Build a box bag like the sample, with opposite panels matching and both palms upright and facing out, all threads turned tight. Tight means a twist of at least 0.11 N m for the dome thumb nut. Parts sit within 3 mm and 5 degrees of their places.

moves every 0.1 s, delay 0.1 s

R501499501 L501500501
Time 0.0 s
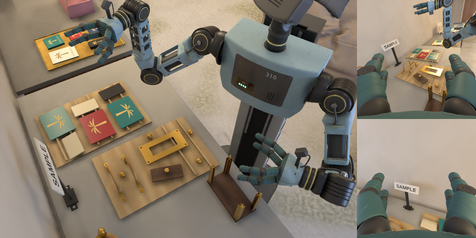C552 R430642429437507423422500563112t519434631i519566631m481566631r481434631e473713480 L549677356412507547548516586112t519566631i519434631m481434631r481566631e632728370

R501497501 L501497501
R501490501e500491500 L501490501e500491500
R502481501e500482500 L501481500e500481499
R502471501e499473500 L501472500e499473499
R502466501e497467500 L502467501e499470497
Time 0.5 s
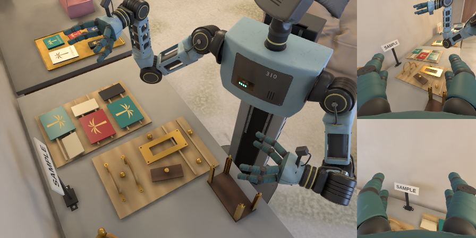C552 R430639429437507423422500563112t519434631i519566631m481566631r481434631e472711480 L549674356412507547548516586112t519566631i519434631m481434631r481566631e632726369

R502466500e497467501 L502467501e499470497
R501468500e498469501 L501468501e499471498
R501474500e502474500 L501474500e500473501
R501482501e505482499 L501482500e501478504
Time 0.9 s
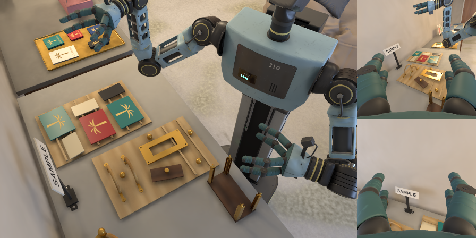C552 R430629429437507423423500563112t519434631i519566631m481566631r481434631e471700480 L549664356412507547548516586112t519566631i519434631m481434631r481566631e632717368

hold
hold
hold
hold
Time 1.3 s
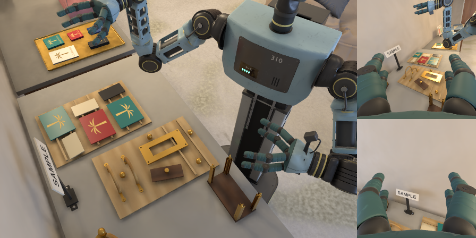C552 R430625429437507423422500563112t519434631i519566631m481566631r481434631e473696480 L549660356412507547548516586112t519566631i519434631m481434631r481566631e632711370

L501499501 B500499500
B498493503
B495483509
B492470515
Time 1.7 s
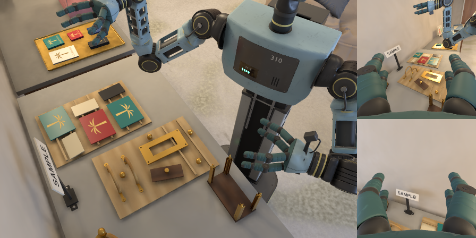C552 R430624428437507422422500563112t519434631i519566631m481566631r481434631e472696481 L549660356412507547547516587112t519566631i519434631m481434631r481566631e632711370

B490459520
B488450523
B487444527
B486441529
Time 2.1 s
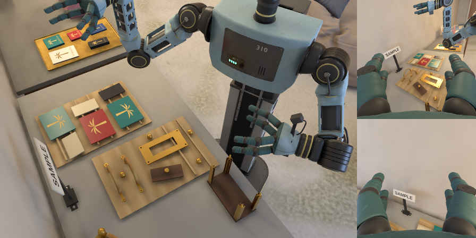C552 R419624434442507419419500558112t519434631i519566631m481566631r481434631e460696487 L542660369409507541542516589112t519566631i519434631m481434631r481566631e626711386

B486439530
B486440529
B487444527
B488450524
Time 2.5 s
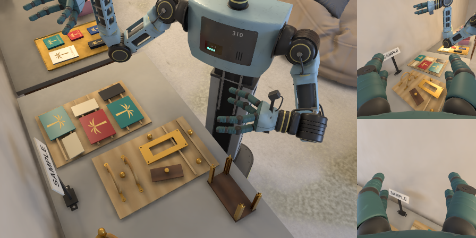C552 R403625439450507414414500551112t519434631i519566631m481566631r481434631e440696495 L532660385406507533534516593112t519566631i519434631m481434631r481566631e614711409

B490458520
B492468516
B495480510
hold
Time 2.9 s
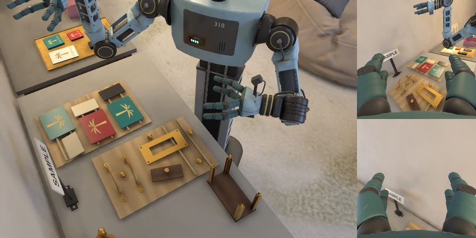C552 R392625442454507411411500546112t519434631i519566631m481566631r481434631e425696501 L524660396404507528529516594112t519566631i519434631m481434631r481566631e604711425

hold
hold
hold
hold
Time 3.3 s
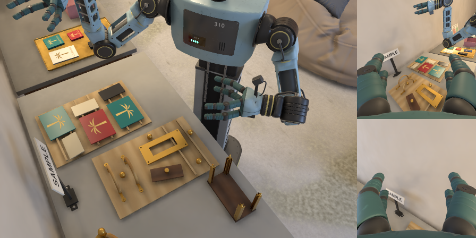C552 R394624441455507411411500545112t519434631i519566631m481566631r481434631e423696501 L525660395404507528528516595112t519566631i519434631m481434631r481566631e603711427

hold
hold
hold
hold
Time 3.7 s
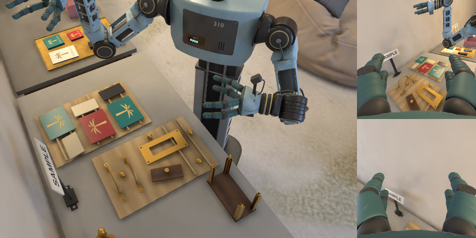C552 R392625442455507411411500545112t519434631i519566631m481566631r481434631e423696501 L524660396404507528528516595112t519566631i519434631m481434631r481566631e603711427

hold
hold
hold
R500501500501500500500
R494508494505499500500e499499499
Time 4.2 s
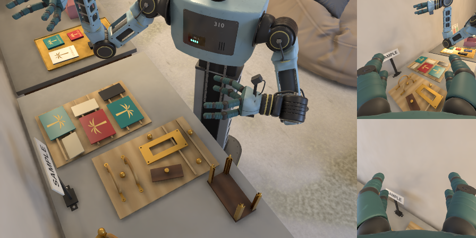C552 R393625442455507411411500546112t519434631i519566631m481566631r481434631e423696501 L524660396404507528528516595112t519566631i519434631m481434631r481566631e603711427

R484523483513498501500e499498497
R471544470524495502500e498497495
R462570459536491504500e497496494
R458597452547486505500e496494492
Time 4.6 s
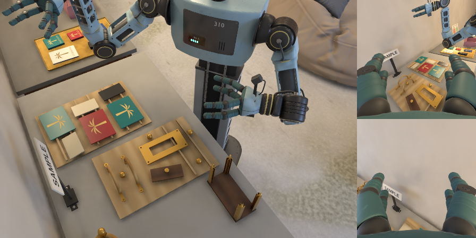C552 R388631437456517412410494543112t519434631i519566631m481566631r481434631e423695500 L524660396404507528528516595112t519566631i519434631m481434631r481566631e603711427

R460622454556480505500e496493491
R466641464562474505500e495492491
R476652482564469503500e496492491
R485651504563465500500e496493491
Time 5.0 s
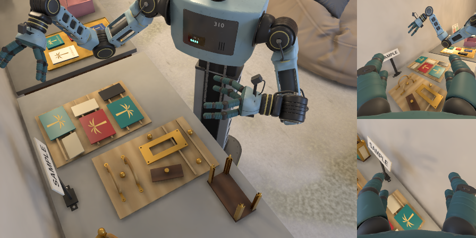C552 R375666422470561427405472516112t519434631i519566631m481566631r481434631e422694498 L524660395404507528528516595112t519566631i519434631m481434631r481566631e603711427

R493639524559464497500e496493491
R498618538552467494500e497494492
R502592543542473493500
R503563538531480493500
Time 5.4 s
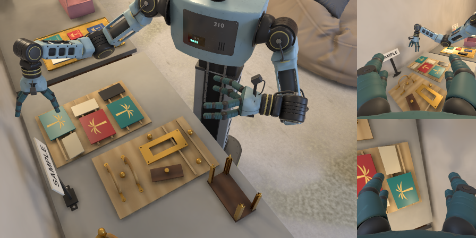C552 R372713427491596473410481462112t519434631i519566631m481566631r481434631e421692496 L524660395404507528528516595112t519566631i519434631m481434631r481566631e603711427

R503536526519488495500
R502516514
R502505506504498499500
R501500502
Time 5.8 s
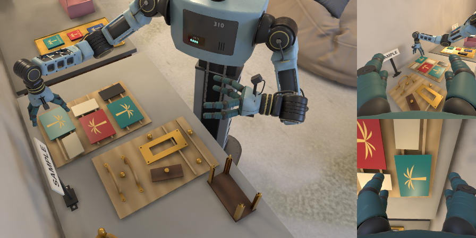C552 R372729437500600499418499443112t519434631i519566631m481566631r481434631e420691495 L524660396404507528528516595112t519566631i519434631m481434631r481566631e603711427

hold
hold
hold
L500498501501500501500
L498492503502501503500e499499498
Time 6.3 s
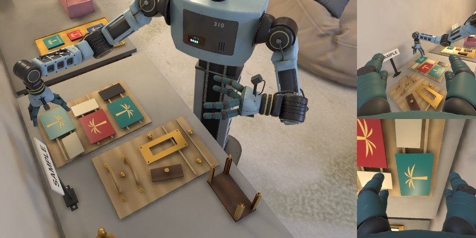C552 R372730437500600500418500443112t519434631i519566631m481566631r481434631e420690495 L524660396404507528528516595112t519566631i519434631m481434631r481566631e603711427

L495483505506502507500e499498496
L492473508510503511500e500497494
L489462511515504515500e499497493
L488452512520506518500e498495491
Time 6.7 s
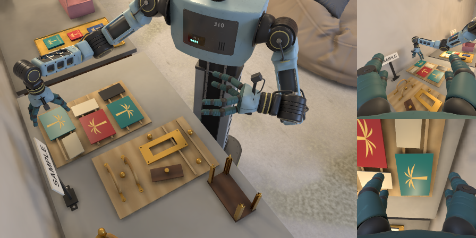C552 R372730437500600500418500443112t519434631i519566631m481566631r481434631e420690495 L523655397404500530529513595112t519566631i519434631m481434631r481566631e603711426

L488443512527508521500e498494489
L489436510534511523500e497493488
L491433505542513524500e497493487
L492434497550515523500e497492486
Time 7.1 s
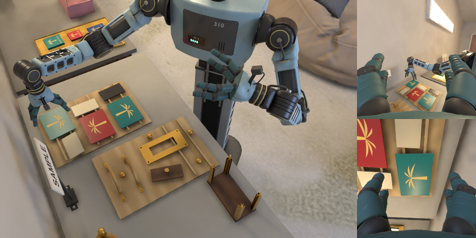C552 R372730437500600500418500443112t519434631i519566631m481566631r481434631e420690495 L518638400410473533536495593112t519566631i519434631m481434631r481566631e602709422

L492440486558517520500e497491486
L489450474565518517500e497490485
L483466462571519512500e497489485
L476487450577518508500e497489485
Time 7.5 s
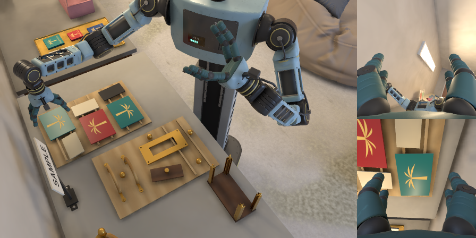C552 R372730437500600500418500443112t519434631i519566631m481566631r481434631e420690495 L515617397425437521557456570112t519566631i519434631m481434631r481566631e602705417

L468511441584519503500e496488485
L459538438591520498500e496487484
L452568443597520493500e495485483
L449598458600516488500e496483482
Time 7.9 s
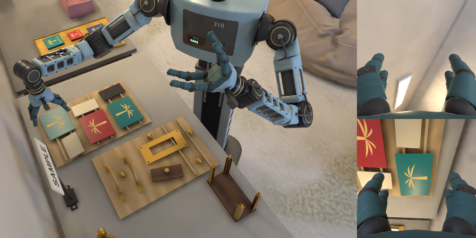C552 R372730437500600500418500443112t519434631i519566631m481566631r481434631e420691495 L506616379429433476569427500112t519566631i519434631m481434631r481566631e601702412

L454622478600510481500e497481481
L465629498597505479500e496478480
L477610507592502487500e494475478
L487583509587495496500e493472477
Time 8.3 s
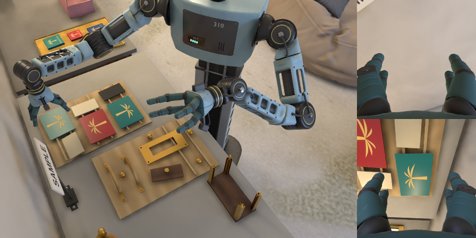C552 R372730437500600500418500443112t519434631i519566631m481566631r481434631e420691495 L490651367417492445554464424112t519566631i519434631m481434631r481566631e599697407

L505572500583482497500e496469477
L532574491581468490500e502466479
L559576489576457481500e509466482
L578566494569451474500e511467485
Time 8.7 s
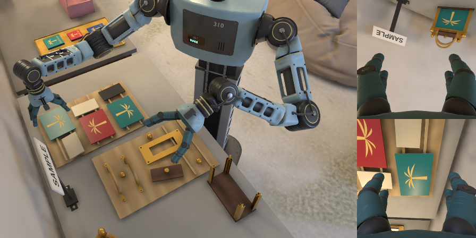C552 R372730437500600500418500443112t519434631i519566631m481566631r481434631e420691495 L489679368425548454564536432112t519566631i519434631m481434631r481566631e598688400

L585550502559450472500e510469488
L583532509548453471500e509473491
L575518513539458473500e507477493
L565507514530464475500e505480494
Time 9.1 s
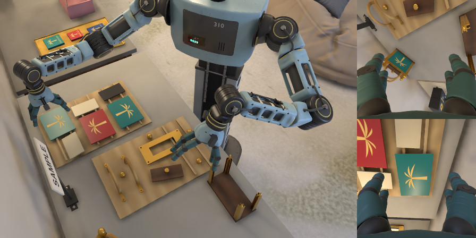C552 R372729437500600500418500443112t519434631i519566631m481566631r481434631e420691495 L515699367465590474593537505112t519566631i519434631m481434631r481566631e603679397

L553501512523470479500e504486496
L540497510516478484500e502489497
L527496507510485489500e501493498
L515497504e500494498
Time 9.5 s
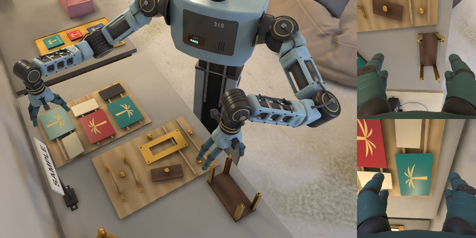C552 R372730437500600500418500443112t519434631i519566631m481566631r481434631e420690495 L534701372494600495589507545112t519566631i519434631m481434631r481566631e606673396

L507499502e498499499
L503500501501499499500e498499499
hold
L501500501
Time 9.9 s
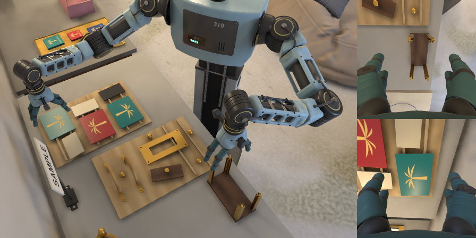C552 R372730437500600500418500443112t519434631i519566631m481566631r481434631e420690495 L537700373500600500586500551112t519566631i519434631m481434631r481566631e606672395

hold
R502506501 Lt500490500i500510500m500510500r500490500
R505523500 Lt500488500i500512500m500512500r500488500
R507540499 Lt500489500i500511500m500511500r500489500e501496499
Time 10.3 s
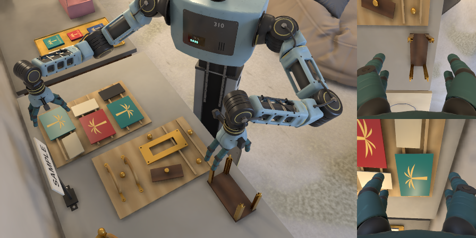C552 R372730437500600500418500443112t519434631i519566631m481566631r481434631e420691495 L537700373500600500586500551106t519561632i519438632m481438632r481562632e606672395

R508550499 Lt500489500i500511500m500511500r500489500
R507551499 Lt500489500i500511500m500511500r500489500e502491498
R505544500 Lt500489500i500511500m500511500r500489500
R504533501499500501500 Lt500489500i500511500m500511500r500489500e501491498
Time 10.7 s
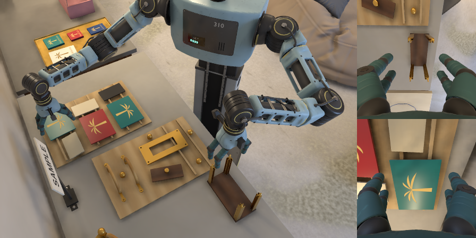C552 R374746437500600500418501443112t519434631i519566631m481566631r481434631e423695495 L537700373500600500586500551078t519546631i519452632m481452632r481548632e606671395

R502519501 L501499501500500500500t500489500i500511500m500511500r500489500
R502509501 Lt500489500i500511500m500511500r500489500
Lt500488500i500511500m500511500r500489500
Lt500488500i500512500m500512500r500488500
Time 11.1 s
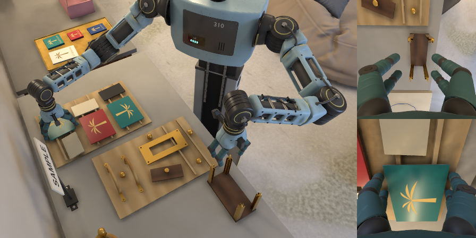C552 R375753437500600500418500443112t519434631i519566631m481566631r481434631e425697495 L537700373500600500586500551053t519533631i519464632m481464632r481536632e607669395

Lt500494500i500512500m500512500r500488500
Lt500494499i500506499m500506499r500494499
Li500506499m500506499r500494499
R501498501 L502500501t500494499i500506498m500507498r500494498
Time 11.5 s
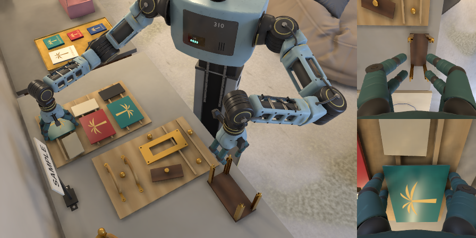C552 R375753436500600500418500443112t519434631i519566631m481566631r481434631e425697495 L537700373500600500586500551032t519523631i519475631m481475631r481525631e607669395

Lt500499500i500502500m500502500r500498500
R502498501 L502499501t500496499i500507498m500506498r500494498
L502499501t500501501i500500501m500499501r500500501
hold
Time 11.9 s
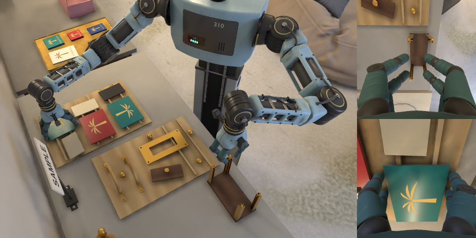C552 R375752437500600500418500443112t519434631i519566631m481566631r481434631e425697495 L537700373500600500586500551023t519519630i519480630m481480630r481520630e607669395

R501499501 Lt500502501m500498501
Lt500501500
Rt500503500i500497500m500497500r500503500
Rt500510501i500492501m500492501r500508501
Rt500508503i500488504m500488504r500512504
Rt500502500i500496500m500498500r500504500
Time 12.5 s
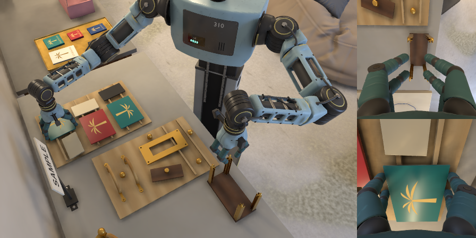C552 R375752437500600500418500443107t519439632i519562632m481562632r481438632e425697495 L538700373500600500586500551027t519521631i519479631m481479631r481521631e607669395

Rt500506501i500490502m500490502r500509502
Rt500516502i500476503m500475503r500524503
R501499501t500526503i500461503m500461503r500538503
hold
Rt500524503m500462502r500537502
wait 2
R503483500499501499500 L495498505500505503500e503496500
R509467497499502498500 L490497509500509507500e505492500
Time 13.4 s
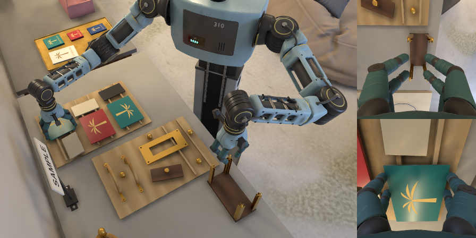C552 R375752437499600500418499443103t519441632i519560632m481560632r481441632e425697495 L538700373500600500586500551027t519521631i519479631m481479631r481521631e607669395

R526457488497505496500 L485496512500514511500e506494501
R545457478495508494500 L485496514500517513500e509499503
R562462470493512491500 L485496513499518515500e509502504
R570467465492514489500e513513493 L486496513498519515500
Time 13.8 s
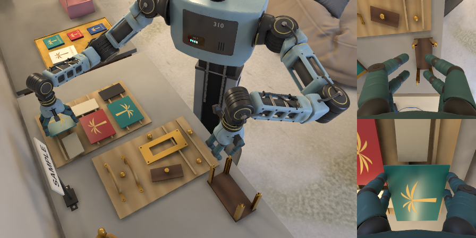C552 R381742433503600497415500447103t519441632i519560632m481560632r481441632e425697496 L533699376491600500591508540027t519521631i519479631m481479631r481521631e609667395

R574470463491516486500e507506497 L486496511497519515500
R575473463491516485500e500499501 L486496511497519515500
R575474464491517483500e496495502 L486497511496518515500e510510507
R576474464491517482500e501500496 L487497511495518516500e511511508
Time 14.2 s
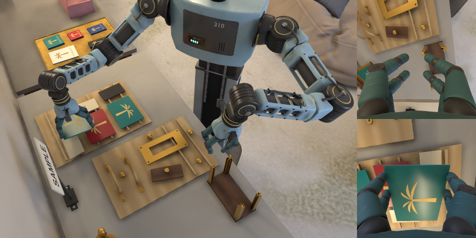C552 R403732421513598486408507461103t519441632i519560632m481560632r481441632e428700495 L528698379475597502595524520027t519521631i519479631m481479631r481521631e613668397

R576474464491518480500e510508488 L488497511494517516500
R577474463492518479500 L488497510494517516500
R576474462492517479500 L488498510493517515500
R576474462493517479500 L487498510492517515500
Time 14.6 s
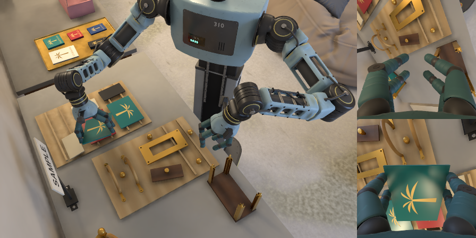C552 R427724409528592473405522478103t519441632i519560632m481560632r481441632e430702493 L523697383459591502591541499027t519521631i519479631m481479631r481521631e616671399

R576474462494516479500 L487498511491517515500
R575474463495515479500 L486498511491516516500
R575473463495514479500 L485499511491516516500
R575474463496513480500 L484500511490515516500
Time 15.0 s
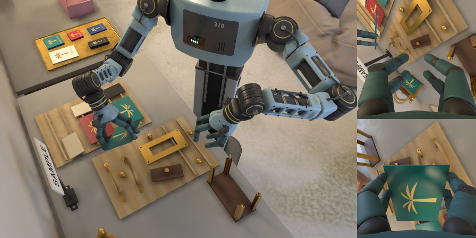C552 R451716397541582461409542493103t519441632i519560632m481560632r481441632e440707485 L518697386445584503581554479027t519521631i519479631m481479631r481521631e619673402

R572475465496511482500 L483501511489515516500
R567477467497509484500 L481502512489514515500
R557479472497507487500 L480506510489512514500
R545483478498505491500 L478509509491510512500
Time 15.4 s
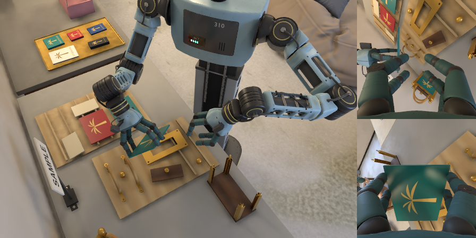C552 R474708385551571452419559503103t519441632i519560632m481560632r481441632e452710476 L513697389433574505566563459027t519521631i519479631m481479631r481521631e622676404

R529489487499503494500 L479513507494506508500
R515494494 L481514505
L484513503498501502500
L486511503
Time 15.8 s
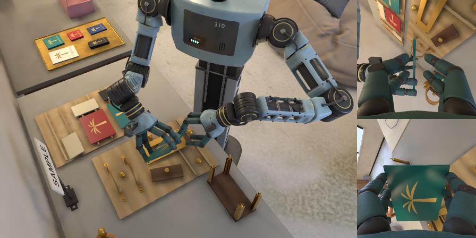C552 R486704379554567449425565505103t519441632i519560632m481560632r481441632e458709471 L506700391426567505555566449027t519521631i519479631m481479631r481521631e620680405

R500499501
hold
hold
hold
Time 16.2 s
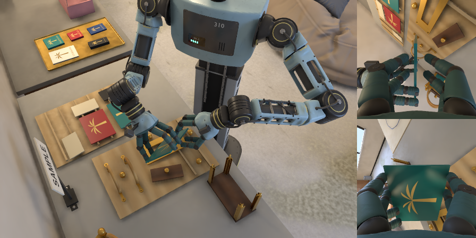C552 R486704379555566449425566505103t519441632i519560632m481560632r481441632e458709471 L502703391425566505555566448027t519521631i519479631m481479631r481521631e617682404

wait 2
R499500502 L499499501
R498500502 L498499501
hold
R499499502
hold
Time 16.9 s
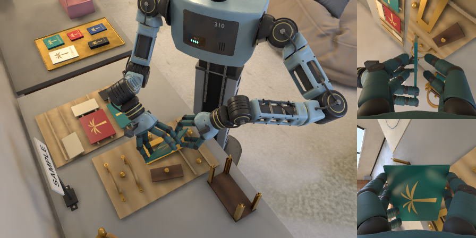C552 R486704379555566449425566505103t519441632i519560632m481560632r481441632e458709471 L502703391425566505555566448027t519521631i519479631m481479631r481521631e616682404

hold
Lt500495500i500505500m500505500r500495500
L499499502499500499500
Lt500495500i500506500m500505500r500495500
Lt500495500i500506500m500505500r500494500
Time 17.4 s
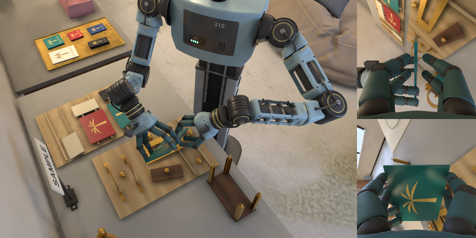C552 R486704379555566449425566505103t519441632i519560632m481560632r481441632e458709471 L502703391425566505555566448019t519517631i519482631m481482631r481518631e616682404

Lt500495500i500505500m500505500r500495500
Lt500495500i500506500m500505500r500495500
Lt500495500i500506500m500505500r500494500
Lt500495500i500506500m500505500r500495500
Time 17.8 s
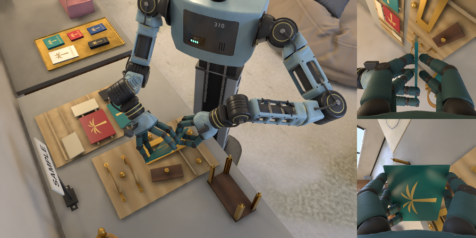C552 R486704379555566449425566505103t519441632i519560632m481560632r481441632e458709471 L502703391426567505555565448007t519512631i519489631m481488631r481512631e616682404

Lt500495500i500506500m500505500r500494500
Lt500499500i500501500m500505500r500494500
Rt500512502i500480503m500481503r500518503 Lt500495498i500509496m500507497r500492497
Rt500499500i500499500m500499500r500499500 Lt500487493i500520488m500518490r500482489
Rt500498500i500502500m500502500r500498500 Lt500480489i500530481m500528482r500472481
Rt500496500i500503500m500503500r500497500 L499500501500501500500t500480488i500531480m500529481r500470480
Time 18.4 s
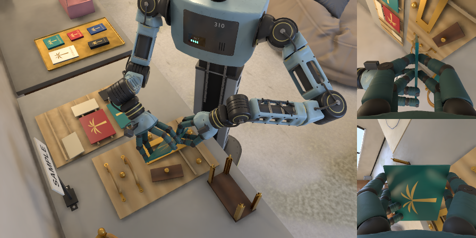C552 R486704379555566449425566505106t519439631i519562631m481562631r481439632e458709471 L502703391426567504555565448000t519508631i519492631m481492631r481507631e616682404

R493493508i500502501
R482481520500499502500 Lr500471481
R470480536500497505500t500498500i500501500m500501500r500498500 L504497499502498498500i500530480
R463490553501494511500m500501500e467500527 L511493494505494494500
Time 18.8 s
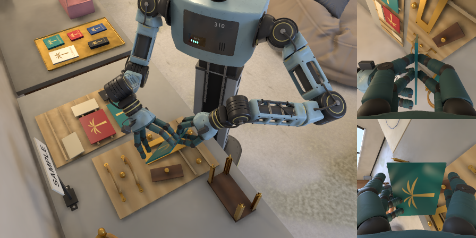C552 R483701382554567449424565505112t519436631i519565632m481564631r481437632e457709472 L502703391426567505555565448000t519507630i519492631m481492631r481507631e616682404

R459507566503490516500m500501500r500498500e453498543 L519489487509489488500
R460520573504487521500t500499500i500501500m500501500e442491557 L525487481512484482500
R461528575506484523500r500499500e438481564 L528486478514480478500
R462531575507482525500i500501500e445476566 L528486478515476477500
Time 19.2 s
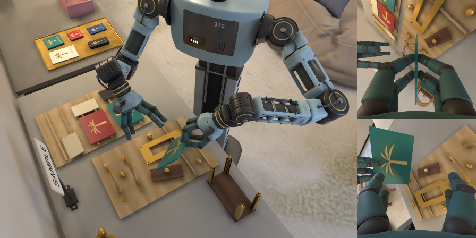C552 R470703401546576455414551498112t519434631i519565632m481566631r481435632e444709483 L508701387435576504569561462000t519507630i519492631m481492631r481507631e616679402

R463533575509480525500e449466567 L527486479514474476500
R463533575510478526500e458463565 L527486479512473476500
R463533575511477525500 L526487480510473476500
R463533575512477524500 L526487480509472476500
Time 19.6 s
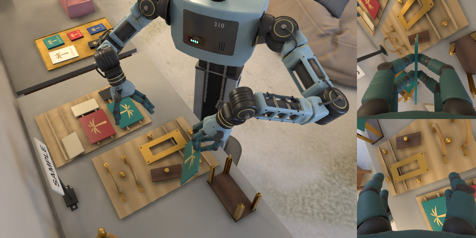C552 R457714425530590470405526482112t519434631i519566632m481566631r481434632e428701505 L517697379455590502589544492000t519507630i519492631m481492631r481507631e612673398

R464533574513477522500 L526488480507471476500
R464533574513478520500 L528488479505470476500e479479488
R465534572513479518500e504466557 L529491478503471477500e485474490
R468536567512481515500 L531494476502471478500e491470492
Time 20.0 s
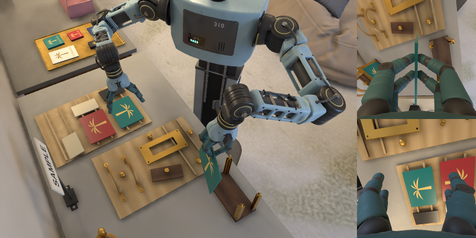C552 R445724448513598487408507462112t519434631i519566632m481566631r481434632e422688526 L526694372480598499595520524000t519507630i519492631m481492631r481507631e606668394

R474537556510485512500 L527502479500476481500e494473494
R482538540508490509500 L520511485499482486500
R489532524506494506500 L512515492499490492500
R495521512
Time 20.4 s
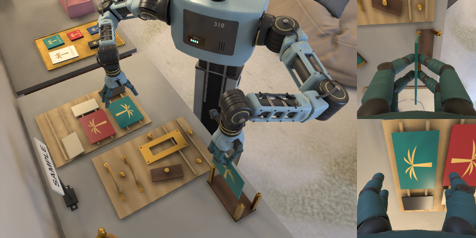C552 R437736465502600498414501448112t519434631i519566632m481566631r481434632e427683542 L534695366500600498588501547000t519507630i519492631m481492631r481507631e604660392

R498510505502498502500 Lt500482490
hold
hold
R501500502
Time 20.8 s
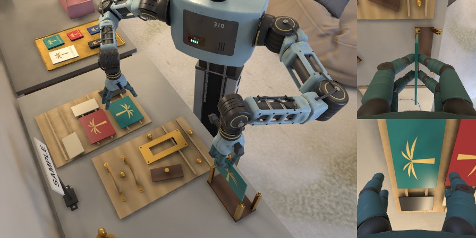C552 R436740466500600500416500446112t519434631i519566632m481566631r481434632e427682543 L535697365502600498587500550000t519507630i519492631m481492631r481507631e604660392

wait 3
L501500500
hold
hold
L501499501
hold
hold
R501503501 L502507501499499500500
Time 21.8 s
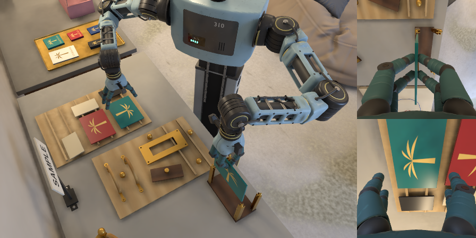C552 R436740467500600500416500446112t519434631i519566632m481566631r481434632e428682543 L535697365502600497587500550000t519507630i519492631m481492631r481507631e604660392

R501507500 L502514502499498499500
R501511500 L502516502
R500513500 L501513501
R500514500 L501509501
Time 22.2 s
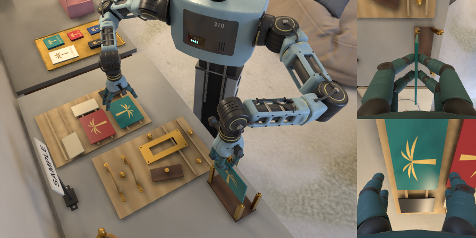C552 R436743467500600500416500446112t519434631i519566632m481566631r481434632e427683543 L535701366502600497586500551000t519507630i519492631m481492631r481507631e604661392

R500514501 L501506501
R501513501 L501504501
R501512501 L501503502
R501511501 L500502502m500529480r500471480
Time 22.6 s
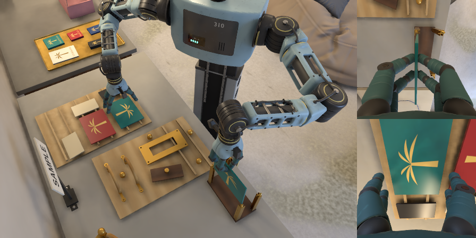C552 R436747467500600500416500446112t519434631i519566632m481566631r481434632e428683542 L535703366503600497586499551000t519507630i519493631m481492631r481507631e604662393

R501510500 L500503502
R501509500 L500504502
R500508500 L501505501501500501500
R500507501 L502506499
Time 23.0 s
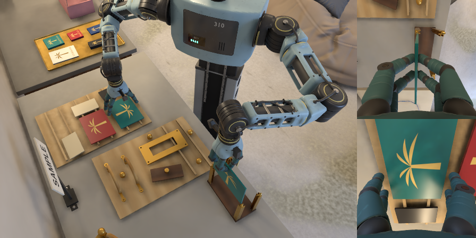C552 R436751466500600500416500446112t519434631i519566632m481566631r481434632e428684542 L535704366502600497586500551000t519507630i519493631m481492631r481507631e604663393

R500506501 L503507498502500502500
R501504501 L502507499502500501500
hold
hold
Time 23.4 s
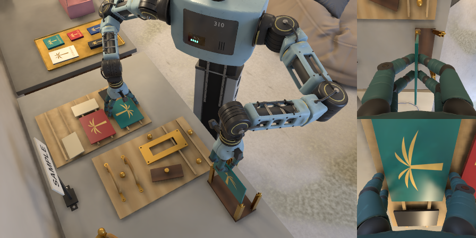C552 R436753467500600500416500446112t519434631i519566632m481566631r481434632e428685541 L535704366500600499586500551000t519507630i519493631m481492630r481507631e605663393

L502506499
hold
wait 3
R502499498 Lt500483491
R503499497
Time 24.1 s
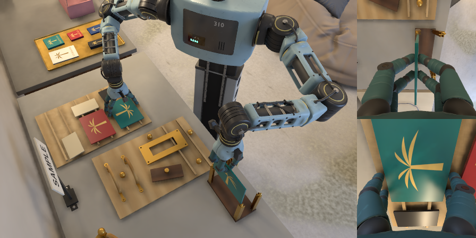C552 R436753467500600500416500446112t519434631i519566632m481566631r481434632e428685541 L535704366500600499586500551000t519507630i519493631m481492630r481507630e605663393

hold
hold
hold
Rt500502500i500497500m500498500r500502500 L502501500
Rt500511500i500490500m500490500r500510500 L502497500
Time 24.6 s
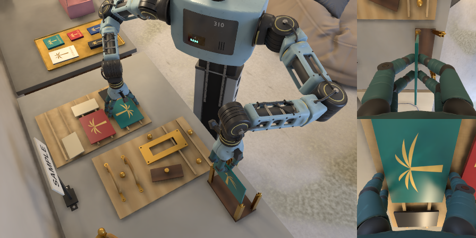C552 R436753466500600500416500446112t519434631i519566632m481566631r481434632e428685541 L535704366500600499586500551000t519507630i519493631m481492630r481507630e605663393

Rt500506502i500491503m500491503r500509503 L502492500
Rt500512503i500479504m500479504r500521504 L502488500
Rt500521504i500465504m500465504r500534504 L502488501
Rt500523503i500463503m500463503r500537503
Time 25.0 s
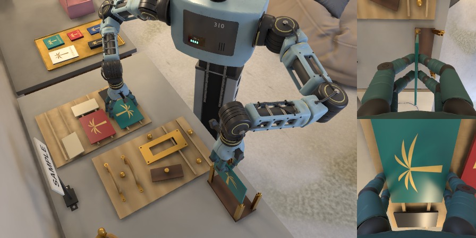C552 R436753466500600500416500446106t519439632i519561632m481561632r481439633e428685541 L535702365501600500586500551000t519507630i519493631m481492630r481507631e605663393

hold
Rt500521504i500463503
hold
hold
L499504502498499499500
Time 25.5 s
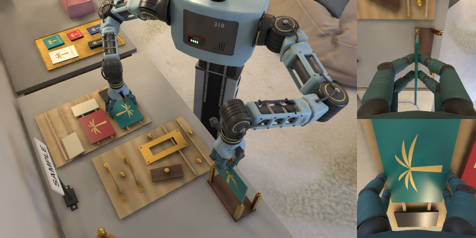C552 R436753466500600500416500446104t519440633i519560632m481560632r481440633e428685541 L535701365501600499586500551000t519507630i519493631m481492630r481507631e605662393

L497508503497499498500
L497509502
L498507502
L499505501
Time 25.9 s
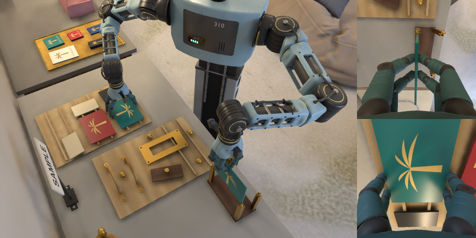C552 R436753466500600500416500446104t519440633i519560632m481560632r481440633e428685541 L534703365502600497586499552000t519507630i519493631m481492630r481507631e604663392

L500503501499500500500
L500502502
L500502502
L501502502501500501500
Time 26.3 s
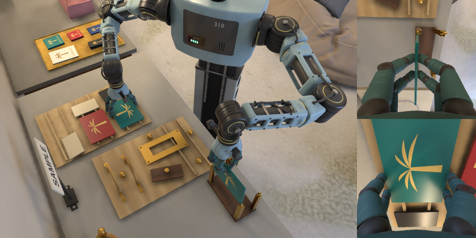C552 R436753466500600500416500446104t519440633i519560632m481560632r481440633e428685541 L534704366502600496586500552000t519507630i519493631m481492630r481507631e604663392

L502503500
L503503500502500503500
L504503500501500504500
L504502500
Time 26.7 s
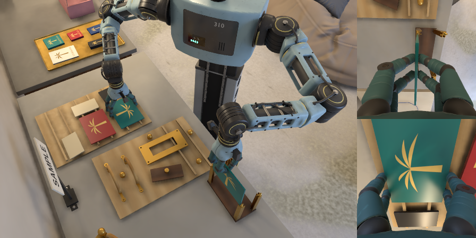C552 R436753466500600500416500446104t519440633i519560632m481560632r481440633e428685541 L534705366501600498586500552000t519508630i519493631m481492630r481507630e604664393

hold
hold
hold
L501510501
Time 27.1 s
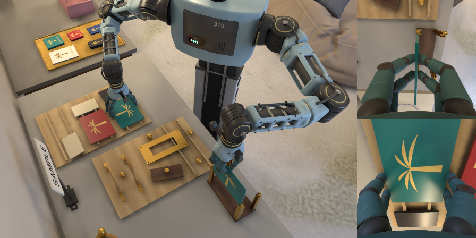C552 R436753466500600500416500446104t519440633i519560632m481560632r481440633e428685541 L535706365498600498586502552000t519507630i519493631m481492630r481507630e606664393

L501522501
L501535501
L501543501
L501546501
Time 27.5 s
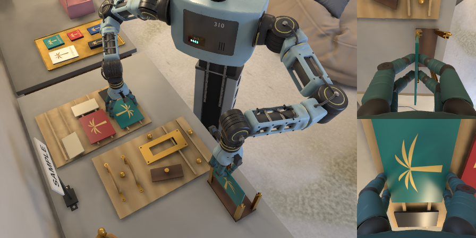C552 R436752466500600500416500446104t519440633i519560632m481560632r481440633e428685541 L535713365498600498585502552000t519507630i519493631m481492630r481507630e607666394

L501545501e501513504
L501537501
L501529501
L501520501
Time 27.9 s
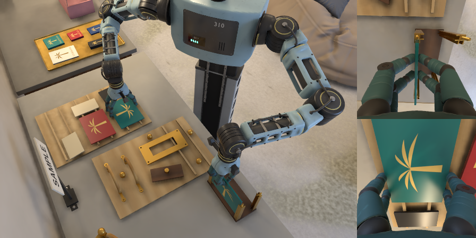C552 R436752466500600500416500446104t519440633i519560632m481560632r481440633e428685541 L535727365499600498585502552000t519507630i519493631m481492630r481507630e607671395

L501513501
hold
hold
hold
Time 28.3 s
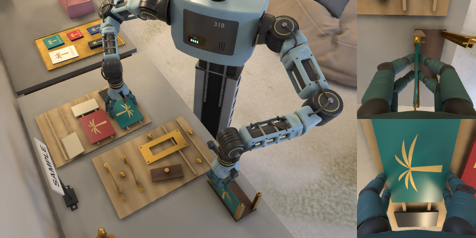C552 R436753466500600500416500446104t519440633i519560632m481560632r481440633e428685541 L535731365498600498585502552000t519507630i519493631m481492630r481507630e607672396

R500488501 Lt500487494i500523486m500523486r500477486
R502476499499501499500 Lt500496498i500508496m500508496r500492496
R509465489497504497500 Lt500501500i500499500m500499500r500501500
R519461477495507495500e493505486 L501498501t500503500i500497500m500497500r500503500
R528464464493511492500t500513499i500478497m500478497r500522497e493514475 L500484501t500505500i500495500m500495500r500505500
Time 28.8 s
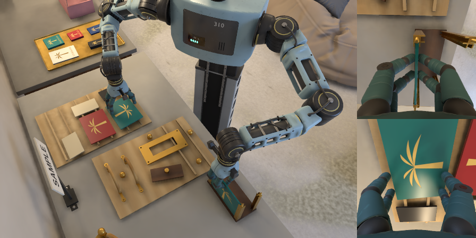C552 R437747465501600499415501447072t519453636i519541636m481541636r481458636e428684541 L535731365498600498585502552001t519509630i519492631m481491631r481508631e607672396

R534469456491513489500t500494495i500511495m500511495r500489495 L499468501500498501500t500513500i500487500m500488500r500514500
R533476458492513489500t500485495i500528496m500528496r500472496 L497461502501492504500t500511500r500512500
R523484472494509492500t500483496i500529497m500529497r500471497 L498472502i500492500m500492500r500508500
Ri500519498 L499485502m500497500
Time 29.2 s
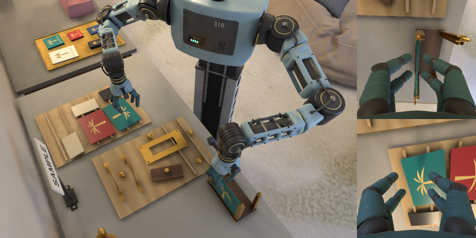C552 R446737453510599491409505459064t519455633i519535633m481536633r481464633e426690533 L535724365497600498584503554022t519519631i519482631m481482631r481518631e607670395

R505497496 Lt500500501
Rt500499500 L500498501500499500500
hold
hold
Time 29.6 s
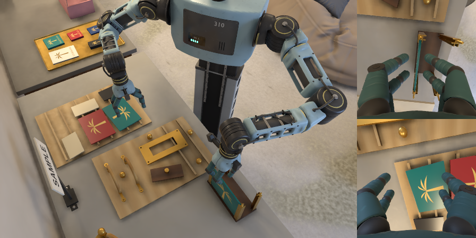C552 R449735449513598487408508462092t519446631i519554631m481554631r481446631e427692530 L534720366495600499581505558027t519522631i519479631m481479631r481521631e608669395

hold
R486505503501496504500t500493500i500507500m500507500r500493500
R471510505501492507500t500489500i500512500m500512500r500488500
R459515507502487511500t500490500
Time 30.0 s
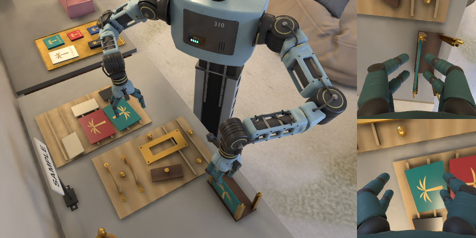C552 R447735449512599488408506461099t519442631i519557631m481557631r481443631e426692530 L534720366495600499581504558026t519521631i519479631m481479631r481521631e608669395

R455517508503485513500
R457517508504485513500
R462517507504487512500
R470518505503489510500
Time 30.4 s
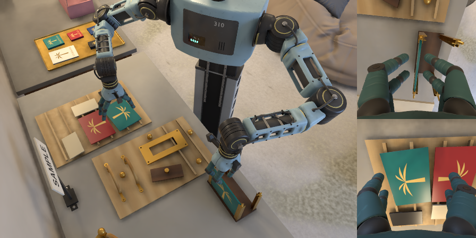C552 R433741451501600492415496447112t519434631i519566631m481566631r481434631e423687532 L534720366495600499581504558026t519521631i519479631m481479631r481521631e608669395

R477519504502491507500
R486518503502495505500
R493516502
R499510501500499501500
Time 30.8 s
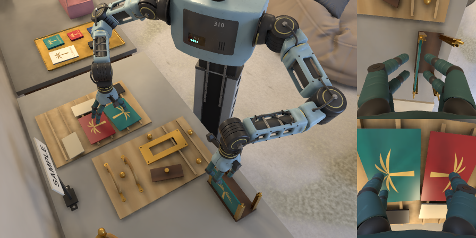C552 R426747452494600495421492439112t519434631i519566631m481566631r481434631e422685531 L534720366495600499581504558026t519521631i519479631m481479631r481521631e608669395

hold
R503501503499501500500
R505500505500503500500
R507500508500505501500
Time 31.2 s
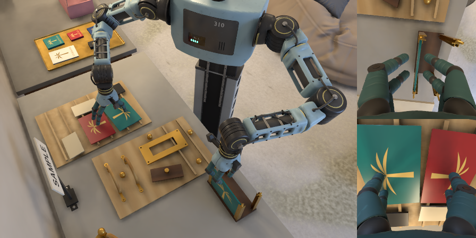C552 R426749452494600495421492439112t519434631i519566631m481566631r481434631e422685531 L534720366495600499581504558026t519521631i519479631m481479631r481521631e608669395

R509500510500506501500
R510501511500507500500
R509500510500506500500
hold
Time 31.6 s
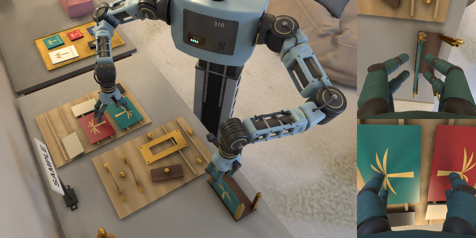C552 R428749455493600495417492444112t519434631i519566631m481566631r481434631e423685533 L534720366495600499581504558026t519521631i519479631m481479631r481521631e608669395

R504499504
R503494503
R504489505
R509487512501500498500
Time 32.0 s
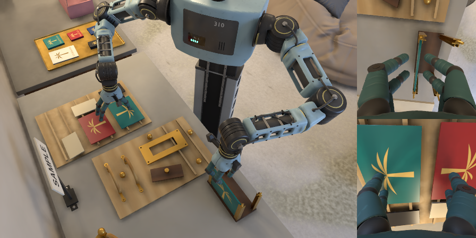C552 R429748456493600496416492446112t519434631i519566631m481566631r481434631e423685534 L534720366495600499581504558026t519521631i519479631m481479631r481521631e608669395

R515488519503500496500
R518492525504500494500
R519496527504500494500
R515498520
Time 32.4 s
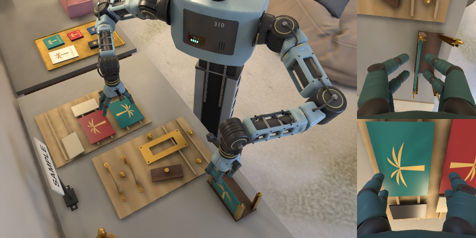C552 R433745462497600498416497446112t519434631i519566631m481566631r481434631e424682538 L534720366495600499581504558026t519521631i519479631m481479631r481521631e608669395

R509499512
hold
hold
hold
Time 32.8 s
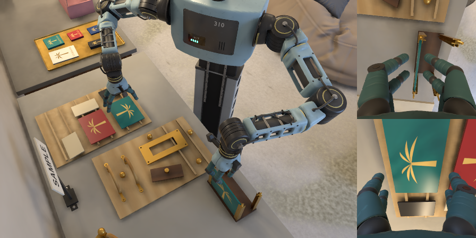C552 R436744466500600500416500446112t519434631i519566631m481566631r481434631e426681541 L534720366495600499581504558026t519521631i519479631m481479631r481521631e608669395

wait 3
R500500502
hold
hold
R501500502
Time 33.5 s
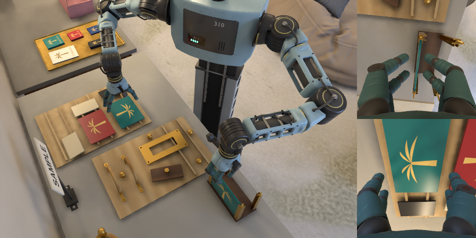C552 R436745466500600500416500446112t519434631i519566631m481566631r481434631e426681542 L534720366495600499581504558026t519521631i519479631m481479631r481521631e608669395

hold
hold
hold
R501509500
R501519500500501500500
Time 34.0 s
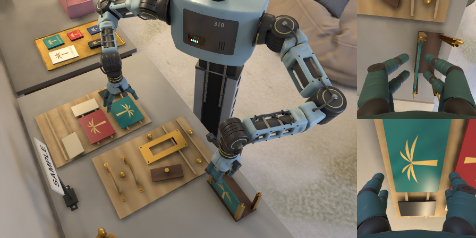C552 R436745466500600500416500446112t519434631i519566631m481566631r481434631e426681542 L534720366495600499581504558026t519521631i519479631m481479631r481521631e608669395

R501524500
R501522501
R501515501
hold
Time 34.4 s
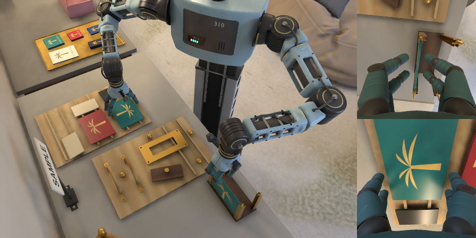C552 R436752466500600500415500447112t519434631i519566631m481566631r481434631e426683541 L534720366495600499581504558026t519521631i519479631m481479631r481521631e608669395

hold
hold
hold
Rt500511500i500488500m500488500r500512500
Rt500506502i500491503m500491503r500509503
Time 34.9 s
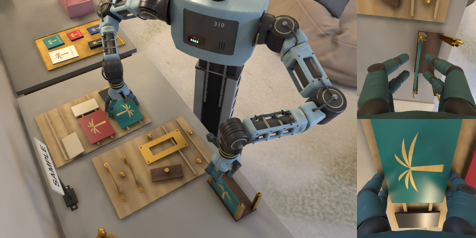C552 R436753466500600500415500447112t519434631i519566631m481566631r481434631e427683541 L534720366495600499581504558026t519521631i519479631m481479631r481521631e608669395

Rt500513504i500479505m500478505r500521505
Rt500521505i500466505m500466505r500533505
Rt500524504i500463504m500463504r500537504
Rm500463503
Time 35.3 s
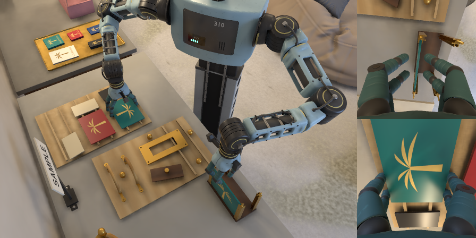C552 R437753466500600500415500447104t519440633i519561633m481560632r481440633e427683541 L534720366495600499581504558026t519521631i519479631m481479631r481521631e608669395

hold
Rr500536503
Ri500463503
hold
R500498500 L499498501500498501500
R501485499499501499500 L493491504501490504500
R504470495498502498500 L487483507503480509500
R516459481495506495500e493499491 L483478509504471512500
R528457466493510492500e491510477 L482477509506466514500
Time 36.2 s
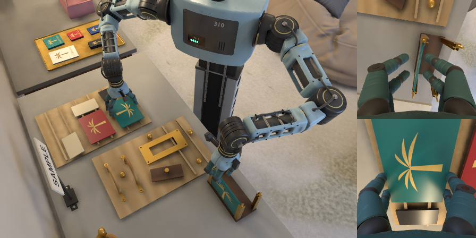C552 R437749466501600499415500448104t519440633i519561633m481560632r481440633e427682541 L532718366492600499576507565026t519521631i519479631m481479631r481521631e608669395

R538460452491515488500e494524465 L483478509508464515500
R544465443489517485500 L483479507509464515500
R546469439488519482500 L484481507511465515500
R548470438488520480500 L485481508512465515500
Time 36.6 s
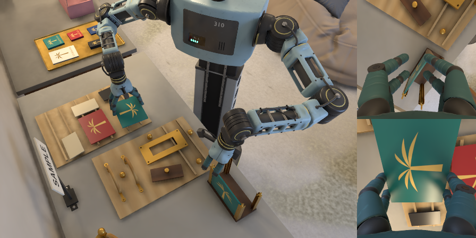C552 R447737453511599490409506460104t519440633i519561633m481560632r481440633e425688533 L526711369476597500544510589026t519521631i519479631m481479631r481521631e610670396

R549471438488521478500 L485481508514466515500
R549471437489522476500 L486481508515466515500
R549471437490521475500 L485482507517467515500
R549471437490520474500 L485483507518467515500
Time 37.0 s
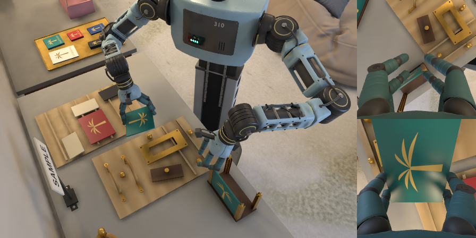C552 R462728432528592474405523480104t519440633i519561633m481560632r481440633e430701517 L520705371461592502507501600026t519521631i519479631m481479631r481521631e612671397

R549471437491519474500 L485482507520468515500e507502504
R549471438492518475500 L485482508521469514500e507501504
R546473441494515477500 L484482508522470514500
R543475446495512480500 L482482509523470514500
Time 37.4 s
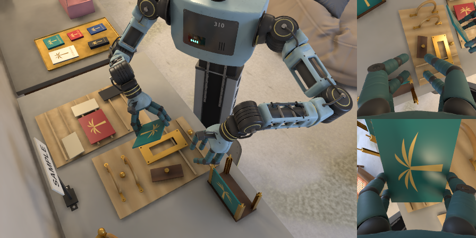C552 R477719412545579459412548497104t519440633i519561633m481560632r481440633e440710502 L515699373446584503473478594026t519521631i519479631m481479631r481521631e614672399

R537478454496509484500 L479482509525471514500
R529482463497507488500 L476484509526473514500
R519488477 L471492509524477512500
R510494488 L468502509520481510500
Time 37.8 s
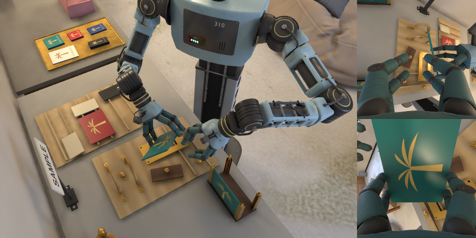C552 R490711396554568450423564504104t519440633i519561633m481560632r481440633e449713488 L508694375432573504451450571026t519521631i519479631m481479631r481521631e615673399

L469510507513488507500
L473514505
L482512503
hold
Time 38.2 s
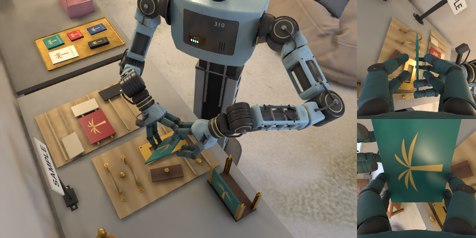C552 R492710392555566449425566505104t519440633i519561633m481560632r481440633e451713486 L499695377425566506446434552026t519521631i519479631m481479631r481521631e610678399

hold
hold
hold
hold
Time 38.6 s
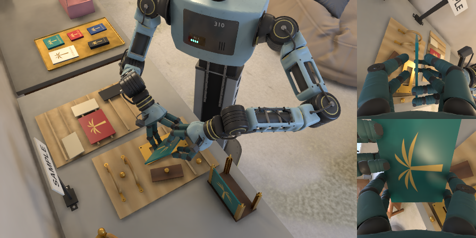C552 R492710392555566449425566505104t519440633i519561633m481560632r481440633e451713486 L496697377425566505446434552026t519521631i519479631m481479631r481521631e608679399

hold
hold
R499499501
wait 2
Lt500494500i500505500m500504500r500495500
R500499502 L499500502500499499500
Lt500494500i500505500m500504500
Lt500494500i500505500m500504500r500495500
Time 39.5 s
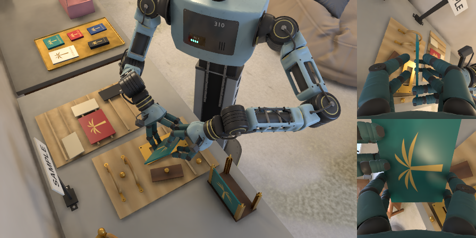C552 R492710392555566449425566505104t519440633i519561633m481560632r481440633e451713486 L496697377425566505446434552019t519517632i519482631m481481631r481518631e608679399

L500499501500500500500t500494500i500505500m500504500r500495500
R500499501 L500499501t500494500i500505500m500504500r500495500
Lt500494499i500505500m500504500r500495500
Lt500498499i500505500m500504500r500495500
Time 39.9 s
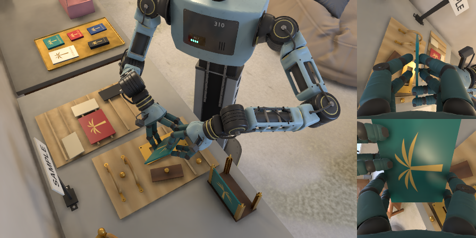C552 R492710393555566449425566505104t519440633i519561633m481560632r481440633e451713486 L496697378425566505445434551007t519511632i519487631m481485631r481513631e608679399

Li500505500m500504500r500495500
Li500501500m500504500r500495500
Rt500511502i500481503m500481503r500518503 Lm500504500r500500499
Rt500499500i500499500m500499500r500499500 Lm500504500r500500499
Rt500498500i500501500m500502500r500499500 Lt500497499i500507497m500504498r500493497
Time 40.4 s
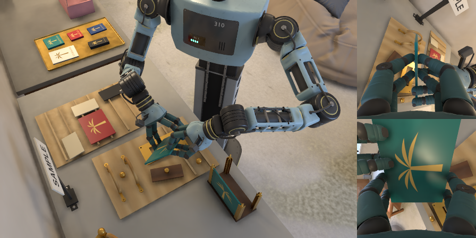C552 R492710392555566449425566505105t519440632i519561632m481561632r481439633e451713486 L496697378425566505445434551003t519509631i519490632m481491631r481510631e608679399

Lt500489495i500519491m500515492r500480491
R495494506 Lt500482490i500528483m500525484r500471483
R486484514i500499501 Lt500480489i500530481m500529482r500469481
R472479521502502501500t500499500i500501500r500499500 L506495501496504498500t500481489r500471481
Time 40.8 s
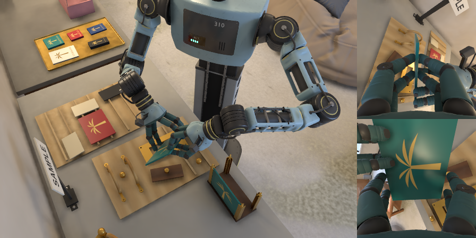C552 R491709393555566448425566505108t519438632i519562632m481563632r481438633e451713486 L496697377425566505445434551000t518508630i519493631m481492630r481507630e608679399

R456484524505505504500t500498499i500502499m500502499r500498499 L516489501489509495500m500528482
R443494523508509506500t500497499i500503499r500497499 L528483500482517491500
R435506520511512509500m500503499r500497499 L536481500476523488500
R432513516513514510500 L539482500474528486500
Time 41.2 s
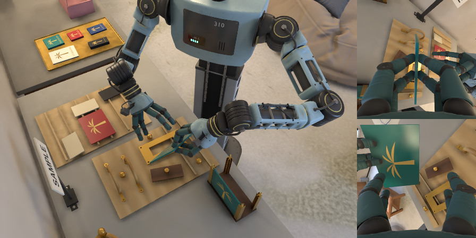C552 R477705400549571449423562513112t519436632i519564632m481564631r481436632e445711489 L501694377430571505448444565000t518507630i519493631m481492630r481507630e610676398

R432518514514516512500 L539484500473531485500
R431520513514517513500t500499500i500501500 L539487499474533484500
R431521512514519514500 L537489499475534483500
R431521512513520514500 L536491499477535483500
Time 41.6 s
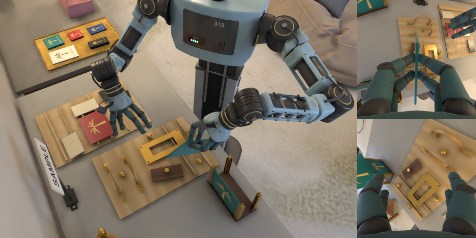C552 R455711404531583453420549534112t519434631i519566631m481566631r481435632e438708494 L514690377444582503468475591000t518507630i519493631m481492630r481507630e614670398

R431521513513521515500 L535492500479537483500
R431521513512521515500 L536493499481538483500
R431521513511522516500 L536493500482538483500
R431522512510522516500 L536494500484539482500e504486499
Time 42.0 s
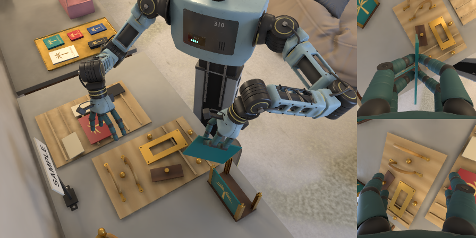C552 R433718408508592461424531557112t519434631i519566631m481566631r481435632e432704497 L526688376460592501504500600000t518507630i519493631m481492630r481507630e615665398

R431522512509521516500 L536495500486540482500
R431522512508520516500 L537496499488540482500
R432523512507519515500 L538497499490541482500
R436524512506517514500 L539503499492541482500
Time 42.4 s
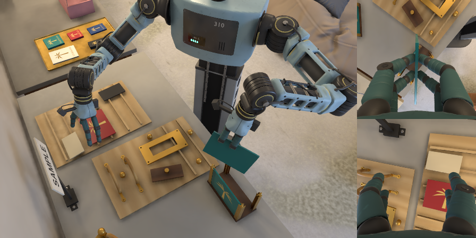C552 R411725411485594471436513575112t519434631i519566631m481566631r481435632e428701498 L537687376478598499547511588000t518507630i519493631m481492630r481507630e617661398

R443526511504514513500e494494502 L539512499494540481500
R456528509503511510500 L533522499496535483500
R471530507502507507500 L522528500498527487500t500482490m500529481r500471482
R484525504501504505500 L512526501499518492500
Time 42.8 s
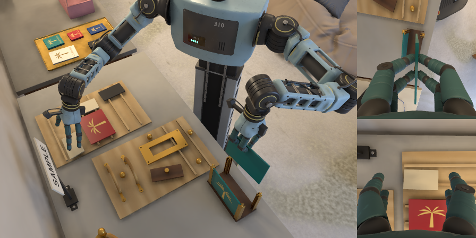C552 R393733414470593479447502585112t519434631i519566631m481566631r481435632e427699499 L549691375497600498580504560000t518507630i519493631m481492630r481507630e620660399

R493517503 L505517501
hold
hold
hold
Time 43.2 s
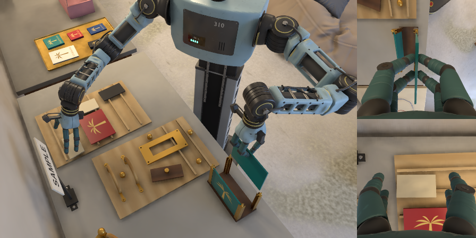C552 R390739415467592480449500586112t519434631i519566631m481566631r481435632e427700499 L551697375501600497586500550000t518507630i519493631m481492630r481507631e621662400

hold
R500504500 L501507502498499499500
R499508499 L501514502497498498500
R498511499 L501517502
R498513499500500499500 L501515502
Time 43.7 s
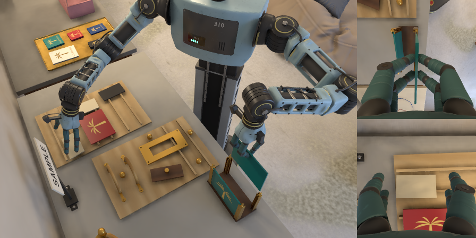C552 R390740415467592480449500586112t519434631i519566631m481566631r481435632e428700499 L551699375502600496586500551000t518507630i519493631m481492630r481507631e621662400

R498513499 L501510501
R499514499 L501506501
R499512499 L501504501
R500512500 L500503502
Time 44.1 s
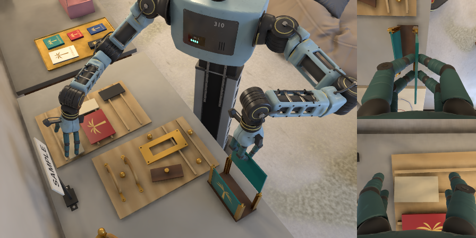C552 R389744414467592480449500586112t519434631i519566631m481566631r481435632e428701498 L551703375503600495586500552000t518507630i519493631m481492630r481507631e621663400

R500510501 L500502503
R500510501 L500501503
R500509501 L501502502500500501500
R501508501 L501503500501500501500
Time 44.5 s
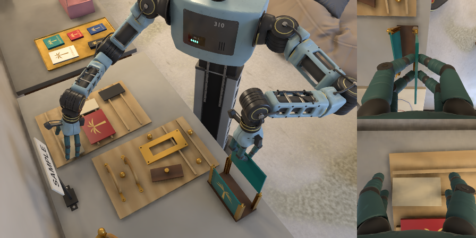C552 R389748414467592480449500586112t519434631i519566631m481566631r481435632e429702498 L551704375503600495586500552000t518507630i519493631m481492630r481507631e621664401

R501507501 L501503498502500501500
R501506501 L501503498503500501500
hold
L501501500
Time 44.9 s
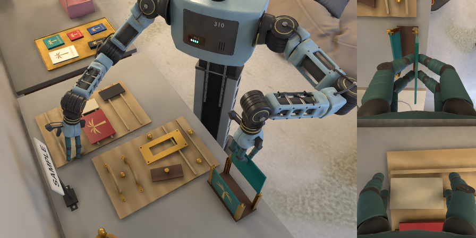C552 R389751414468592480449500586112t519434631i519566631m481566631r481435632e430702498 L551705375502600497586500552000t518507630i519493631m481492630r481507631e621664401

hold
hold
Rt500506500i500494500m500494500r500505500 L501510501
Rt500508501i500494501m500494502r500505501 L501522501
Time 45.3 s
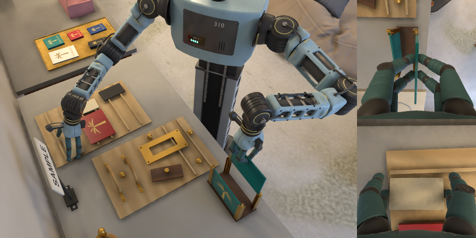C552 R389751414468592480449500586112t519434631i519566631m481566631r481435632e430702498 L551706375502600498586499552000t518507630i519493631m481492630r481507631e622664401

Rt500509502i500486504m500486504r500514504 L501535501
Rt500503499i500497499m500501499r500498499 L500542500500500500500
Rt500501499m500502499 L500545500
Rt500500498 L500544501i500528482m500530480e499510502
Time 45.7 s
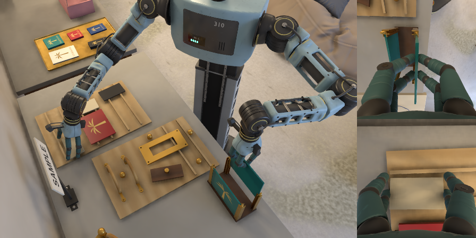C552 R389751414467592480449500586097t519443633i519556634m481562632r481439632e430702498 L551715375502600498585499552000t518507630i519493631m481492630r481507631e622667402

Rt500503500i500499499 L501537501500500500500
R500498501t500503500i500496500 L501530501
R500492501501498500500t500508501i500488502m500487503r500514503 L501520501
R500485501501494499500t500501500i500498500m500495500r500505500 L501512501
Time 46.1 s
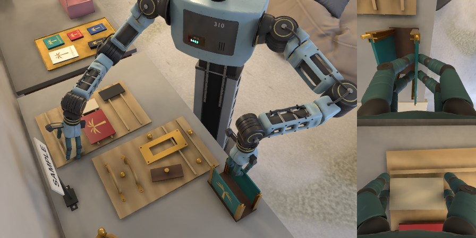C552 R389751414467592480449500586096t519445631i519557631m481563631r481436631e430703498 L551728374502600499585499552000t518507630i519493631m481492630r481507631e622670402

R500484501502482497500m500499500r500502500e488488503 L500506501
R500486501503470495500t500506501i500490501m500488503r500513503
R499489502504460494500t500516500i500475500m500473504r500527504
R498490502503456493500t500521500i500468499m500465503r500535503
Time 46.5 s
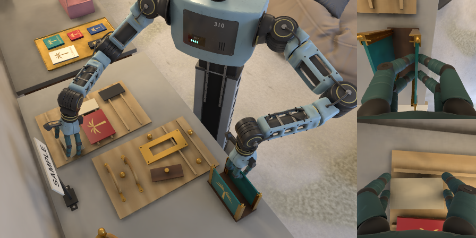C552 R389747414473594478436500577088t519448632i519552632m481561631r481439631e427700499 L551731374502600499585499552000t518507630i519493631m481492630r481507631e622671403

R498491502501454494500t500513499i500479498m500469503r500530503
R498492502498454494500t500485499i500521499m500509497r500491497
R497494503496453495500t500480499i500528499m500520496
R496495503494454496500
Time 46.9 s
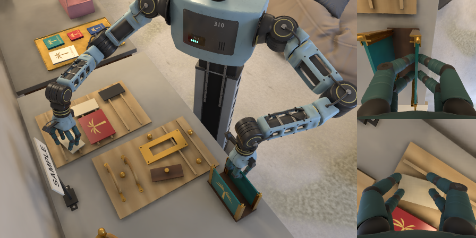C552 R389745414492595471407504537050t519462632i519529632m481535635r481465635e423695500 L551731374502600499585499552000t518507630i519493631m481492630r481507631e622671403

R496499503491454497500
R497502502489454498500
R498505502487455498500
R498506502485456499500
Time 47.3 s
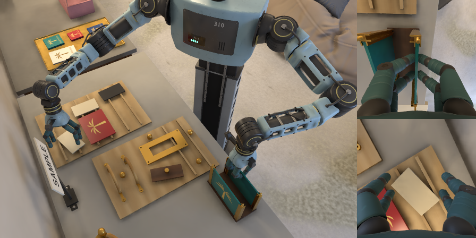C552 R388744414513593465401509487091t519446631i519553631m481554631r481447632e421692499 L551731374502600499586499552000t518507630i519493631m481492630r481507631e622671403

R499508502484458499500 L501500501
R499510501484462500500
R500513501488473500500
R501514501
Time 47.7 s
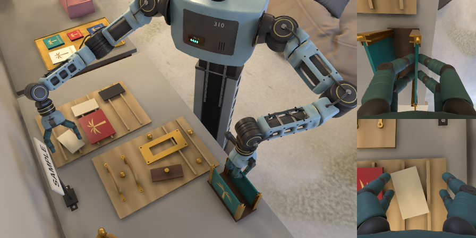C552 R388747414532586461418504443092t519446631i519554631m481554631r481446631e421691493 L551731374502600499586499552000t518507630i519493631m481492630r481507631e622671403

R502511501
hold
Rr500501500
R500503501
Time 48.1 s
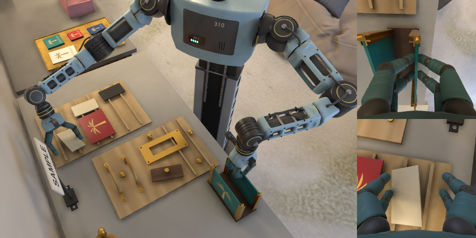C552 R388750414538584460426501432092t519446631i519554631m481554631r481444631e422690489 L551731375502600499586499552000t518507630i519493631m481492630r481507631e622671403

hold
Rr500504501
Rr500506501
hold
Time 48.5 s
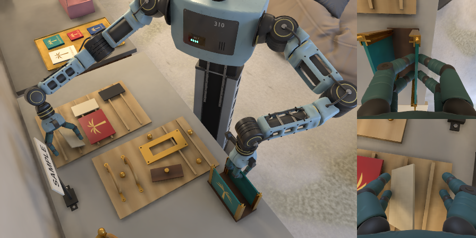C552 R388750415538584461426501432092t519446631i519554631m481554631r481442630e422690489 L551731375502600499586499552000t518507630i519493631m481492630r481507631e622671403

Rr500505501
hold
Rr500505501 Li500528483m500530479
R500498501
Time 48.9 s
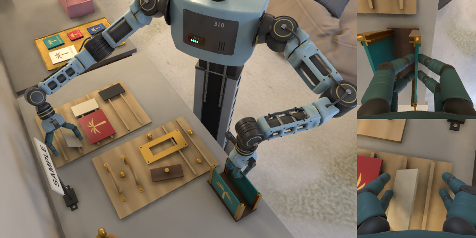C552 R388750414537584460426501432092t519446631i519554631m481554631r481445631e422690489 L551731375502600499586499552000t518507630i519493631m481492630r481507631e622671403

R500496501r500504501
R500494501
R501493501
R501492501r500503501
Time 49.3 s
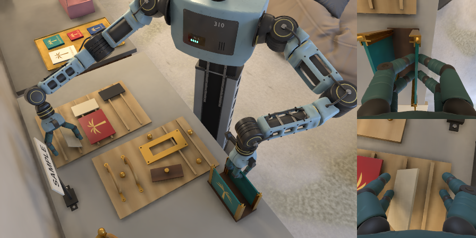C552 R388750414537584460426501432092t519446631i519554631m481554631r481446631e421690489 L551731375502600499586499552000t518507630i519493631m481492630r481507631e622671403

R501492501
R502489503501502499500
R506484507502505497500r500501501
R513482514505509494500r500499500
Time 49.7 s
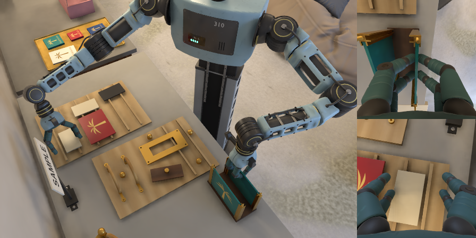C552 R388747415537584460426501433092t519446631i519554631m481554631r481448632e421690491 L551731374502600499585499552000t518507630i519493631m481492630r481507631e622671403

R521484523507514490500r500497499
R522488524507514489500
R515493518505510492500
R508497509
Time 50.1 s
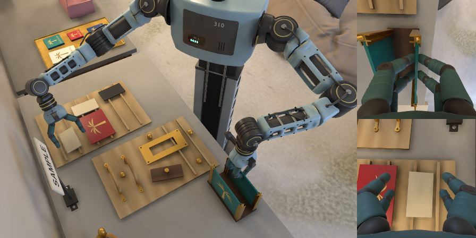C552 R393742420539583461419511443092t519446631i519554631m481554631r481447631e421692500 L551731375502600499586499552000t518507630i519493631m481492630r481507631e622671403

hold
hold
hold
hold
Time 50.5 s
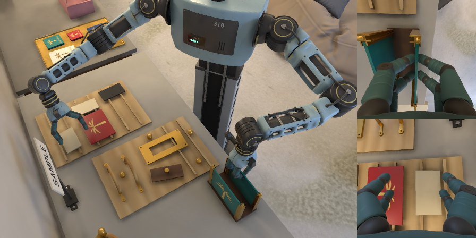C552 R394742422540583461417516447092t519446631i519554631m481554631r481446631e421692503 L551731374502600499586499552000t518507630i519493631m481492630r481507631e622671403

hold
R502499501
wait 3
R500504500t500506500i500494500m500494500r500506500
R500509500t500504500i500498500m500498500r500502500
R499513500t500508501i500489501m500489501r500511501
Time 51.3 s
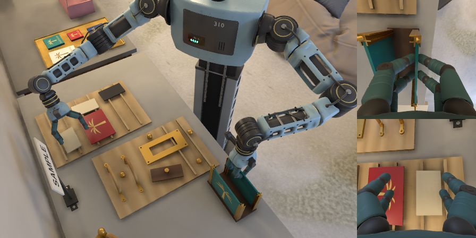C552 R395742422540583461417516447090t519447631i519553631m481553631r481447631e421692503 L551731375502600499586499552000t518507630i519493631m481492630r481507631e622671403

R499513501500501500500t500505500i500495500m500495500r500505500
R500511501t500505500r500505500
R501508501t500504500i500496500m500497500r500504500 Lt500483491m500531478
R501505501t500501500i500498500m500498500r500502500
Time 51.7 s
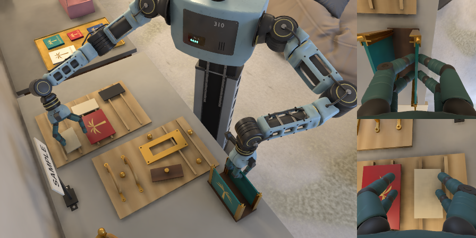C552 R394746422541583461417516447075t519455631i519546631m481546631r481454631e422693502 L551731375502600499586499552000t518507630i519493631m481492630r481507631e622671403

Rt500510499i500484499m500484499r500516499
R503501502t500519498i500471496m500470496r500529496
R505501503t500523496i500467493m500465493r500533493
R507500504t500493500i500509500m500508500r500491500
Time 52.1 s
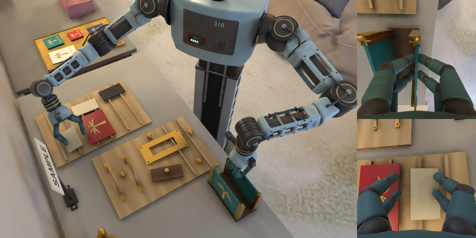C552 R394747422540583461416515447052t519465631i519533631m481535631r481467631e422694502 L551731375502600499586499552000t518507630i519493631m481492630r481507631e622671403

R508500505m500522502r500480501
R508500505t500484502m500530502r500473502
R507501505m500525500r500488500
Rm500517499r500497500
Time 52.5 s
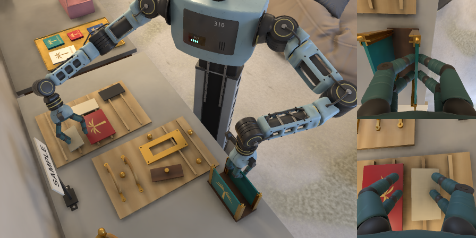C552 R396747423540583461416515447062t519459631i519537631m481538631r481460631e422694504 L551731375502600499586499552000t518507630i519493631m481492630r481507631e622671403

Rr500502500
Rm500503500
Rm500494501
Rm500489501
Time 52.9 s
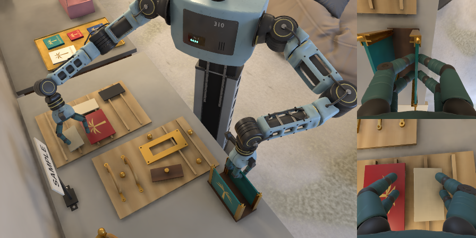C552 R397748424540583461416516447067t519458631i519541631m481554630r481457631e422695506 L551731374502600499586499552000t518507630i519493631m481492630r481507631e622671403

Rm500489501
R502499501t500490500i500511500m500503500r500490500
R503499502m500507500
Li500527484
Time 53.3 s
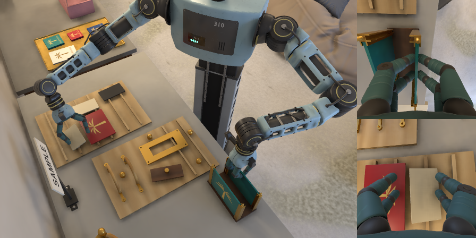C552 R397747424540583461416516447071t519456631i519543631m481546631r481457631e422695506 L551731375502600499586499552000t518507630i519493631m481492630r481507631e622671403

Rm500503500
R501498501r500498500
R501497501
R501496501
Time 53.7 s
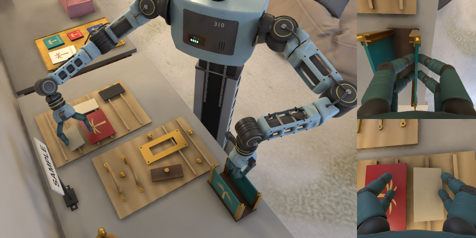C552 R398747424540583461416516447087t519448631i519552631m481552631r481448631e422695506 L551731375502600499586499552000t518507630i519493631m481492630r481507631e622671403

R501496501
R501495501
R501494501
R500492500499500501500
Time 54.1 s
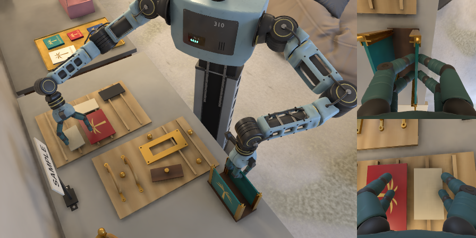C552 R398746424540583461416516447088t519448631i519552631m481552631r481448631e422694507 L551731375502600499586499552000t518507630i519493631m481492630r481507631e622671403

R498489499498500503500
R493490497496500507500
R487494495493500511500e497496507
R486498495493500512500
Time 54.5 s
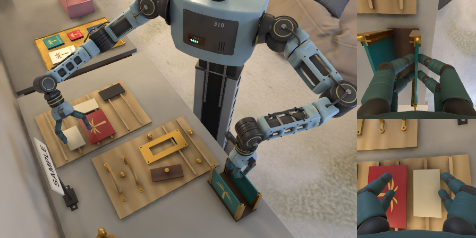C552 R397744424538583459416512447088t519448631i519552631m481552631r481448631e422694508 L551731375502600499586499552000t518507630i519493631m481492630r481507631e622671403

hold
hold
R499499500
hold
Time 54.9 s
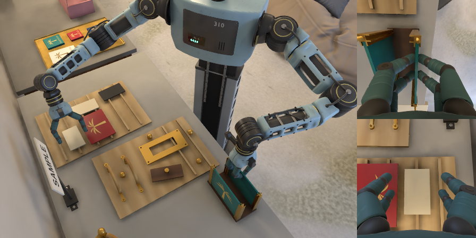C552 R393743422529584454415501447088t519448631i519552631m481552631r481448631e421693510 L551731375502600499586499552000t518507630i519493631m481492630r481507631e622671403

hold
R501501501t500506500i500494500m500494500r500506500
R501503500t500510500m500489500r500511500
R501504500t500505500m500495500r500505500
R501505500t500505500i500495500m500495500r500505500
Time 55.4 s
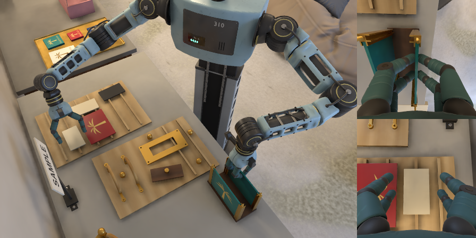C552 R393744422529584454415500447079t519453631i519548631m481548631r481452631e421693510 L551731375502600499586499552000t518507630i519493631m481492630r481507631e622671403

R501506501t500503500i500494500m500496500r500504500
R501507501t500506500i500491500m500491500r500509500
R501508501t500501500i500497500m500498500r500503500
R501509501
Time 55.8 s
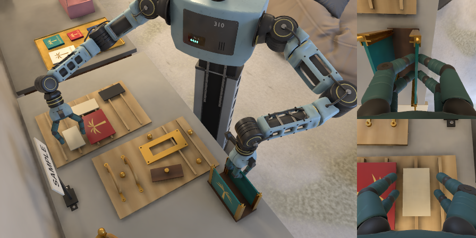C552 R393746422529584454415500447067t519459631i519542631m481542631r481458631e422694509 L551731375502600499586499552000t518507630i519493631m481492630r481507631e622671403

R501509501t500499500m500502500r500498500
R501508501
R501507501
R501505501
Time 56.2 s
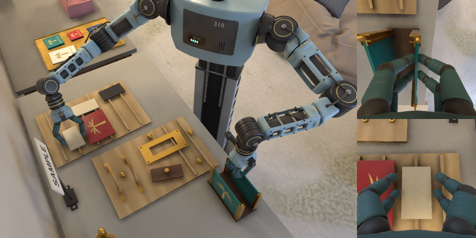C552 R393749422529584454415500447066t519459631i519541631m481541631r481459631e422695508 L551731375502600499586499552000t518507630i519493631m481492630r481507631e622671403

Lm500531477
hold
R501500500
hold
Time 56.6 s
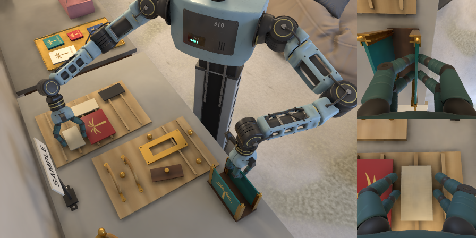C552 R393750422529584454415500447066t519459631i519541631m481541631r481459631e423695508 L551731375502600499586499552000t518507630i519493631m481492630r481507631e622671403

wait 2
Rt500505500i500495500m500495500r500505500
hold
Rt500505500i500495500m500495500r500505500
Rt500501500i500499500m500499500r500501500
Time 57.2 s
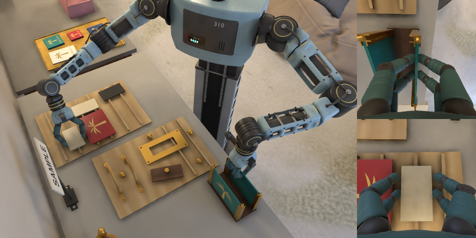C552 R393750422529584454415500447059t519463631i519538631m481539631r481461631e423695508 L551731375502600499586499552000t518507630i519493631m481492630r481507631e622671403

Rt500505499i500491499m500490499r500510499
Rt500512498i500480497m500479497r500521497
Rt500519496i500470492m500468492r500532492
Rt500498501i500504501m500497500r500503500
Rt500491502m500497500r500503500
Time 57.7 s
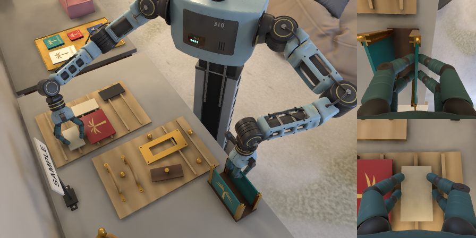C552 R393750422529584454415500447030t519475629i519520629m481537631r481463631e423695508 L551731375502600499586499552000t518507630i519493631m481492630r481507631e622671403

Rm500496500r500504500
Ri500509501m500494500
Rr500506500
Rm500493500r500507500
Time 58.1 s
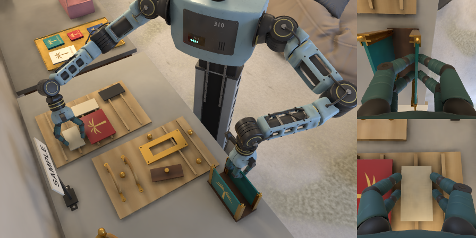C552 R393750422529584454415500447050t519466631i519532631m481538631r481462631e423695508 L551731375502600499586499552000t518507630i519493631m481492630r481507631e622671403

Rm500492499r500508499
R501497501 Lt500487494i500520490m500525484r500477487
R504483500499499500500m500491499r500509499 Lt500495498i500507497m500509495r500492496
R510466498498497500500m500490499r500510499 Lt500501500i500499500m500499500r500501500
R529456490496493499500 L501500501t500503500i500497500m500497500r500503500
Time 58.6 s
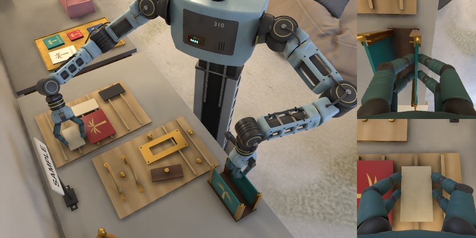C552 R393748422529584454416500446052t519466631i519534631m481537631r481462631e423695508 L551731375502600499586499552000t518508630i519492631m481491630r481508631e622671403

R550455483494489499500m500489499r500511499 L501497501t500505500i500495500m500495500r500505500
R568461476492486498500 L501484501t500513500i500487500m500488500r500514500
R577465473489483498500m500488499r500512499 L499467501500501501500
R581468472487481497500r500513499 L490455503500510508500t500507501i500492500m500493501r500509500
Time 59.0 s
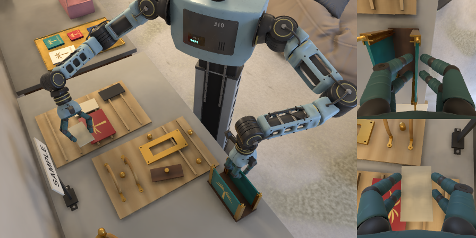C552 R408735416535581453422497437052t519466631i519534631m481537631r481463631e422694511 L551729375502600499585499552017t518517630i519484631m481484631r481516631e622671403

R582469472485480497500m500487498 L479451505501520515500r500503500
R583470472482479496500m500486498r500514499 L470457506500528522500
R582470471480479495500r500514498 L464465507499533525500
R583471471477480494500m500485498r500515498 L463473508496534527500
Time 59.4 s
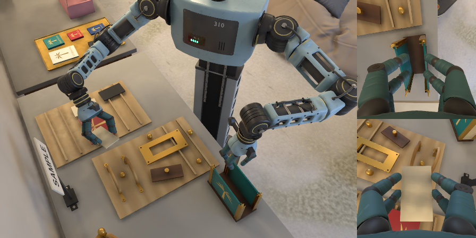C552 R434725407548572449437487423052t519466631i519534631m481537631r481463631e425698509 L544714376486599500593513533027t518521631i519479631m481479631r481522631e623667402

R582471471475481492500 L463477508493534528500
R583471471473483491500m500484498r500516498 L463479508491533529500
R582471471472485490500 L463481508488532530500
R579471472474487490500m500483497r500517497 L463481507486531530500
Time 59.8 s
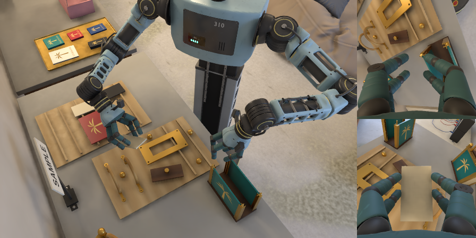C552 R460716397564553444452470417052t519466631i519534631m481537631r481463631e432705503 L531707378458591504591542496027t518521631i519478631m481479631r481522631e625667404

R573473474476490491500r500518497 L462482507484530531500
R563477478481492493500m500482497 L459482508481528531500
R551482483485495494500r500519497 L456484508480526531500e493514500
R533488489 L452491509480522528500
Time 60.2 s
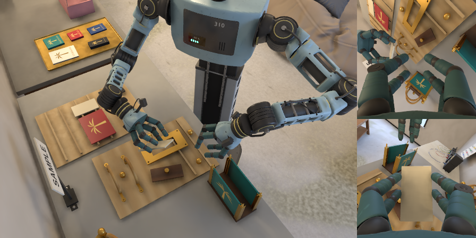C552 R483707389574533441458455421052t519466631i519534631m481537631r481463631e442711495 L518700380433573508565564460027t518521631i519478631m481479631r481522631e626670405

Rm500481497r500520496 L450500509482517524500
L455509509488511516500
Rm500480497r500521496 L463513507493505509500
L476511505
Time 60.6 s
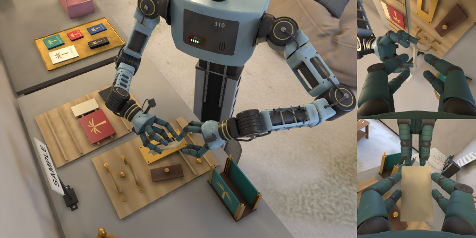C552 R489705386576528441458451423052t519466631i519534631m481537631r481463631e446713492 L503700383418557511539568438027t518521631i519478631m481479631r481522631e620676404

Rm500479496r500521496
Rr500522496 L496503502
Rm500478496 L499501502
Rr500523495
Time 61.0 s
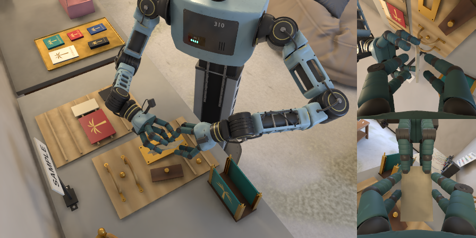C552 R489705386576527441458451424052t519466631i519534631m481537631r481463631e446713492 L499702383417555510538568437027t518521631i519478631m481479631r481522631e616679403

Rm500477496
Rm500477495r500524495
Rm500476495
Rr500524495
R500499502m500475495r500525495
hold
Rm500474494r500526494
hold
Rm500473494
R500500501r500527494
Rm500472494 L500500501500501501500t500494500i500505500m500506500r500495500
Rr500528493
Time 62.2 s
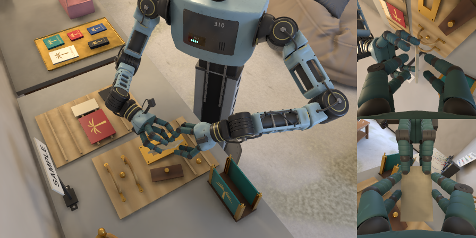C552 R489705387576527441458451424052t519466631i519534631m481537631r481463631e446713492 L499702383417555510538568437027t518521631i519478631m481479631r481522631e616680403

R500499501m500472493 L500500500501502502500t500494500i500505500m500506500r500494500
Rm500471493 Lt500494500i500505500m500506500r500494500
Rr500529493 L500500501500501501500t500494500i500505500m500506500r500495500
Rm500470493 Lt500494500i500505500m500506500r500494500
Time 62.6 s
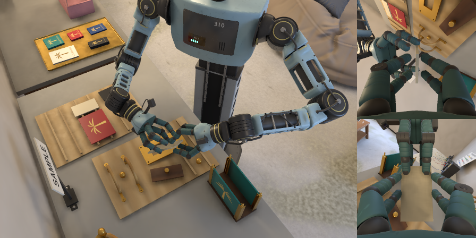C552 R489705386576527441458451424052t519466631i519534631m481537631r481464631e446713492 L498702383417554512536569437014t518514631i519484631m481485631r481516631e616680403

Rr500530493 Lt500494500i500505500m500506500r500494500
Rm500469492r500530492 Lt500494500i500505500m500506500r500494500
R500499501499500500500 Lt500499500i500505500m500501500r500494500
Rr500531492 Lt500498499i500501500m500503499r500497500
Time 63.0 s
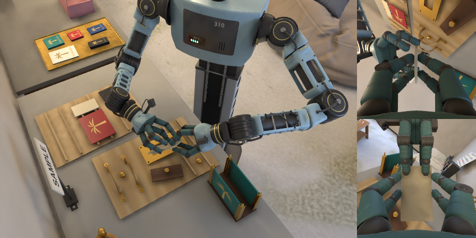C552 R489705386576527441458451423052t519466631i519534631m481537631r481464631e446713492 L498703383417554512535569436003t518508632i519489631m481490632r481509631e616680403

Rm500468492 Lt500490495i500512494m500515493r500488494
Rr500532492 Lt500482490i500523487m500527485r500478486
Rt500493500i500507500m500474494r500526494 Lt500477487i500530481m500533478r500470480
Rt500488500i500513500m500480497r500520497
Rm500482497r500518497 Lt500479488r500472481
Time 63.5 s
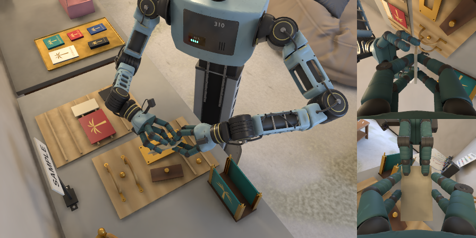C552 R489705386576527441458451424054t519465631i519535631m481536631r481463631e447713492 L498703383417554512535569436000t518506631i519491631m481492632r481506631e616680403

Rm500484498r500516498
R497499504500500500500i500503500m500485498r500514498 Lm500532479
R484495514502501500500m500487499r500513499
R467492528506503500500m500489499r500511499 L501499501
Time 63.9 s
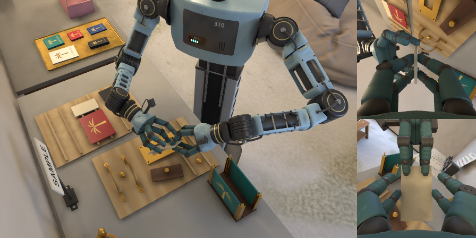C552 R489705387576527441458451424075t519454631i519546631m481537631r481463631e446713492 L498703383417554512535569436000t518506631i519491631m481492632r481506631e616680403

R449495541517509501500m500490499r500509499 L506497500499500498500
R440501551527515502500m500501500r500499500 L511495501498500495500
R439509553535521502500m500514501r500486501 L516493502496501492500
R441514552539525502500m500517501r500484501 L520492501495502489500
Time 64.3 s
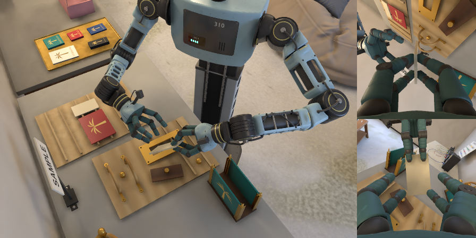C552 R476704397571536440452462421076t519454631i519546631m481529631r481471631e439710502 L500702383418555512536568436000t518506631i519491631m481492632r481507631e617679403

R445516549539529501500m500513500r500487500 L524490500494502486500
R448516546538532501500e479473536 L527489499493503484500
R451516544535535500500e485476533 L528489500492503482500
R452515543532537500500e489478530 L528489501492504480500
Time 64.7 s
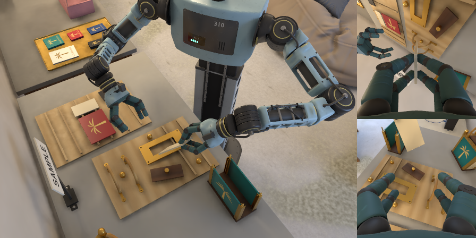C552 R457709412553562442430493429076t519454631i519546631m481545632r481455631e430701517 L507700383426567509544558431000t518506631i519491631m481492632r481507631e619674402

R453515542529538500500e493481529 L527489501492505479500
R454515542527539500500e497484526 L527489500492505479500
R454515541524541500500 L526489500492505479500
R454515541521542500500 L526489500493505479500
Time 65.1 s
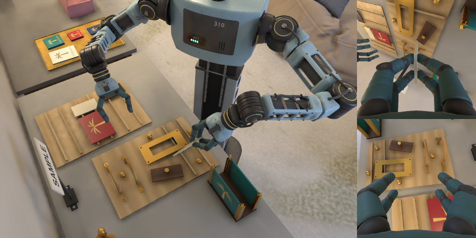C552 R442714425531580448408512464076t519454631i519546631m481546631r481454631e427695527 L516697383443582506551541424000t518506631i519491631m481492632r481507631e619669400

R454515541518544501500 L526490501493505479500
R454516541515544502500 L527490501494505479500
R453517542512545504500 L528491501494506479500
R451517544510545505500 L528492501495506479500
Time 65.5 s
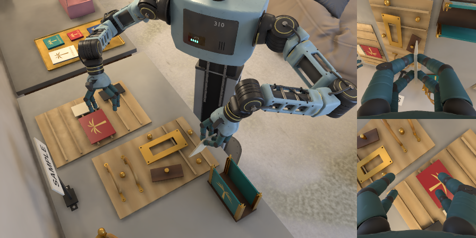C552 R426720438509590457402516512076t519454631i519546631m481546631r481454631e430694534 L525694383463593502554523419000t518506631i519491631m481492632r481507631e617664398

R448518546508546506500 L528495501495505481500
R446520548506546508500 L526498500496505483500
R446523548503544509500 L522503500497504486500
R449527546502539510500e526508516 L517508501498503489500t500480489i500529481
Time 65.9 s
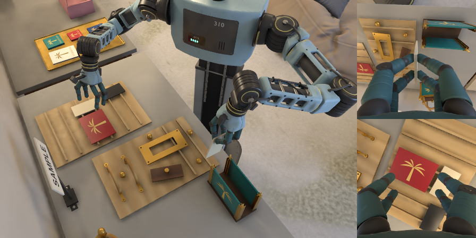C552 R410725452485593466419508558076t519454631i519546631m481546631r481454631e438696541 L534692383483598498553507415000t518506631i519491631m481492632r481507631e615661397

R461531537501530509500e522507512 L510512501499502493500
R474533525501521507500e517506508 L505513501499501496500
R487525514500512505500
L501505501
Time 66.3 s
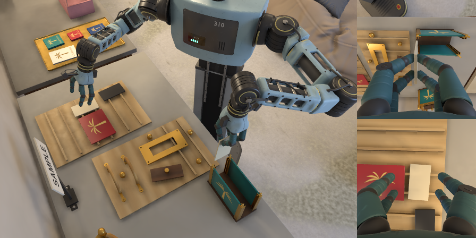C552 R395735464467591476445502583076t519454631i519546631m481546631r481454631e446699545 L538695383492600497550501414000t518506631i519491631m481492632r481507631e615661396

hold
hold
hold
hold
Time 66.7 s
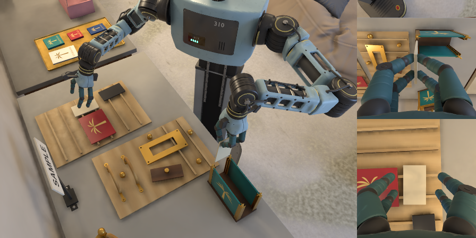C552 R394738466463590478449500586076t519454631i519546631m481546631r481454631e447699546 L538697383493600496550500414000t518506631i519491631m481492632r481507631e615662397

hold
hold
L502499500
hold
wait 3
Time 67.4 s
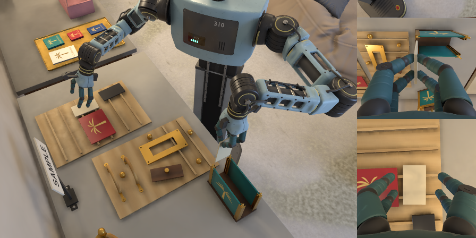C552 R394738466463590478449500586076t519454631i519546631m481546631r481454631e447699546 L538697382493600496550500414000t518506631i519491631m481492632r481507631e615662397

R498510498t500502500i500496500m500496500r500504500 L500508502
R495520495500501500500t500510500i500484500m500485500r500515500 L500516502499501501500
R495526495t500504500i500493500m500494500r500506500 L500518502
R497525497t500513499i500481498m500482498r500519498 L501515501
R500519500t500497500i500506500m500506500r500495500 L501510501
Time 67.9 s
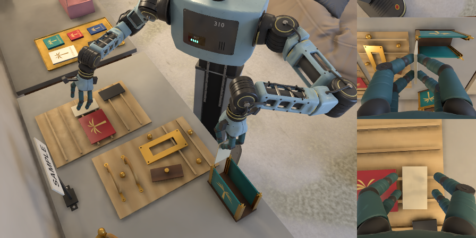C552 R393743464463591479450500587060t519460631i519537631m481537632r481463631e447700544 L538700383493600496550500413000t518506631i519491631m481492632r481507631e616663397

R501513501m500507500r500493500 L501506502
R500507503 L502504502
R499503504 L502503502
R498501505r500497500 L502503501
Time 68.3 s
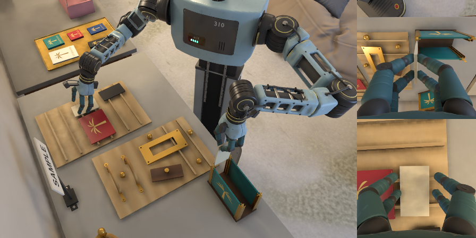C552 R392748464463591479450500587066t519458631i519541631m481541631r481460631e448702544 L538703383492600496550500413000t518506631i519491631m481492632r481507631e616664398

R498500505e498497503
L500502501501500498500e497498498
R500501502 L498503499502500497500e490497495
R501503500 L496504497505500495500
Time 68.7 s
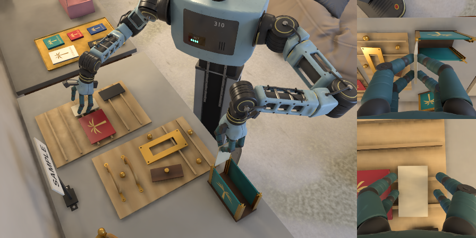C552 R392749465463590478450500587069t519457631i519542631m481542631r481456631e448701545 L538704383493600496550500413000t518506631i519491631m481492632r481507631e616664398

R502504498 L495504495506500495500
R502504498 L496502496505500496500t500481490i500530480m500532478
R501504499r500501500
L500500500
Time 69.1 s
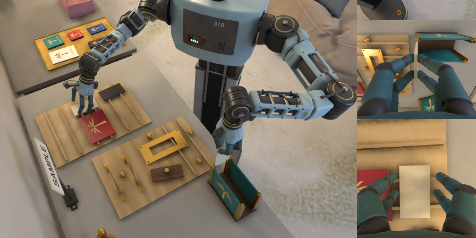C552 R392750465463591479450500587069t519457631i519542631m481542631r481456631e448701544 L537706381498600502550502413000t518506631i519491631m481492631r481507631e612664396

hold
hold
hold
hold
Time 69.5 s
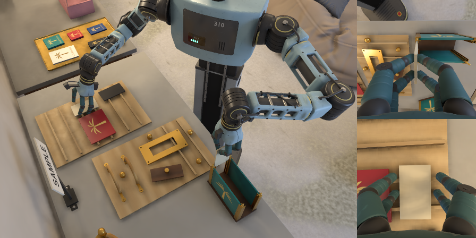C552 R392751465463590479450500587069t519457631i519542631m481542631r481457631e448701544 L537706381499600502550503413000t518506631i519491631m481492631r481507631e611664395

hold
R502499500
hold
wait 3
Rt500504500i500496500m500496500r500505500 L501510501
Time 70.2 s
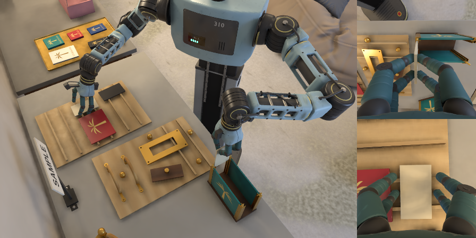C552 R392751465463590479450500587069t519457631i519542631m481542631r481457631e448701544 L537706381499600502550503413000t518506631i519491631m481492631r481507631e611664395

L501522501
Rt500504500i500496500m500496500 L501535501
Rt500505500i500496500m500495500r500505500 L501543501
Rt500505500i500495500m500495500r500505500 L502546501
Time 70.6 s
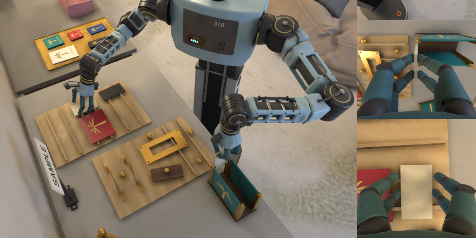C552 R392751465463590479450500587061t519461631i519539631m481539631r481461631e448701544 L537713381499600502550503413000t518506631i519491631m481492631r481507631e612666396

Rt500501500i500499500m500499500r500501500 L501545501
Rt500504499i500491499m500490499r500510499 L501538501
Rt500511498i500482497m500480497r500520497 L501529501500500501500
Rt500516497i500475494m500472494r500528494 L501520501
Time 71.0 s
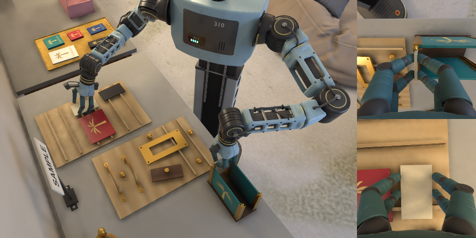C552 R392751465463590479450500587051t519466631i519533631m481537631r481462631e448701544 L537727381499600503550503413000t518506631i519491631m481492631r481507631e612671397

Rt500497501i500504501m500497500r500503500 L501512501
Ri500512502m500497500r500504500 L501506501
Rm500496500
Rm500494499r500506499
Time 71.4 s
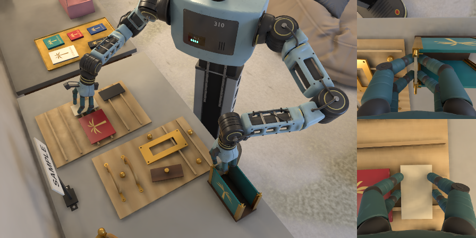C552 R392751465463590479450500587045t519468631i519529631m481538631r481462631e448701544 L537731381498600503550503413000t518506631i519491631m481492631r481507631e612673398

hold
Rm500493499r500507499
Rr500508500
Rm500492500
Rm500491500r500509500
R502491499500499499500m500490499r500510499 Lt500490496i500516492m500518491r500484492
R504475498501497499500 Lt500499500i500501500m500499500r500499500
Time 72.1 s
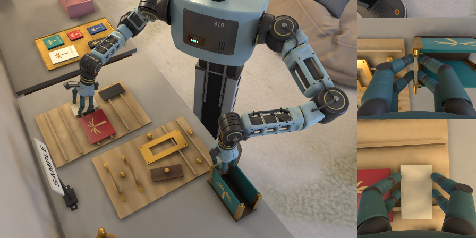C552 R392751465463591479450500587052t519466632i519534631m481538631r481463631e448701544 L537731381498600503550503413000t518506631i519491631m481492631r481507631e612673398

R515462489501490497500m500489499r500511499 Lt500502500i500498500m500498500r500502500
R531457475502480494500e477489495 Lt500504500i500496500m500496500r500504500
R547461462502470492500m500488499r500512499e471488489 L501497500t500511499i500490499m500491499r500510499
R557467454501462491500m500488498r500513498e466488482 L501489500t500516499i500485500m500487499r500514500
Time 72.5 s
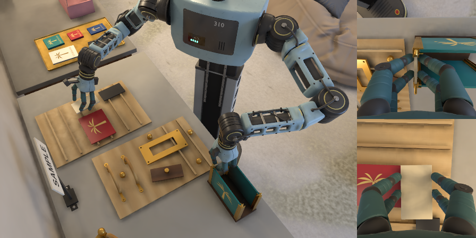C552 R398740460470592475440501580052t519466632i519534631m481537631r481463631e445700544 L537731381498600503550503413006t518510631i519488631m481488632r481510631e612673398

R561473453500457491500m500487498e467489478 L501480500t500511500i500491500m500491499r500511500
R561476453499455492500r500514498e468490475 L501472501t500505500i500497500r500506500
R559478455496455494500m500486498r500514498e471491472 L498467502500499503500m500499500
R557478457494455495500m500485498r500515498 L492464502501496510500t500499500i500501500
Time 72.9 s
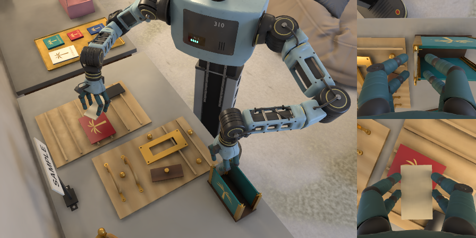C552 R417731444491594467411507545052t519466632i519534631m481537631r481463631e435696538 L537725381498600502550503413028t518522631i519478631m481478631r481521631e612671398

R555479458491455497500 L486465502502494516500
R553480459489456498500m500484498r500516498 L482468502503492520500
R552480459486456499500 L480472502504492522500
R552481460483457499500m500483497r500517497 L479476502505491523500
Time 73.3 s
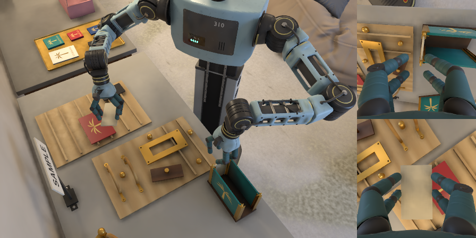C552 R434725431511591460401512498052t519465632i519534631m481537631r481463631e427694528 L532714382482598504554513417027t518521631i519479631m481478631r481522631e615669398

R552481459480458499500 L478479502505491523500
R553481459477459499500m500482497r500518497 L478480502505492523500
R554480458473460499500 L478481502505492523500
R555480457470461499500m500481497r500519497 L478482502506492523500
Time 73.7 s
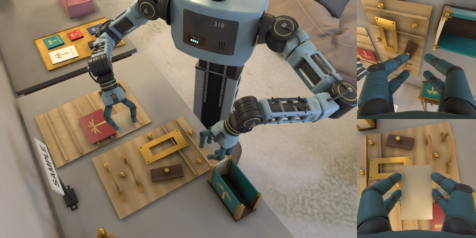C552 R451719417532582452413506452052t519465632i519534631m481537631r481463631e426697518 L524707382457590506556531423027t518521631i519479631m481478631r481522631e619669401

R557479455466463499500 L478483502506492523500e509501507
R559479452463465498500m500480497 L476483502507493523500
R561479452463469497500m500479496r500520496 L474483502507493523500
R560479453464473497500 L472484503507494522500
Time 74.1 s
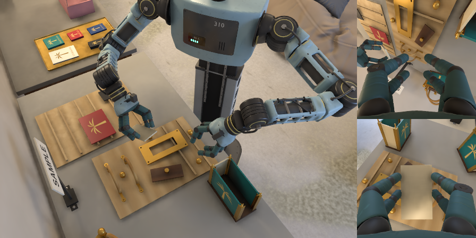C552 R469713402555562444439484423052t519466632i519534631m481537631r481463631e430703507 L516701382436577507552550431027t518521631i519479631m481478631r481522631e623670403

R554481457468479497500r500521496 L471489503507494520500
R546484464473484497500m500478496 L471497504506496516500
R534488474481490498500r500522496 L472504504504497512500
Rm500477496 L475509504
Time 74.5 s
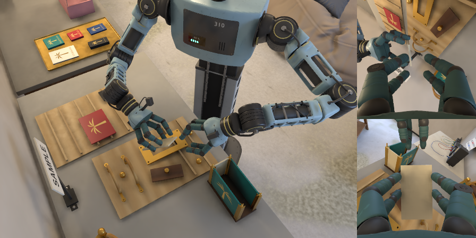C552 R486707389570541442457459419052t519466632i519534631m481537631r481463631e438708494 L506698383421561508544565438027t518521631i519479631m481478631r481522631e622673404

Rr500523496 L479510504
Rm500476495r500523495 L483510504
R501499501499500499500r500524495 L488508503
Rm500475495
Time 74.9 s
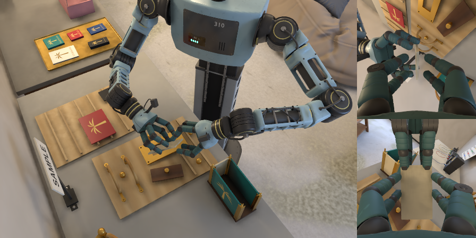C552 R490705386572537441459455421052t519466632i519534631m481537631r481463631e441709491 L500701384419558508542567439027t518521631i519479631m481478631r481522631e617677402

hold
Rm500474495r500525495
hold
Rm500473494r500526494
hold
Rr500527494
Rm500472494
hold
Rr500528494
Rm500471493r500529493
hold
Rm500470493
Rr500530493
Lt500495500i500505500m500505500r500495500
Rm500469492r500531492 L500500501501501501500
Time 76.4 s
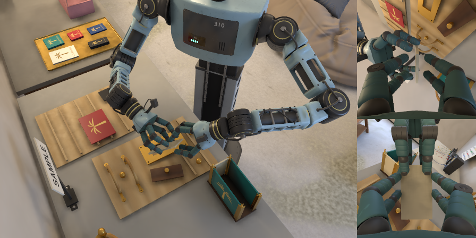C552 R490705386572536441458455421052t519466632i519534631m481536631r481463631e441710491 L498702384419558508542567439027t518521631i519479631m481478631r481522631e616678402

L500500500t500495500m500505500
Rm500468492 Lt500495500i500505500m500505500r500495500
Rr500532492 L500500500t500495500i500505500m500505500r500495500
Rr500532492 Lt500495500m500505500
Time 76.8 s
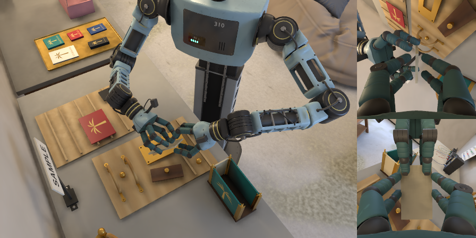C552 R490705386572536441458455421052t519466632i519534631m481536631r481463631e441710491 L498702383418557509541568439016t518515631i519484631m481484631r481517631e616678402

Rm500467491r500533491 Lt500495500i500505500m500505500r500495500
Lt500495500i500505500m500505500r500495500
Lt500495500m500505500r500495500
Rm500466491r500534491 Lt500497500i500505500m500505500r500495500
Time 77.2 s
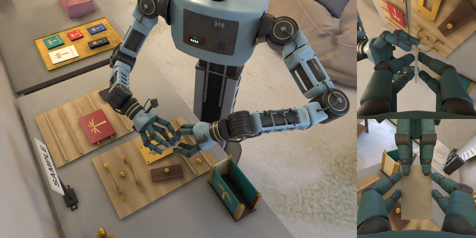C552 R490705386572536441458455421052t519466632i519534631m481536631r481463631e441710491 L498702383418557509541568439004t518509631i519489631m481489631r481511631e616678402

Rr500534490 Lt500501500i500499500m500500499r500495500
Lt500495498i500506498m500507497r500494498
R500499502m500465490r500535490 Lt500487494i500518491m500519491r500483491
L499499502t500480489i500529483m500529483r500474483
Rr500536490 Lt500480488i500530480m500531480r500472481
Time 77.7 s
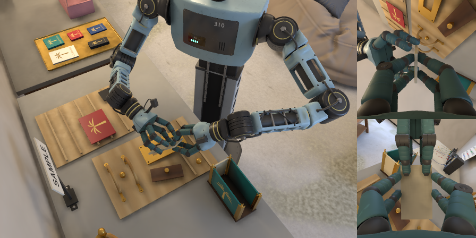C552 R490705386572536441458455421052t519466632i519534631m481536631r481463631e441710491 L498702383418557509541568439000t518507631i519491631m481491631r481507631e616678402

Rm500464490r500536489
hold
Rm500464489r500537489 Li500529481
Rm500463489
Rr500537488
Rt500505500i500495500m500490499r500511499
Rm500497500r500503500
Rt500505500i500495500m500499500r500501500
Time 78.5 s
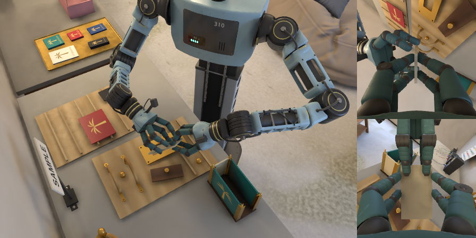C552 R490705386572536441458455421051t519466632i519533631m481537631r481463631e441710491 L498702384418557509541568439000t518506630i519492631m481492631r481506631e616678402

Rt500502499i500497499m500496499r500504499 L500500501500501500500
R494496506t500508498i500488497m500484498r500516498
R482491515500500501500t500515496i500477493m500472494r500528494
R476495524502498507500t500519494i500471489m500464490r500536490 L507498498499500498500
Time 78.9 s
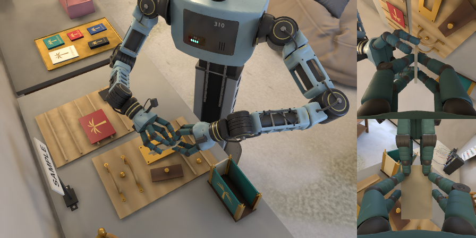C552 R489705387572536441458455421038t519472631i519527630m481537631r481462631e441710491 L498702384418557510540568439000t518506630i519492631m481492631r481506631e616678402

R477507530504495517500t500513495i500479491m500465490r500535490 L518495491497500495500
R486521530507492527500t500489503i500517505m500499501r500501501 L533491482495502490500
R496530525509489532500 L546488473492503484500
R503534519511488534500 L557486466490505478500
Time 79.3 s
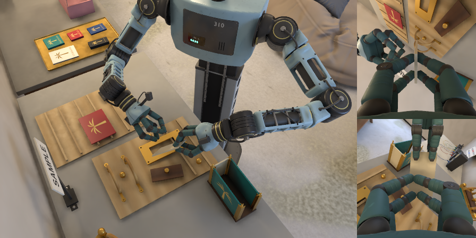C552 R483706395569548445468452418002t519487627i519505623m481509625r481491625e435706496 L502702381421561509543565437000t518506630i519492631m481492631r481507631e618676402

R506534514512486534500m500509502 L564484460488507473500
R507534513513485534500i500504501 L569482457487509468500e501471492
R507534512514484533500 L571482457487510466500e496471490
R507534512515483532500 L571482457488511465500e493474490
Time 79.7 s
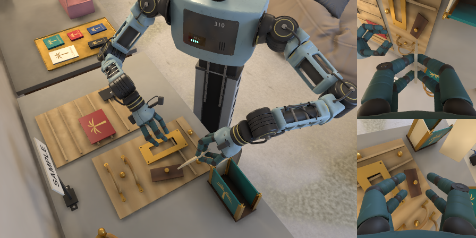C552 R484718400552576462498456410037t519473631i519527631m481526631r481474631e431701489 L522698369440580505553544427000t518506630i519492631m481492631r481507631e621668402

R508534512516482531500 L570482458489511466500e489476489
R508536511516482529500 L567486460491510468500
R508539511517482528500 L561491464493508473500
R507540510515484524500 L549501472495506479500
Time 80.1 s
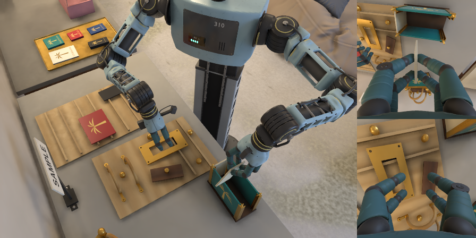C552 R486730404528595484528476407038t519473631i519527631m481527631r481473631e434698477 L544693355472596499554515417000t518506630i519492631m481492631r481507631e620660399

R504538507512488518500 L533512481497504486500
R502529505508492511500 L519517490498503491500
R500518503 L508513496
Lt500482490r500472481
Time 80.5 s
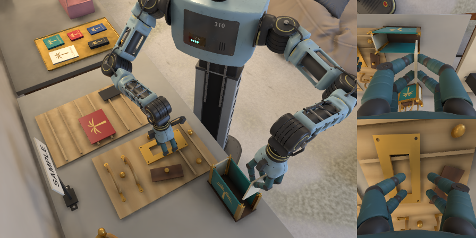C552 R487743406507600501545498410038t519473631i519527631m481527631r481473631e440698468 L558695347490599497551502414000t518506630i519492631m481492631r481507631e619659398

hold
hold
hold
L500507502
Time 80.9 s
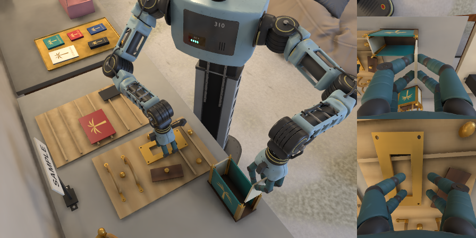C552 R487745407505600503546500411038t519473631i519527631m481527631r481473631e441698468 L558697347492600496550500413000t518506630i519492631m481492631r481507631e619659398

L499514503
L499517503
L499514502
L500509502499500501500
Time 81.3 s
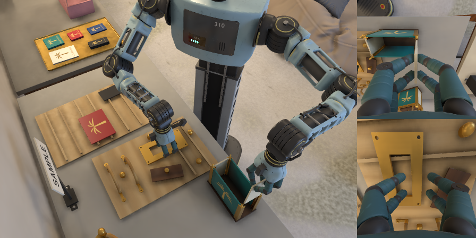C552 R487745407505600503546500411038t519473631i519527631m481527631r481473631e441698468 L558701347492600496550500413000t518506630i519492631m481492631r481507631e619661399

L500506502
L500503502
R500499502 L500502502
L500502502
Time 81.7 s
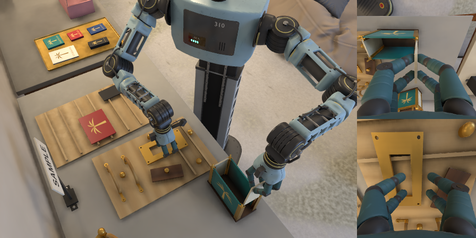C552 R487745407505600503546500411038t519473631i519527631m481527631r481473631e441698468 L559703347491600495550500413000t518506630i519492631m481492631r481507631e620661399

hold
L499502501501500498500
L497502500502500496500
L495503498504500495500
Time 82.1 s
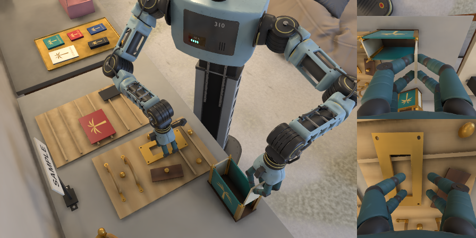C552 R487745407505600503546500411038t519473631i519527631m481527631r481473631e441698468 L559704347492600495550500413000t518506630i519492631m481492631r481507631e620662400

L494504496505500494500
L495503497
L497501499503500497500
hold
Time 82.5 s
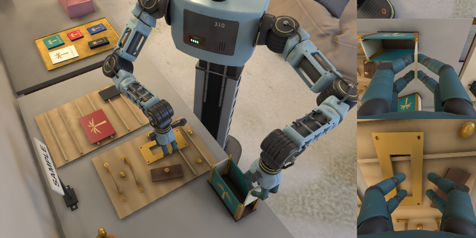C552 R487745407505600503546500411038t519473631i519527631m481527631r481473631e441698468 L557706346497600500550502413000t518506630i519492631m481492631r481507631e615662397

hold
hold
hold
L499510502
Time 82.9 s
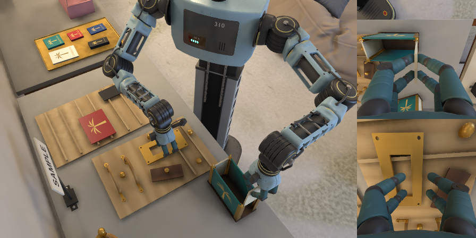C552 R487745407505600503546500411038t519473631i519527631m481527631r481473631e441698468 L557706346498600502550502413000t518506630i519492631m481492631r481507631e614662396

L499522502
L500535502
L500542501
L500545501e499511502
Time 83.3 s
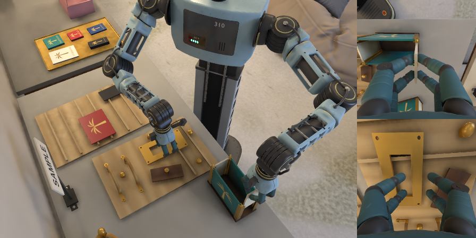C552 R487745407505600503546500411038t519473631i519527631m481527631r481473631e441698468 L557713346499600502550502413000t518506630i519492631m481492631r481507631e614664397

L499544502499500500500
L500537502
L500529502
L500519502
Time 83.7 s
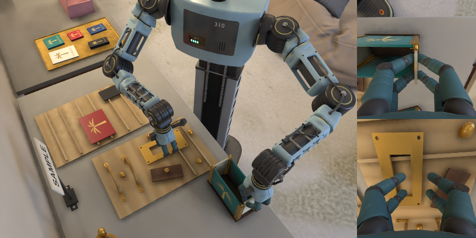C552 R487745407505600503546500411038t519473631i519527631m481527631r481473631e441698468 L557727346499600501550502413000t518506630i519492631m481492631r481507631e614668397

L499512502
L499506501t500482491i500530480r500472480
hold
hold
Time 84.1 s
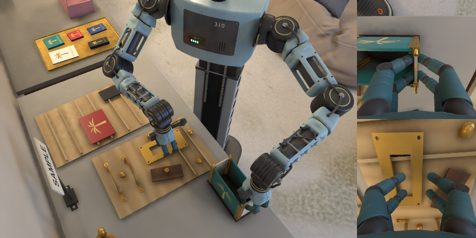C552 R487745407505600503546500411038t519473631i519527631m481527631r481473631e441698468 L557731346499600501550502413000t518507630i519492631m481492631r481507630e614670398

L500500502
hold
hold
hold
L500500501
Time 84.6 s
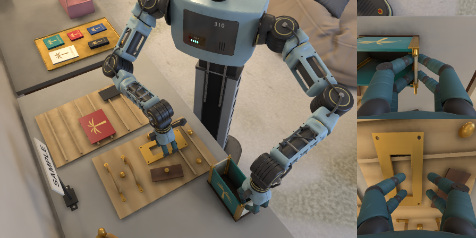C552 R487745407505600503546500411038t519473631i519527631m481527631r481473631e441698468 L557731346499600501550502413000t518507631i519492631m481492631r481507630e614670398

hold
hold
hold
hold
hold
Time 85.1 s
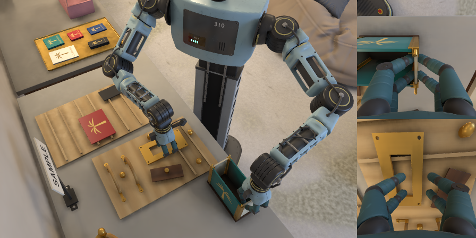C552 R487745407505600503546500411038t519473631i519527631m481527631r481473631e441698468 L557731346499600501550502413000t518507631i519492631m481492631r481507630e613670398

hold
hold
hold
hold
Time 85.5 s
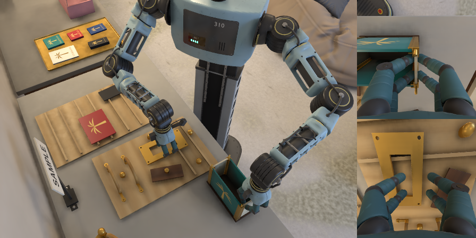C552 R487745407505600503546500411038t519473631i519527631m481527631r481473631e441698468 L557731346499600501550502413000t518507631i519492631m481492631r481507630e613670398

hold
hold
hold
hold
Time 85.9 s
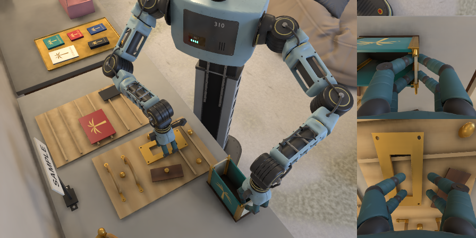C552 R487745407505600503546500411038t519473631i519527631m481527631r481473631e441698468 L557731346499600501550502413000t518507630i519492631m481492631r481507630e613670398

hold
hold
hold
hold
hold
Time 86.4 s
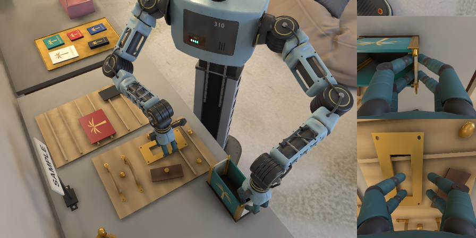C552 R487745407505600503546500411038t519473631i519527631m481527631r481473631e441698468 L557731346499600501550502413000t518506630i519492631m481492631r481507630e613670398

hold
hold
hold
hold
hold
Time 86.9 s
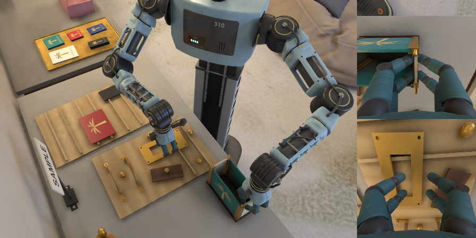C552 R487745407505600503546500411038t519473631i519527631m481527631r481473631e441698468 L557731346499600501550502413000t518506630i519492631m481492631r481507630e613670398

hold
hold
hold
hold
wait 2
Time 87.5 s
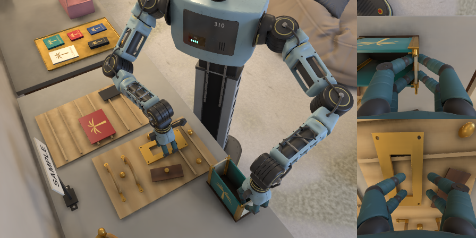C552 R487745407505600503546500411038t519473631i519527631m481527631r481473631e441698468 L557731346499600501550502413000t518506630i519492631m481492631r481507630e613670398

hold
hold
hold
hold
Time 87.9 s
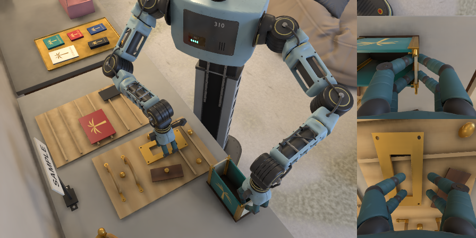C552 R487745407505600503546500411038t519473631i519527631m481527631r481473631e441698468 L557731346499600501550502413000t518506630i519492631m481492631r481507630e613670398

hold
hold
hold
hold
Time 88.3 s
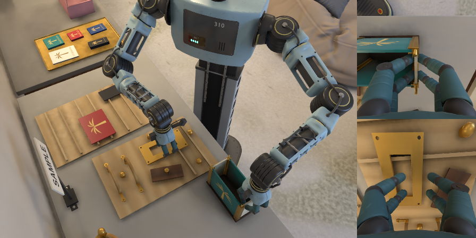C552 R487745407505600503546500411038t519473631i519527631m481527631r481473631e441698468 L557731346499600501550502413000t518506630i519492631m481492631r481507630e613670398

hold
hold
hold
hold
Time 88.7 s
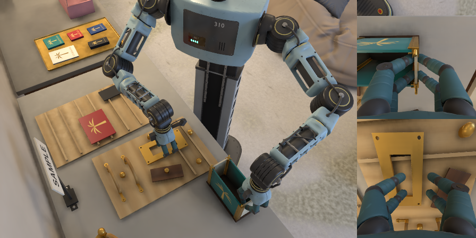C552 R487745407505600503546500411038t519473631i519527631m481527631r481473631e441698468 L557731346499600501550502413000t518506630i519492631m481492631r481507630e613670398

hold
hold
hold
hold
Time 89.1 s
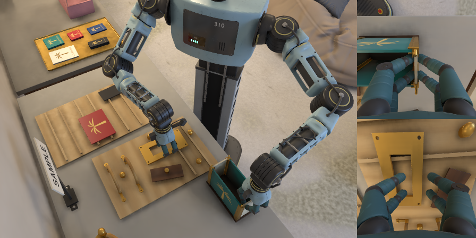C552 R487745407505600503546500411038t519473631i519527631m481527631r481473631e441698468 L557731346499600501550502413000t518506630i519492631m481492631r481507630e613670398

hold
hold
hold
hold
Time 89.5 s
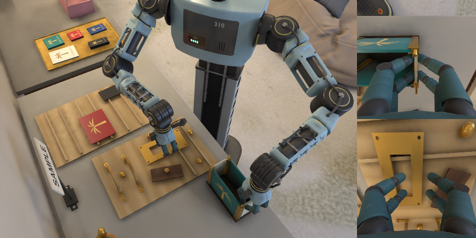C552 R487745407505600503546500411038t519473631i519527631m481527631r481473631e441698468 L557731346499600501550502413000t518506630i519492631m481492631r481507630e613670398

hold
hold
Lt500483491i500530479m500529482r500471480
hold
hold
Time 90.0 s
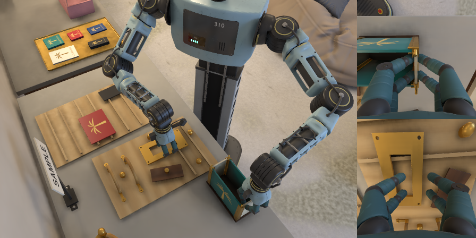C552 R487745407505600503546500411038t519473631i519527631m481527631r481473631e441698468 L557731346499600501550502413000t518507630i519492631m481492631r481507630e613670398

hold
hold
hold
hold
hold
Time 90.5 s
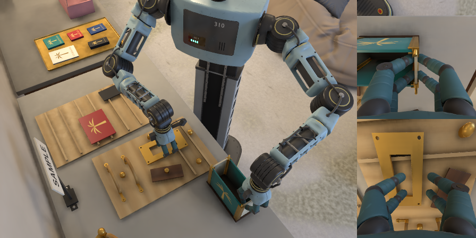C552 R487745407505600503546500411038t519473631i519527631m481527631r481473631e441698468 L557731346499600501550502413000t518507630i519492631m481492631r481507630e613670398

hold
hold
hold
hold
hold
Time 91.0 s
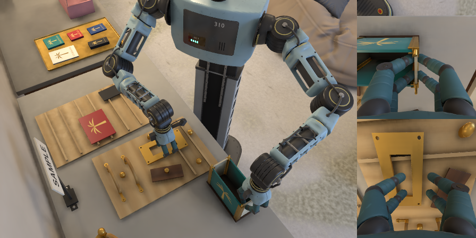C552 R487745407505600503546500411038t519473631i519527631m481527631r481473631e441698468 L557731346499600501550502413000t518507630i519492631m481492631r481507630e613670398

hold
hold
hold
hold
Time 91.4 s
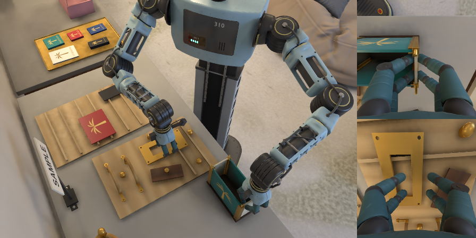C552 R487745407505600503546500411038t519473631i519527631m481527631r481473631e441698468 L557731346499600501550502413000t518507630i519492631m481492631r481507630e613670398

hold
R498491513t500489500i500511500m500511500r500489500
R496486524t500477500i500522500m500523500r500477500
R495493527t500471500i500530500m500531500r500469500
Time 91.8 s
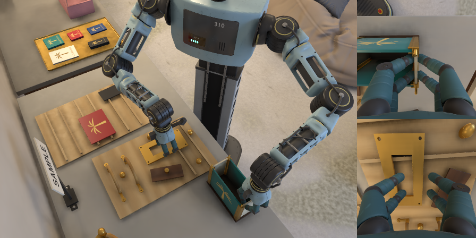C552 R487744408505600503546500411048t519468631i519532631m481531631r481469631e441698468 L557731346499600501550502413000t518507630i519492631m481492631r481507630e613670398

R497505523t500478500
R499510514r500486499
hold
R500503503
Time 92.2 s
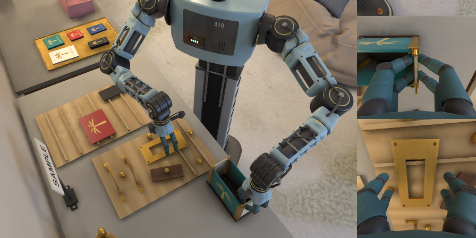C552 R486744415505600503546500411099t519442631i519557632m481558631r481442632e437699473 L557731346499600501550502413000t518507630i519492631m481492631r481507630e613670398

hold
hold
hold
hold
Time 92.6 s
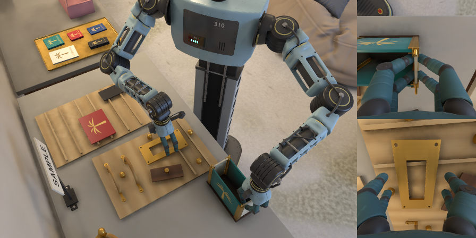C552 R486745415505600503546500411101t519441631i519558631m481559631r481441631e437699474 L557731346499600501550502413000t518507630i519492631m481492631r481507630e613670398

hold
hold
hold
hold
hold
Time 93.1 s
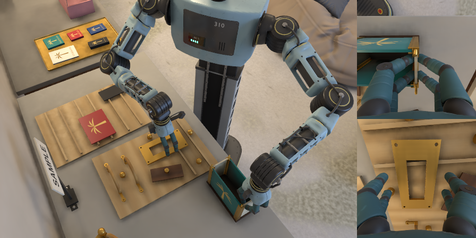C552 R486745415505600503546500411101t519441631i519558631m481559631r481441631e437699474 L557731346499600501550502413000t518507630i519492631m481492631r481507630e613670398

hold
hold
R501511501
R501520502
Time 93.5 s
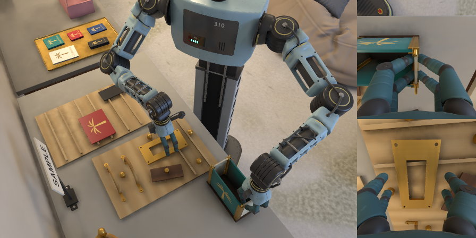C552 R486745415505600503546500411101t519441631i519558631m481559631r481441631e437699474 L557731346499600501550502413000t518507630i519492631m481492631r481507630e613670398

R501524502
R501520502
R501513501
hold
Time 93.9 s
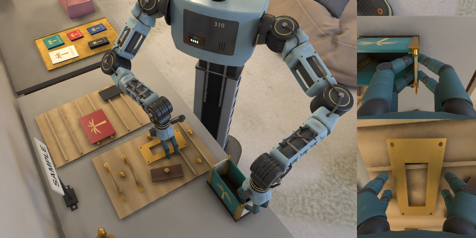C552 R486751415505600503546500411101t519441631i519558631m481559631r481441631e438701475 L557731346499600501550502413000t518507630i519492631m481492631r481507630e613670398

hold
hold
hold
hold
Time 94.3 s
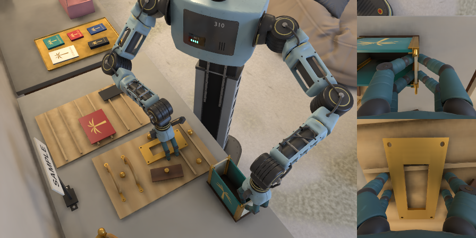C552 R486753415505600503546500411101t519441631i519558631m481559631r481441631e438701475 L557731346499600501550502413000t518507630i519492631m481492631r481507630e613670398

hold
hold
hold
hold
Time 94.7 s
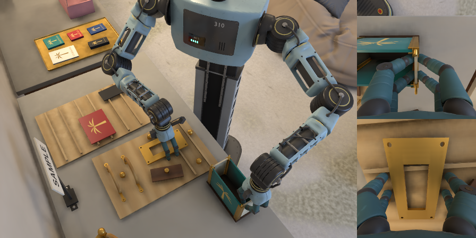C552 R486753415505600503546500411101t519441631i519558631m481559631r481441631e438701475 L557731346499600501550502413000t518507630i519492631m481492631r481507630e613670398

hold
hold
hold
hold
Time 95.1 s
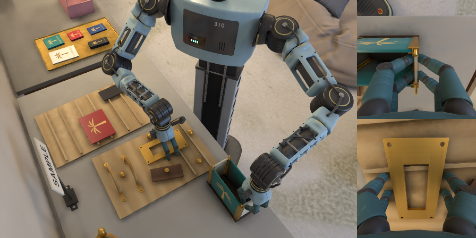C552 R486753415505600503546500411101t519441631i519558631m481559631r481441631e438701475 L557731346499600501550502413000t518507630i519492631m481492631r481507630e613670398

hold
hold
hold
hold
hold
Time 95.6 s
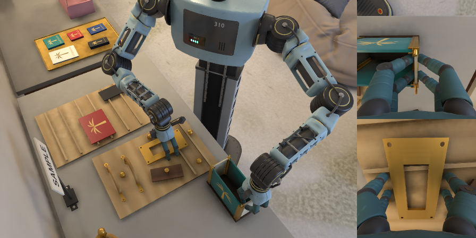C552 R486753415505600503546500411101t519441631i519558631m481559631r481441631e438701475 L557731346499600501550502413000t518507630i519492631m481492631r481507630e613670398

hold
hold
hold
Rt500502500i500498500m500498500r500502500 Lt500485493i500528481m500527484r500473482
Rt500512500i500489500m500488500r500512500 Lt500493497i500514493m500513494r500487493
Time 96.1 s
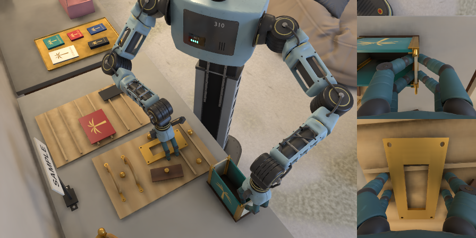C552 R486753415505600503546500411101t519441631i519558631m481559631r481441631e438701475 L557731346499600501550502413000t518507630i519492631m481492631r481507630e613670398

Ri500489500 Lt500501500i500499500m500499500r500501500
Rt500502500i500497500m500497500r500503500 Lt500503500i500497500m500497500r500503500
Rt500509501i500484501m500484501r500515501 Lt500504500i500496500m500496500r500504500
Rt500521500i500466499m500466499r500533499 Lt500514500i500488500m500487500r500513500
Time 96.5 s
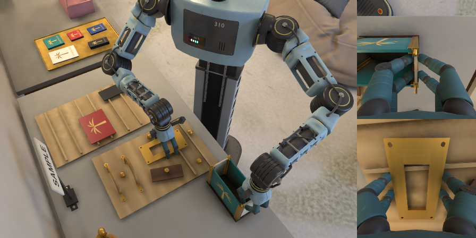C552 R486753415505600503546500411088t519448631i519552631m481552631r481448631e438701475 L557731346499600501550502413004t518509631i519489631m481489631r481509631e613670398

Rt500530498i500455494m500455494r500544494 Lt500525500i500474499m500476499r500525500
R500497501r500544494 L500496501t500532500i500467500m500467500r500533500
R499487501500501500500t500528498 L500481502t500525500r500527500
R499475500500503500500 L497465502501497501500i500485500
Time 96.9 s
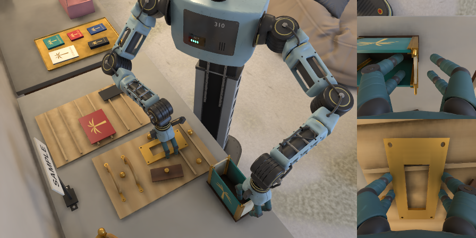C552 R487752415505600503546500411083t519451631i519550632m481550632r481451632e438701475 L557731346499600501550502413057t518537631i519464631m481464632r481535631e614670398

R495463495500513501500 L485457507503484507500
R490455488500525501500 L471459512507469513500
R487455483501535502500e497484482 L461470516512457517500
R485458480501539502500e491474478 L456480518516451519500
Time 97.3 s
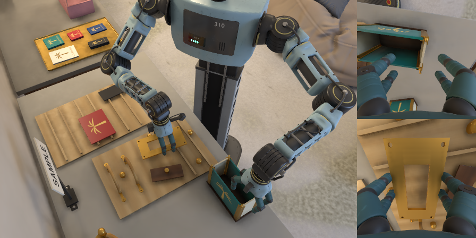C552 R485741413505600502531501405083t519451631i519550632m481550632r481451632e438699473 L552719348490599504565509425076t518546631i519454631m481454631r481546631e614667397

R484463478501541502500e486466476 L456489518520449519500
R483466478501542502500e486463477 L457493518524449518500
R484468479501542502500e488464479 L458495518527450517500
R484468479500542502500e492469482 L459495517530451516500
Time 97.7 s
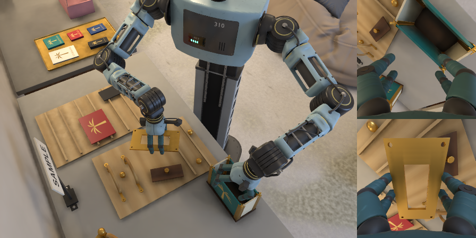C552 R480730406504600502486502401083t519451631i519550632m481550632r481451632e434691467 L537715353466593512590536475076t518546631i519454631m481454631r481546631e613669397

R484469479500542502500e495471483 L460496517533453515500
R484468479500542502500e497472484 L461496517536455514500
R484468478500541502500e498470484 L460497517539457513500
R483467477499541502500e500470484 L458497518542459512500
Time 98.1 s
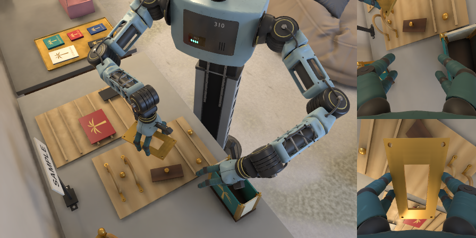C552 R475720398502600501443502418083t519451631i519550632m481550632r481451632e432681461 L524713358443580520580548536076t518546631i519454631m481454631r481546631e613674398

R481467474499540502500e502471484 L456497518545462511500
R480470473499537502500e503470485 L453496519546464511500
R483484478499529501500e504479488 L452497520545469510500
R488500485499520501500 L454497519540475508500
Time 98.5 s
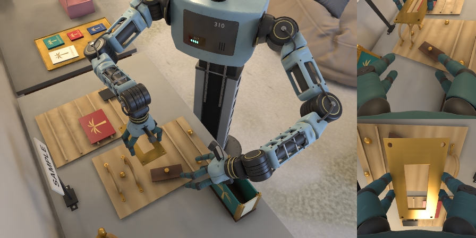C552 R469710390500600501414501450083t519451631i519550632m481550632r481451632e432672456 L509712364425560526550525583076t518546631i519454631m481454631r481546631e610679399

R494507493 L467498514528483506500
L481498509516491503500
hold
L498499503
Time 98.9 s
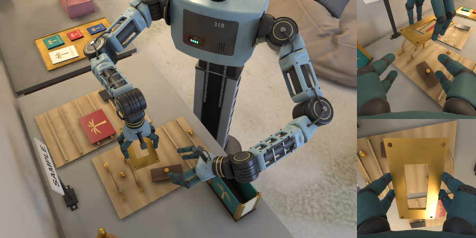C552 R467712387500600500408500462083t519451631i519550632m481550632r481451632e433669455 L499711368417547528532500595076t518546631i519454631m481454631r481546631e605684400

hold
R500499501500500500500
hold
hold
B500503501
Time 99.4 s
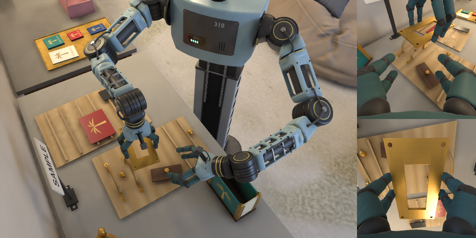C552 R467712387500600500408500462083t519451631i519550632m481550632r481451632e433669455 L499711368416547528532499595076t518546631i519454631m481454631r481546631e605684400

R500499502 B499510503
B498521507
B496533511
B495543514
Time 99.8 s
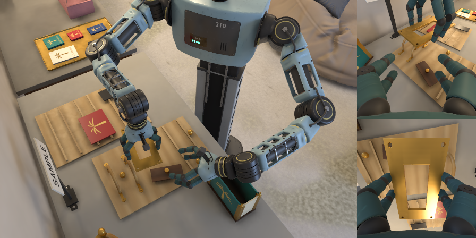C552 R470712385501600500408500461083t519451631i519550632m481550632r481451632e437669452 L502711367416547528531500595076t518546631i519454631m481454631r481546631e610684400

B494551516
B494557518
B493560520
B493561520
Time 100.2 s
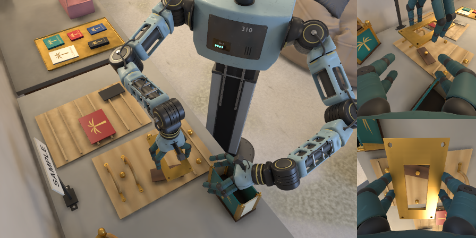C552 R497712376500600500410500456083t519451631i519550632m481550632r481451632e459669442 L530711359415547524527500596076t518546631i519454631m481454631r481546631e634684397

B493560520
B494556518
B494550517
B495543514
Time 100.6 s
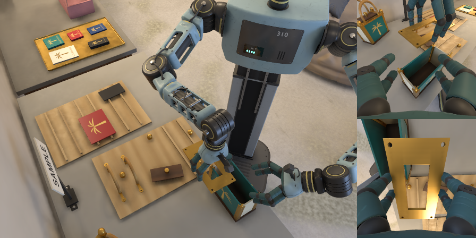C552 R528712366500600500413500451083t519451631i519550632m481550632r481451632e487669430 L563711351414547519521500598076t518546631i519454631m481454631r481546631e664684396

B496534511
B498523507
B499511504
hold
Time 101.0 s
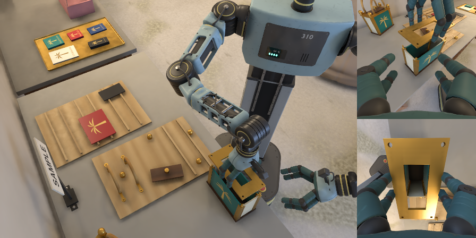C552 R548712362500600500414500448083t519451631i519550632m481550632r481451632e503669424 L582711348413547516518500598076t518546631i519454631m481454631r481546631e682684395

hold
hold
hold
hold
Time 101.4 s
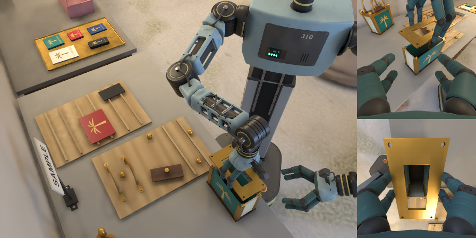C552 R547712362500600500414500448083t519451631i519550632m481550632r481451632e504669424 L581711348413547516517500598076t518546631i519454631m481454631r481546631e682684396

hold
hold
hold
R498509500 L499506501
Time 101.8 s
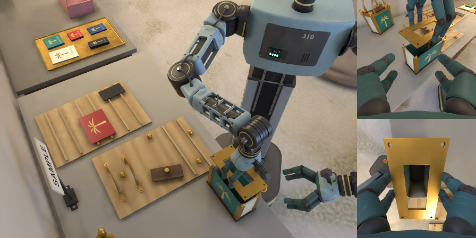C552 R548712362500600500414500448083t519451631i519550632m481550632r481451632e504669424 L583711348413547516517500598076t518546631i519454631m481454631r481546631e683684396

R499519499 L499514501
R499526499 L499518500
R499525500 L499518500500499500500
R499517501 L499512501
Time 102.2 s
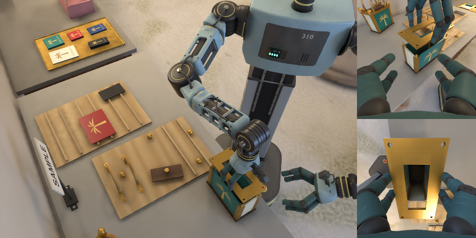C552 R548717361500600500414500448083t519451631i519550632m481550632r481451632e505671424 L582714348413547516517500598076t518546631i519454631m481454631r481546631e682685396

L499507501
hold
hold
hold
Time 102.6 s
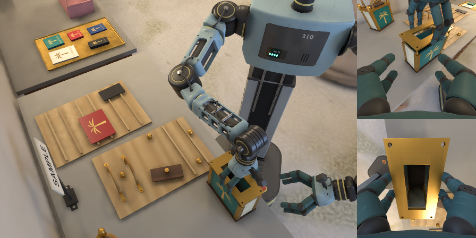C552 R547721361500600500414500448083t519451631i519550632m481550632r481451632e505673425 L582717347413547515517500599076t518546631i519454631m481454631r481546631e681687396

R501500501
R501502501501500500500
R501503501
R501504501
R500504501
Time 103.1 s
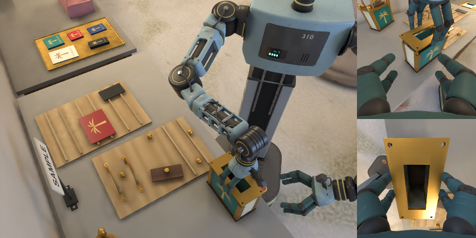C552 R548722361500600501414500448083t519451631i519550632m481550632r481451632e506673425 L582717347413547515517500599076t518546631i519454631m481454631r481546631e681687396

R500504501
hold
hold
R500500502
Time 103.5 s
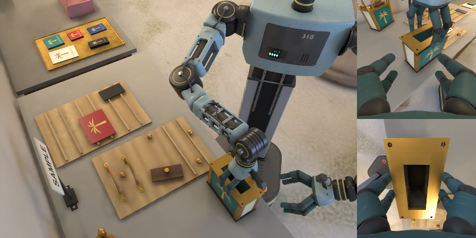C552 R548723361500600501414500448083t519451631i519550632m481550632r481451632e506674425 L582717347413547515517500599076t518546631i519454631m481454631r481546631e681687396

hold
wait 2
R500503501
R500507501
R500509501
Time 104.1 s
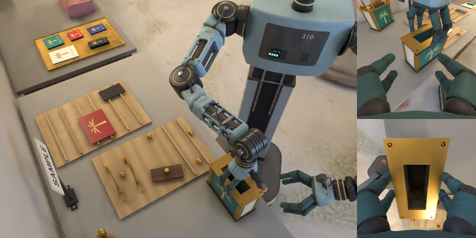C552 R548724361500600501414500448083t519451631i519550632m481550632r481451632e506674425 L582717347413547515517500599076t518546631i519454631m481454631r481546631e681687396

R500508502
hold
hold
hold
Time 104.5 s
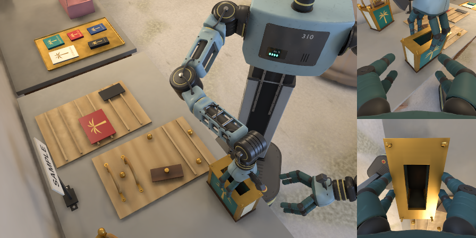C552 R548727361500600501414500448083t519451631i519550632m481550632r481451632e506675425 L582717347413547515517500599076t518546631i519454631m481454631r481546631e681687396

R500500501t500521500i500466498m500466498r500532498
Rt500507501i500489501m500489501r500511501
Rt500499500i500501500m500501500r500499500
R499500501500499500500t500497500i500503500m500503500r500497500
Rt500495500i500505500m500505500r500495500
R499500501500500500500t500492500i500507500m500507500r500493500
Rt500494500i500505500m500504500
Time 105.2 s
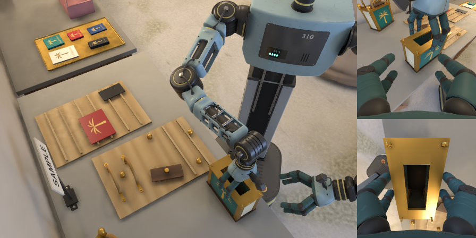C552 R548727361500600501415500448092t519446631i519555632m481555632r481446632e506676425 L582717347413547515517500599076t518546631i519454631m481454631r481546631e681687396

R500498501t500497500i500502500r500497500
R500492502
R500484502
R500477501
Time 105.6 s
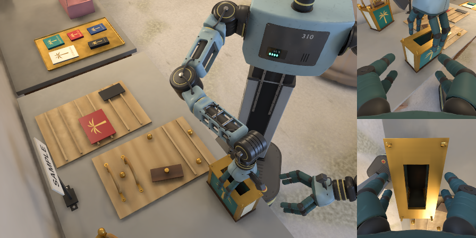C552 R548726361500600501415500448101t519441631i519558632m481558631r481442632e506675425 L582717347413547515517500599076t518546631i519454631m481454631r481546631e681687396

R500475501
R500481501
hold
hold
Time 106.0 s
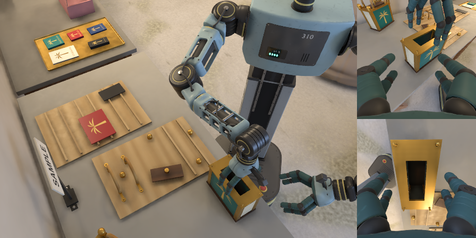C552 R548719361500600501415500448101t519441631i519558632m481558631r481442632e506673424 L582717347413547515517500599076t518546631i519454631m481454631r481546631e681687396

hold
R500499502
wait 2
R484498506500489500500t500511500i500489500m500489500r500510500
R469496511500478500500
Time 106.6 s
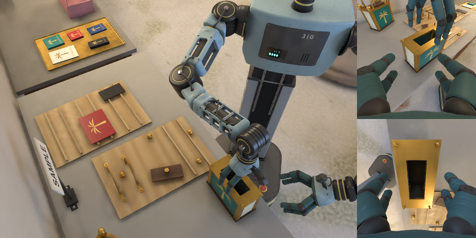C552 R548719361500600501415500448101t519441631i519558632m481558631r481442632e506673424 L582717347413547515517500599076t518546631i519454631m481454631r481546631e681687396

R456495515500467500500t500511499i500490499m500490499r500510499e469492520
R451494517500461500500t500511499i500490499m500490499r500509499
R451496516500457500500t500512500i500489500m500489500r500510500
R453497516501455500500t500513500i500488500m500488500r500511500
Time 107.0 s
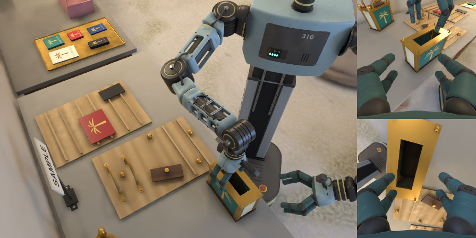C552 R537717364499600500433500425075t519455631i519546631m481546631r481453631e497671430 L582717347413547515517500599076t518546631i519454631m481454631r481546631e681687396

R456500515501455500500t500513500i500488500m500488500r500512500
R459503514501455500500t500512500i500488500m500488500r500511500
R460506513500455499500t500505500i500488500m500488500r500512500
R461509513500455500500t500505500i500495500m500495500r500511500
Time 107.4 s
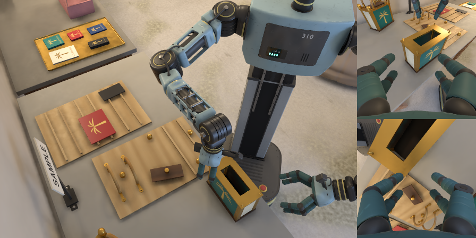C552 R522717369500600501477500403046t519471631i519533631m481533631r481466631e489669438 L582717347413547515517500599076t518546631i519454631m481454631r481546631e681687396

R462511513500455500500t500503500i500495500m500495500r500506500
R463514513500454500500t500502500i500496499m500496499r500503499
R463516513500454500500t500508498i500486496m500486496r500512496e487495519
R463519513500454500500t500503500i500495499m500496499r500505499e489497518
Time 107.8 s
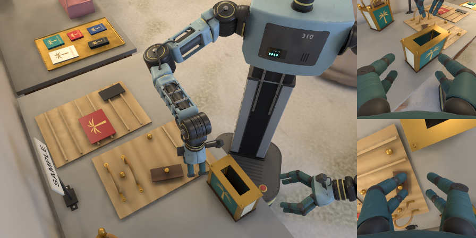C552 R510721373500600500526500404034t519476631i519526631m481525631r481475631e484669445 L582717347413547515517500599076t518546631i519454631m481454631r481546631e681687396

R463521513500455500500t500499501i500501501m500501501r500500501
R462524513500455500500
R461529513500455500500t500498500i500504501r500496501
R462532513500457501500
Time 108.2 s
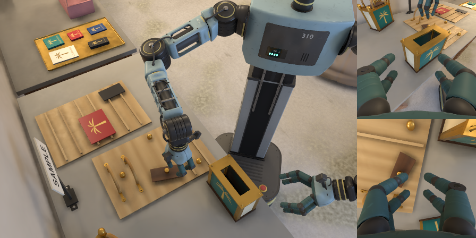C552 R498727376500600500570500428029t519477631i519522631m481522631r481478631e480668451 L582717347413547515517500599076t518546631i519454631m481454631r481546631e681687396

R471535511500465501500
R480534508499475501500 L501499501
R490525505499485500500
hold
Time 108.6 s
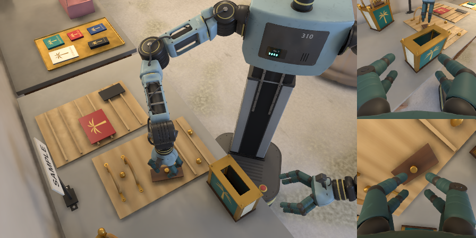C552 R487738380500600500592500462031t519477631i519524631m481523631r481476631e479670455 L582717347413547515517500599076t518546631i519454631m481454631r481546631e681687396

hold
hold
hold
hold
hold
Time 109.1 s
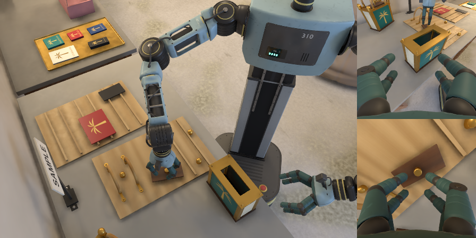C552 R486742380500600500595500468031t519477631i519524631m481523631r481476631e479671455 L582717347413547515517500599076t518546631i519454631m481454631r481546631e681687396

hold
R502499500
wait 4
R501509500
R502517500
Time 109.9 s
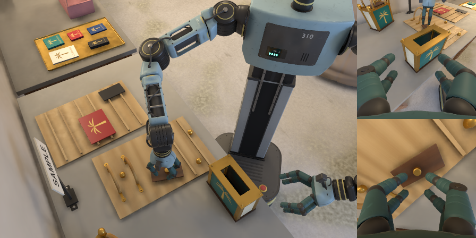C552 R486742380500600500595500468031t519477631i519524631m481523631r481476631e479671455 L582717347413547515517500599076t518546631i519454631m481454631r481546631e681687396

R502521500
R501517501
R500511501500500501500
hold
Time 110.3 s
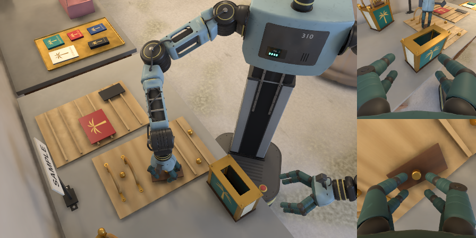C552 R487747379500600500595500468031t519477631i519524631m481523631r481476631e480673454 L582717347413547515517500599076t518546631i519454631m481454631r481546631e681687396

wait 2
R501499501
hold
Rt500511500i500488500m500488500r500512500
hold
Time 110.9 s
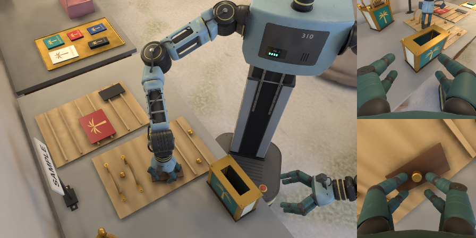C552 R486749380500600500595500468031t519477631i519524631m481523631r481476631e481674454 L582717347413547515517500599076t518546631i519454631m481454631r481546631e681687396

Rt500511500i500488500m500489500r500512500
Rt500503499i500494498m500494498r500506498
Rt500507496i500487494m500489494r500511495
Rt500512494i500480490m500483491r500516491
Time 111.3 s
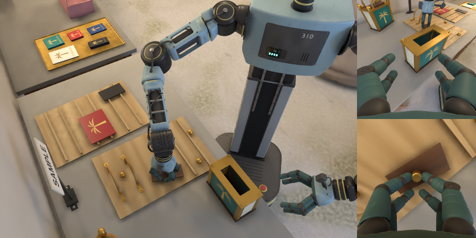C552 R486748380500600500595500468014t519486632i519515632m481512631r481488631e481674454 L582717347413547515517500599076t518546631i519454631m481454631r481546631e681687396

Rm500485492
Rt500514495i500480491m500487494r500512494
R501492501500501500500m500488494
R502480501500502500500
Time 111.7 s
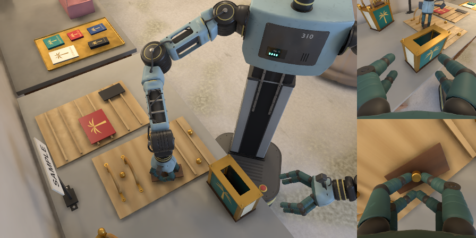C552 R486749380500600500595500468011t519486630i519514631m481505628r481494628e481674454 L582717347413547515517500599076t518546631i519454631m481454631r481546631e681687396

R505464500500506500500
R509449498500511500500e495483498
R517438496500518500500e496480495
R525431493500525500500e499480490
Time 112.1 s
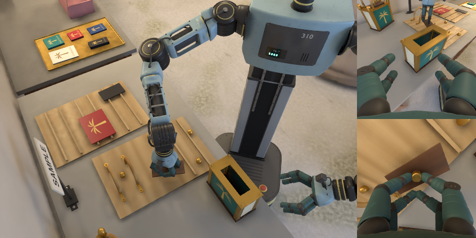C552 R488737379500600500592500461011t519487630i519514631m481505628r481494628e479671455 L582717347413547515517500599076t518546631i519454631m481454631r481546631e681687396

R536431490500530500500e503482484
R547435488501534500500
R557442485501536500500
R564450483501538500500
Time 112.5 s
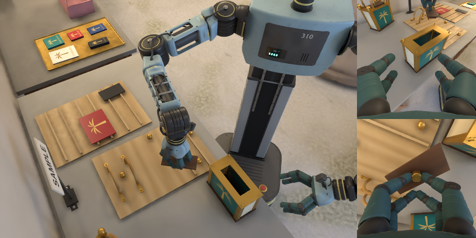C552 R499716376499600500575500433011t519487630i519514631m481505628r481494628e479665451 L582717347413547515517500599076t518546631i519454631m481454631r481546631e681687396

R569456481500538500500
R572461480500538500500
R572474481500536500500
R569493481499534500500e537499461
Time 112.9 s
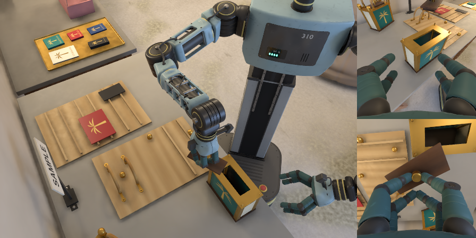C552 R521702369499600501541501409011t519487630i519514631m481505628r481494628e486662438 L582717347413547515517500599076t518546631i519454631m481454631r481546631e681687396

R559514485499529499500
R545532489499524499500
R528540494499518499500
R515541497499512500500
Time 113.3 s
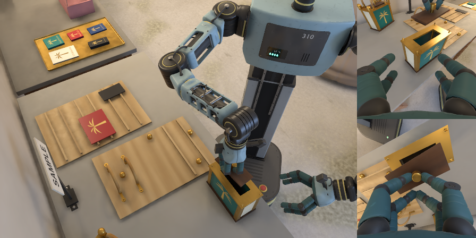C552 R539707364499600501511501401011t519487630i519514631m481505628r481494628e497663428 L582717347413547515517500599076t518546631i519454631m481454631r481546631e681687396

R506532500499507500500
hold
hold
R500502501
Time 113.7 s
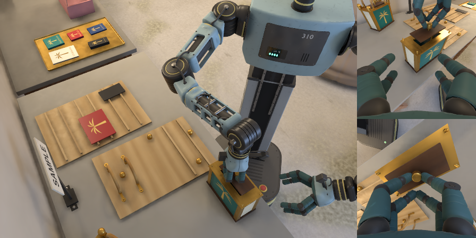C552 R542716363499600500502500400011t519487630i519514631m481505628r481494628e500668427 L582717347413547515517500599076t518546631i519454631m481454631r481546631e681687396

hold
hold
R499503501500500496500
R498506502499500492500
R498508502
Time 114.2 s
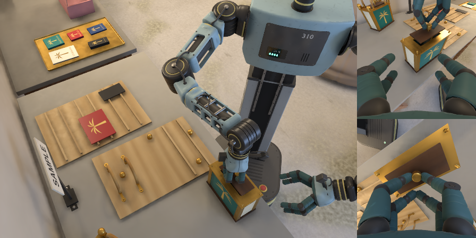C552 R542717363500600500502500400011t519487630i519514631m481505628r481494628e500669427 L582717347413547515517500599076t518546631i519454631m481454631r481546631e681687396

R498507502
R498504502500499498500
R498502502
R499502501500500501500
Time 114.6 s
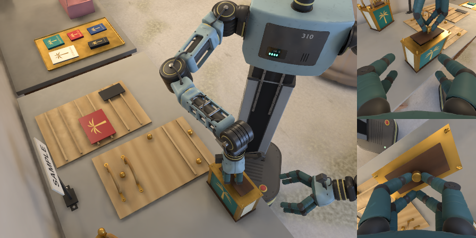C552 R541719363506600500502499400011t519487630i519514631m481505628r481494628e498671429 L582717347413547515517500599076t518546631i519454631m481454631r481546631e681687396

R500503501499500503500
R501504501499500505500
R502504501499500506500
R502503502
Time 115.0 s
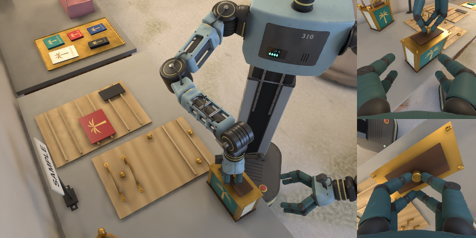C552 R541720363504600499503499400011t519487630i519514631m481505628r481494628e498671429 L582717347413547515517500599076t518546631i519454631m481454631r481546631e681687396

R502502501500500503500
hold
hold
hold
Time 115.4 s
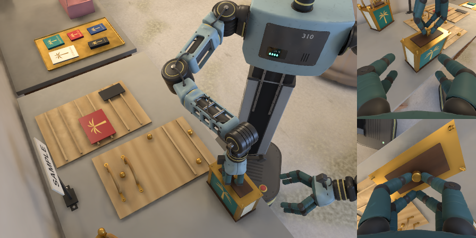C552 R541721363500600499503499400011t519487630i519514631m481505628r481494628e499671428 L582717347413547515517500599076t518546631i519454631m481454631r481546631e681687396

hold
hold
R500500502
R499500502
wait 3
Rt500509496i500484493m500491496r500509496
Rt500503499i500494498m500497499r500503499
Rt500499500i500501500m500501500r500499500
Rt500497500i500503500m500503500r500497500
Rt500495500i500505500m500505500r500495500
R500497502t500492500i500507499m500511501r500490501
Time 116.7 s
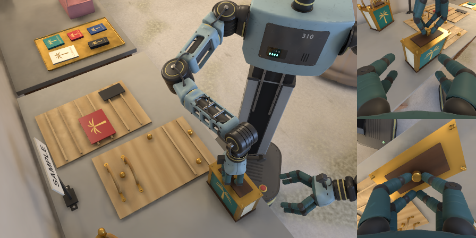C552 R541721364500600499503499400015t519485631i519516631m481507628r481492628e499671428 L582717347413547515517500599076t518546631i519454631m481454631r481546631e681687396

R498483502500501500500t500495500i500505500m500512502r500489502
R492469504499503501500m500510502r500491502
R471470511497510504500m500507502r500494502e480485512
R448481519495517507500
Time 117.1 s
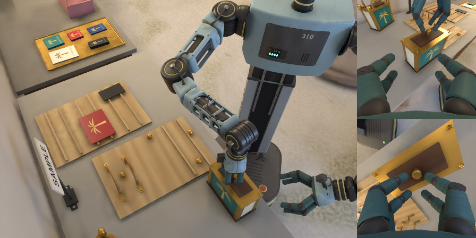C552 R540718364499600499502499400027t519478631i519522631m481518630r481482630e499669428 L582717347413547515517500599076t518546631i519454631m481454631r481546631e681687396

R430496526492524510500
R421506529490529511500
R418512530487532512500r500499500
R418514529485534513500
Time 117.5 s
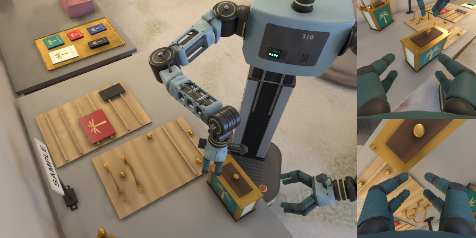C552 R522714370490599492480490402028t519478631i519522631m481521631r481479631e487667439 L582717347413547515517500599076t518546631i519454631m481454631r481546631e681687396

R419515529483535512500e472496555
R419515529482535512500e476493556
R419516529481533510500
R419516529481531509500
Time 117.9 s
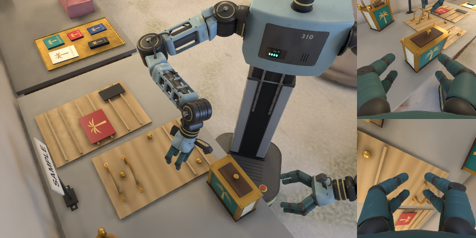C552 R495719378472594482448470420028t519478631i519522631m481522631r481478631e477666457 L582717347413547515517500599076t518546631i519454631m481454631r481546631e681687396

R424518526482526507500
R431519521484521506500
R445522513488515505500
R461524505492510503500
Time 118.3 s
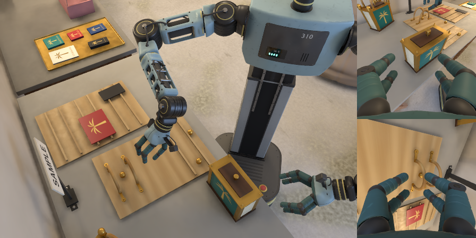C552 R470724386458587475430451448028t519478631i519522631m481522631r481478631e473664473 L582717347413547515517500599076t518546631i519454631m481454631r481546631e681687396

R478519500
R490511499498502501500
hold
hold
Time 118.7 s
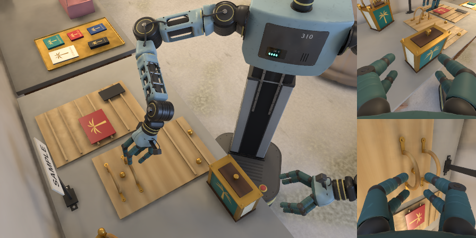C552 R459731387454584473427446457028t519478631i519522631m481522631r481478631e473664475 L582717347413547515517500599076t518546631i519454631m481454631r481546631e681687396

hold
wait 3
R502499500
hold
hold
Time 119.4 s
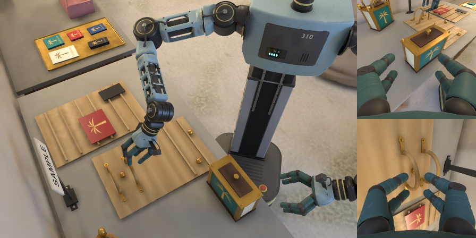C552 R459731387453584473427446457028t519478631i519522631m481522631r481478631e473665475 L582717347413547515517500599076t518546631i519454631m481454631r481546631e681687396

hold
R496508499
R491516497
R489519496
R491516496
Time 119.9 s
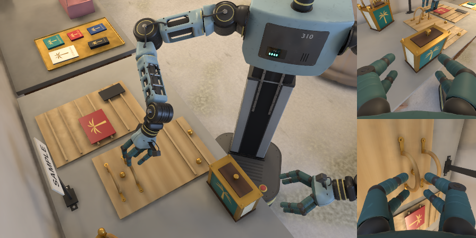C552 R458733387453584473427446457028t519478631i519522631m481522631r481478631e473665475 L582717347413547515517500599076t518546631i519454631m481454631r481546631e681687396

R494510498
hold
hold
hold
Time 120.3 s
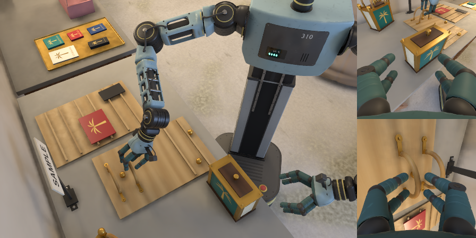C552 R455738385453584473427446457028t519478631i519522631m481522631r481478631e473667473 L582717347413547515517500599076t518546631i519454631m481454631r481546631e681687396

hold
Rt500511500i500489500m500489500r500511500
Rt500502500i500496499m500496499r500504499
Rt500506499i500489497m500489497r500511497
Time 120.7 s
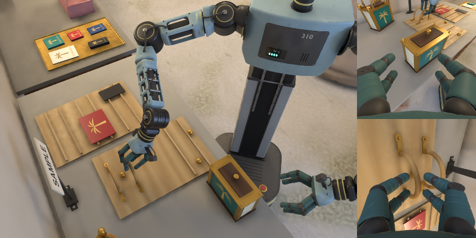C552 R455738385453584473427446457019t519483631i519518631m481518631r481482631e473667473 L582717347413547515517500599076t518546631i519454631m481454631r481546631e681687396

R501499501500499500500t500504500i500495500m500495500r500505500
Rt500504501i500497501m500497501r500503501
Rt500503500i500498501m500503501r500497501
R501499500i500498499m500497499r500502499
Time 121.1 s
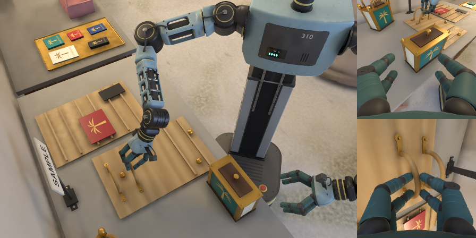C552 R455738385453584473428446457010t519487631i519513631m481513631r481487631e473667473 L582717347413547515517500599076t518546631i519454631m481454631r481546631e681687396

Rt500506497i500490496m500489496r500510496
Rt500510495i500484492m500482492r500518492
R501496501t500510495i500483492r500517492
R502485501
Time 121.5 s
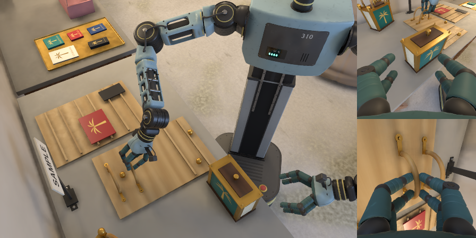C552 R455738385454584473428446457006t519489630i519511630m481511630r481489630e473667473 L582717347413547515517500599076t518546631i519454631m481454631r481546631e681687396

R505472500i500485493
R520462495
R539459489e500493488
R557461483
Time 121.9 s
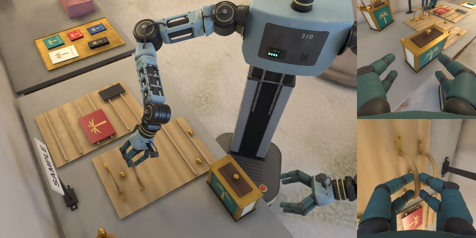C552 R458730384454584472428446457006t519489629i519511630m481511630r481489630e473665474 L582717347413547515517500599076t518546631i519454631m481454631r481546631e681687396

R570464479
R577467477
R580469476
R581470476
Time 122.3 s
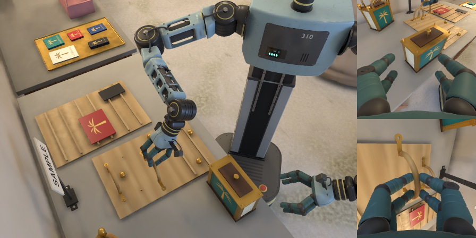C552 R479718378454584472428446457006t519489629i519511630m481511630r481489630e474666465 L582717347413547515517500599076t518546631i519454631m481454631r481546631e681687396

R581470476e527507441
R580470476e533503439
R580470476e539498438
R579471477e544494440
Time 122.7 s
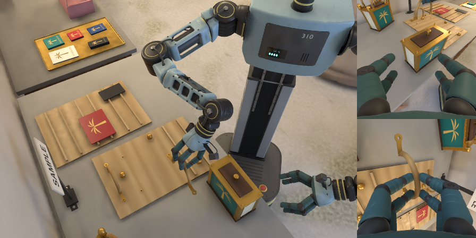C552 R505709370453584472428446457006t519489629i519511630m481511630r481489630e482669447 L582717347413547515517500599076t518546631i519454631m481454631r481546631e681687396

R578473477e546480443
R572478479e545470450
R563485482e542465459
R545499488e531473473
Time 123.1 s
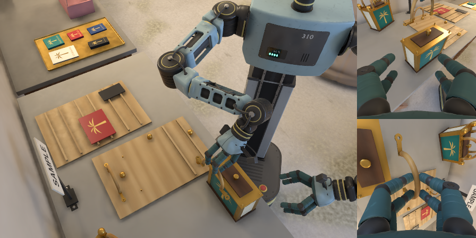C552 R529701362453584473428446457006t519489629i519511630m481511630r481489630e496664429 L582717347413547515517500599076t518546631i519454631m481454631r481546631e681687396

R528511493e521486484
R513514498
hold
hold
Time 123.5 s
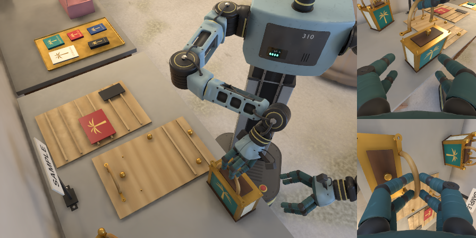C552 R539704359453584473428446457006t519489629i519511630m481511630r481489630e504657422 L582717347413547515517500599076t518546631i519454631m481454631r481546631e681687396

hold
hold
Rt500508497m500484492r500517492
hold
hold
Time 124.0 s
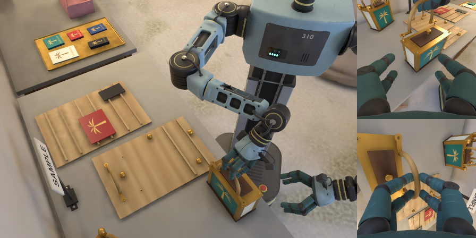C552 R539704359453584473428446457006t519489630i519511630m481511630r481489630e504658422 L582717347413547515517500599076t518546631i519454631m481454631r481546631e681687396

R498500502
hold
hold
hold
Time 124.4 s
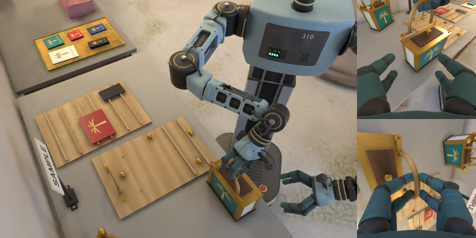C552 R539704359453584473428446457006t518489630i519511630m481511630r481489630e504658422 L582717347413547515517500599076t518546631i519454631m481454631r481546631e681687396

R500499501
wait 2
R500502501
R499505501501500499500
R499506501
R499506501
R500506501
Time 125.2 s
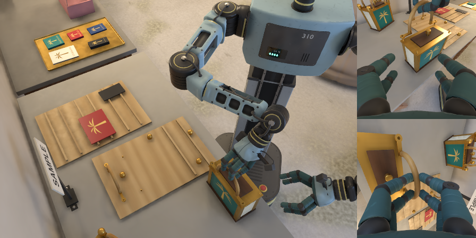C552 R539705359454585473428447456006t518489630i519511630m481511630r481489630e504658422 L582717347413547515517500599076t518546631i519454631m481454631r481546631e681687396

R500507501
R500507501
R499506501
R499504502
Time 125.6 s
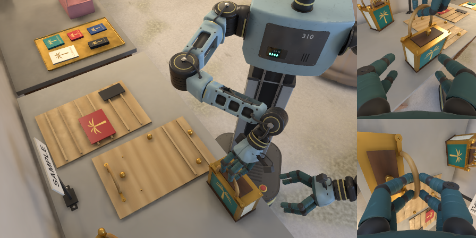C552 R539708359454585473427447456006t518489630i519511630m481511630r481489630e504659422 L582717347413547515517500599076t518546631i519454631m481454631r481546631e681687396

hold
R500501502
hold
hold
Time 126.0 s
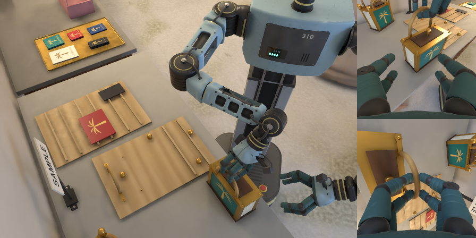C552 R538709359454585473427447456006t518489630i519511630m481511630r481489630e504660422 L582717347413547515517500599076t518546631i519454631m481454631r481546631e681687396

hold
Rt500506498i500489495m500487494r500513494
Rt500502499i500496498m500496498r500505498
Rt500499500i500501500m500501500r500499500
Rt500497500i500503500m500503500r500497500
Rt500495500i500505500m500504500r500495500
Rt500491500i500509500m500509500r500491500
Rt500493501i500508501r500492501
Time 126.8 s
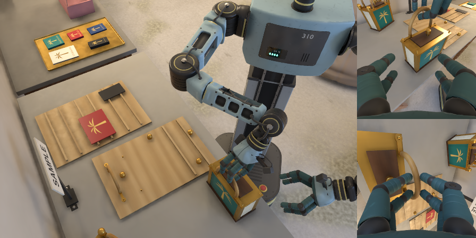C552 R539709359454585473427447456014t518484630i519515630m481515630r481485630e504660422 L582717347413547515517500599076t518546631i519454631m481454631r481546631e681687396

R501497502m500506501
R506485506
R508471510e502481497
R490462515e486473507
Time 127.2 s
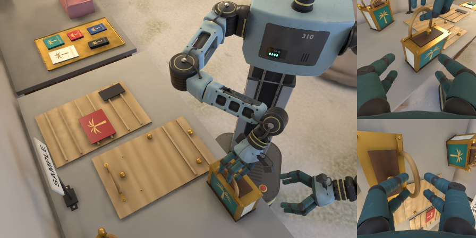C552 R539707360454585473427447456027t518479631i519521631m481522631r481479631e504660422 L582717347413547515517500599076t518546631i519454631m481454631r481546631e681687396

R466461517500500499500e470472520 Le498501499
R441473518501500498500e456482534
R425487518e452491543
R418504517502501497500
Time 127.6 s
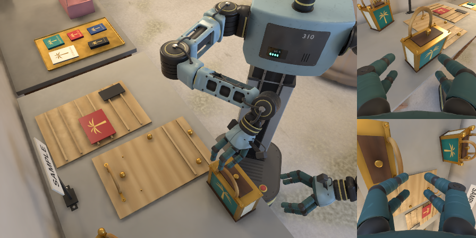C552 R529696364455585473427448456027t518479631i519522631m481522631r481478631e497652427 L582717347413547515517500599076t518546631i519454631m481454631r481546631e681687396

R418516516
R420523516502501498500
R421527516502500498500
R421528516502500498500
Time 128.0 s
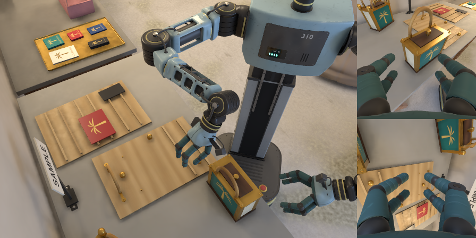C552 R503701369458587475425451455027t518479631i519522631m481522631r481478631e482653443 L582717347413547515517500599076t518546631i519454631m481454631r481546631e681687396

R421529516501500497500
R422530515501500497500
R422530515501500498500
R422530515501500498500
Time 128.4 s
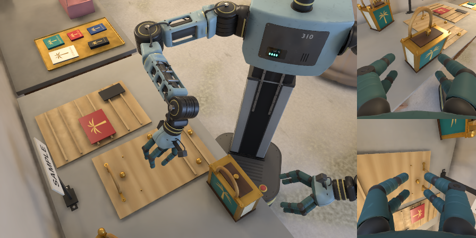C552 R478711373461589477423455454027t518479631i519522631m481522631r481478631e475656458 L582717347413547515517500599076t518546631i519454631m481454631r481546631e681687396

R423530514
R429530513501500499500
R438530510501500499500e500505502
R453530505e502506495
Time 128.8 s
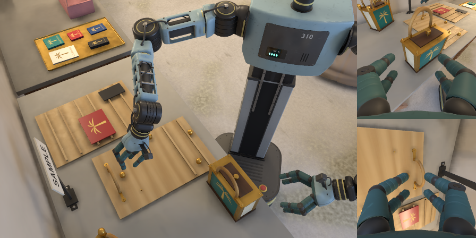C552 R454721378463590478422457454027t518479631i519522631m481522631r481478631e473659465 L582717347413547515517500599076t518546631i519454631m481454631r481546631e681687396

R468529500e503507489
R483521498
hold
hold
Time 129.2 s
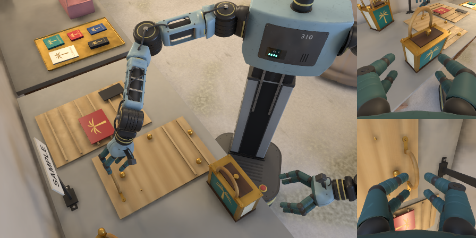C552 R443730378464591479422458453027t518479631i519522631m481522631r481478631e474660464 L582717347413547515517500599076t518546631i519454631m481454631r481546631e681687396

hold
hold
hold
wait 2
R502499500
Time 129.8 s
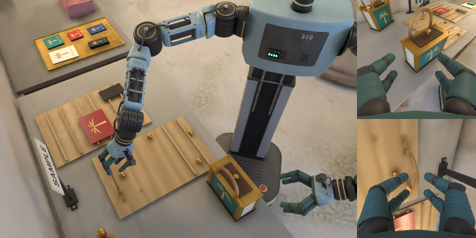C552 R443730378463591479422458454027t518479631i519522631m481522631r481478631e474661463 L582717347413547515517500599076t518546631i519454631m481454631r481546631e681687396

R503499500
hold
hold
hold
R497509500
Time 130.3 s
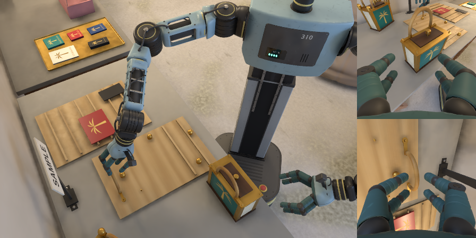C552 R443730377463591479422458454027t518479631i519522631m481522631r481478631e474661463 L582717347413547515517500599076t518546631i519454631m481454631r481546631e681687396

R493517499
R492521498
R493517497
R496511499
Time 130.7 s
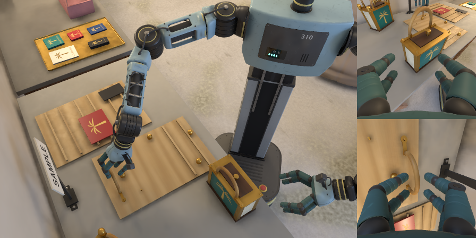C552 R441735377464591479422458453027t518479631i519522631m481522631r481478631e475662461 L582717347413547515517500599076t518546631i519454631m481454631r481546631e681687396

hold
hold
hold
R501499501
hold
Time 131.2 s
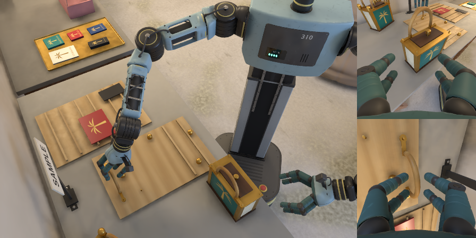C552 R440737376463591479422458454027t518479631i519522631m481522631r481478631e475664460 L582717347413547515517500599076t518546631i519454631m481454631r481546631e681687396

Rt500511500i500489500m500489500r500511500
Rt500503500i500495499m500495499r500505499
Rt500503500i500496500m500496500r500504500
Rt500505500i500495500m500495500r500505500
Rt500505500i500496500r500504500
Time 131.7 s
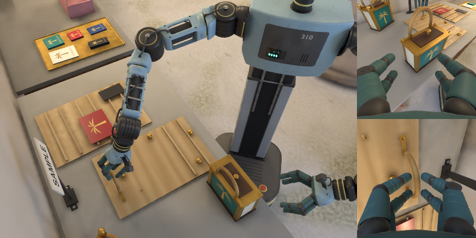C552 R440737376463591479422458453016t518483631i519516631m481516631r481484631e475664460 L582717347413547515517500599076t518546631i519454631m481454631r481546631e681687396

Rt500505500i500495500m500495500r500504500
Rt500503499i500494498m500494498r500506498
Rt500508497i500487495m500487495r500512495
Rt500511495i500483492m500482492r500517492
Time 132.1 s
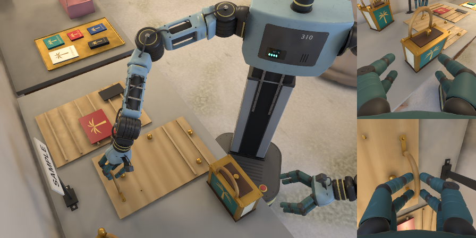C552 R440737376463591479422458453008t518488631i519512631m481512631r481488631e475664460 L582717347413547515517500599076t518546631i519454631m481454631r481546631e681687396

Rt500510495i500485493m500485493r500515493
R502491501m500486493
R503478501t500508496
R512464500t500509496i500485493m500485493r500516493
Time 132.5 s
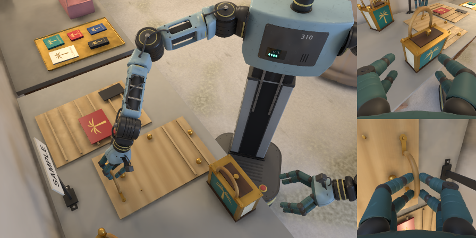C552 R440737376463591479422458453006t518489630i519511631m481511631r481489630e475664460 L582717347413547515517500599076t518546631i519454631m481454631r481546631e681687396

R528454498t500511495i500484492m500484492r500517492
R547450497
R562450496i500483492e498484503
R572452496
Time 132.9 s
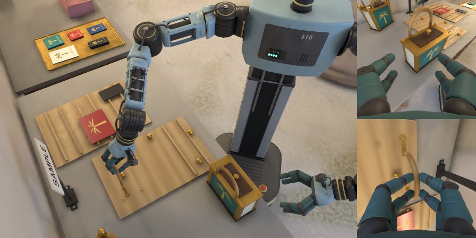C552 R447725376463591478422458453006t518489630i519511630m481511631r481489630e474660463 L582717347413547515517500599076t518546631i519454631m481454631r481546631e681687396

R577454496
R579455496
R579455496
R579455496
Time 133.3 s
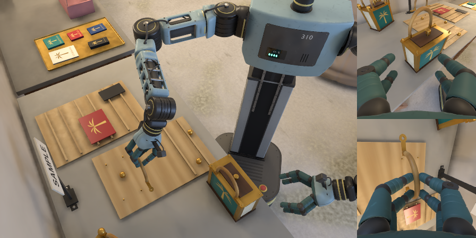C552 R470710374463590478422457454005t518489630i519511630m481511631r481489630e474656461 L582717347413547515517500599076t518546631i519454631m481454631r481546631e681687396

R579455496
R579455496e518484460
R579455495
R579456496
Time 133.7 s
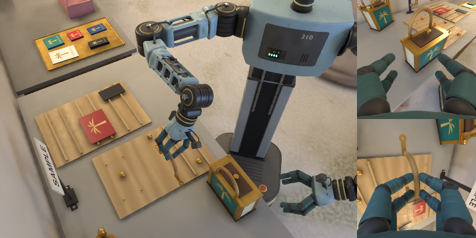C552 R494696373463590478422457454005t518489630i519511630m481511631r481489630e478653452 L582717347413547515517500599076t518546631i519454631m481454631r481546631e681687396

R581458496e533471454
R583467496500499499500e539462456
R585482496e545459458
R582503496500500500500e548473459
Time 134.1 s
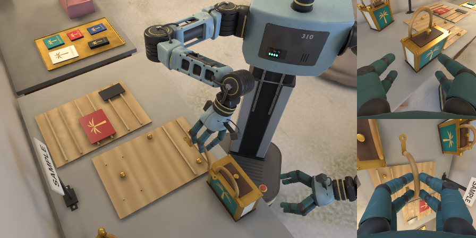C552 R520683371463591478422457453005t518489630i519511630m481511631r481489630e487644437 L582717347413547515517500599076t518546631i519454631m481454631r481546631e681687396

R576525496e549492460
R566541497
R554548498
R540547499
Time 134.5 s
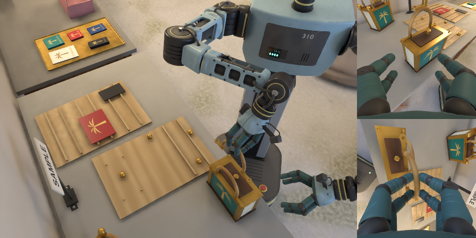C552 R544687369463590479423457453005t518489630i519511630m481511631r481489630e502639425 L582717347413547515517500599076t518546631i519454631m481454631r481546631e681687396

R525543501
R513533502
R505520502
hold
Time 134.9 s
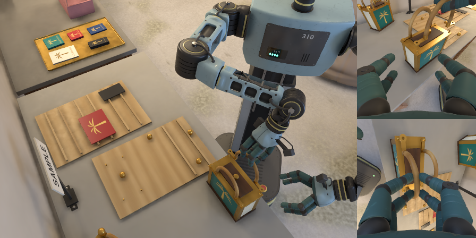C552 R554701368463590479423457453005t518489630i519511630m481511631r481489630e509645419 L582717347413547515517500599076t518546631i519454631m481454631r481546631e681687396

hold
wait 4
R499499502
R498499502
hold
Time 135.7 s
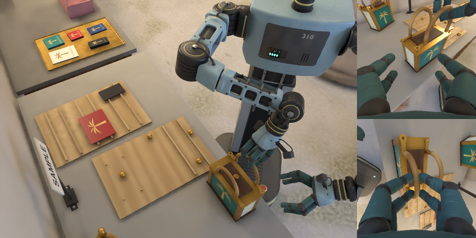C552 R555704368463591478422458453005t518489630i519511630m481511631r481489630e509646419 L582717347413547515517500599076t518546631i519454631m481454631r481546631e681687396

hold
R499500502
hold
hold
R499503501
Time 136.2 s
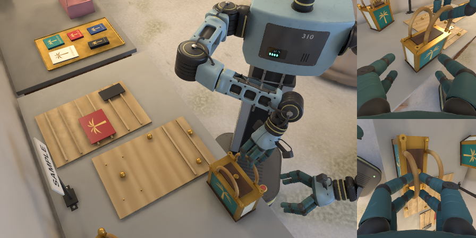C552 R555704369463591478422457453005t518489630i519511630m481511631r481489630e509646419 L582717347413547515517500599076t518546631i519454631m481454631r481546631e681687396

R498506501501500500500
R498507501
R499506501
R500506501
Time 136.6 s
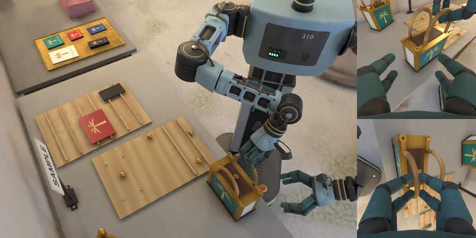C552 R554706369463591479422458453005t518489630i519511630m481511631r481489630e509647419 L582717347413547515517500599076t518546631i519454631m481454631r481546631e681687396

R500507501
R500507501
R499506501t500510496m500483492r500518491
R499504501
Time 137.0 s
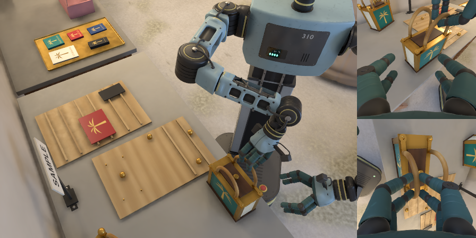C552 R554708369463591479422458453005t518489630i519511630m481511631r481489630e509648419 L582717347413547515517500599076t518546631i519454631m481454631r481546631e681687396

hold
hold
R500500502
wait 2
Rt500505498i500491496m500491496r500509496 L503497502
Rt500499500i500500501m500499500r500499500 L507495503
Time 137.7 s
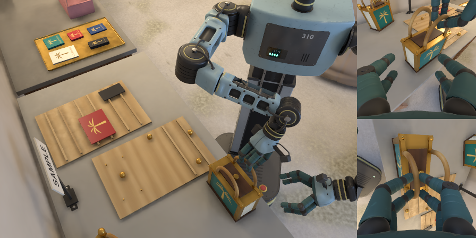C552 R554709369463591479422458453005t518489630i519511630m481511631r481489630e509649419 L582717347413547515517500599076t518546631i519454631m481454631r481546631e681687396

Rt500498500i500502500m500502500r500498500 L512493504499499500500
Rt500496500i500504500m500504500r500496500 L515492505
Rt500489500i500511499m500512499r500490500 L517490506500498500500
Rt500489501i500512500m500512500r500489501 L518489506500498500500
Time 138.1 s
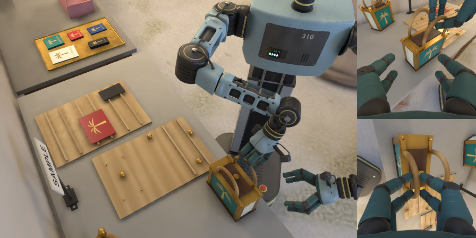C552 R554709369463591479422458453010t518486630i519513631m481513631r481486630e509649419 L585716348413547514516500599076t518546631i519454631m481454631r481546631e684686398

Ri500509500m500509500 L520488506500498500500
R500497502r500496500 L522487506500497500500
R503484505501498500500e502489500 L524486507500497500500
R502469508503495500500 L525485508500497500500
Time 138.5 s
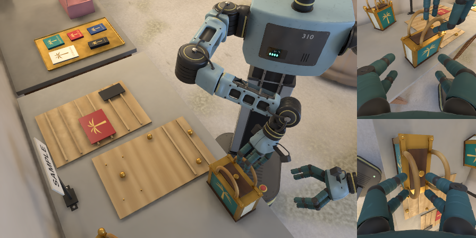C552 R554709369463591479422458453032t518476631i519524631m481524631r481476631e509649419 L591712349412547511513500599076t518546631i519454631m481454631r481546631e691684401

R481462509507485500500 L525484508500497500500
R454464508512475500500 L525485508500497500500e522485512
R432472506516466500500 L524485508500496500500
R423479505518461499500 L523485508500496500500
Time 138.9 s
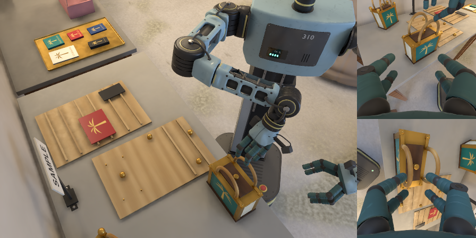C552 R551699371466592480430461441032t518476631i519524631m481524631r481476631e504643422 L600708351412547508509500600076t518546631i519454631m481454631r481546631e699680405

R423485504518458499500 L524485507500496500500
R427488503517457498500 L525486507500497500500
R431491502516456498500e469501538 L526485507500497500500
R432493502515455497500e476500533 L526486508500497500500
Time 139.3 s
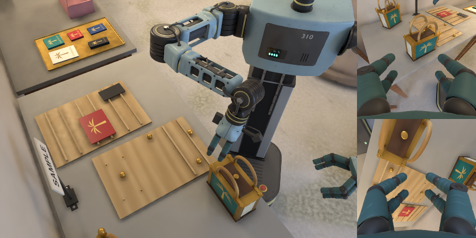C552 R526693372475596485463477410032t518476631i519524631m481524631r481476631e488643436 L608703353412547504504501600076t518546631i519454631m481454631r481546631e706675410

R432495502514455497500 L525485507500497500500
R431497503513454496500 L524486507500497500500
R430499502511454495500 L522486506500497500500
R428501502510454494500 L521488506
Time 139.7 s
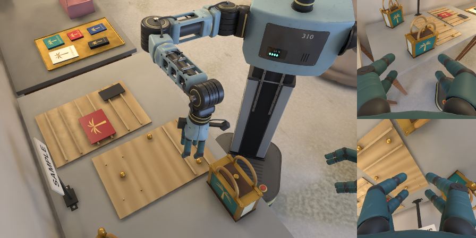C552 R505692372485599492510493401032t518476631i519524631m481524631r481476631e481643446 L616698355412547500501501600076t518546631i519454631m481454631r481546631e712668415

R424503502508455494500 L519489505500498500500
R422503503507456494500 L517490505
R427503503505462495500 L515491505500499500500
R437503503504470496500e505501490 L513492504500499500500
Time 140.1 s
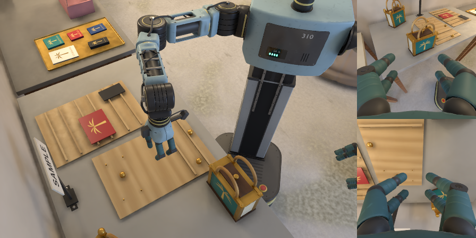C552 R481692372496600497556500417032t518476631i519524631m481524631r481476631e479645450 L622695356412547498498501600076t518546631i519454631m481454631r481546631e715662420

R458502503502481498500e505497491 L509495503
Re503498493
R493500501 L503499502
hold
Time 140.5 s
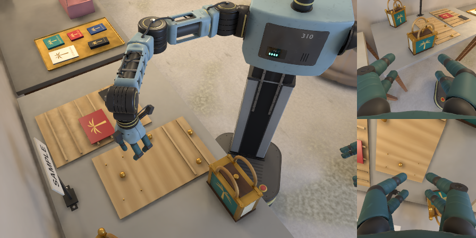C552 R465693373501600500576499435032t518476631i519524631m481524631r481476631e480645448 L625693357412547497497501600076t518546631i519454631m481454631r481546631e717658422

hold
hold
B502502495
B510506481
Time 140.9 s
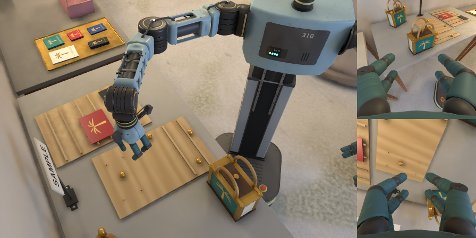C552 R465693373500600500576500435032t518476631i519524631m481524631r481476631e480646448 L626693357412547497497500600076t518546631i519454631m481454631r481546631e717658422

B519512463
B527517449
B529518445
B526516450
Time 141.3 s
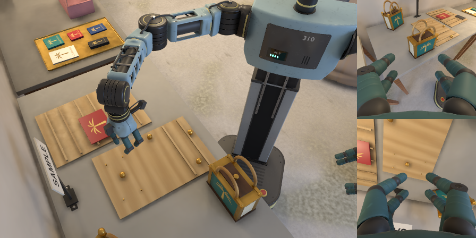C552 R457693379500600499570500428032t518476631i519524631m481524631r481476631e480646451 L616693348412547505506501600076t518546631i519454631m481454631r481546631e713658404

B518512464
B508506483
hold
hold
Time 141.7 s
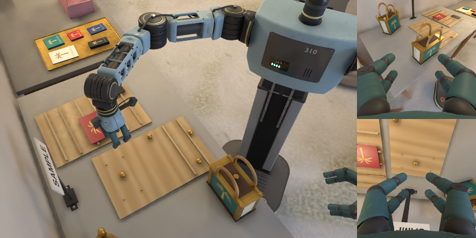C552 R450693384500600500562500421032t518476631i519524631m481524631r481476631e480646457 L604694336413547515517500598076t518546631i519454631m481454631r481546631e707657383

hold
hold
hold
hold
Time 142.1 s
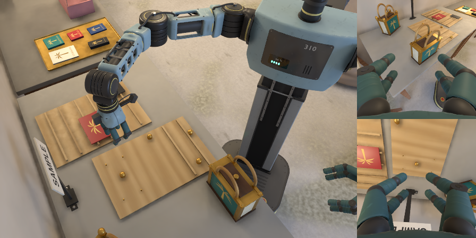C552 R450693386500600500562500421032t518476631i519524631m481524631r481476631e480646456 L605693339413547515517501599076t518546631i519454631m481454631r481546631e707658383

hold
hold
hold
hold
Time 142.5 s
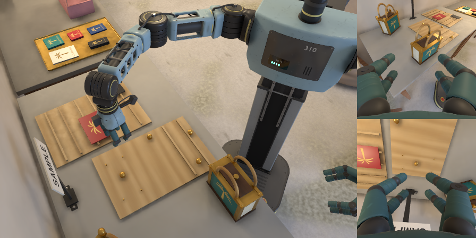C552 R450693385500600500562500421032t518476631i519524631m481524631r481476631e480646456 L605693338413547515517501599076t518546631i519454631m481454631r481546631e707658383

hold
R501516501
R501534502
R500556502
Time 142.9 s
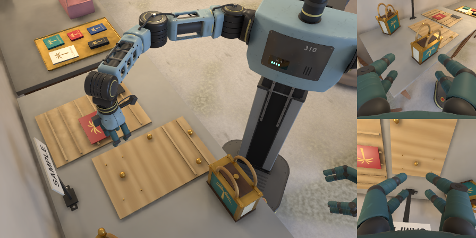C552 R450694385500600500562500421032t518476631i519524631m481524631r481476631e480646456 L605693338413547515517500599076t518546631i519454631m481454631r481546631e707658383

R500571502
R500580501
R500584502e504529492
R500580502e506528488
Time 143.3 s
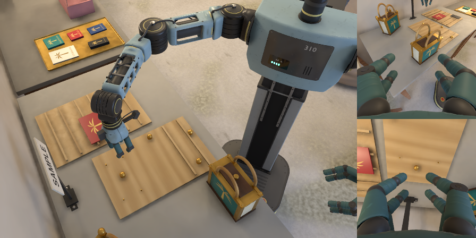C552 R450714385500600500562500421032t518476631i519524631m481524631r481476631e479654456 L605693338413547515517500599076t518546631i519454631m481454631r481546631e707658383

R501574502
R501562502
R501549501
R501531501
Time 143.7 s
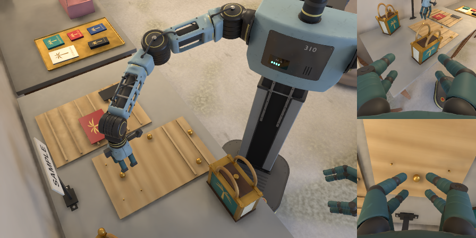C552 R450739386500600500562500421032t518476631i519524631m481524631r481476631e482662452 L605693338413547515517500599076t518546631i519454631m481454631r481546631e707658383

R501516501
hold
hold
hold
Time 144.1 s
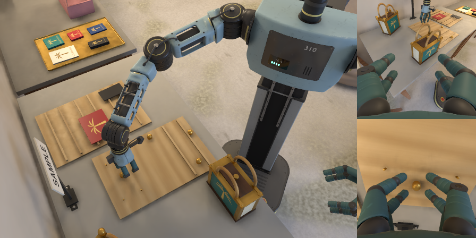C552 R450747386500600500562500421032t518476631i519524631m481524631r481476631e483666450 L605693338413547515517500599076t518546631i519454631m481454631r481546631e707658383

hold
hold
R500508501
R499516501
R499519501
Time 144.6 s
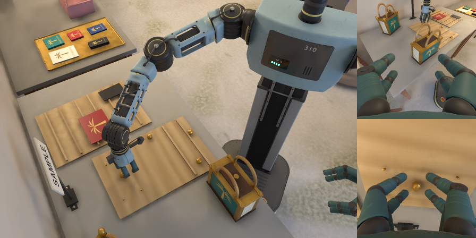C552 R450748385500600500562500421032t518476631i519524631m481524631r481476631e483666450 L605693338413547515517500599076t518546631i519454631m481454631r481546631e707658383

R500516501
hold
R501504501
hold
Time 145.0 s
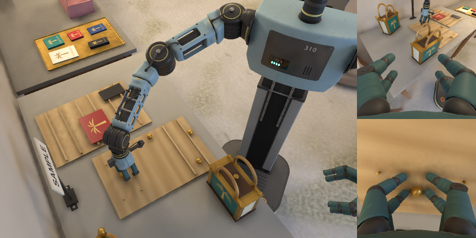C552 R450753385500600500562500421032t518476631i519524631m481524631r481476631e485670448 L605693338413547515517500599076t518546631i519454631m481454631r481546631e707658383

hold
hold
Rt500506500i500495500m500495500r500505500
Rt500512500i500489500m500489500r500511500
R500501501500499500500t500512500i500489500m500489500r500511500
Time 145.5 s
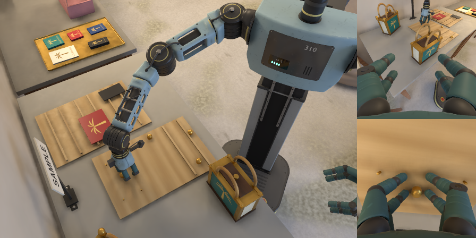C552 R450753386500600500562500421028t518478631i519522631m481522631r481478631e485670448 L605693338413547515517500599076t518546631i519454631m481454631r481546631e707658383

Rt500503500i500497500m500497500r500502500
Rt500502498i500496498m500495498r500505498
R501501501500500500500t500505497i500491496m500489495r500511495
Rt500508496i500487494m500485493r500516493
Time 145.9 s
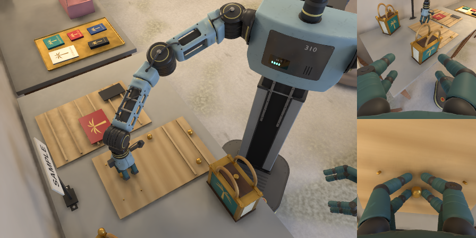C552 R450753385500600500562500422012t518486630i519514630m481517631r481483631e485670447 L605693338413547515517500599076t518546631i519454631m481454631r481546631e707658383

R500498501m500485494r500515494
R501486501i500494498
R505472499500501500500
R518459494500503500500
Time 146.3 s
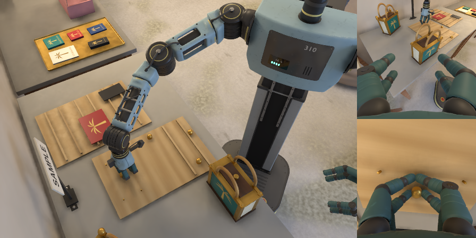C552 R450751385500600500562500422000t518492627i519505626m481516630r481484630e485669448 L605693338413547515517500599076t518546631i519454631m481454631r481546631e707658383

R534453488500506500500i500498499e490475509
R550451480500508500500t500499501i500502501m500490497r500511497
R561452475500510499500t500494502i500509503m500498499r500503499
R568453473500511499500t500494502
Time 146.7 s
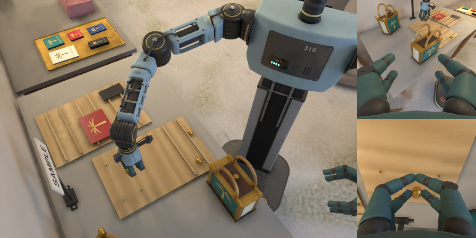C552 R460737381499600500557500418000t518491628i519506627m481516630r481484630e482662452 L605693338413547515517500599076t518546631i519454631m481454631r481546631e707658383

R570454472500512499500t500499500i500501500m500492497r500509497
R571454471500513500500t500506498i500492496m500485494r500515494e508482479
R571455472500514500500
R572455471500515499500
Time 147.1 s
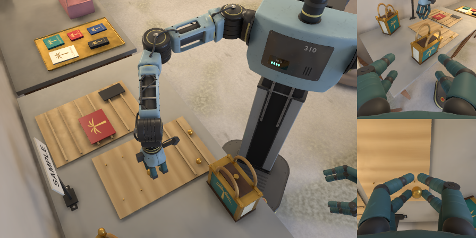C552 R482723371499600500546500411001t518491628i519507627m481516630r481484630e482657449 L605693338413547515517500599076t518546631i519454631m481454631r481546631e707658383

R572455472500515499500i500497499
R571455471500515499500t500499500i500501501m500490496r500510496
R571455472500515499500t500494503i500509504m500497500r500502500e528480460
R571457471500514500500t500494502r500502499
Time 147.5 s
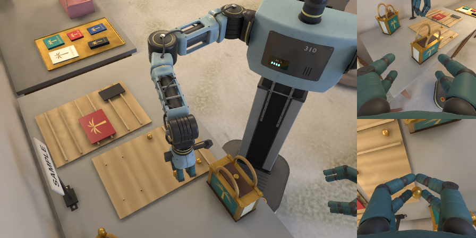C552 R505708362500600500530500405000t518491628i519506627m481516630r481484630e487652439 L605693338413547515517500599076t518546631i519454631m481454631r481546631e707658383

R572462471500514500500t500499501i500502501m500492498r500508497
R574475470500514500500t500506497i500492496m500485494r500515494
R575492470500513499500i500490496m500485494
R571515472499512499500
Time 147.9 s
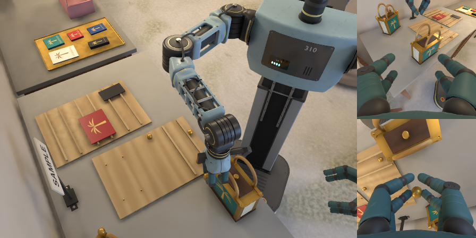C552 R528698352499600501515501401001t518491628i519508627m481516630r481484630e499646425 L605693338413547515517500599076t518546631i519454631m481454631r481546631e707658383

R564535475499511499500i500497498e550516467
R552546480499509500500t500495502i500506502m500495498r500505498e545520474
R541549485499508500500t500494502i500509503m500498499r500503499e540522480
R526545491t500496502i500506503m500495499r500505499
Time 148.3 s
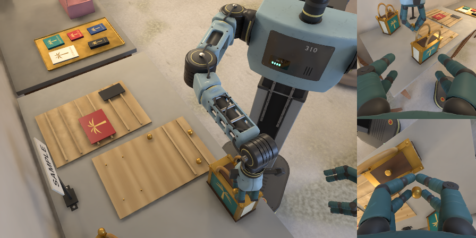C552 R548707343500600501503501400001t518490628i519507627m481517630r481484630e515649414 L605693338413547515517500599076t518546631i519454631m481454631r481546631e707658383

R515538495498503500500t500503499i500497499m500488496r500512496
R506526499499502500500t500506498i500491496m500485494r500515494
Rm500485494
Ri500495498
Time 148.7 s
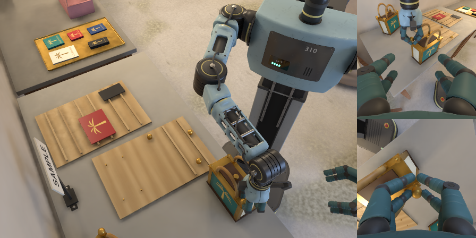C552 R554719341500600501499501400000t518491628i519506627m481516630r481484630e522655411 L605693338413547515517500599076t518546631i519454631m481454631r481546631e707658383

hold
Rt500496502i500506503m500495498r500505498
Rt500494502i500509503m500497499r500502499
Ri500508503m500497499
Rt500501500i500499500m500491497r500509497
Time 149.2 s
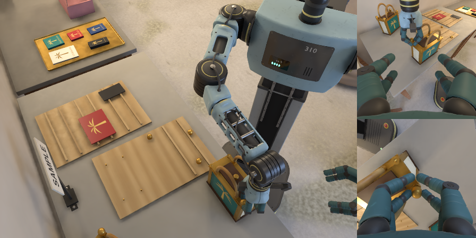C552 R554720341500600501498501400004t518489629i519509628m481517631r481484630e523656411 L605693338413547515517500599076t518546631i519454631m481454631r481546631e707658383

Rt500507497i500490496m500485494r500516494
Ri500490496r500515494
Rt500504498
Rt500501500i500498499m500487495r500513495
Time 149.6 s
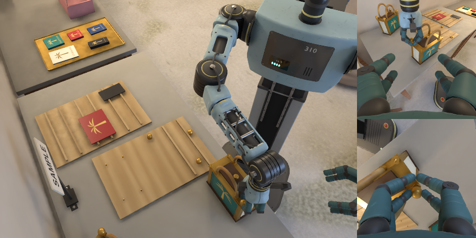C552 R554720341500600501499501400000t518492628i519506627m481516630r481484630e522656411 L605693338413547515517500599076t518546631i519454631m481454631r481546631e707658383

Rt500494502i500508503m500497499r500503499
Ri500509503r500502499
Rt500495502i500507503r500503499
Rt500502500i500497499m500490497r500510497
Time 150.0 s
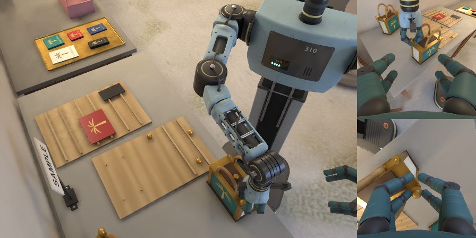C552 R554720341500600501499501400008t518487629i519511629m481517630r481483630e522656411 L605693338413547515517500599076t518546631i519454631m481454631r481546631e707658383

Rt500507498i500490496m500485494r500515494
Rr500515494
Rt500504498
hold
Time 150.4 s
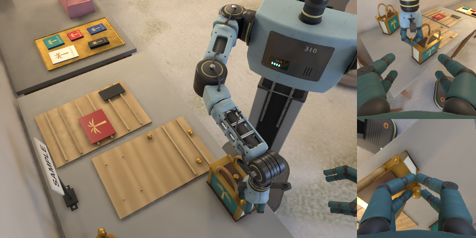C552 R554720341500600501499501400000t518492628i519505627m481516630r481484630e522656411 L605693338413547515517500599076t518546631i519454631m481454631r481546631e707658383

Rt500495502i500507503m500496499r500504499
Rt500494502i500509503m500498499r500503499
Rr500503499
Rt500501499i500499499m500491497r500509497
Rt500506497i500490496m500485494r500515494
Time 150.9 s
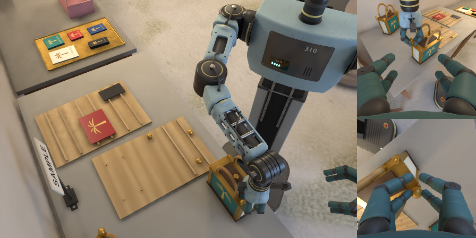C552 R554720341500600501499501400010t518487630i519513629m481517630r481484631e522656411 L605693338413547515517500599076t518546631i519454631m481454631r481546631e707658383

hold
Ri500493497
Rt500502500i500497499
Rt500498501i500503501m500491497r500509497
Rt500494502i500509503m500498499r500502499
Rt500494502
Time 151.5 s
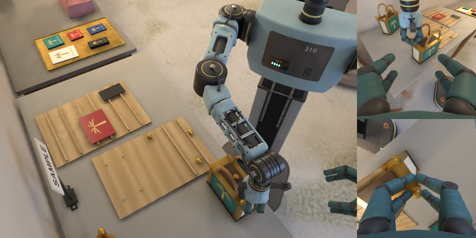C552 R554720341500600501499501400000t518491628i519506627m481516630r481484630e522656411 L605693338413547515517500599076t518546631i519454631m481454631r481546631e707658383

Rt500500501i500501500m500491497r500509497
Rt500506498i500491496m500485494r500515494
hold
Ri500493497
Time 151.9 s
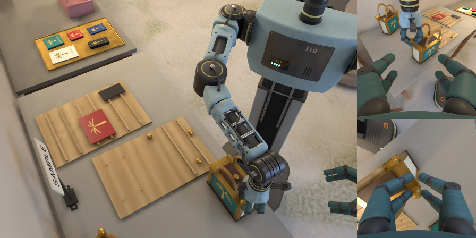C552 R554720341500600501499501400004t518489629i519509628m481516630r481484630e522656411 L605693338413547515517500599076t518546631i519454631m481454631r481546631e707658383

Ri500497499
Rt500498501i500503502m500491497r500509497
Rt500494503i500509504m500498500r500502500
Rt500494502r500502499
Rt500500499i500501500m500491497r500509497
Rt500506497i500491496m500485494r500515494
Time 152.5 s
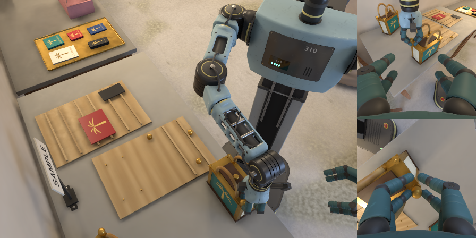C552 R554720341500600501499501400008t518487630i519511629m481517631r481484631e522656411 L605693338413547515517500599076t518546631i519454631m481454631r481546631e707658383

Rm500485494
Ri500493497
Ri500497499
Rt500495502i500507503m500496499r500504499
Rt500494502i500509503m500498499r500502499
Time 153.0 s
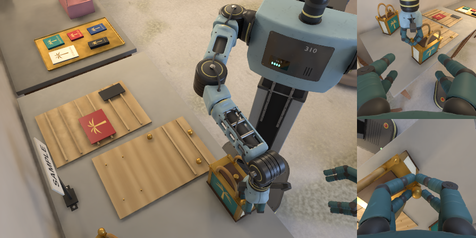C552 R554720341500600501499501400000t518492627i519505626m481516630r481484630e522656411 L605693338413547515517500599076t518546631i519454631m481454631r481546631e707658383

Rt500495502m500497499
Rt500502500i500499500m500491497r500509497
Rt500507498i500491496m500485494r500515494
Ri500490496
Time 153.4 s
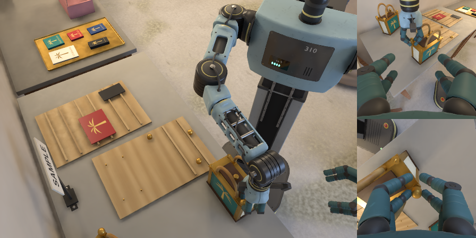C552 R554720341500600501499501400009t518487630i519512629m481517630r481484630e522656411 L605693338413547515517500599076t518546631i519454631m481454631r481546631e707658383

Ri500493497
hold
R499501502t500495502i500507503m500496499r500504499
R500503501499502499500t500494502i500509503m500498499r500502499
R500505500499511500500i500508503
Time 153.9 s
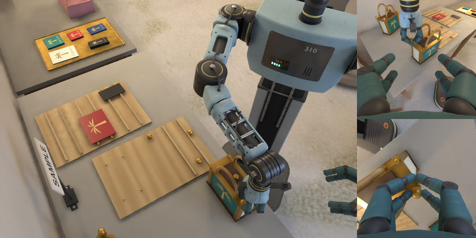C552 R554720341500600501499501400000t518491628i519506627m481516630r481484630e522656411 L605693338413547515517500599076t518546631i519454631m481454631r481546631e707658383

R499505498500522500500t500501499i500499499m500491497r500509497
R498504496500538500500t500507497i500490496m500485494r500515494
R497504494500550500500
R496502493499560500500i500493497e512501496
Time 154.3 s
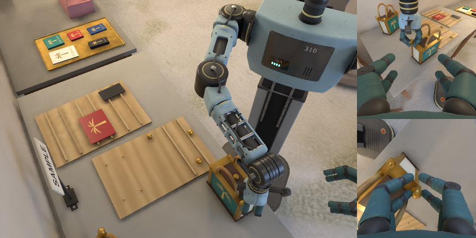C552 R553722340500600500479500402004t518489629i519509628m481516630r481484630e524657410 L605693338413547515517500599076t518546631i519454631m481454631r481546631e707658383

R493501493499565500500t500501500i500497499e511499496
R492500494499568500500t500495502i500507503m500496499r500504499
R490500496499569500500t500494502i500509503m500498499r500502499
R489500497500570500500t500497501i500505501m500494498r500506498
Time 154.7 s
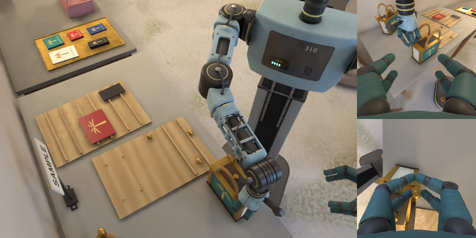C552 R552723337500600500422500438000t518491628i519506627m481516630r481484630e527658410 L605693338413547515517500599076t518546631i519454631m481454631r481546631e707658383

R488500499500570500500t500503499i500496498m500488496r500512496
R488500502500570500500t500506498i500491496m500485495r500515494e496499502
R489500504500565500500m500486495
R492499504500546500500
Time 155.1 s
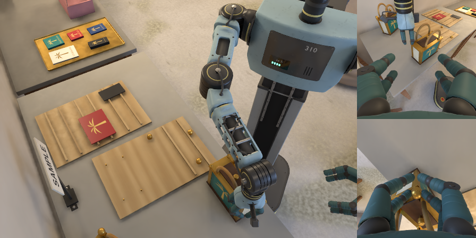C552 R548723336500600500400500510001t518491628i519508627m481516630r481484630e526658410 L605693338413547515517500599076t518546631i519454631m481454631r481546631e707658383

Ri500498499
Rt500495502i500507503m500496499r500505499
Rt500494502i500509503m500498499r500503499
Rt500496501i500505502m500495498r500506498
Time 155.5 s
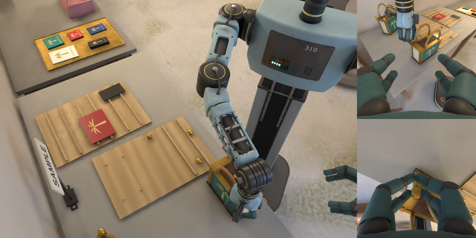C552 R547723337501600500412500548000t518491628i519506627m481516630r481484630e525658410 L605693338413547515517500599076t518546631i519454631m481454631r481546631e707658383

Rt500503498i500496498m500488495r500513495
Rt500506497i500491496m500485494r500515494
Ri500492497
Rt500503499
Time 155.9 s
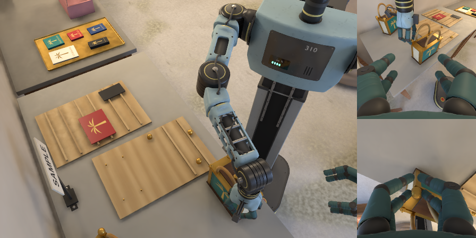C552 R547723337501600500412500548001t518490628i519508627m481516630r481484630e525658410 L605693338413547515517500599076t518546631i519454631m481454631r481546631e707658383

hold
Rt500495502i500507503m500496499r500504498
Rt500494503i500509504m500498500r500503499
Ri500508503
Rt500501500i500499500m500491497r500510497
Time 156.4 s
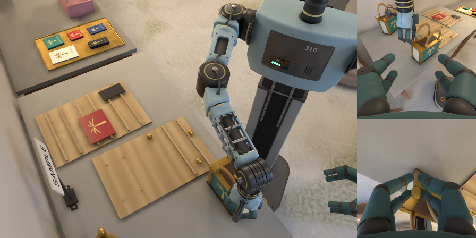C552 R547723337501600500412500548007t518487629i519511629m481516631r481483630e525658410 L605693338413547515517500599076t518546631i519454631m481454631r481546631e707658383

Rt500507497i500490496m500485494r500516494
Rr500515494
Ri500493497
hold
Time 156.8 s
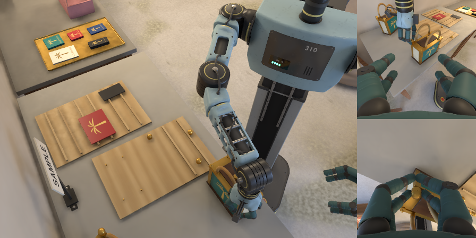C552 R547723337500600500412500548000t518492628i519505627m481515630r481484630e525658410 L605693338413547515517500599076t518546631i519454631m481454631r481546631e707658383

Rt500495502i500507503m500496499r500505499
Rt500494502i500509503m500498499r500503499
hold
Rt500501500i500499499m500491497r500510497
Rt500507498i500490496m500485494r500516494
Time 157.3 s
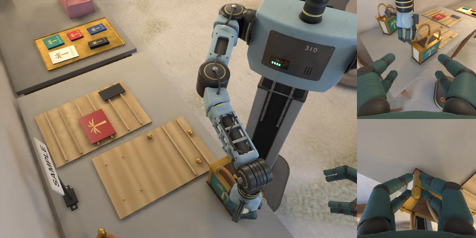C552 R547722337501600500412500548010t518487629i519513629m481516630r481483631e525658410 L605693338413547515517500599076t518546631i519454631m481454631r481546631e707658383

Rr500515494
Rt500504498i500493497
hold
Rt500495502i500507503m500496499r500504499
Rt500494502i500509503m500498499r500503499
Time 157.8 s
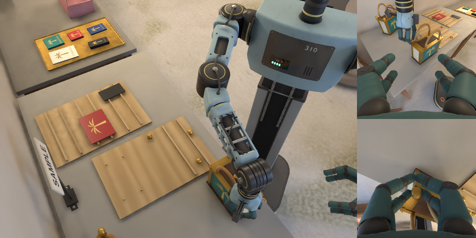C552 R547723337501600500412500548000t518492628i519505626m481516630r481484630e525658410 L605693338413547515517500599076t518546631i519454631m481454631r481546631e707658383

Rr500503499
Rt500501499i500499499m500491497r500510496
Rt500507497i500490496m500485494r500515494
Ri500490496r500515494
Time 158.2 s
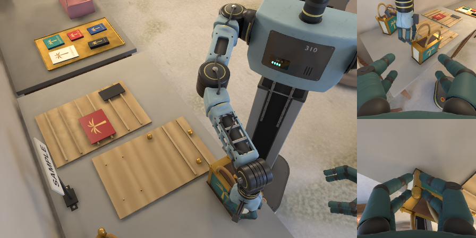C552 R547723337501600500412500548007t518488629i519511629m481516630r481484630e525658410 L605693338413547515517500599076t518546631i519454631m481454631r481546631e707658383

hold
Rt500501500i500498499m500487495r500513495
Rt500495502i500505502m500494498r500506498
Rt500487503i500514504m500504500r500497500
Rt500485503i500518504m500509501r500492501
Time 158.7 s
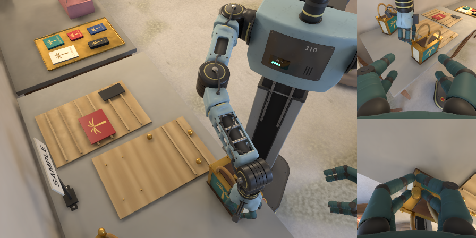C552 R547723337500600500412500548001t518490628i519507627m481516630r481484630e525658410 L605693338413547515517500599076t518546631i519454631m481454631r481546631e707658383

Rm500509501r500492501
Rt500494501
R499493502m500503500r500497500
R499478503500499500500
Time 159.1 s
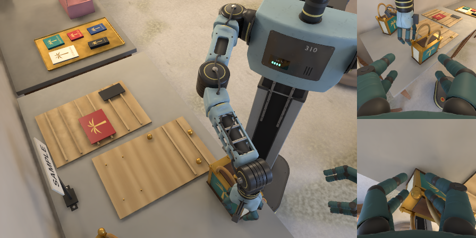C552 R546723337500600500412500548031t518476631i519523631m481524631r481476631e525658410 L605693338413547515517500599076t518546631i519454631m481454631r481546631e707658383

R494460508500494500500
R485446520500486500500
R475440533500478500500e452470523
R465441545500471500500e444469531
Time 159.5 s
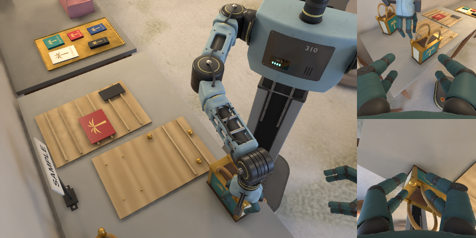C552 R544711340500600500408500540032t518476631i519524631m481525631r481475631e520653412 L605693338413547515517500599076t518546631i519454631m481454631r481546631e707658383

R458451554500466500500
R452469561501462500500
R450489565501459500500
R449511566501457500500
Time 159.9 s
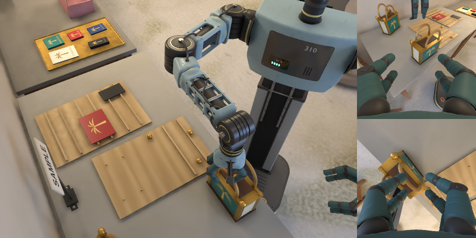C552 R531696356500600499400500504032t518476631i519524631m481525631r481475631e501645424 L605693338413547515517500599076t518546631i519454631m481454631r481546631e707658383

R450526565501455500500e455512561
R451535563502454500500
R453538562502454500500
R454540561501454500500
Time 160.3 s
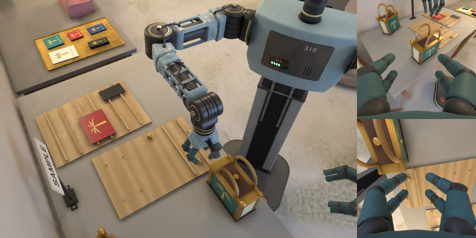C552 R515703375500600499410500457032t518476631i519524631m481525631r481475631e485648443 L605693338413547515517500599076t518546631i519454631m481454631r481546631e707658383

R454540561501454500500
R453541561501455500500
R453540561501455501500
R452541561501457501500
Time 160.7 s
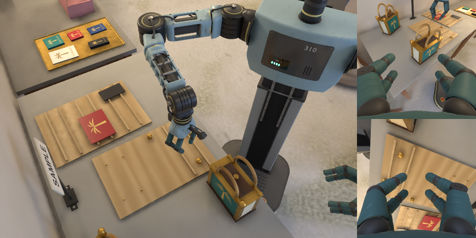C552 R500716394501600499442500419032t518476631i519524631m481525631r481475631e477653465 L605693338413547515517500599076t518546631i519454631m481454631r481546631e707658383

R453540562501458501500
R453541561501460500500
R455541559500463500500
R459541553500468500500
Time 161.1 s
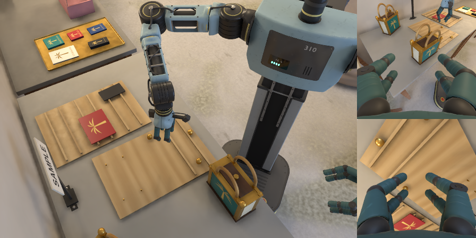C552 R485730413501600500484500401032t518476631i519524631m481525631r481475631e477656485 L605693338413547515517500599076t518546631i519454631m481454631r481546631e707658383

R466540545500474501500
R477538531500482501500
R487533519501489501500
R494522509
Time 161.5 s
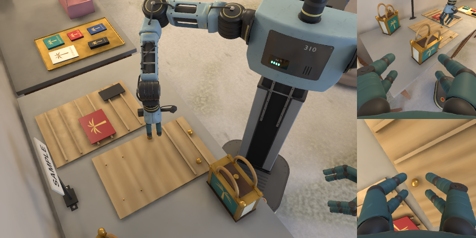C552 R474743427501600500511500401032t518476631i519524631m481525631r481475631e480656496 L605693338413547515517501599076t518546631i519454631m481454631r481546631e707658383

hold
R500503501500499500500
hold
R501499501
hold
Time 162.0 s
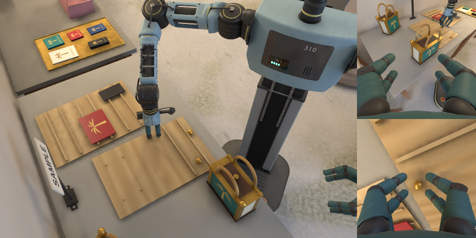C552 R474747428500600500515500401032t518476631i519524631m481525631r481475631e480657496 L605693338413547515517500599076t518546631i519454631m481454631r481546631e707658383

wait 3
R501499500
hold
hold
R501502498
R501506497
R501511497
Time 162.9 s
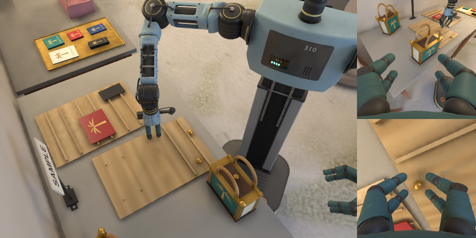C552 R474747428500600500515500401032t518476631i519524631m481525631r481475631e480657495 L605693338413547515517500599076t518546631i519454631m481454631r481546631e707658383

R501515499
R501515500499500501500
R501513501
R500508501
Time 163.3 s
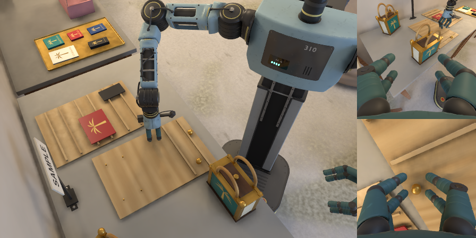C552 R474751427500600500515500401032t518476631i519524631m481525631r481475631e479658493 L605693338413547515517500599076t518546631i519454631m481454631r481546631e707658383

R500505501500500500500
hold
hold
hold
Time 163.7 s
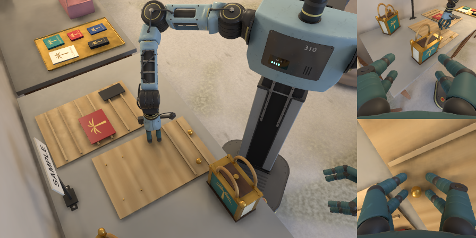C552 R474753427500600500515500401032t518476631i519524631m481525631r481475631e479659492 L605693338413547515517501599076t518546631i519454631m481454631r481546631e707658383

Rt500506500i500495500m500495500r500506500
Rt500512500i500489500m500489500r500512500
Rt500512500i500489500m500489500r500512500
Rt500503500i500498500m500497500r500503500
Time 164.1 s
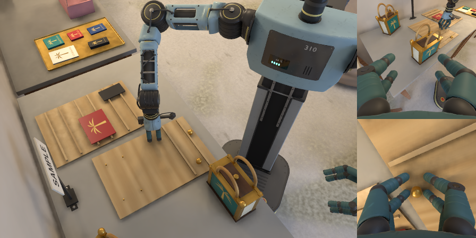C552 R474753427500600500515500401019t518482631i519518631m481519631r481482631e479659492 L605693338413547515517501599076t518546631i519454631m481454631r481546631e707658383

R501501500t500503498i500495498m500494498r500507497
Rt500506497i500490496m500488495r500513495
Rt500509496i500486494m500484493r500517493
R501498501t500506497m500485494r500515494
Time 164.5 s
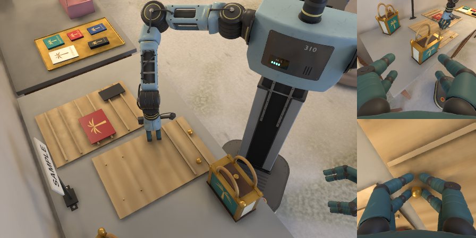C552 R474753426500600500515500401004t518489629i519510629m481516630r481484631e479659492 L605693338413547515517500599076t518546631i519454631m481454631r481546631e707658383

R501486501i500495498r500515494
R503470499
R509451494500501500500t500501500
R517438488
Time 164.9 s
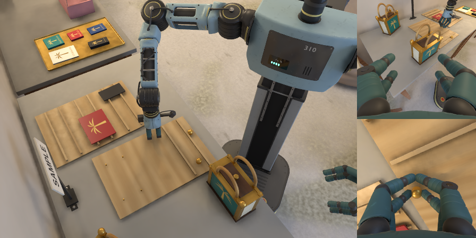C552 R474748426500600500515500401000t518492627i519505627m481516630r481484630e479658494 L604693338413547515517500599076t518546631i519454631m481454631r481546631e707658383

R526429481500502500500t500499501i500501500m500490496r500511496
R532425476500502500500t500494502i500508503m500498499r500503499
R540427470500502500500e494490480 Le500501499
R547433465500502500500t500499500i500501500m500492497r500509497e492490466
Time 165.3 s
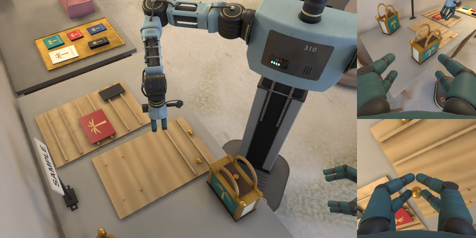C552 R482726420500600499512499401004t518488629i519508628m481517630r481484630e480655496 L605693338413547515517500599076t518546631i519454631m481454631r481546631e707658383

R554444458500503500500t500506497i500492496m500485494r500515494e490489451
R560455454501503500500e493489438
R565465450501503499500t500505498e496490428
R568471448500503499500t500502500i500497499e504489420
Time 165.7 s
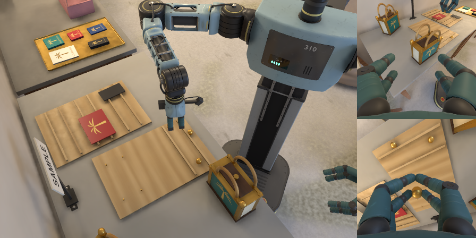C552 R499709407499600500509500400000t518491627i519505626m481516630r481485630e477652483 L605693338413547515517501599076t518546631i519454631m481454631r481546631e707658383

R570475447500503499500t500496503i500506503m500494499r500505499e511487419
R571476446499503500500t500494503i500508504m500497500r500502500e519489418
R571477446499503500500t500496501i500505502m500495498r500505498e528487419
R571477446499503500500t500503498i500496498m500488495r500512495
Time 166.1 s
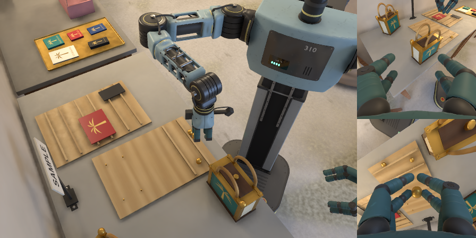C552 R520700389499600501506501400006t518488630i519510629m481517631r481484631e479648457 L605693338413547515517500599076t518546631i519454631m481454631r481546631e707658383

R571478446499503499500t500507497i500491496m500485494r500515494
R571481447499503499500t500506498r500515494
R570491447499503499500t500503499
R569505448499503499500t500499500i500501500m500490496r500511496e562498443
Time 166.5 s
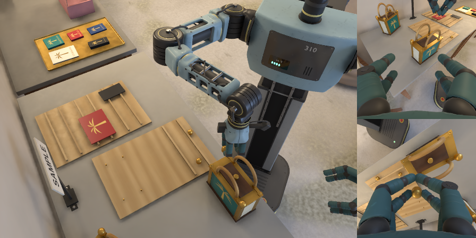C552 R542694372499600501503501400000t518492628i519505627m481516630r481485630e492644433 L605693338413547515517500599076t518546631i519454631m481454631r481546631e707658383

R563526452t500494502i500508503m500497499r500503499
R555543458498502500500
R544553467498502500500t500499501i500501501m500491498r500508497
R533555475t500506498i500492497m500485495r500515494
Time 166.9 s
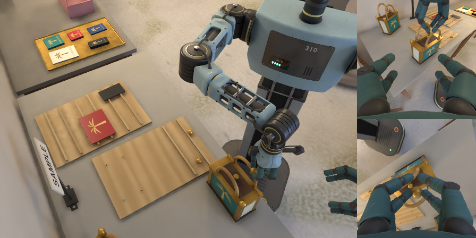C552 R562702356499600502500502400008t518487629i519511629m481517630r481484631e511646416 L605693338413547515517500599076t518546631i519454631m481454631r481546631e707658383

R521550484i500491496m500485494
R512541491
R505528497
Rt500496501i500506502m500495498r500506498
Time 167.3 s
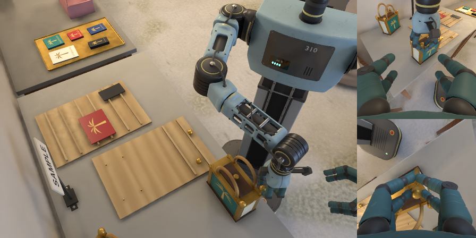C552 R569717351499600501499501400000t518492628i519505627m481516630r481484630e522654411 L605693338413547515517500599076t518546631i519454631m481454631r481546631e707658383

Rt500494502i500508503m500498499r500503499
hold
Rt500501500i500499500m500491497r500509497
Rt500506497i500491496m500485494r500515494
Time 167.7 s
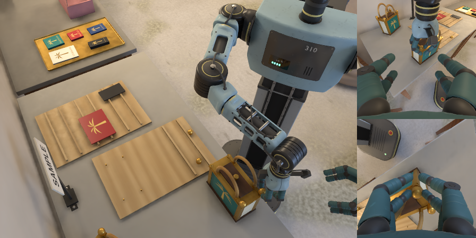C552 R570720350500600500499500400009t518487630i519511629m481517630r481484631e523656411 L605693338413547515517500599076t518546631i519454631m481454631r481546631e707658383

Rt500507497i500490496m500485494
Ri500493497
R498499502t500502500i500497499
Rt500496502i500506502m500495498r500505498
Rt500494502i500508503m500497499r500503499
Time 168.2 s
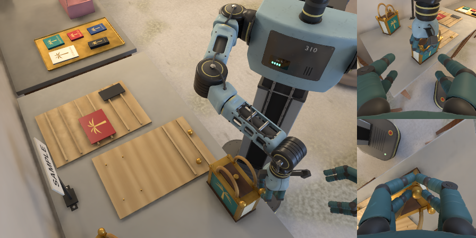C552 R569720350500600500499500400000t518492628i519505627m481516630r481485630e523656411 L605693338413547515517500599076t518546631i519454631m481454631r481546631e707658383

R499499502t500495502r500503499
Rt500501500i500499500m500491497r500509497
Rt500506497i500491496m500485494r500515494
Rt500507497
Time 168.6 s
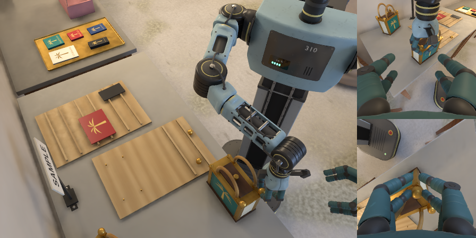C552 R569720351500600500499500400006t518488629i519510629m481517630r481484630e522656411 L605693338413547515517500599076t518546631i519454631m481454631r481546631e707658383

Rt500504498
Ri500497499
Rt500495502i500507503m500496499r500504499
Rt500494502i500508503m500497499r500503499
Rt500496502i500506502m500495499r500505499
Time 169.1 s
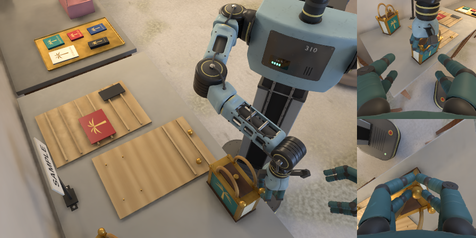C552 R569720351500600500499500400001t518490628i519507628m481517630r481484631e522656411 L605693338413547515517500599076t518546631i519454631m481454631r481546631e707658383

Rt500503499i500496498m500489496r500511495
Rt500507498i500491496m500485495r500515494
Rm500485494
Rt500503499
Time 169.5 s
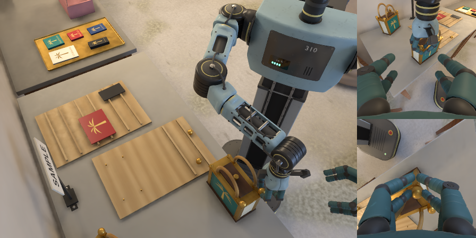C552 R569720351500600500499500400000t518492628i519506627m481516630r481485630e522656411 L605693338413547515517500599076t518546631i519454631m481454631r481546631e707658383

Rt500501499i500498499m500487495r500513495
Rt500494502i500507503m500497499r500503499
Ri500508503
Ri500507503
Rt500502499i500497499m500490497r500510497
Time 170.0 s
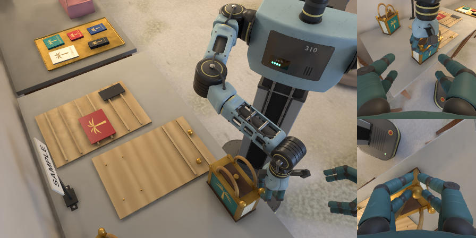C552 R569720351500600500499500400007t518487630i519511629m481517630r481484630e522656411 L605693338413547515517500599076t518546631i519454631m481454631r481546631e707658383

Rt500507497i500490496m500485494r500515494
hold
hold
Rt500501500i500498499m500487495r500513495
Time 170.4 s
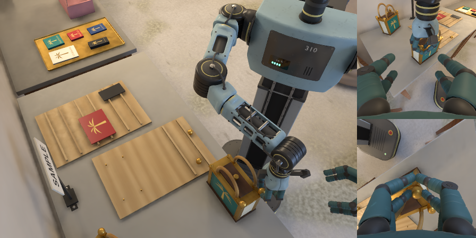C552 R569720351500600500499500400000t518492628i519505627m481516630r481485630e522656411 L605693338413547515517500599076t518546631i519454631m481454631r481546631e707658383

Rt500495502i500508503m500497499r500503499
Rt500494502
hold
Rt500502500i500497499m500490497r500510497
Rt500507498i500490496m500485495r500515494
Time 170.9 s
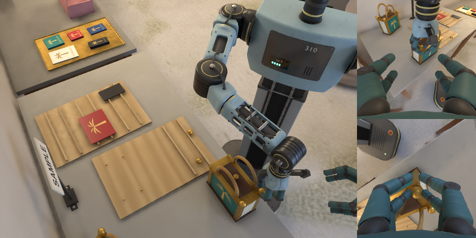C552 R569720351500600500499500400009t518486629i519512629m481517630r481484630e522656411 L605693338413547515517500599076t518546631i519454631m481454631r481546631e707658383

Rm500485494
Rt500504498i500494497
Rt500501499i500498499m500487495r500513495
Rt500495502i500508503m500497499r500503499
Rt500494502
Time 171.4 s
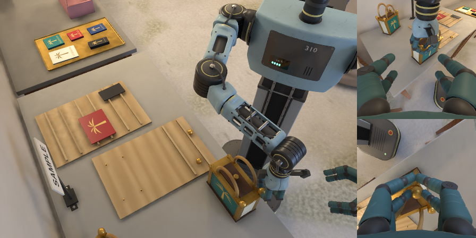C552 R569720351500600500499500400000t518492628i519505627m481516630r481485630e522656411 L605693338413547515517500599076t518546631i519454631m481454631r481546631e707658383

Rt500496502
Rt500502499i500497499m500490497r500510496
Rt500507497i500490496m500485494r500515494
Rr500515494
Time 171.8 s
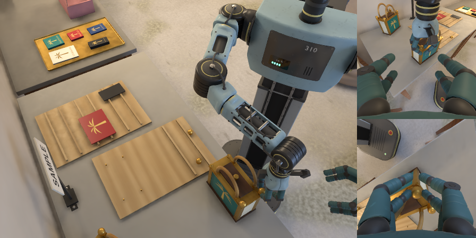C552 R569720351500600500499500400008t518487630i519511629m481517630r481484630e522656411 L605693338413547515517500599076t518546631i519454631m481454631r481546631e707658383

Ri500494497
Rt500501500i500498499m500487495r500514495
Rt500494502i500508503m500497499r500504499
Rm500498499r500503499
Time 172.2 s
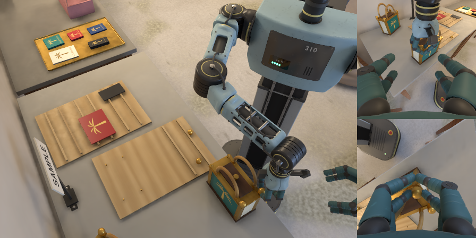C552 R569720351500600500499500400000t518491628i519505627m481516630r481484630e522656411 L605693338413547515517500599076t518546631i519454631m481454631r481546631e707658383

Rm500497499
Rt500502499i500497498m500490496r500510496
Rt500507497i500490495m500484494r500515494
hold
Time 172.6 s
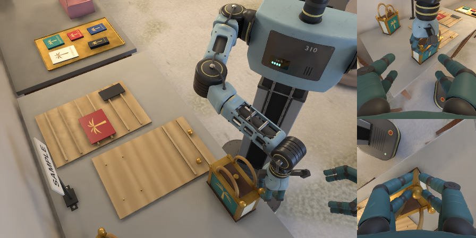C552 R569720351500600500499500400006t518488629i519510628m481517630r481484630e522656411 L605693338413547515517500599076t518546631i519454631m481454631r481546631e707658383

Rt500504499i500494498
Rm500486495
Rt500495502i500507503m500496499r500504499
Rt500494502i500508503m500498499r500503499
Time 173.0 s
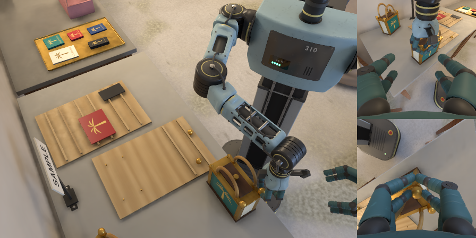C552 R569720351500600500499500400000t518491628i519505627m481516630r481485630e522656411 L605693338413547515517500599076t518546631i519454631m481454631r481546631e707658383

Rt500495502m500497499
R499501502t500502500i500498500m500491497r500510497
R498504502t500507497i500491496m500484494r500515494
R498507502500504500500t500507497m500485494
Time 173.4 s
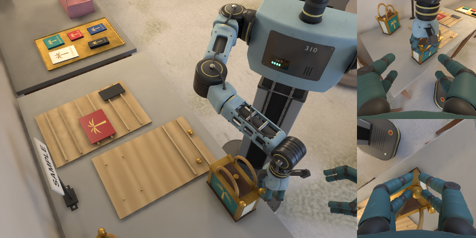C552 R569720351500600500499500400006t518488629i519510629m481517630r481485630e522656411 L605693338413547515517500599076t518546631i519454631m481454631r481546631e707658383

R498507500500513500500
R498506498499526500500t500501500i500499499m500487495r500512495e504502499
R498504496499541500500t500494502i500508503m500497499r500503499e505500498
R497504494499553500500e506500498
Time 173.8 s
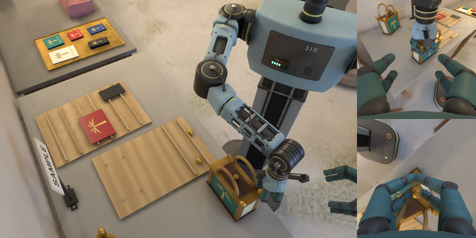C552 R569722350500600500483500402000t518492628i519506627m481516630r481485630e523657411 L605693338413547515517500599076t518546631i519454631m481454631r481546631e707658383

R495502494500561500500t500496502i500506503m500496499r500504499e507503498
R493502494500566500500t500503499i500496498m500489496r500510496e505503500
R492502495500568499500t500507497i500490495m500485494r500515494e503503500
R491501497499569500500e500501500
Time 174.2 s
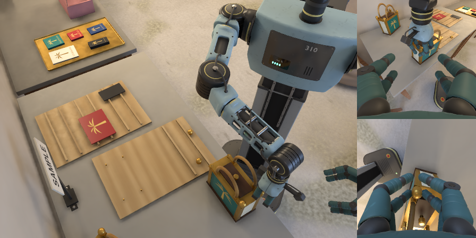C552 R568723348500600500426500433005t518489629i519510628m481517630r481485630e524657410 L605693338413547515517500599076t518546631i519454631m481454631r481546631e707658383

R490501499499570500500t500503499i500494498e497501501
R489501500499570500500t500500501i500499500m500487495r500512495e495501502
R489501502500570500500t500494503i500508504m500497500r500502500e495501502
R490501504500562500500e494501502
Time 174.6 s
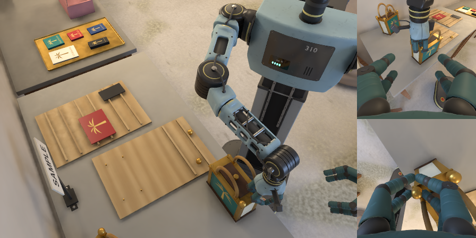C552 R565723346500600500400500504000t518491628i519505627m481516630r481485630e523657411 L605693338413547515517500599076t518546631i519454631m481454631r481546631e707658383

R493501504500542500500t500498500i500503501m500493498r500507498
Rt500505498i500494497m500486495r500514495
Rt500507497i500491496m500485494r500515494
Rt500505498
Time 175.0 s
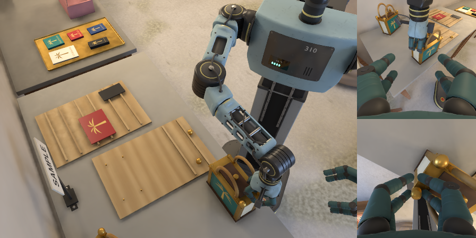C552 R562723347500600500412500547001t518490629i519508628m481516630r481484631e522658411 L605693338413547515517500599076t518546631i519454631m481454631r481546631e707658383

Rr500515494
Rt500497501i500504501m500492497r500508497
Rt500494502i500508503m500497499r500503499
hold
Rt500499500i500501500m500492497r500509497
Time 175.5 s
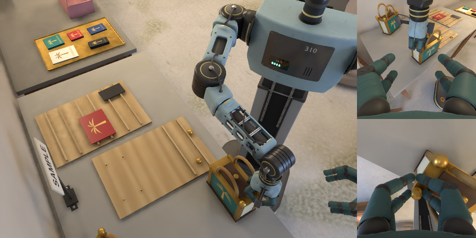C552 R562723347500600500412500548002t518489629i519508627m481516630r481484630e521657411 L605693338413547515517500599076t518546631i519454631m481454631r481546631e707658383

Rt500506498i500492497m500486495r500515495
Ri500490496m500485494r500516494
hold
Ri500497498r500515494
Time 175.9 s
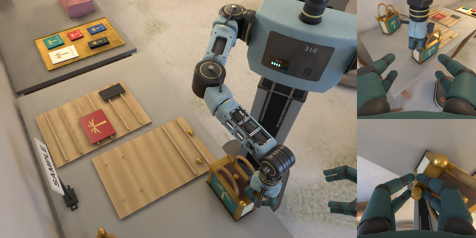C552 R562723347500600500412500548000t518491628i519506627m481516630r481484630e521657411 L605693338413547515517500599076t518546631i519454631m481454631r481546631e707658383

Rt500497501i500505502m500493498r500507498
Rt500494502i500509503m500497499r500503499
Rt500496502i500506503m500495499r500505499
Rt500502499i500497499m500489496r500512496
Rt500506497i500491496m500485494r500516494
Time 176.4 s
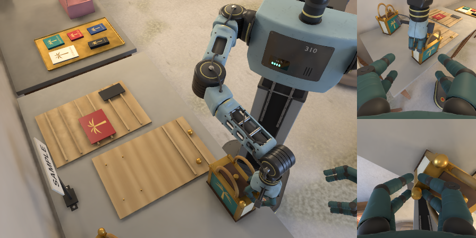C552 R562723347500600500412500548007t518487630i519511629m481517630r481483631e521657411 L605693338413547515517500599076t518546631i519454631m481454631r481546631e707658383

hold
Rt500503499r500515494
Rt500500501i500500501m500488495r500512495
Rt500494503i500508504m500497499r500503499
Ri500508503
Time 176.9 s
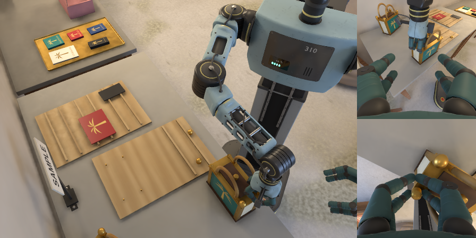C552 R562723347500600500412500548000t518491628i519506627m481516630r481484631e521657411 L605693338413547515517500599076t518546631i519454631m481454631r481546631e707658383

Rt500499500i500502500m500492497r500508497
Rt500506497i500493496m500486494r500515494
Ri500491496m500485494r500516494
R500499502
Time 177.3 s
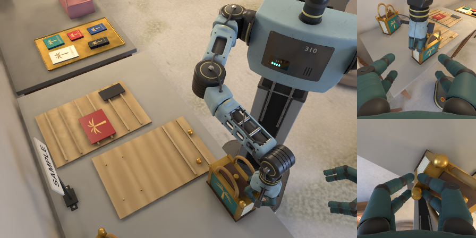C552 R562723347500600500412500548000t518491628i519507627m481516630r481484630e521657411 L605693338413547515517500599076t518546631i519454631m481454631r481546631e707658383

Rr500515494
Rt500496502i500505502m500493498r500507498
Rt500494502i500508503m500497499r500503499
Rt500493503i500510504m500499500r500501500
Rt500491502i500512503m500503500r500497500
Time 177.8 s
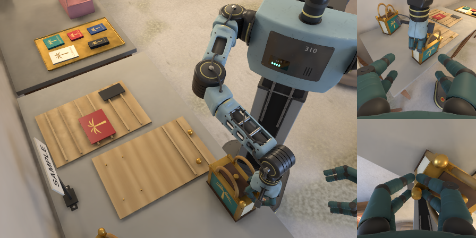C552 R563723347500600500412500548003t518489629i519508628m481517630r481484631e522657411 L605693338413547515517500599076t518546631i519454631m481454631r481546631e707658383

Rt500490501i500512502m500507500r500493500
Rt500491500i500510501m500507500r500493500
Rt500495500
R499499501
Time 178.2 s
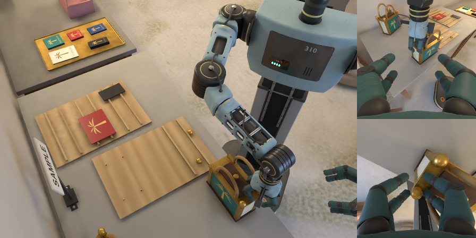C552 R563723347500600500412500548027t518478631i519521631m481521630r481478631e521657411 L605693338413547515517500599076t518546631i519454631m481454631r481546631e707658383

R499486502499498500500m500503501
R498468503499496501500m500504501
R494446508500486502500m500502501
R489431514500475504500e486466506
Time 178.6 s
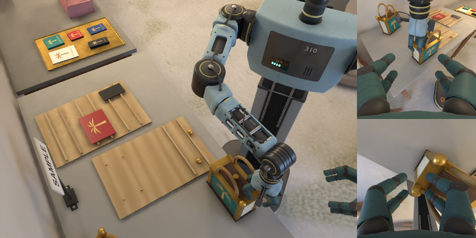C552 R562720347500600500411500546032t518476631i519524631m481524631r481476631e521656411 L605693338413547515517500599076t518546631i519454631m481454631r481546631e707658383

R482429524501464505500m500499500e477464512
R474435533501458506500m500499500e469466518
R466455542502455507500e461476525
R460476548503454507500e456486531
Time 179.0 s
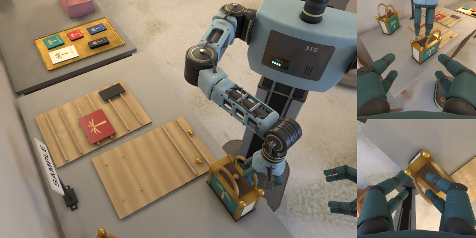C552 R558699353495600499401496516032t518476631i519524631m481525631r481476631e514645415 L605693338413547515517500599076t518546631i519454631m481454631r481546631e707658383

R457496552505454508500e456495534
R457510552506454508500e458501536
R458517551507454508500e461503538
R459521550507454508500
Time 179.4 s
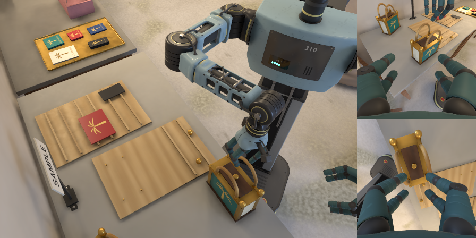C552 R545694368488599497407488466032t518476631i519524631m481524631r481476631e499642425 L605693338413547515517500599076t518546631i519454631m481454631r481546631e707658383

R461526549508454508500
R462532547509454508500
R465542543510454508500
R469551539510454508500
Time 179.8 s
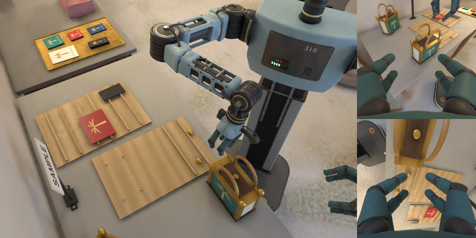C552 R532702382481598496436484424032t518476631i519524631m481524631r481476631e488644438 L605693338413547515517500599076t518546631i519454631m481454631r481546631e707658383

R474561533511455508500e486521523
R478569527511456508500e493521514
R481573521511460508500e497522506
R483572516510466507500e500524501
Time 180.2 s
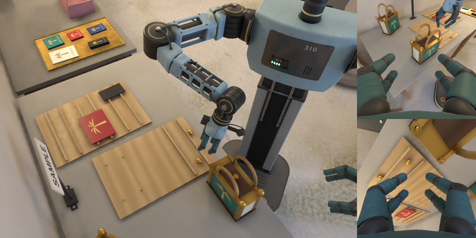C552 R523720393474596496482491402032t518476631i519524631m481524631r481476631e483651447 L605693338413547515517501599076t518546631i519454631m481454631r481546631e707658383

R485562510507476504500e502523499
R487551505e502520499
R490534502e502511498
Re501506499
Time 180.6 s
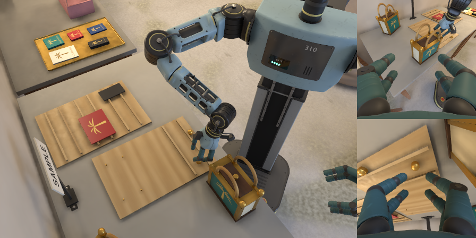C552 R518741397470595496513500401032t518476631i519524631m481524631r481476631e483658447 L605693338413547515517500599076t518546631i519454631m481454631r481546631e707658383

hold
hold
hold
hold
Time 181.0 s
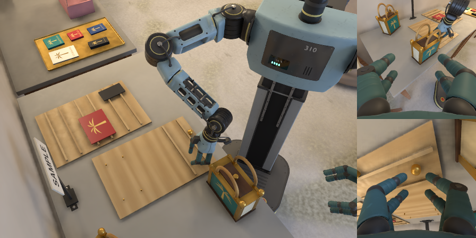C552 R516746397470595496514500401032t518476631i519524631m481524631r481476631e483659447 L605693338413547515517500599076t518546631i519454631m481454631r481546631e707658383

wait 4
R498508501
R496516502
R495519502
R496516501
R497510501
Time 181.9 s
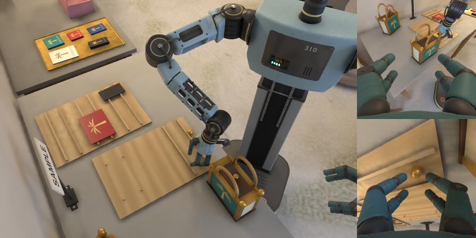C552 R515749397470595496514500401032t518476631i519524631m481524631r481476631e484661447 L605693338413547515517500599076t518546631i519454631m481454631r481546631e707658383

hold
hold
hold
hold
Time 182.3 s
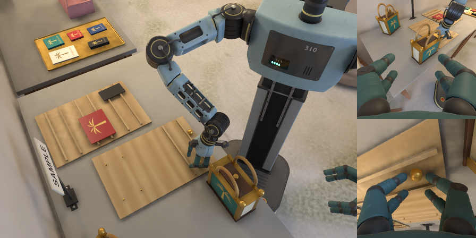C552 R515751397470595495514500401032t518476631i519524631m481524631r481476631e484662447 L605693338413547515517501599076t518546631i519454631m481454631r481546631e707658383

Rt500505501i500495501m500494500r500505501
R500501501500500501500t500511500i500489500m500487499r500511500
Rt500512500i500488500m500488500r500512500
Rt500502499i500496499m500497499r500503499
Rt500504498i500491497m500493497r500508497
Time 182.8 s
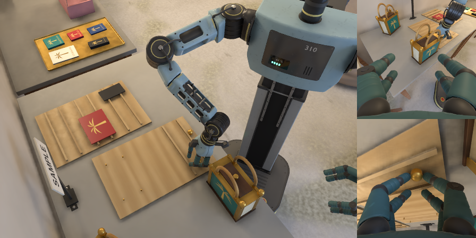C552 R515751396470595495514500401019t518484631i519518631m481515631r481484631e484662446 L605693338413547515517500599076t518546631i519454631m481454631r481546631e707658383

R499502502t500508496i500485494m500488495r500512495
Rt500511496i500484494m500486494r500514494
R499499502
R499489502i500484494
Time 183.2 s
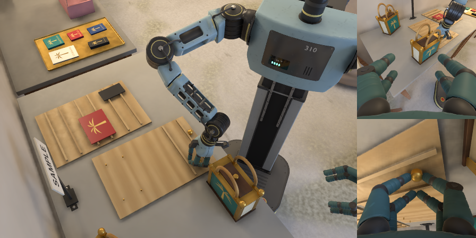C552 R515751396469595495514500401016t518484630i519517630m481506628r481493628e484662446 L605693338413547515517500599076t518546631i519454631m481454631r481546631e707658383

R500476501500502500500
R502459497500508499500t500506499i500489497m500499500r500501500
R505446493500515499500t500504499i500493498m500503501r500497501
R509437483500523499500t500505499i500492498m500501501r500499501e504475487
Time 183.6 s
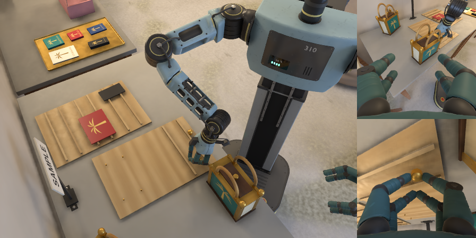C552 R515746396469595496512500401016t518484630i519516630m481506627r481493627e483660447 L605693338413547515517500599076t518546631i519454631m481454631r481546631e707658383

R513433474500530499500t500507498i500490497m500498500r500502500
R517433467500533500500t500508497i500488495m500496498r500504498
R519437465501533500500t500509497i500486495m500495498r500505498
R519453466501529501500t500510496i500484494m500494497r500506497
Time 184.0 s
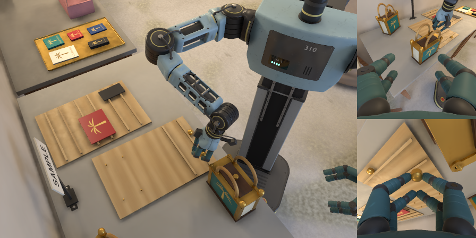C552 R518725389471595504483499401016t518484631i519517631m481507628r481493628e485652442 L605693338413547515517500599076t518546631i519454631m481454631r481546631e707658383

R517472470500524501500m500493497r500507497
R512496480500517501500
R506512490m500494497
R502516497500505500500
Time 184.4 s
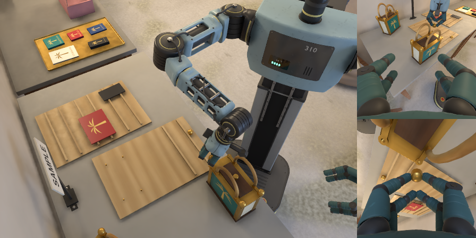C552 R524714379472595514456500410015t518485630i519516631m481506628r481494628e492650432 L605693338413547515517500599076t518546631i519454631m481454631r481546631e707658383

Rt500508497i500486495m500496498r500504498
R500504501499501500500t500505498i500491497m500501500r500499500
Rt500504499i500493498m500503501r500498501
Rm500502501r500498501
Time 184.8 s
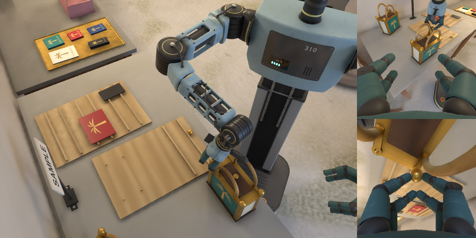C552 R524718378473595515452500412016t518484630i519517631m481506628r481493628e494652430 L605693338413547515517500599076t518546631i519454631m481454631r481546631e707658383

hold
R499501502
R499503502
R499505502500503500500
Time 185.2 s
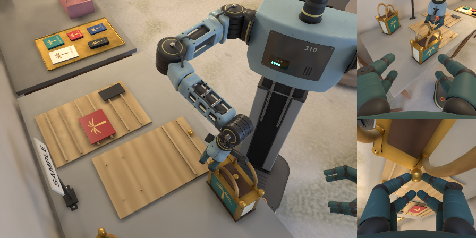C552 R524718378473595515452500412017t518484631i519517631m481508629r481491629e494652430 L605693338413547515517500599076t518546631i519454631m481454631r481546631e707658383

R500505502500507500500e502499497
R501505503500512500500e502501498
R501504503500518500500e502502498
R502503503500523500500e503506497
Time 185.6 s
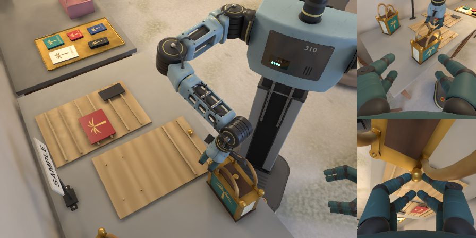C552 R524720378473595516447500415017t518484631i519517631m481508629r481491629e494652430 L605693338413547515517500599076t518546631i519454631m481454631r481546631e707658383

R502502503500527500500
R502502504500528500500i500492497m500499499r500501499
R502501504499529500500i500493498r500499500
R502501503499529500500
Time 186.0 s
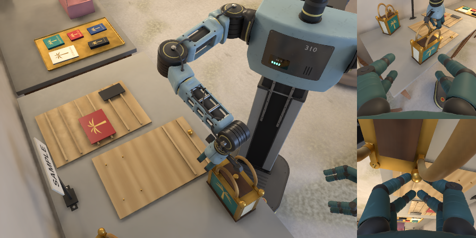C552 R525721379479595523426500433016t518484631i519517631m481508629r481492629e495654429 L605693338413547515517500599076t518546631i519454631m481454631r481546631e707658383

R503501503500529500500t501505498i500491497m500499500r500501500e501502499
R502501503500529500500t501506498i500489496m500498499r500503499
R503500503500529500500t501507497i500488495m500496498r500505498
R502500502500525500500t500508497i500486495m500495498r500506498
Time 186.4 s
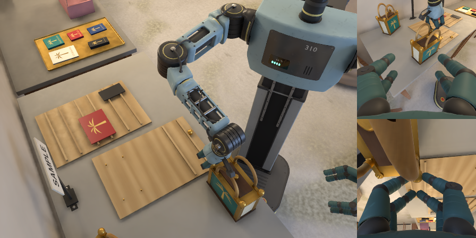C552 R526721380487595528408499460016t518484631i519516631m481507628r481492628e495655429 L605693338413547515517500599076t518546631i519454631m481454631r481546631e707658383

Rt500509497i500485494m500494497r500506497
Rt500508497i500486495m500496498r500504498
Rt500505498i500492497m500501500r500499500
Rt500503499i500493498m500502501r500498501
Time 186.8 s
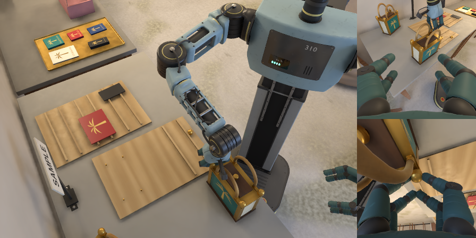C552 R527721380493595530402499480015t519485630i519516631m481506627r481493628e494656430 L605693338413547515517500599076t518546631i519454631m481454631r481546631e707658383

Rr500498501
Ri500495498
Rt500501500i500498500m500499500r500501500
Rt500499500i500501500m500500499r500500499
Rt500497500i500503500m500503500r500497500
R500501502t500495500i500505500m500505500r500495500
Rt500492500i500508500m500512502r500488502
R500498502t500495500i500505500m500512502r500488502
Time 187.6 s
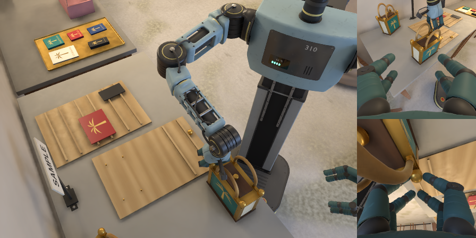C552 R527721380493595530402499481022t518481631i519519631m481510628r481490628e494656430 L605693338413547515517500599076t518546631i519454631m481454631r481546631e707658383

R499485500499498499500m500511502r500490502
R497474502499493497500m500507502r500494501
R492480517498482494500r500496501
R486496535497471490500
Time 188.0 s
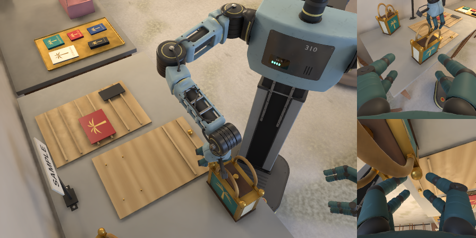C552 R527718380494595530402500478032t518476631i519524631m481522630r481478631e494654430 L605693338413547515517500599076t518546631i519454631m481454631r481546631e707657383

R482512546496462488500
R481519549495458488500m500501500e471505550
R482521547495456488500e475504551
R484521544495456489500
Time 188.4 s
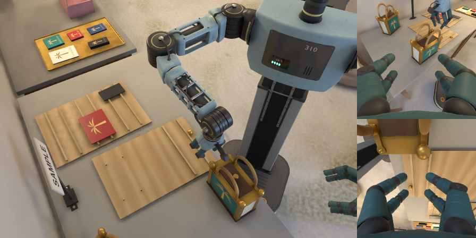C552 R522719391495597523417509445032t518476631i519524631m481523631r481476631e485655443 L605693338413547515517500599076t518546631i519454631m481454631r481546631e707658383

R485521542495455490500
R486521541495455491500
R486521541495455492500
R485521541495455493500
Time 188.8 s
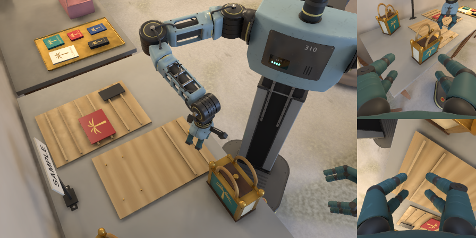C552 R517726404497599515454512412032t518476631i519524631m481524631r481476631e479656460 L605693338413547515517500599076t518546631i519454631m481454631r481546631e707658383

R485522542494455494500
R484523543494455495500
R484527544494456496500
R485531543494458497500
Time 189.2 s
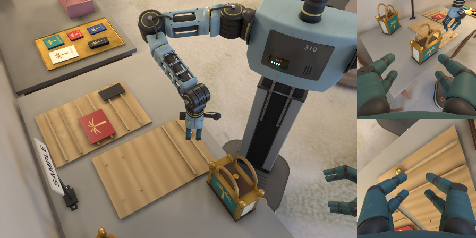C552 R512733417498600507503507400032t518476631i519524631m481524631r481476631e477657478 L605693338413547515517500599076t518546631i519454631m481454631r481546631e707658383

R488534535495466498500
R492534524496475499500
R496525513498485500500
hold
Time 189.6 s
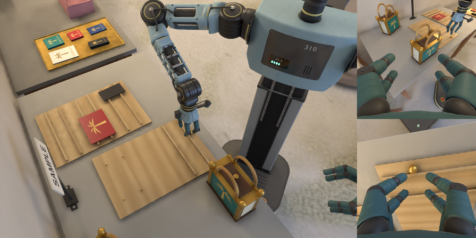C552 R508743428500600500542500409032t518476631i519524631m481524631r481476631e479658492 L605693338413547515517501599076t518546631i519454631m481454631r481546631e707658383

hold
hold
hold
R499508501
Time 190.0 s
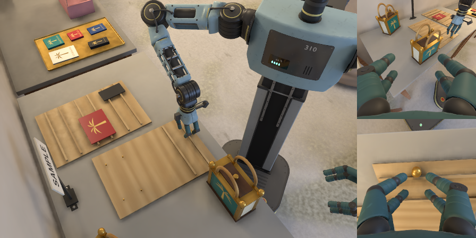C552 R507747430500600500548500412032t518476631i519524631m481524631r481476631e479658493 L605693338413547515517500599076t518546631i519454631m481454631r481546631e707658383

R498516500500501500500
R498520500
R499517500
hold
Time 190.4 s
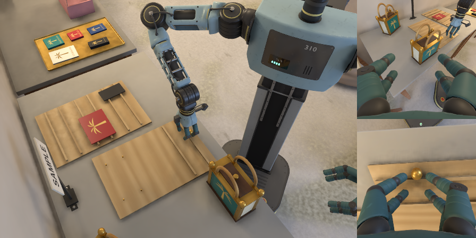C552 R507751429500600500547500412032t518476631i519524631m481524631r481476631e479659491 L605693338413547515517500599076t518546631i519454631m481454631r481546631e707658383

hold
hold
hold
hold
Rt500505500i500494500m500494500r500506500
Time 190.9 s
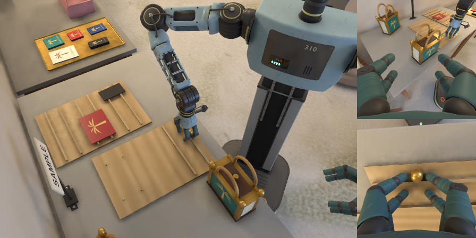C552 R507753429500600500547500412032t518476631i519524631m481524631r481476631e479660490 L605693338413547515517500599076t518546631i519454631m481454631r481546631e707658383

Rt500511500i500488500m500488500r500512500
Rt500511500m500488500r500512500
Rt500501500i500498499m500497499r500503499
R500501501t500503498i500493497m500494497r500506497
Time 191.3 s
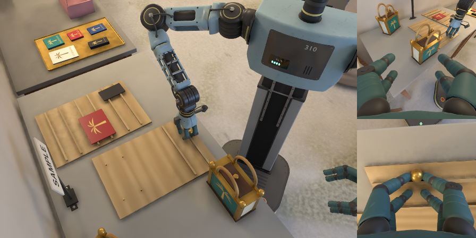C552 R507753429500600500547500412017t518484631i519517631m481514631r481486631e479660490 L605693338413547515517500599076t518546631i519454631m481454631r481546631e707658383

Rt500507497i500487495m500490495r500510495
Rt500510496i500484494m500487494r500513494
R500498501t500509497i500486495m500491496
R500487501t500510497i500485495m500494498r500507498
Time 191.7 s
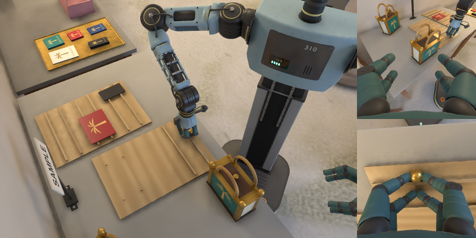C552 R507753429500600500547500412015t518484630i519516630m481506627r481493627e479660490 L605693338413547515517500599076t518546631i519454631m481454631r481546631e707658383

R502473499500501500500r500506498
R508457490500505500500i500485494
R516448479500509500500
R527446465500514500500e493493466
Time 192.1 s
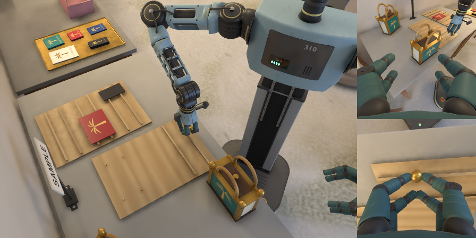C552 R508744428500600500544500410015t518485630i519516631m481506628r481494627e479658492 L605693338413547515517500599076t518546631i519454631m481454631r481546631e707658383

R535448454500517500500e493493444
R541453445500520500500e495491428
R544457441500521500500
R546461439500521499500
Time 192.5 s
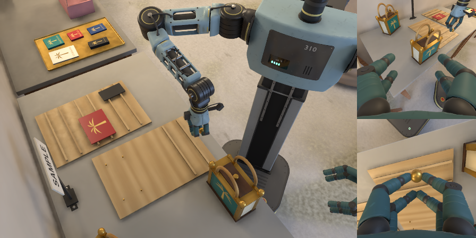C552 R518728413499600500527500404015t518485630i519516631m481506628r481494627e477656478 L605693338413547515517500599076t518546631i519454631m481454631r481546631e707658383

R546464440500520499500
R544471445500518499500
R538479451499514500500
R528496465499510500500
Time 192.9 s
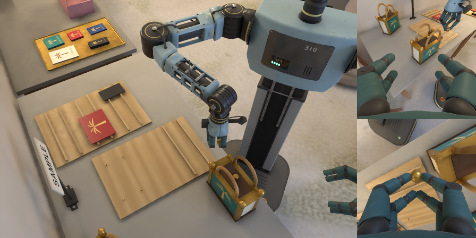C552 R533717394500600501505501400015t518485630i519516631m481506628r481494627e481654453 L605693338413547515517500599076t518546631i519454631m481454631r481546631e707658383

R518509477499506500500
R509513490
hold
R500504500
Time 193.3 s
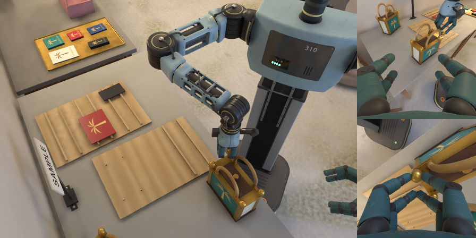C552 R539719386499600501498501400015t518485630i519516631m481506628r481494627e486655441 L605693338413547515517500599076t518546631i519454631m481454631r481546631e707658383

hold
hold
hold
hold
R499502502
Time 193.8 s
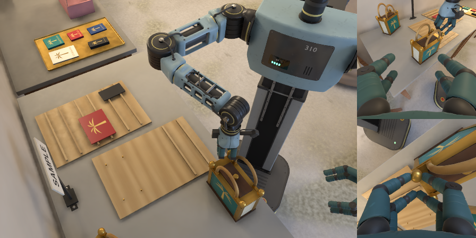C552 R539720386500600500498500400015t518485630i519516631m481506628r481494627e486656441 L605693338413547515517500599076t518546631i519454631m481454631r481546631e707658383

R499504502499502499500
R500505503499509499500e500501501
R500505504499520500500e500500500
R501504506500535500500e499502502
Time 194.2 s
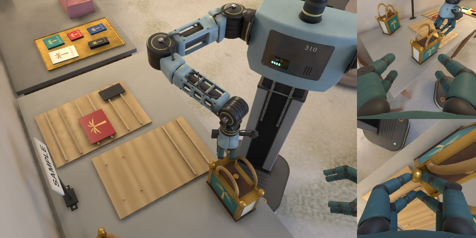C552 R539721386500600500493500400015t518485630i519516631m481506628r481494627e486656441 L605693338413547515517500599076t518546631i519454631m481454631r481546631e707658383

R502504508500548500500e499504502
R504502510500558499500e499504503
R506502510500563500500e499505502
R507501508500566500500e500504500
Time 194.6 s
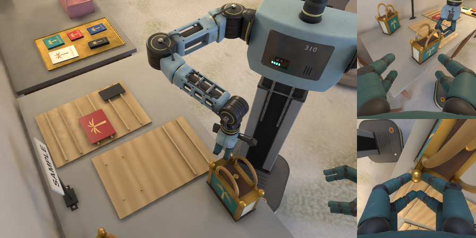C552 R539722388500600500445500417015t518484631i519516631m481506628r481494627e486657442 L605693338413547515517500599076t518546631i519454631m481454631r481546631e707658383

R509501507500567500500e501506499
R510501505500567500500e502506497
R510501504500567500500e503504495
R510500502500568500500
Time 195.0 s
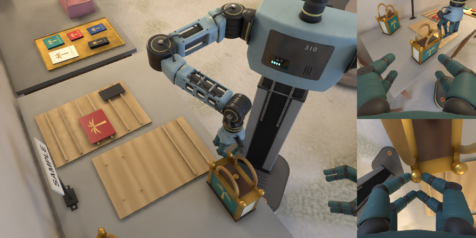C552 R542722390500600500403500475015t518484631i519515631m481506628r481494627e486658442 L605693338413547515517501599076t518546631i519454631m481454631r481546631e707658383

R510500500500564500500
R507500500500547500500
R504500500500527499500
hold
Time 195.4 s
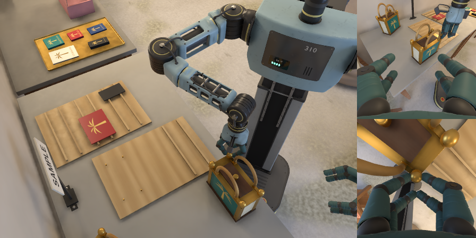C552 R545722390500600500407500537015t518484631i519515631m481506628r481494627e487660440 L605693338413547515517500599076t518546631i519454631m481454631r481546631e707658383

hold
R500501501500501500500
hold
hold
hold
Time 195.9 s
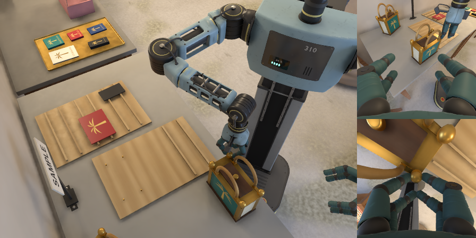C552 R545722390500600500410500543015t518484630i519516631m481506628r481494627e487660440 L605693338413547515517500599076t518546631i519454631m481454631r481546631e707658383

Rt500505499i500492498m500497499r500503499 L489503502498501496500t500488500i500511500m500512500r500488500
Rt500499500i500499500m500499500r500499500 L477507502496502491500i500512500
Rt500498500i500502500m500502500r500498500 L462511503493503484500t500489500i500511500m500512500r500488500
Rt500496500i500504500m500504500r500496500 L450514502491504477500t500488500i500512500m500512500r500488500
Rt500496500m500504500 L441516502488505469500t500488500i500512500m500512500r500488500e436529452
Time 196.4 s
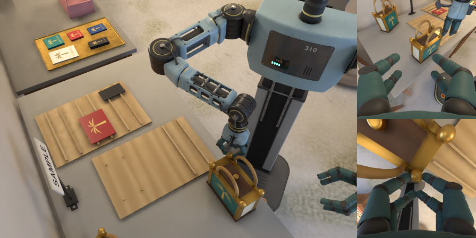C552 R546723390500600500410500543018t518483631i519517631m481507628r481492628e487660440 L600695338417554515519502598055t518535631i519464631m481464631r481536631e703664380

R498499502500496500500t500498500r500497500 L434517501486506463500t500497499i500505499m500504499r500496499
R495499502500478500500t500499500m500507502r500494502 L430517501484508459500t500488497i500519495m500519495r500481495
R492499503500456500500m500508502r500492502 L429518502484509458500t500496499i500505499m500505499r500495499
R490499502500439500500t500499500i500501500m500508502r500492502 L432518503485510459500t500487497i500518495m500518495r500482495
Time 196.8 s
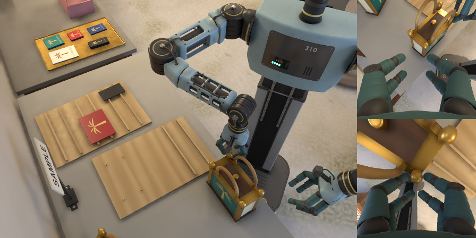C552 R545723390500600500407500538024t518480631i519520631m481511628r481489628e487660440 L581702338443581513528505596034t518525630i519475630m481475630r481525630e680672364

R489499501500431500500m500506502r500494502e495492506 L437519504487509462500t500503501i500496502m500496502r500504502
R489499499500428500500m500504501r500496501 L447520504490508468500
R490499497500427500500r500497501 L457522504493507475500t500506502
R492499495500427500500 L471523503495505482500
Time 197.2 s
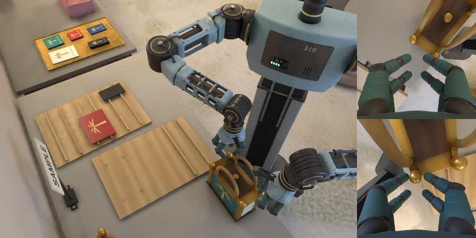C552 R542723390500600500405500469026t518479631i519521631m481519631r481481630e486658441 L560709338483598504540503591023t518521630i519481630m481481630r481519630e643668356

R494500493500430500500 L483523502497504489500
R497500494500449500500e500497499 L493517502498502494500
Re500496499 L499510501
R501499499499488500500 L501504501
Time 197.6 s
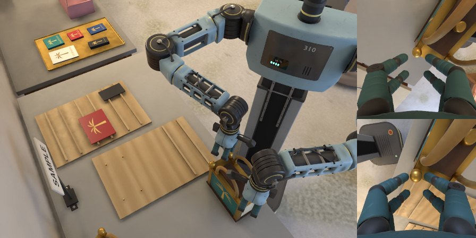C552 R539723388500600500452500412026t518479631i519521631m481520631r481479631e486657442 L553716339499600501545500589030t518523631i519477631m481477631r481522631e627666360

Rm500501500
hold
R500499501500500500500
hold
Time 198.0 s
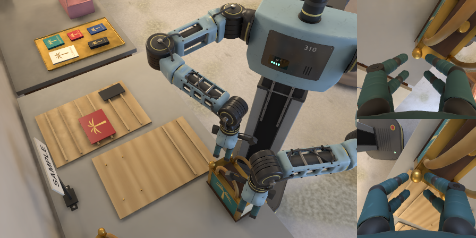C552 R539723388500600499461500408026t518479631i519521631m481521631r481479631e486657442 L553717339500600500545500589030t518523631i519477631m481477631r481523631e626666360

hold
hold
R502500501 L502500501
hold
L502500500
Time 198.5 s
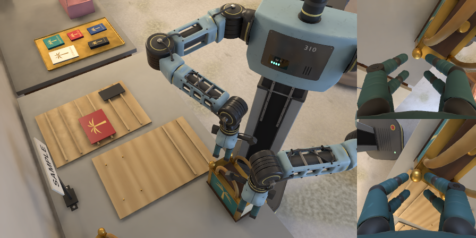C552 R539723388500600500461500408026t518479631i519521631m481521631r481479631e486657442 L553717339500600500545500589030t518523631i519477631m481477631r481523631e626666360

L502499500
hold
hold
hold
L501506502t500498499i500504499m500503499r500497499
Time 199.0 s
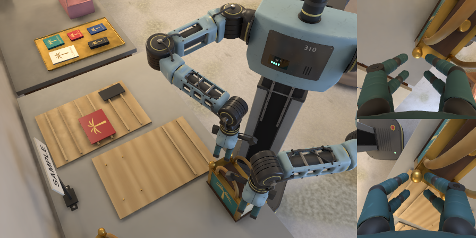C552 R539723388500600500461500408026t518479631i519521631m481521631r481479631e486657442 L553717339500600500545500589030t518523631i519477631m481477631r481523631e627666360

L502512502t500494498i500510497m500510497r500490497
L502515502t500498500i500504499m500504499r500496499
R501499500 L502514502t500494499i500510497m500510497r500490497
L501509501t500502502i500496502m500496502r500504502
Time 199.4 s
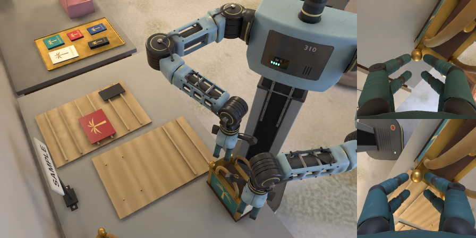C552 R539723388500600500461500408026t518479631i519521631m481521631r481479631e486657442 L553721339500600500545500589020t518519630i519483629m481483629r481517629e627668361

Lt500502501i500495502r500505502
R501499501 Lt500504501i500494502
Lt500502500i500497501
Li500499500
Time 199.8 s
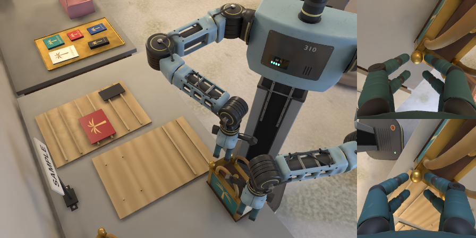C552 R539723388500600500461500408026t518479631i519521631m481521631r481479631e486657442 L553722339500600500545500589027t518521631i519479631m481480631r481520631e627669361

hold
Rt500504500i500495500m500496500r500504500 Lt500495500i500505500m500505500r500495500
hold
Rt500504500i500495500m500496500r500505500 Lt500495500i500505500m500506500r500495500
Rt500504500i500496500m500496500r500504500 Lt500498499i500504499m500504499r500496499
Rt500504499i500492497m500493498r500507498 Lt500491497i500513495m500513495r500487495
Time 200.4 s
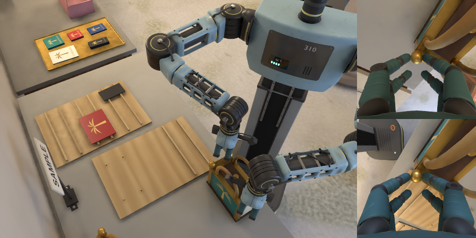C552 R539722388500600500461500408019t518482631i519517631m481518631r481483631e486657442 L553722339500600500545500589019t518518631i519483631m481484631r481516631e627669361

Rt500514494i500477489m500480491r500520490 Lt500486494i500522490m500521490r500479490
R502500503500512500500t500521489i500467480m500470482r500530482 L500500500500512500500t500485494i500523489m500521490r500480490
R504499506500535500500t500518491i500472485m500479488r500521488 L498499497500534500500t500485494m500514493r500487494
R507499508500556500500t500517493i500473487m500485493r500515493e500502500 L495499495500554500500t500486495i500521491m500511495r500489495
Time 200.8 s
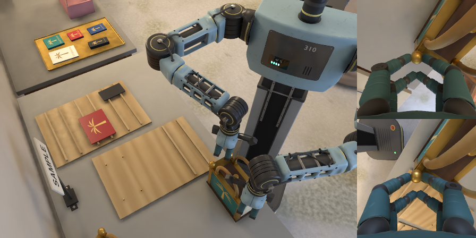C552 R539723388500600500459500409014t518485630i519515630m481506626r481495626e486657442 L553723339500600500547500588015t518516630i519485630m481495627r481506627e627669361

R509499509500569500500t501516494i500474488m500487494r500513494e501503498 L493499494500567500500t500487495i500520491m500510495r500490495e486490503
R511499507500574500500t501515494i500475488e502503496 L491499495500571500500t500488496i500519492m500509496r500491496e485488504
R513499505500576500500i500476489m500488494r500511494e504505494 L489499497500573500500t500489496i500517493m500508496r500493497
R512499503500566500500t500513495i500478490m500490495r500509495 L491499499500564500500t500490496m500507496
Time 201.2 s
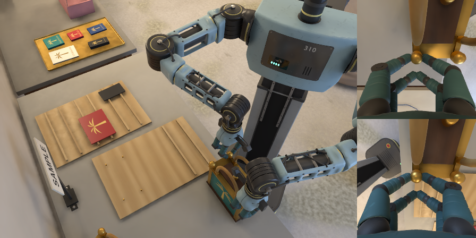C552 R541723390500600500411500453014t519485630i519515631m481506627r481495627e486658442 L551723337500600500591500542015t518516630i519485631m481495628r481506627e623666361

R509499502500549500500t500512495i500480491m500492496r500508496 L493499501500548500500i500515494m500506497r500494497
R506499501500533500500t500511496i500481492m500493497r500507497 L496499502500532501500t500491497m500505498r500495498
R505499500500523500500i500482492m500494497r500506497 L498499502500521501500i500514495
R504499500500518500500t500511496i500482493 L499499502500517500500
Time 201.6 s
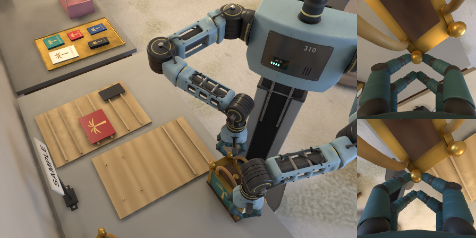C552 R544723391500600500401500513015t519485630i519515631m481506627r481495627e487659440 L548723337501600500599500484015t518516630i519485631m481494628r481506628e620664363

R503499500500516500500t500510496i500483493m500494497r500505497 L499499502500516500500
R503499500500516500500m500495498r500505498 L499499502500516500500
R504499500500516500500t500510497 L499499502500516500500t500492497i500513495m500504498r500496498
R507499500499515500500e506527500 L499499502500516500500
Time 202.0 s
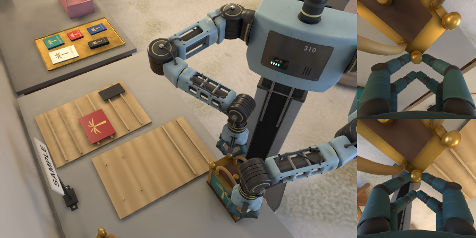C552 R545723390500600500405500532015t519484630i519515631m481507627r481494627e487660440 L547723337500600500594500466015t518516630i519484631m481494628r481506628e619664363

R504499500499514500500e510555508 L499499502499514500500m500503498r500497498
R502499501500510500500t500509497i500484494m500496498r500504498e510553509
Rt500508497i500486495m500497499r500503499
R499500501500503501500t500508497i500487495m500498499r500502499 L501499501500502500500t500491497i500514494m500505498r500495498
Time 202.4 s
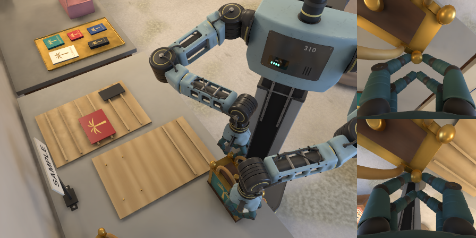C552 R546722390500600500411500547015t518484631i519515631m481507628r481494627e489672441 L546723337500600500587500451015t519516630i519484631m481494628r481507628e619664363

Rt500507498i500489496m500499500r500501500 L501499501i500515494m500506498
Lr500494498
Rr500500499
Rt500506498i500491497m500499500r500500499 Lt500492497i500513495m500504498r500495498
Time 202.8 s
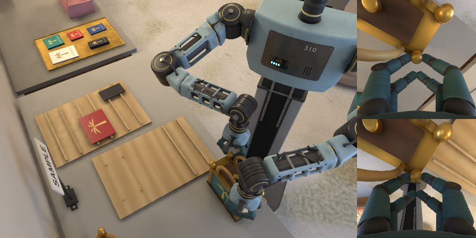C552 R546723390500600500413500549015t518483631i519515631m481508628r481493628e490675442 L546723337500600500587500450015t519516630i519484631m481494628r481506628e618664364

Rt500503499i500496499r500501500 Lt500497499i500505498m500502499r500498499
R500499501500499500500t500499500i500501500m500501500r500500501 L501499501500498500500t500501500i500499500m500499500r500501500
R498499501500482500500t500497500i500503500m500503500r500498501 L504499500500481500500t500503500i500497500m500497500r500503500
R495499502500459500500t500495500i500505500m500505500r500495500 L508499500500459500500t500505500i500496500m500496500r500505500
R492499501500439500500m500505500 L511499500500440500500
R491499501500429500500t500499500m500506501r500493501 L513499501500430501500t500502500m500494501r500505501e512505494
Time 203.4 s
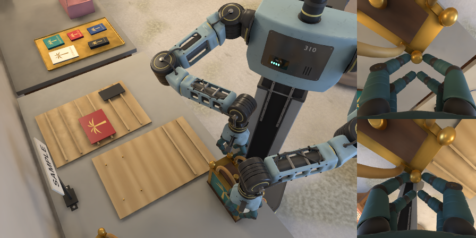C552 R545722390500600500406500534021t518480631i519518631m481510628r481491629e490674442 L547722337500600500594500465021t519519631i519482631m481491628r481509628e619664363

R490500499500426500500m500507502r500492502 L513500502500426501500m500492502r500507502e513504494
R491500497500425500500m500507502r500492502 L512500505500425500500i500499500m500491502r500507502
R492500494500424500500 L511500507500425500500r500507502
R492499493500426500500m500504501r500496501e498488497 L509499508500426500500m500495501
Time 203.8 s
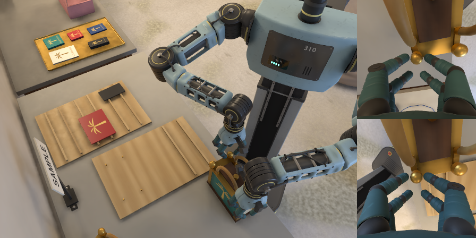C552 R542722390500600500410500457025t518479631i519521631m481517630r481483630e488671443 L550723337500600500591500541025t519521631i519479631m481484630r481516629e624666361

R495499494500443500500 L507499507500443500500r500503501
R497499497500465500500 L504499505500465500500
hold
hold
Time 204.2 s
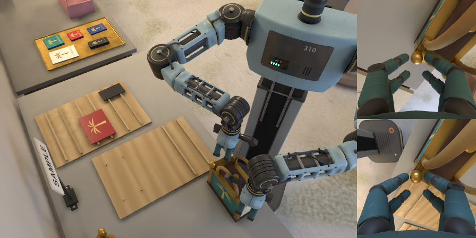C552 R540722388500600500456500410025t518479631i519521631m481520631r481480631e487668443 L553722339500600500546500589026t519521631i519479631m481480631r481520631e626668361

Lr500501500
hold
Rr500499500
Rt500505500i500494500m500496500r500504500 Lt500496500i500505500m500504500r500496500
hold
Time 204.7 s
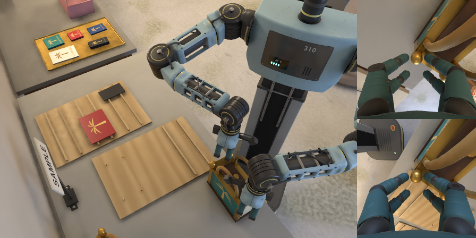C552 R540722388500600500460500408025t518479631i519521631m481521631r481479631e487668443 L553722339500600500542500591026t519521631i519479631m481480631r481521631e626669361

Rt500505500m500495500 Lt500496500i500505500r500496500
Rt500502499i500496498m500498499 Lt500496500i500504500m500504500r500496500
Rt500510496i500484494m500487495r500513495 Lt500493497i500512495m500511496r500489496
Rt500516492i500475487m500477489r500523489 Lt500484493i500526487m500524488r500476488
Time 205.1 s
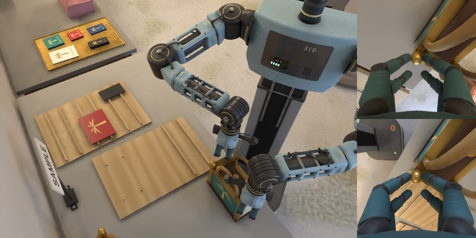C552 R540722388500600500460500408017t518483631i519517631m481516630r481484631e487668443 L553722339500600500542500591018t519517631i519483631m481484631r481516631e626669361

R502499502500509500500t500517492i500474487m500478489r500522489 L501500500500509500500t500480490i500533481m500529483r500471483
R504499505500530500500t500516493i500475488m500487493r500513493 L499499497500530500500t500482492i500529484m500519489r500481489
R506499507500552500500t500515494i500477489m500490495r500511495 L496499495500551500500i500528485m500516491r500484491
R508499508500567500500r500510496 L494499494500566500500t500483493i500527486m500515492r500485492e488490503
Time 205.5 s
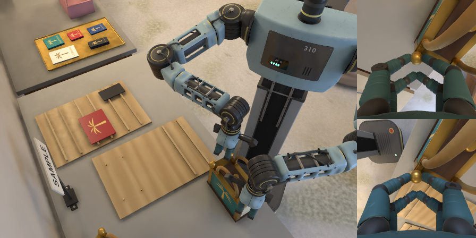C552 R540723388500600500446500416014t518485630i519515631m481505626r481494627e487668443 L552723339500600500556500583014t519515630i519485630m481495626r481505626e626668361

R510499507500573500500t501514495i500478490m500491496r500509496 L492499495500573500500t500484493i500526487m500514493r500486493
R511499505500575500500 L491498497500575501500t500485494i500525488m500513494
R512499503500576500500t500513495i500479491m500492496r500508496e506509495 L490499499500575500500i500524488m500512494r500487494
R512499500500576500500i500481492m500493497r500507497 L490499501500575500500t500486495i500524489r500488494
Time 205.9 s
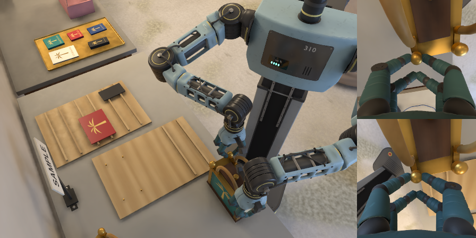C552 R543723390500600500402500480014t519484630i519515631m481506627r481494627e488672443 L549723337500600500598500519014t519515630i519485630m481495627r481506627e623666362

R511499499500567501500t500512495i500482492m500494497r500506497 L491499503500567500500i500523490m500511495
R507499499500546500500t500511496i500482493m500495498r500505498 L494499503500546500500t500487495i500522490m500510495r500490495
Ri500483493 Li500521491m500509495
R502499500r500504498 Lt500488496i500519492m500508496r500491496
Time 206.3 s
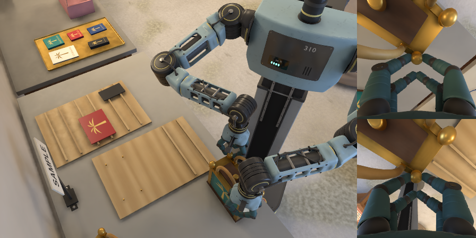C552 R546723390500600500411500545015t518484630i519515631m481506627r481494627e490675442 L546723337500600500589500454015t519516630i519485631m481494627r481506627e619665363

Ri500484493m500496498 Lr500492496
Rt501510496 Li500518492m500507496
Rt501509498i500486495m500497499r500503499 Lt500490497i500516494m500506497r500494497
Rt500504499i500494498m500499499r500501499 Lt500496499i500507498m500503499r500497499
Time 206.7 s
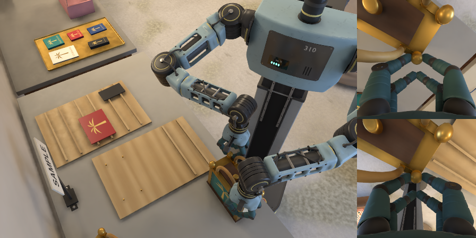C552 R546723390500600500413500549015t518484630i519515631m481506627r481494627e490675442 L546723337500600500587500450015t519516630i519485631m481494627r481506627e618665364

R500499501500499501500t499499500i500501500m500501500r500499500 L501499501500499500500t500501500i500499500m500499500r500501500
R498500501500482501500t499497500i500503500m500503500r500497500 L504499500500482500500t500503500i500497500m500497500r500503500
R495500502500459500500t500496499i500504499m500504500r500496500 L508499498500459500500t500504500i500496500m500496500r500504500e506501498
R492499502500439500500 L511500498500439501500e510502495
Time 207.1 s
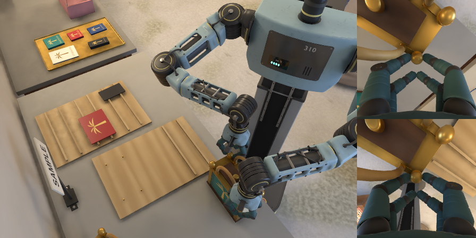C552 R545723390500600500409499541020t518482631i519518631m481508627r481492628e490675441 L547722337500600500591500458020t519519631i519483631m481492628r481508628e619665364

R491499502500429500500t500498500i500502500 L513500500500429501500e512504494
R490499500500426500500m500507502r500493502 L513500503500425500500i500498500m500493502r500507502e512504495
R490499497500425500500t500500501i500501501m500508503r500492503 L512499505500424500500m500491503r500509503
R491500494500424500500i500501500m500508503r500492503 L511499507500424500500m500491503r500509503
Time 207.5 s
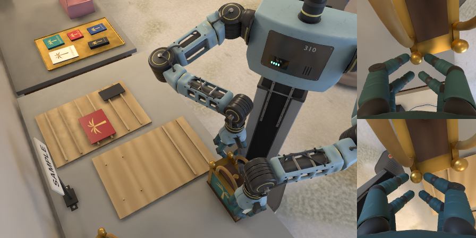C552 R542722390500600500406500467025t518479631i519520631m481513628r481487628e488672443 L550723337500600500595500532025t519521631i519480631m481487628r481513629e623666362

R492500493500426500500t501500500m500506502r500494502 L509499508500425500500
R495500494500443500500e499491497 L507499507500442500500m500496501
R498499497500465500500 L504499505500465500500r500502500
hold
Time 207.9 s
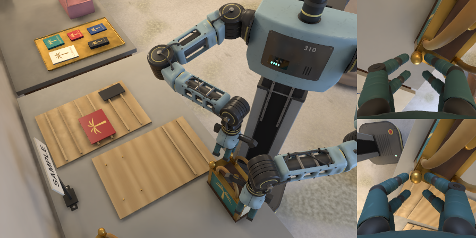C552 R540723388500600500453500412026t519479631i519521631m481520631r481480631e487669443 L553723339500600500547500588026t519521631i519479631m481480631r481520631e626668361

Rr500499500 Lr500501500
hold
hold
Rt500505500i500496500m500496500r500505500 Lt500496500i500505500m500505500r500496500
Rr500505500
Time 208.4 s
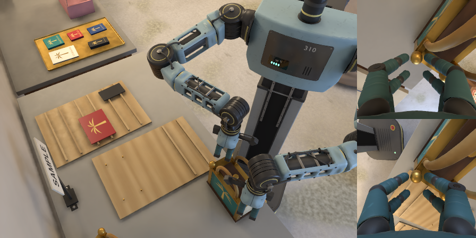C552 R540722387500600500460500408026t519479631i519521631m481520631r481479631e487668443 L553722339500600500540500592026t519521631i519479631m481479631r481521631e627669361

Ri500496500m500496500 Lt500496500i500505500r500495500
Rt499500500i500496500m500496500r500503500 Lt500499500i500502500m500501500r500499500
Rt500506498i500492497m500492497r500508497 Lt499491497i500514494m500513495r500487495
R501500501500504500500t500513495i500481492m500482492r500519492 L501500500500504500500t499483493i500526487m500524488r500476488
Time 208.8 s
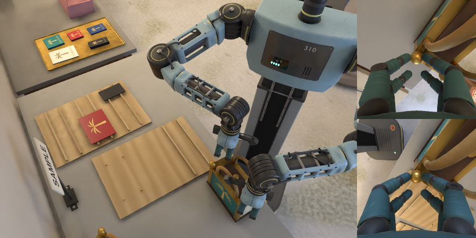C552 R540722387500600500460500408019t518483631i519517631m481515631r481484631e487668443 L553722339500600500540500592019t519517631i519483632m481484631r481516631e626669361

R503500504500523500500t500519491i500473486m500475487r500525486 L499500498500523500500t500481491i500530483m500527485r500473485
R505499506500546500500t500517492i500476488m500482490r500518490 L497499495500546500500t500483492i500527486m500516491r500484491
R508499508500563500500t500517493i500477489m500487493r500513493 L495499494500564500500t500484493i500526488m500514493r500486493
R509499507500572500500t500515494i500478490m500488494r500512494 L492498494500572500500t500485494i500525489m500513494r500488494e488489504
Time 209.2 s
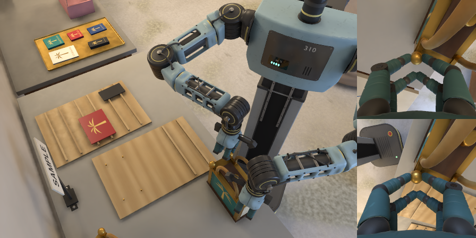C552 R540723389500600500436500423014t518485630i519515630m481506627r481495627e487669443 L552723338500600500565500576014t519515630i519485630m481495626r481505626e626668361

R511499505500575500500m500489495r500511495 L491498496500575501500i500524489m500512494
R511499503500576500500t500514495i500479491m500490495e506509496 L490499498500576501500t500486495i500523490m500511495r500489495
R512499501500576500500i500480491r500510495e507509494 L490499501500576500500t500487495i500522490m500510495r500490495
R511499499500572501500t500513495i500481492m500491496e507509493 L490499503499572500500i500521491m500509496r500491496
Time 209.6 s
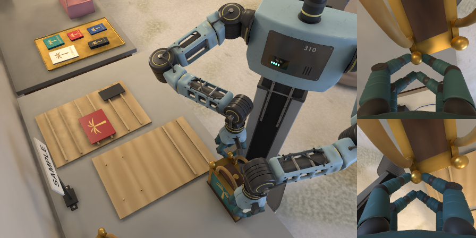C552 R543723390500600500400500494015t518485630i519515630m481506627r481495627e488672443 L549723337500600500600500505015t519515630i519485631m481495627r481506627e622665362

R508499499500553501500i500482492m500492496r500509496 L493499503500553500500t500488496i500519492m500508497r500492497
R505499500t501512496i500483493m500493497r500507497 Lt500489496i500518492m500507497r500493497
Rt501511496i499484493m500494497 L499499502500513500500i500517493m500506497r500494497
R501499501499504500500i499484494r500506497 Lt500490497i500516494m500505498r500495498
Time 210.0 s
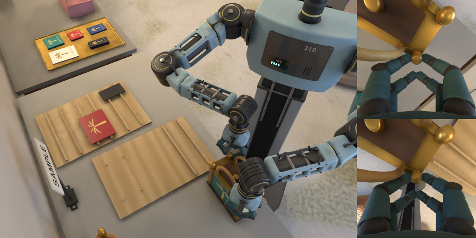C552 R546723390500600501412499547015t518485630i519516630m481506627r481494627e490675441 L546723337500600500588500452015t519516630i519485631m481494628r481506628e619664363

Rt500510496i499485494m500495498r500505497 Lt500491497i499515494m500504498r500496498
Ri499486495r500505498 Li499514494
Rt500510497i499486495m500496498r500504498 Lt500491497i499513495m500503499r500497499
Rt500505499i500493498m500498499r500502499 Lt500496499i500507498m500502499r500498499
Rt501500500i500499500m500499500r500501500 Lt499500500i500501500m500501500r500499500
R499499501500487500500t500498500i500502500m500502500r500498500 L503499500500487500500t500502500i500498500m500498500r500502500
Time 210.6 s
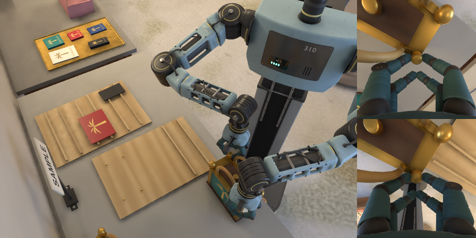C552 R546723390500600500413500549016t519484631i519516631m481507627r481494628e490675441 L546723337500600500586500450016t519516631i519484631m481494628r481507628e619664363

R496499502500465500500t500496499i500504499m500504500r500496500 L507499499500465500500t500504500i500496500m500496500r500504500
R493500503500444500500m500504500r500496500 L510499498500443500500t500504500i500496500m500495500r500504500
R491500502500431500500i500503500 L513499499500430500500e511503495
R490500500501426500500t500499500i500501500m500506501r500493501 L513500501500425501500t500501500m500493502r500507502e513503494
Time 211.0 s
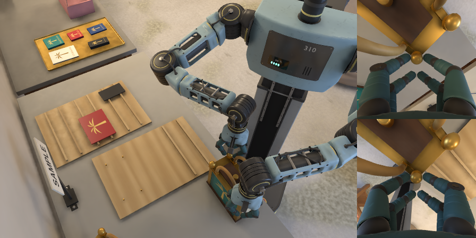C552 R544722390500600500403500522022t519481630i519519630m481510628r481491628e489674442 L547722337500600500597500477023t519520631i519481631m481491628r481510628e620665363

R490499497501424500500t500499501m500508503r500492503 L513500504500424501500m500492502r500508502
R491499495500424500500m500508503r500492503e496487500 L512500507500423500500m500492502r500508502
R492499493500423500500i500500501m500506502r500494502e497488499 L510499508500423500500
R494499492500423500500m500504501r500496501e498488497 L508499510500423500500m500496501r500504501
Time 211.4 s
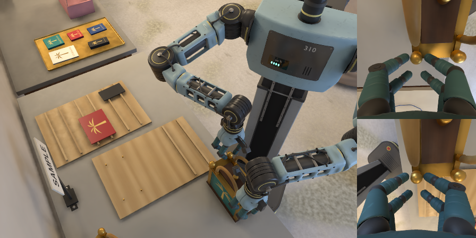C552 R541723389500600500417500444025t519479631i519521630m481517630r481483630e488670443 L551723337500600500583500556026t519521631i519479631m481483630r481517630e625666361

R496499491500423500500e501491494 L506500512500423500500
R498500492500436500500e501494495 L504500510500436500500
R499499494500459500500r500499500e501496496 L503499507500458500500
R500499497500480500500 L502499504
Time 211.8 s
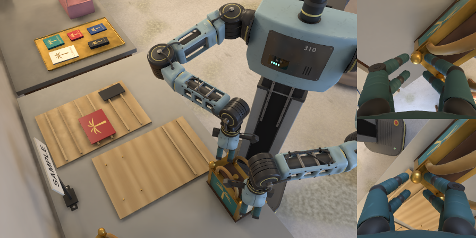C552 R539723386500600500485500401025t519479631i519521631m481520631r481480631e487667442 L553723340500600500515500599026t519521631i519479631m481480631r481521631e627669361

Rm500501500
R501500501
hold
Rt500505500i500494500m500495500r500505500 Lt500495500i500506500m500505500r500496500
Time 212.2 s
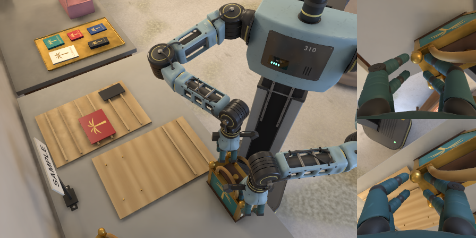C552 R539722385500600500503500400025t519479631i519521631m481521631r481479631e487667442 L553723341500600500497500600026t519521631i519479631m481479631r481521631e628669361

Rm500495500
Rt500505500 Lt500495500r500496500
Rt500502499i500496498m500498499r500502499 Lt500499500i500502499m500501500r500498500
Rt500508497i500487495m500489496r500511496 Lt500493497i500513495m500510496r500490496
Rt500514494i500478490m500480491r500520491 Lt500486494i500523489m500520491r500481491
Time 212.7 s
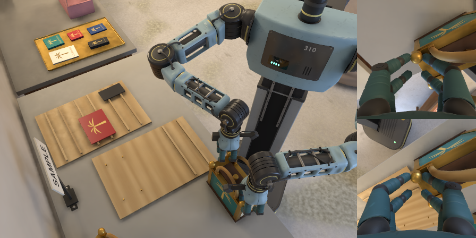C552 R539723386500600500502500400018t519483631i519517632m481516631r481484631e487667442 L553722341500600500497500600018t519517631i519483632m481484631r481517631e628669361

R501499501500504500500t500516493i500476488m500480490r500521490 L501500500500504501500t500484493i500527487m500523489r500478489
R502499505500523500500t500517493i500476488m500486493 L500499497500523501500i500524488m500515492r500486493
R502499508500546500500t500515494i500478489m500490495r500510495 L499499494500546500500i500524489m500511495r500489495
R504499510500564500500t500514495i500479491m500491496r500509496 L498499491500564500500t500486495i500523490m500509496r500490496
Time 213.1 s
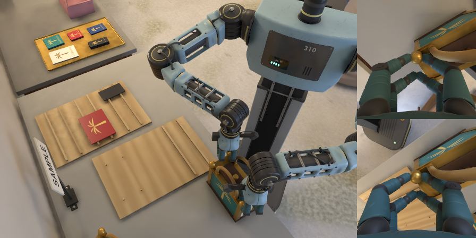C552 R539723386500600500497500400014t519484630i519515631m481506626r481495627e487667442 L553723341500600500503500600015t519516630i519485631m481495626r481506626e628669361

R505499511500572500500m500492496r500508496e500507504 L496499491500573500500i500522490r500491496
R508499510500575500500t500513495i500480492m500492497r500508497e501507502 L494499492500576500500t500487495i500521491m500508496r500492497
R509499509500576500500i500481492m500493497r500507497e503508500 L492499494500577500500t500488495i500520491m500507496r500493497
R511499506500577500500t500512496m500494498r500506498e505511498 L490499496500577500500t500489496i500519492m500506497r500494498
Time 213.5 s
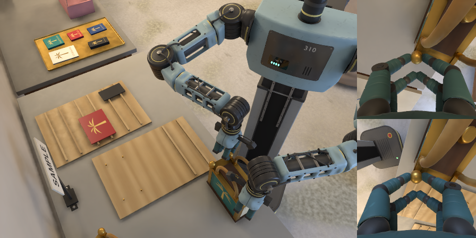C552 R540723389500600500431500428015t519484631i519515631m481506627r481494627e487669443 L552723338500600500570500572015t519516630i519485631m481495627r481506627e625667361

R512499504500577500500t500511496i500483493m500495498r500505498e506511496 L489499499500577500500t500490496i500518493m500505498r500495498
R512499502500577500500i500484493m500496498e507511495 L489499501499577500500i500517493m500504498r500496498
R512499500500573501500t500510496i500485494r500504498e507511494 L490499503499573501500i500516493
R509499499499553501500t500510497m500497499r500503499 L493499504500554501500t500491497i500516494r500497499
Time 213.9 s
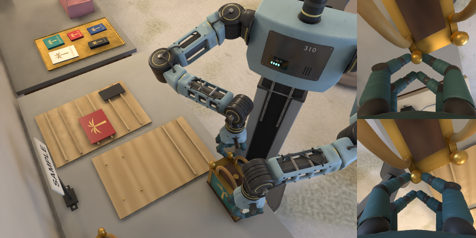C552 R544723390500600500400500504015t519484631i519515631m481506627r481494628e489673443 L548723336500600500600500496015t519516630i519485631m481494627r481507627e620665363

R505499500499531501500t500509497i500486495r500502499 L497499503500531500500m500503499
Rm500498499
R502499501500504500500i500487495r500502499
Rt500509497m500499499r500502499 Li500515494
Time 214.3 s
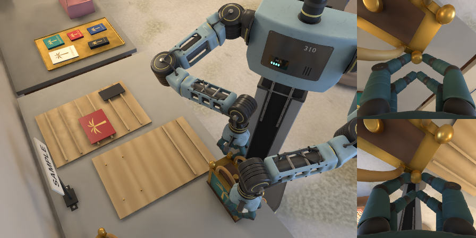C552 R546723390500600500412500548015t519484631i519515631m481507628r481494628e490675441 L546723337500600500587500451015t519516631i519484631m481494628r481507628e619664363

Rt500508497i500488495r500501499
Rt500504499i500494498m500499500r500501500 Lt500496498i500508497m500502499r500499499
Rt500499500i500499500m500499500r500500501 Lt500499500i500500501m500500499r500501500
R499499502500489500500t500498500i500502500m500502500r500498500 L503499501500489500500t500502500i500498500m500498500r500502500
R497500503500468500500t500496500i500504500m500504500r500496500 L507499500500469500500t500504500i500496500m500496500r500504500
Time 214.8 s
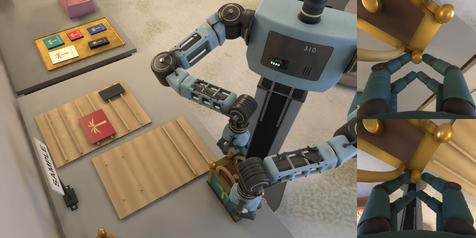C552 R546723390500600500413500549018t519482631i519516632m481507628r481493628e490675441 L546723337500600500587500450017t519517631i519483632m481493628r481508628e618664363

R494500503500449500500t500496500i500504500m500505500r500495500 L510500499500449500500i500496499m500495500r500504500
R492500502500437500500t500497500i500504500m500505501r500495501 L512500499500437500500m500495501r500505501e510503496
R491500500500433500500t500499500m500507502r500493502 L512500501500433500500m500492502r500507502e511503496
R490499498500431500500m500507502r500492502 L511499503500432500500m500492503r500507503e511503496
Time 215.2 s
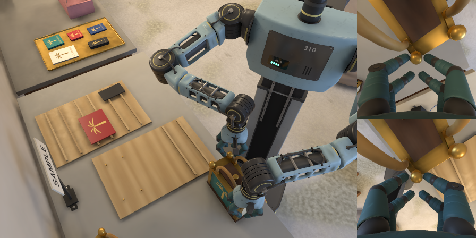C552 R544723390500600500400500498026t519478631i519520632m481512628r481488629e489673443 L549723337500600500600500501025t519520631i519480631m481488628r481512628e621665363

R491499496500431500500m500507502r500493502 L511499505500431500500m500493502r500507502e510504496
R492499495500431500500r500495501 L510499507500431501500m500495501
R494499493500431500500m500503501r500497501 L509499508500431501500m500497501r500503501
R495500492500431500500m500502501e500490495 L507500510500431500500m500498501
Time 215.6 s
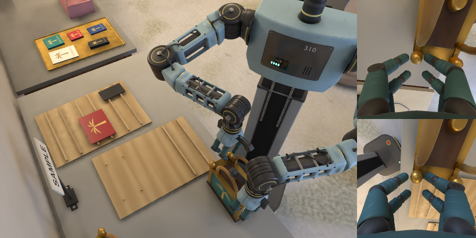C552 R541723389500600500429500430027t519478631i519521632m481519630r481481631e487670443 L552723338500600500572500569025t519521631i519479631m481481630r481519630e625666361

R497500493500442500500 L505500508501442500500
R498499495500462500500r500499500 L503500506500462500500r500501500
hold
hold
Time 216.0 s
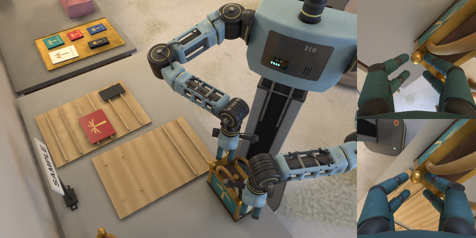C552 R539723387500600500480500402027t519478631i519521632m481521631r481479631e487667442 L553723340500600500522500598025t519521631i519479631m481479631r481521631e627669361

hold
hold
Rt500505500i500494499m500495500r500505500 L501499501t500496500i500505500m500505500r500495500
hold
Rt500505500i500494500m500495500 Lm500505500
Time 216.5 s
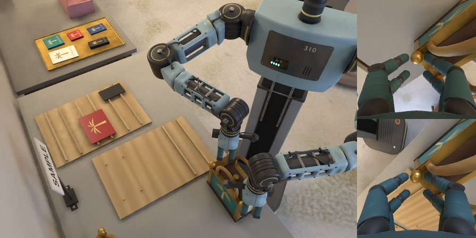C552 R539723386500600500483500401025t519479631i519521631m481520631r481480631e487667442 L553723340500600500519500598024t519520631i519480631m481480631r481520631e627669361

Rt500503499i500496499m500496499r500504499 Lt500501500i500501500m500501500r500499500
Rt500510496i500485494m500486494r500514494 Lt500492497i500514495m500513495r500487495
R501500501500503500500t500517492i500475487m500476488r500524488 L501499500500503500500t500483493i500526487m500525487r500475488
R502500504500521500500i500474487 L500499498500521500500t500479490i500532482m500530482r500470483
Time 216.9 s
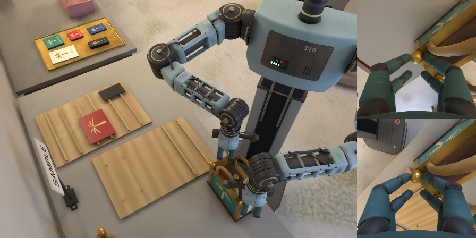C552 R539723386500600500483500401017t519483631i519517631m481513630r481487630e487667442 L553723340500600500519500598018t519517630i519483631m481486631r481515630e627669361

R504499507500542500500t500516493i500475488m500486493r500514493 L499499495500542500500t500481491i500529484m500520488r500481488
R505499509500558500500t500515494i500476489m500488494r500512494 L497499493500558500500t500482492i500528485m500518490r500483490
R507499509500566500500i500477489e501506502 L495499493500565500500t500483493i500527486m500516491r500484491e489491502
R509499508500568500500i500478490r500511495 L493499494500568500500i500526487m500515492r500485492e487489503
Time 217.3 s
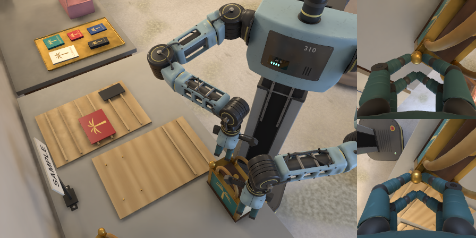C552 R540723388500600500450500413014t518485630i519515630m481505627r481494627e487669443 L552723339500600500551500586014t519515630i519485630m481495627r481505627e626668361

R510499507500569501500t500514495m500489495 L492499496500569501500t500484494i500525488r500486493
R511499505500569500500m500490495r500510495 L491499498500569501500t500485494m500514493
R511499503500570500500t500513495i500479491r500510495 L491499499500569500500i500524489m500513493r500487493
R512499501499570500500i500480491m500491495r500509495 L491499502500569500500t500486495i500523490m500512494r500488494
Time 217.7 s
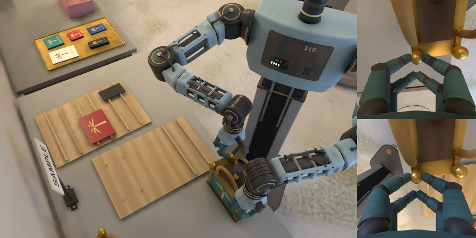C552 R542723390500600500404500470015t518485630i519515630m481506627r481494627e488671443 L550723337500600500596500528014t519515630i519485630m481495627r481506627e623666362

R511499500499566500500t501512496i500481492m500492496r500508496 L491499504500566500500i500522490r500489494
R508499499499548500500t501511496r500507497e506506495 L494499504500549500500t499487495i500521490m500511494
R505499500500528500500i500482493m500493497 Li500520491m500510495r500490495
Rt500511496r500506497 Lt500488496m500509496r500491496
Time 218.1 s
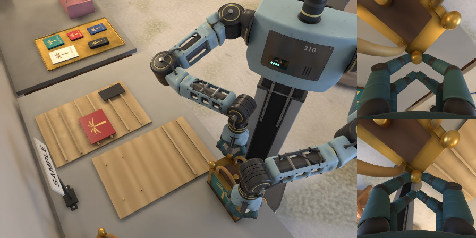C552 R545723390500600500408500540015t519484630i519515630m481506627r481494627e490675442 L546723337500600500591500459015t519516630i519485631m481495627r481506627e619665363

Ri500483493m500494497 Li500519492r500492496
Rt500510496r500505497 Lt500489496i500518492m500508496
Ri500484494m500495498r500505498 Lr500493496
Rt500505498i500492497m500497499r500503499 Lt500494498i500509497m500504498r500496498
R501499501t500501500i500499500m500501500r500501500 Lt501500500i500501500m500501500r500499500
R499499502500487500500t500498500i500502500m500502500r500498500 L503499500500488500500t500502500i500498500m500498500r500502500
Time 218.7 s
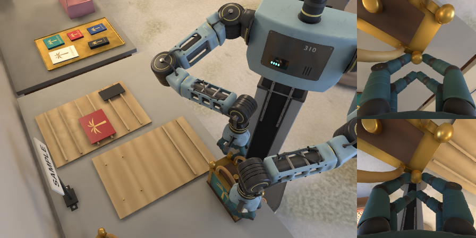C552 R546723390500600500413500549015t519484630i519516631m481506628r481493628e490675441 L546723337500600500587500450015t519516630i519484631m481494628r481506627e618664364

R496499502500465500500t500496500i500504500m500504500r500496500 L507499499500465500500t500504500i500496500m500496500r500504500
R493500502500444500500t500496500r500496500 L510500499500444500500m500496500e508501496
R491500501500431500500m500503500 L513500500500431500500t500503500
R490499500500426500500t500499500m500506501r500494501 L513500501500426500500t500501500m500493501r500506501
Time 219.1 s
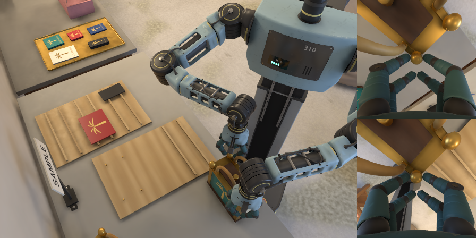C552 R545723390500600500403500522023t519480631i519519631m481509628r481490628e489674442 L547723337500600500597500477023t519520631i519481631m481491628r481510628e620665363

R490499497500424500500i500501500m500508502r500492502e494486502 L513499504500424500500i500499500m500492502r500508502
R491499495500424500500m500508502r500492502 L511499506500423500500m500492503r500508503
R492499493500424500500m500506502r500494502 L510499508500423500500m500494502r500506502
R494500492500424500500m500504501 L508500510500423500500m500496501r500504501e508506498
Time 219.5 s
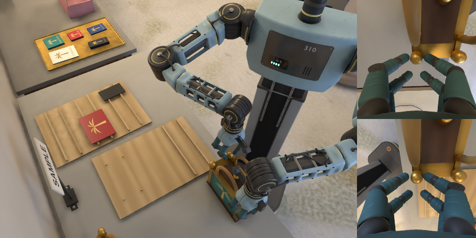C552 R541723389500600500417500444025t519479631i519520631m481516629r481484629e488670443 L551723337500600500583500555025t519521631i519480631m481484630r481516629e624667361

R496499490500424500500m500503501r500497501 L506500512500423500500m500497501r500503501
R498500491500436500500 L504499511500436500500
R499499494500458500500 L503499508500458500500
R500499498 L502499504
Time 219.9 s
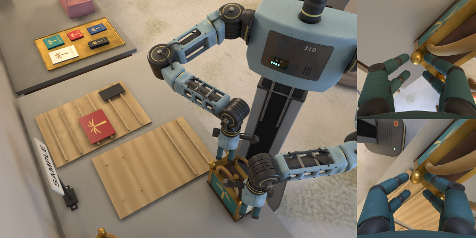C552 R540723386500600500484500401025t519479631i519521631m481520631r481480631e487668442 L553723341500600500516500599025t519521631i519479631m481480631r481520631e627669361

Ri500501500 Lt500501501
hold
hold
Rt500504500i500495500m500496500r500504500 Lt500495500i500505500m500506500r500495500
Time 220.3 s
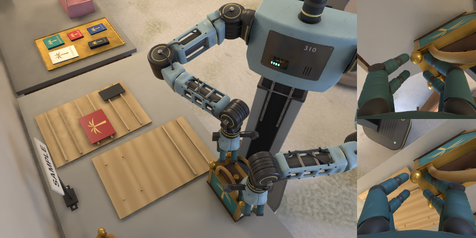C552 R539723385500600500502500400026t519479631i519521631m481521631r481479631e488667442 L553723341500600500498500600025t519521631i519479631m481479631r481521631e628670361

Ri500495500
Rt500504500m500496500 Lt500494500i500505500r500495500
Rt500499500i500496500m500496500r500504500 Lt500497499i500504499m500505498r500496499
Rt500506498i500490497m500491497r500509497 Lt500492497i500513495m500512495r500488495
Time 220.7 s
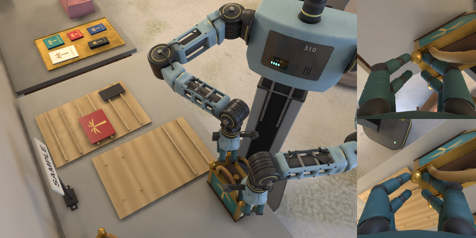C552 R539723386500600500502500400019t519482631i519517631m481517631r481483631e488667442 L553723341500600500498500600018t519517632i519482631m481485631r481516631e627670361

R501500501500504501500t500515494i500477489m500478490r500522490 L501500500500504500500t500487494i500521490m500519491r500481491
R501500504500523501500t500523489i500468481m500470482r500530482 L500499497500523500500t500489495i500519492m500515493r500485493
R502499508500546500500t500520490i500471483m500479487r500521487e499502503 L499499494500546500500t500488495m500509496r500491496
R504499510499564500500t500519492i500472486m500483491r500517491e498504505 L497499491500564500500t500489496i500517493m500507497r500493497
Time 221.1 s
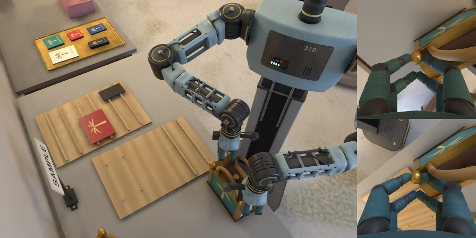C552 R539723386499600500490500401014t519484630i519514630m481505626r481495626e488667442 L553723341500600500510500599015t519515630i519484631m481495627r481506627e627670361

R506499511499572500500t500518493i500474486m500485492r500515492e500507504 L495499491500573501500
R508499510499575500500i500474487r500514493e501509503 L494499492500576501500
R509499509500576500500t500517494i500475488m500486493e503509500 L492499494500576501500
R511499507500576500500t500515494i500476489m500488494r500512494 L491499496500577500500i500517494m500506498r500494498
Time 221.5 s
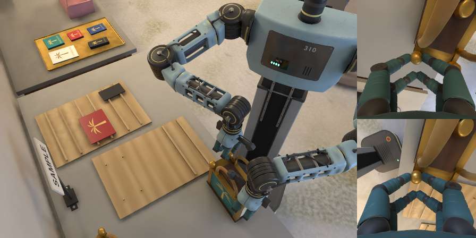C552 R541723389499600500423499436014t519484630i519515631m481505627r481494627e487669443 L551723338500600500577500563015t519515630i519484631m481494627r481506627e625667361

R512499504500576500500i500478489m500489494r500511494 L490499499500577500500t500490497i500516494
R512500502499576500500t500513495i500479491m500491496r500509496 L489499501500577500500
R512500500499573500500t500512495i500481491m500492496r500508496 L490499503499573500500t500491497i500516494m500505498r500495498
R509499500499554500500t500511496i500482492m500493497r500507497e506507495 L493499504499553500500t500492497i500514495m500503498r500497498
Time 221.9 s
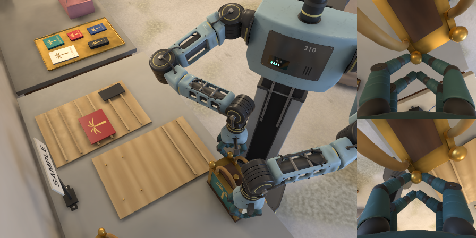C552 R544723390499600500401499514014t519484630i519515631m481506627r481494627e489673442 L548723336500600501599500485015t519515631i519484631m481494628r481507628e621665363

R505499500m500494497r500506497 L497499503500531500500t500493498i500512496m500502499r500499499
Rt500510496i500483493 Lt500494498i500510497m500501500
Ri500484493m500495497r500505497 L501499502500504500500m500499500r500500501
R501499501500501500500t500510497m500495498r500505498 Lt500495498i500510497
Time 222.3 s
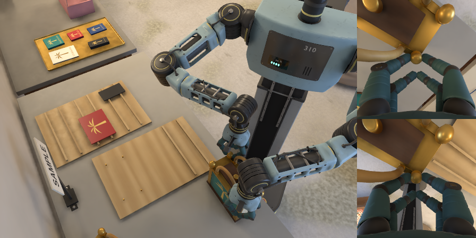C552 R546723390500600500413500549015t519484630i519515631m481506627r481494627e490675441 L546723337500600500587500450016t519515631i519483631m481494628r481508628e618665364

Li500509497
Lr500501500
Rt500505498i500492497m500497499r500503499 Lt500497499i500504499r500500499
Rt500500499i500501500m500500499r500500499 Lt500499500i500499500r500500499
R500500502500489500500t500498500i500502500m500502500r500498500 L503499501500489500500t500502500i500498500m500498500r500502500
R497500503500469500500t500496500i500504500m500504500r500496500 L506499500500469500500t500504500i500496500m500495501r500504501e503499498
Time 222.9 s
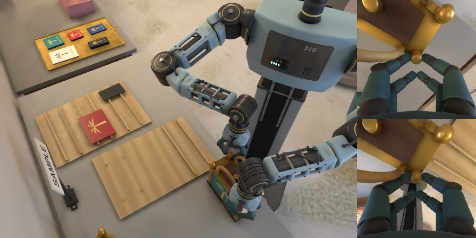C552 R546723390500600500413500549017t519483631i519517631m481507628r481493628e490675441 L546723337500600500587500450018t519516631i519482631m481493628r481508628e618665364

R494500503500450500500 L509499499500450500500t500505500i500496500m500494501r500505501e507501497
R492499502500438500500t500498500m500503500 L510499499500438500500t500503500i500497500m500493501r500507501e509500496
R491499500500433500500i500502500m500507502r500493502 L511500501500434500500i500499500m500493501r500507501
R491499498500432500500m500509502r500492502 L511500503500432500500m500493502r500507502
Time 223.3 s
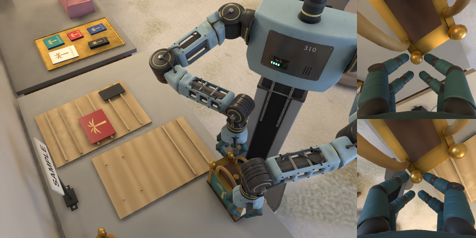C552 R544723390500600500400500499024t519480631i519520631m481510628r481489628e489673443 L548723337500600500600500500026t519521631i519479631m481486629r481514629e620665363

R491499497500432501500m500508502r500492502 L511500505500432500500m500494502
R492499495500432501500t500499500m500506502r500494502 L510499506500431500500r500504501
R493499494501431501500e498489497 L509499508500432500500
R495500492501431500500r500497501e500490495 L508499509500432500500
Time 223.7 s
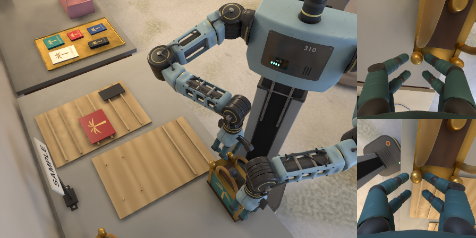C552 R541723389499600499428499431025t519479631i519521631m481519630r481481630e487670443 L551723338500600500573500568026t519521631i519479631m481480631r481520631e624667361

R497499493501442500500m500502500e500491495 L506499509500443500500m500499500
R499500495500463500500m500501500 L504499506500463500500
R500499498
L501499502500493500500
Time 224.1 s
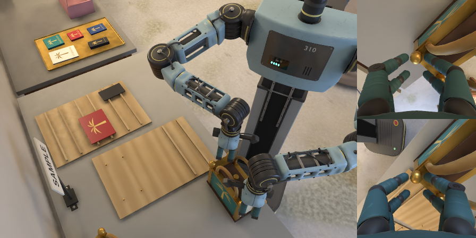C552 R540723387500600500478500402026t519479631i519521631m481521631r481479631e487667442 L553723340500600500524500597026t519521631i519479631m481479631r481521631e627669361

hold
hold
R501500501500500500500 L501500501
Rt500504500i500495500m500496500r500504500 Lt500495500i500506500m500505500r500495500
hold
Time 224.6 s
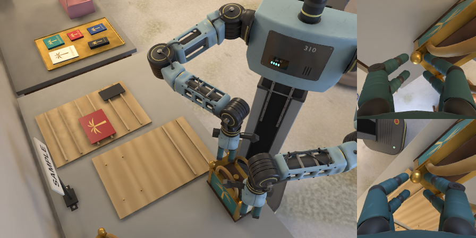C552 R539723387499600500481500402026t519479631i519521631m481521631r481479631e487667442 L553723340500600500521500598026t519521631i519479631m481479631r481521631e627669361

Rt500504500i500495500m500496500r500504500 Lt500495500i500506500m500505500
Rt500504500i500496500m500496500r500504500 Lt500497499i500506498m500505499r500495499
Rt500509497i500485494m500487495r500513495 Lt500488495i500519492m500517493r500483493
Rt500518492i500471485m500473486r500527486 Lt500482491i500529484m500526486r500474486
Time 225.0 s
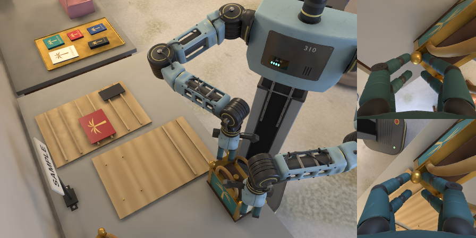C552 R540723387500600500481500402019t519482631i519517631m481516631r481483631e487667442 L553723340500600500521500598018t519517631i519483632m481484631r481516631e627669361

R501499501500503500500t500522489i500466479m500470482r500530482 L501499500500504500500t500484493i500526487m500520489r500481490
R502499504500521500500t500518491i500470483m500482489r500518489 L500499498500521500500t500485494i500524489m500512494r500488494
R503499507500541500500t500518492i500472485m500484491r500516491 L498498495500541500500t500486495i500522490m500510495r500490496e494492501
R505499509500557500500t500517493i500473487m500486493r500514493 L496498493500557500500t500487495i500521491m500509496r500491496e492490502
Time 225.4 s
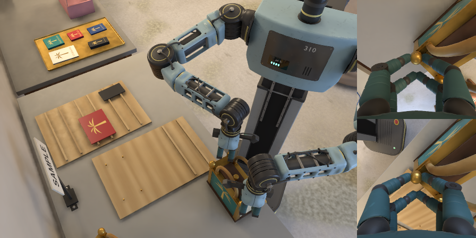C552 R540723387500600500475500403014t518485630i519515630m481505626r481495626e487667442 L553723340500600500526500596015t519515630i519484631m481495627r481506627e627669361

R507498509500565500500t500516494i500474488m500487494r500513494 L495498492500565501500i500520491m500508496r500492496e489491502
R508499508500568500500t500515494i500475488m500488494r500512494 L493499493500568501500t500488496i500519492m500507497r500493497e488491503
R510499507500569500500t500514494i500476489m500489494r500511494 L492499495500569501500t499489496i500518493r500494497
R511499505500569500500t500513495i500478490m500490495r500510495 L492499497500569500500m500506497
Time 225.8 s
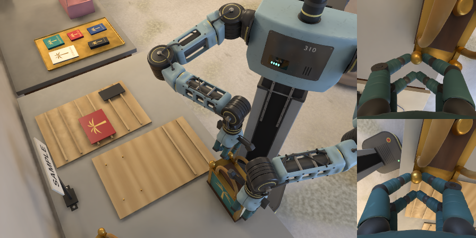C552 R541723389500600500421500438014t518485630i519515631m481505627r481494627e487670443 L551723337500600500580500560015t519515630i519484631m481494627r481506627e624667361

R511499503500569500500t500512496i500479491m500491496r500509496 L491498499499568500500i500517494m500506498r500495498
R511499501500569500500i500480491m500492496r500508496e507510495 L491499501499568500500t500490497i500516494m500505498r500496498
R511499499499565500500t500511496i500481492m500493497r500507497e507508494 L492499503500565500500m500504498
R508499499499548500500i500482492m500494497r500506497 L494499503500548500500t500491497i500515494r500497499
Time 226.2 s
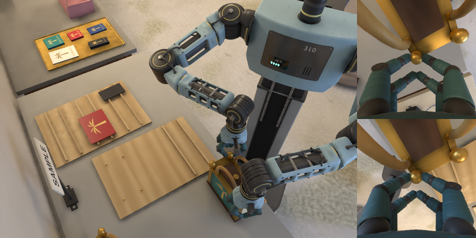C552 R544723390500600501400500510015t518484630i519515631m481506627r481494627e489673442 L548723337500600500599500489015t518515631i519484631m481494628r481506627e620665363

Rt501510496i500483493 L497499502500528500500t500492497i500514495m500502499r500498499
R503499500500511500500i500484494m500495498r500505498 Lt500493498i500512496m500501500r500499500
R502499501t500509497m500496498r500504498 L501499501r500499500
Rt500509497 Lt500494498i500511496m500501500r500501500
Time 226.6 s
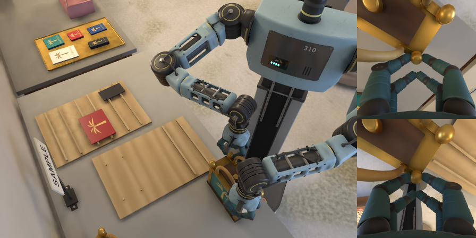C552 R546723390500600500413500549015t519484631i519515631m481506627r481494627e490675441 L546723337500600500586500450016t519516631i519484631m481493628r481507628e618664364

Ri500484494 Lm500499500r500501500
L502499501t500495498i500509496r500502500
Ri500485494m500496498 Li500509497m500498501
Rr500503498
Rt500504498i500492497m500498499r500502499 Lt500498499i500505498m500499500
Rt500499500i500499500m500499500r500501500 Lt500500501i500501500m500501499r500499500
R499499502500488500500t500498500i500502500m500502500r500498500 L503499500500487500500t500502500i500498500m500499499r500502500
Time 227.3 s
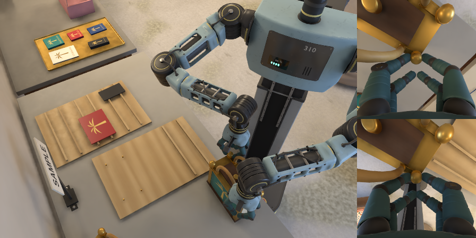C552 R546723390500600500413500549016t518484631i519516631m481506628r481493627e490675441 L546723337500600500586500449017t519516631i519483631m481491629r481509628e618664364

R496499503500465500500t500496500i500504500m500504500r500496500 L506499499500465501500t500504500i500496500m500496500r500504500
R493499503500444500500i500504500m500504500r500496500 L510500499500444501500t500504500i500496500m500495501r500505501e509503496
R491499501500431500500 L512500500500431501500e511502494
R490500499500426500500i500502500m500507502r500494502 L513500502500426500500t500501500m500494502r500506502
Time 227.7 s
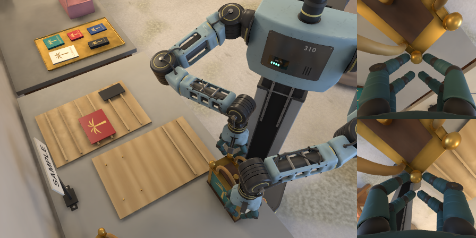C552 R545723390500600500403500523023t518480631i519519631m481509628r481490628e489674442 L547723337500600500597500476024t519520631i519480632m481489628r481512628e619665363

R490500497500425500500m500508502r500492502 L513500504500424500500m500493502r500506502
R491500495500424500500m500508502r500492502e496488500 L512500507500423500500m500493502r500506502
R492499493500424500500m500506502r500494502e497487498 L510499509500423500500i500500499m500495501r500505501
R494499491500424500500m500504501 L508499510500423500500
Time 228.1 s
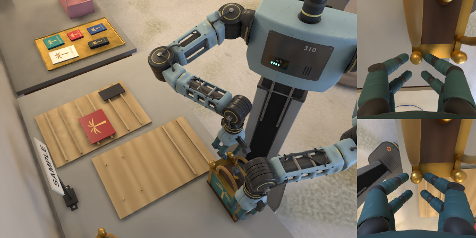C552 R541723389500600500417500445026t518479631i519521631m481516630r481483630e488670443 L551723337500600500584500555026t519521631i519478632m481482630r481518630e624666361

R496499490500424500500m500503501r500498501 L506499511501423500500m500498500
R498499492500436500500 L504499510500436500500
R499499495500458500500r500499500 L503500507500459500500
L502500504500480500500t499501500
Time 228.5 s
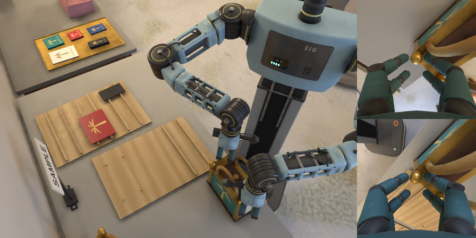C552 R540723386500600500483500401025t518479631i519521631m481520631r481480631e487667442 L552723340500600500517500599026t519520631i519479631m481479631r481521631e626669361

hold
hold
Lt500501500
Rt500504500i500494500m500495500r500504500 Lt500495500i500504500m500504500r500496500
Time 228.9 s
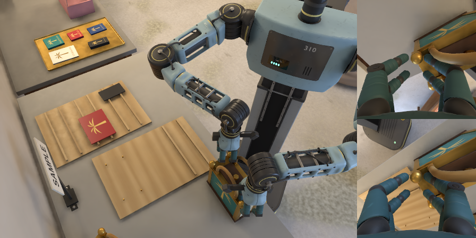C552 R539723386500600500501500400025t518479631i519521631m481521631r481479631e488667442 L553723341500600500499500600026t518521631i519479631m481479631r481521631e627670361

hold
Rr500504500 Li500504500m500504500r500496500
Rt500504500i500499499m500497500r500504500 Lt501500500i500504500m500504500r500496500
Rt500508497i500485494m500487495r500513495 Lt500496499i500505499m500505499r500495499
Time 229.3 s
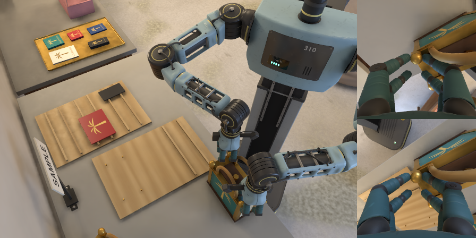C552 R539723386500600500501500400018t518482631i519517632m481516631r481483631e488667442 L553723341500600500499500600019t518517631i519482631m481483631r481517631e627670361

Rt500514494i500475488m500478490r500522490 Lt500488495i500516493m500516493r500484493
R501499501500504500500t500515493i500474487m500479489r500521489 L501499500500504500500t500481491i500526487m500525487r500475487
R502499504500523500500i500475489m500487494r500513494 L500499497500523500500t500482492m500521489r500479489
R503499508500546500500t500515494m500488494e499503504 L499499493500546501500t500483493i500523489m500513493r500487493e495491499
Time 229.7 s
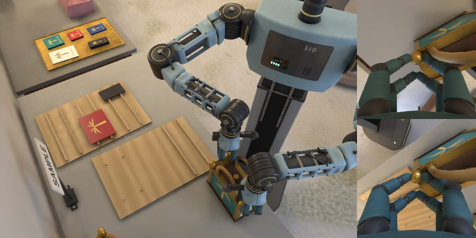C552 R539723386500600500499500400015t518484630i519515631m481505627r481494627e488667442 L553723341500600500502500600015t519515630i519484630m481495627r481506627e627670361

R504499510499564500500t500514495i500477490m500489495r500511495e499505505 L497498491500564501500t500485494i500522490m500511494r500489494
R506499511499572500500i500476489m500488494e500507504 L496498491500572501500i500521490m500510495r500490495
R508499510500575500500e501508502 L494498492499575500500t500486495i500520492m500509496r500490496
R510500509500576499500t500513495i500479490m500490495r500509495 L492498494499576500500r500491496
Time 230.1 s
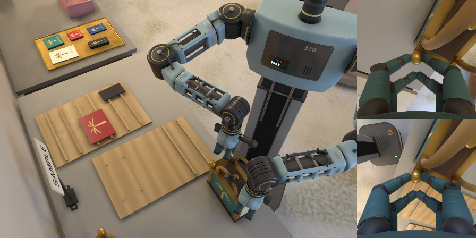C552 R540723388500600500437500422014t518484630i519515631m481505627r481494627e487668443 L551723338500600500563500578015t519515630i519484630m481494627r481506627e625667361

R512499506500576500500t500512496i500480491m500492496r500508496 L490499496500577500500t500487495i500519492m500508496
R512499504500576500500t500511496i500481492m500493497r500507497 L490499498500577500500t500488496i500518493m500507497r500493497
R513499501500576500500i500482492r500506497 L489499501500577500500t500489496i500516493m500506497r500495497
R512500499500573500500t500510496m500494497 L490499504500573500500t500490496i500515494m500504498r500496498
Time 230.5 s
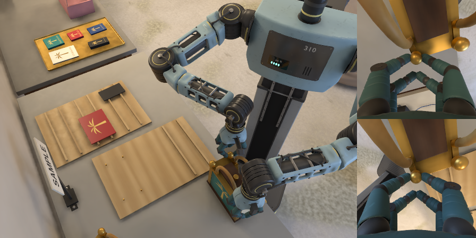C552 R544723390500600500400500494015t518484630i519515631m481506628r481494627e488672443 L548723336500600500600500505015t519515631i519484631m481494627r481506627e621665362

R509500499500554500500i500483493r500505497 L493499504500554500500t500491497i500514495m500503499r500497499
Rm500495498r500505498 Lt500492497i500513495m500502499r500498499
Li500512495
Lm500502499r500498499
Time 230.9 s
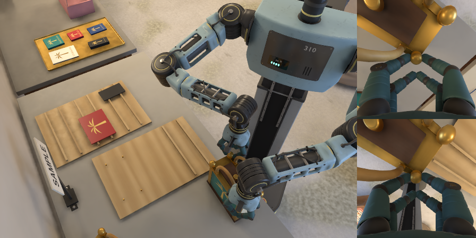C552 R546723390500600500412500548015t518484630i519515631m481506628r481493628e491676442 L545723337500600500587500451015t518515631i519484631m481493627r481507628e618665364

Lt500492497i500511496
Lr500499499
Rt500505499i500491497m500497499r500503499 Lt500496499i500506498m500501500r500499500
Rt500499500i500499500m500499500r500499500 Lt500499500i500501500m500501500r500499500
R500499501499489500500t500498500i500502500m500502500r500498500 L503499501500489500500t500502500i500498500m500498500r500502500e501498500
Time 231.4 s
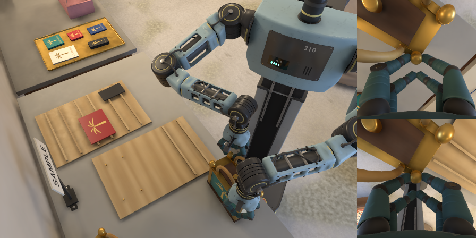C552 R546723390500600500413500550016t518483631i519515631m481506628r481493628e491676442 L545723337500600500586500449016t518516631i519483631m481493628r481507628e618665364

R497500502499469500500t500496500i500504500m500504500r500496500 L506499499500469500500t500504500i500496500m500496500r500504500
R494500502500450500500m500504500 L509499499500450500500t500504500i500496500m500495500r500505500
R492500502500438500500r500497500 L510498499500439501500t500503500m500495501r500505501
R491499500500434501500t501500500i500503500m500508502r500493502 L511499501500434501500i500499500m500493502r500507502e511503495
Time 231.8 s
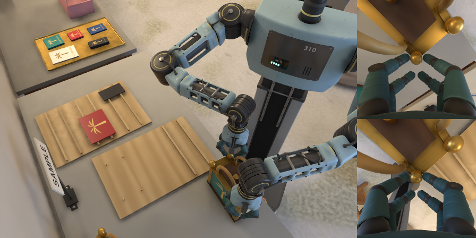C552 R545723390500600500402500518023t518479631i519519631m481510628r481490628e490675442 L547723337500600500598500481024t518520631i519479631m481489628r481511628e619665364

R491499499500433501500m500509502r500492502 L512499503500433500500m500492502r500507502e511503495
R492499497500432500500m500509502r500492502 L511499505500432500500m500493502r500507502e511503496
R492499495500432500500r500494502 L510499506500432500500m500495502e510505497
R493499493500432500500t500499500 L508499508500432500500m500497501r500503501e509506498
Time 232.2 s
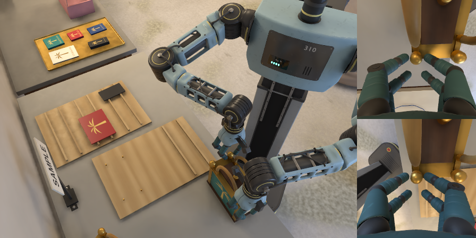C552 R542723389500600500415500447025t519480631i519521631m481518630r481482630e488672443 L550723337500600500585500552026t518521631i519479631m481482630r481518630e623666362

R495499492500432500500m500502501 L507500509500432500500r500502501e508507499
R497500493500443500500 L506500509500443500500
R498499495500463500500r500499500 L504500506500463500500m500499500
hold
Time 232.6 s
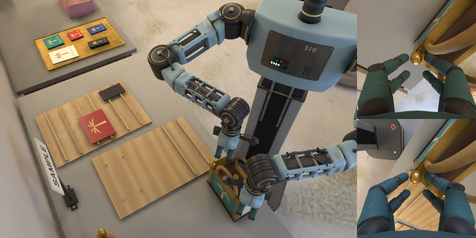C552 R540723387500600500469500405026t519479631i519521631m481521631r481480631e487669443 L552723340500600500532500595026t518521631i519479631m481480631r481520631e626668361

hold
R501500501
hold
Rt500504500i500494500m500495500r500505500 Lt500495500i500505500m500504500r500495500
hold
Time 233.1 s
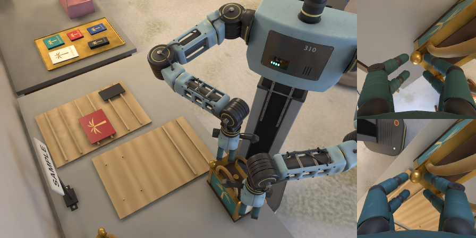C552 R540723386500600500479500402026t519479631i519521631m481521631r481479631e487668442 L552723340500600500523500597026t518521631i519479631m481479631r481521631e626668361

Rt500504500i500494500m500495500r500505500 Lt500495500m500504500r500495500
Rm500497500r500504500 L501499501t500499500i500502500r500499500
Rt500508497i500486494m500487495r500512495 Lt500491497i500513495m500512496r500488495
Rt500516493i500474487m500476488r500524488 Lt500484493i500524489m500522490r500477489
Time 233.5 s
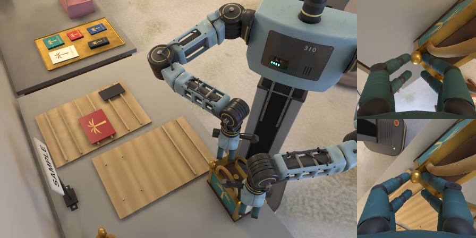C552 R540723387500600500478500402018t519482631i519516632m481516631r481484631e487668442 L552723340500600500523500597019t518517631i519482631m481483631r481516631e626668361

R501499501500503500500t500519491i500470483m500473484r500526485 L501499500500503500500t500482492i500526487m500523488r500476487
R502499504500520500500t499517493i500474486m500483491r500516491 L500499498500521500500t500484493i500524489m500514493r500485493
R504499507500541500500i500474487m500485492r500515492e499501502 L499499495500541501500t500486494i500521491m500509496r500491496
R506499509500557500500t500516494i500475488m500486493r500514493 L497499493500557501500t500488495i500519492m500507497r500493497
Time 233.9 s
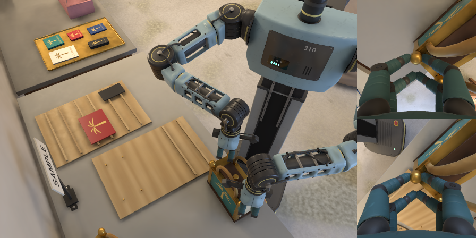C552 R540723387500600500473500404014t519484630i519514631m481505627r481495627e487669443 L552723340500600500528500596015t518515631i519484630m481494627r481505626e626668361

R507499509500565500500t500515494i500476488m500487493r500513493 L495499493500564501500t500489496i500517494m500506498r500494498
R509499508500567500500i500476489r500512494 L493499494500567500500t500490496i500516494m500505498r500495498
R510499507500568500500t500514495i500477489m500488494r500511494 L492499495499568500500t500490497i500515495m500504499r500496499
R511499505500568500500t500513496i500478490m500489495r500511495 L491499497499569500500t500491497i500514495m500503499r500497499e485491505
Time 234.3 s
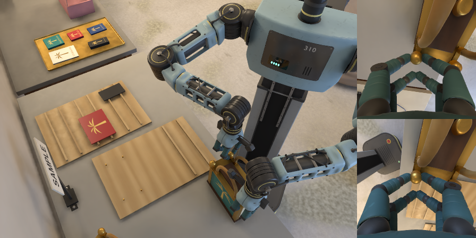C552 R541723389500600500420500440014t518484630i519515631m481505627r481494627e488670443 L550723338500600500581500559015t519515631i519484631m481493628r481505627e624667362

R511499503500568500500m500490495r500510495 L491499500500569500500t500492497i500513495m500502499r500498499
R512499501500568500500t501512495i500479490 L491499502500569500500t500492497i500511496m500501499r500499499
R511499500500565500500t501511496i499481492m500492496r500508497 L492499504500565500500t500493498i500510497m500499500r500501500
R508499499500548500500t501510496i499482493m500493497r500506497 L494499503500547500500t500494498i500509497
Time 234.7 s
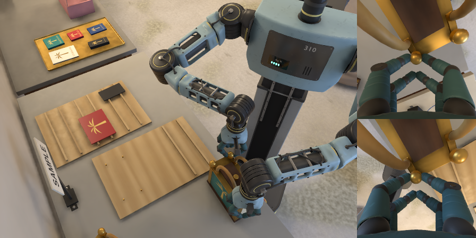C552 R545723390500600500401500510015t518484630i519515631m481505628r481494627e489674443 L547723337500600500599500487015t519515631i519484631m481492628r481506628e619665363

Ri499483493m500494497 L497499503500527500500
R503499500t500509497i499484494m500495498r500505498 L500499502
Rt500508497i499484494 Lt500493498i500510497m500501500
Ri499485494m500496498r500504498
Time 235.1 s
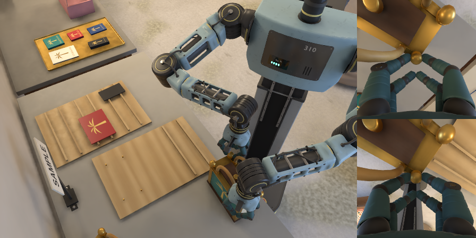C552 R546723390500600500413500549015t519484630i519515631m481506628r481494628e491677442 L545723337500600500586500449016t519516631i519483631m481491628r481507628e617664364

Ri499485494 Lr500499500
Rt500504499i500492497m500498499r500502499 Lt500496499i500505498
Rt500501500i500499500m500499500r500501500 Lt500500499i500500499m500499500r500499500
R500499502500488500500t500498500i500502500m500502500r500498500 L503499501500488501500t500502500i500498500m500497500r500502500
R496499503500466500500t500496500i500504500m500504500r500496500 L506499499500465500500t500504500i500496500m500495500r500505500
R493500503500445500500t500496500i500504500m500504500r500496500 L509499499500444500500t500504500i500496500m500495500r500506500e507502497
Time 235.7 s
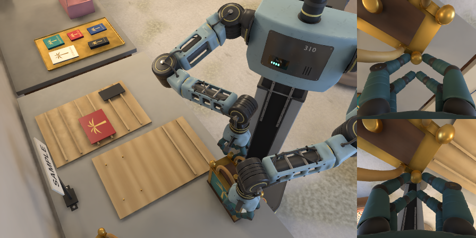C552 R546723390500600500412500548018t518483631i519517632m481507628r481493628e491677442 L545723337500600500587500450019t519517631i519482631m481491628r481507628e618664364

R490500502500432500500 L512500500500431500500e510502495
R490499499500426500500t500500499m500507501r500494501 L513500502500426500500i500499500m500495501r500507501
R490499497500425500500t500501500i500501499m500508502r500492502 L513500504500424500500m500494502r500507502
R491499495500424500500t500500501m500508502r500492502 L512499506500423500500r500507502
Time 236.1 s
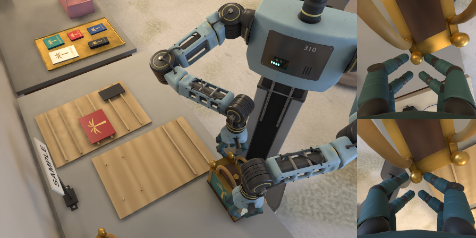C552 R544723390500600500401500484025t518479631i519521632m481511629r481488628e489674443 L548723337500600500599500514026t519521631i519479631m481486629r481513628e621665362

R492500493500424500500t500499501m500506502r500494502 L510499508500423500500m500496502r500505502
R494499492500424500500m500504501 L508499510500423500500m500497501r500504501e509507498
R496500491500424500500r500498501 L506500511500424500500e507507499
R498499492500437500500 L504499510500436500500e504503499
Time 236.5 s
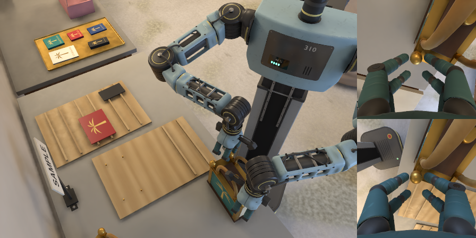C552 R541723388500600500445500416026t518479631i519521631m481519631r481481630e488671443 L551723339500600500555500583026t519521631i519479631m481480631r481519631e625668361

R499499495500459500500r500499500 L503500507500458500500e502503500
Rm500501500r500499500
hold
Lt500501500
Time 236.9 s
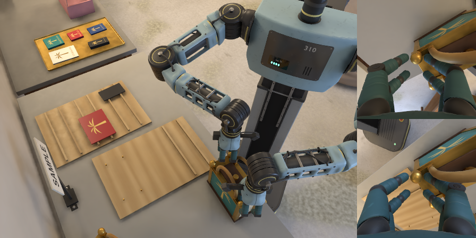C552 R540723386500600500497500400026t518479631i519521631m481520631r481480631e488669442 L552723341500600500502500600026t519520631i519479631m481479631r481521631e627669361

hold
Rt500506499i500496500m500496500r500505500 L501499501t500496500i500505500m500504500r500496500
Rt500506499
Rt500505500m500496500 Lt500496500i500505500m500504500
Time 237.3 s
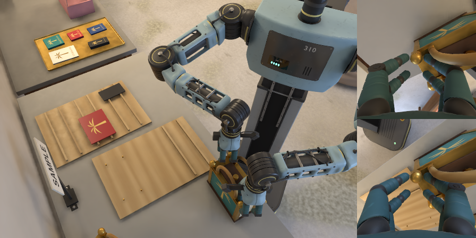C552 R540723386500600500499500400022t518481631i519519631m481520631r481481631e488669442 L552723341500600500501500600022t519519631i519481631m481481631r481519631e627669361

Rt500499500i500496500m500496500r500503500 Lt500497500i500504500m500504500r500496500
R501500500t500504499i500493498m500493498r500507498 Lt500495498i500508497m500507498r500494498
Rt500514494i500480491m500481491r500520491 Lt500487494i500522490m500519491r500481491
R501500501499503500500t500522489i500470483m500471483r500529483 L501499500500504500500t500480490i500532482m500528484r500472484
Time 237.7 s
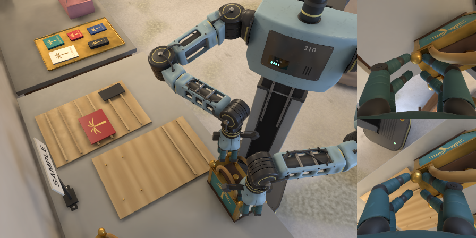C552 R540723386500600500499500400017t518483631i519516631m481514630r481487630e488669442 L552723341500600500501500600017t519516631i519483631m481487630r481514630e626669361

R502499504499523500500t500520491i500473486m500478488r500522487 L500499497500524500500t500482492i500528485m500521488r500479489
R503499508499545500500i500474487m500484492r500516491e499503504 L499499494500546501500t500487495i500521491m500509496r500491497
R505499510500564500500t500517493i500475488m500485493r500514492e499504504 L498499492500564501500t500489496i500519492m500507498r500494498
R506499511500572500500i500476489m500486493r500514493 L496499491500572501500t500488496i500520492m500508497r500492497
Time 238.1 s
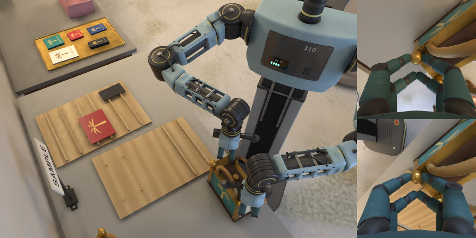C552 R540723387500600500471500404014t518485630i519515630m481506627r481495627e488670443 L552723340500600500529500596015t518515630i519484631m481495627r481506627e626668361

R508499510500575500500t500516493i500477489m500487493r500513493 L494499492500576500500t500487495i500522490m500510495r500491495
R510499508500576500500t500515494i500478490m500488494r500513494 L492499494500577500500i500523490r500490495
R511499506500576500500m500489494r500512494 L491499496500577500500i500522490m500509495r500491495
R512499504500576500500t500514495i500479491 L490499499500577500500t500488495i500520491m500508496r500492496
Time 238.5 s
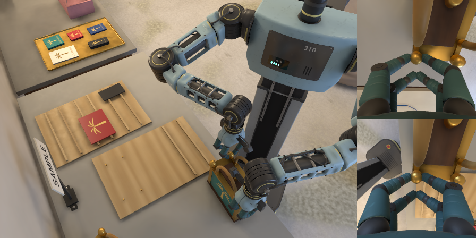C552 R542723390500600500410500455015t518485630i519515630m481506627r481495627e488672444 L550723337500600500590500543015t518515630i519484631m481495627r481506627e623666362

R513499501499576500500i500480491m500490495r500511494e508512495 L490499502499577500500t500489496i500519492m500507497r500493497e485492506
R512499499499572500500r500510495 L490499504499573501500m500506497r500494497
R509499499499553500500t500513495i500481492m500491496r500509495 L493499504500554501500t500490496i500518492
R506499500500531500500t500512496i500482493m500492497r500508496 L497499503500531500500m500506497
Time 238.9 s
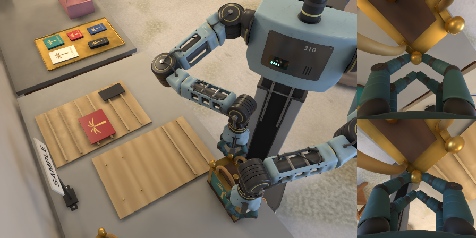C552 R546723390500600500406500534015t518485630i519516630m481506627r481495627e491677442 L546723337500600500593500464015t518515630i519484631m481494627r481506627e619664363

Ri500483493m500493497r500507496 Li500517493r500495498
Rt500511496m500494497r500507497 Lm500505497
Rt501510496i500484494m500495497r500505497
Rt501509497i500486495m500496498r500504498
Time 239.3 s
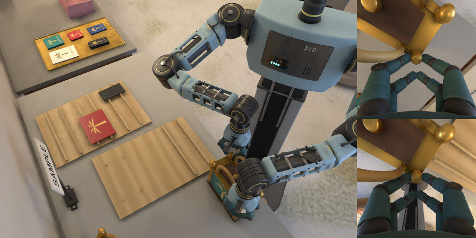C552 R547723390500600500414500551015t518485631i519516631m481506628r481494627e492678442 L545723337500600500585500447015t518515630i519484631m481494627r481507627e617664364

Rt500505499i500493498m500498499r500502499 Lt500495499i500509497m500503499r500497499
Rt499500500i500499500m500500501r500501500 Lt499500500i500501500m500500501r500501500
R499500501500488500500t499498500i500502500m500502500r500498500 L503499501500489500500t500502500i500498500m500498500r500502500
R496500503500468500500t500496500i500504500m500504500r500496500 L506499499500469500500t500504500i500496500m500496500r500504500
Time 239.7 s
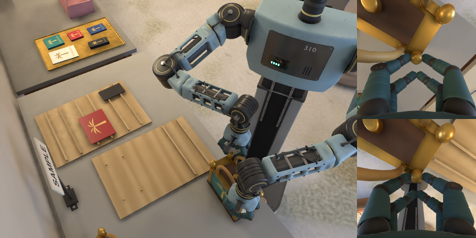C552 R547723390500600500414500550017t518484631i519517631m481507628r481494628e492678442 L545723337500600500585500448017t518516631i519483631m481493628r481507628e617664364

R493500503500449500500t500496500m500504500r500496500 L509499499500450500500
R491500502500437500500m500505501r500495501 L511499499500438500500r500503500
R491500500500433500500t500499500m500507502r500492502 L511499502500434500500m500492502r500507502e510502495
R491500499500431500500m500508502r500491502 L512500503500432500500m500491503r500508503
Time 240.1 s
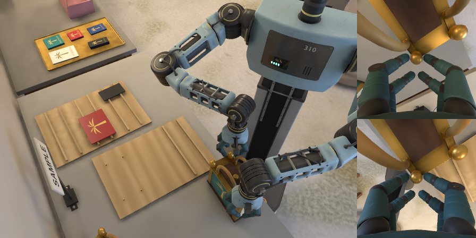C552 R544723390500600500400500500025t518479631i519520631m481512628r481489628e490676443 L547723337500600500600500497024t518520631i519480631m481490628r481511628e619665363

R491499496500431500500m500507502r500492502 L511499505500432500500t500501500m500491503r500508503
R492499495500431500500 L511499507500432500500r500506502
R493499493500431500500m500503501r500497501e497489498 L509499508500432500500m500496501
R495499492500430500500t500499500r500498501e499488495 L507499509500432500500
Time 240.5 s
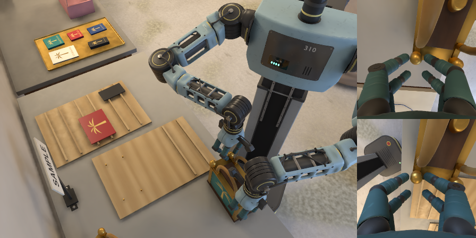C552 R541723389500600500428500431025t518479631i519521631m481519631r481481630e488673444 L551723338500600500575500566025t518521631i519480631m481481631r481519631e623666362

R497499493500442501500 L505500508500443500500
R499500496500462501500m500501500 L503499506500463500500r500501500
hold
L502500502500493500500
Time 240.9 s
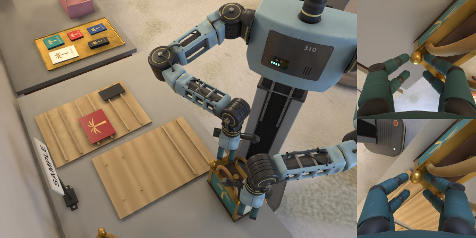C552 R540723387500600500478500402026t518479631i519520631m481520631r481479631e488670442 L552723340500600500527500596025t518521631i519480631m481479631r481521631e626668361

Ri500501500
R501499500
hold
Rt500505500i500496500m500496500r500505500 Lt500496500i500505500m500505500r500495500
hold
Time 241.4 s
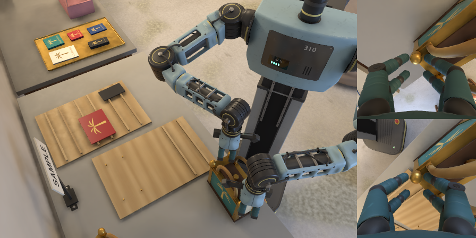C552 R540723387499600500481500402025t518479631i519520631m481521631r481479631e488670442 L552723340500600500524500597025t518521631i519480631m481479631r481521631e626669361

Rt500505500i500496500m500496500r500505500 L501499501t500496500i500505500m500505500
Rt500501500i500499500m500499500r500501500 Lt500501500i500501500m500501500r500499500
Rt500508497i500488496m500489496r500512496 Lt500492497i500514494m500513495r500487495
Rt500512495i500483493m500484493r500517493 Lt500484493i500527487m500525488r500475488
R501500502500503500500t500509496i500488495m500489495r500511495 L501499501500504501500t500483493i500528486m500525487r500475487
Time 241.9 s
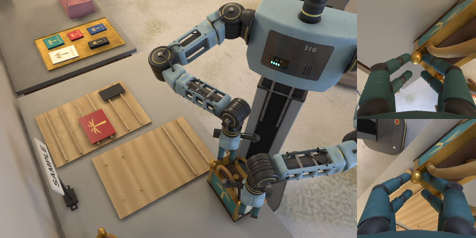C552 R540723387499600500481500402018t518483631i519517631m481515630r481485631e488670442 L552723340500600500524500597018t518517630i519483631m481486630r481515630e626669361

R502499504500521500500t500510497i500488496m500494498r500506498 L500499498500521501500t500484493m500516491r500484491
R503499507500542500500t500509497m500497500r500502499 L499499495500541500500t500490497i500519492m500507497r500493497
R505499509500558500500m500498500 L497499493500557500500t500494499i500513496m500501500r500499500e490490501
R507499509500566500500m500497499r500503499 L495499493500565500500i500513495m500502499
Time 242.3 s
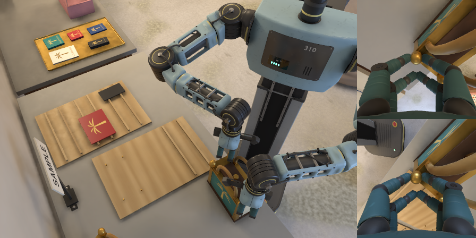C552 R540723387499600500464500407016t518484631i519516631m481507627r481494628e488671443 L552723339500600500541500591015t518515630i519484631m481495627r481506627e626668361

R509500508500568500500i500486495m500496498r500504498e502508501 L493499494500568500500t500492497i500515494m500504498r500496498
R510499506500569500500t501510497i500485494m500495498r500505498 L492499496500569500500t500491497i500516494m500505498r500495498
R511499504499569500500i500484493m500494497r500506497 L491499498499569501500m500506498r500494498
R511499503500569500500t501511496i500483493r500507497 L491499500499568501500t500490496i500517493m500506497r500494497
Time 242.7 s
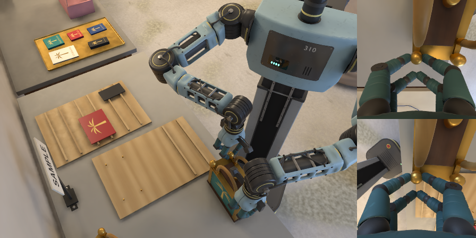C552 R542723390500600500411500454015t518484631i519516631m481507627r481494628e489674443 L549723337500600500591500542015t518516630i519484631m481494628r481507628e622665362

R512499500500569500500t500510496r500506497 L491499502500568500500i500518493m500507497r500493497
R511499499500566500500t500509497i500485494m500496498r500505498 L492499503500565500500t500491496i500516493m500506497r500495497
R509499498500548500500i500486495m500497499r500504499 L494499503500548500500t500491497i500515494m500505498r500495498
R505499499499528500500t500508497i500487495r500503499e503503497
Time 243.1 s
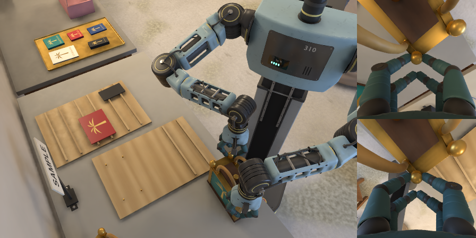C552 R546723390500600501404500528015t518485631i519516631m481507627r481494627e491678442 L546723337500600500595500469015t518516630i519484631m481494628r481506628e618665364

Rm500498499
Rt500507498i500488496r500502499 Lt500492497i500514495m500503498r500497498
Rt500505498i500490496m500501500r500500499 Lt500495498i500509497m500498500r500502500
Rt500503499i500494498m500504501r500496501 Lt500497499i500507498m500497501r500503501
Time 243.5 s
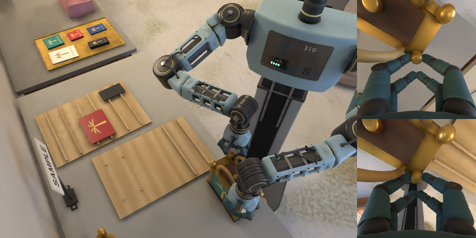C552 R547723390500600500413500550016t518484631i519516631m481507628r481494628e492679442 L545723337500600500585500447015t518516630i519484631m481494628r481506628e617664364

Rt500502500i500495499m500505502r500495502 L502499501t500496499
Rt500503499i500494498m500503501r500497501 Lt500495498i500509497m500500501r500500501
Ri500493497m500500501r500499500 Lm500501500r500499500
Rt500502499i500496499m500499500r500501500 L502499501500501500500t500497499i500505498
Rt500499500i500500501 Lt500501500i500501500m500500499r500500499
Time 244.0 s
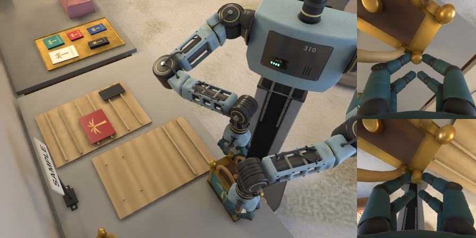C552 R547723390500600500414500550017t518484631i519517631m481511629r481490629e492679442 L545723337500600500585500447016t518516630i519484631m481492629r481508629e617665364

R500500502500487500500t500498500i500502500m500502499r500499500 L503499500500488500500t500503500i500498500m500497500r500503500e500496500
R496499503500465500500t500496500i500504500m500504500r500496500 L507499499500465500500t500504500i500496500m500495500r500505500
R493499503500444500500t500496500i500504499m500505500r500495500 L510499499500443500500
R490499502500432500500 L512500500500431500500t500501500
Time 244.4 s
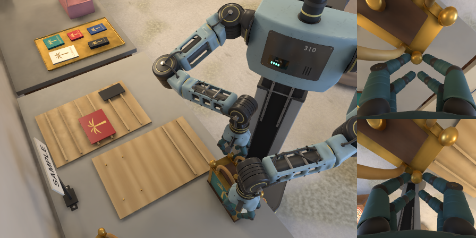C552 R546723390500600500408500539021t518481631i519519631m481512629r481490629e491678442 L546723337500600500591500457021t518519630i519482631m481490628r481510628e618664364

R490499500500427500500i500501500m500504501r500494501 L513500502500426500500i500498500m500495501r500504501
R490500498500425500500m500505501r500494501e493486502 L513500504500424500500i500499500m500494502r500506502
R491499495500425500500m500505502r500494502e494485500 L512500506500423500500t500501501m500493502r500506502e513505495
R492499493500425500500 L510499508500423500500r500505502
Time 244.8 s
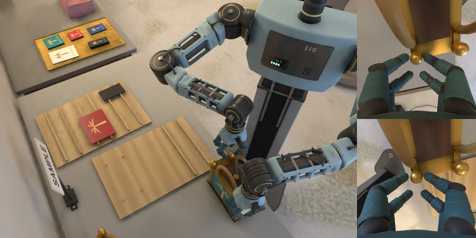C552 R543723390500600500407500464027t518479631i519521631m481517630r481484630e489674444 L549723337500600500594500533025t518520630i519479631m481485629r481515629e622666362

R494499492500425500500r500497501 L508499510500423500500m500496501r500504501
R495499491500424500500 L506499511500423500500
R497500492500437500500m500501500 L505499510500436500500
R499499494499459500500 L503499507500458501500
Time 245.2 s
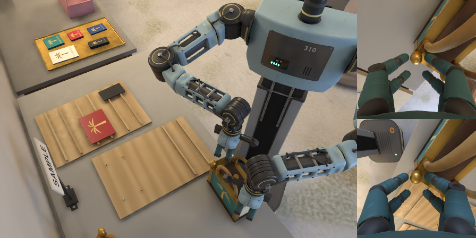C552 R540723387500600500463500407027t518479631i519521631m481520631r481480631e488671443 L552723340500600500537500593026t518521631i519479631m481480631r481520631e626668361

hold
hold
hold
hold
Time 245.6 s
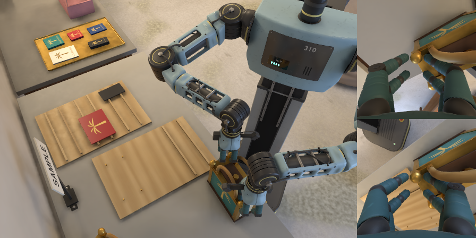C552 R540723386500600500498500400025t518479631i519520631m481521631r481479631e488670442 L552723341499600500502500600025t518520631i519479631m481480631r481521631e627670361

Rt501505500i500496500m500495500r500505500 Lt500495500i500506500m500505500r500496500
R501500501
Rt500505500i500495500r500505500 Lt500495500i500506500r500496500
R501500501500499500500t500503499i500497499m500497499r500503499 Lt500499500i500502499m500501500r500499500
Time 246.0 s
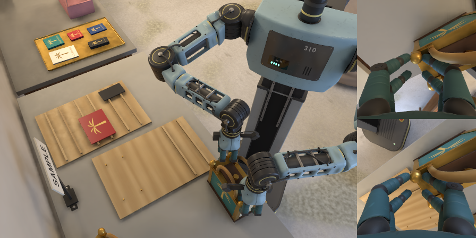C552 R540723386500600500498500400019t519482631i519517631m481517631r481483631e488670442 L552723341499600500502500600018t518517631i519482632m481483631r481518631e627670361

Rt500509496i500488495m500488495r500512495 Lt500493497i500512495m500509496r500491496
R501500501500504500500t500514494i500480491m500481491r500519491 L501500500500504500500t500488494i500521490m500517492r500482492
R502499504500523500500i500480491m500483492 L500500497500523500500t500487494i500523490m500519492r500481492
R503499508500546500500t500508497i500488495m500497499r500503499e500502502 L499499493500546500500t500487494e494491500
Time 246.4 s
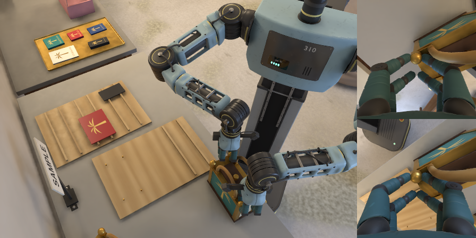C552 R540723386500600500497500400015t519484630i519515630m481506627r481494627e488670442 L552723341500600500504500600015t518515630i519484631m481493627r481507627e627670361

R504499510500563500500 L498499491500564500500t500487495r500491496
R506499511500571500500i500488495m500498499r500502499 L496499490500573500500m500509496
R508499510500574500500t500510497i500485494m500495498r500505498 L494499492500576500500i500521491m500508496r500492496
R510499508500576500500t500511495i500483492m500493496r500507496 L492499493500577500500t500488495
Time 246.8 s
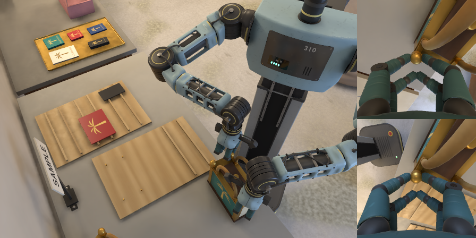C552 R541723389500600500436500423016t519484630i519515630m481507627r481493627e488671443 L551723338500600500565500576015t518515630i519484631m481495627r481506627e625667361

R511499506500576500500t500513495i500481491m500491495r500509495e506510497 L490499496500577500500t500488496i500520492m500507497r500493497
R512499504500576500500t500514494i500479490m500489494r500511494 L489499498500577500500t500489496i500519492
R512499501500576500500 L489499501500577501500m500506497r500494497
R512499499500572500500i500478489 L490499503500573501500e485492506
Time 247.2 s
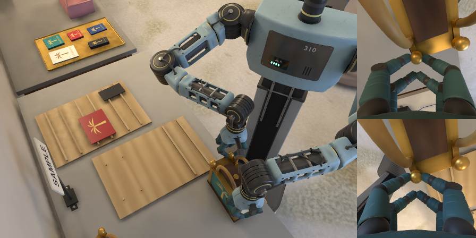C552 R544723390500600500400500495015t518484630i519515630m481506626r481494627e489675443 L548723336500600501600500502015t518515630i519484631m481494627r481506627e620665363

R509499499500553500500r500511494 L493499504500553500500t500489496i500517493m500505498r500495498e489495506
L497499503500531500500t500490496e493497504
Rm500489494 Lm500504498
Rt500514494 Lt500490497i500516494r500496498
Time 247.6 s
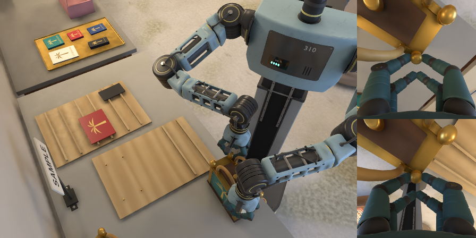C552 R547723390500600500413500549015t518484630i519515630m481506626r481494626e492678442 L545723337500600501586500448015t518515630i519484631m481494627r481507627e617664364

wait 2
Lm500503498
Rt500507497i500488495m500494497r500506497 Lt500495498i500508497m500502499r500498499
Rt500499500i500499500m500500501r500501500 Lt500501500i500501500m500501500r500500501
R499499501500489500500t500498500i500502500m500502500r500498500 L503499501499489500500t500502500i500498500m500498500r500502500
R497499502500469500500t500497500i500503500m500503500r500497500 L506499499499469500500t500504500i500496500m500496500r500504500
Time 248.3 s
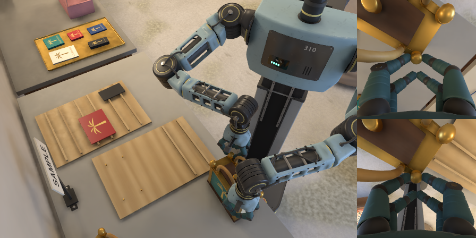C552 R547723390500600500413500549017t518483630i519516630m481507627r481494627e492679442 L545723337500600501585500447017t518517631i519483631m481493628r481508628e617664365

R494499502500450500500 L509500499499449500500t500504500i500496500m500496500r500504500
R492499502500438500500r500498500 L511500499500438500500e509501495
R491499500500433500500t500501500i500501500 L512500501500433500500t500501500i500499500m500493502r500506502e511503495
R491500499500431500500t500501500 L512499503500432500500m500492503r500508503e512504495
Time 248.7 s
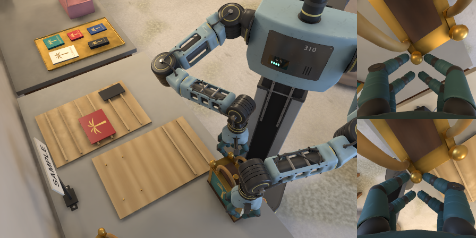C552 R545723390500600500400500500022t518480630i519519630m481509627r481491627e490677443 L547723337500600500600500496025t518521631i519479631m481490628r481511628e619665363

R491500497500431500500 L511499505500432500500m500491503r500508503e513505496
R492500495500431500500t500499500m500506502r500494502 L510499507500432500500
R493499493500431500500t500498501i500501501m500509503r500492503 L509499507500432500500m500496501r500504501
R495499492500431500500m500509503r500491503e498488496 L507499509500432500500
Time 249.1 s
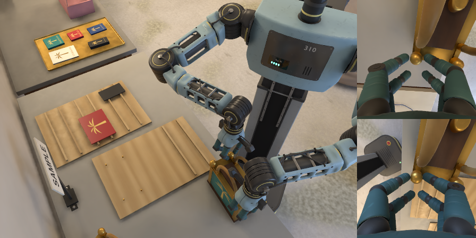C552 R542723389500600500428500431022t518481630i519519630m481511628r481488628e489673443 L550723338500600500576500565025t518521631i519479631m481481631r481519631e623666362

R496499493500442500500i500502500m500507502r500493502 L506500508500443500500t500501500
R498499496500463500500i500501500 L504500506500463500500m500499500
R500499498m500503501r500497501
L502499502500493500500
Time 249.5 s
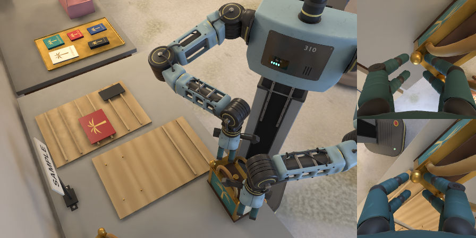C552 R540723387500600500478500403025t518479631i519521631m481519630r481481630e488670442 L552723340500600500528500596026t518521631i519479631m481480631r481521631e625668361

R501500500500498500500
hold
Ri500501500 L501500501
hold
Rt500505500i500496500m500496500r500504500 Lt500495500i500505500m500505500r500495500
hold
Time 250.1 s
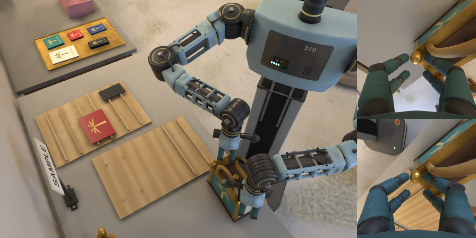C552 R540723387500600500481500402025t518479631i519520631m481520631r481480631e488670442 L552723340500600500524500597026t518521631i519479631m481479631r481521631e626668361

Rt500505500m500496500r500504500 Li500505500r500495500
R501499501t500501500i500500501m500500501r500501500 Li500504499m500503499r500497499
Rt500509497i500488496m500489496r500512496 Lt500491496i500516493m500514494r500486494
Rt500516492i500476488m500477489r500523489 Lt500484493i500526487m500523489r500476488
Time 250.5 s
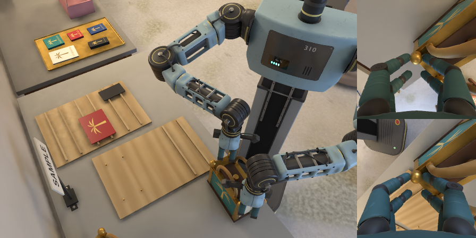C552 R540723387500600500481500402019t518483632i519518631m481517631r481483631e488670442 L552723340500600500524500597019t518517631i519482632m481484631r481516631e626669361

R501499501500504500500t500519490i500472485m500474486r500526486 L501499500500504500500t500483492i500528486m500523488r500477488
R502499504500521500500t500517492i500477488m500485492r500515492 L500499498500521500500t500483493m500516492r500484492
R504499507500542500500t500517493i500477489m500488494r500512494 L498498495500541500500t500485494i500526488m500514493r500486493
R506499509500558500500t500512496i500484494m500494498r500505498 L496498493500557501500i500525489m500512494r500487494
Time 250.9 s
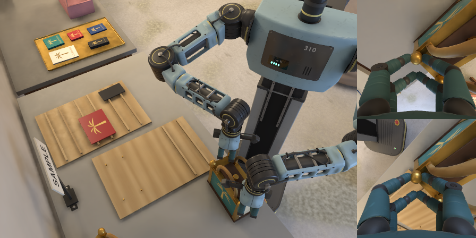C552 R540723387500600500475500403014t518484630i519515630m481506626r481495626e488670442 L552724340500600500530500595015t518515630i519484630m481494627r481505627e625668361

R507499509500565500500t500510497i500487495m500497499r500503499 L495498493500565501500t500486494i500524489r500488494e489491502
R509499508500568500500t500512496i500484494m500494498r500505498 L493499494500568501500t500487495i500522490m500511495r500489495e488490503
R510499507500569500500i500482493m500493497r500507497e503507499 L492499495500569500500i500521490m500509495r500490495
R511499505500569500500t500513495i500481492m500492496r500508496 L491498498500569500500t500488496i500520491m500509496r500491496
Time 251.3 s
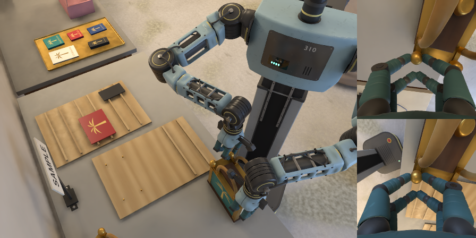C552 R542723389500600500421500439015t518484630i519516631m481506627r481494627e489673443 L550724337500600500582500557015t518515630i519485631m481494627r481505627e623666362

R512499503500569500500m500491496 L491498499500569500500i500519492m500508496r500492496
R512499501500569500500t501512496i500482493m500493497r500507497 L491499502500568500500t500489496m500507497r500493496
R511499500500566500500t501511496i500483493m500494497r500506497 L492499503499565501500i500517493r500494497
R509499500500548500500m500495498r500505498 L494499504499548501500t500490496m500506497
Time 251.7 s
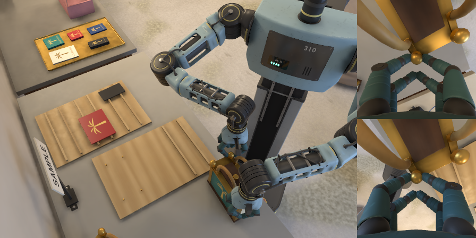C552 R545723390500600500401500510015t518485630i519516631m481506627r481494627e490676443 L547724336500600501599500485015t518516630i519484631m481494627r481505628e618664364

R505499500500528500500t500510496i500485494m500496498r500504498 Li500516494m500505498r500495498
Rt500509497m500497499r500503499 L500498502500511500500t500491497
Rt500508498i500488496m500499500r500501500 L501498501i500515494
Rt500508497i500487495m500498499r500502499
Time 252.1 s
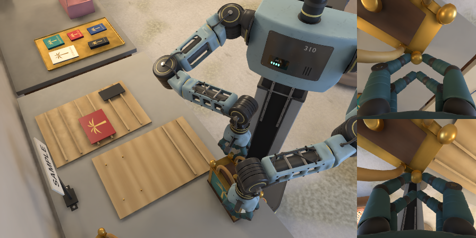C552 R547723390501600500413500550015t519485631i519516631m481506627r481494627e492679442 L545724337500600500585500447015t519516630i519484631m481494628r481506628e617664364

Rt500509497 Lm500504498r500496498
Rt500508497i500488496m500498499r500502499 Lt500492497i500515494
Ri500489496m500499499r500501499 Li500514494m500503498r500497498
Rt500506498i500492497r500501500 Lt500494498i500511496m500502499r500498499
Rt500502499i500497499m500499500r500501500 Lt500498500i500504499m500501500r500499500
R501500501500497501500t500499500i500501500m500501500r500499500 L502499501500497500500t500501500i500499500m500499500r500501500
R498500502500477501500t500497500i500503500m500503500r500497500 L505499500500477500500t500503500i500497500m500497500r500503500
R495500503500455501500t500495500i500505500m500505500r500495500 L508499499500454500500t500504500i500496500m500496500r500504500e505499497
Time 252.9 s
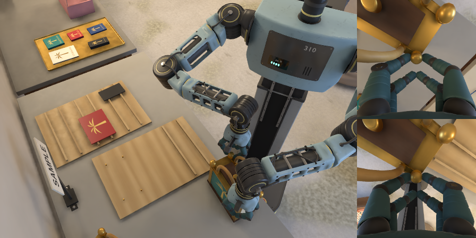C552 R547723390500600500413500550018t518483631i519517631m481507628r481493628e492679442 L545723337500600500585500447018t519517631i519483631m481493628r481507628e617664364

R491499502500437500500t500496500 L511500499500436500500
R490499501500429500500t500498500i500502500m500504501r500496501 L512500500500427500500
R490499498500426499500m500506502r500494502e491485504 L512500503500425500500m500494502r500507502
R490500497500425500500m500507502r500493502 L512499505500424500500m500492502r500509502
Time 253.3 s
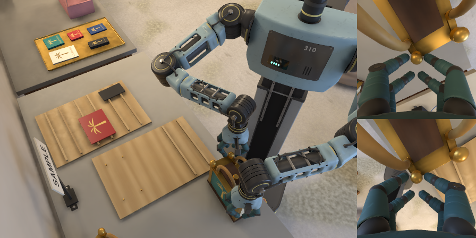C552 R545723390500600500400500495026t518479631i519521631m481512628r481488628e490676443 L547723337500600500600500502025t519520631i519479632m481489628r481510628e619665363

R491499494500425500500m500507502r500493502 L512499507500423500500m500492502
R493499493500425500500 L511499509500423500500m500494502r500506502
R495499491500425500500m500503501r500497501 L508499511500423501500e509507497
R496499491500428500500m500502501r500498501 L506500511500427500500e507505499
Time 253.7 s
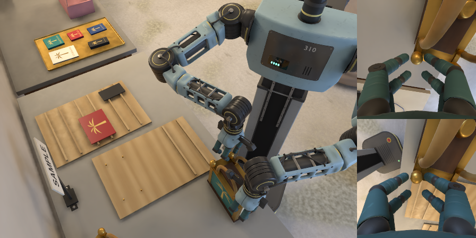C552 R541723389500600500436500423026t518479631i519521631m481519630r481481630e488672443 L550723338500600500565500576025t519521631i519479632m481481630r481519630e624667362

R498499493500447500500 L503500508500447500500
L502500505500469500500m500499500r500501500
hold
Lt499502501
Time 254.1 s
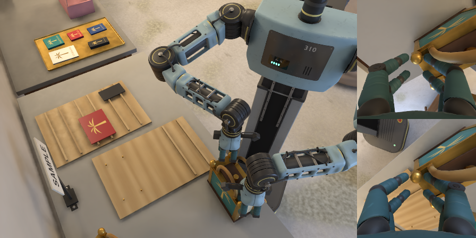C552 R540723386500600500494500400025t518479631i519520631m481521631r481480631e488670442 L552723341500600500506500600025t519520631i519479632m481480631r481520631e626668361

R501500500500499500500
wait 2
R501500501i500502501 Lt500502500
hold
Rt500505500i500497501m500495500r500505500 Lt501496500i500506500m500505500r500495500
Ri500496500
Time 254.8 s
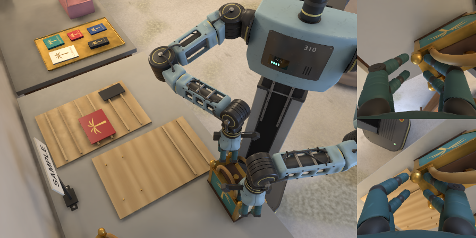C552 R540723386500600500497500400025t518479631i519520631m481521631r481479631e488670442 L552723341500600500503500600025t518520631i519479632m481479631r481521631e626669361

Rt500505500i500495500m500495500r500505500 Lt500496500m500505500r500495500
Rt500503499i500494498m500496498r500504498 Li500505498m500503499r500497499
Rt500509496i500485494m500487495r500513495 Lt500491496i500515494m500512495r500488495
Rt500514493i500476489m500480490r500520490 Lt500485493i500523489m500520490r500480490
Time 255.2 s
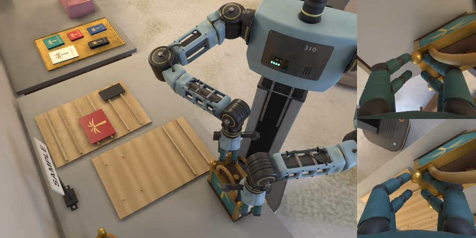C552 R540723386500600500497500400020t518483631i519519632m481516631r481485631e488670442 L552723341500600500503500600020t518518631i519483632m481484631r481516631e626669361

R502499501500504500500t500515494i500475489m500481491r500519491 L501499501500504500500t501484493i500524488m500519490r500480490
R502499504500523500500t500515494i500475489 L501499498500522500500t501484494i500526488m500514493r500485493
R503499507500542500500t500514494i500476489 L501498495500541501500t501484494i500526487
R502499507500541500500i500478489m500489494r500511494 L501499495500539501500m500513494
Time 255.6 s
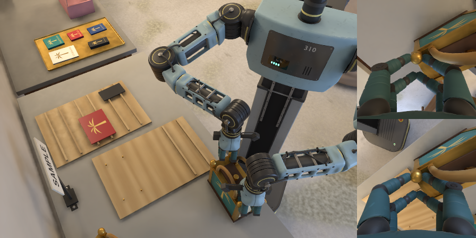C552 R540724386500600500491500400015t519484630i519516630m481506627r481495627e488670442 L552724341500600500509500600015t518516630i519485631m481494626r481505626e626669361

Rt500514494i500479490 Lt500490497i500518493m500506498r500494498
Rt500509497i500487495m500496499r500504499 L501499500500511500500t500490496i500519492m500507497r500493497
R501499501500504500500t500510496i500485493m500494497r500506497 Lt500489496i500521491m500508496r500492496
Rt500512495i500482492m500492496r500508496 Lm500509496
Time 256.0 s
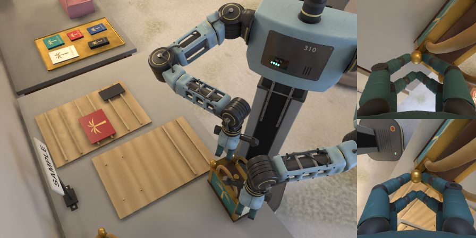C552 R541724388500600500457500410015t518484630i519515630m481506627r481494627e488672443 L552724339500600500541500591015t519516630i519484631m481494627r481506627e626668361

Rt500514494i500480491m500490495r500510495 Li500520491m500508496r500493496
Ri500481491 Lt499490497i501519492m500507497r500494497
Rt500507498i500490497m500495498r500505498 Lt500495498i500510496m500503498r500497498
Rt500499500i500501500m500501500r500499500 Lt501500500i500501500m500499500r500499500
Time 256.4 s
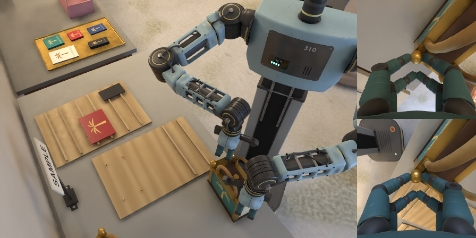C552 R541724388500600500456500410015t518484630i519515630m481506627r481494627e488672443 L551724339500600500542500591015t519515630i519484631m481494627r481506627e625668361

R500499500500492500500t500498500i500502500m500502500r500498500e499495498 L502499502500492500500t500502500i500498500m500498500r500502500
R500499497500476500500t500496500i500504500m500504500r500496500 L501499504500479500500t500504500i500496500m500496500r500504500
R501499497499470500500 L501499505500474500500t500504500r500504500
R501499497499476500500t500499500i500502500m500504501r500496501 L501499504500479500500t500502500
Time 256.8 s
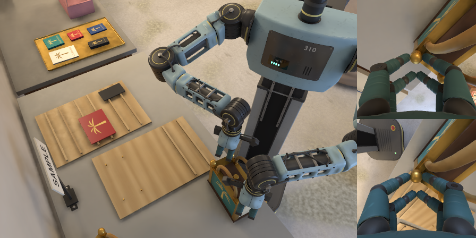C552 R540723387500600500464500407020t518481630i519518631m481508627r481492627e488671443 L552723339500600500535500594020t519518631i519481631m481492627r481508628e626668361

Rm500507502r500492502 Lm500493502r500508502
Rt500500501i500501500m500508503r500491503 Lm500493503r500508503
Rm500508503r500492503 Lr500507502
Ri500501500m500506502r500494502
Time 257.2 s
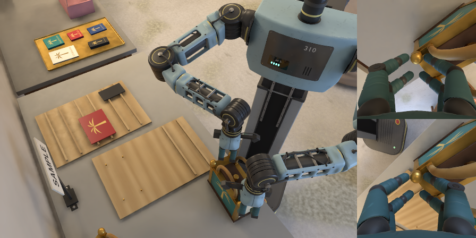C552 R540723387500600500484500401024t518480631i519520631m481514629r481485629e488670442 L552723340500600500518500598024t519520630i519479631m481486629r481514629e626669361

Rt500505500i500496500m500498501r500502501 Lt499496501i500505500m500502502r500498502
Rt500506500 Lr500498501
Ri500496500 Lt500496501i500505500m500504501r500497501
Rt500500499i500496500m500496500r500504500 Lt500499500i500506500m500504500r500495500
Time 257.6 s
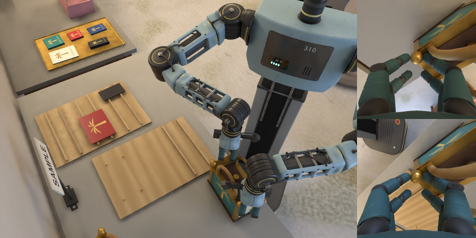C552 R540723386500600500484500401019t518483631i519518631m481517631r481483631e488670442 L552723340500600500518500598019t519517631i519482631m481485631r481516631e626669361

Rt500502499i500499500m500498500r500502500 Lt500490496i500516494m500515494r500485494
Rt500512495i500485494m500486494r500514494 Lt500480490i500529484m500527484r500473485
Rt500523490i500471484m500472484r500528484 Lt500476488i500534479m500530480r500470481
Rt500529484i500462474m500465475r500535475 Lt500479489i500531481m500522485r500479486
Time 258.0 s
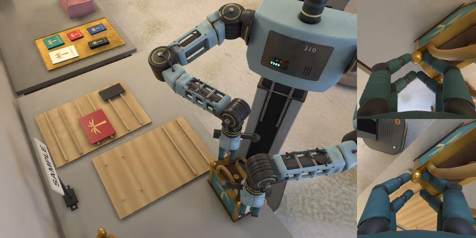C552 R540723386500600500484500401016t518484631i519516631m481512630r481488630e488670442 L552723340500600500518500598015t519515631i519485631m481495628r481506628e626669361

R501499501500503500500i500463476m500473481r500527481 L501499501500503500500t500480490i500530483m500520487r500480487
R502499504500519500500t500526486m500474482r500526482 L500499498500519500500e496493500
R504499507500538500500 L499499495500538500500i500531482
R505499509500553500500i500464477m500475483r500525483 L497499493500553500500
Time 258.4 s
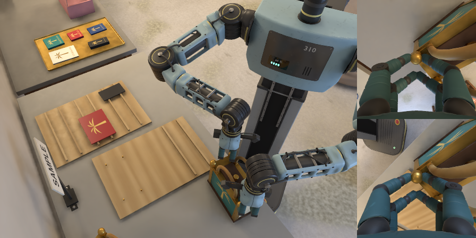C552 R540724387500600500479500402013t518486630i519515630m481505627r481495627e488670442 L552724340500600500523500597014t519514630i519485631m481495628r481506628e625669361

R507499509500561500500 L495498493500560501500
R508499508500563500500t501525487 L494499494500563500500t500480490m500521486r500479487
R509499507500561500500e503507499 L493499495500561500500
R507499505500545500500e503506499 L495498497500545500500
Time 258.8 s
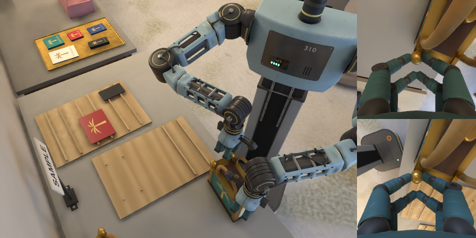C552 R542724389500600500427500432013t518486630i519515630m481505627r481495627e489673443 L550724337500600500574500567014t519515630i519485631m481495628r481506628e623666362

Re501502499
Li500532481r500479486
hold
hold
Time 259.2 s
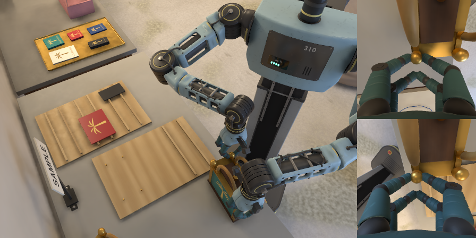C552 R544724390500600500407500464013t518486630i519515630m481505627r481495627e489674443 L548724337500600500594500534014t519515630i519485631m481495628r481506628e621666363

hold
R503499502500513500500 L499499501500513500500
R504499502500524500500 L498499500500524500500
R505498502500524500500t501524488m500476484r500524484 L498499501500523500500
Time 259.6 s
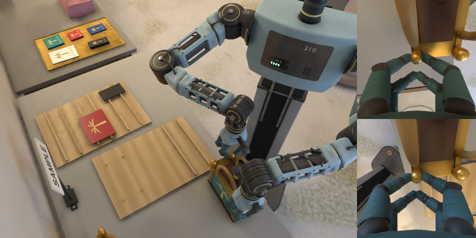C552 R544724390500600500406500467013t518486630i519515630m481505627r481495627e489674443 L548724336500600500595500532014t519515630i519485631m481495628r481505627e621666363

L499499501500515500500
hold
R501499501
hold
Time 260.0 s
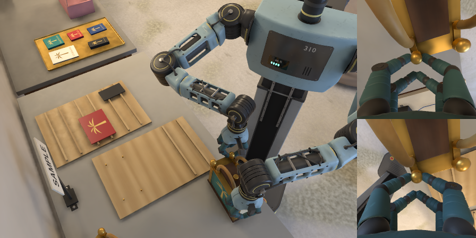C552 R545724390500600500401500486013t518486630i519515630m481505627r481495627e490676443 L547724336500600500599500512014t520515630i519485631m481495628r481505627e619665363

hold
L500499501500513500500
L498499501500523500500i501532480
L498499501500523500500i501532480
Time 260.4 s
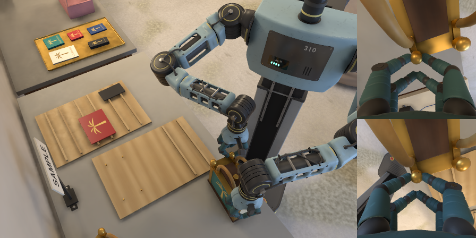C552 R545724390500600500401500486013t518486630i519515630m481505627r481495627e490676443 L547724336500600500600500506014t520515630i519485631m481495628r481505627e619665363

L499499501500515500500i501532480
Li501533480m500522485r500478486
Li502533480
Li502533480
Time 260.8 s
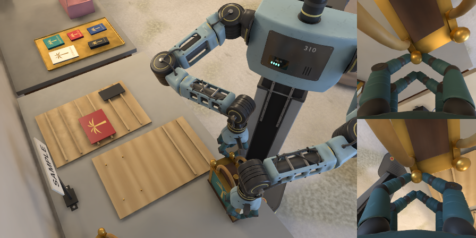C552 R545724390500600500401500486013t518486630i519515630m481505627r481495627e490676443 L546724336500600500599500490014t520515630i519485631m481495628r481505627e618665364

Lt498479490i502533480
L500499502500508500500i502533480
L498499502500520500500i502533480
L498499502500524500500t499480490i502533480
L499498502500519500500i502533480e496496502
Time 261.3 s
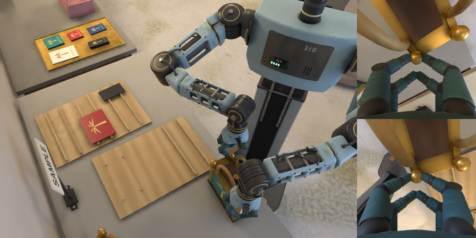C552 R545724390500600500401500486013t518486630i519515630m481505627r481495627e490676443 L546724336500600500598500483014t519515630i519485631m481495628r481505627e618665364

Li502533480
Li502533480
Li502533480
Li502533480
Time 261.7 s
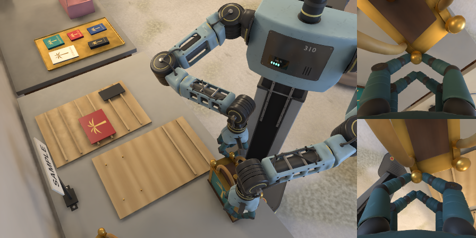C552 R545724390500600500401500486013t518486630i519515630m481505627r481495627e490676443 L545724336500600500595500467014t519515630i519485631m481495628r481505627e617664364

Rt501518492i499471485m500481489r500519489 Lt499484493i502526486m500517489r500483490
Rt500506498i500490496m500493497r500507497 Lt500495498i501509496m500506497r500494497
Rt500499500i500501500m500501500r500499500 Lt500501500i500499500m500499500r500501500
Rt500497500i500503500m500503500r500497500 L501499501t500503500i500497500m500497500r500503500
R501499501t500496500i500505500m500505500r500495500 Lt500505500i500496500m500495500r500505500
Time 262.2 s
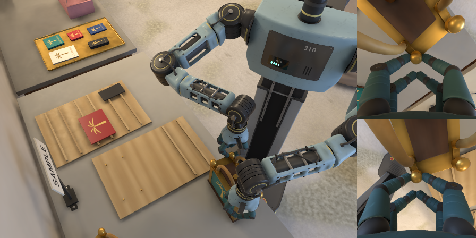C552 R545723390500600500401500487017t518483631i519517631m481506628r481493628e490676443 L545723337500600500594500467018t519516630i519482631m481494628r481507628e617664364

Rt501493500i500507500m500511502r500489502 Lt500508500i500493500m500488502r500511502
R501498501m500513503r500488503 L502497501500499500500i500495500m500487503r500512503
R501489501t501497500i500503500m500511503r500489503 L503485502500495500500t500503500i500497500m500489502r500511502
R499478500500497500500m500507502 L506472503500488500500m500493502r500507502
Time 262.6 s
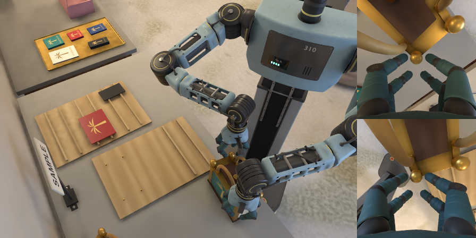C552 R545723391500600500401500487030t518477631i519523631m481517630r481483630e490675443 L545723337500600500594500467031t519524630i519477631m481483630r481517630e617664364

R490471495500486500500m500504501r500496501 L516467508500471500500m500496501r500504501
R479470489500472500500 L528472513500454500500t500499501e533494483
R468476483500460500500m500502500r500498500 L536480516500441500500
R461484480500454500500 L540488517501436500500m500499500r500501500
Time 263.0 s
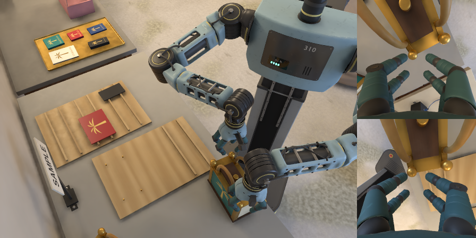C552 R541715388500600500405500470031t519477631i519523631m481522631r481478631e489672442 L550714339500600499600500500031t519523631i519476631m481478631r481522631e622662361

R460494480500455500500 L541495519501434500500
R463502482500460500500 L541501519501435500500
R473511487500470501500 L534510516501445500500
R483516492500479501500 L525517512501458500500e523511498
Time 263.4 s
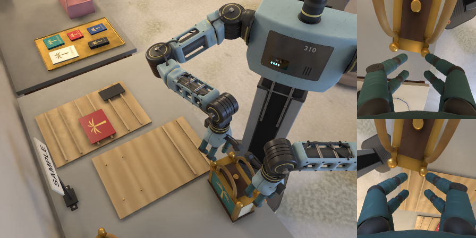C552 R528713382501600500429501430030t519477631i519523631m481523631r481477631e486668445 L562712344499600499576501565030t519523631i519476631m481477631r481523631e637664357

R492514496 L515516508501475499500
R498508499 L508510505501487499500
L503504502
hold
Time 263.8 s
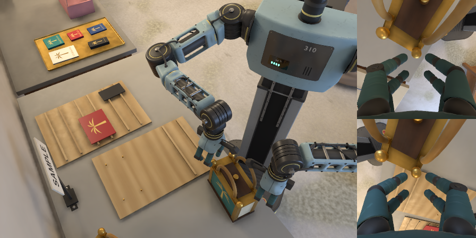C552 R525717380500600501439500421030t519477631i519523631m481523631r481477631e486669445 L567717347500600500554500584030t519523631i519476631m481477631r481523631e643667356

L501500501
hold
R501503501t500502500i500497500m500497500r500503500 L501503501t499497499i500504499m500504499r500496499
R501509501t500507498i500488497m500488497r500512497 L500510501t499493498i500509498m500509498r500491498
R501514502t500503499i500496499m500495499r500504499e500502501 L500514501t500497499i500503499m500503499r500497499
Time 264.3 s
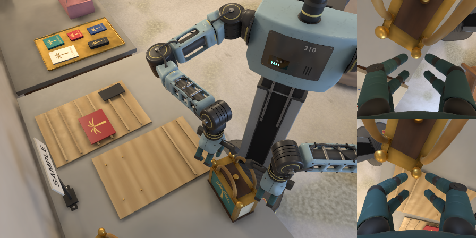C552 R525718380500600500439500421028t519478631i519522631m481522631r481478631e486669445 L567718347500600500553500585027t519521631i519478631m481479631r481521631e643667356

R501515502t500509498i500487496m500487496r500513496 L500515501t500501501i500499501m500499501r500501501
R501511501499500500500t500498502i500504502m500505502r500495502 L501512501t500503501i500497501m500496501
Ri500505502m500506502
Rt500495501i500507502
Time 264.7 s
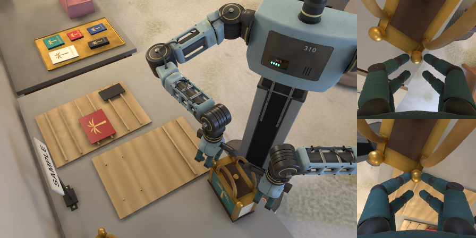C552 R525722380500600500439500421019t519482630i519517630m481515630r481485629e486670446 L567722347500600500553500584025t518520631i519479631m481480631r481520631e643669357

R501501501i500504501r500496501
Rt500499500i500501500
hold
Rt500505500i500495500m500495500r500505500 Lt500495500i500505500m500505500r500494500
hold
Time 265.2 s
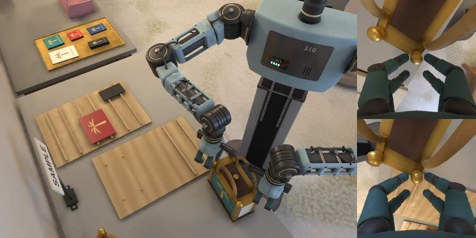C552 R525723381500600500439500421026t519479631i519521631m481521631r481479631e486670446 L567723347500600500553500585026t518521631i519479631m481479631r481520631e643669357

Rt500505500i500495500m500495500r500505500 Lt500495500m500505500
Rt500501500i500499500m500498500r500502500 Lt500498499i500503499m500503499r500496499
Rt500505498i500491497m500491497r500509497 Lt500492497i500513495m500512495r500487495
Rt500511495i500481492m500483492r500518492 Lt500486494i500522490m500521490r500479490
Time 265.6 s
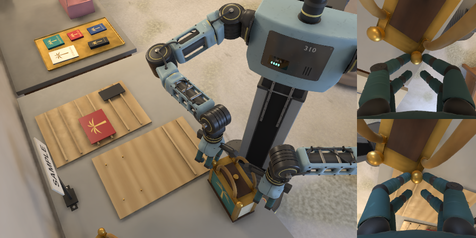C552 R525723381500600500439500421019t519483631i519518631m481516631r481484631e486670446 L567723347500600500553500585018t518517631i519483631m481484631r481514631e643669357

R501500501500503500500t500514493i500477489m500479489r500521489 L500499500500504500500t500485494i500523490m500520491r500480490
R504499503500521500500t500513495i500479491m500486493r500514493 L498499499500523500500t500485494m500513494r500487493
R506499505500542500500t500513495i500479491 L495499496500545500500t500486495i500520492m500510496r500490495
R509499506500559500500m500489495r500511495 L493499495500562500500t500487495i500519492m500509496r500491495
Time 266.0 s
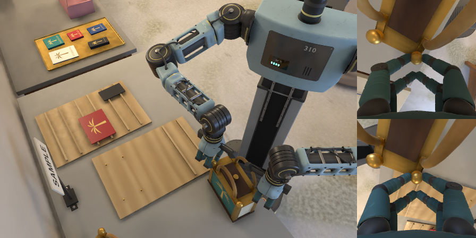C552 R526723381500600500431500428015t519485630i519516630m481506627r481494627e486670446 L567723346500600500563499578015t518515630i519485630m481494627r481505627e643669357

R511499505500566500500 L491499496500570501500t500488496i500517493m500508497r500492497
R512499503500568500500r500510495e505507497 L489499498500572501500t500489496i500516493m500506497r500494497e488491499
R512499501500569500500i500480491m500490495 L489499500500573501500t500490497i500515495m500505498r500495498
R512499499500570500500t500511496i500480492m500491496r500509496 L489499502499574500500t500491497i500513495m500504498r500495498
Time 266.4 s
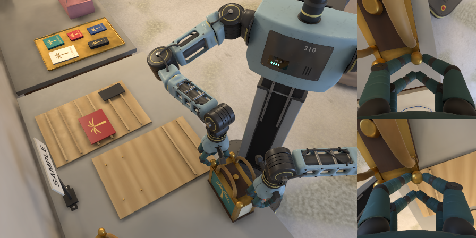C552 R529723382500600500400500490015t519486630i519517631m481506627r481494627e487673446 L564723345500600500599500514015t518516631i519485630m481493628r481505628e640668357

R511499498499566500500t500510496i500481492m500492496r500508496 L490499504499570500500m500503499r500496498
R508499498499548500500t500510497i500482493m500492497r500507497 L493499504500551500500t500491497i500511496m500502499r500497499
R505499499499528500500t500509497m500493497 L496499504500529500500t500492497i500510496r500498499
Ri500483493m500494497r500506497 Lm500501499r500499499
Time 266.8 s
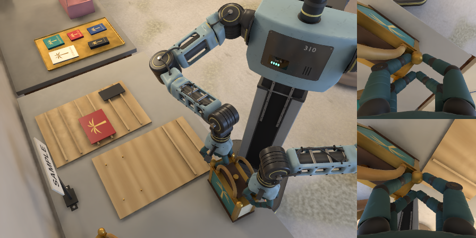C552 R531723381500600500415500553015t519486630i519517631m481506628r481494628e489676445 L561723345500600500585500447015t518516631i519485631m481493628r481506628e637666357

Rt500508497i500484494m500495498r500505498 Lt500493498i500509497m500501500
Rt500507498i500486495m500496499r500504499
Rt500506498i500487495m500497499r500503499 Lt500492497i500510496m500502499r500497499
Rt500503499i500493498m500498499r500502499 Lt500496498i500505498m500501499r500499499
Rt500500499i500499500m500500499r500500499 Lt500499500i500499500m500500499r500500501
R499499502500487500500t500498500i500502500m500502500r500498500 L503499500500487501500t500502500i500498500m500498500r500503500
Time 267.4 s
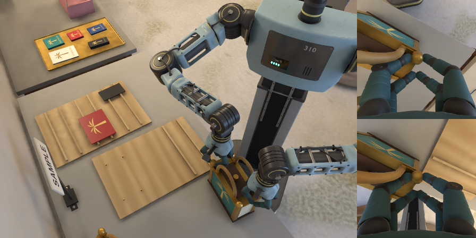C552 R531723381500600500419500559016t519485630i519517631m481506628r481493628e489677444 L560723345500600500581499442016t518517631i519485631m481492628r481506628e636665357

R495499504500465500500t500496500i500504500m500504500r500496500 L507499498500465501500t500504500i500496500m500496500r500505500
R492499505500444500500t500496500i500504499m500504500r500496500e493489505 L510499497500444501500i500496500m500496501e508503499
R489500504500431500500e492487505 L512499498500431500500m500495501r500505501e509503499
R489500502500426500500i500500499m500507501r500493501 L513500500500426500500m500493502r500508502e510504499
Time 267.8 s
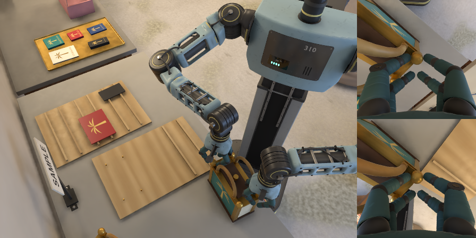C552 R530723382500600500406500533023t519482630i519521631m481510628r481490628e488675445 L561723345500600500594500467023t518521631i519481631m481489628r481510628e638666357

R489499499500424500500t500499500i500499500m500508502r500492502 L513500503500425500500i500499500m500493502r500508502e511507500
R490499497500424500500m500508502r500492502 L512500505500424500500m500494502r500507502e510507500
R491499494500424500500t500499501m500506502r500494502 L511500507500424500500i500499500m500496501r500505501e509508501
R493499495500436500500 L508500507500437500500m500497501r500503501e507507501
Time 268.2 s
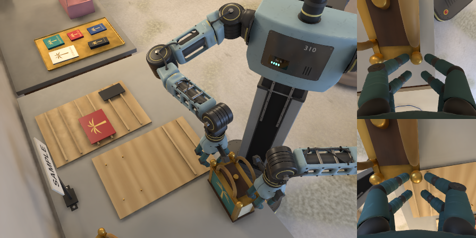C552 R527723382500600500412500453025t519480630i519521631m481517630r481483630e486671447 L565723345500600500589500546026t518521631i519480631m481482630r481518630e641668357

R496499496500459500500 L505499505500459501500r500502501
R498500499500480500500 L503499503
R500499500m500501500
L501500502500498500500m500499500
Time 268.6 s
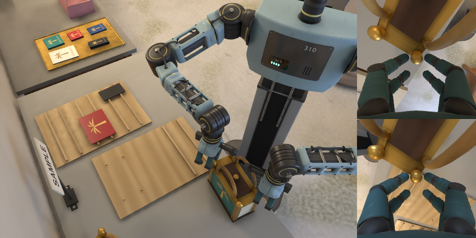C552 R525723380500600500449500414026t519479631i519521631m481520631r481480631e486670446 L567723347500600499551501586026t518521631i519479631m481480631r481521631e643669357

L501500501
hold
Rt500505500i500496500m500496500r500504500 Lt500495500i500505500m500505500r500495500
L501499501m500505500
R501500501t500505500i500496500m500496500r500504500 Lt500495500r500495500
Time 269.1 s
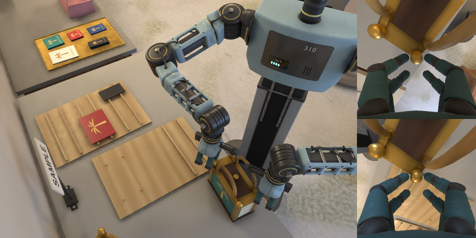C552 R525722380500600500451500413024t519480631i519520631m481520631r481480631e486670446 L567723347500600500549501587025t518521631i519480631m481480631r481520631e643670357

Rt500501499i500496500m500496500r500504500 Lt500499500i500501500m500501500
Rt500508496i500489496m500490496r500510496 Lt500492497i500513495m500512495r500487495
Rt500515493i500478490m500480490r500521490 Lt500485493i500524489m500523489r500477489
R501499501500504500500t500519491i500474486m500476487r500524487 L500499500500504500500t500483492i500527487m500525488r500476487
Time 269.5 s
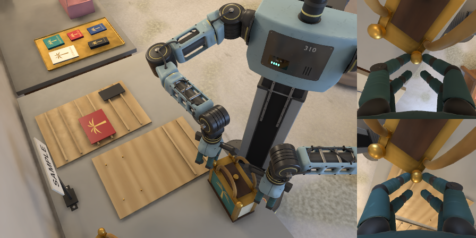C552 R525723380500600500451500413017t519483631i519517631m481514630r481486630e486670446 L567723347500600500550501587017t518516631i519483631m481485630r481514631e643670357

R503499504500523500500t500518492i500475487m500483491r500517491 L498499498500523500500t500485494i500523489m500514493r500486492
R506499506500546500500t500518493i500475488m500486493 L496499496500546500500i500523490r500488494
R509499507500563500500t500517493i500476488r500513493 L493499494500563500500t500487495i500521491m500511495r500489495
R511499507500572500500m500487493 L491499495500572500500i500520491m500510495r500490495
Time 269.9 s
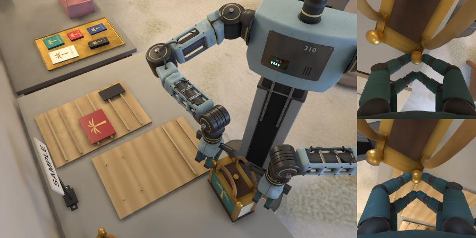C552 R525723381500600500435500424014t518485630i519516630m481506626r481495626e486670447 L567723346500600500566500575014t518515630i519484630m481494627r481505627e643669357

R512499505500575500500t500516494i500477489m500488494r500512494e505508497 L489499497500575500500t500488496i500519492m500509496r500491496e487491500
R513499503500576500500t500515494m500489494r500511494e506508495 L489499499500576500500t500489496i500518493m500508497r500492496e486490500
R513499500500576500500i500478490m500490495r500511495e507508493 L489499502500576500500i500517493m500507497
R513499498500572500500t500514494i500479490r500510495 L490499504500572500500t500489496i500516494m500506497r500493497
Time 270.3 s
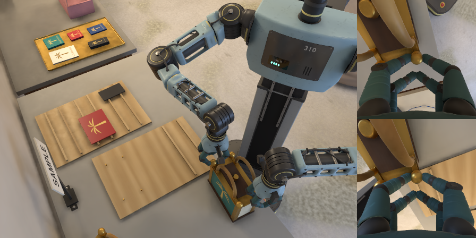C552 R529723382500600500400500494014t518485630i519516630m481506626r481495627e487673446 L563723344500600500600500505015t518516630i519485630m481494627r481505628e639667357

R510499498500553500500t500513495i500480491m500491496r500509496 L493499504500552500500t500490496i500515494m500506497r500494497
R506499499m500492496r500508496 L496499503500530500500t500490497i500514495m500505498r500495498
Rt501512496i500481492m500493497 Lt500491497m500504498
Rt501511496r500507497 Li500513495r500496498
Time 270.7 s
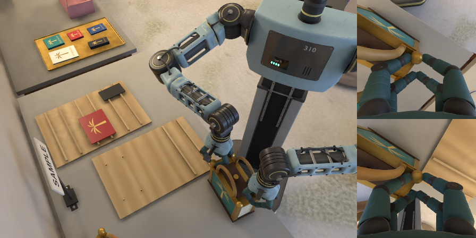C552 R531723382500600500417500555015t518486630i519516630m481506627r481494627e489676445 L560723345500600500583500445015t519516631i519485631m481494628r481506628e636665357

Ri500482492
Rt500510496i500483493m500494497r500506497 Lt500491497i500512495m500503498r500497498
Rt500505499i500491497m500497499r500503499 Lt500496499i500506498m500502499r500498499
Rt499500500i500499500m500501500r500500499 Lt499500500i500501500m500500501r500499500
R499499502500488500500t500498500i500502500m500502500r500498500 L503499500500488500500t500502500i500498500m500498500r500502500
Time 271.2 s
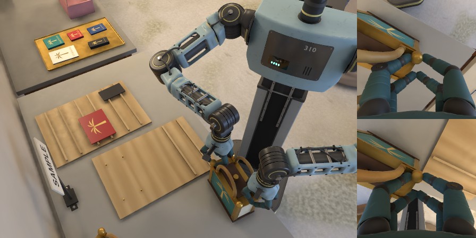C552 R532723382500600500418500558015t519485630i519517631m481506627r481494627e489676445 L560723345500600500581500442016t519516631i519485631m481493628r481506628e636665357

R495500503500466500500t500496500i500504500m500504500r500496500 L506499499500465500500t500504500i500496500m500496500r500504500
R492500504500445500500 L510499498500444500500t500504500i500496500m500496500r500504500
R490500503500432500500m500503500 L512499499500431500500e510504499
R489499501500426500500t500499500i500500499m500505502r500494502 L513500500500427500500t500501500m500493502r500508502
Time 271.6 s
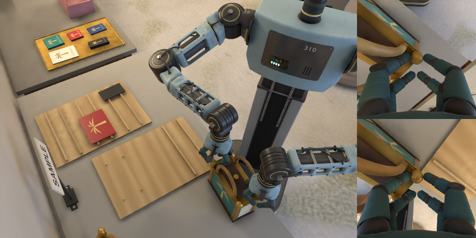C552 R530723382500600500406500533023t519482631i519520631m481510627r481491627e488675446 L561723345500600500594500467023t518520631i519481631m481490628r481509628e637666357

R489499499500424500500t500498500i500499500m500507503r500492503e494487502 L513500502500425500500i500499500m500492502r500509502
R489499497500424500500i500500501m500508503r500491503 L512500505500425500500m500492502r500508502
R490499494500424500500i500500501m500507502 L511499507500424500500r500506502
R493499495500437500500r500496501 L508499508500437500500m500497501
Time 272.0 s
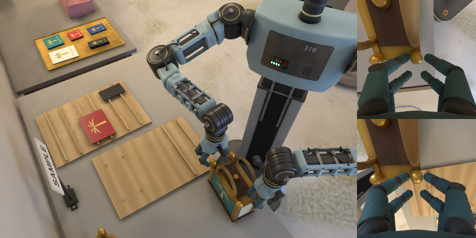C552 R527723382500600500411500454025t519480631i519521631m481516630r481484630e486672447 L565723345500600500589500546026t518521631i519480631m481483630r481517630e641668357

R496499496500459500500m500503501r500497501 L505499505500458500500m500498501
L503500503
Lr500501500
hold
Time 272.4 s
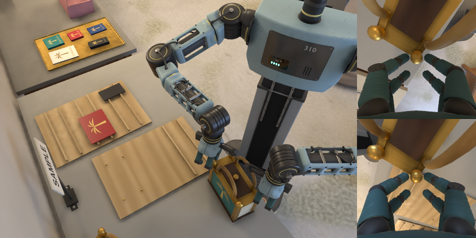C552 R525723380500600501449501414025t519479631i519521631m481520631r481480631e486670446 L567723347500600500551500586026t518521631i519479631m481480631r481520631e643670357

hold
Rt500504500i500494500m500495500r500505500 L501499501t500495500i500505500m500505500r500495500
hold
Rt500504500m500495500r500505500 Lt500495500i500505500m500505500r500495500
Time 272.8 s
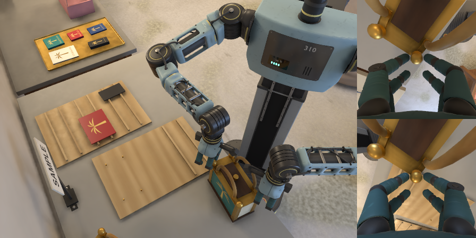C552 R525723380500600501450501413021t519481631i519518631m481519631r481481631e486670446 L567723347500600500549500587022t518519631i519481631m481481631r481519631e643670357

Rt500501500i500498499m500499499r500501499 Lt500497499i500504499m500504499r500496499
Rt500509496i500484493m500486494r500514494 Lt500491496i500515494m500514494r500486494
R502500502500503500500t500517492i500473486m500475487r500525487 L500499500499504500500t500485493i500524488m500522489r500478489
R504500504500523500500t500520491i500469483m500473485r500527485 L498499498500523500500i500523489e496494499
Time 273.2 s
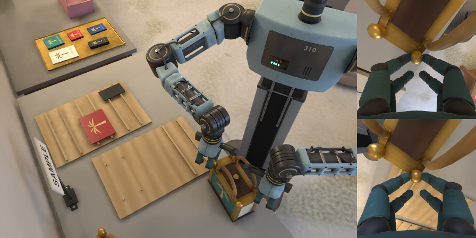C552 R525723380500600501450501413016t519483630i519516631m481510629r481490629e486670446 L567723347500600500550500587016t518516630i519484631m481491629r481510629e643670357

R507499507499545500500i500470484m500482490r500518490 L496499496500546500500t500485494m500512494r500488494
R509499508499563500500t500517493i500472485m500484491r500516491 L493499495500563500500t500486495i500522490m500511495r500489495
R511499507500572500500t500516493i500473486m500485492r500515492e502506500 L491499495500572500500i500521491
R513499505500575500500t500515494i500474487m500486493r500514493 L490499497500575500500t500487495m500510495r500490495
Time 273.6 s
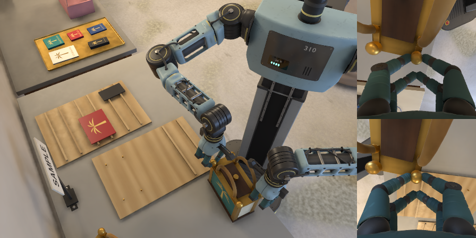C552 R526723382500600500416500446014t518485630i519515631m481505626r481495627e486672447 L566723345500600500584500554015t518515630i519485630m481495627r481506627e642668357

R513499503500576500500m500487493 L489499499500576500500i500520492m500509496r500491496
R514499500500576500500t500514494i500475488r500513493 L489499502500576500500t500488495i500519492m500508496r500492496e487492501
R513499498500572500500t500514495i500476489m500488494r500512494 L490499504500572500500t500489496i500518493m500507497r500492497e488492501
R510499498500552500500 L493499504500552500500i500517493r500493497
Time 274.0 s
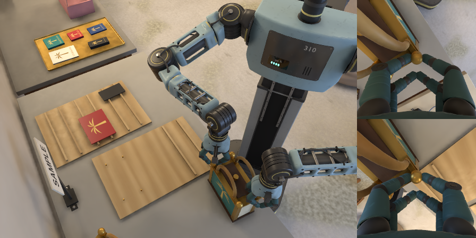C552 R530723382500600500403500525014t518485630i519515631m481505627r481495627e487674446 L562723345500600500597500474015t518516630i519485631m481494627r481506627e638666357

R506499499499530500500t501513495m500489494 L496499503500530500500m500506497
Ri500477489r500511494 Lt500489496i500516493r500494497
Rt500511495i500478490m500490495r500510495 Lt500490497i500515494m500505498r500495498
Rt500511496i500479491m500491496r500509496
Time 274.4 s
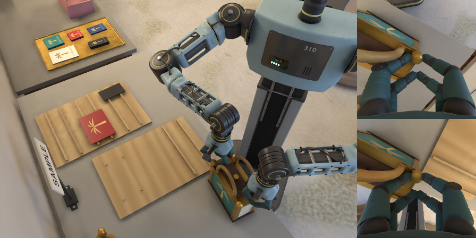C552 R532723382500600500418500558015t519485630i519516631m481506627r481494627e489676445 L560723345501600500581499442015t518516631i519485631m481494627r481506628e636665357

L501499501i500514494
Rt500506498i500489496m500496498r500504498 Lt500495499i500507498m500502499r500498499
Rt501500500i500500499m500500499r500500499 Lt500500499i500499500m500500499r500500499
R499499501500487500500t500498500i500502500m500502500r500498500 L503499500500487501500t500502500i500498500m500498500r500502500
R496499503500465500500t500496500i500504500m500504500r500496500 L506499499500465501500t500504500i500496500m500496500r500504500
R492499504500443500500 L510499498500444501500i500496500
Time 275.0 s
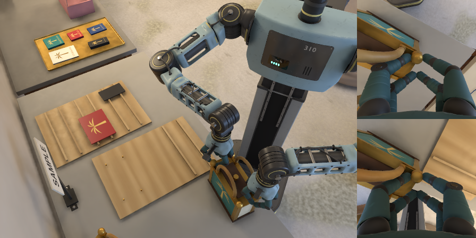C552 R532723382500600500417500556018t519483630i519518631m481507627r481493627e489676445 L560723345500600500583500444019t519518631i519483631m481493628r481507628e636665357

R490499503500430500500e493488504 L512499499500431500500m500497500r500503500
R489499501500425500500t500501500m500505501r500495501 L513499500500425500500m500493502r500507502e510505499
R489499499500424501500t500500501m500507502r500493502 L513500502500423500500m500492502r500508502e510505499
R489499496500423500500t500499501m500508503r500492503 L512500505500423500500m500492503r500508503e511506500
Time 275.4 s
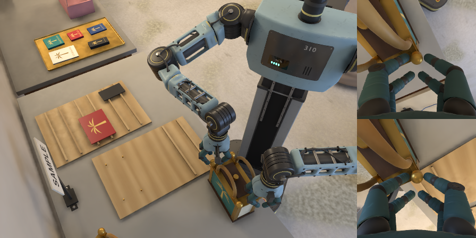C552 R529723382500600500400500492024t519480630i519520631m481511628r481489628e487673446 L563723345500600500600500507025t519521631i519480631m481489628r481512628e639667357

R491500494500423500500m500507503r500493503 L511500507500423500500m500494502r500506502e509506500
R492499492500423500500m500505502r500495502 L509499510500423500500
R495500491500423500500t500499500 L507499511500423500500m500497501
R496499492500435501500m500502500r500498500 L505499510500435500500
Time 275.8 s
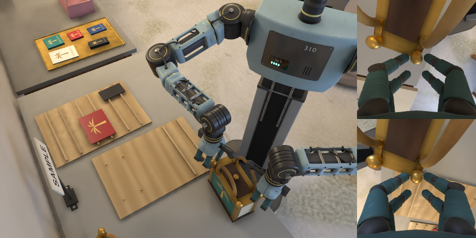C552 R525723381500600500440500420025t519480631i519521631m481519631r481481631e486670446 L567723346500600500561500580025t519521631i519479631m481481631r481519631e643669357

R499499495500458501500 L503500507500458500500r500501500
Rm500501500r500499500 L502500504
R500499500500493500500
hold
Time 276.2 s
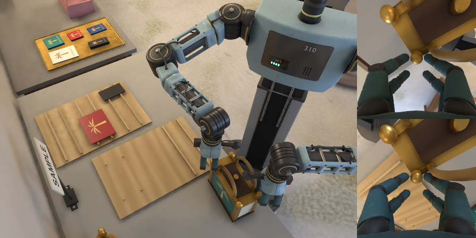C552 R524723378500600500492500400025t519479631i519521631m481521631r481479631e486669445 L568723348500600500509500600025t519521631i519479631m481479631r481520631e644671357

hold
R501500501
hold
hold
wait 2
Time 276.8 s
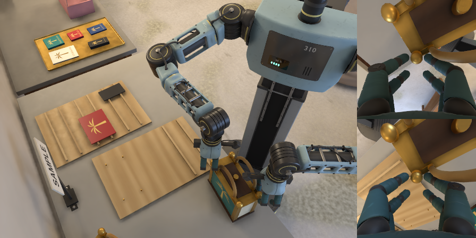C552 R524723378500600500493500400025t519479631i519521631m481521631r481479631e486669445 L568723349500600500507500600025t519521631i519479631m481479631r481521631e644671357

R501500501
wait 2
Rt500505500i500495500m500496500r500505500 Lt500495500i500505500m500506500r500495500
hold
R501499501t500505500i500495500m500496500 Lt500495500i500505500r500495500
Rt500501500i500498500m500499500r500501500 Lt500496499i500506498m500507498r500494498
Rt500506498i500489496m500491497r500509497 Lt500488495i500518492m500517492r500483493
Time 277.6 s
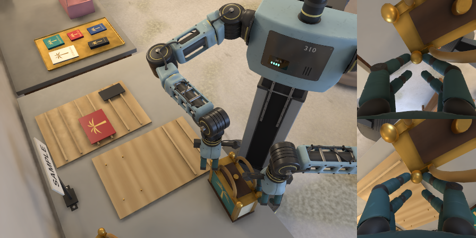C552 R524723378500600500493500400019t519483631i519518632m481517631r481484631e486669445 L568723349500600500507500600019t519517631i519482631m481484631r481517631e644671357

R501499502500504500500t500511495i500482492m500484493r500516493 L501499500500504500500t500482491i500527486m500525486r500476487
R502499505500523500500t500512495i500480491m500484493r500516493 L500499497500523500500t500485493i500523489m500517491r500483491
R504499508500546500500t500510497i500484494m500492497r500508497e499502504 L499499494500546500500t500486495i500521491m500511495r500489495
R506499510500564500500t500507498i500488496m500500501r500500501e499504505 L497499491500564500500t500487495m500509496r500491496
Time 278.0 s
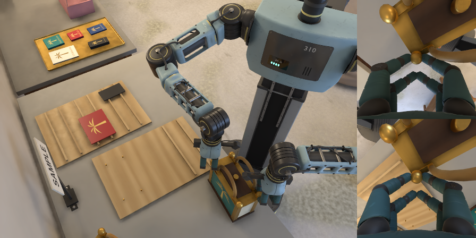C552 R524723379500600500487500401015t519485630i519516631m481507627r481494627e486669445 L568723348501600500513500599015t519515630i519484630m481495627r481506627e644671357

R507499511500573500500t500508498i500487496m500498500r500502500e500505504 L494499491500573501500i500520491
R509499510500576500500t500508497i500486495m500497499r500503499e501508503 L492499492500576501500t500488495i500519492m500508496r500492496
R511499508500577500500e502509501 L491499494500577500500t500488496i500518493m500507497r500493497
R512500505500577500500 L490499497499577500500t500489496
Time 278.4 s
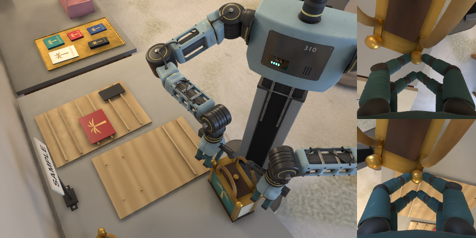C552 R526723382500600500424500435015t519485631i519517631m481507628r481494628e486671447 L566723345500600500576500565015t519515630i519484630m481495627r481506627e642668357

R513500503500577500500i500487495m500498499r500502499 L489499499500577500500i500517493m500506497r500494497
R513499500500577500500t500506498i500488496m500499500r500501500 L489499502500577500500i500516494m500506498r500494498e487493501
R512499499499573500500i500489496m500500501r500500499 L489499504500573500500t500490497m500505498r500495498e488492501
R509499499500554500500r500499500 L493499504500553500500i500515494
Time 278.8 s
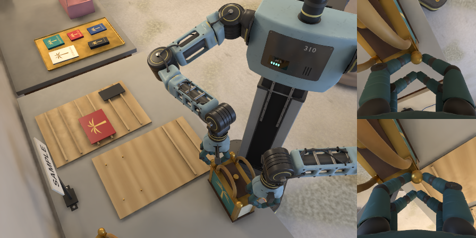C552 R530723382500600500401500514016t519485631i519517631m481507628r481494628e488674446 L562723344500600500599500485015t519515631i519484631m481494627r481507627e638666357

Rt500505498 L496499503500531500500t500491497i500515495m500504498r500496498
R503499500500513500500i500490496m500500499 Li500513496m500503499
Rt500504499i500492497m500502500r500498501 Lt500492497i500512496m500502499r500498499
Rt500503499i500494498m500504501r500496502 Li500511496
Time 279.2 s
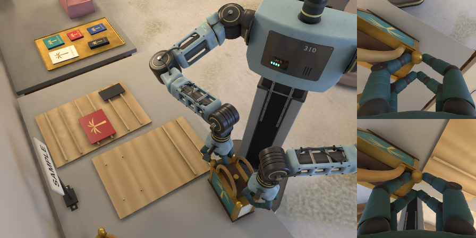C552 R532723382500600500418500557016t519484631i519516631m481508629r481492628e489676445 L560723345500600500582500442015t519516631i519484631m481494628r481507628e636665357

Lt500493498m500501500r500499500
Li500510496
Ri500493498 Lm500501500r500499500
Rt500504499r500501500 Lt500494498i500509497m500500499r500500499
Li500508497m500499500r500501500
hold
Li500509497
Lt500493498i500510497m500502500r500498500
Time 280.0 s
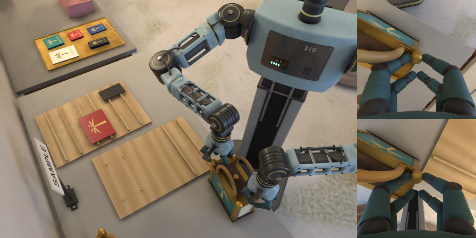C552 R532723382500600500419500558017t519484631i519517631m481511630r481490630e489676445 L560723345500600500581500442016t519516631i519484631m481493628r481508628e636665357

Li500511496m500502499r500498499
Rt500503499r500499500
Li500510497m500501500r500499500
Rt500502500i500497499 Lt500497499i500505499
Rt500501500i500501500r500501500 Lt500501500i500499500m500500501r500500501
R499499502500489500500t500498500i500502500m500502500r500498500 L503499500500489501500t500502500i500498500m500498500r500502500
R497499504500469500500t500496500i500504500m500505500r500496500 L505499499500468501500t500504500i500496500m500495500r500505500
R493499504500450500500t500495500i500504500m500505500r500495500 L508500498500449500500t500504500i500496500m500495500r500505500
R491499504500438500500t500497500i500502500m500505501r500493501e494489504 L510500499500438500500t500503500m500492501r500506501
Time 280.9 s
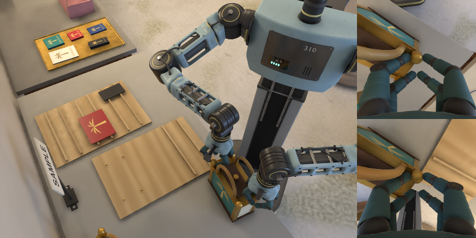C552 R531723382500600500413500549021t519482631i519519631m481513630r481488630e489676445 L561723345500600500587500451021t519518631i519482631m481492629r481510629e637665357

R490499502500433500500m500505501r500494501e494489504 L511499500500434500500i500499500m500492502r500507502
R490499500500432500500m500504501r500495501e495488502 L512499502500432500500m500492502r500507502
R491499498500432500500m500503501r500496501e496490501 L512500504500432500500
R491499496499432500500m500502501e498491498 L511500506500431500500m500496501r500504501
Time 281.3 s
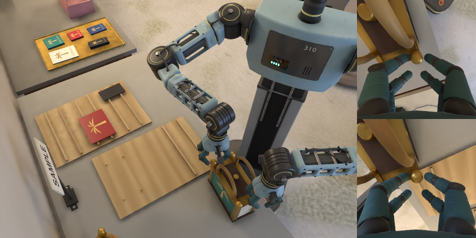C552 R528723383500600500402500481026t519479631i519522632m481518630r481482630e487673447 L564723344500600500598500519026t519521631i519479631m481483630r481517630e640667357

R493499494499431500500e499493497 L509500507500431500500
R494499493500431500500m500501500e499493497 L508499509500431500500
R495499493500442500500m500501500e500494496 L506499508500443500500
R497499496500463500500 L504499506500463500500
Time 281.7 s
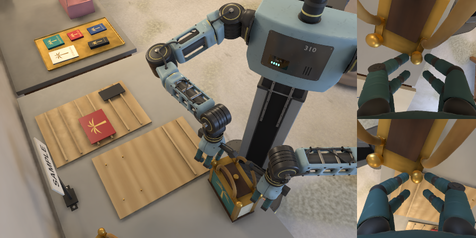C552 R526723381500600500441500419026t519479631i519522632m481520631r481479631e486670446 L567723346500600500559500581026t519521631i519479631m481480631r481520631e643669357

L502500503
hold
R501500501
hold
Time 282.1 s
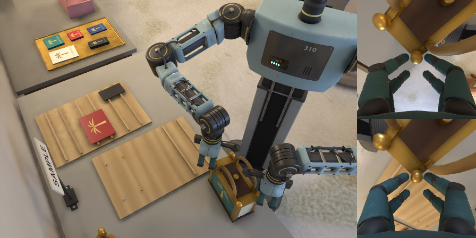C552 R525723380500600500470500405026t519479631i519522632m481521631r481479631e486669446 L567723347500600500530500595026t519521631i519479631m481480631r481521631e643671357

Rt500506500i500494500m500495500r500505500 Lt500494500i500506500m500505500r500495500
L501499501
Ri500494500m500495500r500505500 Lt500494500i500506500m500505500r500495500
Rt500504498i500493497m500494498r500506498 Lt500496498i500507497m500506498r500494498
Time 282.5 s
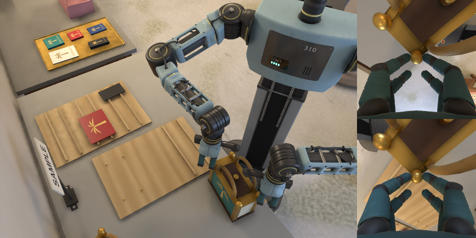C552 R525723380500600500470500405019t519483632i519518632m481517631r481483631e486669446 L567723347500600500530500595019t519517632i519483632m481483631r481517631e643671357

Rt500510495i500483493m500486494r500514494 Lt500489495i500517492m500516493r500484493
Rt500514494i500478490m500481491r500519491 Lt500486493i500523489m500520490r500480490
R501499501500503500500t500512495i500481492m500486494r500514494 L501499500500503500500t500487495i500520491m500514493r500486493
R502499504500520500500t500512496i500480492 L499499498500521500500t500487495m500509496r500491496
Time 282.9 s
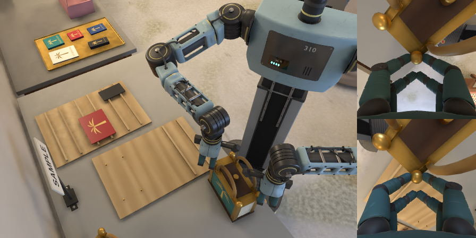C552 R525723380500600500470500405015t519485630i519516631m481506627r481494627e486669446 L567723347500600500530500595015t519516630i519485631m481494627r481506627e643671357

R504499507500541500500i500481492m500493497r500507497 L498498495500541500500
R506499508500557500500t500511496i500482493m500494498r500506498 L495498493500557500500m500508497r500492497e495491499
R508499508500565500500t500510496i500483493m500495498r500505498 L494498493500565501500i500519492e492489498
R509499507500568500500t500509497i500485494m500496499r500504499 L492498495500567501500t500488496m500507497r500493497
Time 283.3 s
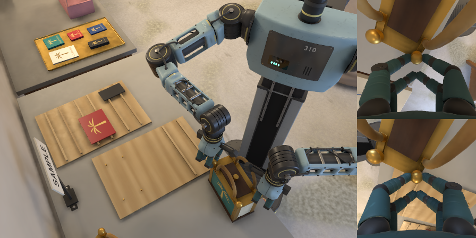C552 R526723381500600500433500426015t518485631i519516631m481506627r481494627e486670447 L566723346500600500567500574015t519516630i519485631m481494627r481506627e642669357

R511499506500568500500i500486495m500497499r500503499 L491498497500568500500i500518493
R511499504500569500500t500508497i500487495m500498499r500502499e504507497 L491499499500569500500t500489496i500517493m500506497r500494497
R512499501500569500500i500488495m500499499r500501499e505507495 L490499500500569500500t500490496
R512499499500569500500t500507498i500488496e506507493 L490499503500569500500t500491497i500515494m500504498r500496498
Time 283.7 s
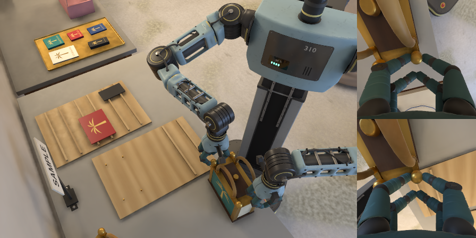C552 R529723383500600500400500491015t518485631i519516631m481507628r481493628e487673447 L563723344500600500600500509015t519516631i519484631m481494627r481506627e640667357

R511499498500565500500i500489496m500500499r500500499 L491498504500565500500i500514495m500503499r500497499
R508499498500547500500m500499500 L494498504500548500500
R505499499500527501500r500501500 Lt500492497m500503499r500497499
Ri500488496 Li500513495m500502499r500498499
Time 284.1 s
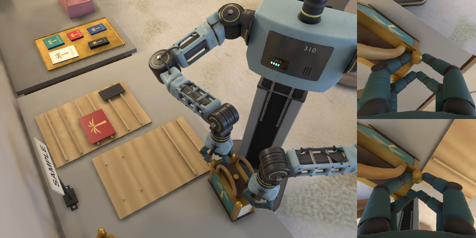C552 R532723382500600500415500553016t518485631i519517631m481507628r481493627e489676445 L560723345500600500584500446015t519516631i519484631m481494628r481507628e636665357

Li500512495
Lm500501499r500499499
Rt501506498i500489496m500501500r500500499 Lt499493498i500512496
Rt500503499i500494498m500500499r500500499 Lt500496499i500506498m500501500r500499500
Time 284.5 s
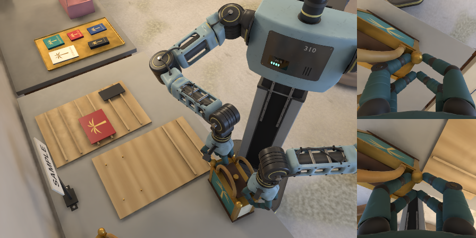C552 R532723382500600500419500558016t518485631i519517631m481507628r481493628e489676444 L560723345500600500581500442016t519516631i519484631m481493628r481507628e636665357

Rt499500500i500499500m500499500r500500501 Lt501500500i500501500m500501500r500499500
R499499502500488500500t500498500i500502500m500502500r500498501 L503499500500488500500t500502500i500498500m500498500r500502500
R496500504500465500500t500496500i500504500m500504501r500496501 L506499499500466500500t500504500i500496500m500496500r500504500
R493500504500444500500t500495500i500504500m500505501r500495500 L509499498500444500500t500504499i500496499m500495500r500505500e506501499
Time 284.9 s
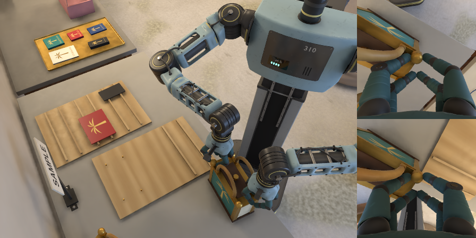C552 R532723382500600500415500553020t518483631i519519632m481508628r481492628e489676444 L560723345500600500585500447020t519518631i519482631m481492628r481508628e636665357

R490500503500431500500 L511499499500431501500
R489499501500426500500t500498500i500501500m500507501r500494501 L512499500500425501500t500501500m500494502r500506502
R489499499500424500500m500507502r500493502e495488502 L513500503500424501500i500499500m500493502r500507502
R490499497500423500500m500507502r500493502e496488500 L512500505500423500500m500493502r500507502
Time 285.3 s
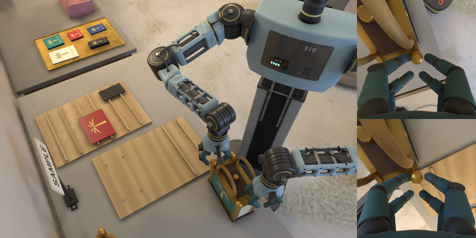C552 R528723383500600500402500483027t518479631i519522632m481514629r481486629e487674446 L564723344500600500598500517026t519521631i519479631m481487629r481514629e639666357

R490499494500423500500e497488498 L511500507500423500500m500494501r500506501
R492499493500423500500m500503501r500497501 L509499509500423500500m500496501r500504501
R494499491500423500500r500498501 L507500511500423500500
R496499492500436500500m500502500 L505500510500436500500
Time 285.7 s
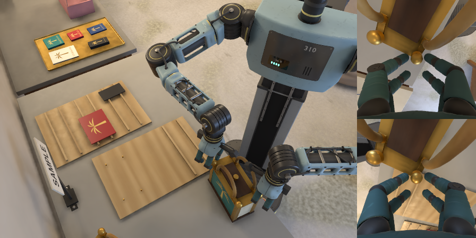C552 R525723381500600500448500415027t518479631i519522632m481519631r481480631e486670446 L567723346500600499552501585026t519521631i519479631m481480630r481520630e643669357

R499500495500458500500 L503500507500459500500
R500500498 L502499504500480500500
hold
hold
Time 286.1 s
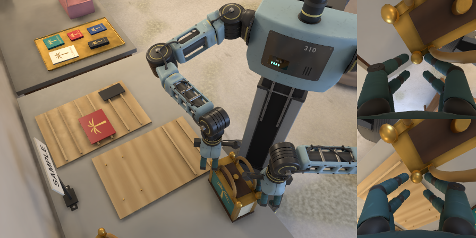C552 R524723379500600500492500400027t518479631i519522632m481521631r481479631e486669445 L567723348500600500509500600026t519521631i519479631m481480631r481521631e644671357

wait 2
Rt500505500i500494499m500496500r500505500 Lt499495500i500504500m500504500r500496500
hold
Rt500505500i500494500m500496500r500505500 Lt500495500i500504500m500504500r500496500
Rt501503500i500496500m500496500r500503500 Lt500499500i500504500m500504500r500496500
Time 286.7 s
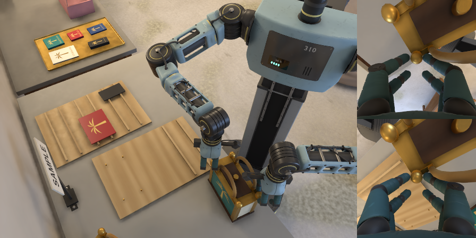C552 R524723379500600500492500400020t518482631i519519631m481519631r481482631e486669445 L567723348500600500508500600020t518518631i519481631m481482631r481518631e644671357

Rt501505498i500492497m500494498r500507497 Lt500496498i500506498m500506498r500494498
R501499501500504500500t500509496i500486494m500488495r500513494 L501500500500504500500t500488495i500518493m500517493r500483493
R502499504500523500500t500506497i500489495m500493497r500508496 L500500497500523500500t500481491i500527486m500525487r500475487e498494499
R504499508500546500500t500505498i500491497m500497499r500503499 L499499493500546500500t500483492i500525487m500520489r500480489
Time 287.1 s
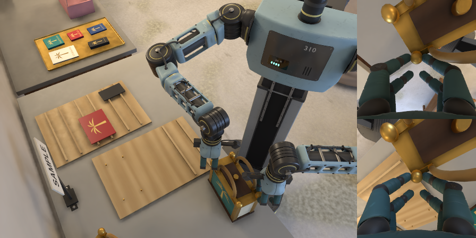C552 R524723379500600500492500400016t519484631i519517631m481512629r481489629e486669445 L567723348500600500509500600016t519516630i519484631m481489629r481511629e644671357

R506499510500564500500i500492497 L497499491500564500500t500483493i500525488m500514493r500486493
R507499511500573500500t500507498i500491497m500499500r500501500e500505503 L495499491500573500500t500484494i500523489m500512494r500488494
R509499509500576500500t500508497i500488495m500496498r500504498 L493499493500576500500t500485494i500522490
R511499507500577500500t500510497i500486495m500494498r500506498 L491499494500577500500m500511495r500489495e488490499
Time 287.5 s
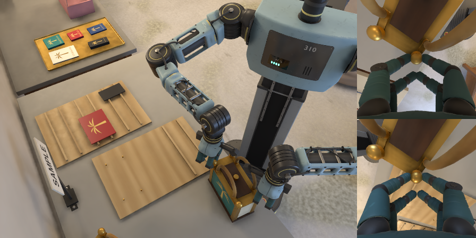C552 R525723381500600500438500421016t519484631i519516631m481509628r481493628e486670447 L566723346500600500562500579014t518515630i519484630m481495627r481506627e642669357

R512499505500577500500t500511496i500485494m500494497r500506497 L489499497500577501500t500487495i500521491m500510495r500490495
R513499502500577500500t500512496i500483493m500493497r500507497 L489499499500577501500i500520492m500509496r500491496
R513499500500577500500t500512495i500482492m500492496r500508496 L489499502500577500500t500488495i500519492m500508496r500492496
R512499498499573500500t500511496i500483493m500493497r500507497 L490499504500573500500t500488496i500518493m500507497r500493497
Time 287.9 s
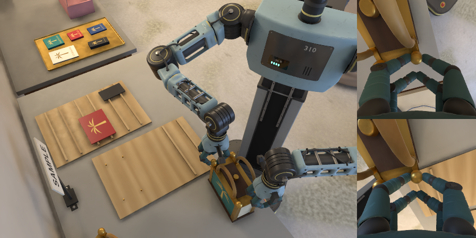C552 R529723383500600500400500494015t518485630i519516631m481507627r481495627e487673446 L563723344500600500600500506015t518515630i519484630m481494627r481506627e639666357

R509499498500553500500t500510496i500484493m500494497r500505497e506506494 L493499504500553500500t500489496i500517493m500506497r500494497
R505499499500531500500m500495498r500505498 L496499503500530500500
Rt500509496i500485494m500496498r500504498 Li500516494m500505498r500495498
Rt500507497i500488495m500498499r500502499 Lt500490497i500515494
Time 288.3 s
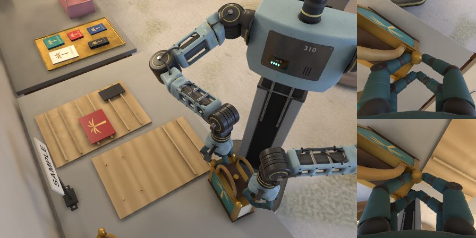C552 R532723382500600500417500555015t518485630i519516631m481507627r481495627e489676445 L560723345500600500583500444015t518515630i519484630m481494627r481506627e636665357

R501499501t500504499i501493498m500503501r500497501 Lm500504498r500496498
Rt500503499i501494498m500504501r500496501
Rt500504499i501493498m500502501r500498501 Lt500491497i500513495m500503498r500497498
Rt500502499i500496499m500500501 Lt500495498i500507497m500502499r500498499
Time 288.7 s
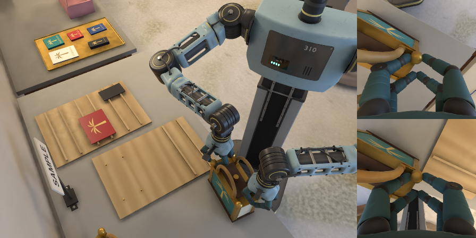C552 R532723382500600500419500559016t518484631i519517631m481510628r481492628e489676445 L560723345500600500581500442015t519515631i519484630m481494628r481506628e636665357

Rt500501500i500499500m500498500r500502500 Lt500500499i500501500m500501500r500499500
R499499502500489500500t500498500i500502500m500500499r500500499 L502499500500489500500t500502500i500498500m500498500r500502500
R497499503500469500500t500496500i500504500m500503500r500497500 L505500499500469500500t500504500i500496500m500496500r500504500e502499499
R494499503500450500500m500504500 L508500498500450500500t500504500i500496500m500496500r500504500
R491499503499438500500t500498500i500502500m500505501r500494501 L510500498500439500500
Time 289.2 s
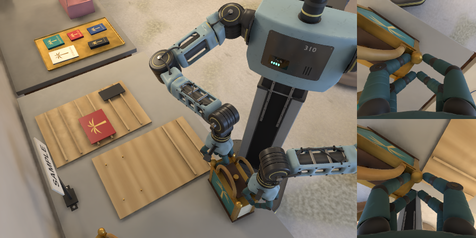C552 R531723382500600501413500550021t518482631i519519631m481510628r481492628e489675445 L561723345500600500587500451020t519518631i519482631m481492628r481508628e636665357

R490499502499434500500m500506501r500492502 L511499500500435500500t500501500i500499500m500493502r500507502
R490499500500433500500t500499500m500507502r500492502e495490503 L512499501500433500500m500492502r500508502
R491499498500432500500m500506502r500493502e496489500 L511499504500432500500m500492502r500508502
R491499496500432500500e497489499 L511500505500432500500m500494502r500506502
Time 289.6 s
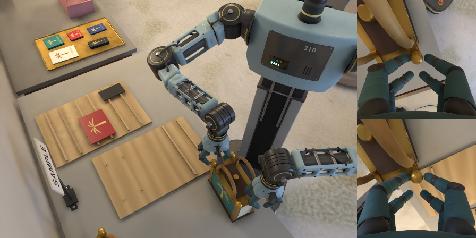C552 R528723383500600500402500483024t518480631i519521631m481516629r481485629e487673447 L563723344500600500599500517025t519521631i519479631m481486629r481515629e639667357

R492500495500432500500m500503501r500497501e499492497 L510500507500432500500
R494500494500432500500r500498501e500493496 L508500508500432500500
R496500494500443500500e501495495 L506500508500443500500m500498500
R498499496500463500500e501496496 L504499505500463500500m500499500r500501500
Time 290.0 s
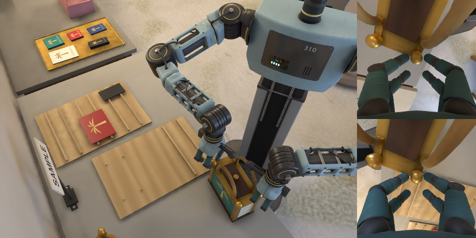C552 R526723381500600500440500420025t518479631i519521631m481520631r481480631e486670446 L566723346500600500560500580025t519521631i519479631m481480631r481520631e643669357

Rr500499500
R500499500
hold
hold
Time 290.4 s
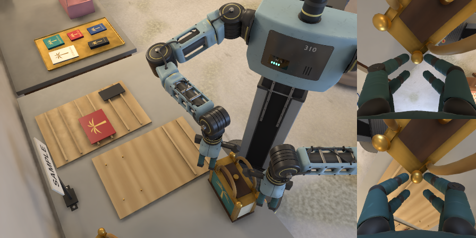C552 R525723380500600500468500405025t518479631i519521631m481521631r481479631e486669446 L567723347500600500532500595025t519521631i519479631m481479631r481521631e643670357

Rt500504500i500495500m500495500r500505500 Lt500496500i500504500m500504500r500495500
hold
Rt500504500i500495500r500505500 Lt500496500i500504500m500504500
Rt501500500i500498500m500499500r500501500 Lt501500500i500500501m500501500r500499500
Rt500508497i500485494m500487495r500513495 Lt500493497i500510496m500510496r500490496
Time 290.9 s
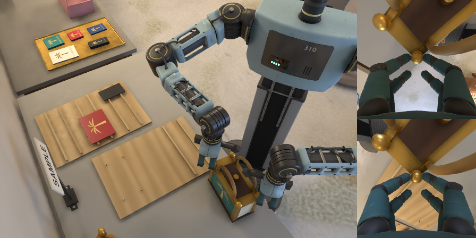C552 R525723380500600500468500405019t518483631i519518632m481516631r481484631e486669446 L567723347500600500532500595019t519518631i519483631m481483631r481516631e643670357

R501500501500503500500t500516493i500473487m500476488r500525488 L501500500500504500500t500485493i500523489m500522489r500478489
R503500504500521500500t500520491i500468482m500472484r500529484 L499500498500521500500t500481491i500527485m500526486r500474486
R504499507500541500500t500517492i500472484m500482489r500518489 L497499496500541500500i500526486
R506499509500557500500t500517493i500473486m500484492r500516491 L495499494500556500500t500481491i500528484m500518489r500482489
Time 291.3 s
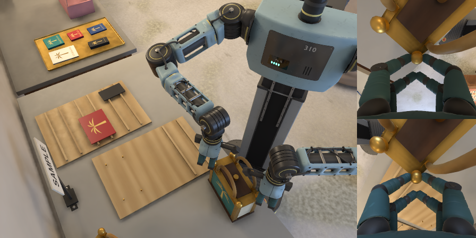C552 R525723380500600500458500409014t518485630i519515631m481505626r481495627e486669446 L567723346500600500542500591014t519516630i519485630m481494626r481505626e643670357

R508499509500564501500t500516494i500474488m500486493r500514493 L494498494500564500500m500518490
R510499507500567500500t500515494i500475488r500513493e502506500 L492498495499567500500i500528485e490491499
R511499506500568500500i500476488m500487493 L491498497499568501500m500517490r500483490e489491499
R511499503499568500500t500514495i500477489m500489494r500511494 L490498499500568501500e489492500
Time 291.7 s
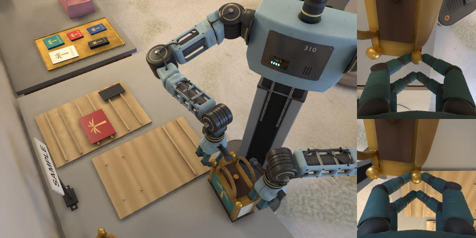C552 R527723382500600500410500457014t518485630i519515631m481505627r481495627e486672447 L565723344500600500590500543014t519516629i519485630m481495626r481505626e641668357

R512499501500568500500t501513495i500478490m500490495r500510495 L490498501500568500500e488494501
R512499499500568500500t501512495i500479490 L490499503500568500500e488493501
R511499498500565500500t501512496i500480491m500491496r500509496 L491498505500565500500
R508499498499547500500t500511496m500492496 L494498504500547500500
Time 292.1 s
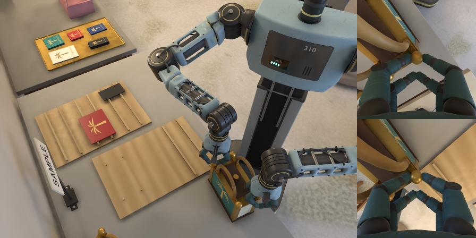C552 R530723382500600500405500530015t519485630i519515631m481506627r481494627e487674446 L561723344500600500595500470014t519516629i519485630m481495626r481505626e638666357

R505499499499527500500r500508496 L497498503500527500500
Ri500481492
Rt500510497m500493497r500507497
Ri500482493 Lt500482492i500527485m500516490
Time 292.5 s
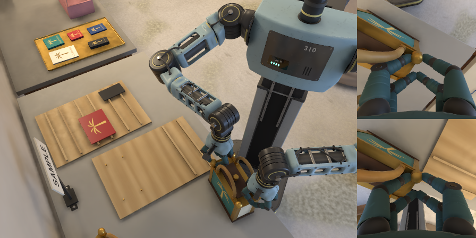C552 R532723382500600500419500559015t518485630i519516631m481506627r481494628e489676445 L560723345500600500581500441014t519516629i519485630m481495626r481505626e636665357

Rm500494497r500506497
Rt500505498i500491496m500497498r500503498 Lt500491497i500514494m500508496r500491496
Rt500500499i500499500m500500499r500501500 Lt499500500i500501500m500501500r500501500
R499500501500488500500t500498500i500502500m500502500r500498500 L503499501500487500500t500502500i500498500m500498500r500502500
R496499503500465500500t500496500i500504500m500504500r500496500 L506499499500465500500t500502500i500497500m500497500r500502500
R492499504500444501500t500496500r500496500 L510499498500444500500
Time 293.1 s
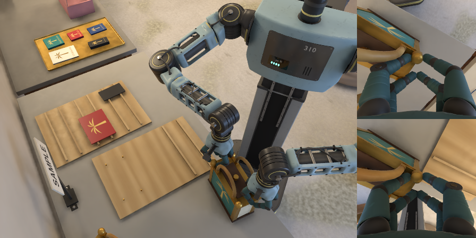C552 R532723382500600500416500554019t518483630i519518632m481508627r481493628e489676445 L560723345500600500584500446019t519518630i519483630m481493627r481508627e636665357

R490499503500430501500 L512500499500431500500m500499500r500501500
R489500501500425501500t500499500m500505501r500494501e494488503 L513500501500425500500e510505499
R489500499501424500500m500508503r500492502e495488501 L513500502500424500500t500499500m500497501r500504501
R490499497501424500500m500508503r500492503e496487499 L512499504500423500500t500501500i500499500m500492502r500508502
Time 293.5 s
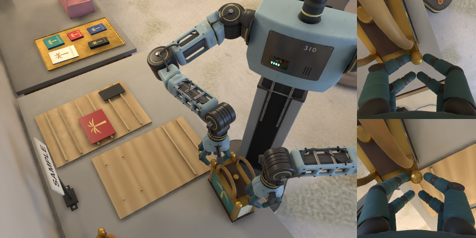C552 R528723382500600500401500483025t518479630i519520631m481512628r481488628e487673446 L563723344500600499599500517021t519519630i519482630m481491627r481508627e639667357

R491499495501424500500t500500501m500507503r500494502 L511499507500423501500t500501501i500498501m500491503r500509503
R493499493500423500500r500496502 L509499509500423501500
R495499491500423500500m500503501r500497501 L507500511500423501500t500501501m500495502r500505502
R496499492500436500500 L505500510501436500500i500499500m500496501r500504501
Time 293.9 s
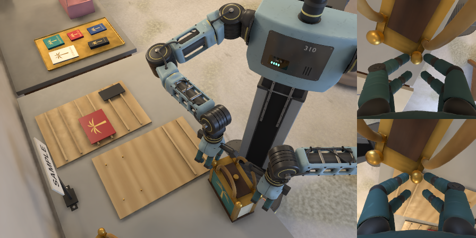C552 R525723381500600500447500415025t518479631i519521631m481519631r481481631e486670446 L566723346500600499553501585024t519520631i519480631m481483629r481517630e642669357

R498499495500458500500 L503500507501459500500t500501500m500497501r500503501
Rt500499500 L502499504500480500500
L501499502m500498501r500502501
hold
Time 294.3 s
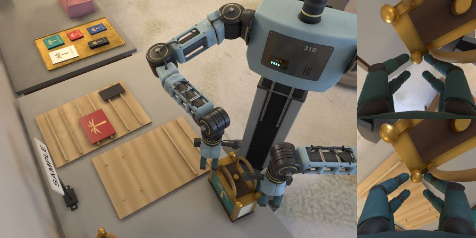C552 R524723379500600500491500400025t518479631i519521631m481520631r481479631e486669445 L567723348500600500510500600025t519521631i519479631m481480630r481520631e644671357

hold
hold
Rt500506500i500494500m500495500r500506500 Lt500495500i500504500m500505500r500495500
hold
Rt500506500m500495500 Lt500495500i500504500r500495500
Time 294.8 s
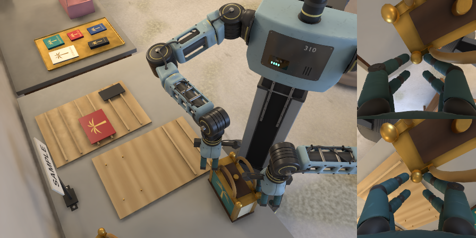C552 R524723379500600500491500400021t518481631i519518631m481519631r481482631e486669445 L567723348500600500509500600022t519519631i519481631m481481631r481519631e644671357

Rt500503498i500495498m500495498r500505498 Lt499500500i500501500m500501500r500499500
Rt500506497i500489495m500491496r500509496 Lt500493497i500511496m500511496r500489496
R501500501500504500500t500506497i500488495m500491496r500509496 L501500500500504500500t500486494i500522490m500521490r500479490
R502499504500523500500t500504499i500492497m500496499r500504499 L500500497500523500500t500482492i500526487m500524487r500475487e498495499
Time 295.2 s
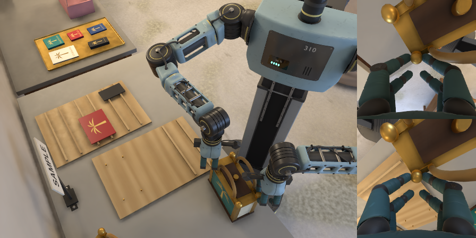C552 R524723379500600500491500400016t518484630i519516631m481511629r481489629e486669445 L567723348500600500509500600016t519516631i519484630m481488629r481512630e644671357

R504499508500546500500t500505498i500491497m500498499r500502499 L499499494500546500500t500484493i500523489m500515492r500484491
R505499510500564500500e499504505 L497499492500564500500r500487494
R507500511500573500500t500506498i500490496m500498499r500502499e500506504 L494499491500573500500t500485494i500522490m500512495r500488494
R510499509500576500500t500507498i500488496m500497499r500503499e501507502 L492499493500576500500t500486494m500511495r500489494
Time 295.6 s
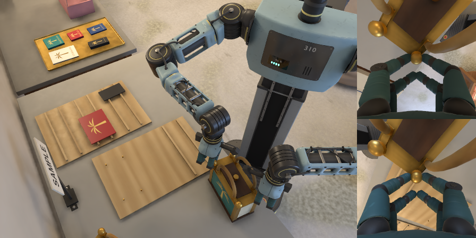C552 R525723381500600500446500416016t518484630i519516631m481508628r481493628e486670446 L567723346500600500554500584015t519515630i519484630m481494627r481505627e643670357

R511499508500577500500t500509497i500485494m500494498r500506498e503509500 L491499494500577500500t500486495i500521491r500489495
R512499505500577500500t500511496i500483493m500492497r500508497e504510498 L490499497500577500500t500487495i500520491m500510495r500490495
R513499503500577500500t501511496i500481492m500491496r500509496e506510496 L489499499500577500500i500519492m500509495
R513499500499577500500t501512495i500480491r500509495e507510494 L489499502500577500500t500488495m500508496r500491495
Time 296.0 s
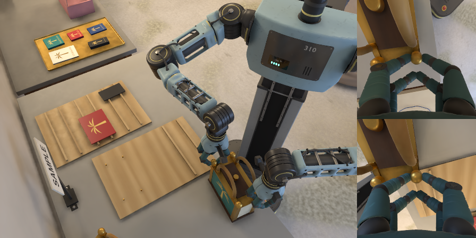C552 R528723383500600500401500484015t518484630i519516631m481506627r481494628e486672447 L564723344500600500599500515015t519515630i519484630m481494627r481506627e640667357

R512499498499573500500t500511496i500482492m500492496r500508496 L489499504500573500500t500488496i500518493r500492496
R509499498500553500500t500510496i500483493m500493497r500507497 L493499504500553500500i500517493
R506499498500531500500 L496499503500530500500m500507497
R503499500m500494497r500506497 Lt500488496i500516494r500493497
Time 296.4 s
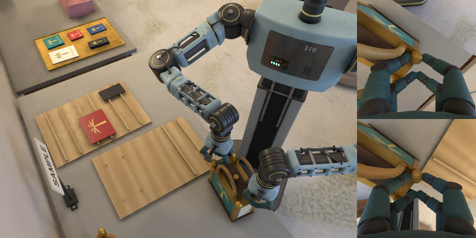C552 R532723382500600500416500554015t518484630i519516631m481506627r481494628e488675445 L560723345500600500584500446015t519516631i519484630m481494627r481506627e636665357

Lt500489496i500515494m500506497r500494497
Rt500506499i500489496m500499500r500500499 Lt500490496m500505497r500495497
Rt500503499i500493498m500504501r500496501 Li500514495m500504498r500495498
Li500513495r500496498
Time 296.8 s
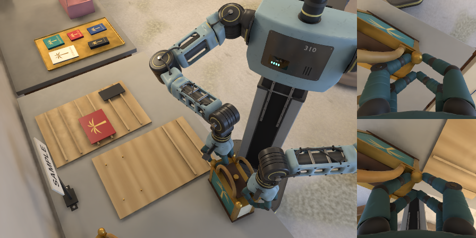C552 R532723382500600500420500560016t518484631i519516631m481507628r481493628e489676445 L560723345500600500581500441015t519516631i519484630m481494627r481506627e636665357

Rt500502499i500496498m500501500r500499500 Lt500495498i500507498m500502499r500498499
Rt500501500i500499500m500498500r500502500 Lt500500501i500501500m500501500r500499500
R499500501500489500500t500498500i500502500m500499500r500500499 L502499500500489500500t500502500i500498500m500498500r500502500
R496499502500469500500t500496500i500504500m500502500r500498500 L505500499500469500500t500504500i500496500m500496500r500504500
R493500503500450500500m500503500r500497500 L508500498500450500500i500496500m500496500r500504500e506501499
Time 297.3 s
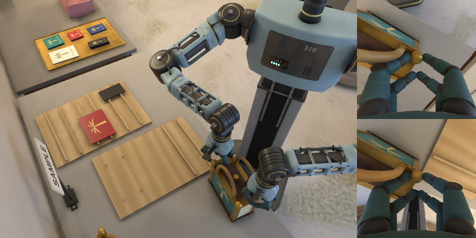C552 R532723382500600500418500558018t518483631i519518631m481508628r481492628e489676445 L560723345500600500582500443018t519518631i519483631m481493628r481507628e636665357

R491499503500438500500t500498500m500505500r500496501 L510500498500439501500
R490499502500434501500m500508501r500492502 L511499500499435501500i500499500m500493502r500507502
R490499500500432501500m500508502r500491502e495489502 L512499502500433500500m500492502r500508502
R491499498500432500500t500499500m500507502r500492502e496490501 L512499504500432500500m500492502r500508502
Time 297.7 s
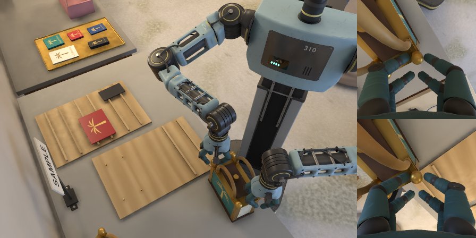C552 R529723383500600500400500502025t518480631i519521631m481513628r481488629e487674446 L562723344500600500600500498025t519520631i519480631m481488628r481511628e638666357

R491500496500432500500m500505502e497489499 L511500505500432500500i500499500m500494502r500506502
R492500495500432500500r500497501 L509500506500432500500r500504501
R494499494500432500500m500502501 L508500508500432500500
R496499494500444500500 L506500508500443500500t499501500
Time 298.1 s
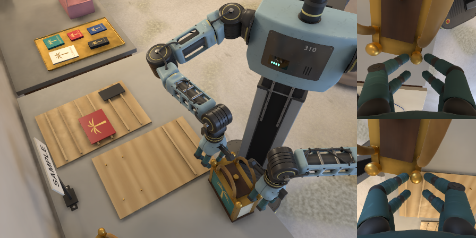C552 R526723381500600500425500433026t518479631i519521631m481520631r481480631e486670446 L566723345500600500575500566025t519520631i519479631m481480630r481519631e642668357

R498499496500464500500m500501500 L504499506500463500500
R499499498500482500500 Lm500499500
hold
hold
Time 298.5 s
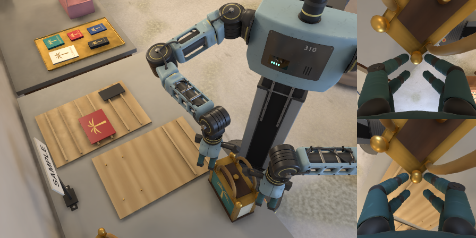C552 R525723380500600500466500406026t518479631i519521631m481521631r481480631e486669446 L567723347500600500534500594026t518521631i519479631m481480631r481520631e643670357

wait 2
R501500501t500504500i500495500m500495500r500504500 Lt500495500i500504500m500504500r500496500
hold
Rt500504500i500495500r500504500 Lt500495500i500504500m500504500r500496500
Ri500499500m500499500r500501500 Lt500496500i500504500m500504500r500496500
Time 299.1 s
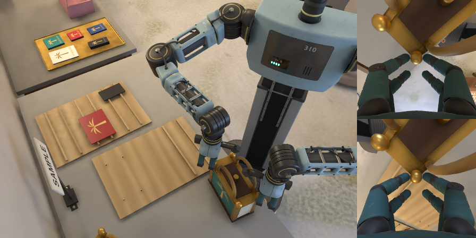C552 R525723380500600500467500405020t518482631i519518631m481518631r481482631e486669446 L567723347500600500533500594021t518518631i519481631m481481631r481518631e643670357

Rt500508497i500486495m500487495r500513495 Lt500492497i500513496m500512496r500488496
R501499501500504500500t500517492i500473486m500474487r500526487 L501500500500503500500t500483492i500526488m500524488r500476488
R502499504500521500500t500521490i500467481m500470482r500530483 L499500498500521500500t500480490i500530484m500527485r500474485
R504499507500541500500t500518492i500471484m500481489r500519489 L498499495500541500500t500484493i500525488m500515492r500485492
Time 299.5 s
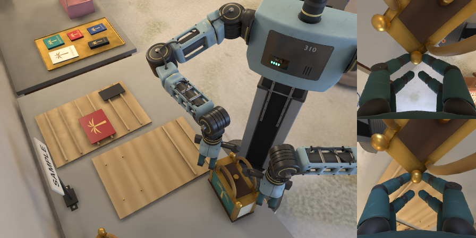C552 R525723380500600500467500406015t518484630i519515631m481507627r481493627e486669446 L567723347500600500534500594015t518515631i519484631m481493628r481507627e643670357

R506499509500557500500t500518492i500472485m500483490r500517490e500504503 L496499493500557500500t500487494i500521489m500510495r500490495e493491498
R508499509500564500500t500517493i500473486m500485492r500515492e500505502 L494499494500564500500t500488495i500520491m500508496r500492496e491490499
R509499507500567500500t500516494i500474488m500486493r500514493e502505500 L492499495500567500500t500489496i500518492m500507497r500493497e490490499
R511499506500568500500i500475488r500513493 L491499497500567500500r500494497
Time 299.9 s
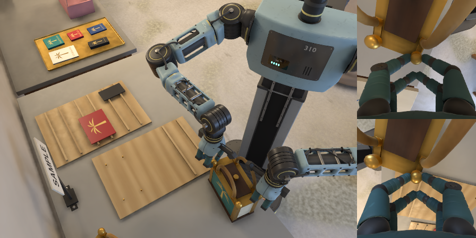C552 R526723382500600500424500434014t518484630i519515630m481505627r481495627e486671447 L566723345500600500576500565015t518515630i519484630m481494627r481505627e642668357

R511499504500568500500t500515494i500476488m500487493r500513493 L491499499500568500500t500489496i500517493m500506497
R512499502500568500500t500514494i500477489m500488494r500511494 L490499501500568500500t500490496
R512499500499568500500t500513495i500478490m500490495r500510495 L490499503500568501500i500516493r500495497
R511499498499565500500i500479491r500509496 L491499504500565501500m500505497
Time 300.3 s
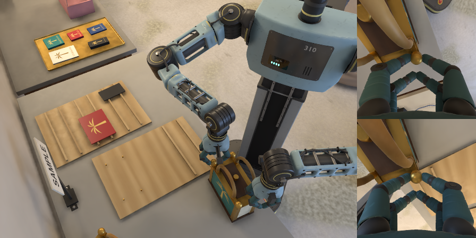C552 R529723383500600500400500503014t518484630i519515631m481505627r481494627e487673446 L563723344500600500600500497015t518515630i519484630m481494627r481506627e638666357

R508499498500547500500t501512496i500480491m500491496e505505494 L494499504500547501500
R505499499500527500500t501511496r500508496 L497499503500527500500
Ri500481491m500492496 Lt500488496i500517493m500507497r500493497
Ri500482492m500493496r500507497 Lt500488495i500518492m500508496r500492496
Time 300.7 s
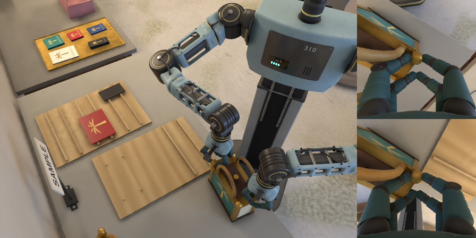C552 R532723382500600500418500557015t519484630i519515631m481506627r481494627e489676445 L560723345500600500582500443015t518516630i519484630m481494627r481506627e636666357

Rt500510496m500493497
Ri500483493m500494497r500506497
Rt500505499i500491497m500497499r500503499 Lt500494497i500509496m500504498r500496498
Rt501500500i500499500m500499500r500501500 Lt500500501i500500501m500500501r500501500
R499499502500488500500t500498500i500502500m500502500r500498500 L503499501500488500500t500502500i500498500m500498500r500502500e499496499
R496500503500465500500t500496500i500504500m500504500r500496500 L506499499500465500500t500504500i500496500m500496500r500504500
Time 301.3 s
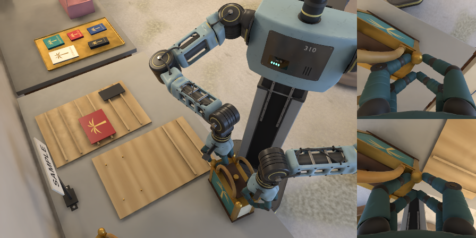C552 R532723382500600500420500560016t518484631i519516631m481506628r481493628e489676445 L560723345500600500580500441016t518516630i519484630m481493627r481506627e636666357

R493500503500444500500 L509499498500444500500
R490500503500430500500 L511499498500431500500
R489499501500425500500t500500499m500505501r500496501 L512499500500426500500i500499500m500496501r500505501
R489499499500424500500t501500500i500501500m500508502r500493502e495488502 L512499502500424500500m500493503r500507503
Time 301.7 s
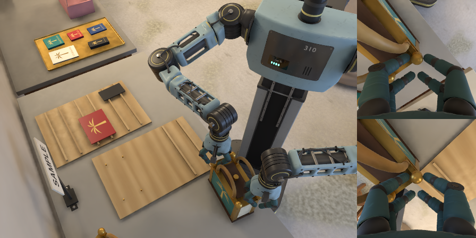C552 R530723383500600500401500515024t518480631i519520631m481510628r481490628e487674446 L562723344500600500599500485024t518520630i519480631m481490627r481510627e638666357

R490499497500424500500t500499500m500508502r500492502e496488500 L512500505500423500500i500499500m500492503r500508503
R491499495500423501500t500499501m500507502r500493502e498489497 L511500507500423500500t500501501m500493503r500507503
R493499493500423500500r500495502e499491496 L510500509500423500500m500495502r500505502
R495499491500423500500m500503501e501492493 L507500510500423500500
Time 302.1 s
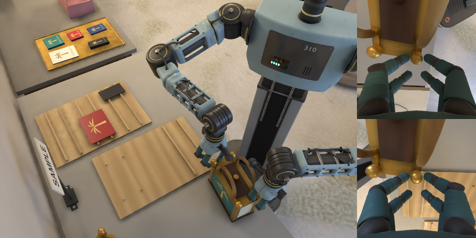C552 R526723382500600500423500437025t519479631i519521631m481517630r481483630e486671447 L565723345500600500577500563025t518521631i519480631m481483630r481517630e641668357

R496500492500436500500m500502501r500498501 L505499509500436500500m500498501r500502501
R498500495500458500500 L504499506500458500500
Rr500499500 L502499504m500499500
Lm500499500r500501500
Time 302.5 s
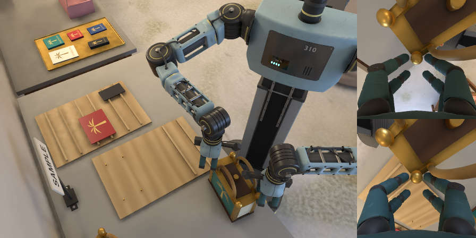C552 R525723379500600500484500401025t519479631i519521631m481520631r481480631e486668445 L567723348500600500516500599026t518521631i519479631m481480631r481520631e643671357

hold
hold
Rt500505500i500494500m500495500r500505500 Lt500494500i500504501m500505500r500495500
hold
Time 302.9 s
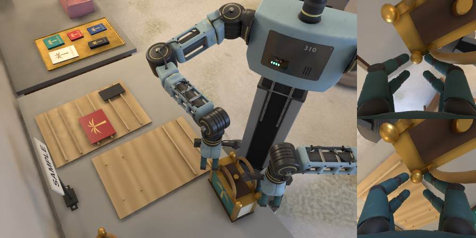C552 R525723379500600500491500400025t519479631i519521631m481521631r481479631e486668445 L567723348500600500509500600026t518521631i519479631m481479631r481521631e643671357

Rt500505500m500494500r500505500 Lt500494500i500504500m500505500r500495500
R501499501t500504499i500492498m500493498r500506498 Lt500497499i500503499m500504499r500497499
Rt500509497i500485494m500487495r500513495 Lt500492497i500510496m500510496r500491496
R501499501500504500500t500507497i500487495m500491496r500510496 L501500500500504500500t500493497r500492497
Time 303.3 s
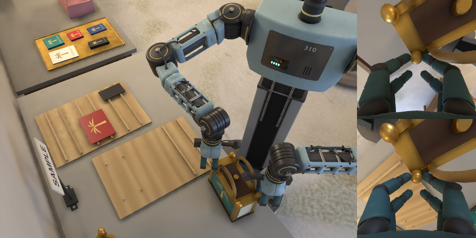C552 R525723379500600500491500400017t519484631i519517632m481513631r481486630e486668445 L567723348500600500510500600018t518517632i519482631m481485631r481516631e643671357

R502499504500523500500t500507498m500494498r500506498 L500500497500523500500t500494498i500509497m500506498r500494498e496493498
R503499508500546500500t500506498i500490497m500499500r500500501 L498499494500546500500t500494498
R505499510500564500500t500505498i500491497m500501501r500499501 L496499492500564500500
R507499510500573500500t500506498 L494499492500573500500t500493498i500510497m500501500r500498500
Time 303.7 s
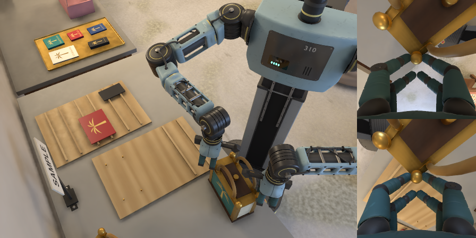C552 R525723380500600500463500407016t519484631i519516631m481507628r481492628e486669445 L567723347500600500537500593016t518516631i519483631m481492628r481509628e643670357

R510499509500576500500e501506502 L492499493500575500500i500511496m500502499r500497499
R511499507499577500500i500490497r500501500 L491499495500576500500t500492497i500512496m500503499r500497499
R512499505499577500500 L490499497500577501500t500491497m500503499r500497499
R513499503500577500500m500499499r500501499 L489499499500577501500i500512496m500503499e487491500
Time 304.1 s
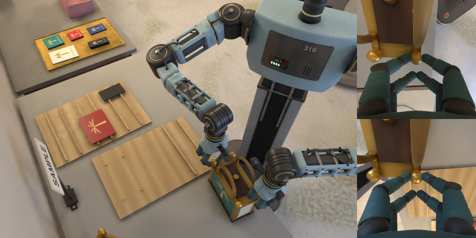C552 R528723382500600500407500465016t518484631i519516632m481508629r481492629e486671447 L564723344500600500593500536016t518516631i519484631m481493628r481507628e640668357

R513499500500577500500 L489499502500577500500
R512499498500573500500i500491497m500500499r500499500 L489499504500573500500t500492497i500511496m500502499r500498499
R509500498500553500500t500505499m500501501 L493499505500553500500t500493497m500501499r500499499
R505500499500531500500 L496499504500531500500i500510497
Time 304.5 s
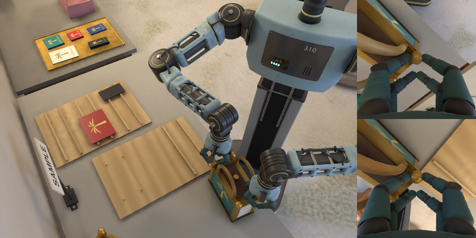C552 R531723382500600500410500544016t518484631i519517632m481508628r481492628e488675445 L561723344500600500590500456016t518516631i519484631m481493628r481507628e637665357

Ri500490496m500499500r500501500 Lt500493498i500509497r500499500
Ri500491497m500501500r500499500 Lt500491497i500511496m500503499r500498499
R501499501t500504499i500493498m500502501r500498501 Lt500490496i500513495m500504498r500496498
Rr500497501
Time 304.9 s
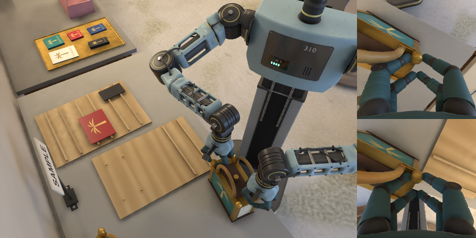C552 R532723382500600500420500560016t518484631i519517632m481509629r481491629e489677445 L560723345500600500580500440016t518516631i519484631m481494628r481507628e636665357

Rt500503499i500494498m500502501 Lt500490497
Rm500502501r500498501
Ri500495498m500502500r500498501 Lt500491497i500512496m500502499r500498499
Rt500501499i500497499m500501500r500499500 Lt500495499i500506499m500501500r500499500
Rt500501500i500499500m500499500r500501500 Lt500500499i500500499m500501500r500499500
R499499502499489500500t500498500i500502500m500501500r500499499e498495500 L502499501500489500500t500502500i500498500m500498500r500502500
R496499503500469500500t500496500i500504500m500503500r500496500 L505500499500469500500t500504500i500496500m500496500r500504500
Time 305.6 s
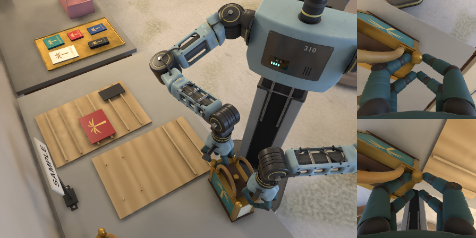C552 R532723382500600500420500560018t518484631i519518632m481511630r481489630e489677445 L560723345500600500580500441018t518517631i519483631m481493628r481507628e636665357

R493499504500450500500t500494499i500505499m500508500r500493500 L508500498500450500500i500496500m500496500r500504500
R491500503500438500500t500496500i500503499m500508501r500493501 L510500498500438500500i500498500e508502499
R491500502500434500500i500501499m500507501r500494501 L511500499500434500500i500499500m500493502r500506502e509503499
R491499500500433500500r500496501 L511499501500433500500m500492502r500508502
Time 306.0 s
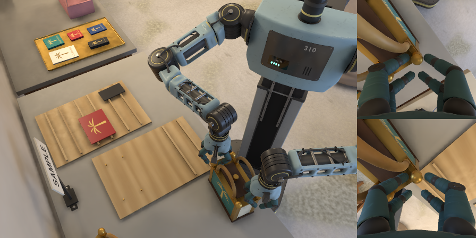C552 R530723383500600500401500512028t518478631i519522631m481517630r481483630e488674446 L562723344500600500599500488025t518521631i519480631m481489628r481511628e637666357

R491499498500432500500t500501500i500499500r500497501 L511499503500433500500i500499500m500492503r500508503
R491499496500432500500e497490499 L510499505500432500500m500494502r500506502
R492499495500432500500m500501500e498490498 L510500506499432500500
R493499494500432500500e499490496 L509500508499432500500
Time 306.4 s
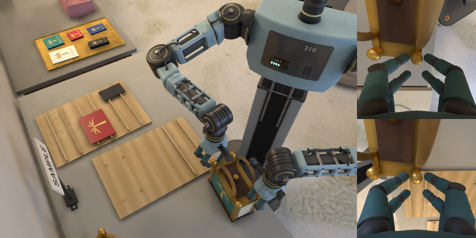C552 R527723382500600500419500441026t518479631i519521631m481520631r481480631e486672447 L565723345500600500581500559025t518521631i519479631m481481631r481519631e641668357

R495499494500443500500 L507500508500444500500m500498500
R497500496500463501500 L504499506500463500500r500501500
L502499503
hold
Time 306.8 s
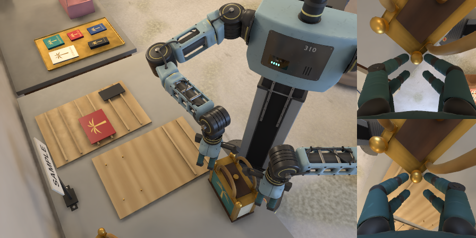C552 R525723380500600500464500407026t518479631i519521631m481521631r481479631e486669446 L567723347500600500536500593026t518521631i519479631m481479631r481520631e643670357

R501499501
hold
Rt500505500i500495500m500496500r500505500 Lt500494500i500505500m500504500r500495500
hold
Rt500505500i500495500m500496500r500505500 Li500505500m500504500
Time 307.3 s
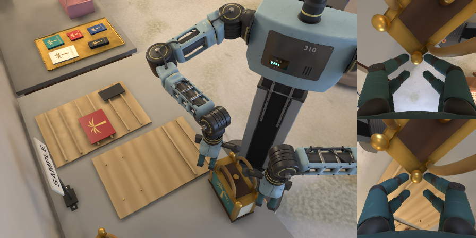C552 R525723380499600500467500406024t518480631i519520631m481520631r481480631e486669445 L567723347500600500533500594024t518520631i519480631m481479631r481520631e643670357

Rt500501500i500499500m500499500r500501500 Lt500500499i500504500m500504500r500497500
Rt500508497i500488495m500489496r500511496 Lt500493497i500508497m500507497r500492497
Rt500514494i500477490m500480491r500520491 Lt500487495i500517493m500515494r500484493
R501500501500503500500t500517492i500475487m500477489r500523488 L501499500500503500500t500484493i500521490m500518491r500481491
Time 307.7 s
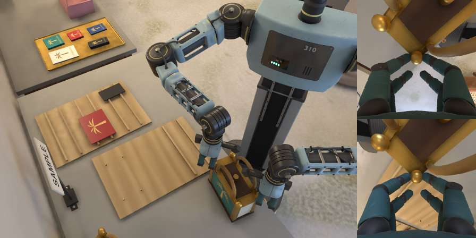C552 R525723380499600500467500406016t518484631i519516631m481513629r481488630e486669445 L567723347500600500533500594017t518517631i519484631m481486630r481513630e643670357

R503499504500521500500t500515493i500477489m500486493r500514492 L499499498500521500500m500514494r500486493
R504499506500541500500t500515494i500478490m500490495r500510495 L498499495500541500500t500486494i500519491m500509496r500492496
R506499508499557500500t500513495i500479491m500491496r500509496 L495499494500557500500t500487495i500519492m500507497r500493497
R508499508499564500500i500480491 L494499494500564500500i500518492r500494497e492491499
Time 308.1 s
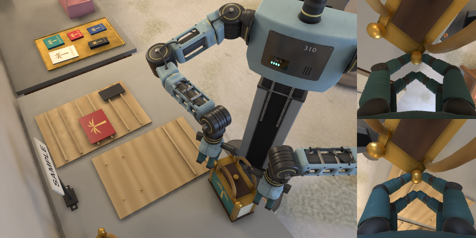C552 R525723381499600500444500417014t518485630i519516630m481506627r481495627e486670446 L566723346501600500556500583015t518515630i519484631m481493627r481505627e642669357

R509499507499567500500m500492496r500508496e502506501 L492499495500566501500e490490499
R511499506500568499500t501512495i500481492m500492497e503506499 L491499497500567501500t500488496m500506498
R511499504500568499500t501512496i500482493m500493497r500507497e504507497 L491499499500568500500i500517493r500494498
R512499502500568499500e505509496 L490499501500568500500r500495498
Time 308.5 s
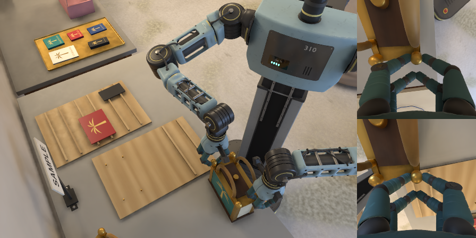C552 R528723383500600500403500476015t518485630i519516631m481506627r481495627e486672447 L564723344500600500597500525015t519515631i519484631m481493627r481505627e640667357

R511499499500568500500t500511496i500482493m500494497r500506497e506509494 L490499503500568500500t500488496i500516494m500505498
R511499498500564500500t500510496i500483493 L491499504500565500500t500489496i500515494m500504498r500496498
R508499498500547500500t500509497i500484494m500496499r500504498 L494499504500547500500t500490497i500513495m500502499r500498499
R505499499500527500500t500508497i500486495m500497499r500503499 L497499504500527500500t500491497i500512495m500501499r500499499
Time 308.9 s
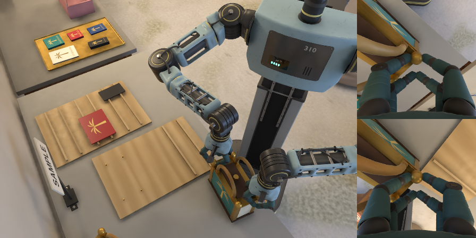C552 R531723382500600500411500546015t519485631i519516631m481506627r481494627e488675445 L561723344500600500588500453015t519515631i519484631m481493627r481505627e637665357

Rm500498499 Li500511496m500501500r500499500
Ri500487495m500498499r500502499 Lt500492497m500501500r500499500
Rt500507497m500499499r500502499
Rt500507498i500488496m500499500 Li500510496m500500499r500500499
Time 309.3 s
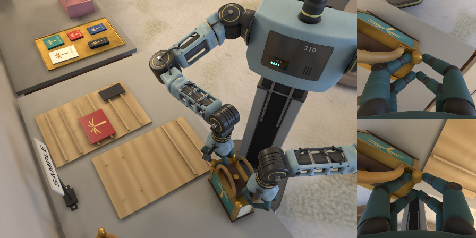C552 R532723382500600501420500560015t518485631i519517631m481507628r481494628e489676445 L560723345500600500580500440016t519516631i519484631m481492628r481506628e636665357

Rt500503499i500494498m500499500r500501500 Lt500496499i500505498m500500499r500500499
Rt501500500i500499500m500499500r500501500 Lt500499500i500499500m500501500r500499500
R499499502499487500500t500498500i500502500m500502500r500498500 L503499500500487500500t500502500i500498500m500498501r500502501
R496499504499465500500t500496500i500504500m500504500r500496500 L506499498500465500500t500504500i500496500m500496501r500504501
R493499504499444500500t500496500i500504500m500505500r500495500 L509499497500444500500t500504500i500496500m500495501r500505501
R490499503500431500500 L511500498500431500500i500497500m500496500r500504500e509503499
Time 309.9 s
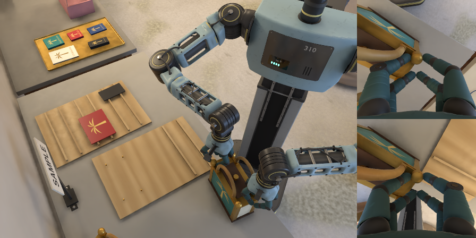C552 R532723382500600500413500549021t519483631i519519631m481509628r481492628e488675445 L560723345500600500587500450021t519519631i519482631m481490628r481508628e636665357

R489499501500426501500i500501500m500505501r500493501 L512500500500425500500i500499500m500495501r500507501
R489499499500424501500m500506502r500492502e495488502 L512500502500424500500m500494502r500508502
R490500497500423500500t500499500m500507502r500492502e496488500 L512499505500423500500m500494502r500508502
R491499495500423500500m500506502 L511499507500423500500m500495502
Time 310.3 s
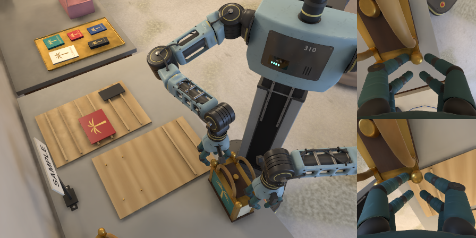C552 R528723383500600500403500474026t519480631i519522631m481515629r481485629e487672447 L564723344500600500597500526026t519521632i519479631m481485629r481515629e639666357

R492500493500423500500r500496501 L510499509500423500500m500496501
R494499491500423500500r500498501 L508500510500423500500r500502501
R496499492500436500500 L505500509500436500500
R498499495500458500500 L503500506500458500500
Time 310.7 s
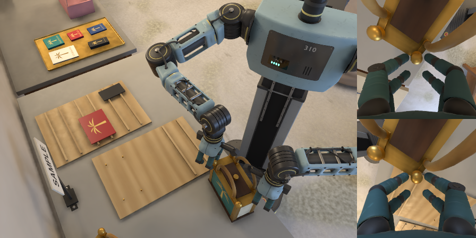C552 R525723380500600500455500411027t519479631i519522631m481520631r481480630e486669446 L567723346500600500545500589026t519521632i519479631m481480631r481520630e643669357

hold
Rm500501500
hold
hold
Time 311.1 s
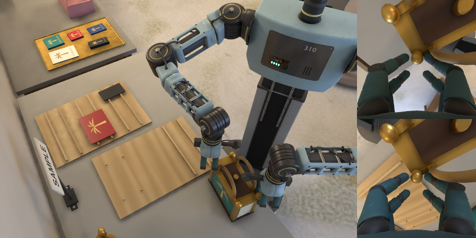C552 R525723379500600500490500400027t519479631i519522631m481520631r481479631e486669445 L567723348500600500510500600026t519521632i519479631m481479631r481521631e643671357

Rt500505500i500494499m500496500r500505500 L501499501t500494500i500505500m500505500r500495500
hold
Rt500505500i500494500m500496500r500505500 Lt500494499m500505500r500495500
Rt500501500i500498500r500501500 Lt500495498i500504499m500504499r500496499
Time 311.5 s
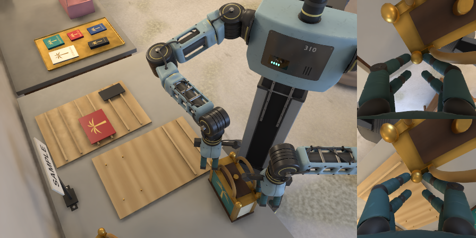C552 R525723379500600500490500400020t519483631i519519631m481518631r481483631e486669445 L567723348500600500510500600019t519518632i519483631m481483631r481517631e643671357

Rt500505498i500491497m500493497r500508497 Lt500492496i500510496m500509496r500490496
R501500501500504500500t500510496i500484493m500486494r500515494 L501500500500504500500t500493498m500508497r500492497
R502500504500523500500t500508497i500487495m500490496r500511496 L500499497500523500500t500493498i500509497e499495499
R504499508500546500500m500493498e499502503 L498499494500546500500i500509497m500503499r500497499
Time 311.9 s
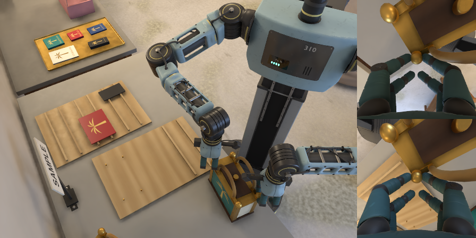C552 R525723379500600500488500401016t519484630i519516631m481509628r481492628e486669445 L567723348500600500512500599016t519516631i519484630m481491628r481509628e643671357

R506499510500564500500m500498500r500501500e498502505 L496499492500564500500
R508499510500573500500t500508498r500502500 L494499492500573500500t500492497i500510496m500502499r500498499
R510499509500576500500t500509497i500486495m500496498r500504498 L492499493500576500500i500511496m500503499r500497499
R511499507500577500500t500510496i500484494m500494497r500506497 L491499495500577501500t500491497i500512496r500497499
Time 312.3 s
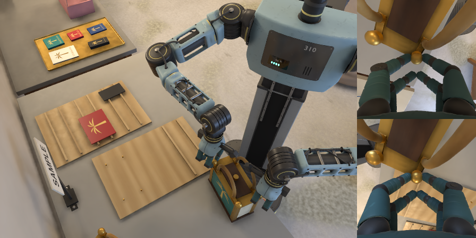C552 R526723382500600500429500429016t518485631i519516631m481508628r481494628e486670447 L566723345501600500571499570016t519516631i519484630m481492628r481507628e642668357

R512499505500577500500r500506497 L490499498500577501500i500514495m500504498r500496498e488492500
R513499503500577500500t500510496i500483493m500494497r500506497 L489499500500577500500t500490497m500505498r500495498e487492501
R513499500500577500500t500511496i500482493m500493497r500507497 L489499503500577500500i500515494e487492501
R512499498500573500500 L490499505500573500500i500514495m500504499r500496499e487493501
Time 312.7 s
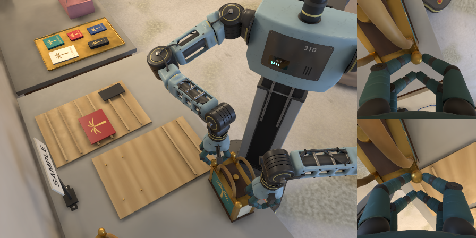C552 R530723383500600500400500506015t518485630i519516631m481507627r481494627e487673447 L562723344500600500600500493016t519516631i519484631m481493627r481506627e638666357

R509499498500553500500t500510496r500506497 L493499505500553500500t500491497i500513495m500503499r500497499
R505499499499531500500 Lt500492497i500512496m500501499r500498499
Ri500483494m500495498 L499499503500512500500t500493497i500510496m500500499r500500499
Rt500508498i500486495m500497499r500503499 Lt500493498i500509497m500499500
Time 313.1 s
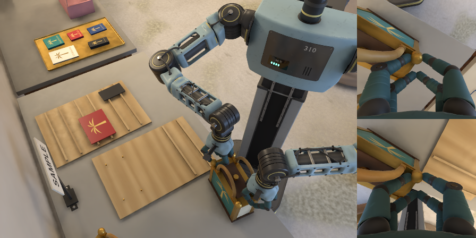C552 R532723382500600500419500559015t518485630i519516631m481507627r481495627e489676445 L560723345501600500581499442016t519516631i519484631m481493628r481506628e635664357

Rt500504499i500491497m500502501r500498501 Lr500501500
Rt500503499i500493497m500504501r500496501 Lt500491497i500512495m500503499r500497499
Ri500493498m500504501r500496501 L501499501i500513495m500504499r500496499
Rt500502499i500496499m500501500r500499500 Lt500495498i500507498m500502499r500498499
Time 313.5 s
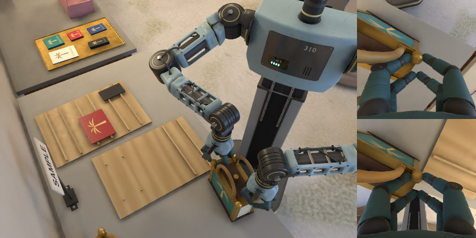C552 R532723382500600499420501560016t518484631i519517631m481509628r481492628e489676445 L560723345501600500580500440016t519516631i519484631m481493628r481507627e635664357

Rt500501500i500499500m500498499r500502499 Lt500501500i500499500m500499500r500501500
R499500502500489500500t500498500i500502500m500499499r500501499 L503499500500489501500t500502500i500498500m500497500r500503500
R497500503501469501500t500496500i500504500m500502500r500498500 L505499499500469501500t500504500i500496500m500495500r500505500
R494500504501450501500t500496500i500504500m500504501r500496501 L508499498500450501500t500504500i500496500m500495500r500505500
R492499504500438501500i500502500m500505501r500493501e494489504 L510499498500438500500i500498500m500495501r500505501
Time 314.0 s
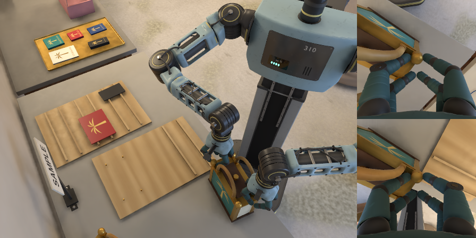C552 R532723382500600499414500551021t518482631i519519631m481509628r481492628e488676445 L560723345500600500586500449021t519519631i519482631m481491628r481509628e636665357

R490499502500434500500m500507502r500492502e493488505 L512500499500434500500t500501500i500499500m500494502r500507502
R490499500500433500500m500507502r500492502e494488503 L512499501500432500500m500493503r500507503
R490500498500432500500m500506502r500493502 L511500504500432500500i500499500m500494502r500507502
R491499496500432500500m500504501 L510500505500432500500m500495502r500505502
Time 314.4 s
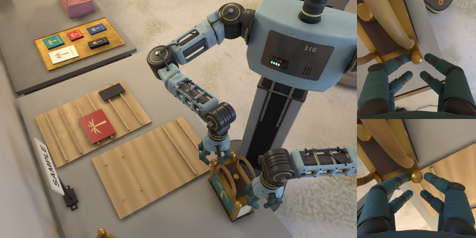C552 R529723383500600500401500485025t518480631i519521631m481516629r481484630e486672447 L563723344500600500599500516026t519521631i519480631m481484629r481516629e639667357

R492499495500432500500m500503501 L510499507500432500500m500497501e507505500
R493499493500432500500 L509499508500431500500e507504500
R495499494500443500500 L506499508500442500500
R498500496500463501500 L504500506500463500500
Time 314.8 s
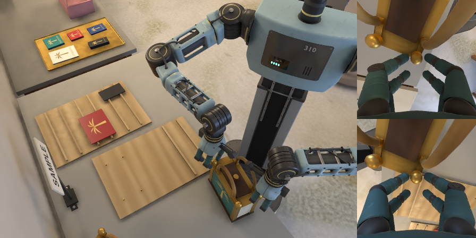C552 R526723381500600500438500421025t518480631i519521631m481520631r481480631e486670447 L566723346500600500561500579026t519521631i519479631m481480631r481520631e642668357

Rr500499500 L502500503500482500500
hold
R501499501
L501499501
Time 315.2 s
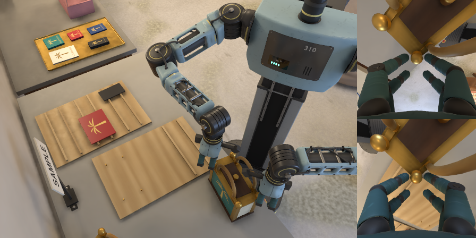C552 R525723380500600500466500406025t518480631i519521631m481520631r481479631e486669446 L567723347500600500532500595026t519521631i519479631m481480631r481521631e643669357

Rt500505500i500494500m500495500r500504500 Lt500494500i500505500m500505500r500495500
hold
Rr500504500 Lt500494500m500505500r500495500
Rt501500500i500499500m500497500r500504500 Lt500498500i500501500m500501500r500499500
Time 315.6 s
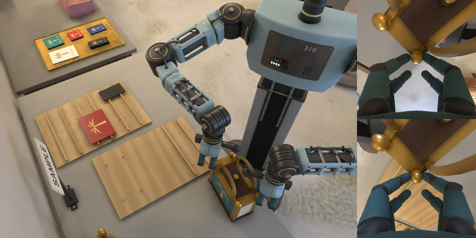C552 R525723380499600500466500406018t518483631i519518632m481517631r481482631e486669446 L567723347500600500532500595019t519517632i519482631m481483631r481517631e643669357

Rt500508497i500486495m500488496r500512496 Lt500493497i500509497m500509497r500491497
Rt500516493i500474487m500477489r500523489 Lt500488494i500518492m500516492r500483492
R501500501500503500500t500519491i500471484m500475486r500524487 L501500500500503500500t500487494i500518492m500516492r500483492
R502499504500521500500t500516493i500475487m500486492r500513492 L499499498500521500500i500517493m500511495r500489495
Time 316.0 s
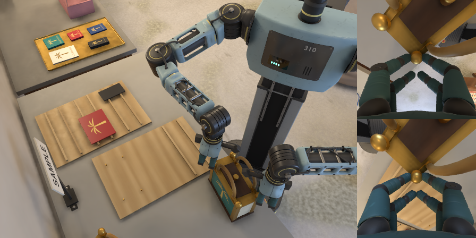C552 R525723380499600500466500406015t518485630i519515631m481505627r481494627e486669446 L567723347500600500532500595015t519516631i519484630m481493627r481507627e643669357

R504499507500541500500t500515494i500477489m500489494r500510495 L498499495500541500500
R506499508500557500500t500514495i500478491m500491496r500509496e500504503 L495499494500557500500t499487496i500518493m500508497r500492497
R508499508500564500500t500513495i500479491r500509496e501506502 L494499494500565500500t499487495
R509499507500567500500i500480491m500492496r500508496e502506500 L492499495500567500500
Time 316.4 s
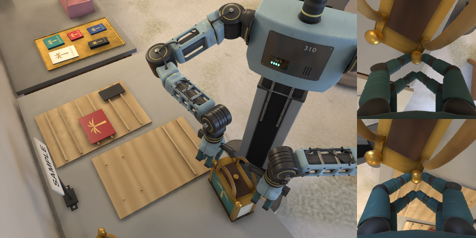C552 R526723382499600500430500428015t518485630i519515631m481505627r481494627e486670447 L566723345500600500569500572015t519515631i519484630m481494627r481506627e642669357

R510499506500568499500t500512496i500481492m500493497r500507497e503507499 L491499496500568500500t500488496i500517493m500507497r500493497
R511499503500568500500t500511496i500482492m500494497r500506497 L490499498500568500500t500489496i500515494m500505498r500495497
R512499502500568500500i500483493m500495498r500505498 L490499500500569500500t500490497i500514495m500504498r500496498
R512499499500568500500t500510496m500496498r500504498 L490499503500569500500t500491497i500513496m500503499r500497499
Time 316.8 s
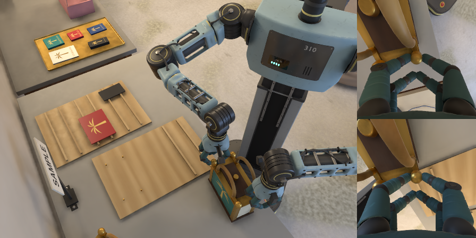C552 R529723383500600500400500495015t518485631i519516631m481505627r481493627e486672447 L563723344500600500600500506015t519515631i519484630m481494627r481506628e639666357

R511499498499564500500t500510497i500484494r500504499 L491499504500565500500i500512496r500497499
R508499498500547500500t500509497i500485494m500497499r500503499 L494499504500548501500t500492497i500511496m500502499r500498499e491495500
R505499499500527500500 Lm500501499r500499499
Ri500486494m500498499r500502499 Lt500493498i500510497m500501500r500499500
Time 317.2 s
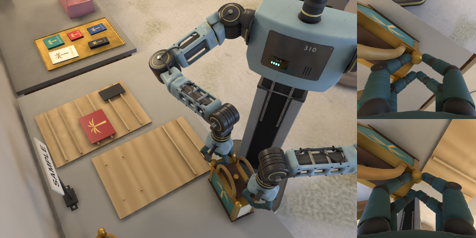C552 R532723382500600500417500556015t518485631i519516631m481506628r481493628e489676445 L560723345500600500583500444016t519516631i519484631m481493628r481507628e636665357

Rt501508497i500487495m500499499r500501499 L500499502500503500500i500509497
Rt501507498r500501500 Lm500501500r500499500
Ri500488496
Rt500503499i500494498m500499500r500501500 Lt500496499i500505499m500501500r500500499
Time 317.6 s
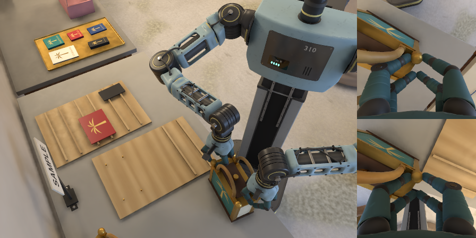C552 R532723382500600501420500560015t518485631i519516631m481506628r481492628e489676445 L560723345500600500580500440016t519516631i519484631m481493628r481507628e636664357

Rt499500500i500499500m500499500r500500499 Lt500499500i500499500m500500499r500500499
R499499502499488500500t500498500i500502500m500502500r500498500e498495500 L503500500500488500500t500502500i500498500m500498500r500502500
R496499504499465500500t500496500i500504500m500504500r500496500 L506500499500465500500t500504500i500496500m500495500r500504501
R493499504499444500500t500496499i500504499m500505500r500495500 L509500498500444500500t500505500i500495500m500491502r500509502
R490500503500430500500 L511499498500431500500t500504499m500490502r500510502
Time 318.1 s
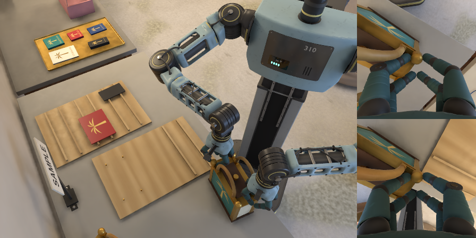C552 R532723382500600500414500550021t518482631i519519632m481508628r481491628e488675445 L560723345500600500586500450021t519519632i519482631m481491628r481509628e636665357

R489500501500425500500t500499500m500506501r500495501 L512500500500426500500t500501499i500499500m500492502r500509502e510504499
R489500499500424500500t500499501m500508502r500494502 L513499502500424500500m500494502
R490499497500424500500i500499500m500508503r500494503e496488500 L512500505500423500500r500504501
R491499495500423500500i500499500m500506502r500495502e497488498 L511499507500423500500
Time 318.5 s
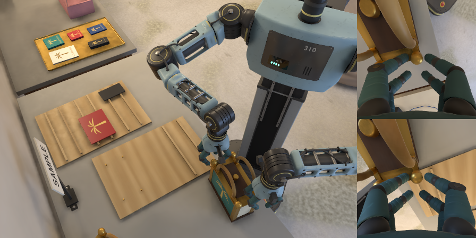C552 R528723383500600500403500474026t518479631i519522631m481514629r481485629e486672447 L564723344500600500597500525027t519522631i519479631m481482630r481519630e639666357

R492499493500423500500r500496501 L510500508500423500500
R494499491499423500500m500502501r500497501 L508499510500423500500m500499500
R496499492499436500500t501500500 L506500509500436500500
R499499495500458500500 L503499507500458500500
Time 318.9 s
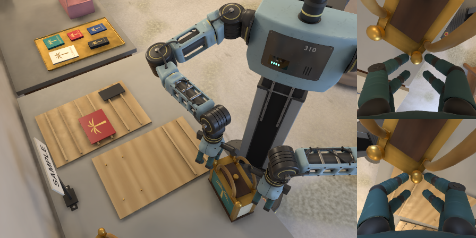C552 R525723381500600500455500411026t518479631i519521631m481520631r481480631e486669446 L567723346500600500545500589026t519521631i519479631m481480631r481521631e643669357

Rm500501500
hold
hold
hold
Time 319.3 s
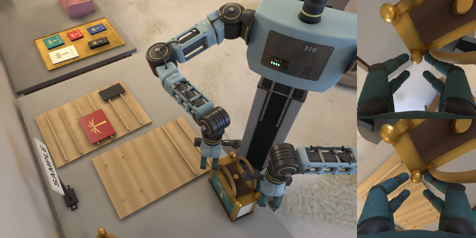C552 R525723379500600500490500401026t519479631i519521631m481521631r481479631e486669445 L567723348500600500511500599026t519521631i519479631m481479631r481521631e643671357

Rt500505500i500496500m500495500r500505500 Lt500496500i500505500m500505500r500496500
hold
Rt500505500i500495500m500495500r500505500 Lt500496500i500505500m500505500r500496500
Rt500501500i500495500m500496500r500504500 Lt500496500i500501500m500503500r500496500
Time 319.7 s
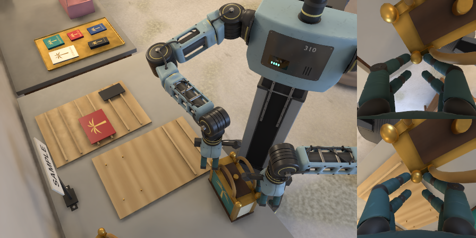C552 R525723379500600500490500401020t519483631i519519631m481517631r481483631e486669445 L567723348500600500510500599021t519519631i519482631m481483631r481518631e643671357

Rt500505498i500493498m500494498r500507498 Lt500498499i500505498m500504499r500497499
R501500501499503500500t500510496i500486495m500487495r500513495 L501500500500501500500t500491497i500515494m500514495r500487495
R501500504499521500500t500506498i500491497m500493497r500507497 L501500499500505500500t500484493i500526488m500523488r500478489
R502499507500541500500t500504499i500494498m500499499r500501499 L501499499500511500500t500482491i500528485m500524486r500476487
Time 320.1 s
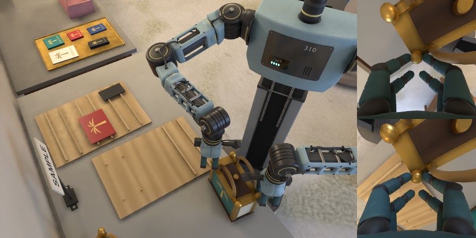C552 R525723379500600500488500401016t519484631i519517631m481509629r481492629e486669445 L567723348500600500511500599017t519517631i519484631m481491629r481510629e643671357

R504499509500557500500i500495498e499503504 L500499499499515500500t500482492i500528486m500517490r500483491
R506499509500564500500e500504503 L500499499499517500500t500488496i500519492m500508496r500491496
R507500508500566500500t500505498i500493497m500499500r500501500e501504501 L500499499500518500500t500494499i500512496m500501500r500498500
R509500507500567500500t500507498i500491497m500497499r500503499 L500499499500519500500
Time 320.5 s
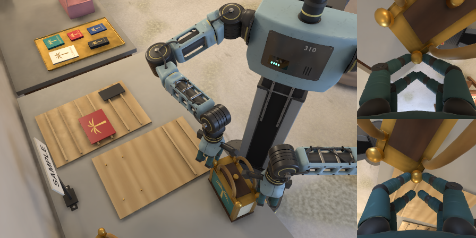C552 R526723382500600500435500424017t519484631i519517631m481510628r481491629e486670447 L567723347500600500526500596015t519516630i519485631m481495627r481506627e643670357

R510500505500568500500t500509497i500488496m500494498r500505498 L500499498500519500500r500498500
R510499504500565500500t500510496i500487495m500494497r500506497 L500499499500518500500
R508499502500547500500i500486494m500494497r500506497 Lt500495498i500511496m500501500r500499500
R505499502500527500500i500487495m500496498r500504498 L501499500500507500500i500510497m500500501r500500499
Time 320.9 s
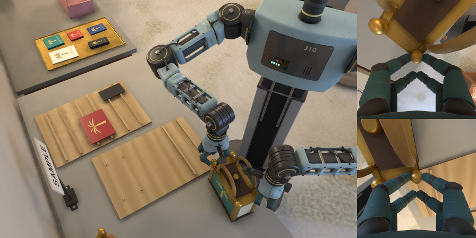C552 R529723383500600500401500487016t519485631i519516631m481507627r481494627e486672447 L567723346500600500545500589016t519516631i519484631m481494628r481507628e643669357

R502499501t500507498i500489496m500499500r500502500 Li500511496m500501499r500499499
Rt500504499i500494498m500503501r500497501 Lt500494498i500513496m500503499r500497499
Rt500503499i500495498m500504501 Lt500493498i500514495m500504498r500496499
Rt500505498i500493497m500502500r500499500 Lt500491497i500516493m500506497r500494497
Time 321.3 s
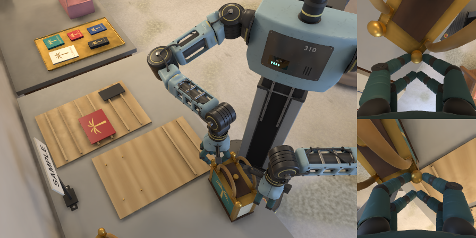C552 R529723383500600500400500502016t519484631i519517631m481508628r481492628e487673447 L567723346500600500549500587016t519517630i519484631m481494628r481507628e643669357

Rt500503499i500496499m500499500 Lt500496499i500508497m500503499r500497499
Rt500501500i500499500r500501500 Lt499500500i500499500m500499500r500501500
R499499501500490500500t500498500i500502500m500501500r500499500 L501500502500498500500t500502500i500497500m500497500r500503500
R496499501500472500500t500496500i500504500m500504500r500497500 L501500502500493500500t500504500i500496500m500495500r500505500
R494500500500454500500t500496500i500504500r500496500 L501500502500488500500t500504500i500497500
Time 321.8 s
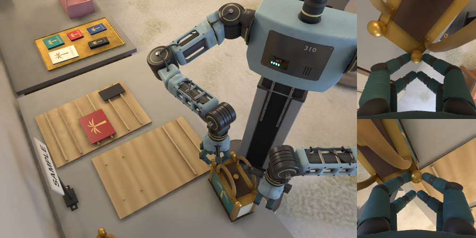C552 R529723383500600500400500500019t519483631i519518631m481508628r481492628e487673447 L567723346500600500548500588019t519518631i519482631m481493628r481508628e643669357

R492500498500443501500i500502500m500506501r500494501e497491500 L501500503500485500500t500502500
R492499496499439501500m500507502r500492502e497490499 L501499503500484501500i500498500m500492502r500507502
R493499495500438500500m500507502r500492502e498490498 L501499503500484501500m500492502r500508502e501499499
R495499495500448500500m500506502r500494502 L502499503500487500500m500492502r500507502
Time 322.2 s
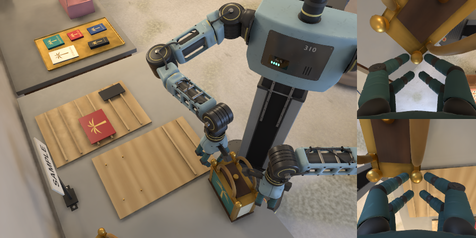C552 R527723382500600500414500448025t519479631i519521631m481514629r481486629e486671447 L567723347500600500535500594025t519521631i519480631m481488628r481513628e643670357

R497499497500466500500r500496501 L501499502500491500500r500505502
Rm500503501 L501500502m500497501r500503501
Lm500498501
hold
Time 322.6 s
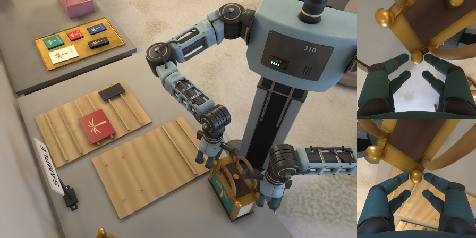C552 R525723381500600500446500416025t519479631i519521631m481520631r481480631e486669447 L567723347500600500524500597026t519521631i519479631m481481630r481520631e643670357

hold
Rt500505500i500495500m500496500r500504500 Lt500495500i500506500m500505500r500496500
Lt500491500
Rt500505500i500495500m500495500 Lt500496500i500506500m500505500r500496500
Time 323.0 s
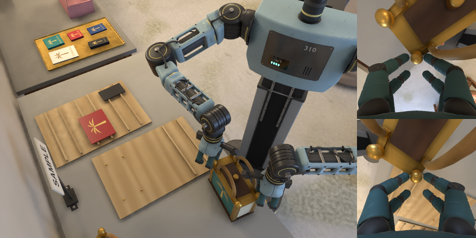C552 R525723381500600500447500415021t519481631i519519631m481519631r481481631e486669447 L567723347500600500523500597022t519518631i519481631m481481631r481519631e643670357

Rt500501500i500495500m500495500r500504500 Lt500501500i500506500m500505500r500496500
Ri500500499m500496500r500504501 Li500501499m500505500r500496500
Rm500496501 Lr500496500
Rt500506498i500492497m500494498r500505498 Lt500493498i500510496m500507497r500493497
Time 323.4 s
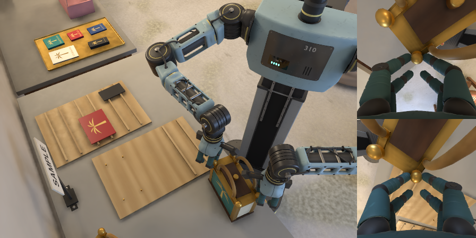C552 R525723381500600500447500415018t519482631i519517631m481514631r481486631e486669447 L567723347500600500523500597019t519518631i519484632m481487631r481514631e643670357

R501500502500503500500t500516493i500476490m500479490r500520490 L501499501500504500500t500483493i500526488m500521488r500479489
R503500504500519500500t500525487i500464479m500468479r500532479 L500499498500520500500t500474487i500538477m500532478r500468479
R505499506500537500500t500526486i500462476m500470479r500530479 L498499495500538500500t500474486i500540473m500530478r500470479
R507499507500552500500m500474481r500526482 L496499494500553500500m500528480r500472480
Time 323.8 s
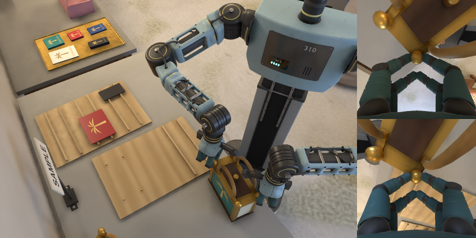C552 R526723381500600500439500421014t519485630i519515630m481505627r481494627e486669447 L567724347500600500534500594014t519515630i519486631m481496627r481506627e643670357

R509499507500559500500t500525487 L495498494500560500500
R510499506500562500500e503506498 L494498495500562500500
R510499504500560500500i500463477m500475482e503505497 L493499496500560500500
R508499503500544500500 L495499498500544500500
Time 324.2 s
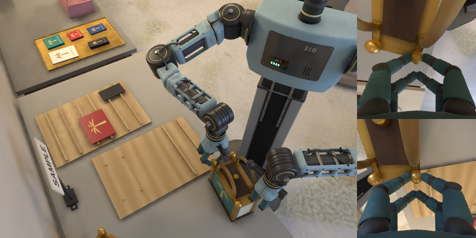C552 R528723383500600500404500472013t518485630i519515630m481504627r481495627e486672447 L565724345501600500583500556013t520515630i519486631m481496627r481506627e641668357

hold
hold
hold
L501498501
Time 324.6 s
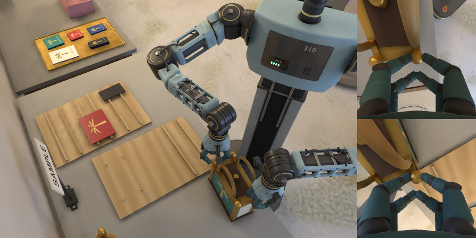C552 R530723383500600500400500501013t518485630i519515630m481504627r481495627e487673447 L564724344500600500596500529013t520515630i519486631m481496627r481506627e639667357

R501498501500501500500
L501498501500501500500
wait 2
R503499501499513500500 L499498501500513500500
R504499501499524500500 L498498501500524500500e495495500
R504499501499524500500t501524488 L498498501500524500500
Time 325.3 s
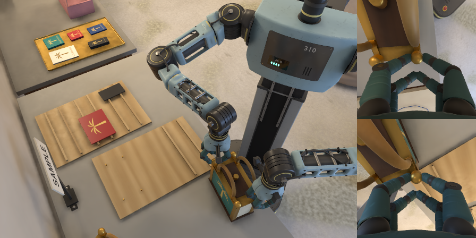C552 R530723383500600500400500504013t518485630i519515630m481504627r481495627e487673446 L564724344500600500596500527013t520515630i519486631m481496627r481506627e639667357

R503499501 L499498501
hold
hold
hold
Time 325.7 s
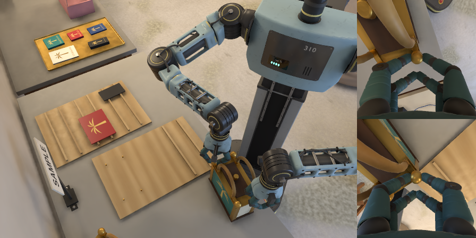C552 R531723383500600500403500524013t518485630i519514630m481504627r481495627e487674446 L563724344500600499600500507013t520515630i519486631m481496627r481506627e638666357

Lt498475487i501539473m500527480r500473481
Rt501513495i499480491m500487493r500514493 Lt499487495i501522490m500515492r500485492
Rt500499500i500499500m500499500r500499500 Lt501500500i500500501m500500501r500499500
Rt500498500i500502500m500502500r500498500 Lt500502500i500498500m500498500r500502500
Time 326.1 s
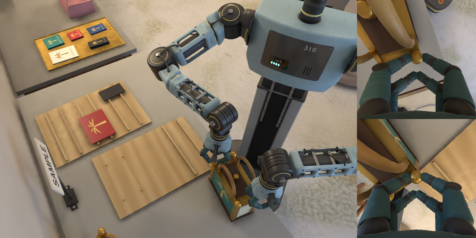C552 R531723383500600500403500524014t518484630i519515631m481505628r481494628e487674446 L563723344500600499600500507014t520516630i519485631m481495627r481506627e638666357

Rt500496500i500504500m500504500r500496500 L501499501t500504500i500496500m500496500r500504500
Rt500491500i500509500m500514501r500488501 Lt499509500i500491499m500487501r500512501
Rt501490500i500510500m500515502r500486502 Lt499510500i500490499m500485502r500514502
R501493501t501495500i500506500m500514502r500487502 L501493501t499505500i500493499m500486502r500513502
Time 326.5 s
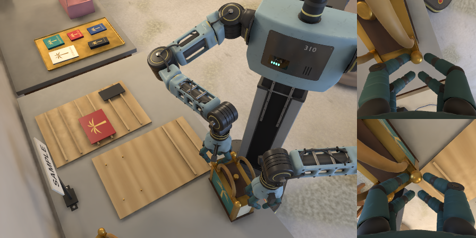C552 R531723383500600499403500525027t518477631i519521631m481513629r481487629e487674446 L563723344500600499600500506028t520522630i519479631m481488629r481513628e638666357

R501481501m500509502r500492502 L501481501t499501501i500498500m500491502r500509502
R498468507r500495501 L504468494m500494501
R493459519m500503501r500497501 L509459483r500503501
R488456532 L514457470
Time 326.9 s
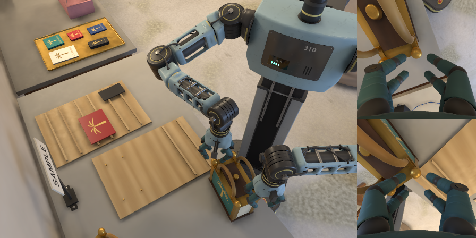C552 R530717384500600499403500525035t519474631i519525631m481524631r481476631e487672446 L563717343500600499600500506035t519526631i519475631m481476631r481524631e638664356

R484459543 L518458460
R483465546m500501500 L519464457
R484472543r500499500 L518471460500500500500
R488480533 L514480470r500501500
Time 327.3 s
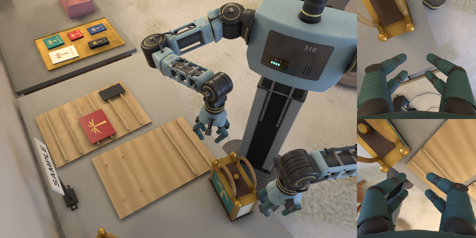C552 R525705397500600498403500525035t519474631i519525631m481525631r481475631e481667456 L568705330500600500600500506035t519525631i519475631m481475631r481525631e640658355

R493488520 L509488482
hold
hold
R501499502501500500500
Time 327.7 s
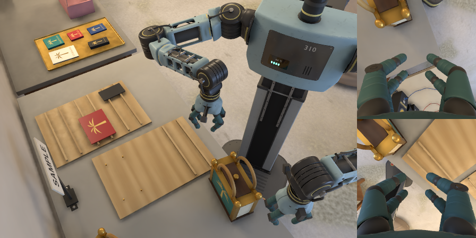C552 R523701403500600499403500525035t519474631i519525631m481525631r481475631e479664463 L571701324500600500600500506034t519525631i519475631m481475631r481525631e641655355

R501500501 L501500501
hold
hold
hold
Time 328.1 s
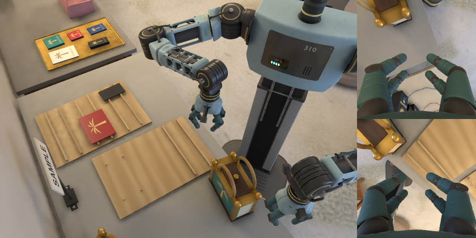C552 R523701403500600500403500525035t519474631i519525631m481525631r481474631e479664463 L571701324500600500600500506034t519525631i519475631m481475631r481525631e641655355

R501499501
hold
hold
hold
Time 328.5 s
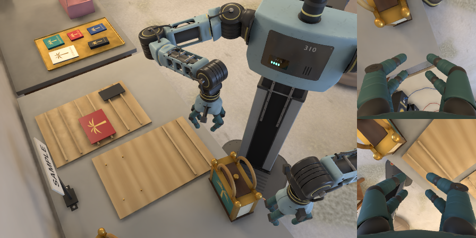C552 R523701403500600500403500525035t519474631i519525631m481525631r481474631e479664463 L571701324500600500600500506034t519525631i519475631m481475631r481525631e641655355

done
